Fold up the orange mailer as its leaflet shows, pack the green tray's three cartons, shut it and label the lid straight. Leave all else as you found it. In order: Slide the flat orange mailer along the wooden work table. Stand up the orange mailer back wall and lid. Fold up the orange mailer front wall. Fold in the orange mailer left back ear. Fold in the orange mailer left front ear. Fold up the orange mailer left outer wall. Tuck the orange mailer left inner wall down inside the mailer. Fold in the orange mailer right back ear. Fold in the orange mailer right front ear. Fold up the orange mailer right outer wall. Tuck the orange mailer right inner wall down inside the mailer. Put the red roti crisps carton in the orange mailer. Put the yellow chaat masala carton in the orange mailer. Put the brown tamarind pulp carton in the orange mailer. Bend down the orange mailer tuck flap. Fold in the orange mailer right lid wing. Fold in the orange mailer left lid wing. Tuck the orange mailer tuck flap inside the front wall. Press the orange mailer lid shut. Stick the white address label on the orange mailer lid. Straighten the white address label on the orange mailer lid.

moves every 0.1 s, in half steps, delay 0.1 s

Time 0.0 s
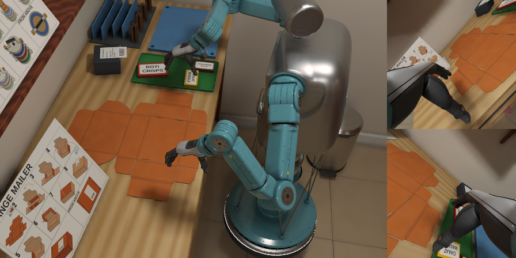C547 R494781587500600500404500530096t515488623i521606624m504606625e543739649 L501778466500600500595500470096t515512623i521394624m504394625e569782442

hold
R500494500 L500496500
R500482500e504468500 L502484501e500486500
R500468500e510444497 L503468499e502470501
R503454499e514430497 L503454499e503456499
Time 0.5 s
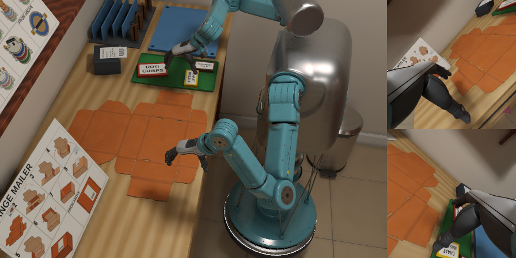C547 R494780587500600500404500530096t515488623i521606624m504606625e543736649 L501777466500600500596500470096t515512623i521394624m504394625e569781442

R503446499e514430497 L500446500e500450496
R500442500e514430497 L498442499e496446494
R499448502500500500500e512436496 L500448500e498448495
R500456500e512444496 L500454500e503454497
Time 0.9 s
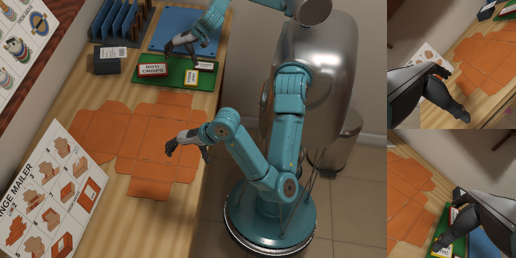C547 R494768587500600500405500530096t515488623i521606624m504606625e546721648 L502766466500600500595500470096t515512623i521394624m504394625e569771441

R500456500e510448496 L500458500e503456497
R500460500e510450497 L500460500e503458499
R499460502e510450497 L499460502e503458499
R500458500e508448497 L497458501e503456499
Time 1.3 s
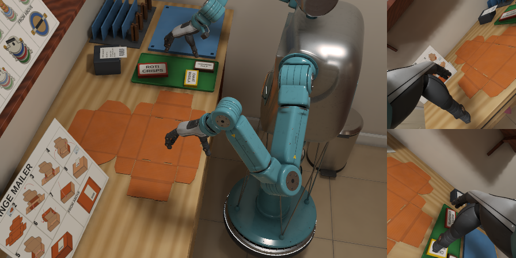C547 R494758587500600500405500530096t515488623i521606624m504606625e548710647 L502755465500600500596500470096t515512623i521394624m504394625e569761440

R500462500e509450495 L498460499e504458501
R498472499e506456496 L500470500e507466503
Re503472497 L500486500e505482504
hold
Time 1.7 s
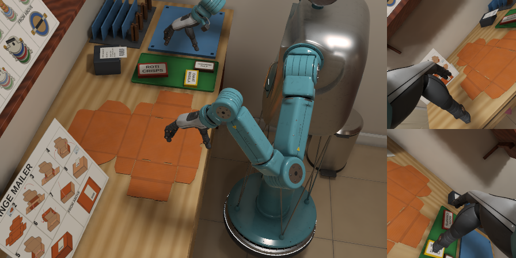C547 R494751587500600500405500530096t515488623i521606624m504606625e550699646 L502748466500600500596500470096t515512623i521394624m504394625e570752440

hold
hold
L500498500
hold
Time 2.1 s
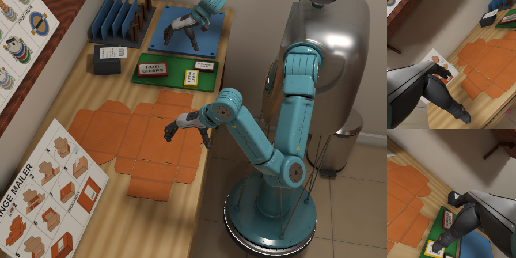C547 R494751587500600500405500530096t515488623i521606624m504606625e550698646 L501748466500600500596500470096t515512623i521394624m504394625e570752441

B498504502
B494514505
B488527510
R501498492 B483539514
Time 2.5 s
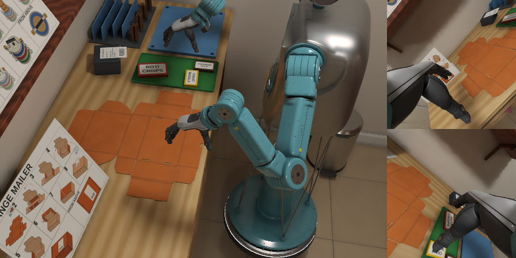C547 R494751583500600500404500529096t515488623i521606624m504606625e550698643 L503748461500600499596500471096t515512623i521394624m504394625e571752438

B479548518
B476553520
B475556521
B475555521
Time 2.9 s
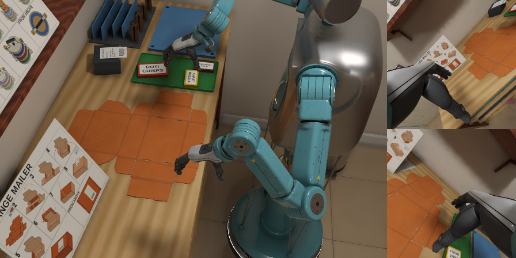C547 R496751553500600500403500523096t515488623i521606624m504606625e548698619 L511748432500600500597500477096t515512623i521394624m504394625e580752415

B477552520
B480546517
B484537514
B489525510
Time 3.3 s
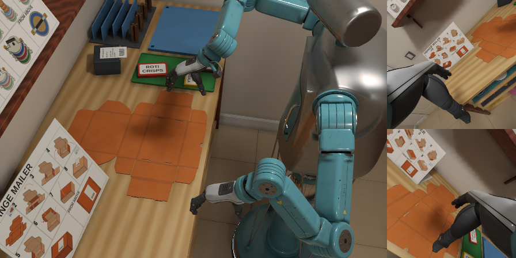C547 R499751522500600500402500518096t515488623i521606624m504606625e548698590 L522748402500600500598500482096t515512623i521394624m504394625e591752388

B494512505
hold
hold
hold
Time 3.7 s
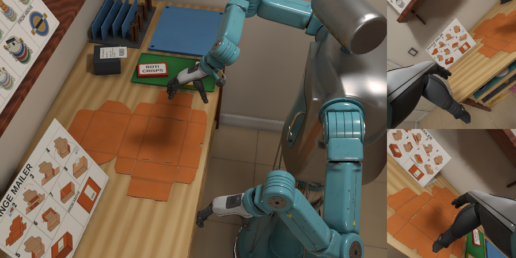C547 R500751515500600500401500516096t515488623i521606624m504606625e548698581 L525748395500600500599500484096t515512623i521394624m504394625e596752380

hold
hold
hold
hold
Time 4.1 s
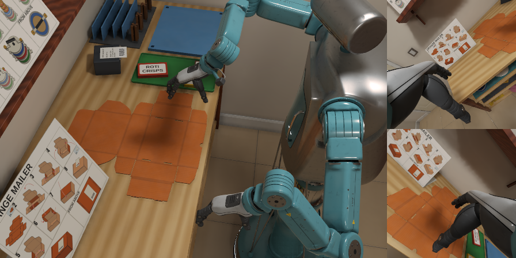C547 R500751515500600500401500516096t515488623i521606624m504606625e548698582 L524748396500600500599500484096t515512623i521394624m504394625e595752381

hold
R502502494496500499500
R505506487489502496500
R510512476478506489500e499508502
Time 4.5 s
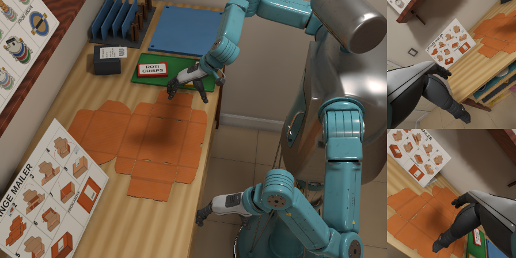C547 R501751515501600498401501516096t515488623i521606624m504606625e548698582 L524748396500600500599500484096t515512623i521394624m504394625e596752381

R513516462468510483500e498514499
R517516446455514478500e499520504
R522512433445518472500e498532506
R526504424434524465500e499536508
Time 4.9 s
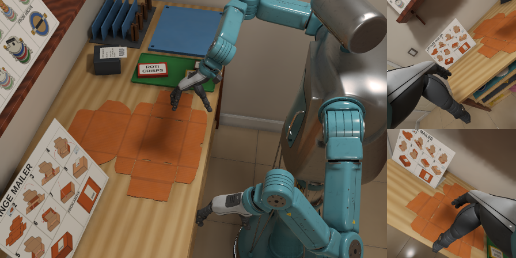C547 R504754504513595471404519522096t515488623i521606624m504606625e548701582 L524748396500600500599500484096t515512623i521394624m504394625e596751381

R524492417424532457500e501540509
R519476415417540448500e502544507
R510456416410546439500e503550508
R493438426405552430500e505554509
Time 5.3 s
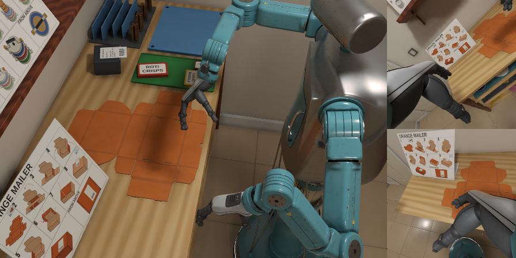C547 R509751487525565428420556522096t515488623i521606624m504606625e548710583 L524748396500600500599500484096t515512623i521394624m504394625e595752380

R471422443401558420500e509558510
R445412470396562409500e512562509
R417412504391566401500e515564510
R389426542387570393500e520566510
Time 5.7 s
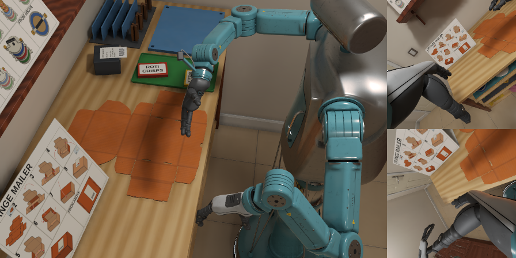C547 R500730474495479402478596481096t515488623i521606624m504606625e549721584 L524748396500600500599500484096t515512623i521394624m504394625e595752380

R368452583385570388500e522568509
R357488622380570386500
R356534656378572385500
R370582681375574386500
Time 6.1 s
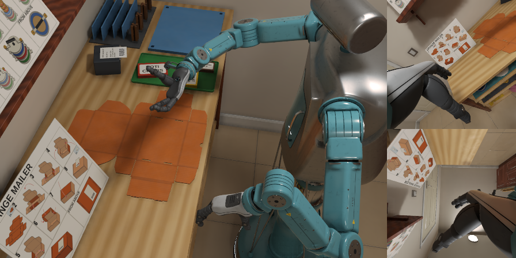C547 R473720491429449451515558420096t515488623i521606624m504606625e553735586 L524748396500600500599500484096t515512623i521394624m504394625e596752381

R397628696375578392500
R431636686394580415500e529550503
R459604654431576440500e514524497
R481572624462570455500e501506492
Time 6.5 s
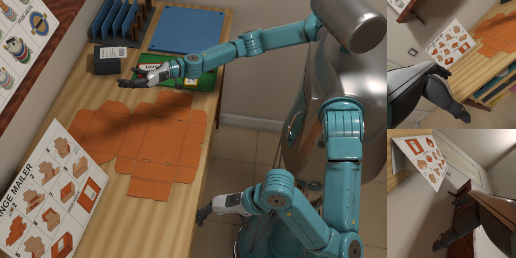C547 R449748537406516530466470411096t515488623i521606624m504606625e560747588 L524748396500600500599500484096t515512623i521394624m504394625e595752380

R501568601477564454500e496500488
R517564586475558454500e494498489
R530562581465554454500e498498495
R545584593446554453500e510510506
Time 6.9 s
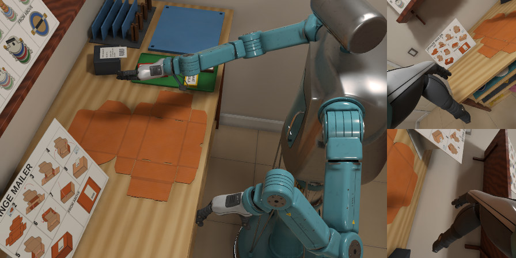C547 R451764560439552559422473443096t515488623i521606624m504606625e560748586 L524748396500600500599500484096t515512623i521394624m504394625e595752380

R558606598430554453500
R568608589430552455500
R568592568438548460500
R563574548447542466500
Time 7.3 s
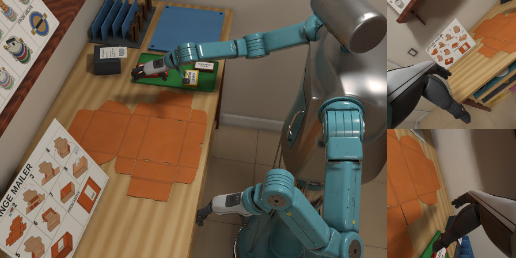C547 R466786578483591539402487488096t515488623i521606624m504606625e564752589 L524748396500600500599500484096t515512623i521394624m504394625e596752381

R555558535455534473500
R548544525465526480500
R536532518474520483500
R524520510481514488500
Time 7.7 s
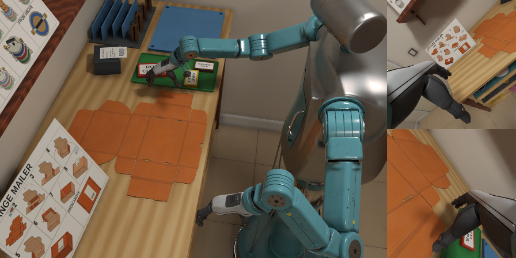C547 R478798584507599510401505512096t515488623i521606624m504606625e569756592 L524748396500600500599500484096t515512623i521394624m504394625e596752381

R513508505490508494500
hold
R500500500
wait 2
L480514522e505480487
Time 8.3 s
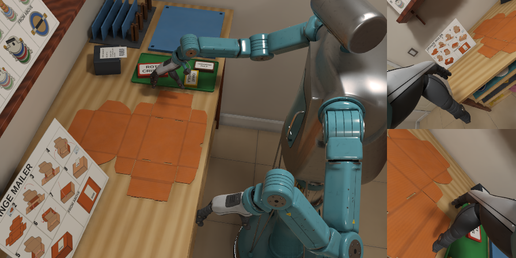C547 R481800584511599503402510517096t515488623i521606624m504606625e570756593 L524748396500600500599500484096t515512623i521394624m504394625e596751381

L459530550499500497500e495468479
L439544573497500497500e471464480
L427552587497500497500e444468489
L425554591499500497500e431466494
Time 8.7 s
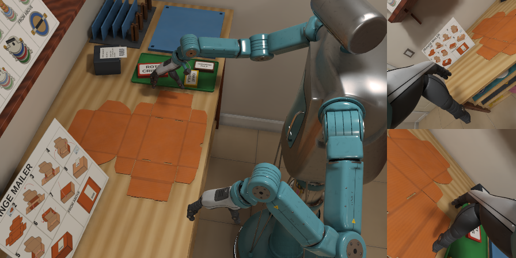C547 R481800584511599503402510517096t515488623i521606624m504606625e570757593 L517753405502600499599498484096t515512623i521394624m504394625e593746377

L429552586499500497500e420482511
L429552586499500497500e411512534
L424552588499500497500e406540559
L422554594498502499500e408552580
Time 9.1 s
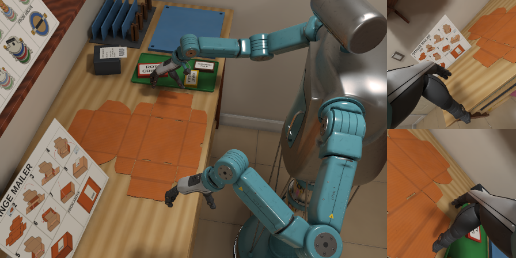C547 R481800584511599503402510517096t515488623i521606624m504606625e570757593 L502765423505600497599494484096t515512623i521394624m504394625e577743379

L421556598496502499500
L420558599
L420558599499500497500
L423564596499500497500
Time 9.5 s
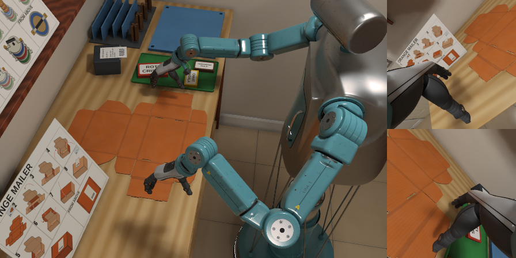C547 R481800584511599503402510517096t515488623i521606624m504606625e570756593 L488775439507600495598492484096t515512623i521394624m504394625e558752398

L425572591498502499500
L430582584497502501500
L437590578
L448582566
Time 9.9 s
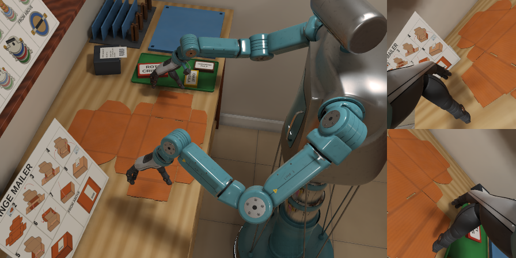C547 R481800584511599503402510517096t515488623i521606624m504606625e570756593 L470791460510599493598489483096t515512623i521394624m504394625e547756418

L461564549
L477538532
hold
hold
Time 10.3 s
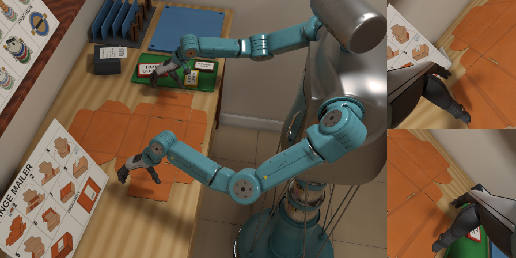C547 R481800584511599503402510517096t515488623i521606624m504606625e570756593 L462805471510599493598489483096t515512623i521394624m504394625e543757432

L500500500
hold
R499512502 L499512502
R499532502 L499530502
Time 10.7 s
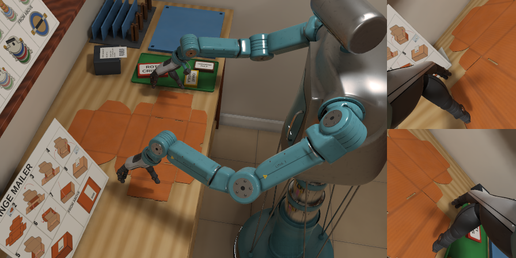C547 R481800584511599503402510517096t515488623i521606624m504606625e570756593 L461805471509599493598490483096t515512623i521394624m504394625e543757432

R499546502 L499544504
R499550502 L499544504
R499548504 L500532504
R499544504 L502514501500498500500
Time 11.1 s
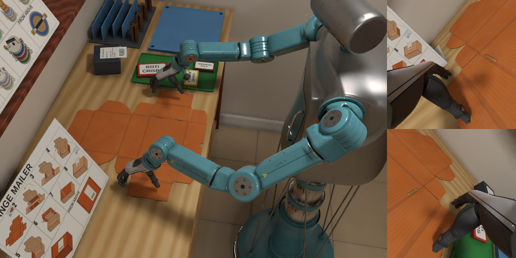C547 R480808585511599503402511517096t515488623i521606624m504606625e571758591 L461813472509599493598490483096t515512623i521394624m504394625e543758435

R504532500 L509508499
R514516497 L517506496
R531506493 L531506493
R545504490 L545504490
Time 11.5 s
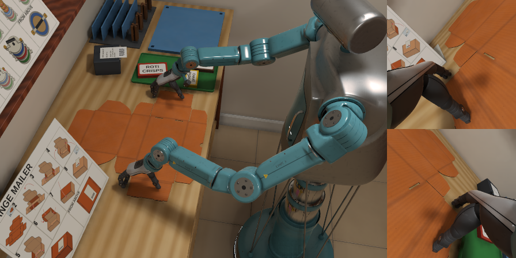C547 R481814585510599504402510517096t515488623i521606624m503608625e572760590 L462814472508599493598491484096t515512623i521394624m504391625e545759434

R558504489m501497501 L559504487m501504501
R569504484m501496501 L569504482
R576504483 L575504478m500505501
R578504482m500495501 L579504480e545516445
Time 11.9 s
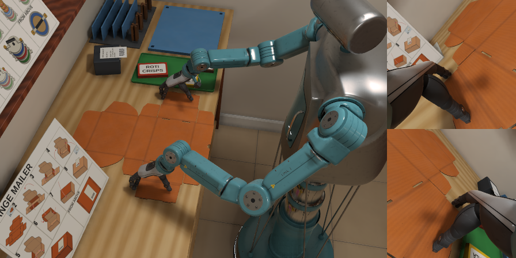C547 R492814582510599504402509517096t515488623i521606624m504609625e582765595 L473814470508599493598491484096t515512623i521394624m505391625e552765426

R578504483 L576504481m500505501
R574504482 L574506482m500504501
R562504486 L562506484
R546504488 L546504486
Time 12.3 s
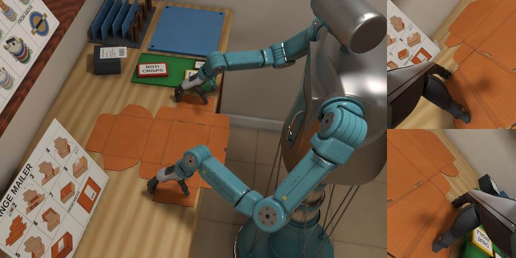C547 R507814579509599504402509517096t515488623i521606624m504607625e595770599 L488814466507600493598492484096t515512623i521394624m504393625e562768415

R528504494m500497501 L529504492m500504502
R514504497i500499500
L505506498i500501500
Rm500496501
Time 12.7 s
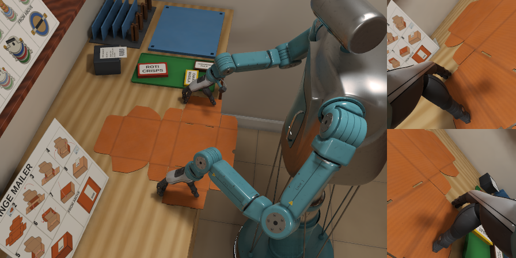C547 R513814577510599504402509517096t515488623i521606624m504607625e600771600 L495814464507600493598492484096t515512623i521394624m504393626e566769411

Lm500505501
R495504502 L496506500
R481502505 L483504504
R485502505m500497501 Li500499500
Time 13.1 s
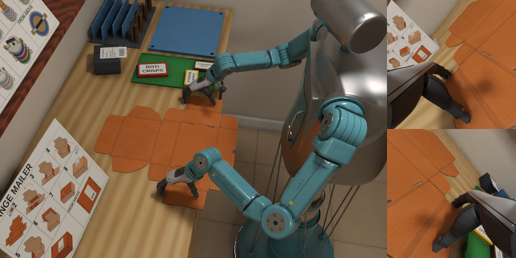C547 R513814577510599504402509517096t515488623i521605624m504606625e599771600 L494814464507600493598492484096t515512623i521395624m504394626e566769412

R504502501i500501500 L504504500
R520504497m500503500 L517504496m500496499
R528504494499502497500m500502500 L520504493500502496500m500497499
R527504491 L514504493500504496500m500499499
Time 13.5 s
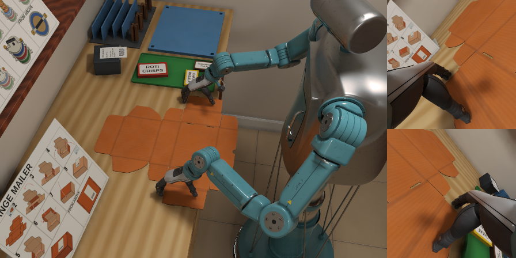C547 R513814578510599504402509516096t515488623i521607624m504605626e599771600 L494814465508599493598491484096t515512623i521394624m504395626e565769412

R521504491501502498500i500499500m500499500 L509504493
R513504494501502498500 L506504496501502498500i500501500
R508502497 Lm500502501
hold
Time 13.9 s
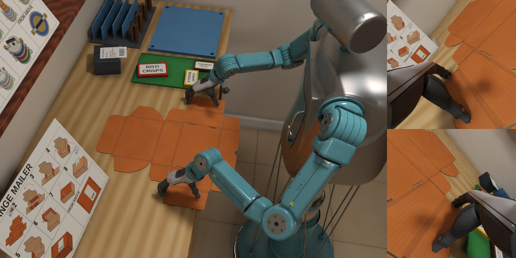C547 R517814576510599504402509518096t515488623i521606624m504608625e602772601 L496814463508599493598491482096t515512623i521394624m504392624e567768410

Rm500497501
hold
R502504501e497494503 Lm500503501
Re499486502 L503506499e502490501
Rm500497501e501482496 Le503482503
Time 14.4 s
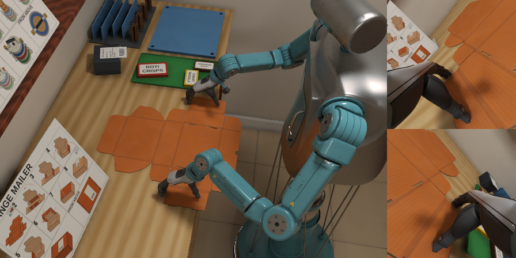C547 R517814576510599503402509518096t515488623i521606624m504607625e602771601 L496814463508599493598491482096t515512623i521394624m504392625e567768410

Re503480493 L503504499m500504501e505480504
R501502498m499497500e500482494 Le504484506
Rm499496500
L503504499
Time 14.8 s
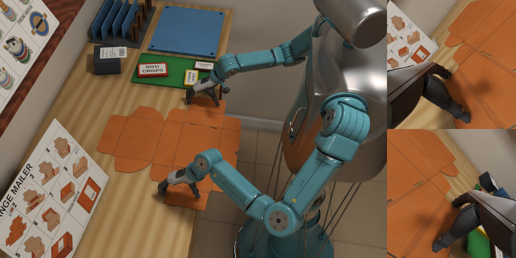C547 R517814576510599503402509518096t515488623i521606624m504607625e603767600 L496814463508599493598491481096t515512623i521394624m504393625e568764411

Lm501503501
R502502501
Rm501498501
R499498502 L503500499499500497500
R493474502499502497500 L505478504498506499500
R485446505494504498500 L508454512500514500500m500503501
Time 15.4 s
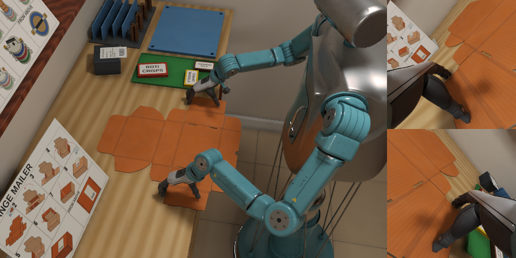C547 R517814576510599503402509518096t515488623i521606624m504606625e603767600 L496814463508599493598491482096t515512623i521394624m504393625e568764411

R470438510477512499500m500501500 L527456530499536504500m499500500
R459452516455522499500m500502499 L550478548499558508500m499498499
R452470518440528500500 L563496557498568510500
R454482518435530500500 L565498558499570513500m500498499
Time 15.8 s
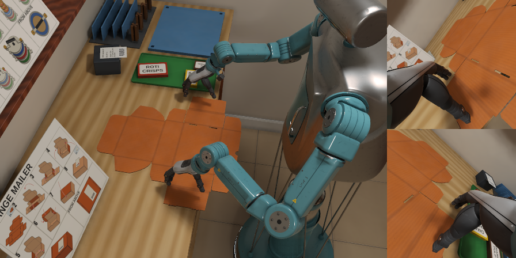C547 R512803577511598486404514525096t515488623i521606624m504605626e598765601 L501807469503600491591493458096t515512623i521394624m504396626e568762407

R457490517435532500500m500501500 L566498556499572513500
R457494515437532501500 L567500554500572511500
R457496515437532501500 L564500555498570510500
R459498516437532501500 L564498555498570510500
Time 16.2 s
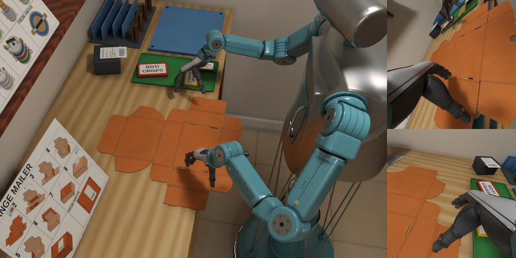C547 R503800579505584446410527534096t515488623i521606624m504606625e595765599 L513806480490599491563499422096t515512623i521394624m504394625e569760402

R460498514437532501500 L564498555498570510500
R461498512437532501500 L563500553500570511500
R460498510437532501500 L558514549501564509500
R460500510438532499500 L550532543499556508500
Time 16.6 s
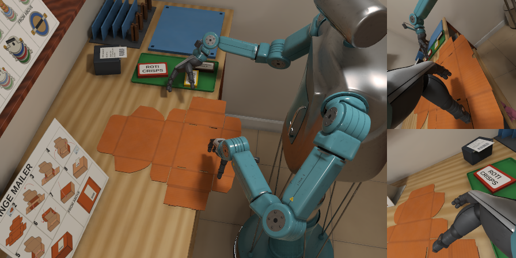C547 R494798581488550414419544538096t515488623i521606624m504607625e590765594 L526806492479598497516501401096t515512623i521394624m504394625e565757403

R460500510438532499500 L530546527500534506500
R460500508438532499500 L510550508499514502500
R459502501438532499500 L502546501
R458506496441532498500 L500536500
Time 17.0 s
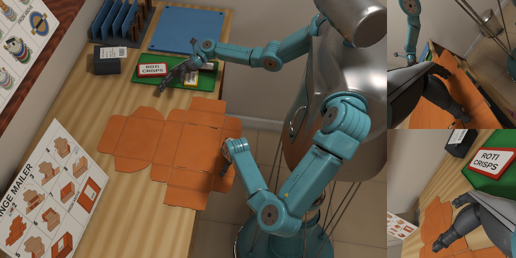C547 R483796583464502407428563529096t515488623i521606624m504607625e582763589 L535815499474597505483500401096t515512623i521394624m504394625e563759407

R463518485456530491500 L501522498
R468528472474524485500 L500508500
R478520459488514487500
R485508451
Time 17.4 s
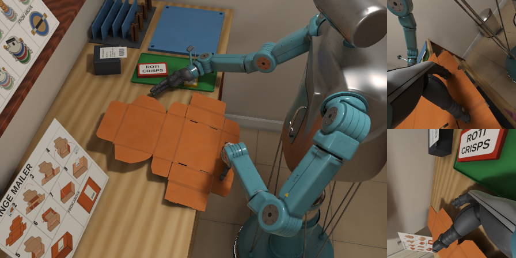C547 R474798580445475420437575521096t515488623i521606624m504606625e576761583 L535819499474597505483500401096t515512623i521394624m504394625e564760407

R488502444 Lm501500501
R489500440502500501500
R490500438
R489500440 L498498499500500500500
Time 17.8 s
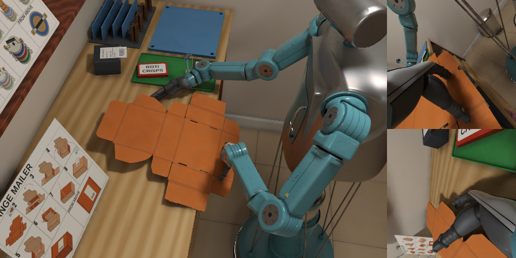C547 R471799569442476422439576521096t515488623i521606624m504606625e577764576 L535819499474597505483500401096t515512623i521394624m504394625e564760407

R493496448501498503500 L498480499501500503500
R497490460502496505500 L496456500502496507500
R500492478502496505500 L478442500502482522500
R501496492 L458444498503468536500
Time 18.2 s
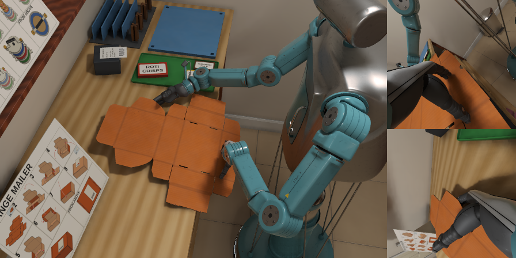C547 R470798559443476421438576521096t515488623i521606624m504606625e578766570 L534816499473596505483501401096t515512623i521394624m505393626e564759406

L431462494502460548500
R500500500 L413486491499458556500
L407504489496458559500
L412516489495462556500
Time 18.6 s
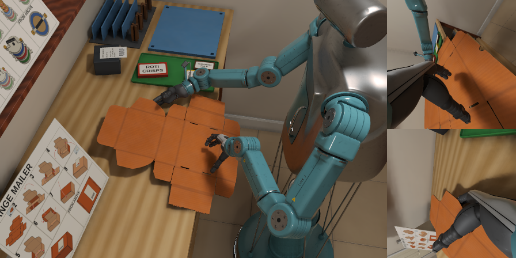C547 R470797557445475420436574521096t515488623i521606624m504606625e578766569 L520806498443582495510501401096t515512623i521394624m505394626e572765408

L443532492496476543500
L477548497499490525500
Ri500498500 L497552501502498512500
Ri500497501 L502546501504500506500
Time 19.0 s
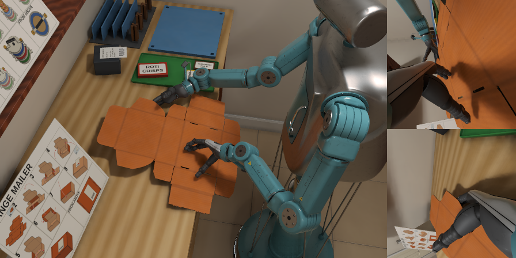C547 R470797557445475420436574521096t515488623i521606624m504606625e578766569 L507812495424562481528505404096t515512623i521394624m505394626e582773418

Ri500496501 L502530501
Ri500494502
Ri500493502 Lt506499501
Ri500493502 L500514496501502498500t508499501i504500500
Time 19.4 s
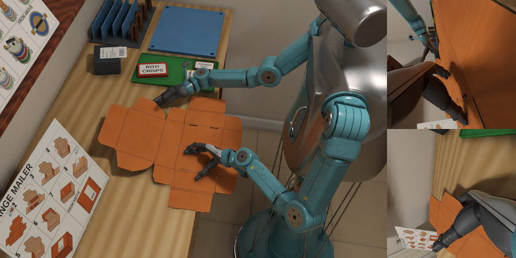C547 R470797557445475420437574521096t515488623i521604624m504606625e578766569 L507816496422559482528508404096t510513622i518395624m505394626e586775420

Ri501493502 Lt509499501
Lt510498501i505500500
Ri501494501 Lt512498501i505502501
Lt512498501i505503501
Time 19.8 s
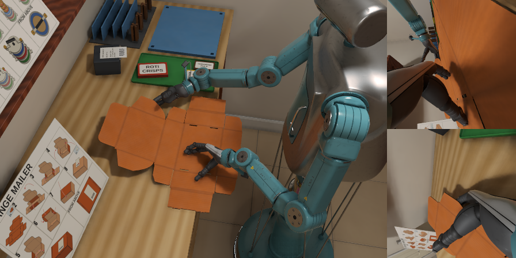C547 R470797557445475420437574521096t515488623i521599626m504606625e578766569 L507816496421559482528508404096t510513622i519395624m505394626e586775420

Ri500495501 Lt513497502i505505502
R507484488503490510500 Lt514497502i505506502
R518464475508476523500i499495501 L501516496t515496502i505508503
R531448469513466531500i499494501 Lt515496502i505508503
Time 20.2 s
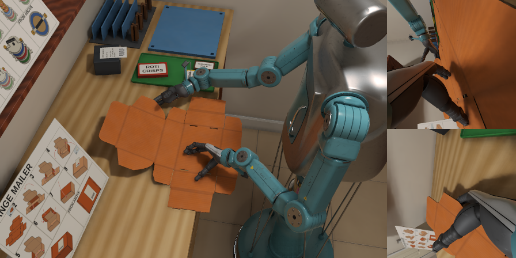C547 R471796556447475419434573520096t515488623i521598626m504606625e578766569 L506816496421559482528508404096t511514622i520395624m505394626e586775420

R541440473517460533500 Lt515496502i505509503
R551442479521458534500i500495501 Lt516495502i504508502
R557446486523460535500i500497501
R566456490527466536500e533514526 Lt517494502
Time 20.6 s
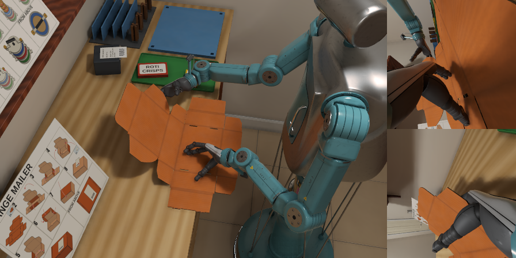C547 R479786551472476407418556510096t515488623i521595627m504606625e580767572 L506815496421559483527508404096t512514622i521397625m505394626e586775420

R573464488532474539500e556524537 Li503507501
R579474486535482542500i500499500e573524550 Lt518493502i503508501
R583484486535484542500e576520552 Li503509502
R587494487533484541500i500500499e576518536 Lt518492502
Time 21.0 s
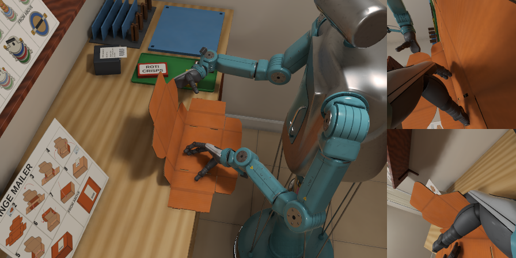C547 R494778548498493400405531500096t515488623i521594627m504606625e591771580 L506815496421559482527508404096t512514622i522398625m505394626e585775420

R589504486531486542500e577520518 Lt519492502i502510502
R589516486528492539500i500499500 Li502511502
R590526484525498536500i500497501 Lt519491502
R588536485524502533500i500496502 Li502510502
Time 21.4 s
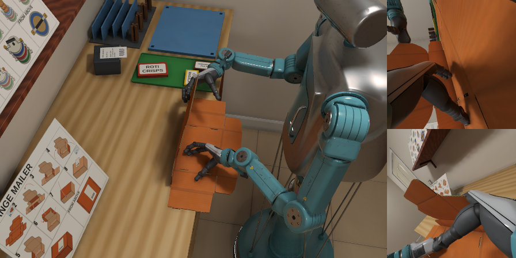C547 R513778545506519402400501494096t515488623i521596626m504606625e608775585 L506815496421559483527507404096t513514622i522400625m505394626e585775420

R583546486522502530500 Lt520490502
R571548489520500525500i500498500 Li501509502
R558544490518500520500i500499499 Lt521490503
R535530494512500513500i500501499
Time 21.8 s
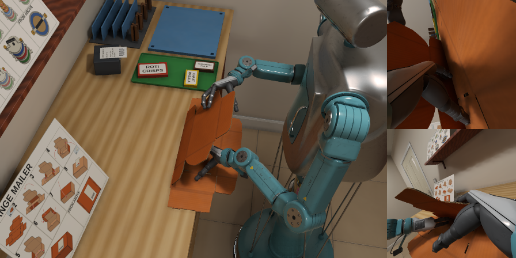C547 R533788542497538407403477494096t515488623i521595627m504606625e628777581 L506815496421558483526507404096t514514622i521402626m505394626e585775419

Ri500501500 Lt519489503
Ri500498501 Lm499500499
Ri500498501 Lt520489502
Ri500499500 Lm498500499
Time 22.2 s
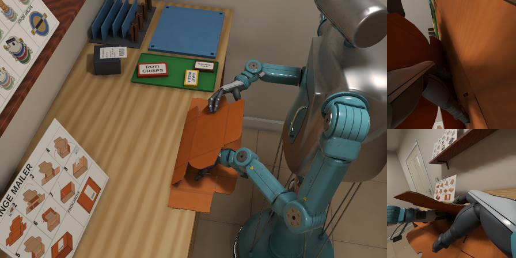C547 R538792542494542410404472493096t515488623i521597626m504607625e633777579 L506815496421559483526507404096t514513623i520403626m505394626e585775419

Lt520489503
Lt521489503m498499500
hold
hold
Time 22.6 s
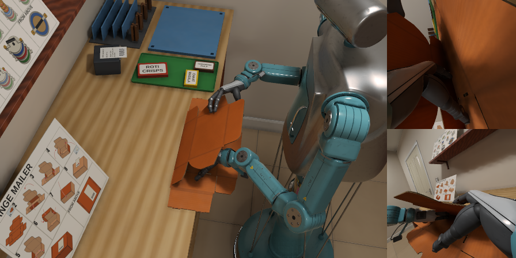C547 R538792542495542410404472493096t515488623i521597626m504607625e633777579 L507815496421559482526507404096t514513623i520403626m504394625e585775419

Lt519489503
Ri499498500 Lt520489503
R498502499i499498501 Li503507502
Ri499497501 Lt519489503m498499500
Ri500497501 Lt521489502
Ri500498500 Lt521490502i504506501
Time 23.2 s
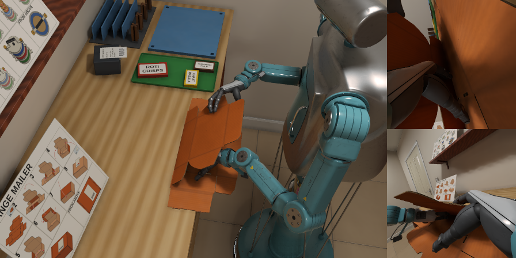C547 R538792542495542410404472492096t515488623i520597626m504607625e633777579 L507815496421559482526507404096t514512623i520403627m504394625e585775419

R496502499i500499500 Lt520490503i504505501
Lt522489502i504504500
R494496509499500497500 Li504503500
R484482535493502491500i500499500
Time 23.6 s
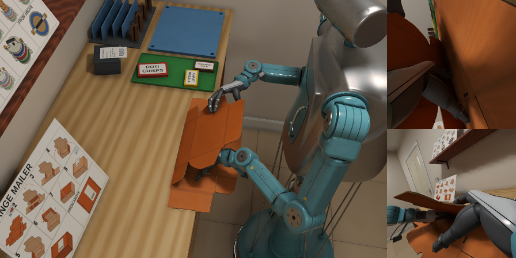C547 R538792542495542410404472492096t515488623i521597626m504607625e633777579 L507815496421558482526506404096t514512623i520403627m504394625e585775419

R471466568487502484500 Lt522490502i504503501
R461458599482500480500
R463464610485498483500i500499500 Li503504501m501500500
R488484601497494503500i500498501
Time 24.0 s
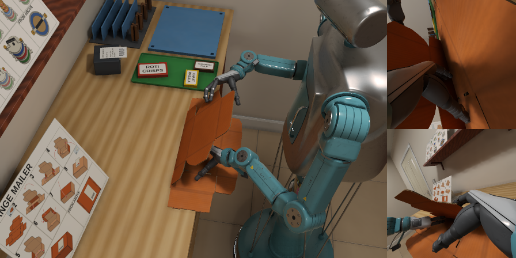C547 R533786554498535406402481495096t515488623i521597626m504607625e627776587 L506815496421558482527507404096t515512623i521403626m503393625e585775419

R521506573511492528500i500499500
R547524529521490549500i500504499
R560536496530488561500i500509498 L501520498505498493500
R564540480532486566500i500509498 L501520496507498481500
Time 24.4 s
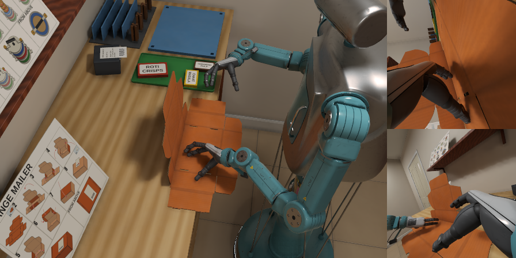C547 R536786569497539408407466488096t515488623i521596626m504607625e625774592 L506815496421558482527507404096t515512623i521403626m504393625e585775419

R561538470534484567500i500506499 L502518494509500471500t522490501i502504501
R556536451534486567500 L502518494511500468500i502504501
R550532434532486566500 L505520493511500466500
R547530420533486564500 L507520492511500466500
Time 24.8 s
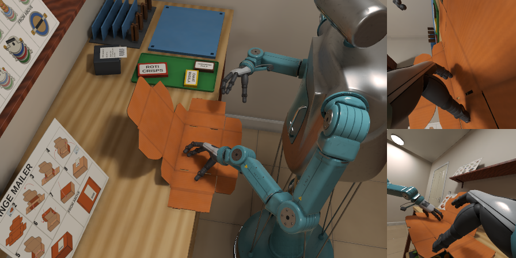C547 R548794563482555419435431468096t515488623i521605624m504607625e634776584 L506815495430570484528506404096t515511623i522402626m504393625e579772417

R544530416534486565500e546496465 L509520493511500466500t522492501
R546532417534486567500e551488486 L509520495511500466500t523494500i501505501
R546532417532484566500e547486491 L510522496511500466500t524495500
R543536412532486566500e540488486 L511522494511500466500t524496500
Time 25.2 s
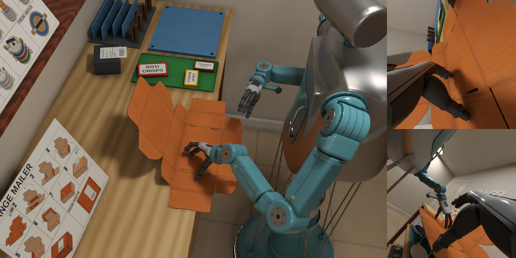C547 R558801547461560430476420445096t515488623i521606624m504607625e644775575 L506815495446584489528505404095t515508624i521402626m504393625e570767413

R532540407528488559500e528492489 L510522491512498464500t523496500
R507552406519492540500e498504488 L508524490512498464500t522497499
R478556414510494519500e465514495 L510524491510498470500i501502500
R450544435504498506500e441518507 L511524494507498481500t520498499
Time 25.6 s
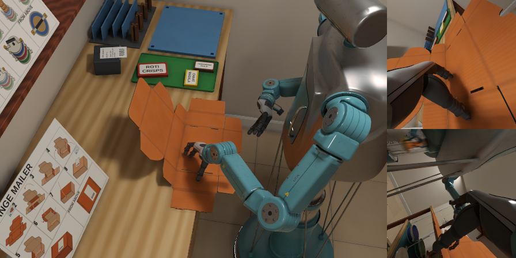C547 R563810528444553437512430430096t515488623i521606624m504607625e649774573 L507814494466594494528504404095t517509624i522404627m504393625e563761411

R442520462e441516509 L511526494t518498499
R459480484502500501500e470506510 Li500501500
R480448496 Lt513497500
R488436502 Lt512497500
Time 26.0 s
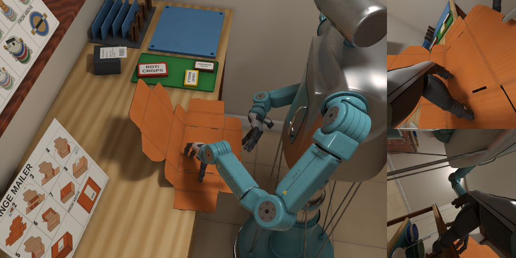C547 R554814518443553437515432429096t516488623i521606624m504607625e639777574 L507814494473596495529503404096t523512623i522405626m504393625e561760411

R484438502 L510526496503500497500t510497500
R475444503t497502500 Lt507498500i500501501
R471454503501500498500t495502500 Lt506498500i501502501
R464462503506500491500 Lt505498500
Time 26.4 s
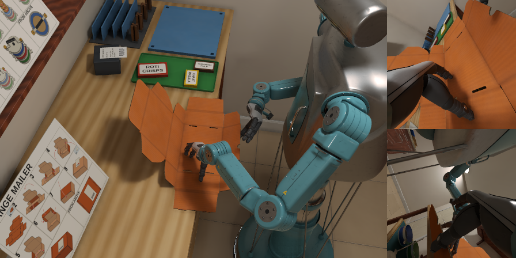C547 R551801518442553437515432429096t519486623i521606624m504607625e639776577 L507814494473596496528504404096t523512623i520405626m504393625e561760411

R461470502508500486500t494502500 Lt504498500i502501500
R456476502511502483500t493502500 Lt504498500i502500500
R457484500513502479500 Lt503498500
R457490500514500475500t492502500 Lt503498500i503499500
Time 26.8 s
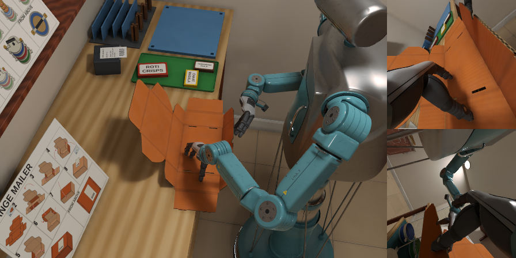C547 R544795519447561440508434426096t518487623i521606624m504607625e632777580 L507814494473596496529504404096t522512623i520406627m504393625e561760411

R455496499515502472500t492502500 Lt502498500
R452502501521510463500t492502500 Lt501498500i503499500
R451508500523520453500t492503500 Lt501497500i503500500
R452514501526528446500 Lt501496501i503500500
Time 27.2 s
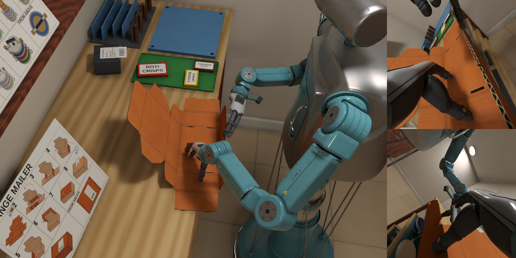C547 R536795519461577449492442419096t516487623i521606624m504607625e620777584 L508815494473596495530503405096t520512623i520403626m504393625e561760411

R459520501528536445500e442502473 L505524493
R465526506532544452500t494503499e458506460 Lt500496501
R471532512535550460500e466506461 Lt501496501
R474532516540554464500t494503499e459498479 L505524493503502499500i502502500
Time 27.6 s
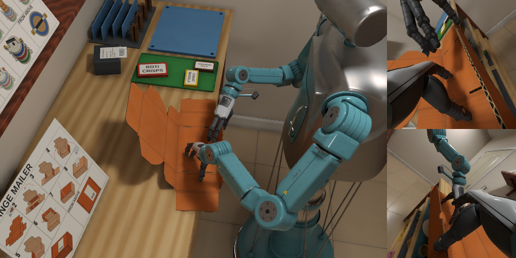C547 R529798520482594470458465416096t514489623i521606624m504607625e609777579 L508815494474596495530503405096t519511622i521402626m504393625e561760411

R476530516541556467500t497503500e444488495
R479526520539556468500t499502501e434480500 L502524494i501503501
R487526521534552468500t501502501e433476501 Lt501497500
R495532517526542472500t498503500e445478504 Lt500497500i500504501
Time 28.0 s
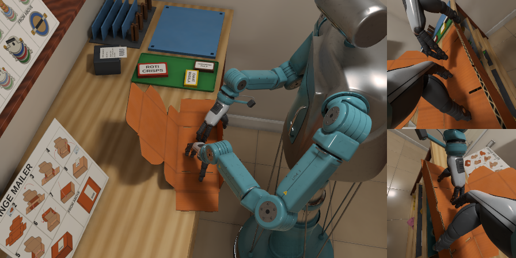C547 R525805524505600504420506440096t512490622i521606624m504607625e598775577 L508815494474596495530503405096t518510623i522402626m504393625e561760411

R499534513519530480500t501504500e467486498 Li500504501
R500522506509516488500t500504500e486496497
Rt505503501 Lt499497500i500504501
Rt504503501
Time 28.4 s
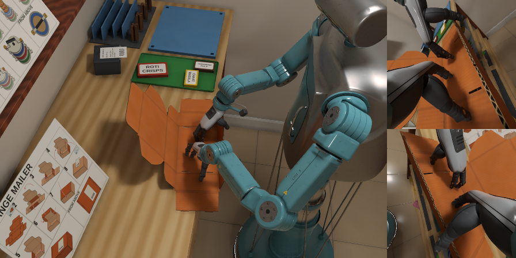C547 R526809528522596515411526463096t513489621i521606624m504607625e590772576 L508815494474596495530503405096t517511622i521402626m504393625e561760411

R498506499t499504501 Lt499496500i500505501
Lt499496501
Lt498496501
Rt502504501
Rt498504501 Li501504501
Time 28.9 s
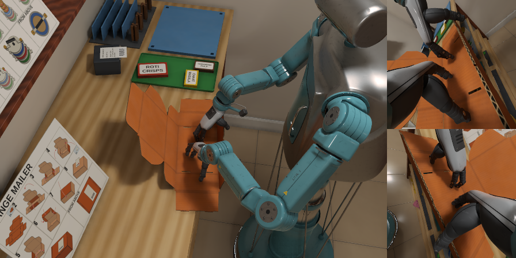C547 R526809528522596515411526463096t514489621i521606624m504607625e590772576 L509815494474596495530504405096t516512622i520403626m504393625e561760411

Rt498504501
Rt498503501 Lt498496500i501503500
Rt503503501 Li502502500
Rt499504501
hold
Rt502504501
Rt498504501
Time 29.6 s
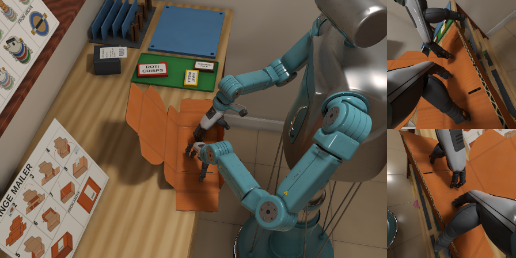C547 R526809528522596515411526463096t515489621i521606624m504607625e590772576 L509815494474596495531503405096t516511622i521402626m504393625e561761411

Rt499504501 Li501504501
Rt498504501
Rt499504501 Li501505501
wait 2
Rt501503501 Li501506501
Rt503503501
Rt498503501
Rt498504501 Li502507502
hold
Rt503504501
Rt499504501
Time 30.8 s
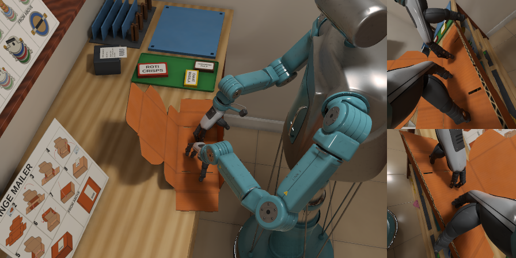C547 R526809528522596515411526463096t515489621i521606624m504607625e590772576 L508815494474596495531504405096t516512621i521403627m504393625e561761411

hold
Rt501503501 Li501505501
hold
Rt498504501 Li501504500
Rt499504501
Lt497496501i501503500
Rt498504501 Li501506502
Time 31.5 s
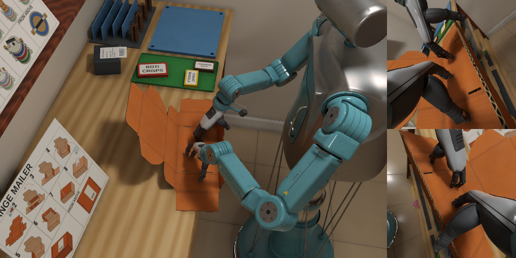C547 R526809528522596515411526463096t514489621i521606624m504607625e590772576 L509815494474596495531504405096t516512621i521403626m504393625e562761411

Rt502503501
Rt498504501 Li501506502
Rt499504501 Li502503500
Rt498504501 Li502501500
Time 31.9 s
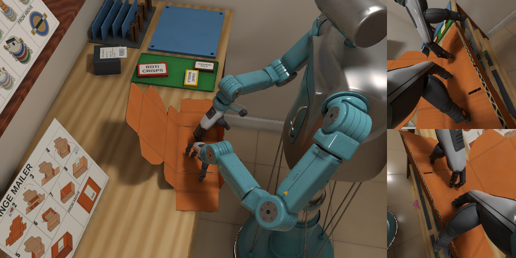C547 R526809528522596515411526463096t515489621i521606624m504607625e590772576 L509815494474596495531504405096t516512622i521404627m504393625e562761411

Li502500499
Li502500500
Rt500504501
Rt501504501 Li501500500
Rt503503501
Rt498503501
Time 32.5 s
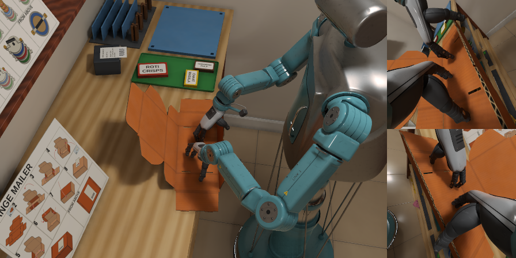C547 R526809528522596515411526463096t514490621i521606624m504607625e590772576 L509815494474596495531503405096t516511622i521402626m504393625e562761411

Rt499503501
Rt499504501
Rt499505501 Li502501500
Rt502504501 Li502502500
Rt498504501
Rt499503501 Li501503501
Rt497503501 Li501504501
Rt498504501
Rt499504501 Li501505501
Li501506501
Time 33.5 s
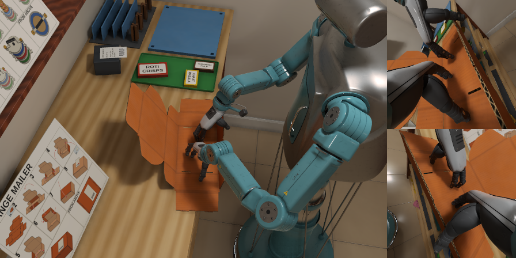C547 R526809528522596515411526463096t514489621i521606624m504607625e590772576 L509815494474596495531504405096t516511622i521403626m504393625e561761411

Rt501504501
Rt503503501 Li501507502
Rt499504501
R496508500500492500500 Li501507502
R494510504500480500500t501503501 Li501507501
R493514508498474499500t502503501 Li501506501
R493520506499482497500t497504501
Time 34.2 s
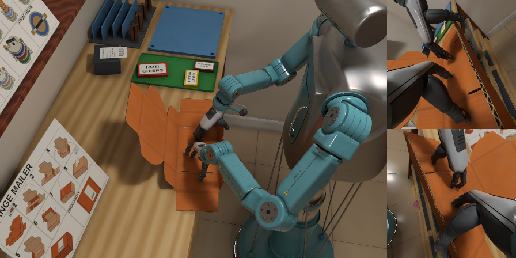C547 R526810528521597516412525460096t515489621i521606624m504607625e589771577 L509815494474596496531504405096t516511622i521403627m504393625e562761411

R495520502t496504501 L501514487502496494500i501505501
R498516499t495504501 L504490474502482484500
Rt499503501 L510472448503470475500
Rt498503500m500503500 L513468413508466473500t501502501i500498500
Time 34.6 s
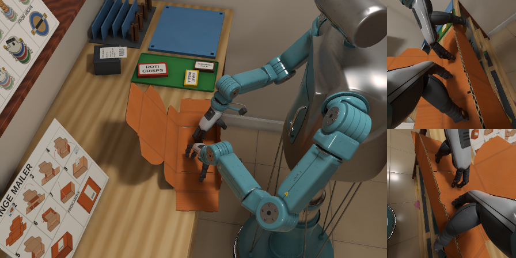C547 R524811529518597518416525451096t515490622i521606624m504604625e589771578 L509815493477597495534503406095t514509622i521404627m504393625e562760410

Rt499502501m500504500 L518482384511462477500t502504501i500489498e541456408
Rt499502500m500504500 L519488381512452481500i500488497
Rt501501501m500505501 L519490398510442487500i500491497
Rt498502500 L516494422505434493500
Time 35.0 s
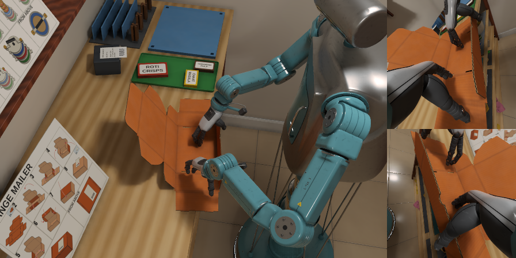C547 R524811528518597517416524451096t514491622i521606624m504604625e589771579 L514809471497600498563501422096t515512623i522399626m504393625e570753394

Rm500506500 L513498445502430501500
Rt499501500 L511502466502430507500
Rt501501500m501506500 L509508482502430512500
Rt503501501m501507500 L508518501503432519500
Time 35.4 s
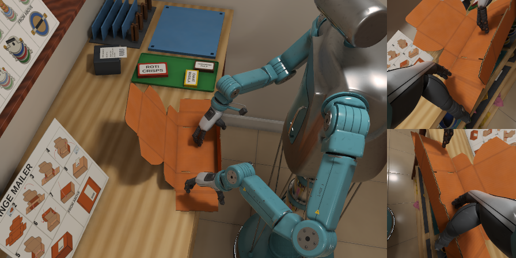C547 R524811528517597517416524451096t513492622i521606624m504604626e589771579 L517808458498600501592502461096t515512623i522395624m504393625e583754389

Rt498502500 L504526512503444520500
Rt498501500m501508499 L491532512502470512500
L479532505500494504500
R503514497500504494500t502501500 L468520500500506500500
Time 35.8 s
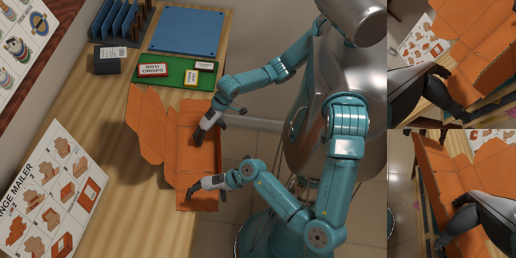C547 R524811529517597517416523451096t514492622i521606624m504605626e589771579 L517813459486599501599514498096t515512623i522394624m504393625e594766400

R506514496500512494500t498501500m500507499 L462506502500512500500
R507514494500516494500t499501500 L461500502500516500500
R509514493501516492500t501500500 L461500502500518500500
R509514493501514492500t498501501m501499501 L461500502500518500500
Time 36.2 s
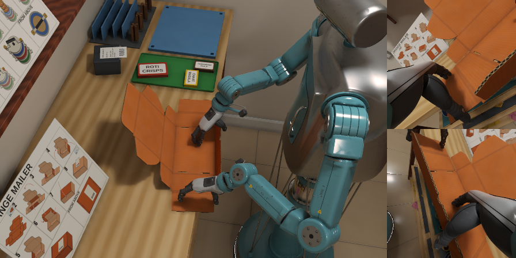C547 R524811528518597515412523458096t514492622i521606624m504613624e590772577 L510815459486599501599514491096t515514623i522394624m504393625e589766400

R509514495501512492500m501495502 L471496503500514500500
Rt498502501m502492503 L488484502t500497501
Rt503501500m502489503 L500474500500502500500
Rt500501500m502487503 L500470500t501497501
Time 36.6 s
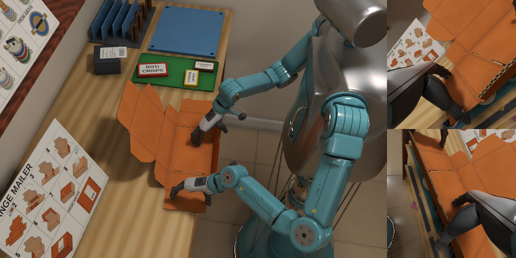C547 R524811526519597514409523466096t513491622i521606624m503617623e591773575 L505814459487599503597514481096t515514622i522394624m504393625e584763398

Rt502500500m502486503 L497476501t500499500
Rt498501500m502485503 L497488501t500501500
Rt500501500m502486503
Rm501487503
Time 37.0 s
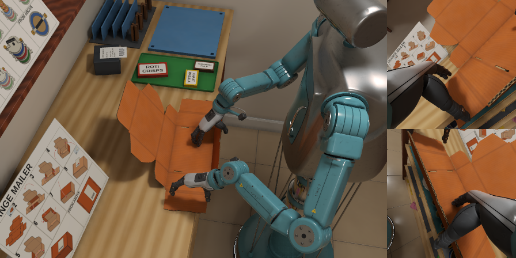C547 R524811526519597513409523466096t516492623i521606624m504611624e591773575 L505809459486599503597514481096t515511623i522394624m504393625e583762397

Rt498501500
Rt495502500
Rt496502500
Rm501494501
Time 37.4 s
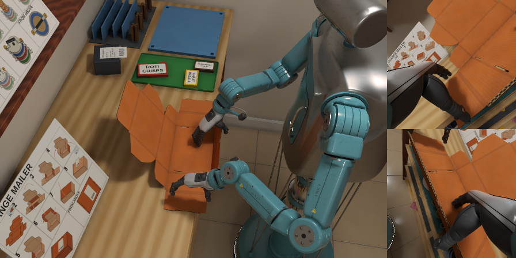C547 R525811526520597514409523466096t515492622i521606624m505604626e591773575 L505809459486599503597514481096t515513623i522394624m504393625e583762397

Rm501495501 L499502502
Rm500496501
R507514505500498494500t499501500m500497501
hold
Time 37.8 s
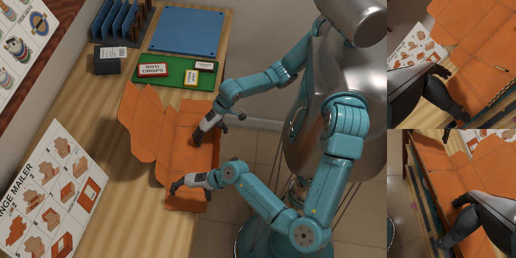C547 R525811526520597514409523466096t514493622i521606624m505603626e591773575 L505809459486599503597514481096t515513623i522394624m504393625e583762397

Rm500498501
Rm500499501
Rt499500500
Rm500500501
Rt500500501
Rm500501500
Rm500502500
Rt500502500m499502500
hold
Rm499502501
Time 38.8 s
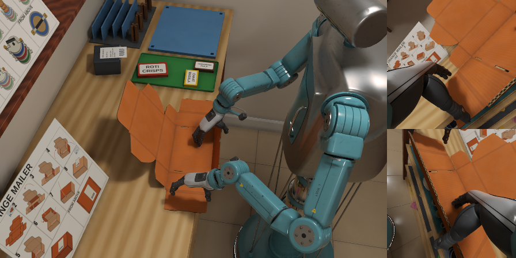C547 R525811526520597514409523466096t515492623i521606624m505604625e591773575 L505809459486599503597514481096t515513623i522394624m504393625e583762397

Rm499503500
hold
Rm499504500
hold
Rm499504500
Rm499505500
hold
hold
Rt500501500m499506500
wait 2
Rm499507500
hold
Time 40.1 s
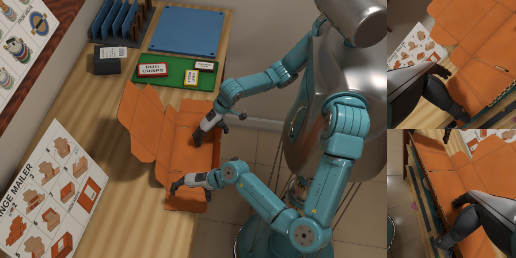C547 R525811526519597514409523466096t516493623i521606624m504605625e591773575 L505809459486599503597514481096t515513623i522394624m504393625e583762397

hold
hold
Rm499507499
hold
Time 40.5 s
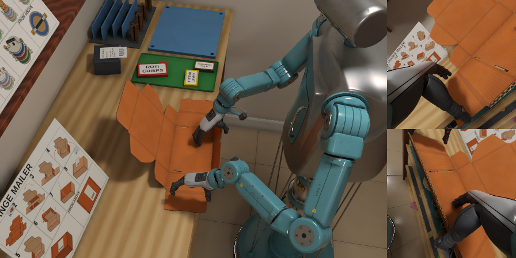C547 R525811526519597514409523466096t516493623i521606624m504606626e591773575 L505809459486599503597514481096t515513623i522394624m504393625e583762397

R504514501m500507499
hold
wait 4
Rm500506499
hold
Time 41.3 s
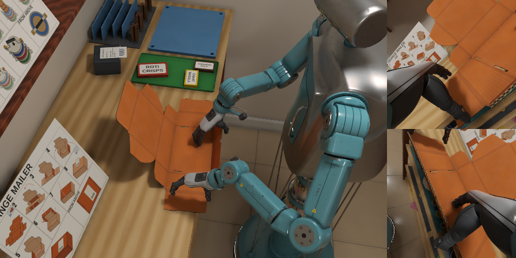C547 R525811526519597514409523466096t516493622i521606624m504607625e591773575 L505809459486599503597514481096t515513623i522394624m504393625e583762397

hold
hold
hold
hold
hold
Rm500505500
hold
hold
hold
Rm500505500
hold
Rm500504500
hold
hold
hold
Rm501504499
hold
hold
hold
hold
Rm500503500
Rm500503501
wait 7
Rt499501501
hold
L494502500500502500500
R502514505501492492500 L468504500498516495500
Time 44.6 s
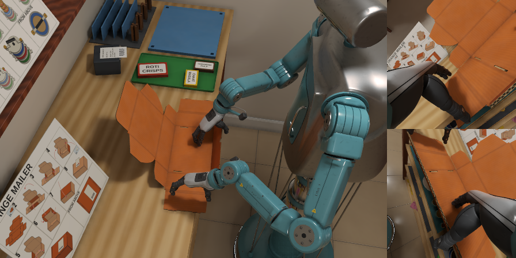C547 R525811526519597514409523466096t516492623i521606624m504607625e591773575 L505809459486599503597514481096t515513623i522394624m504393625e583762397

R502514507501486492500 L439504502496530490500
R501514509500482494500m501502500 L418504500494540487500
R501514509500482494500 L415504503494544487500
R501514509500482494500t498501500 L423502515496540488500
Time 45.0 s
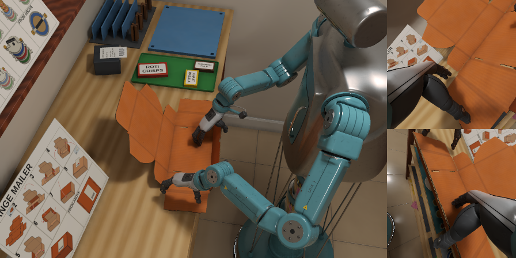C547 R525811527518597515412523460096t516493623i521606624m503607625e590772577 L495810459493600502592507463096t515513623i522394624m504393625e571757398

R501514509500480494500 L440504532497532490500
R501514509500480494500m502502500 L473504545498524495500
R503514508501482492500 L508504546501522498500
L541506523501534498500e502488484
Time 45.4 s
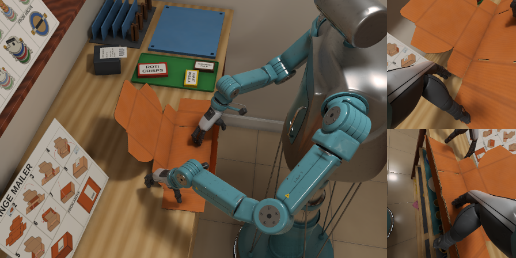C547 R523811529516597518417523450096t516492623i521606624m503607625e589771579 L482810464500600500581500442096t515513623i519396624m504393625e557753405

R506514502500494494500t498502500m503502500 L559504498500548500500i503499500
Rm504501500 L560504511500552500500
L552504542501546498500i503499500
R506514500498496493500 L536502566501530498500i503498499
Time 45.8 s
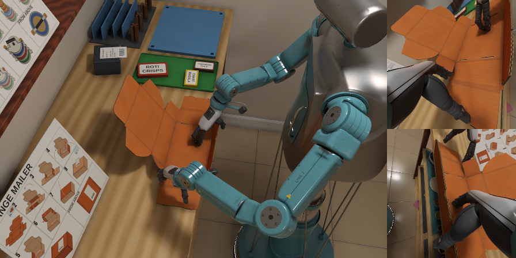C547 R523811529516597519419524447096t516493623i521606624m503607625e589770580 L492811467499600500562501421096t515513623i520395624m504393625e558750400

L524500574498514499500
Rm503500501 L514500568498506499500
L505500558500502500500i500501500
L501500535i500504501
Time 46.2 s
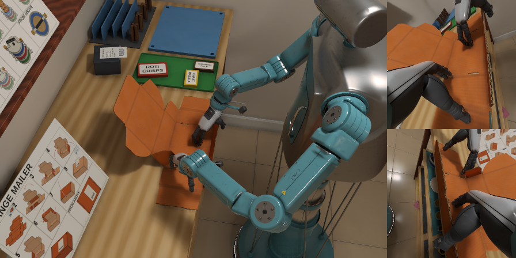C547 R523811529516597518419523446096t516492623i521606624m505608625e589770580 L498811481500600500549500413096t515513623i523394624m504393625e555753407

Li499501501m501500500
Rm501499501 Li499499500
Li499498500
Li499499500
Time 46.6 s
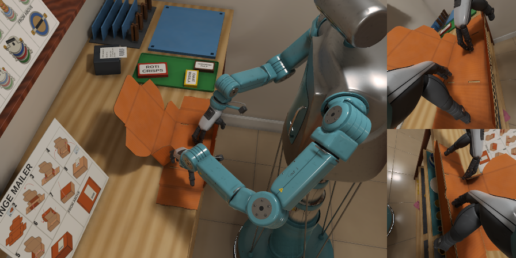C547 R523811529516597518419523446096t516492623i521606624m505608625e589770580 L498811485500600500550500413096t515513623i522395624m504394625e554754409

R506514502m500499501
hold
Rm500498501 L500502489500502500500m500499500
L504500458500510500500
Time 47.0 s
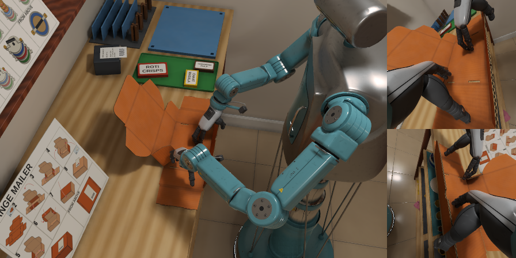C547 R523811529516597518419523446096t516492623i521606624m505607625e589770580 L498811485500600500550500413096t515513623i521394624m504394625e555754409

L508498421500516500500
L508498387
L518500378
Rm500498501 L556502397
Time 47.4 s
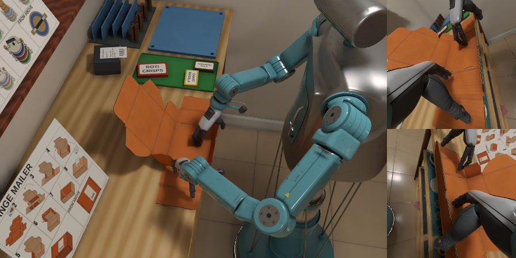C547 R523811529516597518419523446096t516492623i521606624m505607625e589770580 L500810470499600500543501410096t515513623i521394624m504393626e559749399

L594502425
L619504448
Rm500497502 L616504473
Rm500497502 L581502519
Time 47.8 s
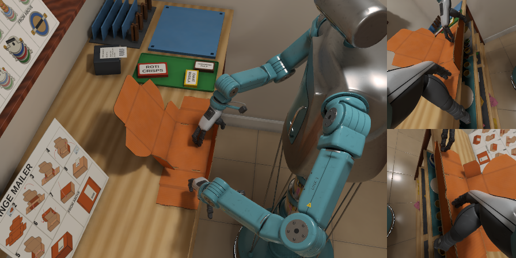C547 R523811529516597518419523445096t515492623i521606624m504607625e589770580 L517811453499600500543501410096t515513623i521394624m504393626e573739382

L537500553
Rm500497501 L491500556
Rt500501500 L459500548
L441502546m501498499
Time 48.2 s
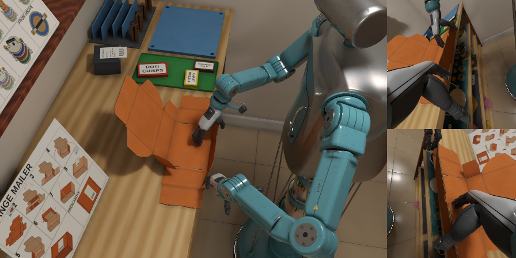C547 R523811529516597518419523446096t515492623i521606624m503604626e589770580 L528811458499600500543501410096t515513623i521394624m503396626e576741381

Rm502501500 L440500549
L453500563m500499499
Rm502502500 L474500576
L496500580
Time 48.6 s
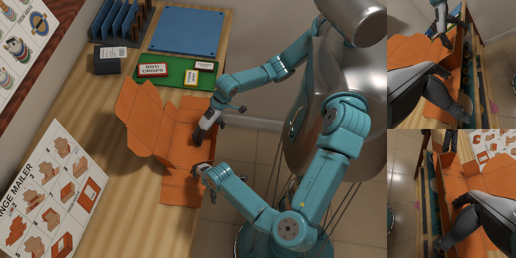C547 R523811530516597518419523446096t515493622i521606624m503604626e589770580 L516811470500600500543501410096t515513623i521394624m504394625e567749392

Rm502502500 L516500575e482528546
Rm503503500 L531500562
Rt500501500 L535500542i501498499m500501500
L524500520
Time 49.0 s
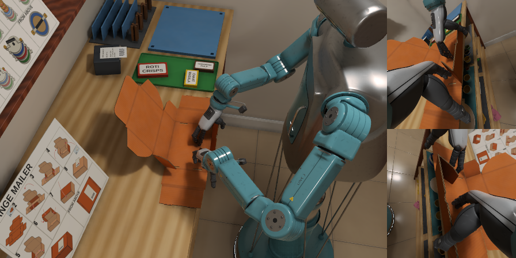C547 R523811530516597518419523446096t516493622i521606624m503605625e589770580 L518811485500600500543500410096t515513623i521396625m504393625e564756402

Rm503503500 Li501498499
Rm503503500 Li501496499m500500501
Rt500500501m503504500 L498502499i501495498
Li501495498
L492500493i501495498
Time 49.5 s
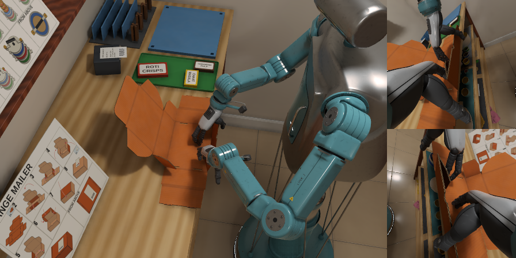C547 R523811530516597518419523446096t516493622i521606624m504605625e589770580 L521811488500600500543500410096t515513623i521396625m504393625e564757403

Rt499502500m503504500 L470498473
Rm503504500 L453496445501490498500
Rm503504500 L454494411501468498500
Rm503505500 L469492399503444497500i500499500
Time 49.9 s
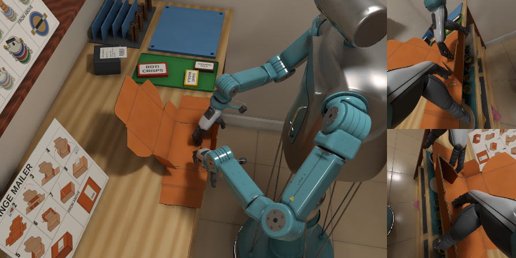C547 R523811530516597518419523446096t517492623i521606624m504605625e589770580 L516810483500600500545500411096t515513623i521394624m504393626e564754400

Rt498501500 L481496424508424497500
L487500456510412496500i499500500
Rm502506500 L489502472512408496500i500501500
L489502472512406496500
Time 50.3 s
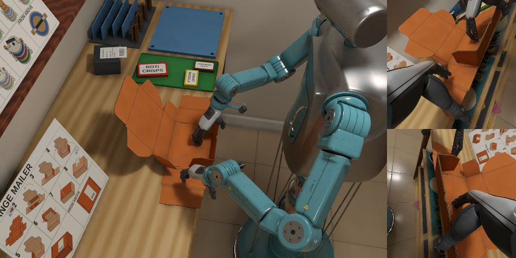C547 R523811530516597518419523446096t516493622i521606624m504605625e589770580 L511809467502600506583502444096t515513623i521393624m504393626e574754393

Rm502506500 L489502472512406496500
R505514498 L493504474514406497500
L504512478520408504500
L516522482526412510500
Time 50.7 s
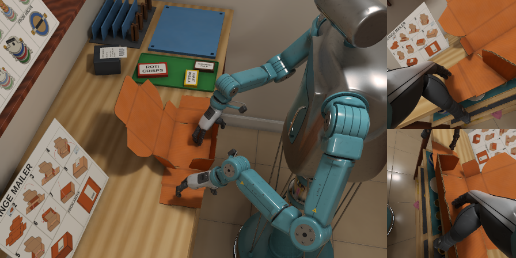C547 R523811530516597518419523446096t516493622i521606624m504605626e589770580 L510809461497599516600502508096t515513623i521395624m504393626e585766401

Rm502507499 L525530486529414518500e590544572
L530536488532414521500e595536581
L535538492534414524500e594530593
L535538492534414524500e577522593
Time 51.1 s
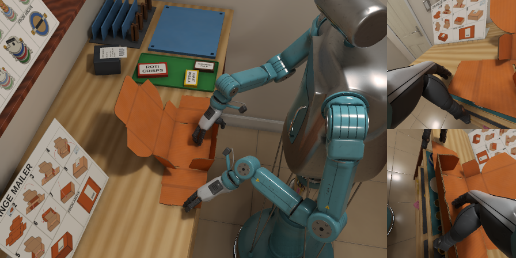C547 R523811530516597518419523446096t516493622i521606624m504605626e589770580 L512814458476593527580503560096t515513623i521395624m504393626e603775416

Rm502507499 L539550494532414521500m497503500e544512567
L542558493536414518500m493506502e513508544
L536554495539416520500i498499500m491507502e505508552
L526534500533426520500m497502501e508506566
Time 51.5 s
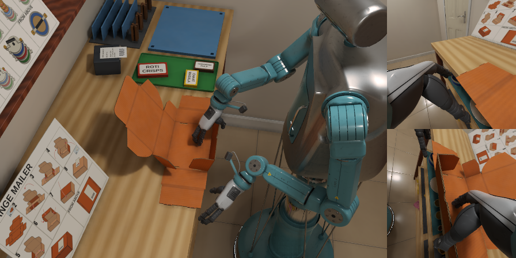C547 R524811530516597518419523446096t516493622i521606624m504606625e589770580 L520822456440577520524493597096t515512623i522395624m506393625e614778430

L516518502518456509500m499500500
L504506501506486502500m501499500
hold
hold
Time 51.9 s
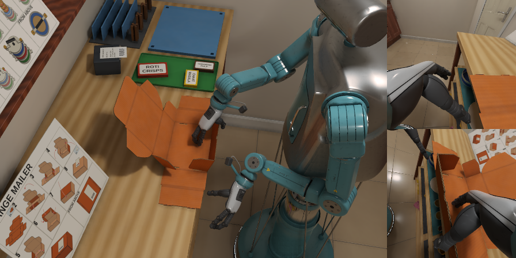C547 R524811530516597518419523446096t516493622i521606624m504608625e589770580 L523826456428569508491479597096t515512623i521394624m504394626e615779438

Rm502505500
Rm502504500
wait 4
Rm502503501
hold
hold
Rt498501501
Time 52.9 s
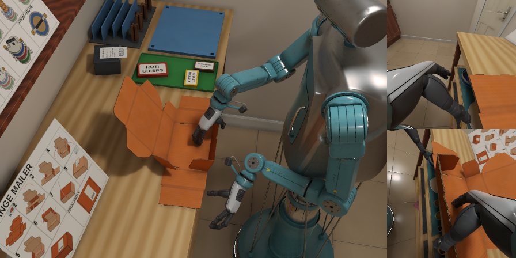C547 R523811530515597518419523446096t516492622i521606624m504607626e589770580 L523826456428569508492479597096t515513623i521394624m504394626e615779438

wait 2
Rm501503499
hold
Rt499502500
hold
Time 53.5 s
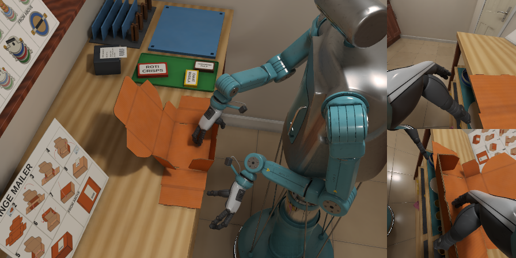C547 R523811530515597518419523446096t515492623i521606624m504607625e589770580 L523826456428569508492479597096t515513623i521394624m504394626e615779438

Rt500502500
Rm502502500
hold
hold
Rm502501501
Rt500501500
hold
Rm501501501
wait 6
R507518503505494493500
R507522505509490495500
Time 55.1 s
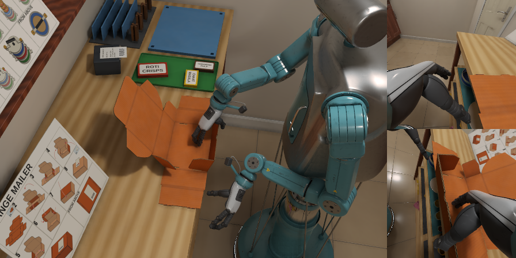C547 R523811529515597518419523446096t516492622i521606624m504607625e589770580 L523826456428569508492479597096t515513623i521394624m504394626e615779438

R506524507511484494500
R506524507514482493500
R506524507516480491500
R505522509518480492500m502502501
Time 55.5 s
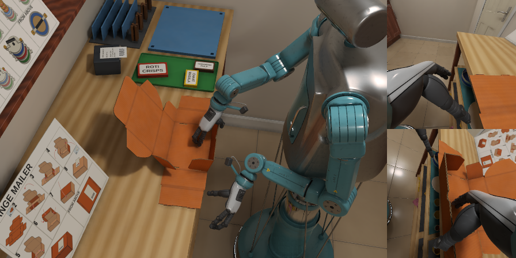C547 R523811530511596526424525440096t517492622i521606624m503606625e588769581 L523826455428569508492479597096t515513623i521394624m504394626e615779438

R505522509518478492500m503502501
R503522508518478492500t498501500
R503522508518482492500
R504522506516486491500m503502500
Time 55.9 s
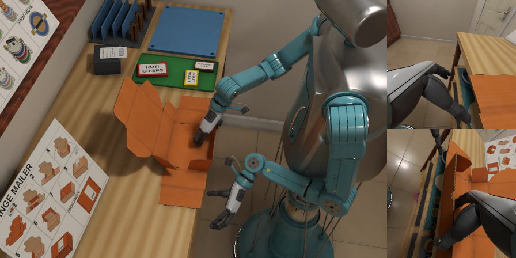C547 R522811531504593536432529433096t517493623i520607624m504606626e585768581 L523826455428569508492479597096t515513623i521394624m504394626e615779438

Ri502498501
R504524506509496488500t497501501
R506524507
Ri503498501
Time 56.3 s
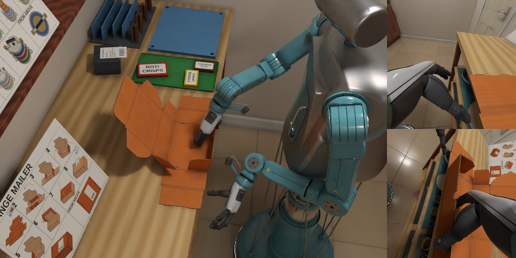C547 R521810531502592540435531431096t516493623i520607624m505606626e584767581 L523826455428569508492479597096t515513623i521394624m504394626e615779438

Rm502503500
Rt498502500i504497501
hold
Rm501503499 L497500501
Rt498501500 L486500507500504500500
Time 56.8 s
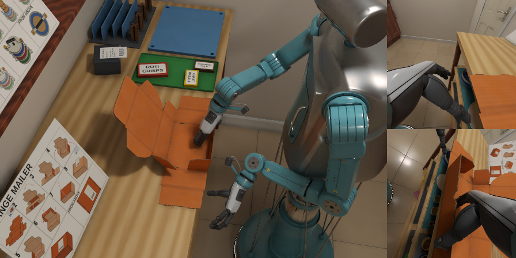C547 R521810531502592540435531431096t516493623i520607624m505606626e583767581 L523826455428569508492479597096t515513623i521394624m504394626e615779438

Ri504496502 L474498516500508500500
L470484516500508500500
Rm500501500 L474466511501504498500
Ri505496501m499500500 L481446510506504491500e483502500
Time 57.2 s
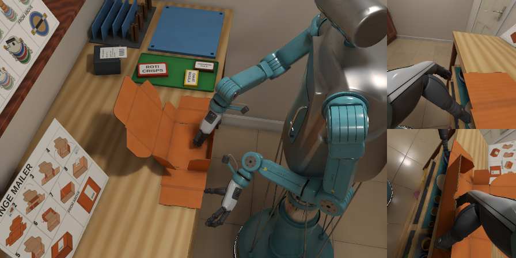C547 R521810531502592539435531431096t515493623i520607624m506608625e583767581 L519824458429569511496479598096t515513623i521394624m504394626e612779439

L489432517512506485500e469502486
L480428529518516475500t504501500e438502471
Ri506495502m499499501 L469434539524528466500t506501500e417502476
Rt499501500 L456450541527544465500t506502500e405494462
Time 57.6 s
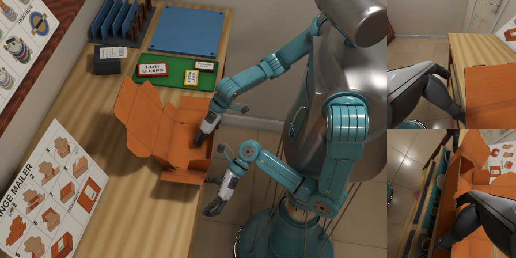C547 R521810531502592539435531431096t515493623i520607623m505608625e583767581 L517812462437575521499473596096t511511623i521394624m504394626e605780436

Ri506494502 L447466535529556471500t505504499e411486454
Ri506493502m500499500 L441476528529562475500e420480458
Ri505492502 L441480528530564478500t502505499
Ri505491502 L438480531533562494500
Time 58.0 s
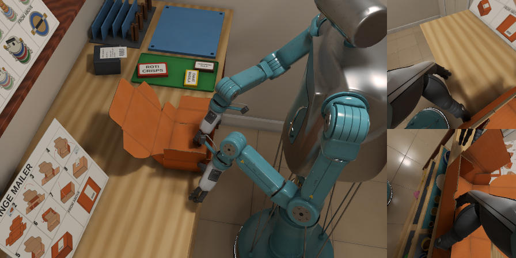C547 R521810531502592539435531431096t516493623i521606624m504607626e583767581 L509804470464579549521455587096t517510624i521394624m504394626e587777429

Ri505490503 L435480534536560512500t500504499
Ri505488503 L435480534540556524500
Rt498501500i505487504 L432480536540552529500t500502499
Ri505485504 L430484541536544529500t500501500
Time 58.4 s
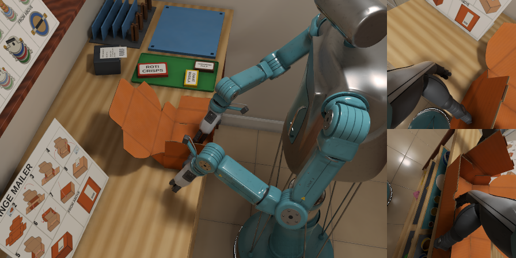C547 R521810531502592539435530431096t516493623i521606624m504606626e583767581 L495799478496561579559437552096t517514623i521394624m504394626e576773424

Ri504484504 L431490548529536524500t499500500
L440500558515520517500
L452510567503504510500t500498501
L469522567502504507500
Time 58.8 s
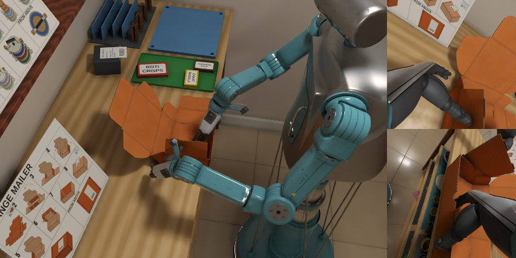C547 R521810530501592539434530431096t515492623i521604625m504606626e583767581 L482795488509544589579442521096t515515622i521394624m504394626e566769427

L484528558507512509500t501496501
L504528545513518511500t501495502
L522522532515522510500t500493502
L540516518512516509500t498493503
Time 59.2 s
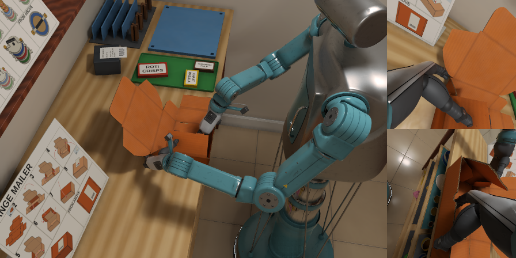C547 R521810531501592539434530431096t515492623i521601625m504606626e583767581 L478799498512541590583445514096t517518621i520393624m504394626e562768435

Ri505489502 L552510505507508509500t496495502i502502501
L557512497504506512500t495497501
L552518495500506515500t494497500
L535522492484498518500t493499500i500502501
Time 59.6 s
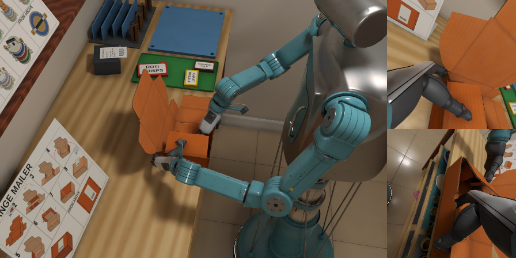C547 R521810531502592539434530431096t516492623i521601625m504606626e583767581 L487801501518535592588452501096t519510624i522393624m504394626e569772432

L517520490463486518500t493500499i500502501
L505514487448474512500t492501499
L500506483442468505500i499502501e512508518
Rt499501500 L498502484456474502500t493501499i499499500e501502509
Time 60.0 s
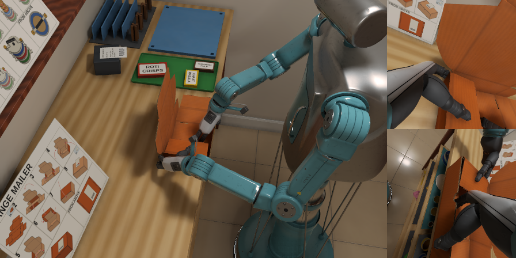C547 R521810531502592539434531431096t515493623i521601625m504606626e583767581 L491804498506556583592464518096t517510624i522395625m504393626e576775432

L499502491480486503500e497500501
hold
Lt495496500
L501506498
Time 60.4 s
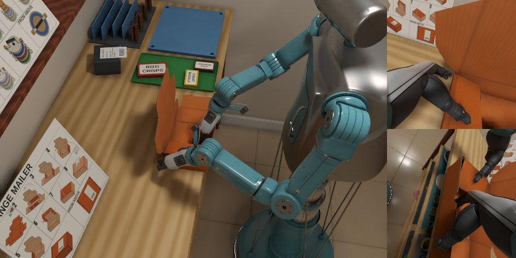C547 R521810531502592539434531431096t515493623i521601625m504606626e583767581 L490804496496570571589470535096t515514622i521396625m504394626e576775433

Lt495495500
Rt500501500 Lt494494500
Lt494494501
Lt495494501
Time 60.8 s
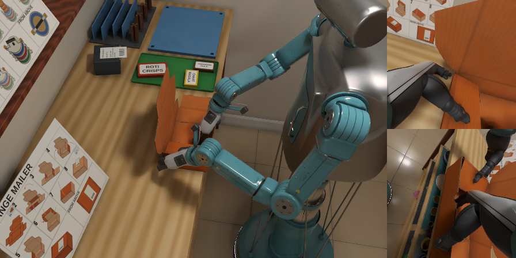C547 R521810531502592539434531431096t515493623i521601625m504606626e583767581 L490805496496570571589470535096t514512622i521396625m504394626e576775433

Lt497494501
Lt496494501
hold
Lt497495501i500501500
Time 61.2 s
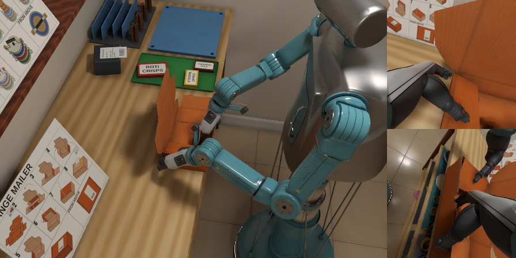C547 R521810531502592539434531431095t516493623i521601625m504606626e583767581 L490805497496570571589470535096t514511623i521396625m504394626e576775433

L503506497492496499500t500489503i500505501m500505500
L508504497482492497500t501490502i500504500e500500506
L512502498478488496500e490496503
L512502498475486497500t500493501m500504500e487496506
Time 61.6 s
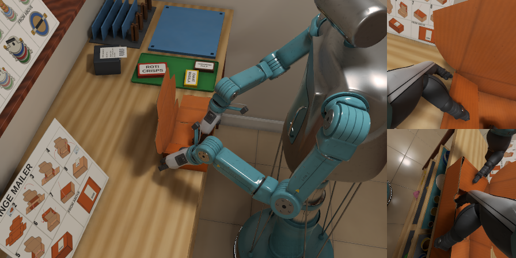C547 R521810531502592539434531431095t516493623i521601625m504606626e583767580 L491805496495574567588471538092t516507624i521404627m504397625e576775434

L510504497474484496500i500496498m500504500e485496511
L509502499474484496500t498494500i500494498m500505500e479492511
Rt500500501 L509502499474486496500t498499500i500491498m500505500e471488508
L509504499474486496500m500505500e469486507
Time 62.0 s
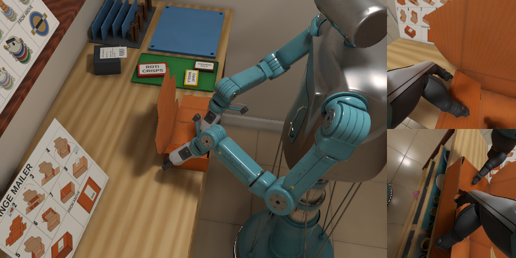C547 R521810531502592539434531431095t516494623i521601625m504606626e583767581 L493805496492583555583475550086t518504624i521405627m504401625e572774436

L511506500477484493500t498501500m500505500e468486511
Rt500501500 L511506500480482492500m500505500e466484515
L512506498480480490500m500505500e472486521
L510508497484478487500m500505500
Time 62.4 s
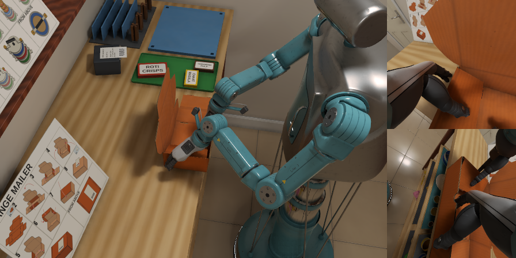C547 R521810531502592539435531431096t516492623i521601625m504606626e583767580 L495805496491592538575481563086t518504624i521398626m504408625e565771438

L511510500486478486500m500505500
L509508499486478486500m500505500
L509508499485478488500m500505500
L509506499485478488500m500505500
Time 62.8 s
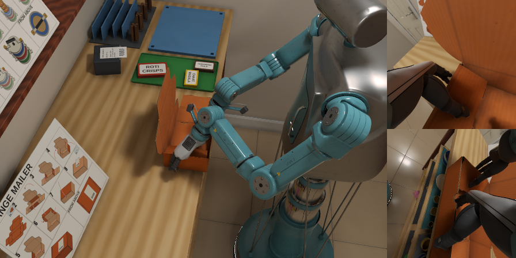C547 R521810531502592539435531431095t516493623i521601625m504606626e583767580 L496806495494595529565481574083t517504624i521398625m505413625e561769446

L510508502485478488500m500505500
L508510501487476489500m500505499
L511518500490474492500m500505500
L512524498494474498500m500505500e499496519
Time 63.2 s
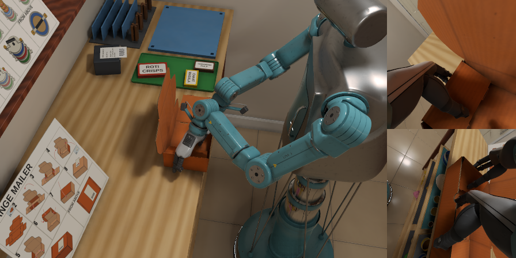C547 R521810531502592539435531431095t516493623i521600625m504606626e583767580 L498807495499598520551483585081t516504624i521398625m505419625e559766454

Ri504489502 L509528499497478503500m500504500e500498506
L507530498499482504500m500505500e499500502
L504522501499488502500m499505500
L503510503m499505500
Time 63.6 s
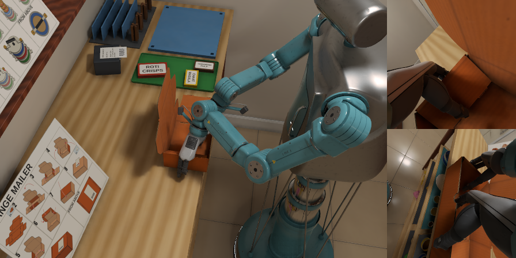C547 R521810531502592539435531431095t516493623i521600625m504606626e583767580 L500811495498599516535486592078t516505624i521398625m505425625e559766457

L500502504m500505500
Lm500505500
L501500498m500505500
Rt499501500 L500500494m500505500
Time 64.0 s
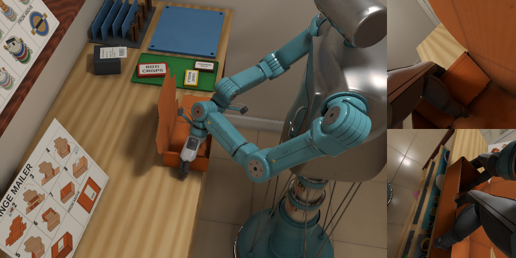C547 R521810531502592539435531431095t516493623i521600625m504606626e583767580 L501813495496599516532486594075t516505624i521398625m504432625e559765457

L499500491m500505500
L499500491m500505500
L499500491m500505500
L499500491m500505500
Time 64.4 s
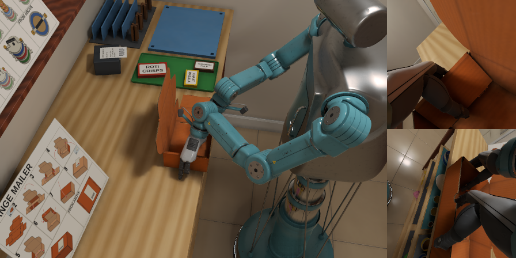C547 R521810531502592539435531431095t516494623i521600625m504606626e583767580 L501813494496599516532486594073t516506624i521398625m504438625e559766456

Lm500505500
Lm500505500
L498502499m500505500
Lm500505500
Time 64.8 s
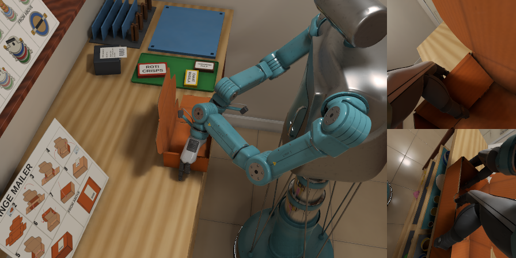C547 R521810531502592539435531431095t516494623i521600625m504606626e583767580 L501813493496599516532486594071t516506624i521398625m504443625e559766455

Lt499489502i500503501m500502499
Lt500474502i500513503m501505497
Lt501459499i500522504m501509494
Lt502462497i499522503m501512493
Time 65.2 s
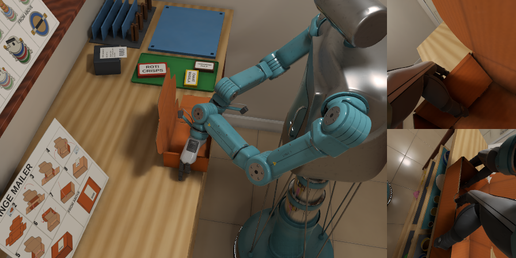C547 R521810531502592539435531431094t516494623i521600625m504606626e583767580 L501813493496599516532486594065t516503624i521399626m504446625e559766455

Lt502474495i499518500m501516492
Lt502471491i500519494m501522491
Li500514494
Lt503461486i500519491
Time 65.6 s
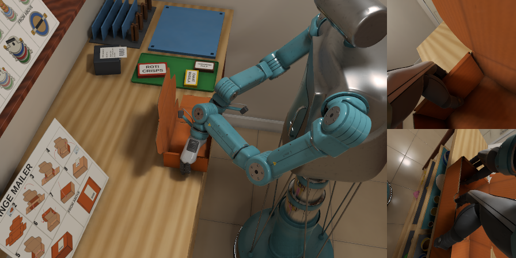C547 R521810531502592539435531431095t516494623i521600625m504606626e583767580 L501813493496599516532486594028t516482625i520429628m503448625e559766455

Li500512495
Lt504472489i500508497
Ri503490502 Li500501500
L499500504t504474490
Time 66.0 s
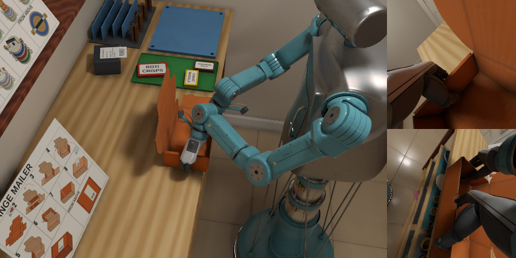C547 R521810531502592539434531431094t516494623i521599626m504606626e583767580 L501813492496599515532486594004t515468622i520446620m504451626e559766455

Li500501500m502518489
Ri504490502 Lt502485495m501511494
L499500502t500499500i500500499m500502500
L501494503t500501500i500499500m500500499
L505486504t500502499i500498500m500499499
Ri504491502 L509474506501506496500t500502500i500497501m500499499
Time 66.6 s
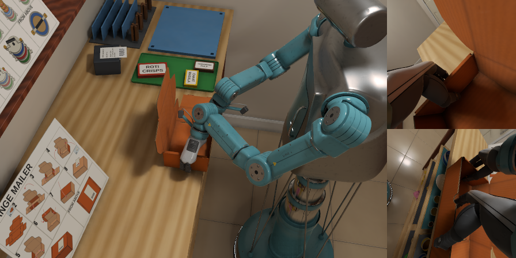C547 R521810530502592539435531431094t516494623i521599626m504606626e583767580 L501812493496599516532486594007t515469623i520446620m503449627e559766455

L507456509506520490500t500503500i500497501m501499499
L501448509509534482500t500508501i500487503m500491498e505502504
L496448505513548479500t500510501i501479503m500484497e508504507
L496458500513556479500t500507501i501477503m501479496e502502494
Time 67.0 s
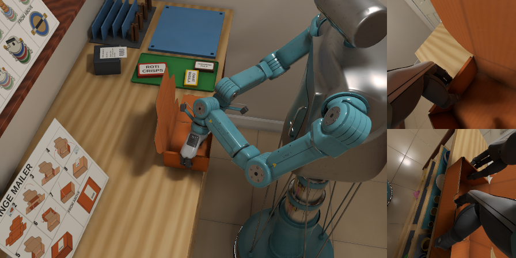C547 R521810530502592539435531431094t516494623i521599626m504606626e583767581 L503804494505598519543480588017t515473623i520439622m504443627e559766454

L493474495513562484500t500503501i501488502m501486499e487496467
L491486494511564487500i500499501m501495501e469486443
L491492496508564490500i500505500m500502501e457474429
L488494497504564495500i500506500e457468434
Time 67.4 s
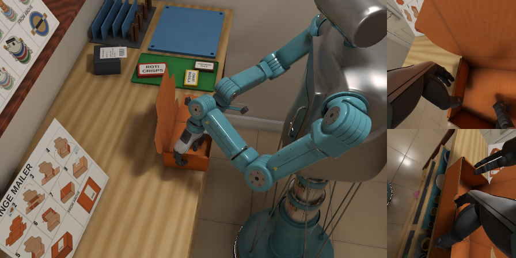C547 R521810531502592539435531431094t516494623i521599626m504606626e583767580 L502798494526594521573466560042t515480624i521420625m504425625e557765448

L484496496503564499500i500505500e470472450
L484502496500552500500i500504500
Ri505491502 L490508498500528500500i500503500
L496516500
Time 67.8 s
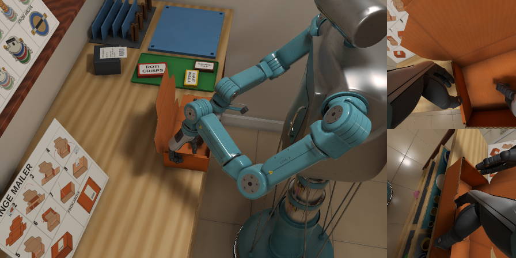C547 R521810531502592539435531431094t516494623i521599626m504606626e583767581 L500797492535593509591464522038t515479624i521426625m504427625e550760438

L499522502
L501524503
L502528501t500498500
L504532500t500498500i501500500
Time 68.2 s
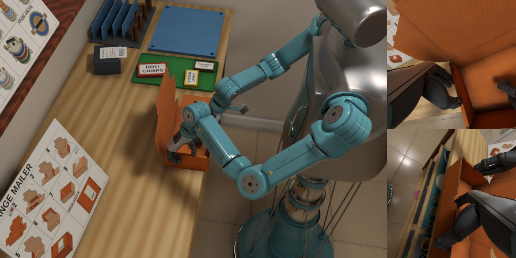C547 R521810531502592539434531431094t516494623i521599626m504606626e583767580 L499799492535593508591464519039t515482624i521428625m504427625e550760438

Rt498500501 Lt501493500i500503500m500501500
L509530499t501487498i500506499m500503499
Lt502480497i500509498m500505499
Rt499501500
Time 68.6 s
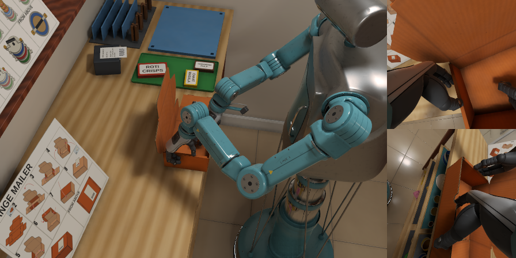C547 R521810531502592539435531431095t515493624i521599626m504606626e583767580 L499799492536593508591463519040t514484624i521430625m504428625e550760438

Rt500500499 Lt502481497
Lt502483498i500505499
Lt501484498m500499500
Rt500498501 Lt501485498i500504499
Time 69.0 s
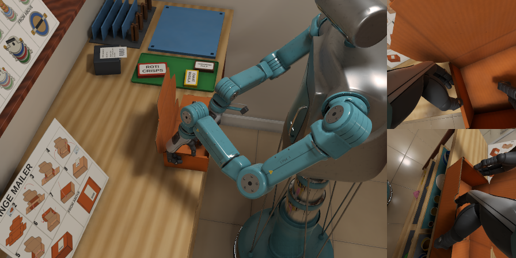C547 R521810531502592539434531431095t515493623i521599626m504606626e583767580 L499799492537593508591462519036t514483624i520431625m504432624e550760438

Rt500497501 Lt501487499i501502500
Rt500496500 Lt501489499i501501500m500499501
Ri505491502 Lm500499501
Rt500498500 Lt501490500
Ri505492502 Li500501500m500499500
L509520499t501494501i501497501m500496501
L509502499t501508502i501486502m500483502
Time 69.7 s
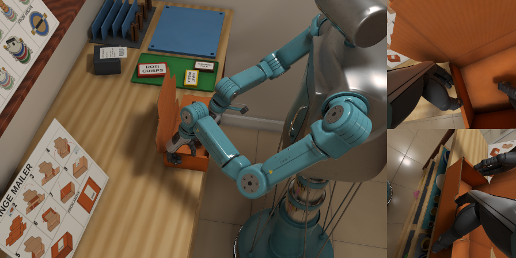C547 R521810531502592540434531431096t515487623i521599626m504606626e583767580 L499799492537593508591462519038t514484624i520431625m504430625e550760438

R519516505505504487500t500501500i505493501 L509486499t501522500i501473501m500475502
R531500504501514486500 L509470499t500529498i500471499m500471500
R539492498495532485500i504495501 L514464497t500523497i500479498m500478498
R536492491488552487500i501501500 L523470496i500488497
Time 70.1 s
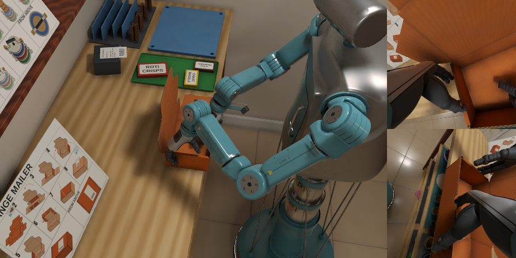C547 R523810531507592539432533434096t515488623i524595627m504606626e584768580 L500796492536593507591463519079t515500625i521406627m504406627e550760437

R536496486487554489500i497510498e519514486 L530478495
R537500489490536492500i496511497 L532480495
R538502491495516496500i496509497 L535480499497508501500i500497499
R539502494499506497500 L540480507495522502500
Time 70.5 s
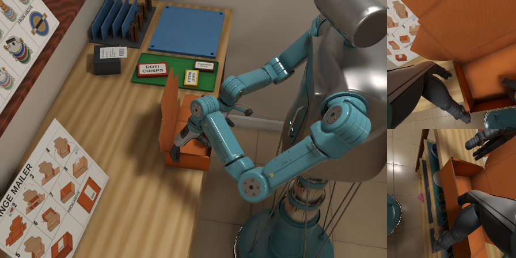C547 R532808528524594526416534457096t515488623i523601626m504606626e588771578 L506791491535593508591464519096t515512623i521398625m504394625e551761436

R523498503499504502500i499502499 L543484517492542503500
R493492517495506507500i500501500 L539490526491558507500
R476494540488512515500i500501500 L535496531488568508500
R483502564479522526500 L534498533488570508500e483484495
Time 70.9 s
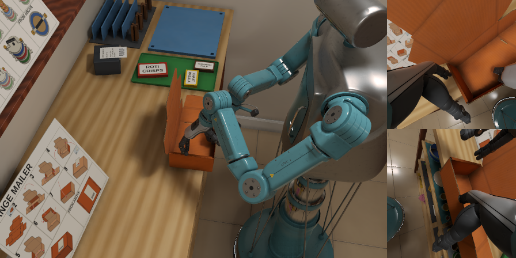C547 R536808529524594522414531460096t515488623i521606624m504606626e592772580 L514787494532595493595468495096t515512623i521396625m504394625e551761434

R494510581476528534500 L533502530488570508500
R497510589477526532500 L532508528488570508500
R493508590484516524500 L528516526488570508500
R487506587490504513500 L525520525488568508500
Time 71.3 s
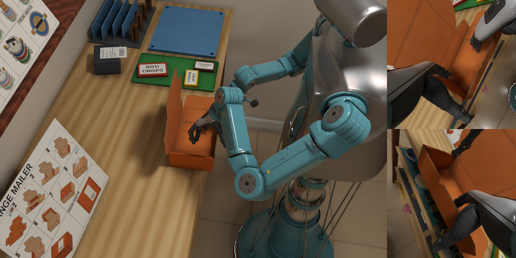C547 R532809544506600504404507473096t515488623i521606624m504606626e608772594 L521787499516595472582471451096t515512623i521395625m504394625e548758433

R481506585496496505500 L519532518491552507500
R479504586500492500500 L507546509497526503500
R471502583502490501500 L499564502
R463500582500490500500 L496578500
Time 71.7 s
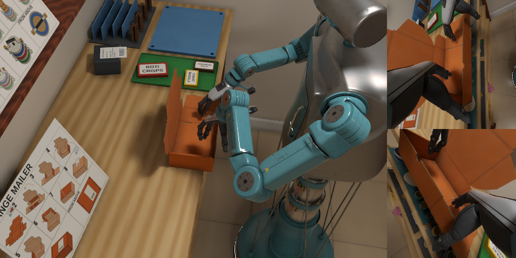C547 R529810562500600500404500472096t515488623i521606624m504606626e614765606 L524794503499593463560471426096t515512623i521395625m504394625e548757433

R454502572500490500500 L496576499
R444502560500490500500 L498558499500500500500
R436502541 L501540498498500499500
R432502525 L503528499497500497500
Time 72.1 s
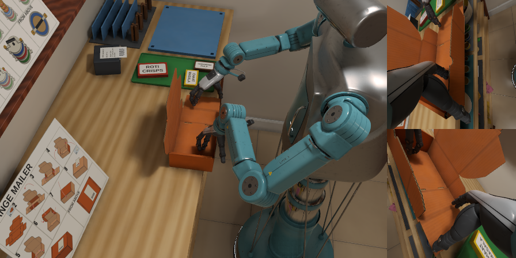C547 R519810577500600500406500465096t515488623i521606624m504606626e608759613 L523808503499593463560471426096t515512623i521395625m504394625e552761432

R437502512 L503518497495500496500
R448502507 L503522493493500495500
R464502505 L503524493491500494500i502497499
R481502503 Li503496499
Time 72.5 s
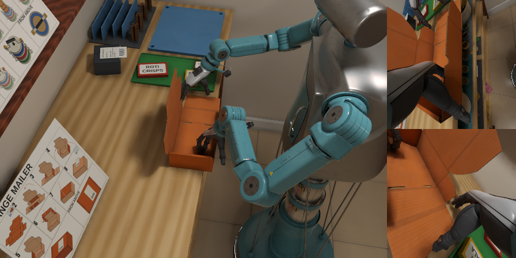C547 R508810581500600500407500464096t515488623i521606624m504606626e597758609 L524811503500593462560470426096t515512623i519396625m504394625e553762432

hold
Li504495498
Li505495498
Li505494498
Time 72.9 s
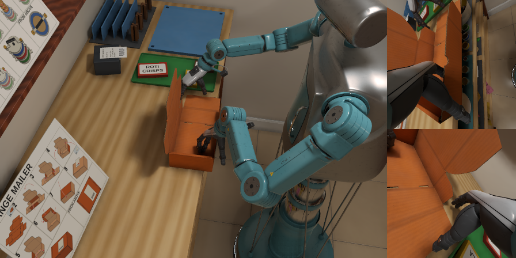C547 R505810581500600500407500464096t515488623i521606624m504606626e595758609 L524811503499593463560471425096t515512623i518397625m504394625e553762432

Li506494498
R497504503
Li507494498
Li507494498
Li507494498
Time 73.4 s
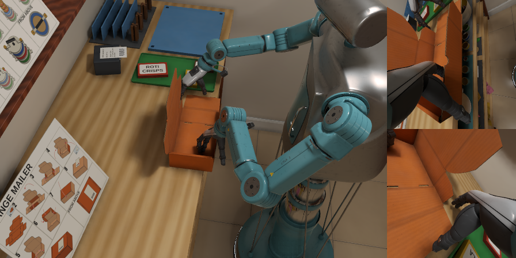C547 R504810582500600500407500464096t515488623i521606624m504606626e595758609 L524811503499593463560471425096t515512623i520396624m504394625e553762432

Li507493498
Li507493497
L503524493i508494497
Li508495498
R494502489500498500500 Li507499500
R485504468 Li506501501
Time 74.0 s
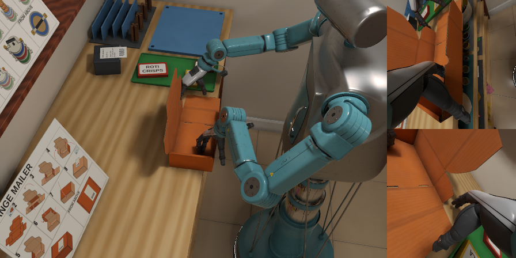C547 R504810582500600500407500464096t515488623i521606624m504606626e595758609 L523811503499593463560472426096t515512623i521395623m504394625e553762432

R491504458500490500500 Li506503502
R510504463500478500500 Li506505502
R534502473500464500500 Li506505502
R555504476500452500500i500499500
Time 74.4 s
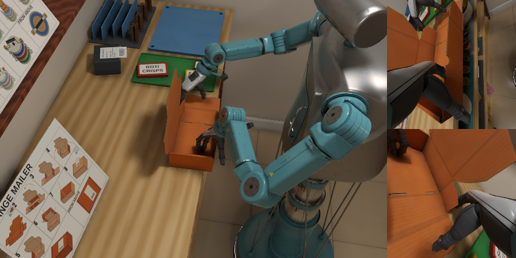C547 R505811574500600500411500454096t515488623i521606624m504606626e593759607 L523811503498593464561472426096t515512623i521398625m504394625e553762432

R553502463500450500500
R535502443501460498500 Li505505501
R512502427499474497500i501500500
R492502422 Li505506501
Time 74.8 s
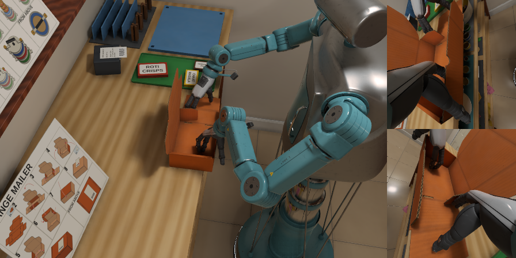C547 R514811565500600501430500429096t515488623i520605624m504606626e596758609 L523811503498593463561472426096t515513623i521398625m504394625e553762432

R476500430 Li505507502
R461498446 Li505508502
R464500466 Li504510503
R480500486m500502499 Li504510502
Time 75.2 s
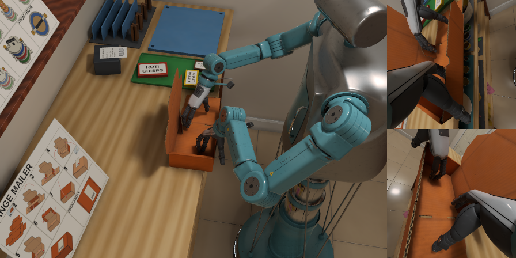C547 R509811551500600500432500427096t515488623i522605624m504605626e589760602 L523811503498593464561472426096t515513623i521399625m504394625e553762432

Li504510502
Rm499504499 Li504510502
R496500500m499504499
Li504511502
Rm499505499
Rm498505499
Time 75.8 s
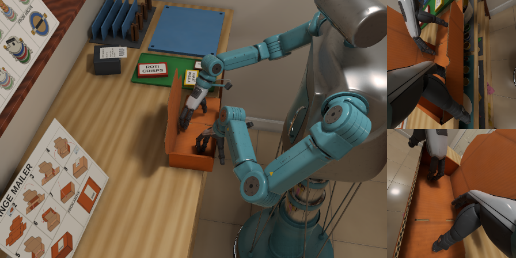C547 R508811550500600500432500427096t515488623i522605624m505604626e587760600 L523811504498593464561472426096t515513623i521399625m504394625e553762432

hold
Rm498506498
hold
R497500501
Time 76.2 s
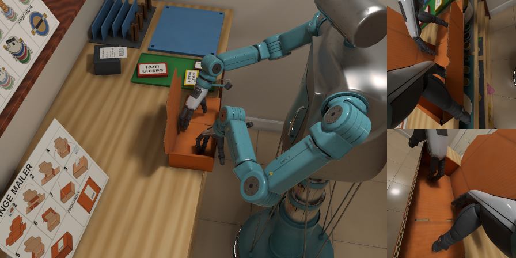C547 R508811550500600500432500427096t515488623i522605624m504605626e587760600 L523811504498593464561472426096t515513623i521400625m504394625e553762432

R513498516m498506498
R534496539m498506499
R549498573
R550500602500500500500
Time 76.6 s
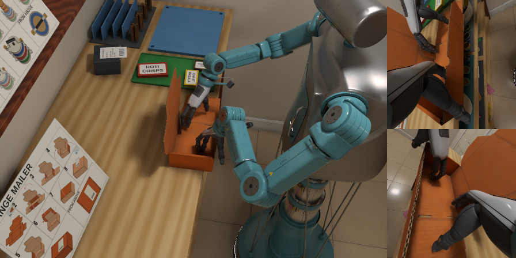C547 R511811554500600500432500427096t515488623i522605624m503610624e590760603 L523811504498593464561472425096t515513623i521400625m504394625e553762432

R549502616m501497501
R553502616m502495501
R577502582
R606502537
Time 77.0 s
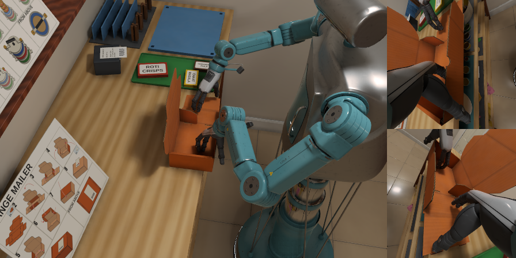C547 R521811574500600500432500427096t515488623i522605624m503610624e604754617 L523811504498593464561472426096t515513623i521400625m504394625e553762432

R624504506 Li503511502
R627502494
R604502477
R567502456
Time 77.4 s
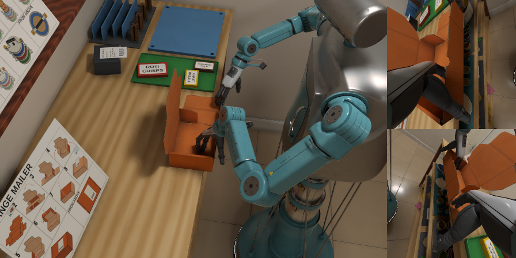C547 R547811581500600500432500427096t515488623i522605624m504607625e624742627 L523811504498593464561472426096t515513623i521400625m504394625e553762432

R522502449
R488500454
R457500472
R436500492
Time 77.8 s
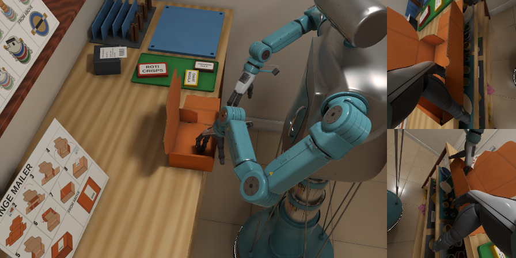C547 R554811572500600500432500427096t515488623i522605624m504607625e628743626 L523811504498593464561472426096t515513623i521400625m504394625e553762432

R431500490
R436500471
R447502449
R454500437
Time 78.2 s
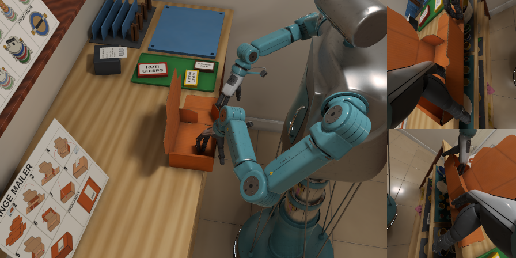C547 R541811568500600500432500427096t515488623i522605624m504606625e618752621 L523811504498593464561472426096t515513623i521400625m504394625e553762432

R468500429m500501500
R483500424i500502500
R505500429
R524500440i501503499 Li504507502
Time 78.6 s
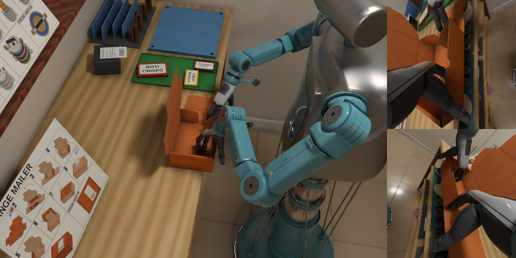C547 R534811554500600500432500427096t515488623i521604625m504606625e609760611 L523811504499593463560472425096t515513623i521405626m504394625e553762432

R523500464i501502499
R512502485 Li503500501
R501502496 Li502495499
Li502490498
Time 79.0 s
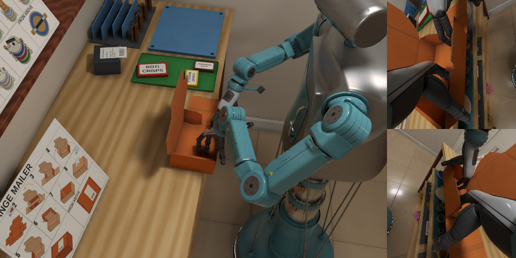C547 R538811546500600500432500427096t515488623i521606624m504607625e610763608 L523811504499593463560471425093t515512623i523415628m504394625e553762432

Li501488498
Ri500499500 Li501486498m501499500
Ri500498500 Li501485498
Ri500497501 Li500484497
R481500516i500496501 Li500483497
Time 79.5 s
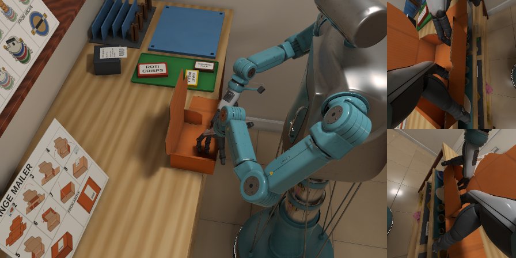C547 R538811546500600500432500427096t515488623i521606623m504607625e610763608 L524811503499593463560470425093t515512623i522414628m503393625e553762432

R457498539i500493502 Li500482497
R455496575500514500500i500493502 Li500482497m502500501
R473494606500534500500i500500501 Li500482496
R490494601496558499500i500505499 Li499481496m502501501
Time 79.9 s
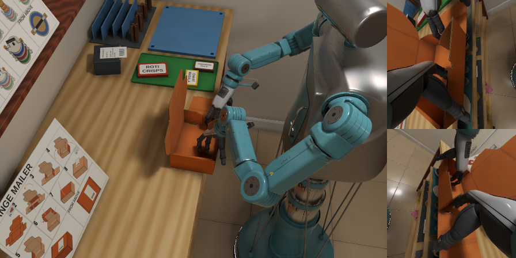C547 R532810554500600500429500429096t515488623i521600625m504607625e608761610 L524811503499593463559470425094t515512623i521413627m503393625e553762432

R495496571492578499500i500506499 Li499480495
R498500544487590499500 Li500482496
R498502532487594501500
R499504530487594501500
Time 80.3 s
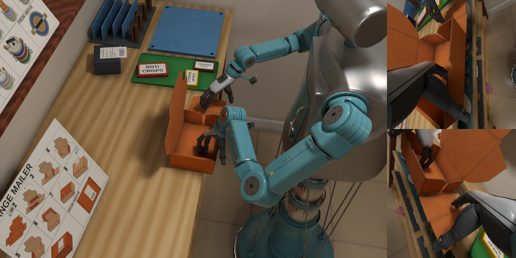C547 R531809570500600494404498474096t515488623i521604625m504607625e619761612 L524811503499593463559470425096t515512623i520407626m504393625e553762432

R499504530487594499500 Li501487497m502501501
R503508525484594502500
R510512519482592508500 Li502488498m502502501
R518522514478588517500 Li502489498
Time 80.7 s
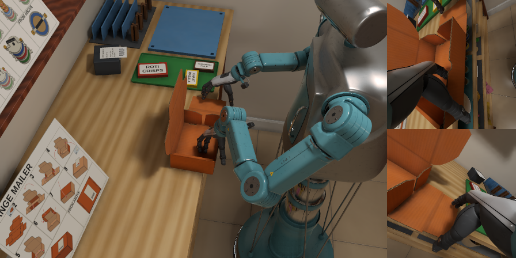C547 R532810576492599485408498540096t515488623i521605624m504607625e627772595 L524811503499593463560471425096t515512623i520406626m504393625e553762432

R528532507476586527500e561520389
R534540501476586534500e559506416 Li502490498m502502501
R533540498476586534500e544498442
R534544496474584533500e528498457 Li502491498
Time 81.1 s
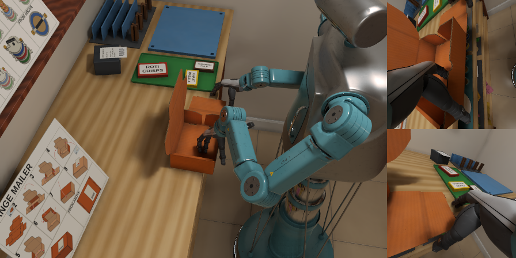C547 R535814578468593481444498583096t515488623i521605624m504607625e639777574 L524811503499593463560471425096t515512623i520407626m504393625e553762432

R538554496470584531500m496496501e513500467
R540562497467584530500m493493503e500504474 Li502492499m501502501
R526540495470582533500m498498501e482506474
R517526494480560522500e484506474 Li502492499
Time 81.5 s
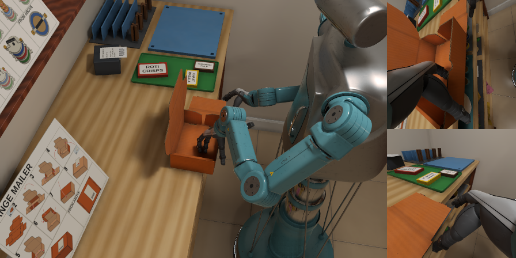C547 R542822578438578495500507600096t515488623i521605624m506607625e642777567 L524811503499593463560471425096t515512623i520407626m505394625e553762432

R507512498490528509500
hold
L502524490490498492500m500501501
Li502492499
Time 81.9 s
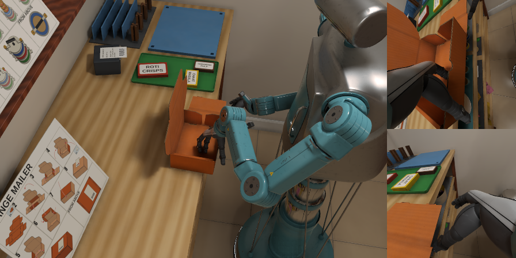C547 R545826578428569509532521592096t515488623i521605624m504606626e640778564 L524811503499593463560471425096t515512623i520408626m505394626e553762432

hold
R496500499 Li503493499
hold
R496500499
R498500499 Li503492499
Lm499500500
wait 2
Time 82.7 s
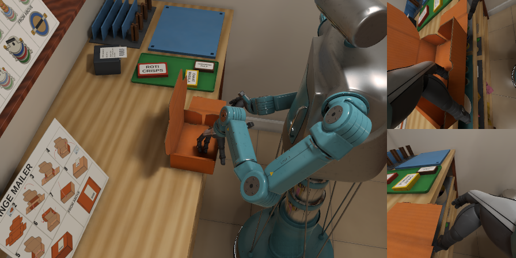C547 R545826577428569509532521592096t515488623i521605624m504606626e640778563 L524811503499593463560471425096t515512623i520408627m504394626e553762432

hold
Lm500499500
Li503491498
hold
hold
Lm500499499
hold
hold
Li503492499
hold
Li503493499
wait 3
Li503493499
Li503494500m500500501
hold
hold
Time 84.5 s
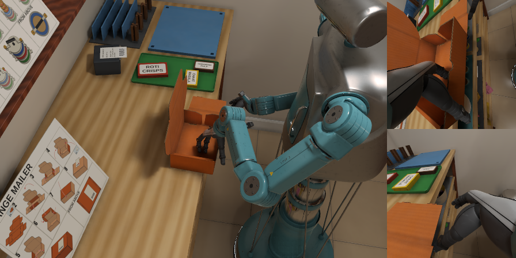C547 R545826577428569509532521592096t515488623i521605624m504606626e640778563 L524811503499593463560471425096t515512623i520408627m504393625e553762432

Lm500501500
Li504493499
Li504492498
hold
Li504491498
Li504490498
hold
Li503491499
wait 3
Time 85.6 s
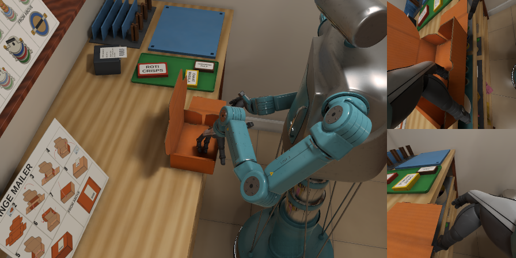C547 R545826577428569509532521592096t515488623i521605624m504606626e640778563 L524811503499593463560471426096t515512623i521408627m504394625e553762432

hold
hold
Li503490498
hold
Li504489497
hold
Li504488497
hold
Li503489498
Li503490499
Li503491499
hold
Li503491498
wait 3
Li503492499
hold
hold
R477500497500484500500 Li503493499
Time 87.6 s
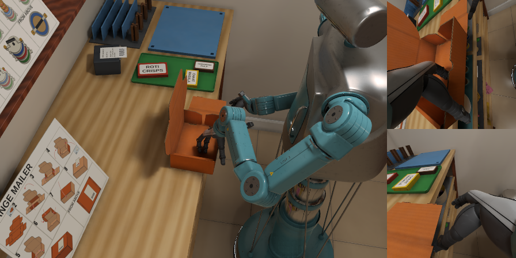C547 R545826577428569509532521592096t515488623i521605624m504606626e640778563 L524811503499593463560471425096t515512623i521407626m504394625e553762432

R461496495500470500500
R463478496500472500500e488498551
R476458495498482499500e492498542
R481440488493488491500e482500529 Li503494499
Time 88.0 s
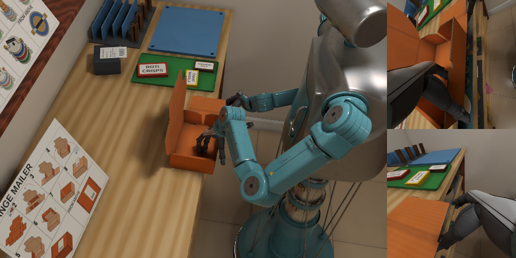C547 R540824576428569498518521596096t514490623i521605624m504606626e639777570 L523811503499593463560471426096t515512623i520407626m504394625e553762432

R480432479485490483500t503497500e469504520
R470434473478484474500t504496499e444506517 Li504495500
R459440469471474469500e421508514
R448450469465462469500t504497499e412504521 Li504496500m501499500
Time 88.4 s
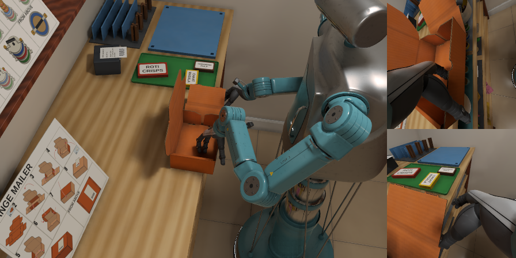C547 R536811572437576485511528595096t513489623i521605624m504606626e633778575 L523811503499593463560471426096t515512623i520407626m504394625e553762432

R444464473457456472500t503497499e411496529
R443470482454454475500
R442474484451456476500
R444476484454460475500t502497499
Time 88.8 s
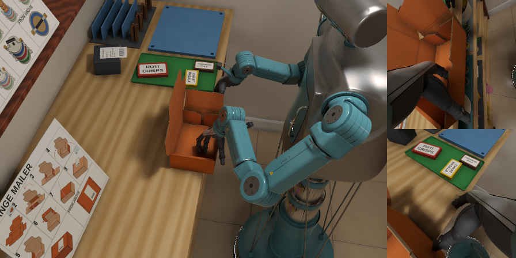C547 R526803566463576447492554584096t516488623i521605624m504606626e614777581 L523811503499593463560471426096t515512623i521408627m504394625e553762432

R449478486459466477500t503498499 Lm499500500
R467484491475480488500t502500499
Rt502502500
R498502499498500499500t500503501
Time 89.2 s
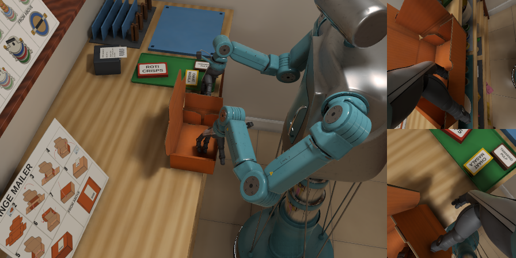C547 R517797562488562422483576563096t519487622i521605624m504606626e597773584 L523811503499593463560471426096t515512623i521408627m504394625e553762432

Rt498505501
Rt500504501 Lm501500500
Rt497503500
Rt500501500
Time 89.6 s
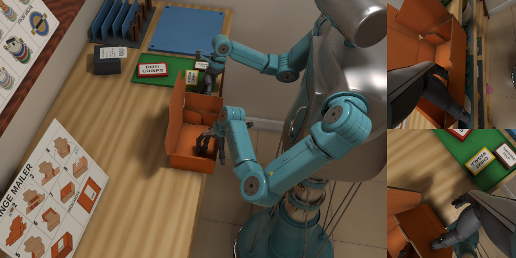C547 R518797562488561421483577562096t518491623i521605624m504606626e597773583 L523811503499593463560471426096t515512623i521408626m504394625e553762432

Rt502500500
R500502500t502500500
Rt501500500
R498502499t499500500
Rt496500500
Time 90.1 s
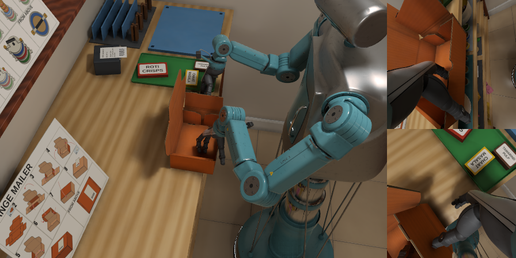C547 R518798562488561422484577562096t517492623i521605624m504606626e597773583 L523811503499593463560471426096t515512623i521407626m504394625e553762432

Rt501500500
Rt501500500
Rt501500500 Li504496500
hold
Rt497500500
Rt502499500
Rt502499500 Li504495499
Rt502499500
R498500495t498506502i500493501m500497499 Li504494499
R493496480503500499500t497506502i500492501m500496500
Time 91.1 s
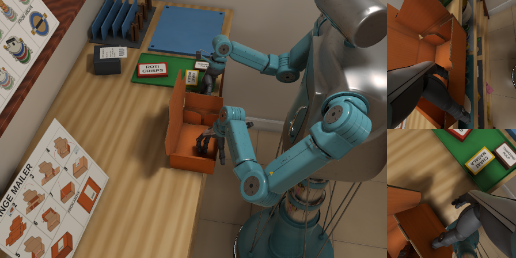C547 R518798562488561422483577562096t518492623i521605624m504606626e597773583 L523811503499593463560471426096t515512623i521408627m504394625e553762432

R490492466505502498500t497505501i500493501m500496500
R489494463507502498500i500495500m500495500e484496496
R491498464507502498500t500501500i500495500e487494506
R492502467509502499500t500503500m500496500e486494499
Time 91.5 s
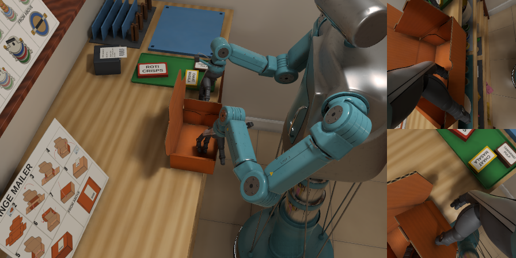C547 R516796555488564424485575565084t515499625i521595626m504600625e595772582 L523811503499593463560471426096t515512623i521407627m504394625e553762432

R492504467513502499500t500503500i500496500m500495500e485496490
R494508467516502498500i500495500m500495500e483494495
R495512470519504497500t501502500m500495500e480492501 Li504494499
R496514477523504496500t501502500i500495500m500495500e477492497
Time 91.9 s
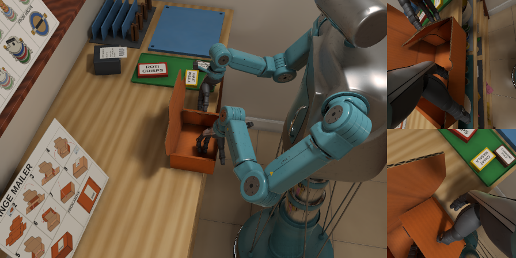C547 R515797549488571431487568572074t514503625i521590625m504594625e592771581 L523811503499593463560471426096t515512623i521407627m504394625e553762432

R497516481527504496500i500495500m500495500e475490497
R500516485530506495500t501502500m500495500e473486498
R500518489530506495500t501502500i500495500m500495500
R500518494528506494500t501502500i500495500m500495500 Lm499500500
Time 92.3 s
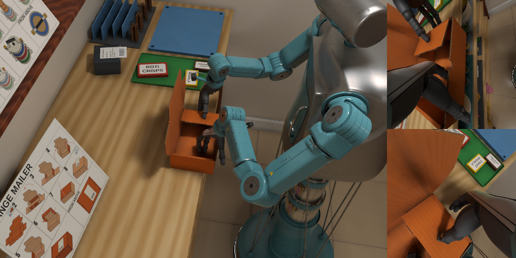C547 R515801546488584446491553584066t515505625i521584625m504589625e587769581 L523811503499593463560471426096t515512623i521407626m504394625e553762432

R500518494527504496500t500503500i500495500m500495500e476488490
R500518496529504497500t500498500i500495500m500495500e470482499
R498520499530506495500i500495500m500495500e467480498
R498522499528506494500i500495500m500495500e467482491 Li504495500
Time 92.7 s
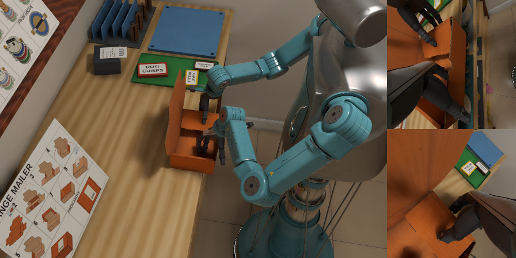C547 R516804546489593465496534594060t515506625i521578625m504583625e581766579 L523811503499593463560471426096t515512623i521407626m504394625e553762432

R498526499526504495500i500495500m500495500e472482489
R496530499521504495500t500499500i500495500m500495500e477486487
R496532499516504498500i500495500m500495500e484492485
R496532499512502498500i501495500m500495500 Li504495499
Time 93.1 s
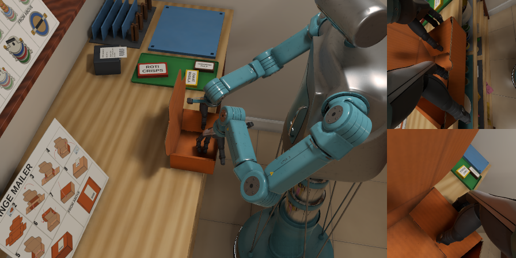C547 R516809546491598482500518598058t515501624i521572625m504577625e575763577 L523811503499593463560471426096t515512623i521407627m504394625e553762432

R498526499i501495500m500495500 Li504494499
R499516497503500499500t500501500i500495500m500495500
R498506495i500495500m500495500 Li504492498
R497502497t500501500i500495500m500495500
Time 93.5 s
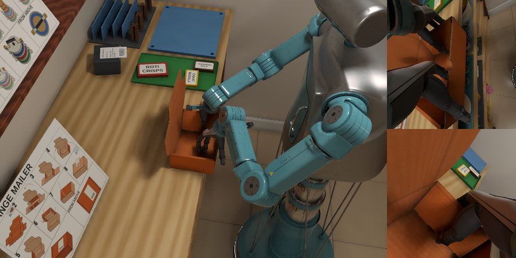C547 R516814546491599486501514599053t515500624i521567626m504571625e574763575 L523811503499593463560471426096t515512623i521407627m504394625e553762432

R499502502i500499500m500495500 Li505491498
R500502504m500495500
R500502506m500495500 Li505492499
R501500509m500495500
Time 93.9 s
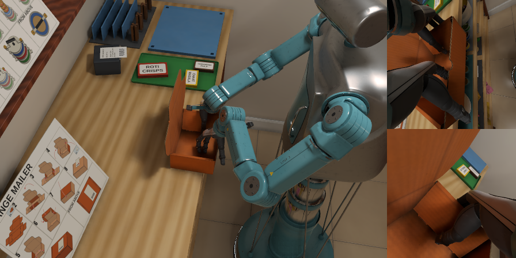C547 R516813546491599486501514599051t516499624i521566626m504565625e575763575 L523811503499593463560471426096t515512623i521407626m504394625e553762432

R501500509m500495500 Li504493499
R501500509m500495500
R501502509m500495500
Rm500495500
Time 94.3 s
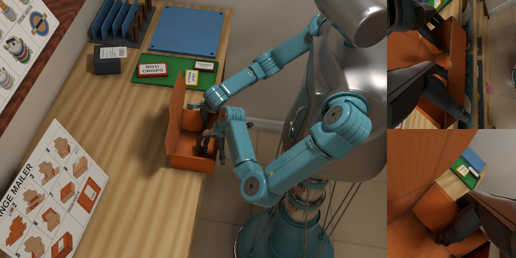C547 R517813547491599486501514599049t516499624i521566626m504559626e575763576 L523811503499593463560471426096t515512623i521407626m504394625e553762432

Rm500495500
Rm500494500
Rt499512501i500493498m500497498 Li504494499
Rt500528500i499484495m500494496
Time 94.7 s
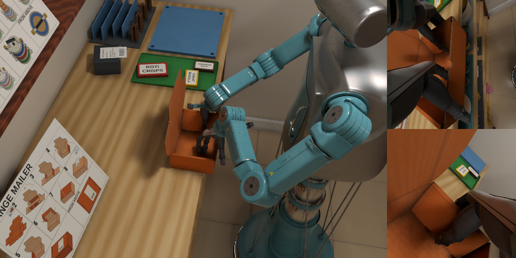C547 R517813548491599486501514599046t516499624i521566626m504554626e575763576 L523811503499593463560471426096t515512623i521407626m504394625e553762432

Rt502541496i499477491m500490493
Rt502536495i499481492m501488493
Rt502527494i499482494m501480493 Li503494499
Rt501521495i499482495m501482494
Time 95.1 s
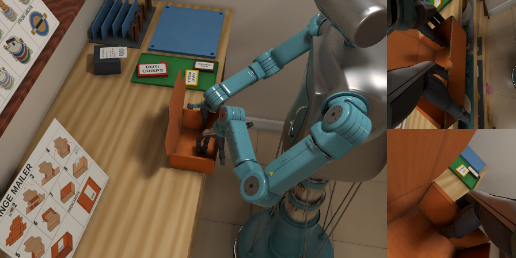C547 R517813548491599486501514599022t516517625i521554623m505552624e576763577 L523811503499593463560471426096t515512623i521407626m504394625e553762432

R496500499t501523494i499482494m500482493
Rt503526493i500482492m501483491
Rt504527492i502482490m501484490 Lm501500500
Rt505526492i501482490 Li504494500
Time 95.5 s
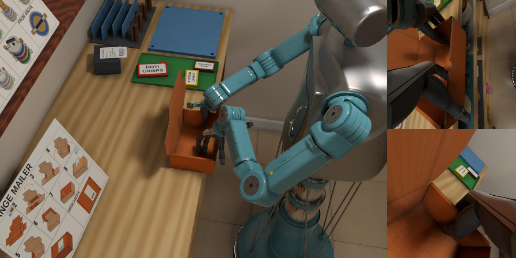C547 R517814550492599487501513599005t515526623i519547623m504545625e576763577 L523811503499593463560471426096t515512623i520408626m503394625e553762432

Rt503521493
hold
Li504494499
Rt501512497i499490495m501491495 Li504493499
R496498488t500502499i500498499m500498499
R496494488t500499500i500501500m500501500 Li505492499
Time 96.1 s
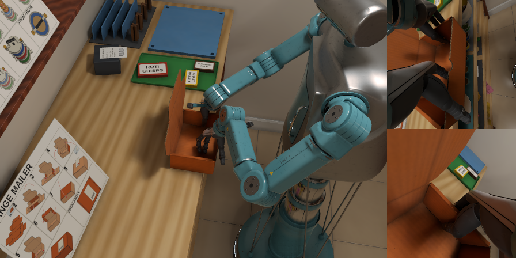C547 R517814550492599487501513599003t516527623i520547623m505545625e576763577 L523811503499593463560471426096t515512623i520408627m504394625e553762432

R501486486t500498500i501501500 Li505492498
R504474484496494499500t500497500i500500499m500500499e488486515 Li505491498
R503458482491482494500t500497500i500499499m501499498e473466535 Li505492499
R500446485485468488500t500493501i500508499m501507498e469456546 Li505493499
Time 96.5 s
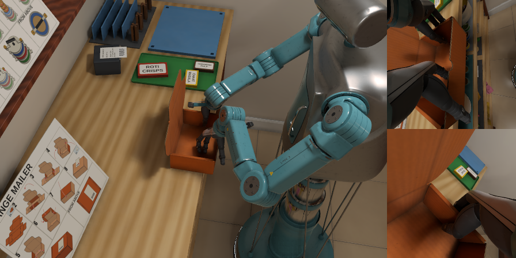C547 R518811548492599486500514599012t515526623i521554625m504551627e575762578 L523811503499593463560471426096t515512623i521408627m504394625e553762432

R496444490481452484500t500489501i500516499m501519497e478460549
R493452495479442483500t500492501i500518498m501520497e489466549 Li505490498
R493468502480438486500t500497501i501516499m500518498 Li505492499
R493482506482436491500t500502501i501507500m500507500 Li504492499
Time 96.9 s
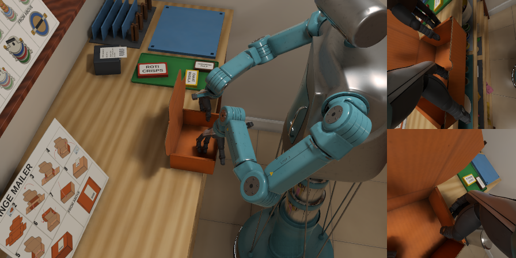C547 R518800546508596475472526592037t515516624i521569624m505567625e570754588 L523811503499593463560471426096t515512623i521407627m504394625e553762432

R491490507487436495500t500504500i500499501m499500501 Li504491498
R489496506493434495500t500505500i500495501 Li505489497
R486498507498434499500
R486500509500444500500i500497501 Li504490498
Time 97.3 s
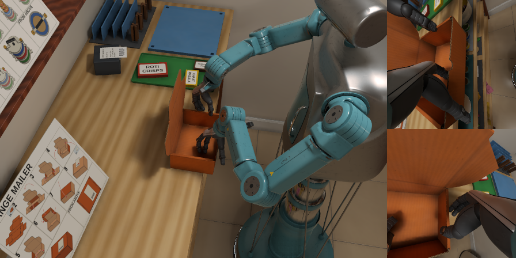C547 R518797547525593474435536567040t515519624i521575625m504573625e571749597 L523811503499593463560471426096t515512623i521407627m504394625e553762432

R489506506500468500500
R494514500
R496522499 Li505491499
R498526499
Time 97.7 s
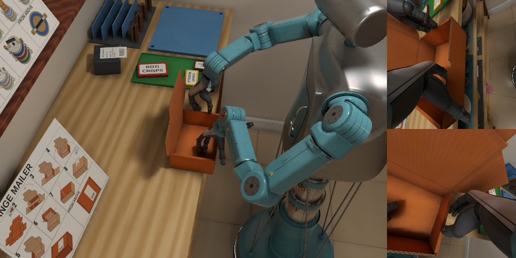C547 R516798549531593482420536548036t515521624i521572626m504573625e571747599 L523811503499593463560471426096t515512623i521407626m504394625e553762432

R501530498i501501500
R503534497500500500500 Li505488497
Rt501502500 Li505487496
R506532496t501506500i501499500m500499500e504506500 Li505486496
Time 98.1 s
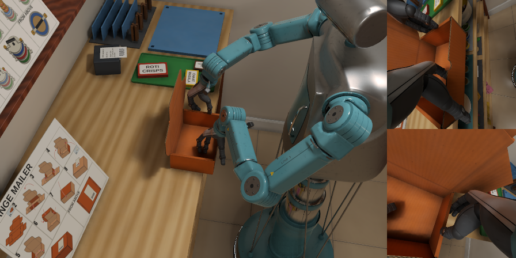C547 R515799549531593481420536548039t514517624i520570625m504573625e572748599 L524810503499593463560471426096t515512623i521407627m504394625e553762432

Rt501511499i501496499m500497499 Li505486496
Rt502517498i500493499m500496499 Li505486496
Rt502518498m500496499
Rt502517498
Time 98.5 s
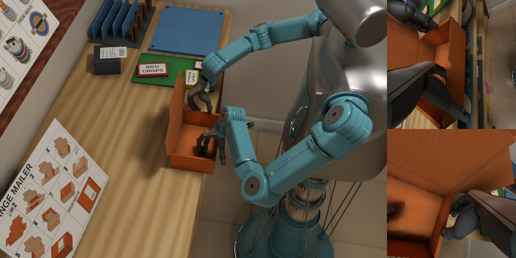C547 R515799549532593480420537548038t514516624i520569625m504570624e571747599 L524811503499593463560471426096t515512623i520405626m504394625e553762432

R508530497i501495499 Li505488497
Rt502514498i501497499m500501500 Li505489498
Rt502512499i501498500 Li505490498
Rt502510500i501499500m500502501 Li505491499
Ri501499500 Li505492499m499500500
Rt502509500
Rt502508499i501500500m500501500 Li505493499
Rt501507499i501501500m500501500
Rt501506500 Li505493499m501500500
Rt502508500i501500500 Li505494499
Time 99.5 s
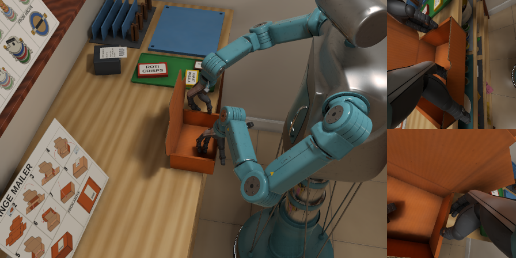C547 R515799549532593480420537547039t514516624i520569625m504571625e571747599 L523811503499593463560471426096t515512623i521406626m504394625e553762432

Rt502513499i501498500m500499500
Rt502515498i501496499m500498499 Li505494500
Li505495500
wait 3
Li505494499
hold
Li505493499
hold
hold
Li505492498
Li505493498
Li505491498
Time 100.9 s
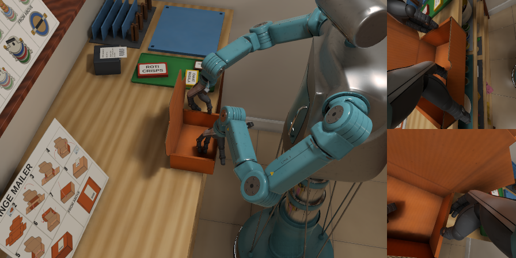C547 R515799549532593480420537548038t514516624i520569625m504569624e571747599 L523811503499593463560471426096t515512623i521407627m504394625e553762432

hold
Li505492499
hold
Li505493499
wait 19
R510500497t502513499i501497500m500501501
R513468505505502504500t501502502i501508503m500510503 L503520493492500493500
R518440535509510510500t500483503i501524503m500525503 L501502498497496497500
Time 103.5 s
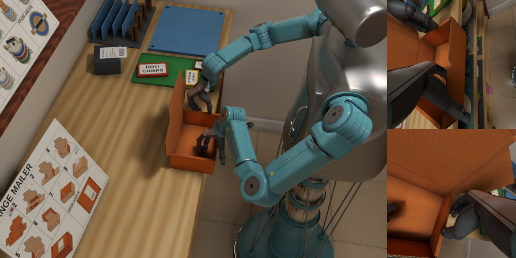C547 R516799549532593481420538547034t515521624i520570625m504569624e571747599 L523811503499593463560471426096t515512623i521407627m504394625e553762432

R525430572513518516500t500465500i500531500m500534500 L498486506504488501500
R533446601518526520500t500469497i500528496m500527498 L494484521523476513500
R536464615519530523500e559472573 L495492530542466525500i498495499
R537474618521530523500e565470569 L497502529553460530500i496495499
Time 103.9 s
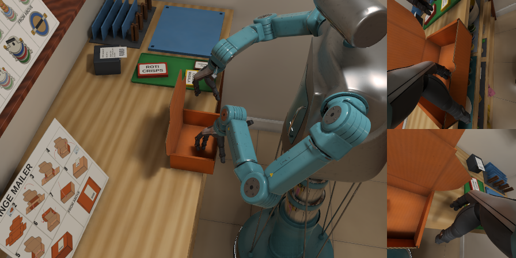C547 R520787562520597486423525559089t515496625i521598627m504601626e577743610 L523809505498595470568479430096t515512623i525400625m504394625e555763431

R536478611522530521500e564472560 L496504533553458530500i496496499
R527484590517524517500 L495506541547462527500
R519490566513516511500 L491508546538470524500e549528522
R508494533507508505500 L478506534522484515500
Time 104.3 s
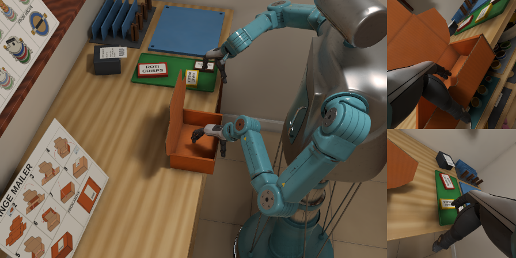C547 R527782585503600497435504576096t515488623i521603625m504606625e590737623 L521809514482598503586518452096t515512623i521395624m504394625e568771429

R503498510502504501500 L463502518
L454500508
L452502507500500500500
L456500508
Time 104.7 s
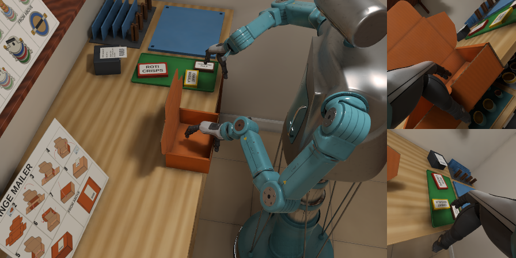C547 R528780590500600500438500579096t515488623i521603625m504606625e593736624 L514810519475596511588527460096t515513623i521395624m505394625e569772433

R500502500 L461494506
L485468500
L506438491e483490489
L512406475e476484473
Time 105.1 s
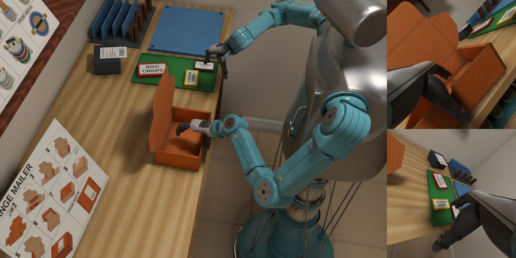C547 R528781590500600500438500579096t515488623i521604625m504606625e593736624 L507807520475596511588528460096t515513623i521395624m505394625e565770435

L505392455499498497500e472478463
L486414421498496495500e478472442
L470446391498494495500e487466418
L462466373497492492500e496460402
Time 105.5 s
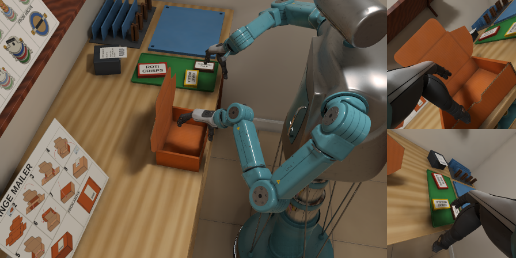C547 R528781590500600500438500579096t515488623i521604625m504606625e593736624 L507787511476596511588526461096t515513623i521395624m505394625e560766427

L461470371497492492500e500454401
L459472374497492492500e505448405
L461474381497492492500
L468478401498494495500
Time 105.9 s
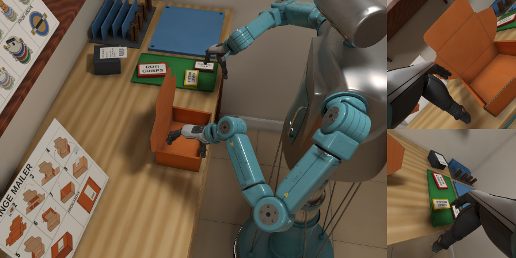C547 R528781590500600500438500579096t515488623i521604625m504606625e593736624 L501781487480598508591522465096t515513623i521395624m505394625e560756406

L477484428497496497500
L487492463
hold
L500502500500498500500
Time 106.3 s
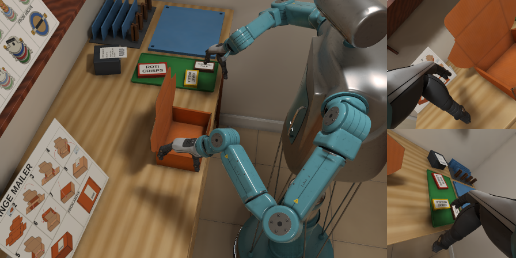C547 R528781590500600500438500579096t515488623i521604625m504606625e593736624 L494777468483598506593518468096t515513623i521395624m505394625e562749396

hold
L500500500
hold
hold
hold
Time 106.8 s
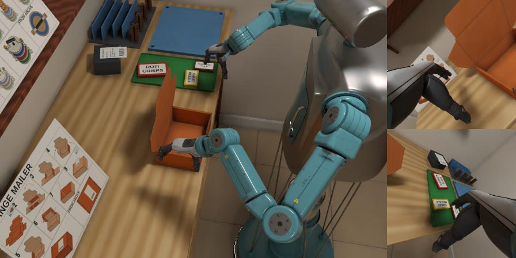C547 R528781590500600500438500579096t515488623i521604625m504606625e593736624 L494777468483598506594518469096t515513623i521395624m505394625e562749396

R502500501
hold
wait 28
R504494512504472506500t500503501i500498500m500497500
R506490522508446512500
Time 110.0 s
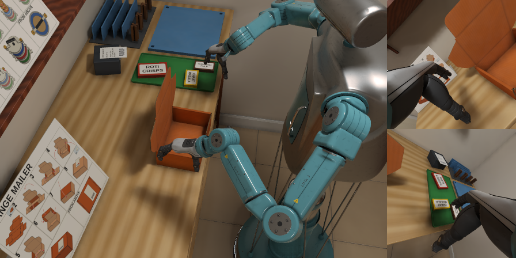C547 R528781590500600500438500579096t515488623i521604625m504606625e593736624 L494777468483598506594518469096t515513623i521395624m505394625e562749396

R512488529509434514500t500503501
R512488530507432514500
R510488530507432514500
R509488527507438514500
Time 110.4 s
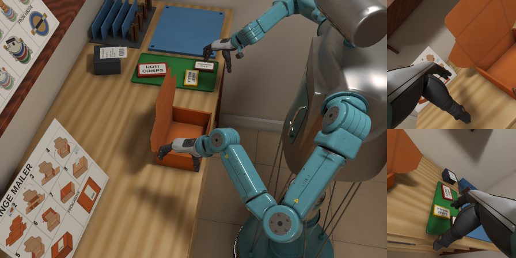C547 R529779595492600504414491551095t515491624i521598626m504603625e609725633 L494777468483598506593518469096t515513623i521395624m505394625e562749396

R507492516503460510500
hold
hold
R499500502500500500500
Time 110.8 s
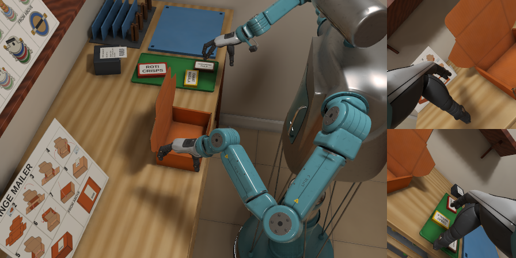C547 R531777599483598503403482516095t515491624i521598626m504603625e620716636 L495777468483598506594518469096t515513623i521395624m505394625e562749396

R499500502
hold
B500499501
B498495508
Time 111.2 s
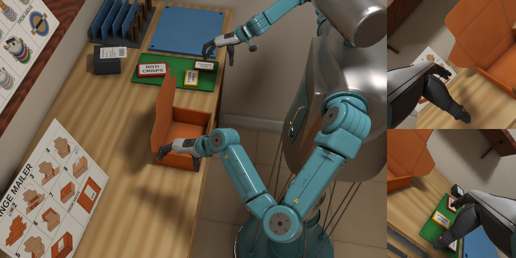C547 R530777599483598503403482516095t515491624i521598626m504603625e620715636 L494777468483598506594518469096t515513623i521395624m505394625e562749396

B496486520
B493477535
B491468549
B489461560
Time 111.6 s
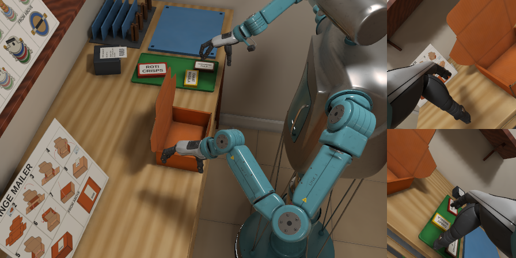C547 R527777598483598502402483511095t515491624i521598626m504603625e614716641 L499777465483598505595518475096t515513623i521395624m505394625e571749398

B487455567
B487452571
B487452572
B488454570
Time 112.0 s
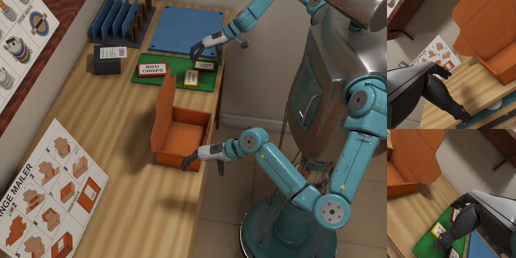C547 R518777597483598498402483491094t515491624i521598626m504603625e595716655 L516777461482598501598518494096t515513623i521395624m505394625e599749408

B488457565
B489463557
B491470546
B494479533
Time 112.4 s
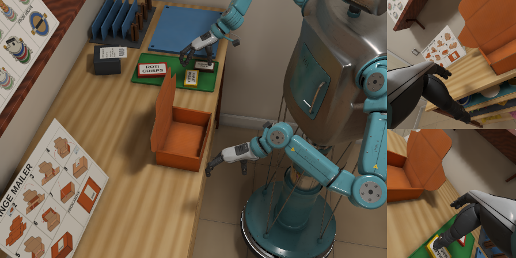C547 R509777593483598495405483474094t515491624i521598626m504603625e572716665 L531777459482598498598518511096t515513623i521395624m505394625e626749424

B497488518
hold
hold
hold
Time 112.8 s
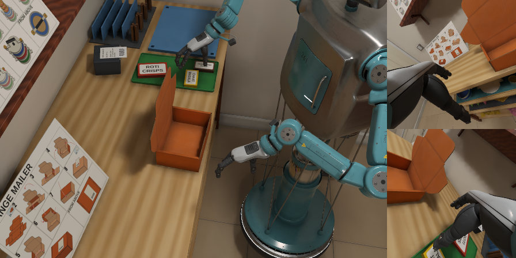C547 R505777591484598494408483466094t515491624i521598626m504603625e564716668 L539777459483598496596518520096t515513623i521395624m505394625e633749430

hold
hold
hold
hold
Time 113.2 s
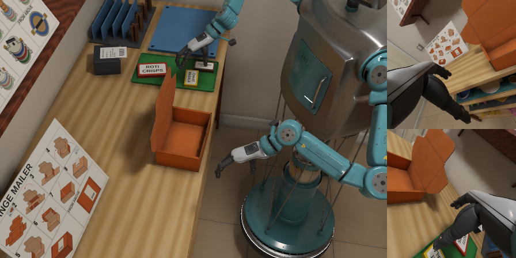C547 R505777591484598494408482466094t515491624i521598626m504603625e564716668 L539777459483598497596518520096t515513623i521395624m505394625e633749430

R481506516496526500500
R461514532490554498500
R452518541488566497500
R451516543488568497500
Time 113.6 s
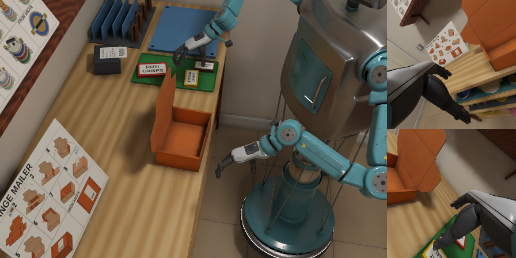C547 R501778594483598494403482484094t515491624i521598626m504603625e563718666 L539777459483598497596518520096t515513623i521395624m505394625e633749430

R451516543489570500500
R452516541489570500500
R452518541490570498500
R450516540488570497500
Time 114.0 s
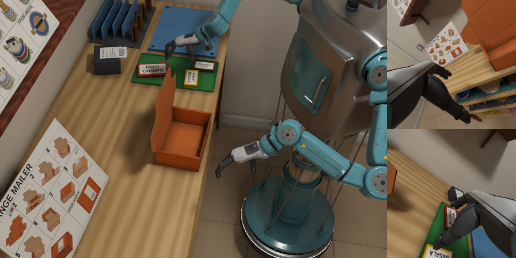C547 R491782603481598494408484535094t515491624i521598626m504603625e558726661 L539777459483598497596518520096t515513623i521395624m505394625e633749430

R450516540488570497500e466530454
R452516541490570498500
R451518543489570500500
R449520542489568500500
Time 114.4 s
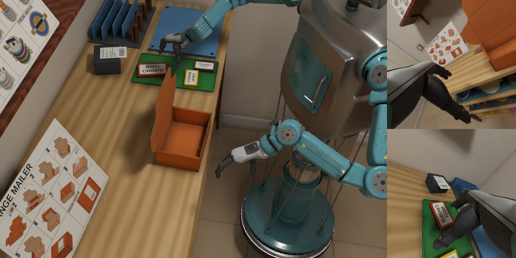C547 R480785612480598495437491577094t515491624i521598626m504603625e552733651 L539777459483598497596518520096t515513623i521395624m505394625e633749430

R446530545490566498500
R446544545490560498500
R453562542494542500500
R461570534497520501500
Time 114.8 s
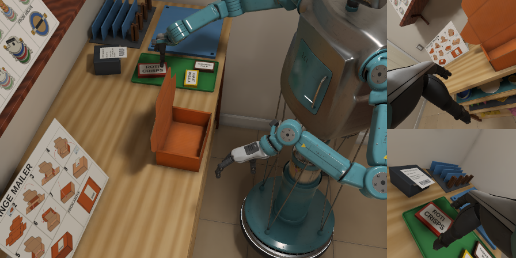C547 R469792621480598497480499598094t515491624i521598626m504603625e545738638 L539777459483598497596518520096t515513623i521395624m505394625e633749430

R471566525
R477554519501500503500
R487532512
R495512502
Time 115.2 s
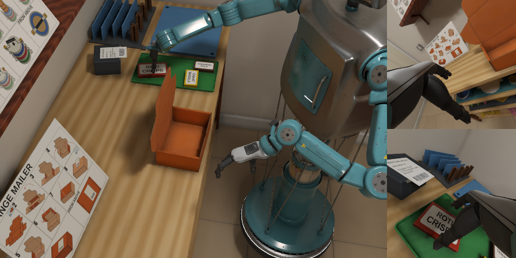C547 R463804627480598497490501600094t515491624i521598626m504603625e542742628 L539777459483598497596518520096t515513623i521395624m505394625e633749430

hold
R500500500
R500502500
R500516500
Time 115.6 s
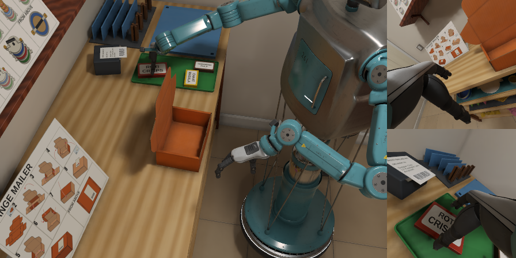C547 R462807628479598498490500599094t515491624i521598626m504603625e542742627 L539777459483598497596518520096t515513623i521395624m505394625e633749430

R503530499
R501534498
R500528500
R500516500
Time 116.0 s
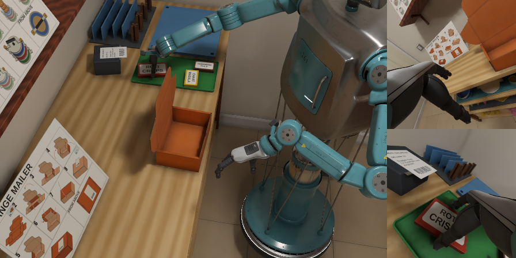C547 R462812628479598498490500599094t515491624i521598626m504603625e542744625 L539777459483598497596518520096t515513623i521395624m505394625e633749430

hold
hold
R500502500t500506500i500501499m500494500
hold
Rt500506501
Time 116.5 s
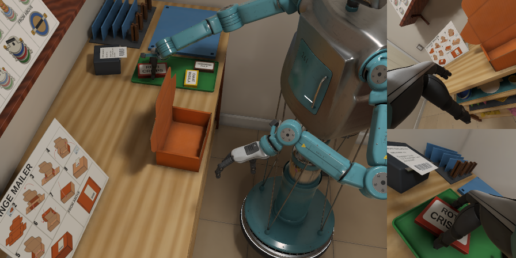C547 R462814628479598498490500599093t515492624i521598627m504602625e542744624 L539777459483598497596518520096t515513623i521395624m505394625e633749430

Rt500501500i501506498m500494501
Ri501508498m500494501
hold
Rt500499500m500494500
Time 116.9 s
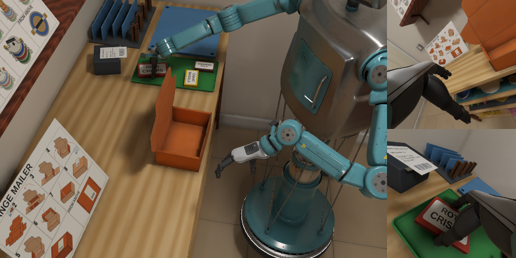C547 R462814628479598498490499599087t515496624i521600626m504597625e542744624 L539777459483598497596518520096t515513623i521395624m505394625e633749430

Rt500499500i500502499
Rm500495500
Rt500504500i500499500m500499500
Rt500508501i500497501m500498500
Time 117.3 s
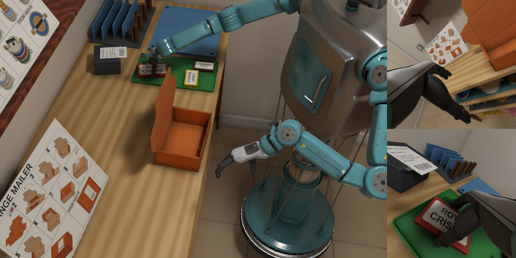C547 R462814628479598498490500599089t515495624i521603625m504594625e542744624 L539777459483598497596518520096t515513623i521395624m505394625e633749430

Rt500512501i499494502m500497500
R498488499m500495501
R498466499t500510501i500494502m500493501e497484523
R499448502i500496501m500491500
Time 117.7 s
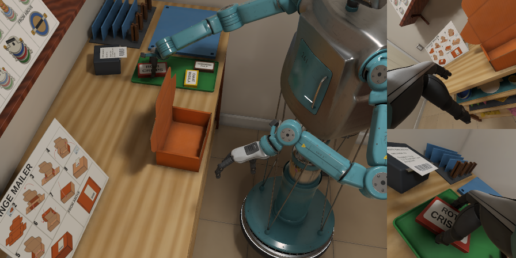C547 R462812627479598498490500599081t516500625i521598627m504595625e542744624 L539777459483598497596518520096t515513623i521395624m505394625e633749430

R501446503
R500462500
R500482500t499509501i500499500
hold
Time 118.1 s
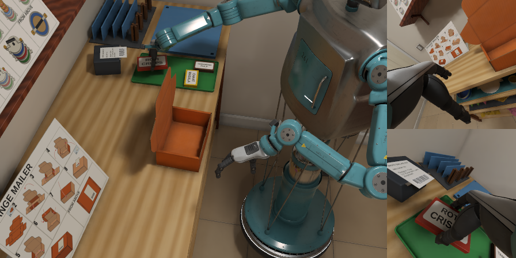C547 R462803627479598498490500599080t516500625i521596627m504593625e541741630 L539777459483598497596518520096t515513623i521395624m505394625e633749430

hold
R517476483500492500500
R540450464500482500500
R566438447500472500500
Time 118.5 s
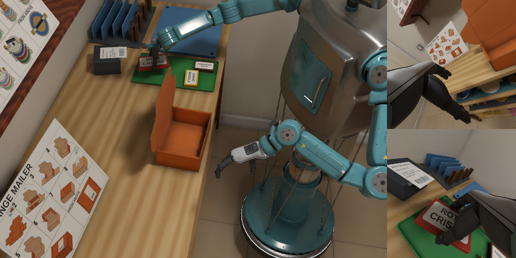C547 R464799625479598497486500599079t515499625i521594627m504593625e542740632 L539777459483598497596518520096t515513623i521395624m505394625e633749430

R584442430501464498500
R596460415501456498500e529488552
R600482406499452497500e524492537
R602496405499452497500e519502523
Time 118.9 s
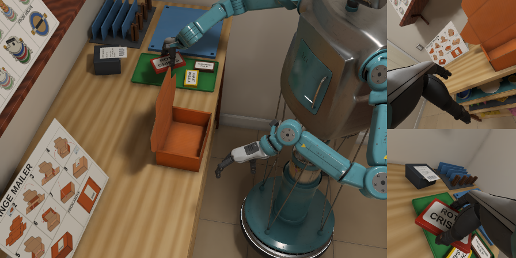C547 R479790612480598493463499593079t515499625i521594627m504593625e549738644 L539777459483598497596518520096t515513623i521395624m505394625e633749430

R600500404500452500500e515510510
R601502402500450500500e509516499
R596502398499450497500e503520486
R576502388499452497500t500511501i500502500m500495500e491528462
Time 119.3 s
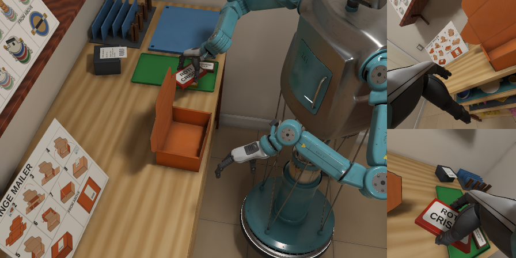C547 R503789589484598486430499571079t515499625i521594627m504593625e552740647 L539777459483598497596518520096t515513623i521395624m505394625e633749430

R549500377499456497500e477534437
R513500370501462498500e466532413
R482500366500468500500e462524401
R467500366498472499500t500508500i500498500m501492499e464514395
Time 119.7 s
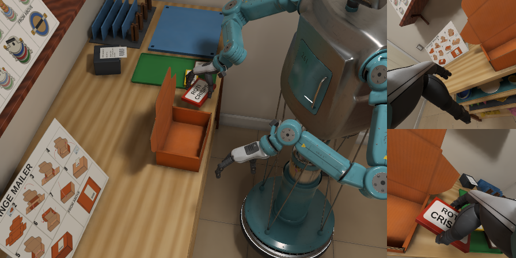C547 R511789563490598482412500547080t515501625i521597627m504594625e548746635 L539777459483598497596518520096t515513623i521395624m505394625e633749430

R464500368498474499500e469506393
R462498367498474499500e474498393
R463506371499474502500e483494396
R469536399499480502500e498502418
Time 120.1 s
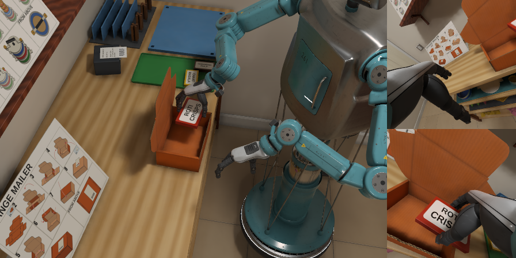C547 R504789535494598481404500529079t515500624i521595627m504594625e541748612 L539777459483598496596518520096t515513623i521395624m505394625e633749430

R477570433497488501500e511514444
R487596469498494499500e519526469
R492600493e524530484
R497580503e520524493
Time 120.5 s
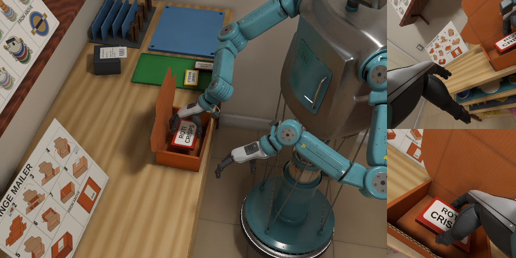C547 R500802522496598480402500521079t515500624i521595627m504594625e542750598 L539777459483598497596518520096t515513623i521395624m505394625e633749430

R499554504
R499528502
R499510502
Ri499500500m500495500
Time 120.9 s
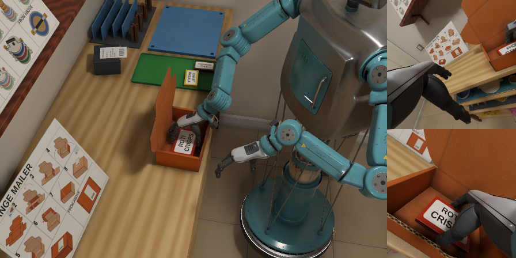C547 R499814522495598480402500521079t515500624i521595627m505593625e545754596 L539777459483598497596518520096t515513623i521395624m505394625e633749430

hold
Rt500507501m500496501
Rt500502500i501500500m500498500
R499502502t500499500i501500500m500499500
Rt500498500i501501500m500501500
Rt500498500i500502500m500502500
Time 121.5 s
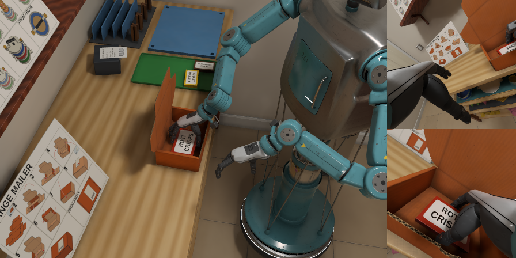C547 R499814522495598480402500521081t515499624i521596627m505595625e545754596 L539777459483598497596518520096t515513623i521395624m505394625e633749430

Rt500498500i500503500m500503500
R499496502t500494500i500504499m500507500
R502474501i500504499m500508501
R503444499
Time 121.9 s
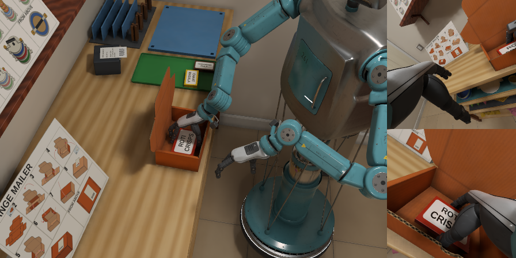C547 R499814523496598480402500521088t515495624i521599626m505598625e545754597 L539777459483598497596518520096t515513623i521395624m505394625e633749430

R508412497m500501500
R513394501502496501500i500500499e474466518
R520400525504478506500i500499500e470462548
R527418552509458510500e475462585
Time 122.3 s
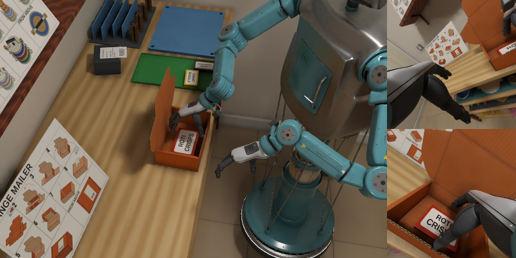C547 R501797522495598480402500520096t515491624i521602625m505602625e542749599 L539777459483598497596518520096t515513623i521395624m505394625e633749430

R530442570514444514500i500501500e488462607
R531456575515438517500e497458615
R530466576515436517500e509454620
R531470575513438516500e516448616
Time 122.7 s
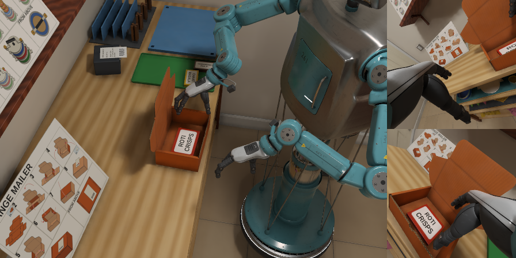C547 R507783535491599486402489484095t515491624i521602625m505602625e538741620 L539777459483598497596518520096t515513623i521395624m505394625e633749430

R526472566512448513500
R521480551509458510500
R511488528505476504500
R503496510502492501500
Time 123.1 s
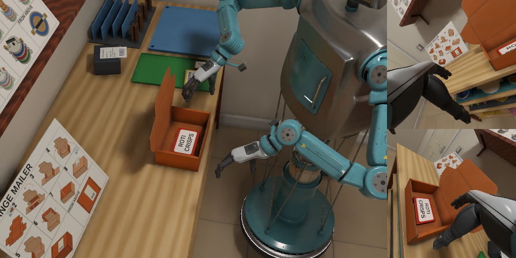C547 R512778549486598490417482447095t515491624i521602625m505602625e542731641 L539777459483598497596518520096t515513623i521395624m505394625e633749430

hold
hold
B500501499
B502506492
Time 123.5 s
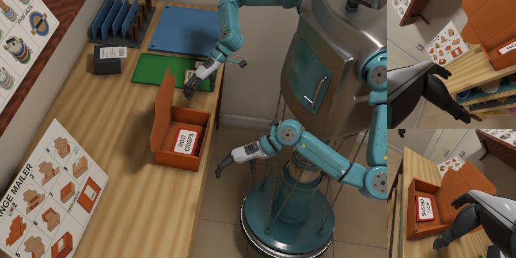C547 R512777550486598490419483444095t515491624i521602625m505602625e543730643 L539777459483598497596518520096t515513623i521395624m505394625e633749430

B506516478
B511527462
B515536448
B518543438
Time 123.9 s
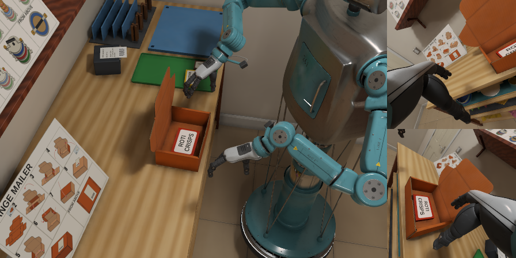C547 R513777552485598491415483451095t515491624i521602625m505602625e549730641 L531777458482598498598518512096t515513623i521395624m505394625e626749423

B519547432
B520548430
B520547432
B518543438
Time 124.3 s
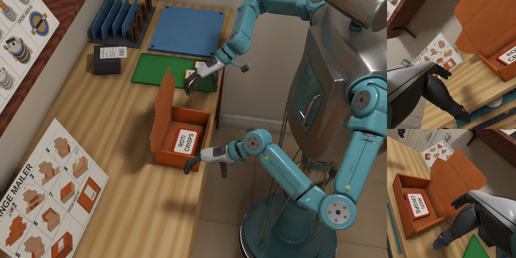C547 R514777554483598494406483469095t515491624i521602625m505602625e567730635 L513777459482598502598518491096t515513623i521395624m505394625e599749406

B515537447
B511528459
B507518474
B503507489
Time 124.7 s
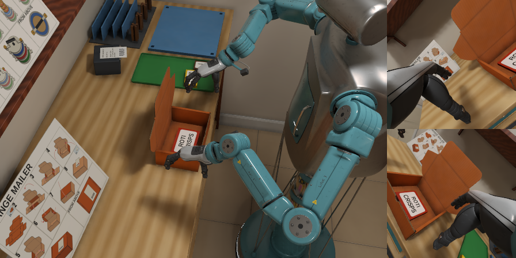C547 R514777555483598497403483483095t515491624i521602625m505602625e581730626 L500777461483598504596517477096t515513623i521395624m505394625e574749395

hold
hold
hold
hold
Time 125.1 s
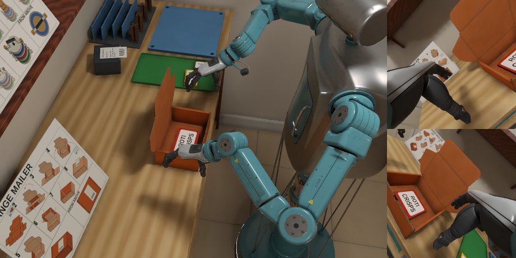C547 R515777556483598497403483484095t515491624i521602625m505602625e582730625 L499777462483598504595518476096t515513623i521395624m505394625e571749395

hold
hold
hold
R505500530497504497500t500506500i500494500m499493500
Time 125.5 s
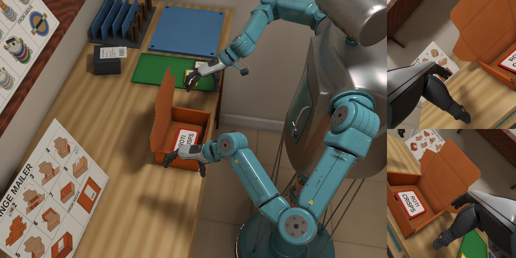C547 R515777555483598497403483484095t515491624i521602625m505602625e582730625 L499777462483598504595518476096t515513623i521395624m505394625e572749395

R510500562494506493500t500512500i500488500m499488500
R510506594488510491500t500503501i500498501m500498501
R503512613487512489500t500507501i500496501m500498501
R488524618485514488500t500502499i500498499m500497500
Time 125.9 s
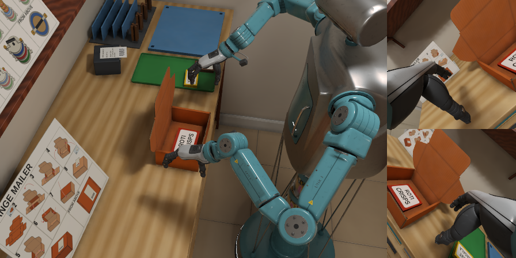C547 R516778570488599492401487491082t515498625i521596627m504595626e591726631 L499777462483598504595518476096t515513623i521395624m505394625e572749394

R471534616487514489500t500502499m500496500
R462540612487512489500i500501499m500496500
R459544609487512489500t499499500i500501500m500499500
R464550596490510492500t500505500i500497500m500498499
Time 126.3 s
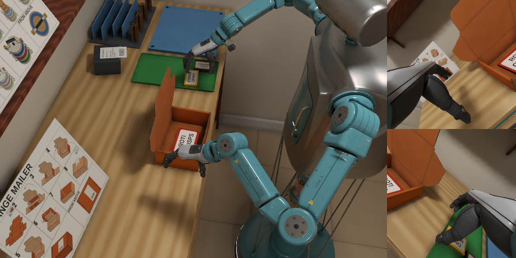C547 R512784591495599485400494499075t516501625i521592625m504592626e599720636 L499777462483598504595518476096t515513623i521395624m505394625e572749394

R473560580494508493500t500502500i500498500m500499500e481510493
R484568562t500502500m500499500e480516490
R487568549i500499500e481522488
R494564536500502500500i500499500
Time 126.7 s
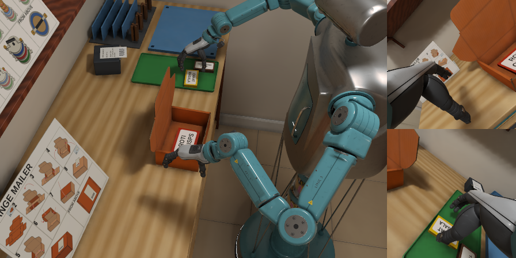C547 R506798609499598479400500505072t515504625i521591626m504590625e596723634 L499777462483598504595518476096t515513623i521395624m505394625e571749394

R496550526
R499530514
hold
hold
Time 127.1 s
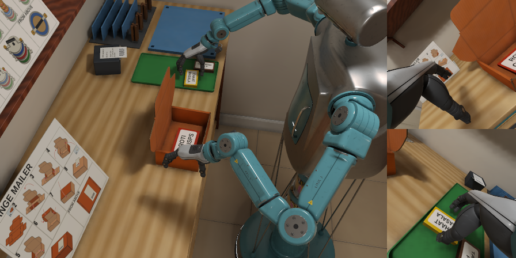C547 R505807614499598479400500506071t515503625i521590625m504590625e593727632 L499777462483598504595518476096t515513623i521395624m505394625e571749394

hold
hold
R500514500500502500500
R500528500500504500500
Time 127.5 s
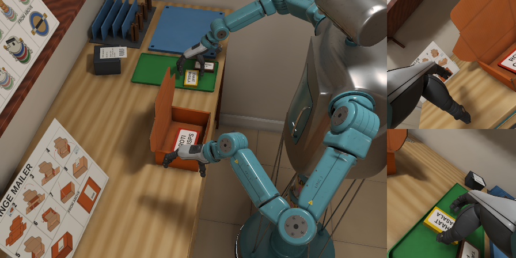C547 R505807614498598479400500506071t515503625i521590625m504590625e593727632 L499777462483598504595518476096t515513623i521395624m505394625e571749394

R501536498
R500530500
R500520500
hold
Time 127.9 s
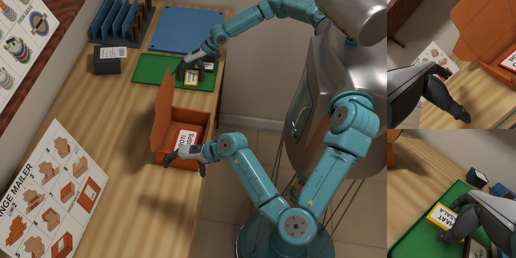C547 R505813614498598479400500508071t515503625i521590625m504590625e592730630 L499777462483598504595518476096t515513623i521395624m505394625e571749394

Rm500501500
hold
Rt500502500i500498500m500497500
Rt500504500i500496500m500495500
Ri500496500
Rt500504500i500496500m500495500
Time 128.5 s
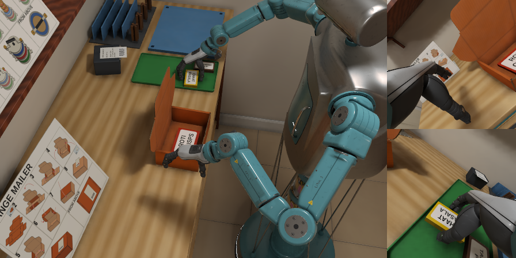C547 R505814614498598479400499508068t515505625i521588625m504588625e592731630 L499777462483598504595518476096t515513623i521395624m505394625e571749394

Rt500504500i500495500m500495501
Ri500495500
Rt500504500i500495500m500495500
Rt500504500i500495500m500495500
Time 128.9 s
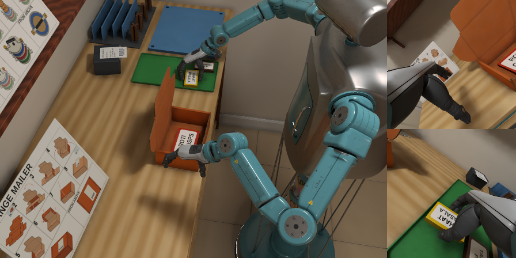C547 R505814614498598479400499508058t515510625i521582625m505583626e592731630 L499777462483598504595518476096t515513623i521395624m505394625e571749394

Rt500504500i500495500m500495500
Rt500499500i501500500m500495500
Ri500501500m500495500
Rt500501500i500499500m499500500
Rt500507500i500496500m499500500
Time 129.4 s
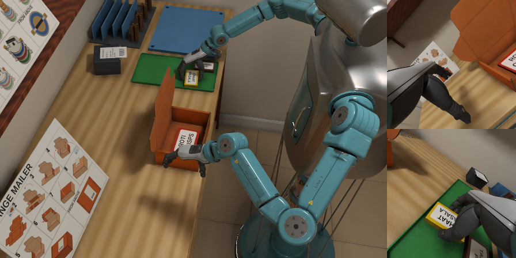C547 R505814614498598479400499508054t515510625i521580626m505579625e592731630 L499777462483598504595518476096t515513623i521395624m505394625e571749394

Rt500511499i500493499m500499499
R500498500t500512499i500493499m500497500
R500478500
R500454500i499492499m500495500
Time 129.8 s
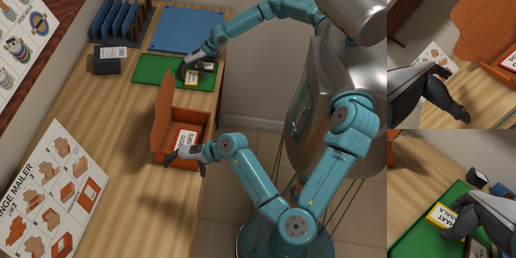C547 R505814614498598479400500508052t515512625i521578625m504579625e592731630 L499777462483598504595518476096t515513623i521395624m505394625e571749394

R500444500
R500450500
R498470499
hold
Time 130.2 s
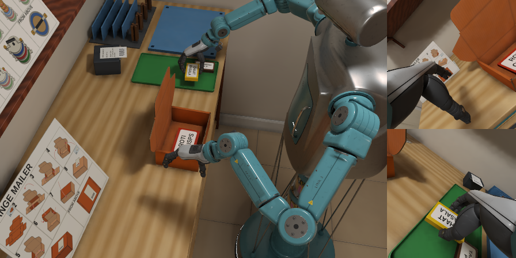C547 R505803614498598479400500508051t515512625i521578625m504578626e594726633 L499777462483598504595518476096t515513623i521395624m505394625e571749394

hold
hold
R506470485500502500500
R511442466
R519432435500504500500
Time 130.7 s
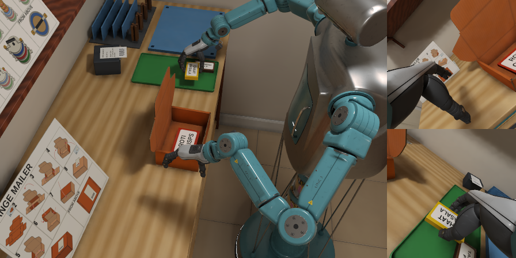C547 R505801613498598479400500508051t515512625i521578625m504578626e595725633 L499777462483598504595518476096t515513623i521395624m505394625e571749394

R525444404500508500500
R529468384500508500500
R526488375498508499500e478516489
R515498368498508499500
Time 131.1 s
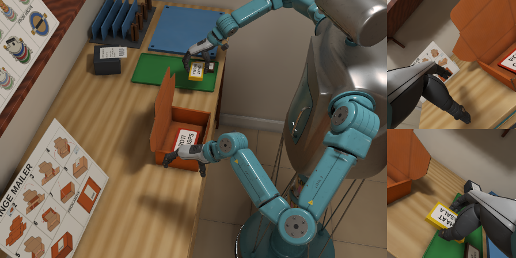C547 R510789595497598480401500513051t515512625i521578625m504578626e598722635 L499777462483598504595518476096t515513623i521395624m505394625e571749394

R502500370500508500500
R487502370
R474500371498502499500
R466500373498502499500e412542422
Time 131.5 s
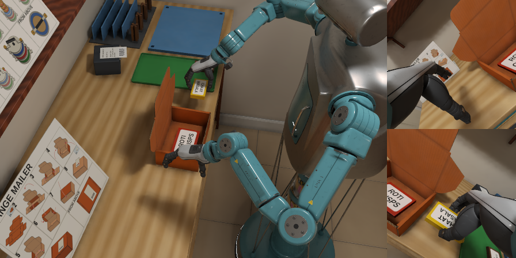C547 R511789567496598480402500518051t515512625i521578625m504578626e586731627 L499777462483598504595518476096t515513623i521395624m505394625e571749395

R465500372500502500500e412534412
R466500373500502500500e419530401
R468504375500502500500e432528396
R471526394500502500500e450528403
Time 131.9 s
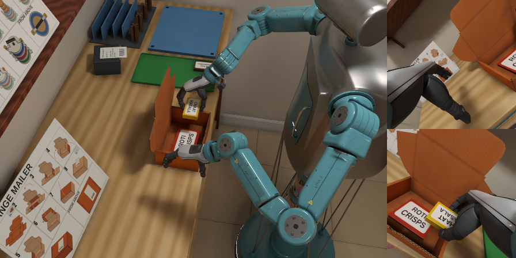C547 R504789540496598479402500519051t515512625i521578625m504578626e568739609 L499777462483598504595518476096t515513623i521395624m505394625e571749395

R475552417e470532417
R483576455e493534446
R493586486e510534470
R499574504e515528484
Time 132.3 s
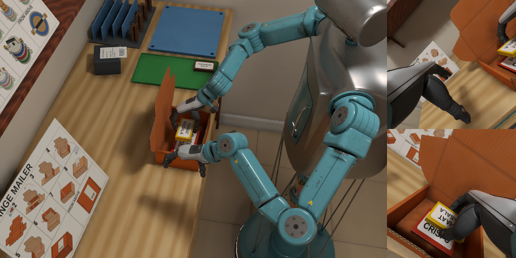C547 R498799522496598480402501520051t515512625i521578625m504578626e561746591 L499777462483598504595518476096t515513623i521395624m505394625e571749395

R500550504e512520492
R499524502e506510496
Re503504499
hold
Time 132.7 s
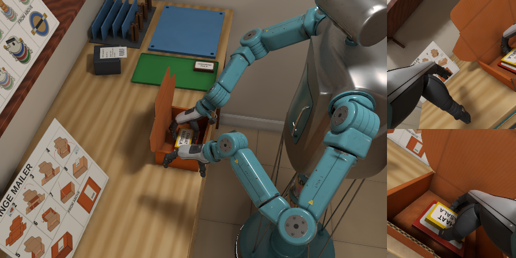C547 R498810523496598480402500520051t515512625i521578625m504578625e563750589 L499777462483598504595518476096t515513623i521395624m505394625e571749394

hold
R502502501500502500500t500506500i500497500m500498500
Rt500501500i500500501m500499500
Rt500499500i500501500m500501500
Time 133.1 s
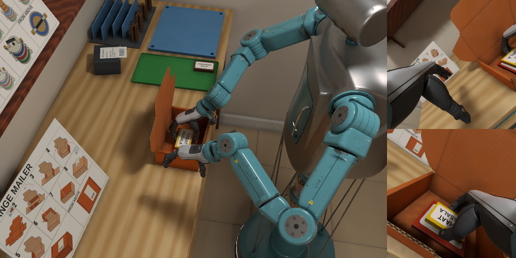C547 R498810523495598480402499521052t515511625i521578625m504578625e563750589 L499777462483598504595518476096t515513623i521395624m505394625e572749394

Rt500498500i500502500m500502500
Rt500498500i500502499m500503500
R499496502t500498500i500503500m500504500
R502468501t500492500i500509500m500512500
R506434502t500494500i500509500m500511500
R515406517500504500500t500496500m500507500e489464534
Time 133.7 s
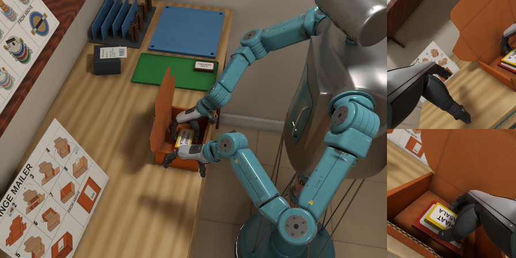C547 R498808523495598480402500521061t515507625i521583626m504583625e563749589 L499777462483598504595518476096t515513623i521395624m505394625e572749394

R523400539500512500500e494460547
R529432580501524498500e517472565
R532474616501532498500e543486577
R532496635500538500500e559490584
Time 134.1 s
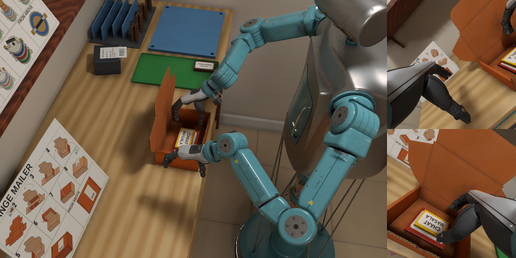C547 R503790531493598480405500530072t515503625i521589625m504590625e563743599 L499777461483598504595518476096t515513623i521395624m505394625e571749394

R534500638500540500500e563486579
R534502636501542498500e564482573
R530502637501544498500e562478566
R525502637501552498500e557478553
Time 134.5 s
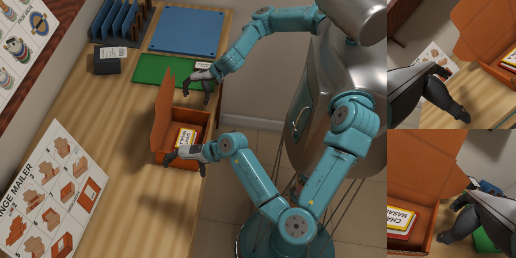C547 R509789560488598483417500556072t514503625i521589625m504590625e576740616 L499777462483598504595518476096t515513623i521395624m505394625e572749394

R522500635500562500500e547480540
R517500631500570500500e534484528
R514502628501574498500
R511500625503574499500
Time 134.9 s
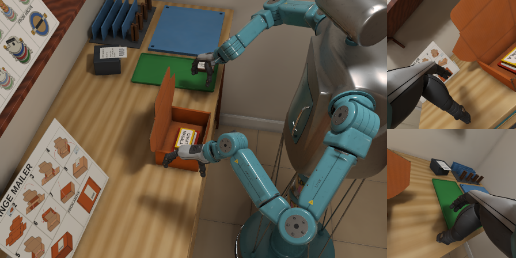C547 R514789589482598489448500586072t514503625i521589625m504590625e587736625 L499777462483598504595518476096t515513623i521395624m505394625e572749394

R512504623502572501500
R511518618500564500500
R511536608501550498500e507498505
R511554586501530498500
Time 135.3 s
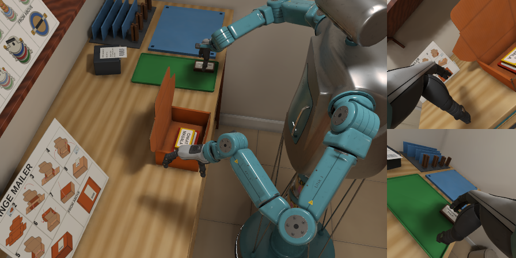C547 R516791616479598499498501600072t514503625i521589625m504590625e590735627 L499777462483598504595518476096t515513623i521395624m505394625e572749394

R510564566502514501500
R508566550
R506556539
R505532521
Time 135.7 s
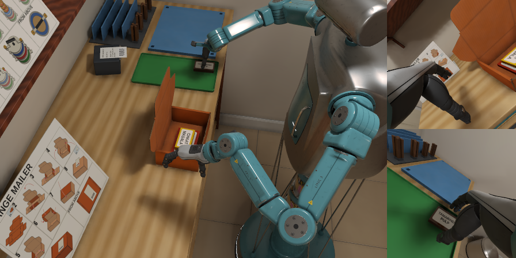C547 R518803631480598502512500599072t515503625i521589625m504590625e592737627 L499777462483598504595518476096t515513623i521395624m505394625e571749394

hold
hold
hold
hold
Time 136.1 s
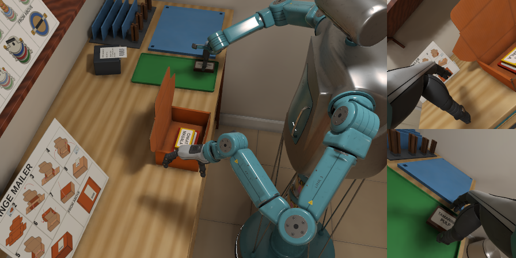C547 R519807634479598503512500599072t514503625i521589625m504590625e592738627 L499777462483598504595518476096t515513623i521395624m505394625e571749394

hold
R498514499
R498528499
R501524498
R501512498
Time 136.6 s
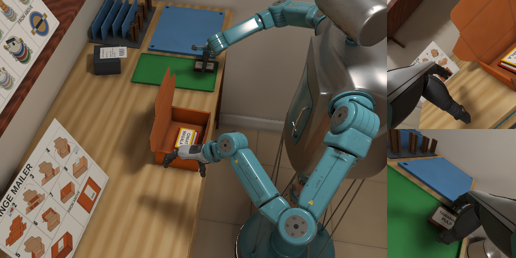C547 R519810634479598503512500599072t515503625i521589625m504590625e592739626 L499777462483598504595518476096t515513623i521395624m505394625e571749394

R500504496
R500504496
R500510496m500499500
R501514498
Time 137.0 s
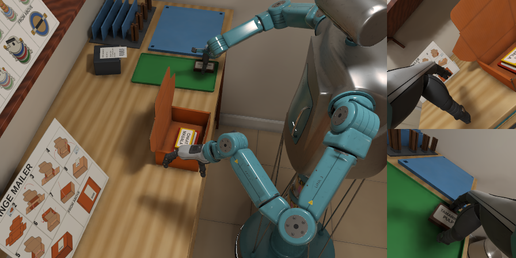C547 R519812633479598503512500599072t515503625i521590625m504590625e592740625 L499777462483598504595518476096t515513623i521395624m505394625e571749394

R500510500
Rt501501500
hold
hold
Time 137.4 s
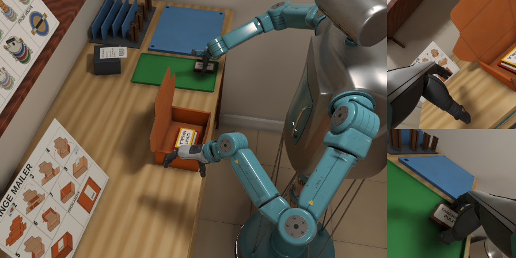C547 R519814633479598503512500599071t515504625i521590625m504589625e591741625 L499777462483598504595518476096t515513623i521395624m505394625e571749394

Rt500504500i500495500m500495500
hold
Rt500504500i500495500
Rt500504500i500495500m500495500
Rt500504500i500495500m500495501
Ri500495500
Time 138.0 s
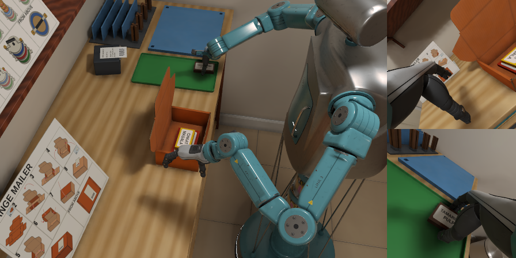C547 R519814633479598503512500599061t515508625i521584625m504585625e591741625 L499777462483598504595518476096t515513623i521395624m505394625e571749394

Rt500504500i500495500m500495500
Rt500499500i501500500m500495500
Ri500501500m500495500
Rt500502500i500498500m499500500
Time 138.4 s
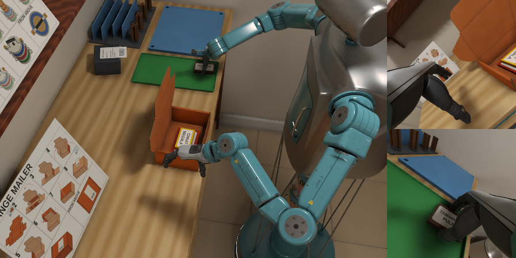C547 R519814633479598503512500599056t515509625i521581625m504580625e591741625 L499777462483598504595518476096t515513623i521395624m505394625e571749394

Rt500508500i500495500m500499500
Rt500513499i500493499m500498499
R500490500
R500466500i500493499m500496499
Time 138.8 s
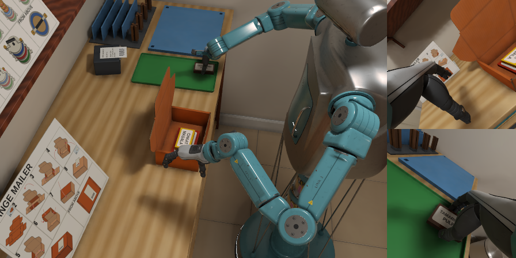C547 R519813633479598503512500599054t515511625i521580625m504580625e591741625 L499777462483598504595518476096t515513623i521395624m505394625e571749394

R499446502i500492499
R500446500t501510499
R500462500e500478511
R500482500
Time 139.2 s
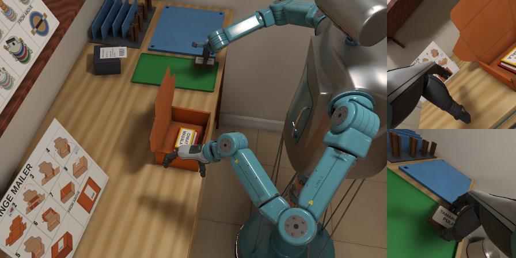C547 R519805633479598503512500599053t515511624i521579625m504580625e593737627 L499777462483598504595518476096t515513623i521395624m505394625e571749394

hold
R500500500
hold
R498484488500496500500
R497460471500486500500
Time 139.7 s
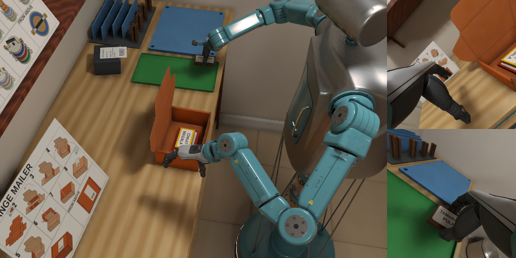C547 R519803633479598503512500599053t515511624i521579625m504580625e592736628 L499777462483598504595518476096t515513623i521395624m505394625e572749394

R496442445500470500500
R494438416500454500500
R493452394500442500500
R490476380500434500500
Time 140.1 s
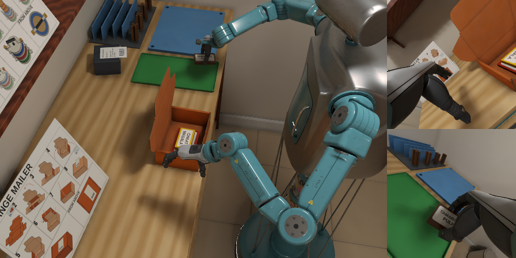C547 R518792622479598499492500600053t515511624i521579625m504580625e594732630 L499777462483598504595518476096t515513623i521395624m505394625e572749394

R487492375500430500500e488504493
R488500373498430499500e482506491
R485500374498432499500e474512483
R484500373498436499500e465518475
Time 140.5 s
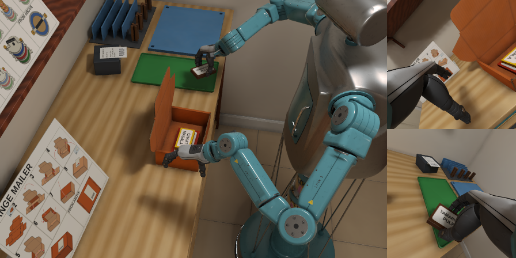C547 R516789595482598489445500584053t515511624i521579625m504580625e592733629 L499777462483598504595518476096t515513623i521395624m505394625e572749394

R477498373500446500500e454524465
R473500373500458500500e442530451
R468500373498464499500e436528440
R466500375498468499500e434526433
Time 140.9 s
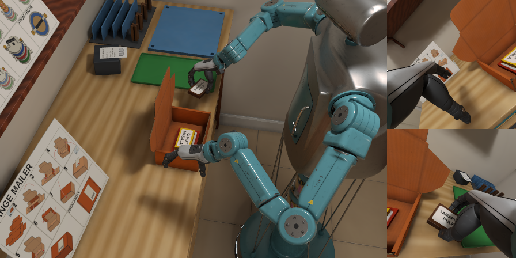C547 R511789568489598483417500555053t515511624i521579625m504580625e582738621 L499777462483598504595518476096t515513623i521395624m505394625e572749395

R466500375499470502500e435522425
R466498375499472502500e437516421
R465504376500472500500e444512418
R465516383500474500500e451512416
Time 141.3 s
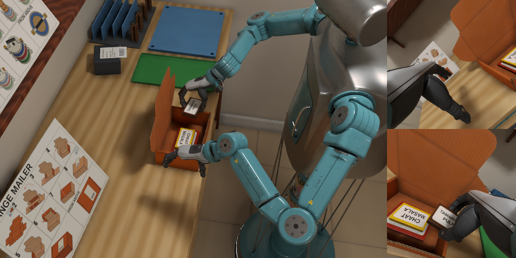C547 R504789541493598481406500535053t515511624i521579625m504580625e568743606 L499777462483598504595518476096t515513623i521395624m505394625e571749395

R473540412498480499500e471516433
R483568455497490501500e495524459
R492574488499496502500
R497560503
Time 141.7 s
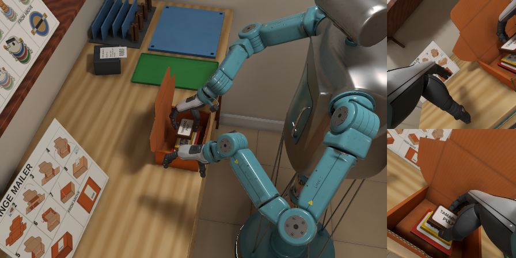C547 R499795523496598480402501522053t515511624i521579625m504580625e561746591 L499777461483598504595518476096t515513623i521395624m505394625e571749394

R500536504
R501516503
hold
hold
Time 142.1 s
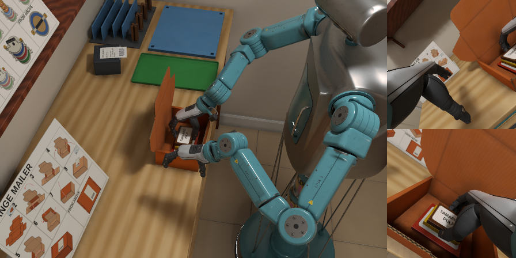C547 R498806523495598480402500520053t515511624i521579625m504580625e563749590 L499777462483598504595518476096t515513623i521395624m505394625e571749394

Rt501505500i499496500m500498500 L498470521499500502500t500490502i500505501m500506500
R499502502t499500500i499500500m500499500 L495438541500498504500t500484502i500511501m500511500
Rt500499500i500501500m500501500 L493408562502498505500t500485501i500512501m500512500
Rt500498500i501502500m500502500 L492394574502498505500t500489500m500512500
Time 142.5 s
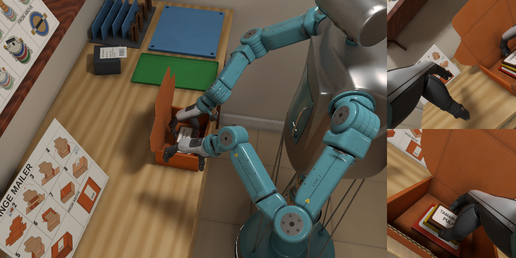C547 R498806523495598480402500521054t515511624i521580625m504580625e563749590 L498771466481598504595519477089t515504625i521401626m505399625e568749398

Rt500498500i501502500m500503500 L487388581502498507500t500491499i500507499m500512500
R502494501t500498500i500503500m500503500 L481396585502496507500t500488500i500509499m500512500
R504468500t500494500i500507500m500507500 L467418590t500487500i500510500m500512500
R507438503498502499500t500496500 L452440595500498504500t500488500i500511500m500512500
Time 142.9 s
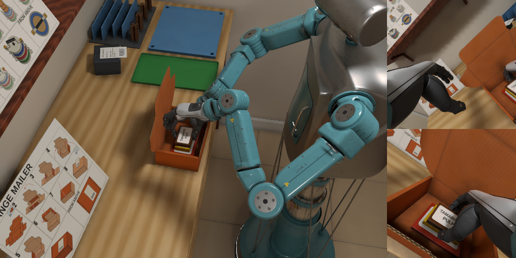C547 R498806523496598480402500521059t515508624i522582625m504583625e563749590 L495748482477597505595524479062t515491624i521413626m505414625e551745415

R515414521494506500500i500505500 L443460596t500491500i500512500m499512500e451458592
R524404548487510501500 L440474592500500504500t500491500i500512500m499512500
R529418585480518501500e540468595 L447482580t500493500i500511500m500505500
R532440614474524500500e566470610 L458486563t500497500i500505500m500504500
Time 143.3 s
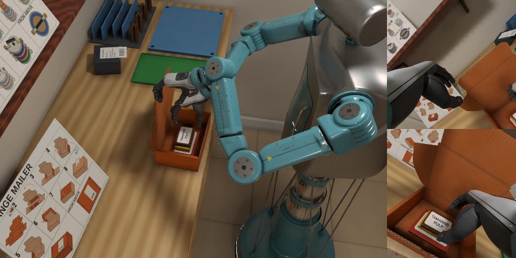C547 R501789527494597475403500525069t515504624i522588625m504589625e564745598 L484738502475597505595526480035t515478625i521427626m504429625e539737435

R532450627470526501500e586468614 L476492534t500499499
R529452628469528503500e596460605 Lt501491498i500506499m500505499
R518448623467530502500e595448591 L499502497t500498500i500503500m500501500
R500446618465532501500 Lt500493499i500506499m500502499
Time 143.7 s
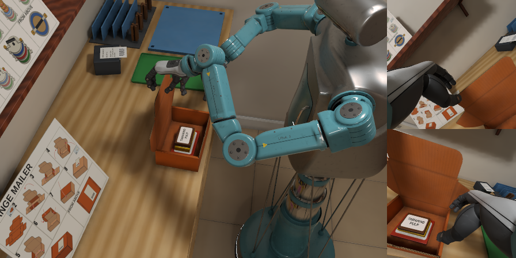C547 R507777552486590458409506542069t515504624i522589625m504589625e581737621 L479736511474597505594526480025t516473624i521433625m504433625e537733444

R468442603462534502500 Lt499503501i500498500m500499500
R439440583461534502500
R436448559467530502500
R449464538476522501500
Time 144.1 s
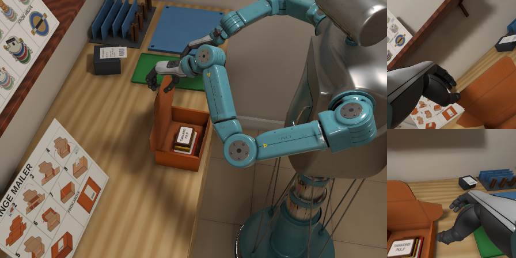C547 R501764573473575440422519559069t515504624i522589625m504589625e593728631 L479736510474596505594527480021t515471624i521435625m504434625e537733443

R473482519488512502500 L500500500t500501500
R491494507
hold
hold
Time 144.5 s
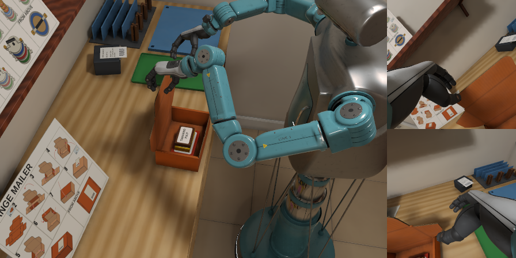C547 R494759578465568435428525565069t515504624i522589625m504589625e592728631 L478737510474596505594527480024t515473624i521434625m504434625e537733443

hold
hold
R501500498
hold
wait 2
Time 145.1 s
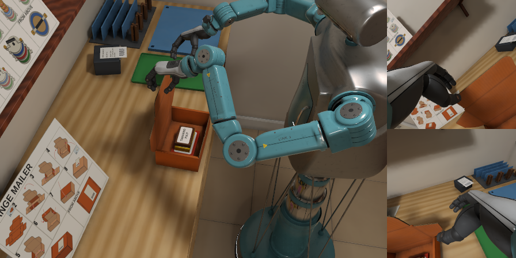C547 R494759578465568435428525565069t515504624i522589625m504589625e591728631 L478736510474596506594527480024t515473624i521433625m504434625e537733443

L493520502
L488540504
L490550503
L496544500
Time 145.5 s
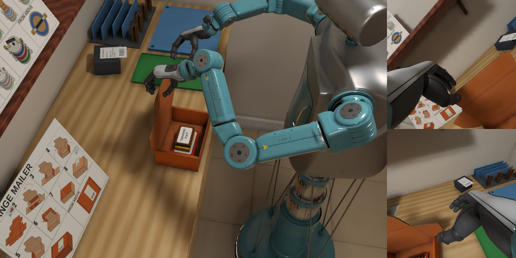C547 R494759578465568435428525565069t515504624i522589625m504589625e591728631 L477740511474596505594526480024t515473624i521433625m504434625e538735443

L498528499
hold
hold
hold
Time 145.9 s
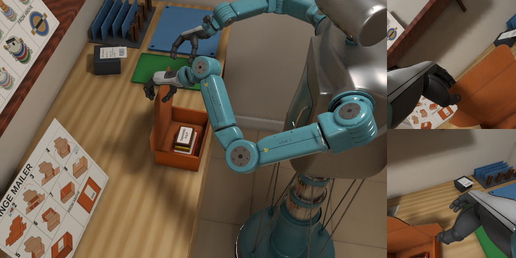C547 R494759578465568435428525565069t515504624i522589625m504589625e591728631 L477747511474596505594527480024t515473624i521433625m504434625e540738443

Rt500506500i500493500m500494500 Lt500495500i500504500m500504500
R502500501t500512500i500488500m500489500 L503500499500500504500
Rt500512500i500487500m500488500 L517502496503500519500t500495500i500504500m500504500
Rt500511500i500488500m500488500 L533506494508500535500t500496500i500504500m500504500
R500498500t500510500i500493500m500489500 L540508490510500545500t500496500i500504500m500504500
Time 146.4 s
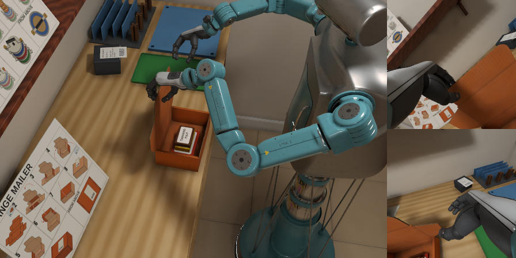C547 R494759578465568435428525565047t515515624i521577625m504578625e592728631 L478747510465594507591535480015t515468624i521437625m504438625e541740441

Rt500508500i500496500m500495500 L540510490509500547500t500496500i500504500m500505500e541550452
Rt500503500i500496500m500496500 L538514491510500545500t500496500i500505500m500505500e543546457
Ri499500500m500501500 L536518495510500545500t500496500i500505500m500499500e547546463
Rt500504499i500497500m500497500 L535524494510500545500t500496500i500505500m500499500e551548469
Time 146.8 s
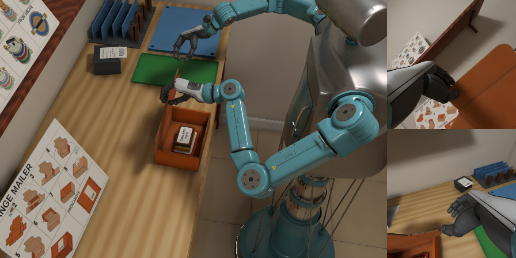C547 R494759578465568435428525565032t515523625i521570625m504570625e592728631 L485748509436576513574565484006t515463624i521442626m504442625e549751431

Rt500502500i500499500m500499500 L531530493509500547500t500496500i500501500m500498500e554546472
Rt500505499i500497500 L526538493509500547500t500499500i500502499m500501500e554542478
Rt501511498i500493499m500496499 L522548494509500547500t500494498i499509497m500503499e548538487
Rt500499500i500500501m500500501 L515558495510500545500t501488495i499516494m500506498e540532497
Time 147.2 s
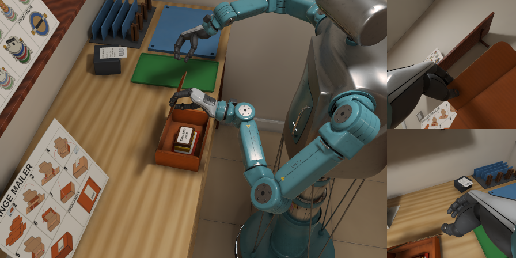C547 R495759578465568435428525565027t515526624i521568625m504569625e592728631 L491753507415549518548587490005t515461625i521440627m504441625e560760425

Ri500502500m500501500 L507564498508500544500t502484493i499519493m500506497e528524511
Rt499494501 L498564499508500544500m501507497e516518526
Rm500501500 L496562500506500539500t502491496m501508496e506514535
L495544502504500523500i498517493
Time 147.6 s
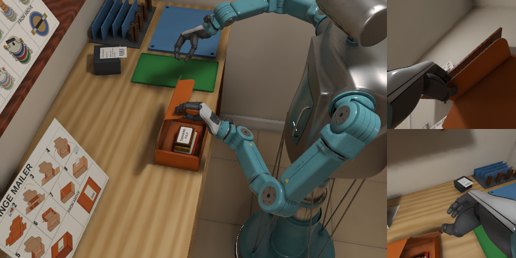C547 R495759578465568435428525565028t515525624i521569625m504569625e592728631 L494762507404517521517599497000t516455622i522443626m504442625e566765427

Lt501489495m500507497
Lt502487495i498514494m500505498
hold
hold
hold
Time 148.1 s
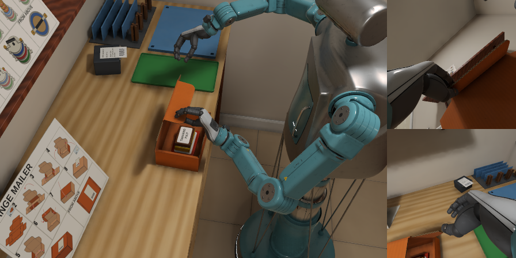C547 R495759578465568435428525565029t515525624i521569625m504569625e592728631 L493765507403510522509600498000t515458623i522445625m504444624e566766430

L496506500
R497502503
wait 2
R500500500
hold
Lt501493497i499507497m500502499
L497506501t500501500i500501500m500501500
L496504483502500494500i500499500m500499500
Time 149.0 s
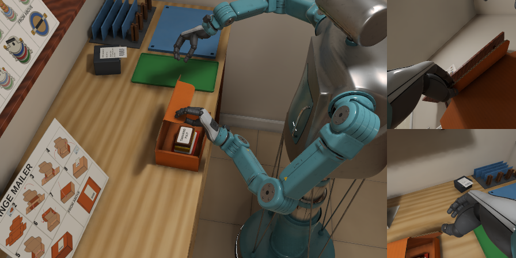C547 R494759578465568435428525565029t515525624i521569625m504569625e592728631 L494765507403510522510600498000t515458623i522445625m504444624e566766430

L493500452506500485500t500502500i500499500m500498500
L481492417515498467500t500502500i500499499m500498499
L472486396527500448500t500503500i500499499m500498499e516472405
L468480397534502436500t500510501i500493499m500492500e510458403
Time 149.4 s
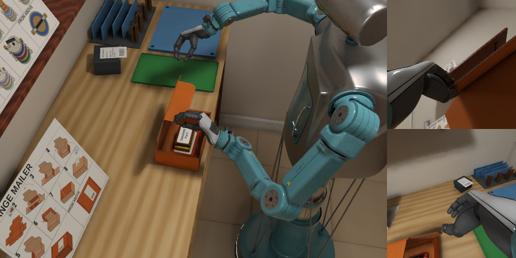C547 R494759579465568435428525565029t515525624i521569625m504569625e592728631 L493765501404516523517599501004t515460623i522441626m504441625e568765421

L467474414539504429500t500513501i499490500m500490501e502448415
L467474431540504426500t500512501m500493501e491442430
L468476440539504427500e482432437
R499508491500502500500 L465486452539506427500i500499500e473428448
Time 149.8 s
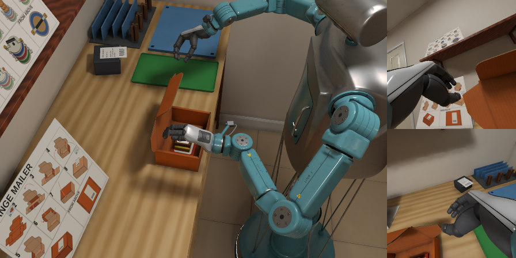C547 R494759578465568435428525565029t515525624i521569625m504569625e592728631 L487761481425555536565572526024t515472624i521432625m504432625e569755403

R497524475499506502500 L460498471540506426500m500499500e464434471
R492540460501506503500 L454508491541504424500e455444493
R483548455501506503500 L451512504542504422500
R478546457 L457522522538504431500
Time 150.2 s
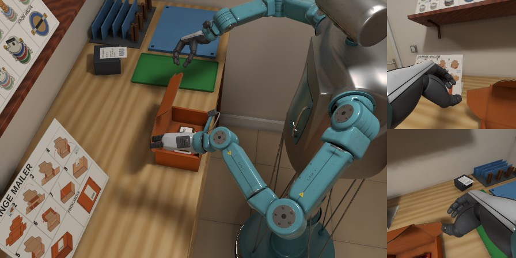C547 R494763574463568436429524567029t515525624i521569625m504569625e590732629 L480761475461572557591520537028t515475624i521431625m504431625e562741396

R481540462 L469536541527504453500
R484528474 L479548552515502472500
L489546549
R499502497 L496534537
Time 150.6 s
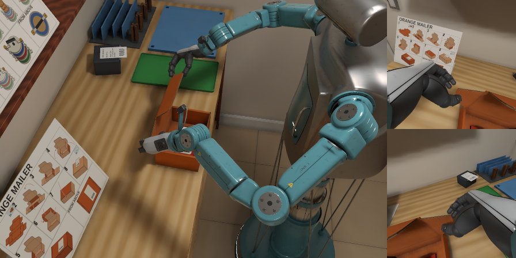C547 R490771566462568437430523568029t515525624i521569625m504569625e584739623 L474766481488568572592480534029t515475624i521431625m504431625e553739404

L500518517
hold
L501502498
hold
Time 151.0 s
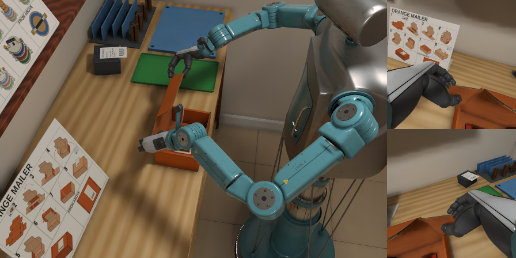C547 R489772566461568437430523568029t515525624i521569625m504569625e584739622 L473772487490568573591477534029t515475624i521431625m504431625e552742409

Rt500505500i500496500m500495500 L500500500t500495500i500504500m500504500
hold
Ri500496500m500495500 Lt500495500i500504500m500504500
Rt500504500i500496500m500495500 Lt500496500i500505500m500505500
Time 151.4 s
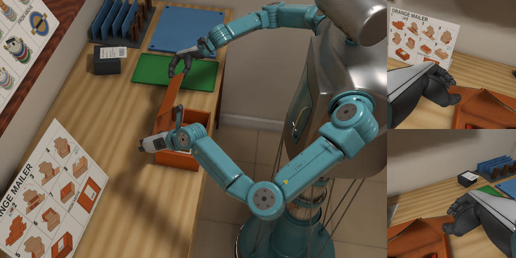C547 R489772566461568437430523568023t515528624i521566625m504566625e584739622 L473772487490568573591477534023t515472624i521434625m504433625e552742409

Rt500503500i500496500m500495500 Lt500496500m500505500
Rt500503500i500496500m500495500 Lt500496500i500505500m500505500
Rt500503500i500496500m500494499 Lt500496500i500505500m500505500
Rt500504500i500496500m500494499 Lt500496500i500505500m500505500
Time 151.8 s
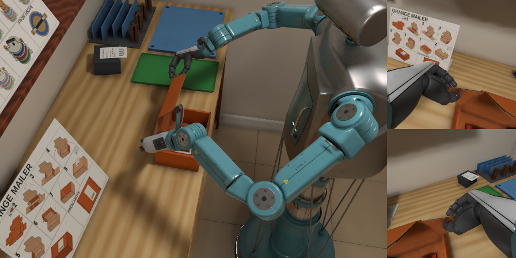C547 R489772566461568437430523568014t515532624i521562625m504561626e584739622 L473772487490568573591477534014t515467624i521439625m504438625e552742409

Rt500501500i500496500m500500499 Lt500498500i500505500m500500499
Rt500499500i500495500m500501500 Lt500501500i500505500
Ri500495500 Li500505500
Ri500495500 Lt500498500i500503500
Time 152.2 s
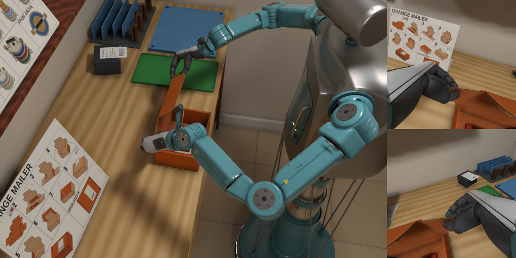C547 R489772566461568437430523568010t515533624i521557625m504559625e584739622 L473772487490568573591477534009t515466625i521445626m504439625e552742409

Ri500495500 Lt501488496i499505497m500504499
Rt501510498i499495498m500496499 Lt502479493i499510495m500507498
Rt502521493i499489495m500492497 Lt502480492i499509495
Rt503525491i499488493m500491496 Lt503480492i499510495m501508497
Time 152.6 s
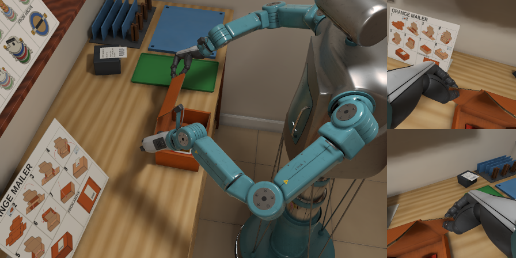C547 R489772566461568437430523568007t515533624i521551625m504559626e584739622 L473772487490568573591477534003t515462624i521449624m504439625e552742409

R504500500500506500500t502518493i499491495 L504500500500494500500t503478491i499512494m501509496
R512502496500520500500t503520492i499490495m501491496e498508493 L513502499500480500500t504476489i499514493m501510496
R518502492498532499500t503522490i499489494m501490495e496516488 L520502497500470500500m500509496
R521502491498536499500t504523490i499487494 L522502498502464501500m500510496
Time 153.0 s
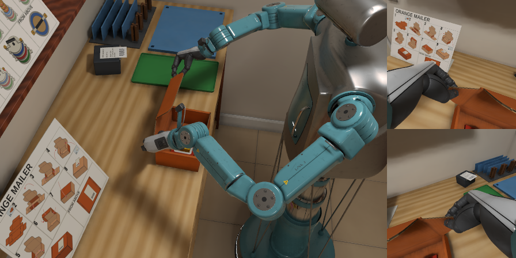C547 R490772565458567440434523572001t515538623i520549623m504558625e584740622 L474772487486567572589477539000t514460623i521450624m505441625e553743409

R520502488500536500500t504524490i498486494m500488495 L523502501502464501500
R521502485500536500500i497488494 L526502504501464498500e503520519
R523502479498534499500m500487494 L529502507501464498500
R521502474498534499500 L530502512501464498500
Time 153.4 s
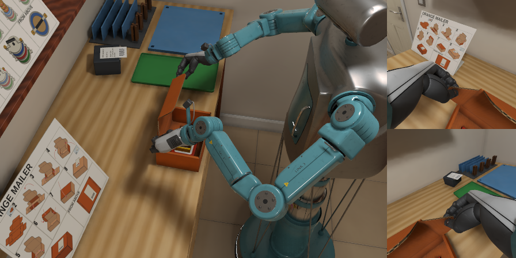C547 R494772563443567452455523586000t514538623i523547624m504559626e582745617 L478772487467567567576477560000t514460623i523451623m505440625e555748412

R521504469500532500500 L529502518503468499500t506477490m500512495
R520504465500528500500t508523490i500486493 L531500525502474501500
R516504459498520499500 L530500533500482500500
R509504456498510499500e476512458 L526500538501490498500
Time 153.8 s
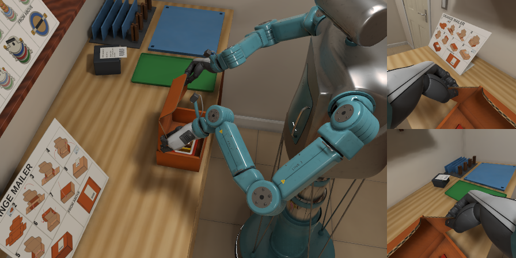C547 R498772559433566467476523594000t513539623i520549624m504556625e577752607 L484772489452566558560477577000t515459623i523450624m505441625e555753419

R503502454i497486493m500492496 L522502543501496498500
R497502454501502498500 L517502545i496516492m500506497
R503508460501500503500t503525489i496485492m500496498 L520508536500500504500t503476489m500503498
R518520471503496514500m500499499e521530485 L529518520503504514500t502475488i496516493m500500499e517516496
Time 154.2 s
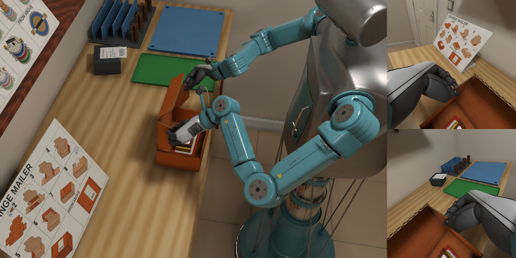C547 R499772551431566471483524596000t517538624i522550624m504551623e573754599 L488772496449566554554476581000t517461624i523448624m505447622e554755427

R535532477505492521500e550544494 L541530510505508521500e532522474
R540540479504492523500e560548496 L545538507506510524500e540526469
R536546480504492523500e564544495 L542540508508510524500t499476489i493518491m500501500e543526472
R533550483504494523500e565540493 L539544509506508524500e549528479
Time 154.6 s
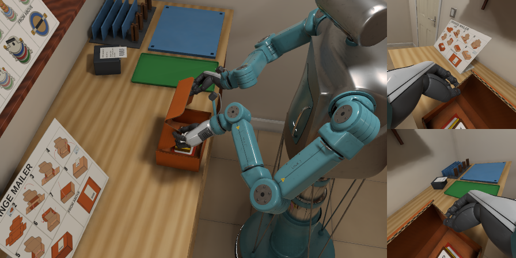C547 R505776548422557474480518596000t517538624i522553625m504552623e581761597 L494776495439557555556483581000t520461624i527446625m505447622e560760423

R532552485504494523500e566538490 L536548508506506522500e557534486
R527554487504496523500e565534489 L532554502506506522500m500503498e566538490
R523556492505496521500e561530488 L527554498506504522500e568536492
R520552499503498519500e558524489 L520552493505502519500e563530497
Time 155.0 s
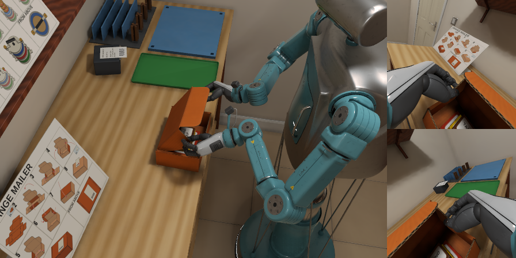C547 R511783547413544476478511597000t516538624i522553625m504553623e594769595 L500783495430544557559489580000t516460624i523446625m504446623e572767420

R514542503503498514500e544516492 L513542494503502514500e548520498
R506526502502498507500t503524489i497480491m500498500e523506496 L507526498i497520491e525510497
Re509500504 L503514499
hold
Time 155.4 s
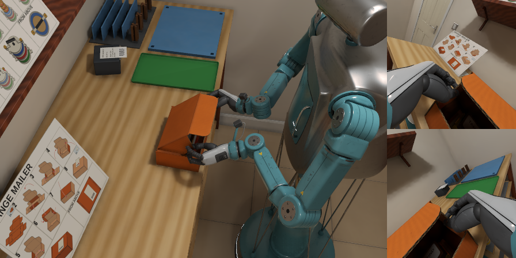C547 R515790547408531478478506597000t516538624i522551624m504552623e603773592 L504790493425531558559494580000t516461624i522447625m504447622e581771420

Rt503526488i497482491m500500501
Rt502523490i498486493m500502501 L500508500499504497500t502486495i499510496m500502500
Rt502521491i498488494 L503508499t500499500i500501500m500501500e509502495
Rt502519493i499489495m500502501 Lt500501500i500499500m500499500e512504496
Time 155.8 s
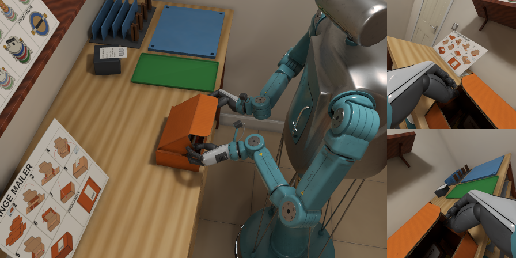C547 R515791547408531478478506597000t516537624i519551624m504552624e603773592 L504790493425531558559494580000t515462624i521447625m504447622e581771420

Rt502517493i501490495m500498498 Lt500501500i500498500m500497500
Rt500516494 L512502498t500501499i500498500m500496500e517504496
Ri499490496m500498499 L535498494t500501499i500497499m500496500e545512494
Rt500515494i500491496 L542488480491508501500t499508500i500490500m500490502e552504473
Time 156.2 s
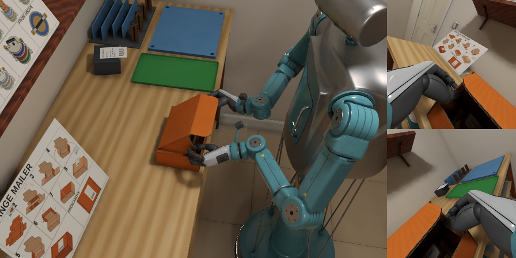C547 R515791547408531477478506597000t516537624i520551624m504552623e603773592 L506791493426532559560494580005t516465624i521445625m504445622e584772420

Ri500490496m501500500 L526472456477520508500t499514500i500485500m500484503e523476432
Rt500514495 L500456440463534513500t499518501i500481501m500482503
L483446435454542514500t500518500i500481500m500481502
Ri500491496 L477438454448546516500t500516500i500484500m500482501
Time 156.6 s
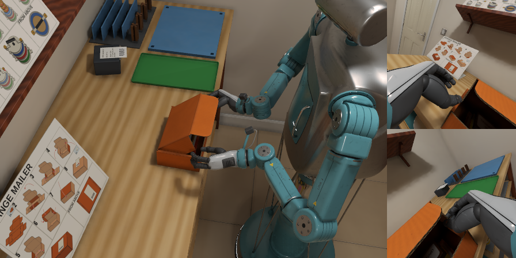C547 R515791548408531477478506597000t516537624i520551624m505552623e603773593 L510786485432538563570509571031t515476624i521431625m504430625e589768407

L475432488448548518500m500489500
Ri499490496 L475430520448548516500i500495500m500495500e438424456
L475430535448548516500
L482436551447548515500
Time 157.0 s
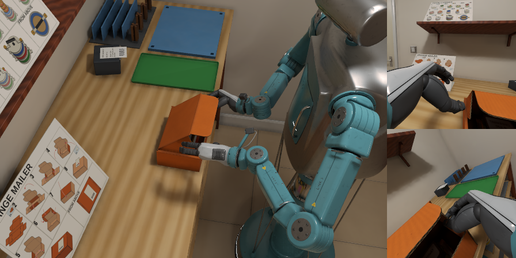C547 R515791548408531477478506597000t516537624i521551624m505552623e603773593 L506773481449556565586538534062t515492624i521416625m504414625e579751391

L495452573447548514500
L507472597448548512500e409460546
L518490619446546511500e398466574
L526500631447546509500e395464598
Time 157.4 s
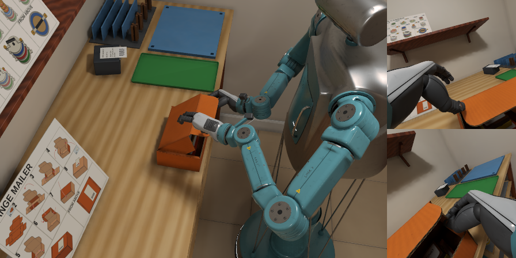C547 R515791548408531477478506597000t516537624i520551624m505552623e603773593 L506763499465577553584551480063t515492624i521415625m504414625e562740395

L529506634448546507500e401458616
Rt499514495i500491496 L528506621454542508500e418452614
L522504592463532507500e443456596
L514502557477520504500e466468564
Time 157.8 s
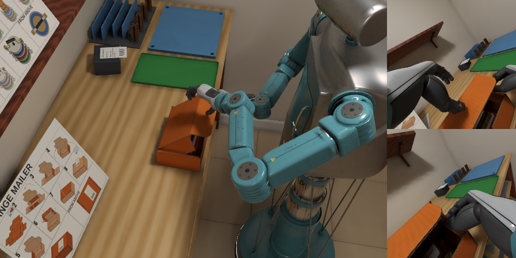C547 R515791548408531477478506597000t516537624i520551624m505552623e603773593 L512765524474591532568541439063t515492624i521415625m504414625e542731417

L507500526490510503500
hold
hold
L507516498504498501500
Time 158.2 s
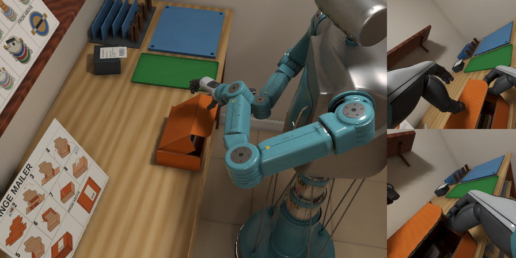C547 R515791548408531477478506597000t515537624i520551624m505552623e603773593 L513765529474593527563538432063t515492624i521415625m504414625e537727426

L513532499507496505500
L509540499508496507500
L500540500508498507500
L494540500507500505500t501500500
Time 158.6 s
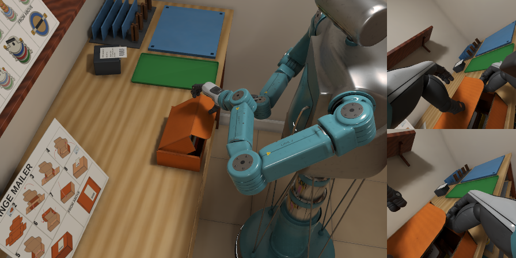C547 R515791547408532477478506597000t515537624i520551624m505552623e603773593 L515771529470590531563543435062t514492624i521415625m504414625e540734425

L489536500505500504500
L491524501
hold
hold
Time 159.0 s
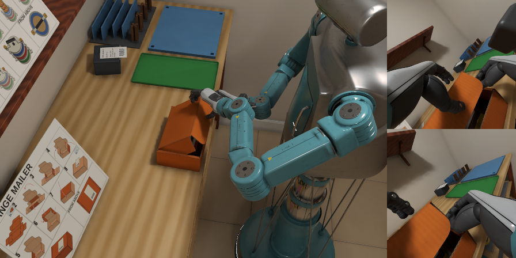C547 R515792547408532477478506597000t515537624i520551624m505552623e603773593 L513776530468589533562546436062t515492624i521415625m504414625e543739425

Rt499509497i500494498
R500498500t500503499i500498499e512504496
Rt500499500i500501500m500501500
R504500500501498498500t500499500i500501500m500502500
R525502501499496491500t500499500i500502500m500503500e532504502
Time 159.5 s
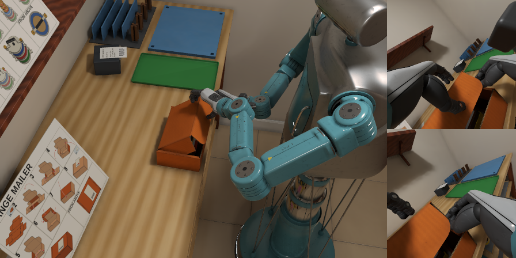C547 R515792548408532477477506597002t514535624i520552625m505552623e605774592 L513776530468589533562546436063t516492624i521415625m504414625e543739425

R542506508498496482500t500498500i500502500m500503500e555506502
R524508531501494466500t500495500i500508500m500506501
R489510549501490453500t501491500i500513501m500511502 Lt499500500
R452512539499488448500t501494500
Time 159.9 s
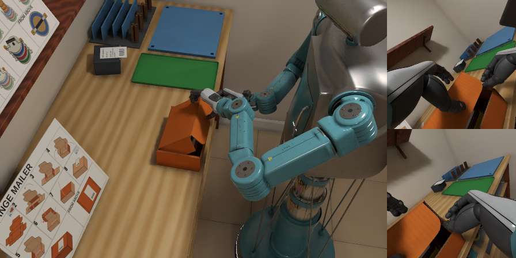C547 R521793550414544474475509596008t514532624i520555625m505556623e612774594 L513776529468589533562546436062t516492624i521415625m504414625e543739425

R436518520499490452500i501507500m499507501 Lt498499500
R453526505498494471500i501503500
R481534499m500502500e482498497
R497528501
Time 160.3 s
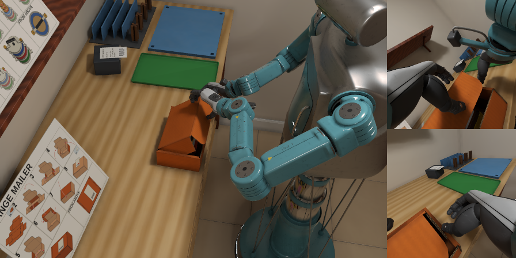C547 R511797555433567468473518595024t516527624i521566625m504566625e602771596 L513776530468589533562546436063t516492624i521415625m504414625e543739425

R499522502501500496500t494500500
R498518499t491501500
R501516498503500497500t489502500
Rt487502500
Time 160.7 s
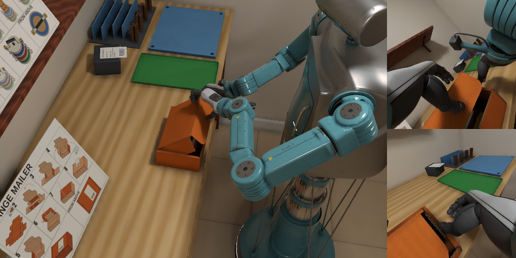C547 R511799555434567467472519594027t523525624i521567625m505567625e601770597 L514776530468589533562546436062t515492624i521415625m504414625e543739425

Rt486503499 L491512501
Rt484503499 L484526502497500497500
Rt483503499 L480536503494500493500e496496511
Rt482503499 L477538504494502493500t499500501e493494512
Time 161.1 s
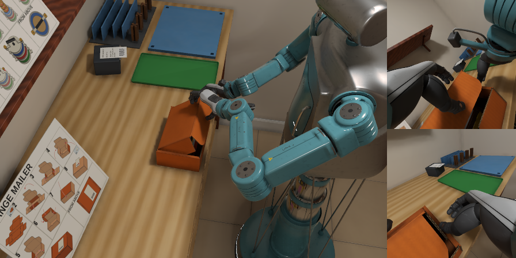C547 R511799555434567467472519594027t522525624i521567625m505567625e601770597 L513778530468589533562546436062t515492624i521415625m504414625e543740425

Rt481503498 L480536503e498502510
Rt481503498 L486534503498500499500t498499500
Rt480503497 L493532502498500499500t497498500
Rt480503497 L500528500496500499500
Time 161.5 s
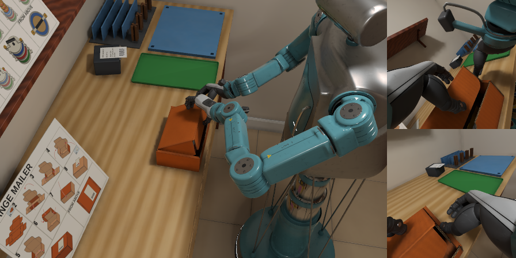C547 R511798555433567467472519594026t520526625i521567625m505567625e601770597 L510786530472591529563541434064t517493625i521415625m504414625e543740428

Rt479503497 L506524500491500494500t498499500i500502500m500501500
Rt479503497 L508524501487500489500t499494500i500506500m500503500
Rt478503497 L504518501487500489500t499494500
Rt478503497 L502512501
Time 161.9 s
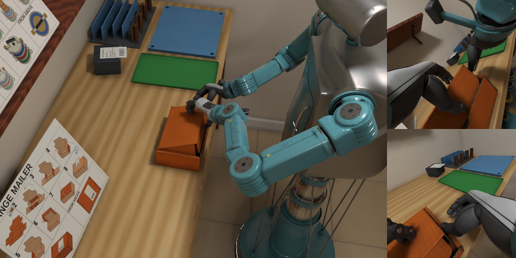C547 R510798555433566467472519594025t518526624i521567625m505567625e601770597 L511790530476594525565535433065t516495625i520414625m504415625e542740429

Rt477503497
hold
hold
Rt477504496 L503506499496494494500
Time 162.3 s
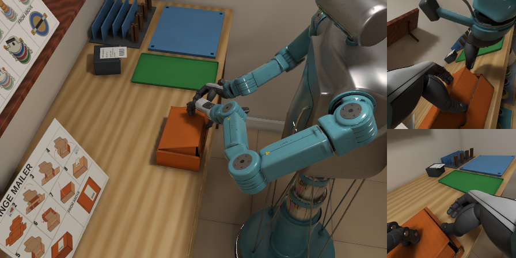C547 R510798555433566467472520594026t517526624i521567625m505567625e601770597 L512791530478595523566532432063t517493625i521415625m504416626e542739430

L509510493491484490500
Rt477504496 L515512489488478487500
R508526501 L518514488486478486500
Rt478503496 L514518493488484487500t500503499i500498500m500499499
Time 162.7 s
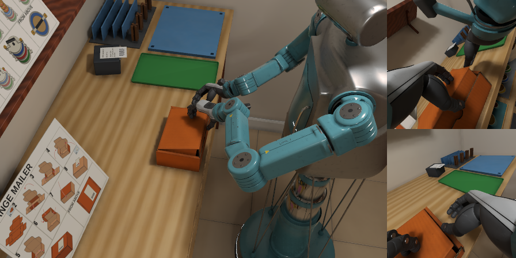C547 R510798555433566466472520594026t516526624i521567625m505567625e601770597 L513792528481597516574525437058t516489625i521416625m504416626e542740432

L510522497490492487500
L507526498493496491500m500499500e497500512
Rt479503497 L503528499e500502506
L500522500
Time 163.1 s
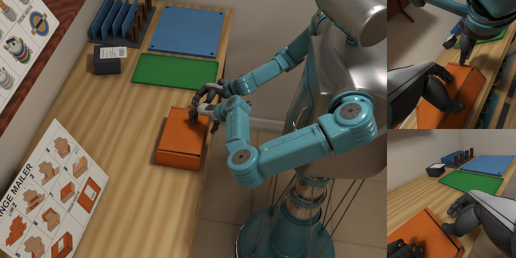C547 R510798555433566466472520594026t516526624i521567625m505567625e600770597 L516796527488599509580515442063t515491624i521414625m504413625e541741436

hold
hold
R511498504t480502497 L501478496499500497500t500495500i500504500m500503500
R512468507509496495500 L503450486t500494500i500506500m500505500
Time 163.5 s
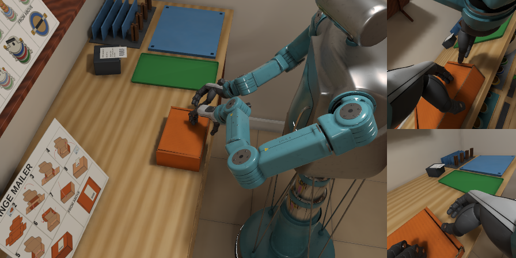C547 R510797555433566467472520594025t516527625i521567625m505567625e600770597 L516798527488599508580515442063t515492624i521414625m504413625e542741436

R506448517525482497500t484502497 L493436452500494500500t500494500m500505500
R495440524539468500500t507499501e476462551 L487448413500486500500t500495500i500505500m500505500e503466422
R488452530548458499500t514498502 L480464389502482501500t500496500i500505500m500505500e514468404
R486466531549456500500t516498502 L475474383502482501500t500496500i500505500m500505500e525472400
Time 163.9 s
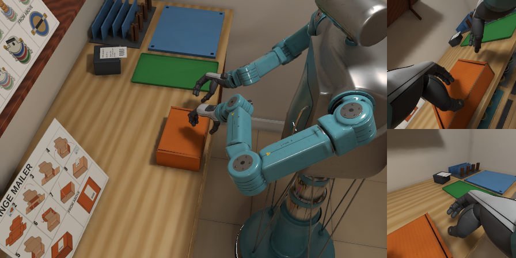C547 R511787559440574471458502591024t502528623i521567625m505567625e598766603 L515786514488599508584515447050t516485624i521421625m504419625e541736426

R486474531549456500500 L476478381499482502500i500505500m500505500e535474402
R486474531550456498500 L478480382499482502500t500497500i500505500m500505500e542470405
R486474531550454498500 L477482379499482502500t500497500i500504500m500505500e549468410
R486476529548454498500 L476482381500480500500t500497500i500504500m500504500e554468414
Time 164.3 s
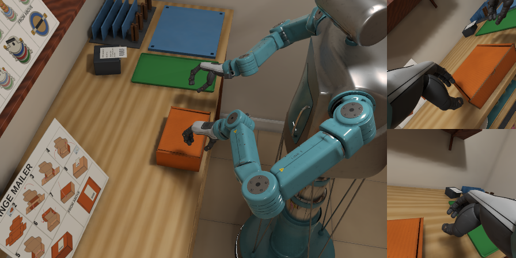C547 R508782566448584482432472568026t514526624i521567625m505567625e595755615 L509782488485599506590516459040t516482624i521427625m504425625e548730405

R486476529548456498500 L477480383500482500500t499497500i500504500m500504500e557466421
R486476531549456500500 L477480390499482502500t499497500i500504500m500504500e558464430
R488478530548456499500 L482486409499486502500t500496500i500504500m500504500
R489480528544460498500 L488490437500490500500i500504500m500504500
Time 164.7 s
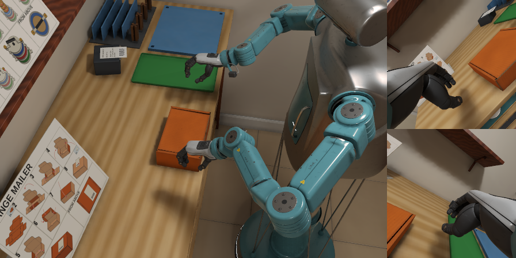C547 R505777573453588497415455528026t515526624i521567625m505567625e595744624 L505778464483599505594517471032t515478624i521431625m504430625e560723388

R493488519526476500500 L494496467500494500500t500496500i500504500m500504500
R497496507509492499500 Lt500497500i500504500m500504500
Lt500496500i500504500m500504500
R500500500500500500500 Lt500496500i500504500m500504500
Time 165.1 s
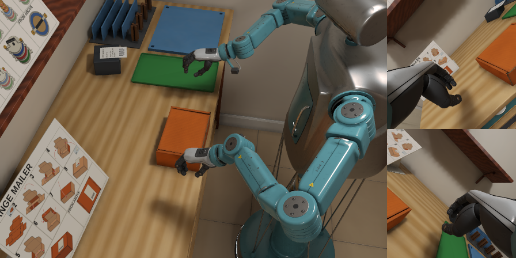C547 R504774577453588504412453508026t515526624i521567625m505567625e596737629 L504777458483598504595517475024t515474624i521436625m505435625e565720384

Lt500496500i500505500m500504500
Lt500496500i500505500m500504500
Lt500496500i500505500m500505500
Lt500496500i500505500m500505500
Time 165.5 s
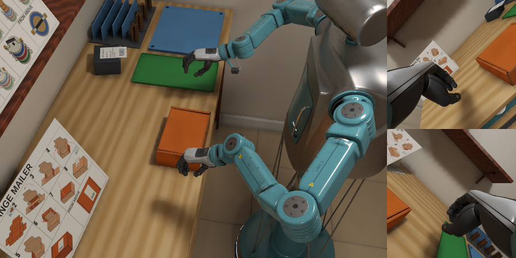C547 R504774577453588504412453508026t515526624i521567625m505567625e596737629 L504777458483598504595517475014t515470624i521442625m505440625e565720384

R501498498 L500498500t500496500i500505500m500505500
Re497506503 Lt500496500i500505500m500505500e499504497
Re496512505 Lt500496500i500505500m500505500e497510497
Re495518507 Lt500496500m500504500e498516495
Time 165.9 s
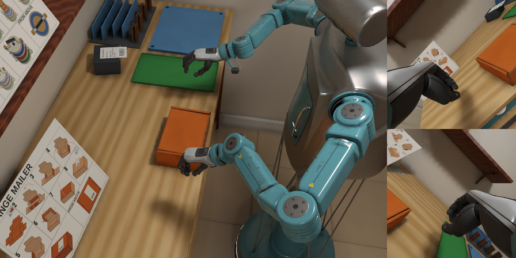C547 R504774576453588504412453508026t515526624i521567625m505567625e596737629 L504777458483598504595517475004t516465624i521447626m505446625e564720384

R497496501e493520506 Lt500496500e498520495
Re493522508 Lt499496500e498522495
Re493522508 Lt499496500e498524495
R500500500e493522508 Lt500495500e495524496
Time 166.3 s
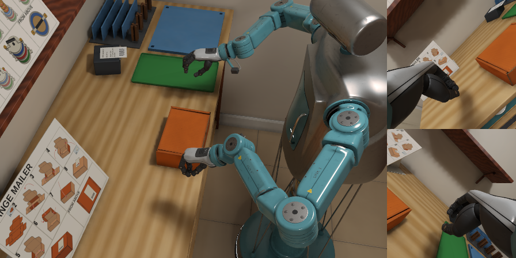C547 R504774576453588504412453508026t515526624i521567625m505567625e594742630 L504777458483598504595517475000t515461624i521449626m505449625e564724383

Re491522507 Lt500497499i500502499m500501500e495522496
Re491520505 L500500500t501495498i500504498m500502499e497520497
R500500500e494516504 L500502500t500497499i500503499e497516497
R500502500e497510503 Lt500496499i500503499e498510499
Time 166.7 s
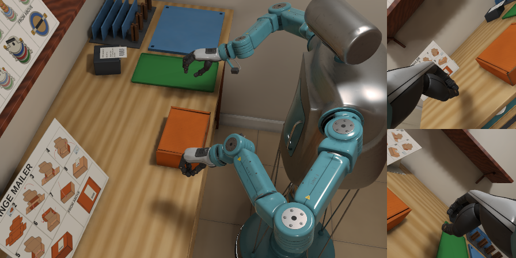C547 R504774576453588504412453508026t515526624i521567625m505567625e593746631 L504777458483598504595517475000t515460624i521449625m505450625e563729382

R500502500
hold
hold
Lt501497499
hold
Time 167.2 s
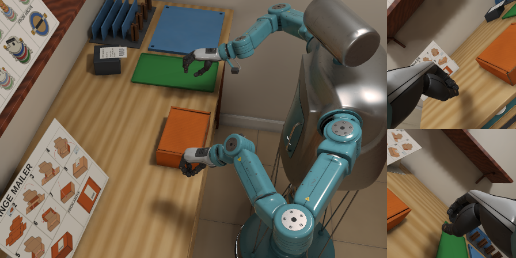C547 R504774576453588504412453508026t515526624i521567625m505567625e592747632 L504777458483598504595517475000t515459624i521449626m505450625e563730382

B500499501
B498493508
B495482520
B492468535
B490457548
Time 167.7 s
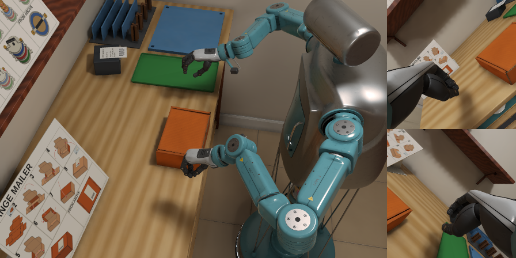C547 R503774576453588503412453506026t515526624i521567625m505567625e590747634 L506777458483599504596517477000t515459624i521449626m505450625e567730383

B488448558
B487442564
B486439567
B486440566
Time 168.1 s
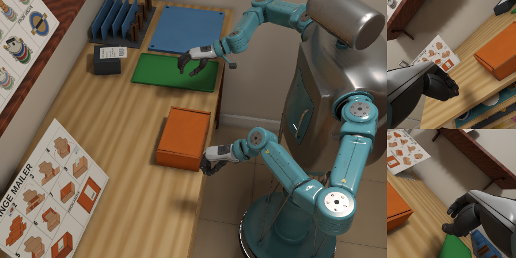C547 R499774577453588495412453491026t515526624i521567625m505567625e575747648 L521777461483598501598517493000t515459624i521449626m505450625e594730397

B488444563
B489451556
L497502497 B491460545
B493471532
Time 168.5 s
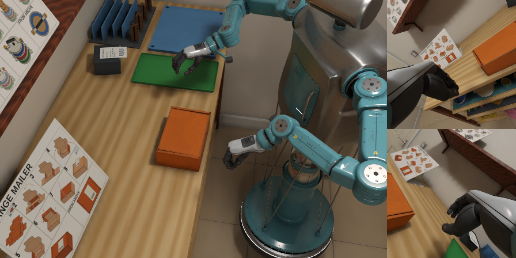C547 R494775577455588486415453474026t515526624i521567625m505567625e555747661 L538777467483598498598517512000t515459624i521449626m505450625e622730418

B496484518
hold
hold
hold
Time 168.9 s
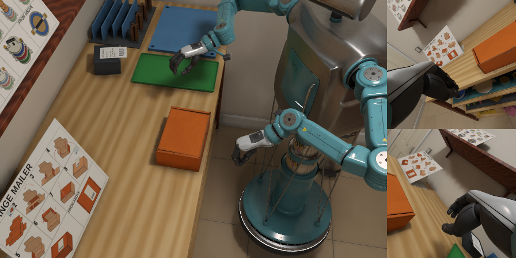C547 R492775577456588483417453469026t515526624i521567625m505567625e548747664 L543777470483598496597517519000t515459624i521449626m505450625e630730427

hold
hold
hold
hold
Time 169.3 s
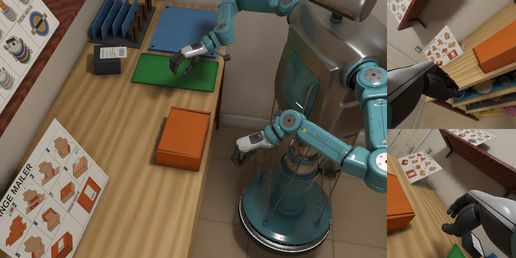C547 R493775576456588484417453469026t515526624i521567625m505567625e548747664 L543777470483598496597517518000t515459624i521449626m505450625e630730426

R481502527500502500500
R458504557500506500500
R437506583499508502500
R428508596499510502500
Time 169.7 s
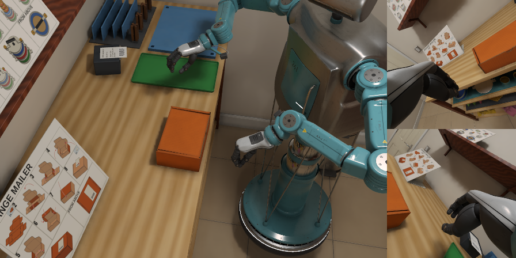C547 R488775582456588485417453471026t515526624i521567625m505567625e550744667 L543777469483598497597517518000t515459624i521449626m505450625e630730426

R422510605499510502500
R419508606499510502500
R419508606499510502500
R419508606499510502500
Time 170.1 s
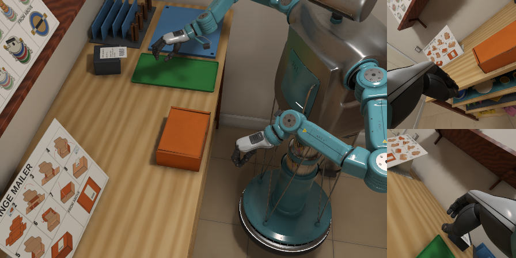C547 R474777600454588487416452476026t515526624i521567625m505567625e556737675 L543777470483598497597517518000t515459624i521449626m505450625e630730426

R419510606501510503500
R419510606501510503500
R420508604499512502500
R424508599499512502500e480502486
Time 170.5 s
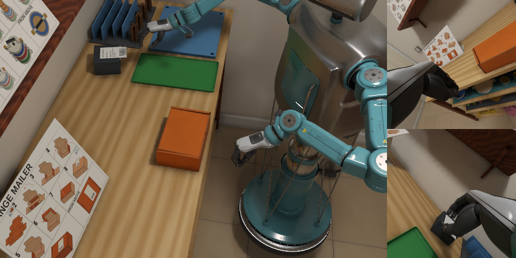C547 R455779625452587490415451483026t515526624i521567625m505567625e557735676 L543777470483598497597517518000t515459624i521449626m505450625e630730426

R440506582
R456502558501506503500
R477502530
R492502510
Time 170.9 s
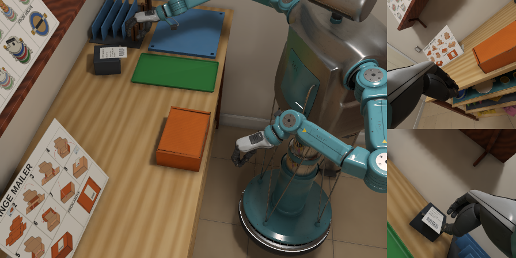C547 R443780642451587492414450487026t515526624i521567625m505567625e553735673 L543777470483598497597517518000t515459624i521449626m505450625e630730426

hold
hold
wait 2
R501500498
R503500497
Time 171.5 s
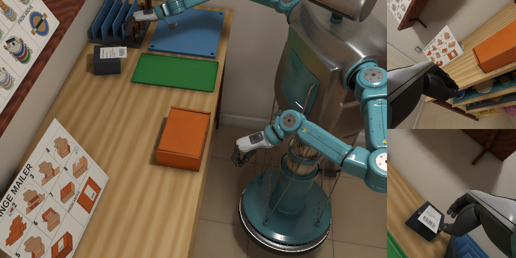C547 R441780644450586494414450489026t515526624i521567625m505567625e553736672 L543777470483598497597517518000t515459624i521449626m505450625e630730426

hold
hold
hold
R501514496498500510500
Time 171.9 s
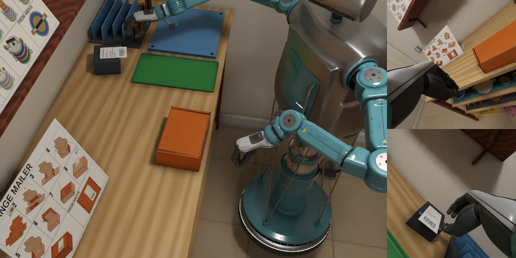C547 R441780644450586494414450489026t515526624i521567625m505567625e553736673 L543777470483598497597517518000t515459624i521449626m505450625e630730426

R504528489496500522500
R508538486496500526500
R510538487496500531500
R509540488497500535500
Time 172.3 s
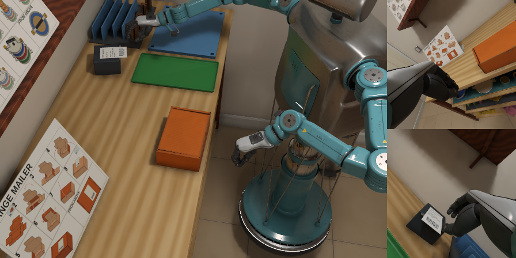C547 R442784642440580492421439490026t515526624i521567625m505567625e556745672 L543777470483598497597517518000t515459624i521449626m505450625e630730426

R510544496496502537500
R504548501496504537500
R495552502497504535500e510626334
R487552495498502533500e477570347
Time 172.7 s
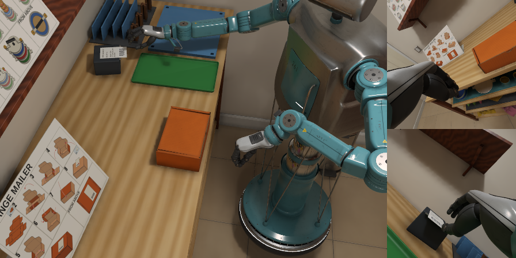C547 R442792640422561490439421492026t515526624i521567625m505567625e565776655 L543777470483598497597517518000t515459624i521449626m505450625e630730426

R477532489497502525500e456518399
R468514489497502512500e450486448
R464500494e451474476
R467500496e458474488
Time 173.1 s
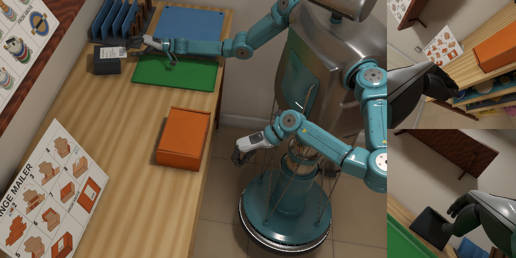C547 R439799639413548489453412494026t515526624i521567625m505567625e558783632 L543777469483598496597517518000t515459624i521449626m505450625e630730426

R479498498e474484494
hold
hold
hold
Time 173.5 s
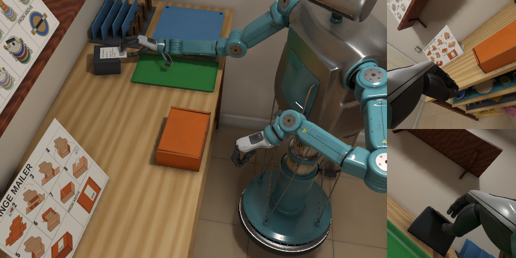C547 R433799638412547489453412495026t515526624i521567625m505567625e552780631 L543777470483599497597517518000t515459624i521449626m505450625e630730426

hold
hold
Rt501504500i500495500m499496500
hold
Rt500504500i500495500
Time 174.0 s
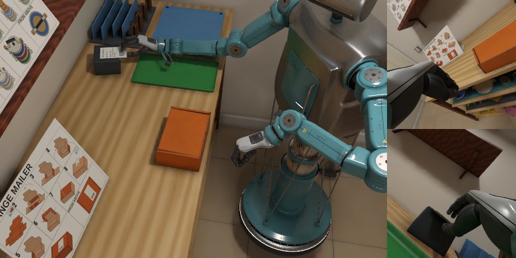C547 R433799638412547490453412495025t515527624i521566625m504567625e553780631 L543777470483598497597517518000t515459624i521449626m505450625e630730426

Rt500504500i500495500m500496500
Ri500495500m500496500
Rt500503500i500495500m500496500
Rt500503500i500495500m500496500
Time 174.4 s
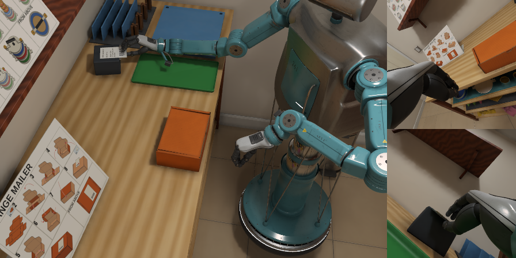C547 R433799638412547490453412495012t515532624i521559625m504561625e553780631 L543777470483598497597517518000t515459624i521449626m505450625e630730426

Rt500504500i500495500m500496500
Ri500494500m500496500
Rt500504500m500496500
Rt500504500m500496500
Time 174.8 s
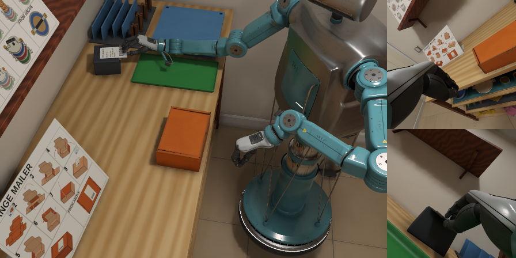C547 R433799638412547490453412495004t515536624i521553626m504556625e553780631 L543777470483598497597517518000t515459624i521449626m505450625e630730426

Rt500499500m500495500
Rt500502499i500496499m501500500
Rt501508497i499492497m501499499 Lt500497499
Rt501515495i499489496m500499498
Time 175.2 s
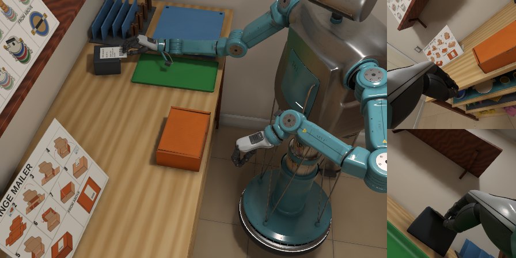C547 R433799638412547490453412495002t515536624i521552626m504553625e553780631 L543777470483598497597517518000t515459624i521449626m505450625e630730426

Rt501516494i499489495m500497498
R500488500i499488495
R502466501t501514495
R506442502t501512496m500497499
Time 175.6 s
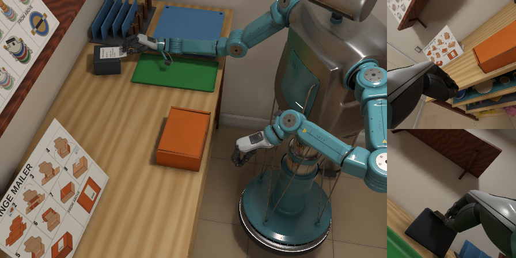C547 R433797638412547490454412495000t516540623i522551626m504552624e553780631 L543777470483599497597517518000t515460624i521449626m505450625e630730426

R509422504
R510410502m500496498
R511406500
R509418499
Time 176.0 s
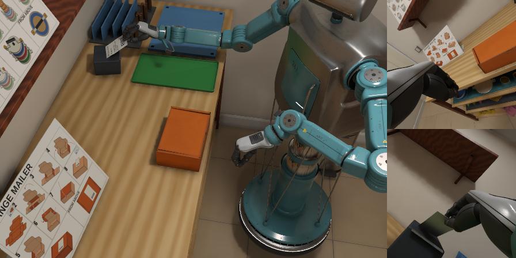C547 R435780639412547490453412495000t515540623i522549625m504553624e558780640 L543777470483598497597517518000t515460624i521449626m505450625e630730426

R508436501
R504460500
hold
R500498500
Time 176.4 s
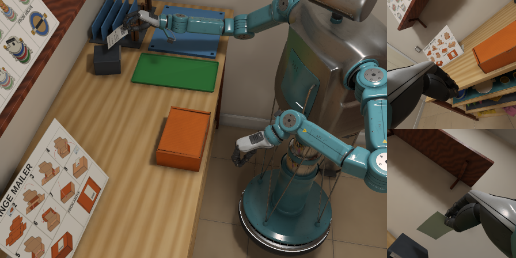C547 R436769639412547490453412495000t515540623i522549625m504553624e560774653 L543777470483598497597517518000t515460624i521449626m505450625e630730426

hold
hold
R500500500
R504500495
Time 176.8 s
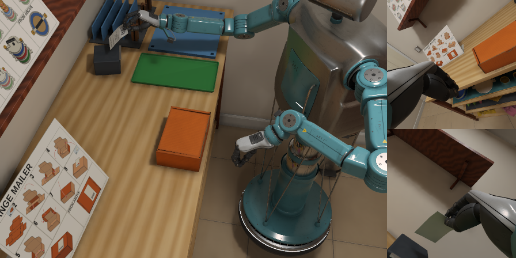C547 R436768639412547490453412495000t515540623i522549625m504553624e560774653 L543777470483598497597517518000t515460624i521449626m505450625e630730426

R522500472500496500500
R542500448500494500500
R556498430500492500500
R564500420500492500500
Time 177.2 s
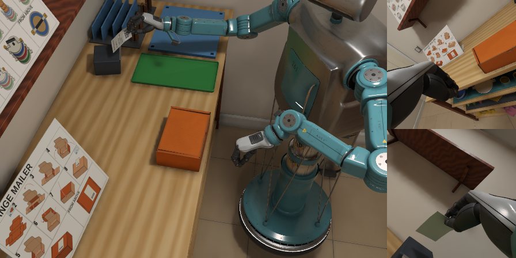C547 R442768631413547487453412493000t515540623i522549625m504553624e564775655 L543777470483598497597517518000t515460624i521449626m505450625e630730426

R567500417500492500500e539512511
R567500417500490500500e536512508
R565500416500490500500t503511496m501495497e530512501
R566502414500490500500e527516496
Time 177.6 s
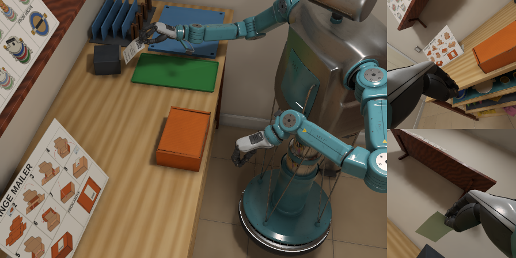C547 R455768616414547482454412491000t515540623i522549625m504553624e572778657 L543777470483598497597517518000t515460624i521449626m505450625e630730426

R566500414500490500500e524516492
R565500416500490500500e522516487
R565500416500490500500e519518484
R567500417499492502500e519520480
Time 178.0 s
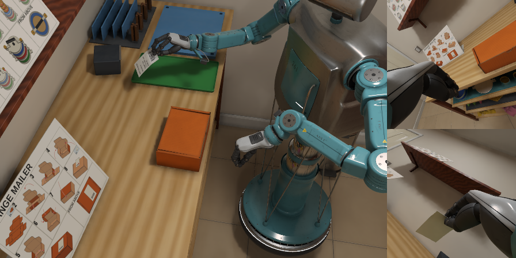C547 R469768597415547477454412488000t516540623i522549625m505552624e578782655 L543777470483598496597517518000t515460624i521449626m505450625e630730426

R567500417500492500500e518522475
R564500420500490500500e515520472
R552500433500492500500
R539500451500494500500
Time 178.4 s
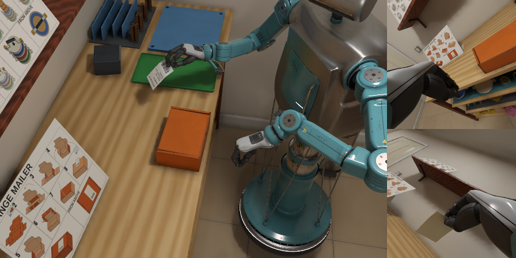C547 R485769578417547471456412485000t516540623i522549625m505552624e581786650 L543777470483598496597517518000t515460624i521449626m505450625e630730426

R519500473
hold
R500500500
Ri497489495
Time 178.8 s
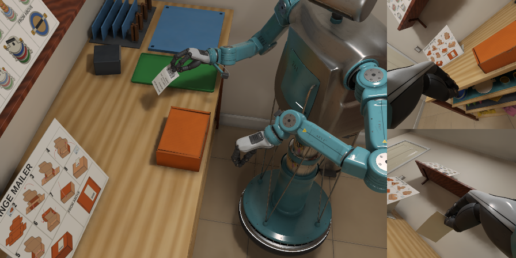C547 R488768573417547470456412484000t516540623i522549625m505552624e583788646 L543777470483598497597517518000t515460624i521449626m505450625e630730426

B500501499
B501506492
B502516480
B503526467
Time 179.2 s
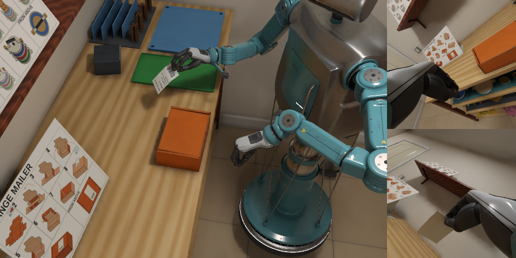C547 R489768574417547471456412485000t515540623i519550625m505552623e584788646 L542777470483598497597517517000t515460624i521449626m505450625e629730425

B505536455
B506543444
B507549436
B509554430
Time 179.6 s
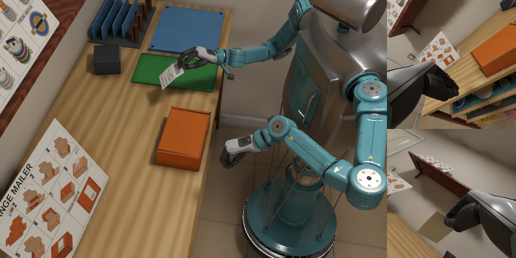C547 R495768578413547483454412491000t515540623i519550625m505552623e598788637 L533777467483599499598517502000t515460624i521449626m505450625e614730412

B510557426
B510558425
B509557427
B508553431
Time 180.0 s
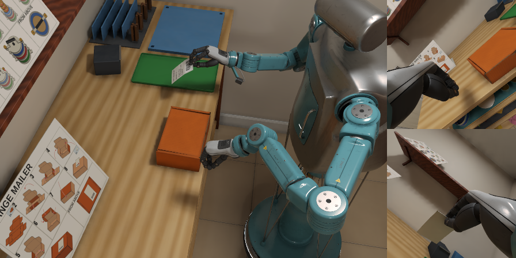C547 R506768583412547503453412502000t515540623i519550625m505552623e619788618 L518777466483599503597517481000t515460624i521449626m505450625e586730395

B508548436
B507542444
B505535455
B503526467
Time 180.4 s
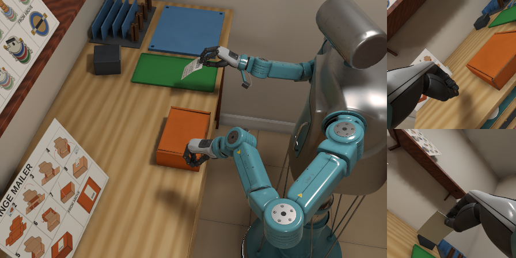C547 R516768585414547519454412510000t515540623i519550625m505552623e634788598 L506777468484599506591517463000t515460624i521449626m505450625e558730386

B502515480
B500505492
hold
hold
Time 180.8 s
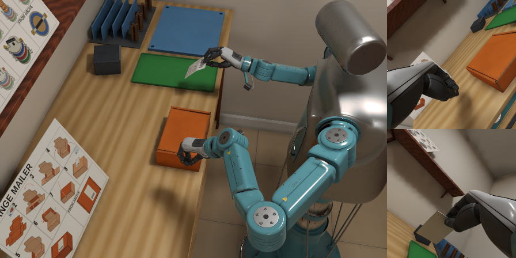C547 R518768585415547524455412513000t515540623i519550625m505552623e638788590 L502777469484599507589517458000t515460624i521449626m505450625e547730383

hold
hold
hold
hold
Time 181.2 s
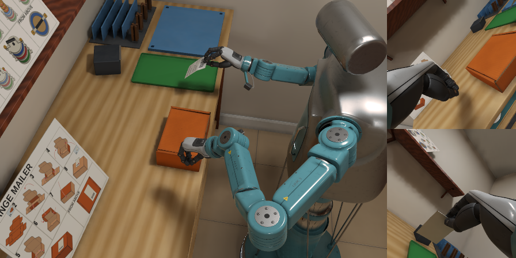C547 R519768586415547524455412513000t515540623i519550625m505552623e638788590 L503777469484598507589517458000t515460624i521449626m505450625e548730384

R494500467 L486506529497516497500
R483500433500498500500 L468514558494534493500
R478500409500496500500 L452522589492550493500
R475500400500496500500e459524441 L444526605491558490500
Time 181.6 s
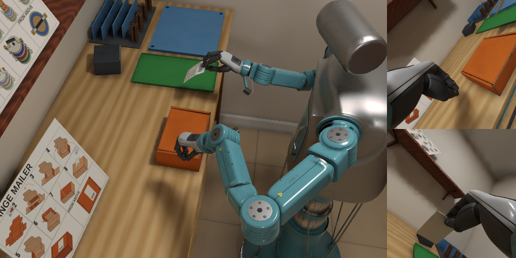C547 R516768577415547523455412512000t515540623i519550625m505552623e635790586 L499779477489599506582513444000t515460624i521449626m505450625e544731388

R475502394500496500500e457522434 L442528615489564489500
R475502394500496500500e458520427 L443524611489562489500
R475506394500496500500e458512438 L453520591492550493500
R474510391500494500500e450502463 L468514565495536496500
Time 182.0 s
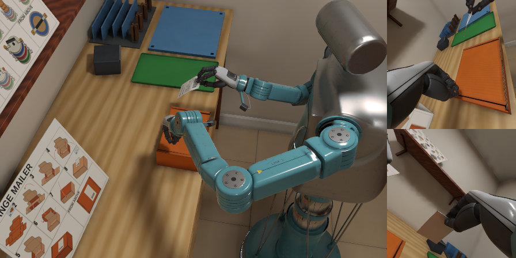C547 R511769554414547521454412511000t515540623i519550625m505552623e626795572 L487784500499600501551502414000t515460624i521449626m505450625e530731410

R475518394e442494484 L485506533498520499500
R477526401500496500500e448494479 L496502511
R479528417500496500500e463496468
R485524436
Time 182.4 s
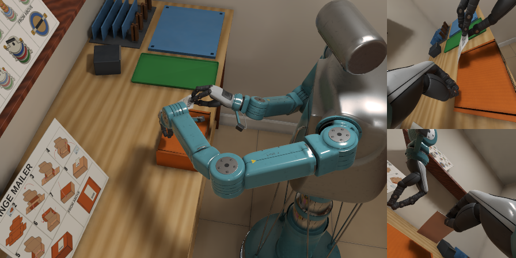C547 R506773532414547519454412510000t515540623i519550625m505552623e615795565 L484786507500600500539500408000t515460624i521449626m505450625e526732421

R492514465
Rt502510497m500497499
hold
hold
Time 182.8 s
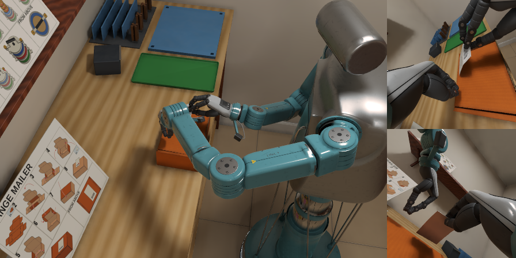C547 R505776526414547518454412510000t515540623i519550625m505552624e613795559 L484786506500600500540500408000t515460624i521449626m505450625e526732421

hold
hold
R499500502
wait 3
R500516500500498500500
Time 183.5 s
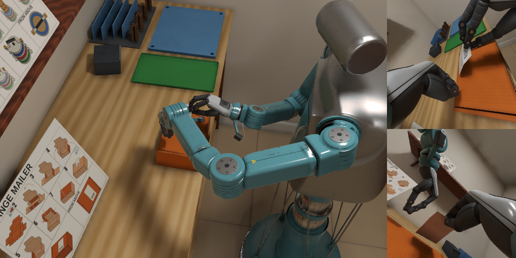C547 R504776526414547518454412510000t515540623i519550625m505552624e613795560 L484786506500600500540500408000t515460624i521449626m505450625e526732421

R501532496
R508538497
R513534494501500503500 L500502504
R517536496 L508506529500506500500
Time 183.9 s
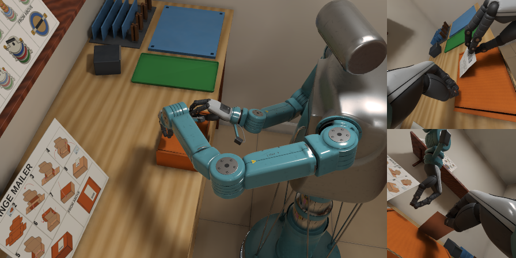C547 R505782526413547517454412509000t515540623i519550625m505552624e615795560 L484786506500600500540500408000t515460624i521449626m505450625e526732421

R519534497501500503500 L515512560500514500500
R520534497500500504500 L522516586500518500500
R519536497 L523520593500520500500
R514536497500500504500m500496498 L522526575500516500500
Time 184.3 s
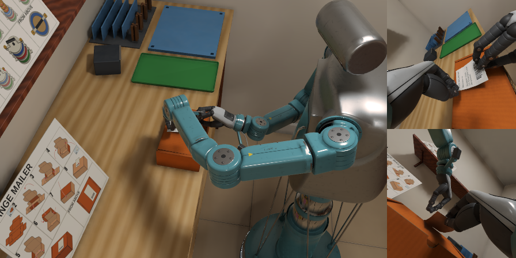C547 R510789525412544517457410508000t515540623i519550625m505552624e618796561 L488788520500600500530500405000t515460624i521449626m505450625e525734430

R512532498500500504500 L516532547500510500500
R507520498 L508532523
L502528507e503510510
R500500500 L500528500e501508503
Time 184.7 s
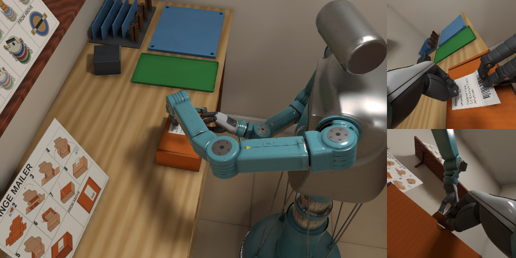C547 R511794524411542518459409508000t515540623i519550625m505552624e620796562 L490795529500600499524499403000t515460624i521449626m505450625e526738441

L501526498
L500524496t501494498i499503499m500501500
Lt502488496i499507497m500503499
Lt502484494i499509496m500504498
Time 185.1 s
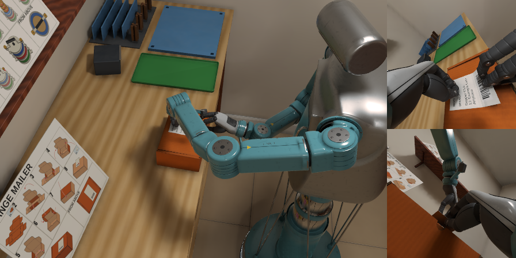C547 R512794524411542518459409508000t514539624i519549625m505551624e620796562 L490796529500600501524501403000t514460624i521451625m505451625e526738442

L500524496
Rt502509497i500492497m500498499
Rt501503499i500497499m500499499
R498496499t500499500i500501500m500501500
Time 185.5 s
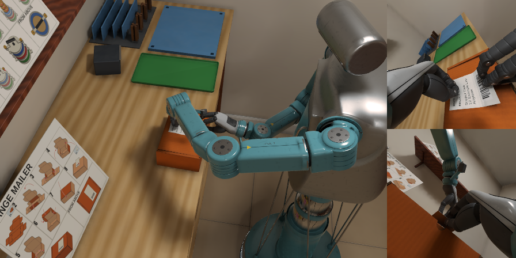C547 R512794524411542518459409508000t514539624i519549625m505551624e620796562 L490796529500600500524500403000t515459624i521451625m504452624e526738442

R498492499t500498500i500501500m500501500
R500492500t500498500i500502500m500502500
R502494501t500498500i500503500m500503500
R503494499t501496499i500508500m500507500
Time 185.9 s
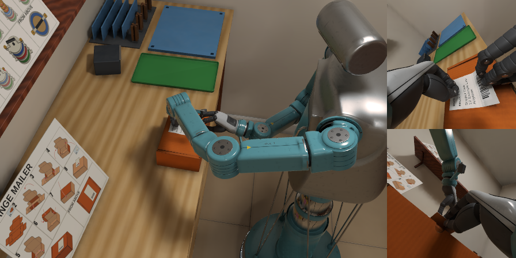C547 R512793524411542518459409508002t514535624i519551625m505553624e620796562 L490796529500600500524500403000t515459624i521451625m504452624e526738442

R503496499t501496499i501510500m500507501
R504498500t501497499
R507500498m499503501
Rt502501500
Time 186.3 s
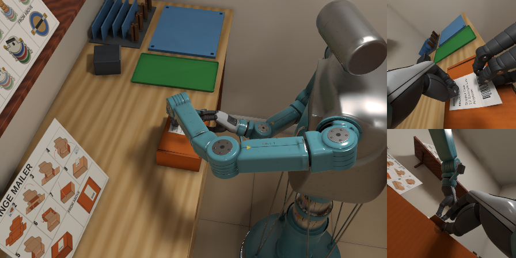C547 R512793524411542518459409508017t514528624i520560625m505560624e620796562 L490796529500600500524500403000t515459624i521451625m504452624e526738442

R505498498
R507498498t502502500i501500501m500501501
R507500498t502503499i501500500
R506500496t502504499
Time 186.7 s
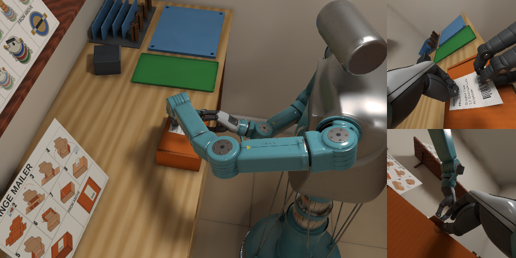C547 R513792524411542518459409508019t515527625i521562626m504561625e621797562 L490796529500600500524500403000t515459624i521451625m504452624e526738442

R506500496t501504500
R502500501t499503500
R501502503
R501502503t499501500
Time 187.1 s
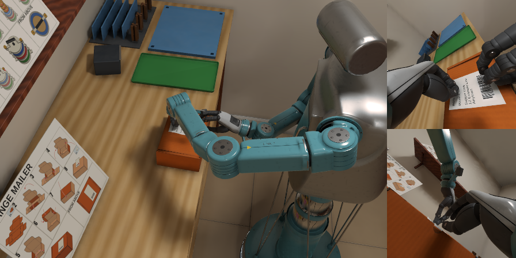C547 R514792524411542518459409508015t516531624i521561625m504562626e622797562 L490796529500600500524500403000t514459624i521451625m504452624e526738442

R502502501
hold
R500502500
R502500501
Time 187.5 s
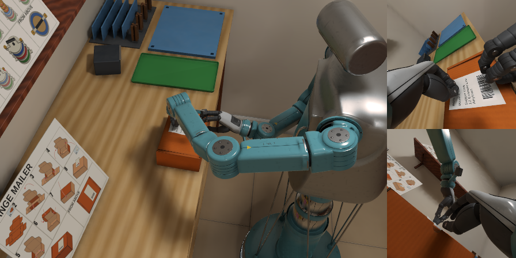C547 R515792524411542518459409508015t515532624i521561625m504562626e623797562 L490796529500600500524500403000t514459624i521451625m504452624e526738442

hold
hold
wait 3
R496504500
hold
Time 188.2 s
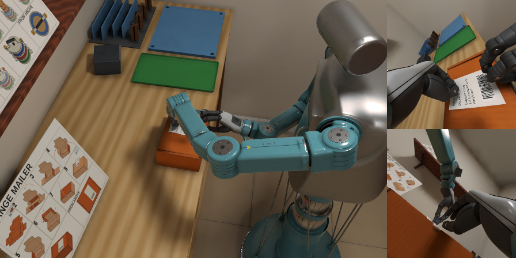C547 R515792524411542518459409508014t515532624i521561625m504562626e623797562 L490796529500600500524500403000t514459624i521451625m504452624e526738442

R496502500
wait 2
R501486537495500479500e516498515
R505468575493502458500e522496532 L501520496
R499462601489500451500e501490556 L510504496
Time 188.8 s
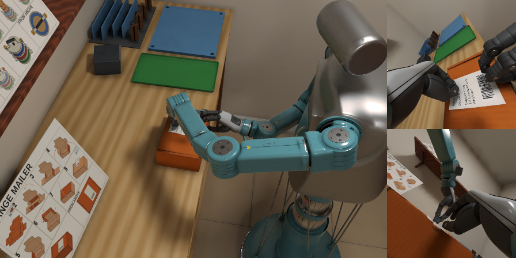C547 R515792526414547518454412509014t515532624i521561625m504562626e624797563 L490796529500600500524500403000t515459624i521451625m504452624e526738442

R486468613489498451500e468480580 L521486495
R478468620490498449500e444464598 L535478494
R480468627491498447500e433448605 L547484491
R482472611491498453500e439446590 L540502492
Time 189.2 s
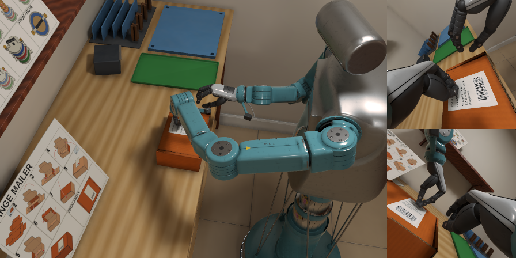C547 R514785550436576513426435515014t515532624i521561625m504562626e619792579 L494794528500600500524500403000t514458623i521451625m504452624e525737439

R486480585492498465500e453452565 L517516496
R492490548495500479500 L503522499
R497496518497500490500 L501520498
L512502496t502487495
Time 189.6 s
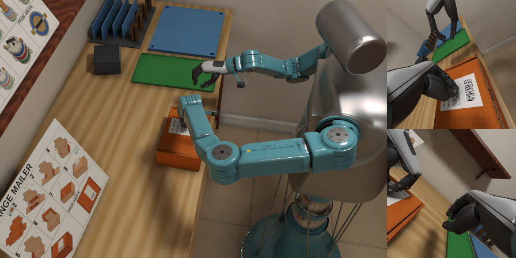C547 R512781568457590508411457517014t515532624i521561625m504562626e609783593 L499796527500600500524500403000t514458623i521451625m504452624e525737436

R500502500 L526482493
L540476492
L546486492
L537504493t503486495
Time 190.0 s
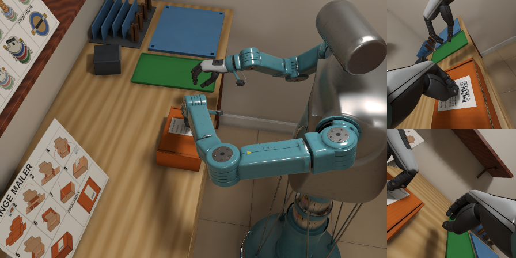C547 R512781568459591508411458517014t515532624i521561625m504562626e609782594 L503794526500600500524500403000t514458623i521451625m504452624e525736433

L517516496
L503522499
L500522500
L500516500t502491497i499507497m500502499
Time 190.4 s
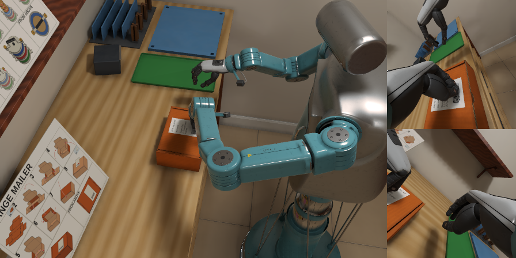C547 R512781568459591508411458517014t515532624i521561625m504562626e609782594 L509796525500600500524500403000t514457624i521450625m504452624e526738431

Lt501498499i499502499m500499500
Lt502492497i499506497m500501499
Lt503486495i499510496m500504498
hold
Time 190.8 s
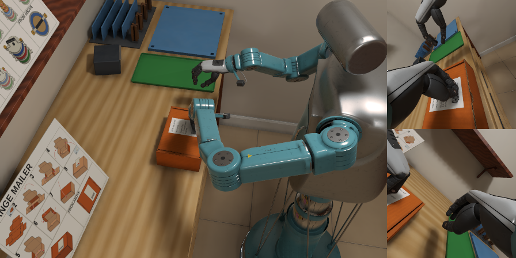C547 R512781568458591508411458517014t515532624i521561625m504562626e609782594 L509797525500600500524500403000t514458624i521450625m504451624e526738431

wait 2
R500500500
hold
R500500500
hold
R500500500
Rt500496500i500505500m500504499 L500502500t502488495i498508496m501502499
R500498500t500492500i500509500m500508499 L503478499t502497498i499500499m500495501e496480499
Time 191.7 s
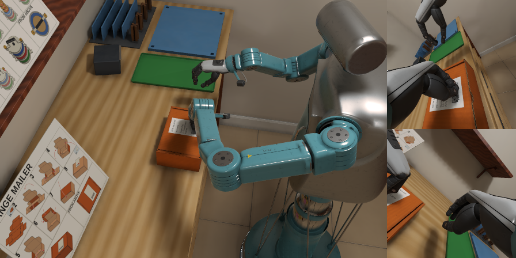C547 R512781568458591508411458517015t515532624i521561625m504562626e609783594 L509797525500600500524500403000t514457624i522451625m504452624e526738431

Rm500508500 L500454489502496501500t501511500i500490500m499484501
L491444453507482503500t501519501i501482501m500480501
L483452418509468506500i500484501m500483501
L478462399510458506500i500488500
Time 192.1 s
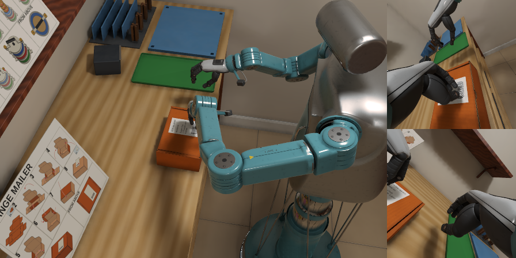C547 R512781568458591508411458517030t515525624i521570625m504569625e609782594 L508789522499600502529502404009t515465624i522442625m503439625e526734426

L477472394512456507500
L479478395512458507500
L480478404513462505500
L484484427509470504500e537490433
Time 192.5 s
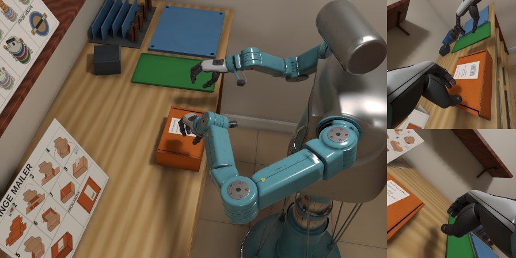C547 R512781568458591508411458517031t515524624i521570625m504570625e609782594 L503782497491599510559514421031t515476624i522431625m504430626e533733404

L491490451506480502500e525488458
L495494479502490501500e511496483
hold
L500502500
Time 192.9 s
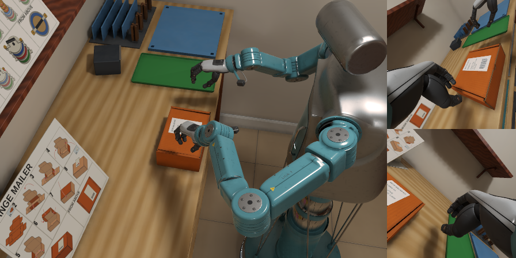C547 R512781568459591508411458517031t515524624i521570625m504570625e609783594 L501779489488598513569518430031t515476624i522430625m504430626e539732394

hold
hold
hold
hold
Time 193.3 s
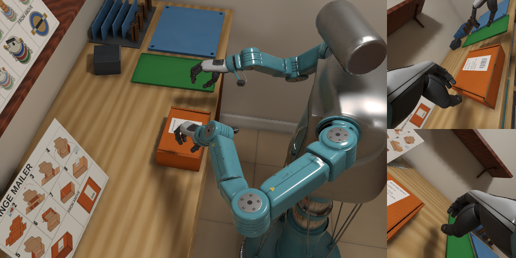C547 R512781568459591508411458517031t515524624i521570625m504570625e609783594 L501780489488598513569517429031t515476624i522430625m504430626e539732394

hold
hold
hold
hold
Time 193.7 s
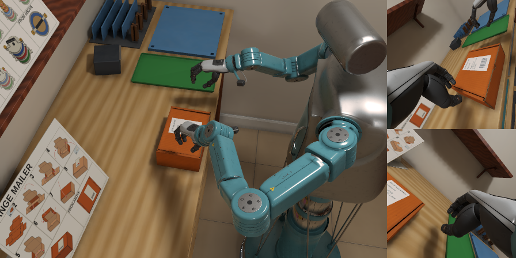C547 R512781568459591508411458517031t515524624i521570625m504570625e609783594 L501780489488598513569517429031t515476624i522430625m504430626e539732394

done
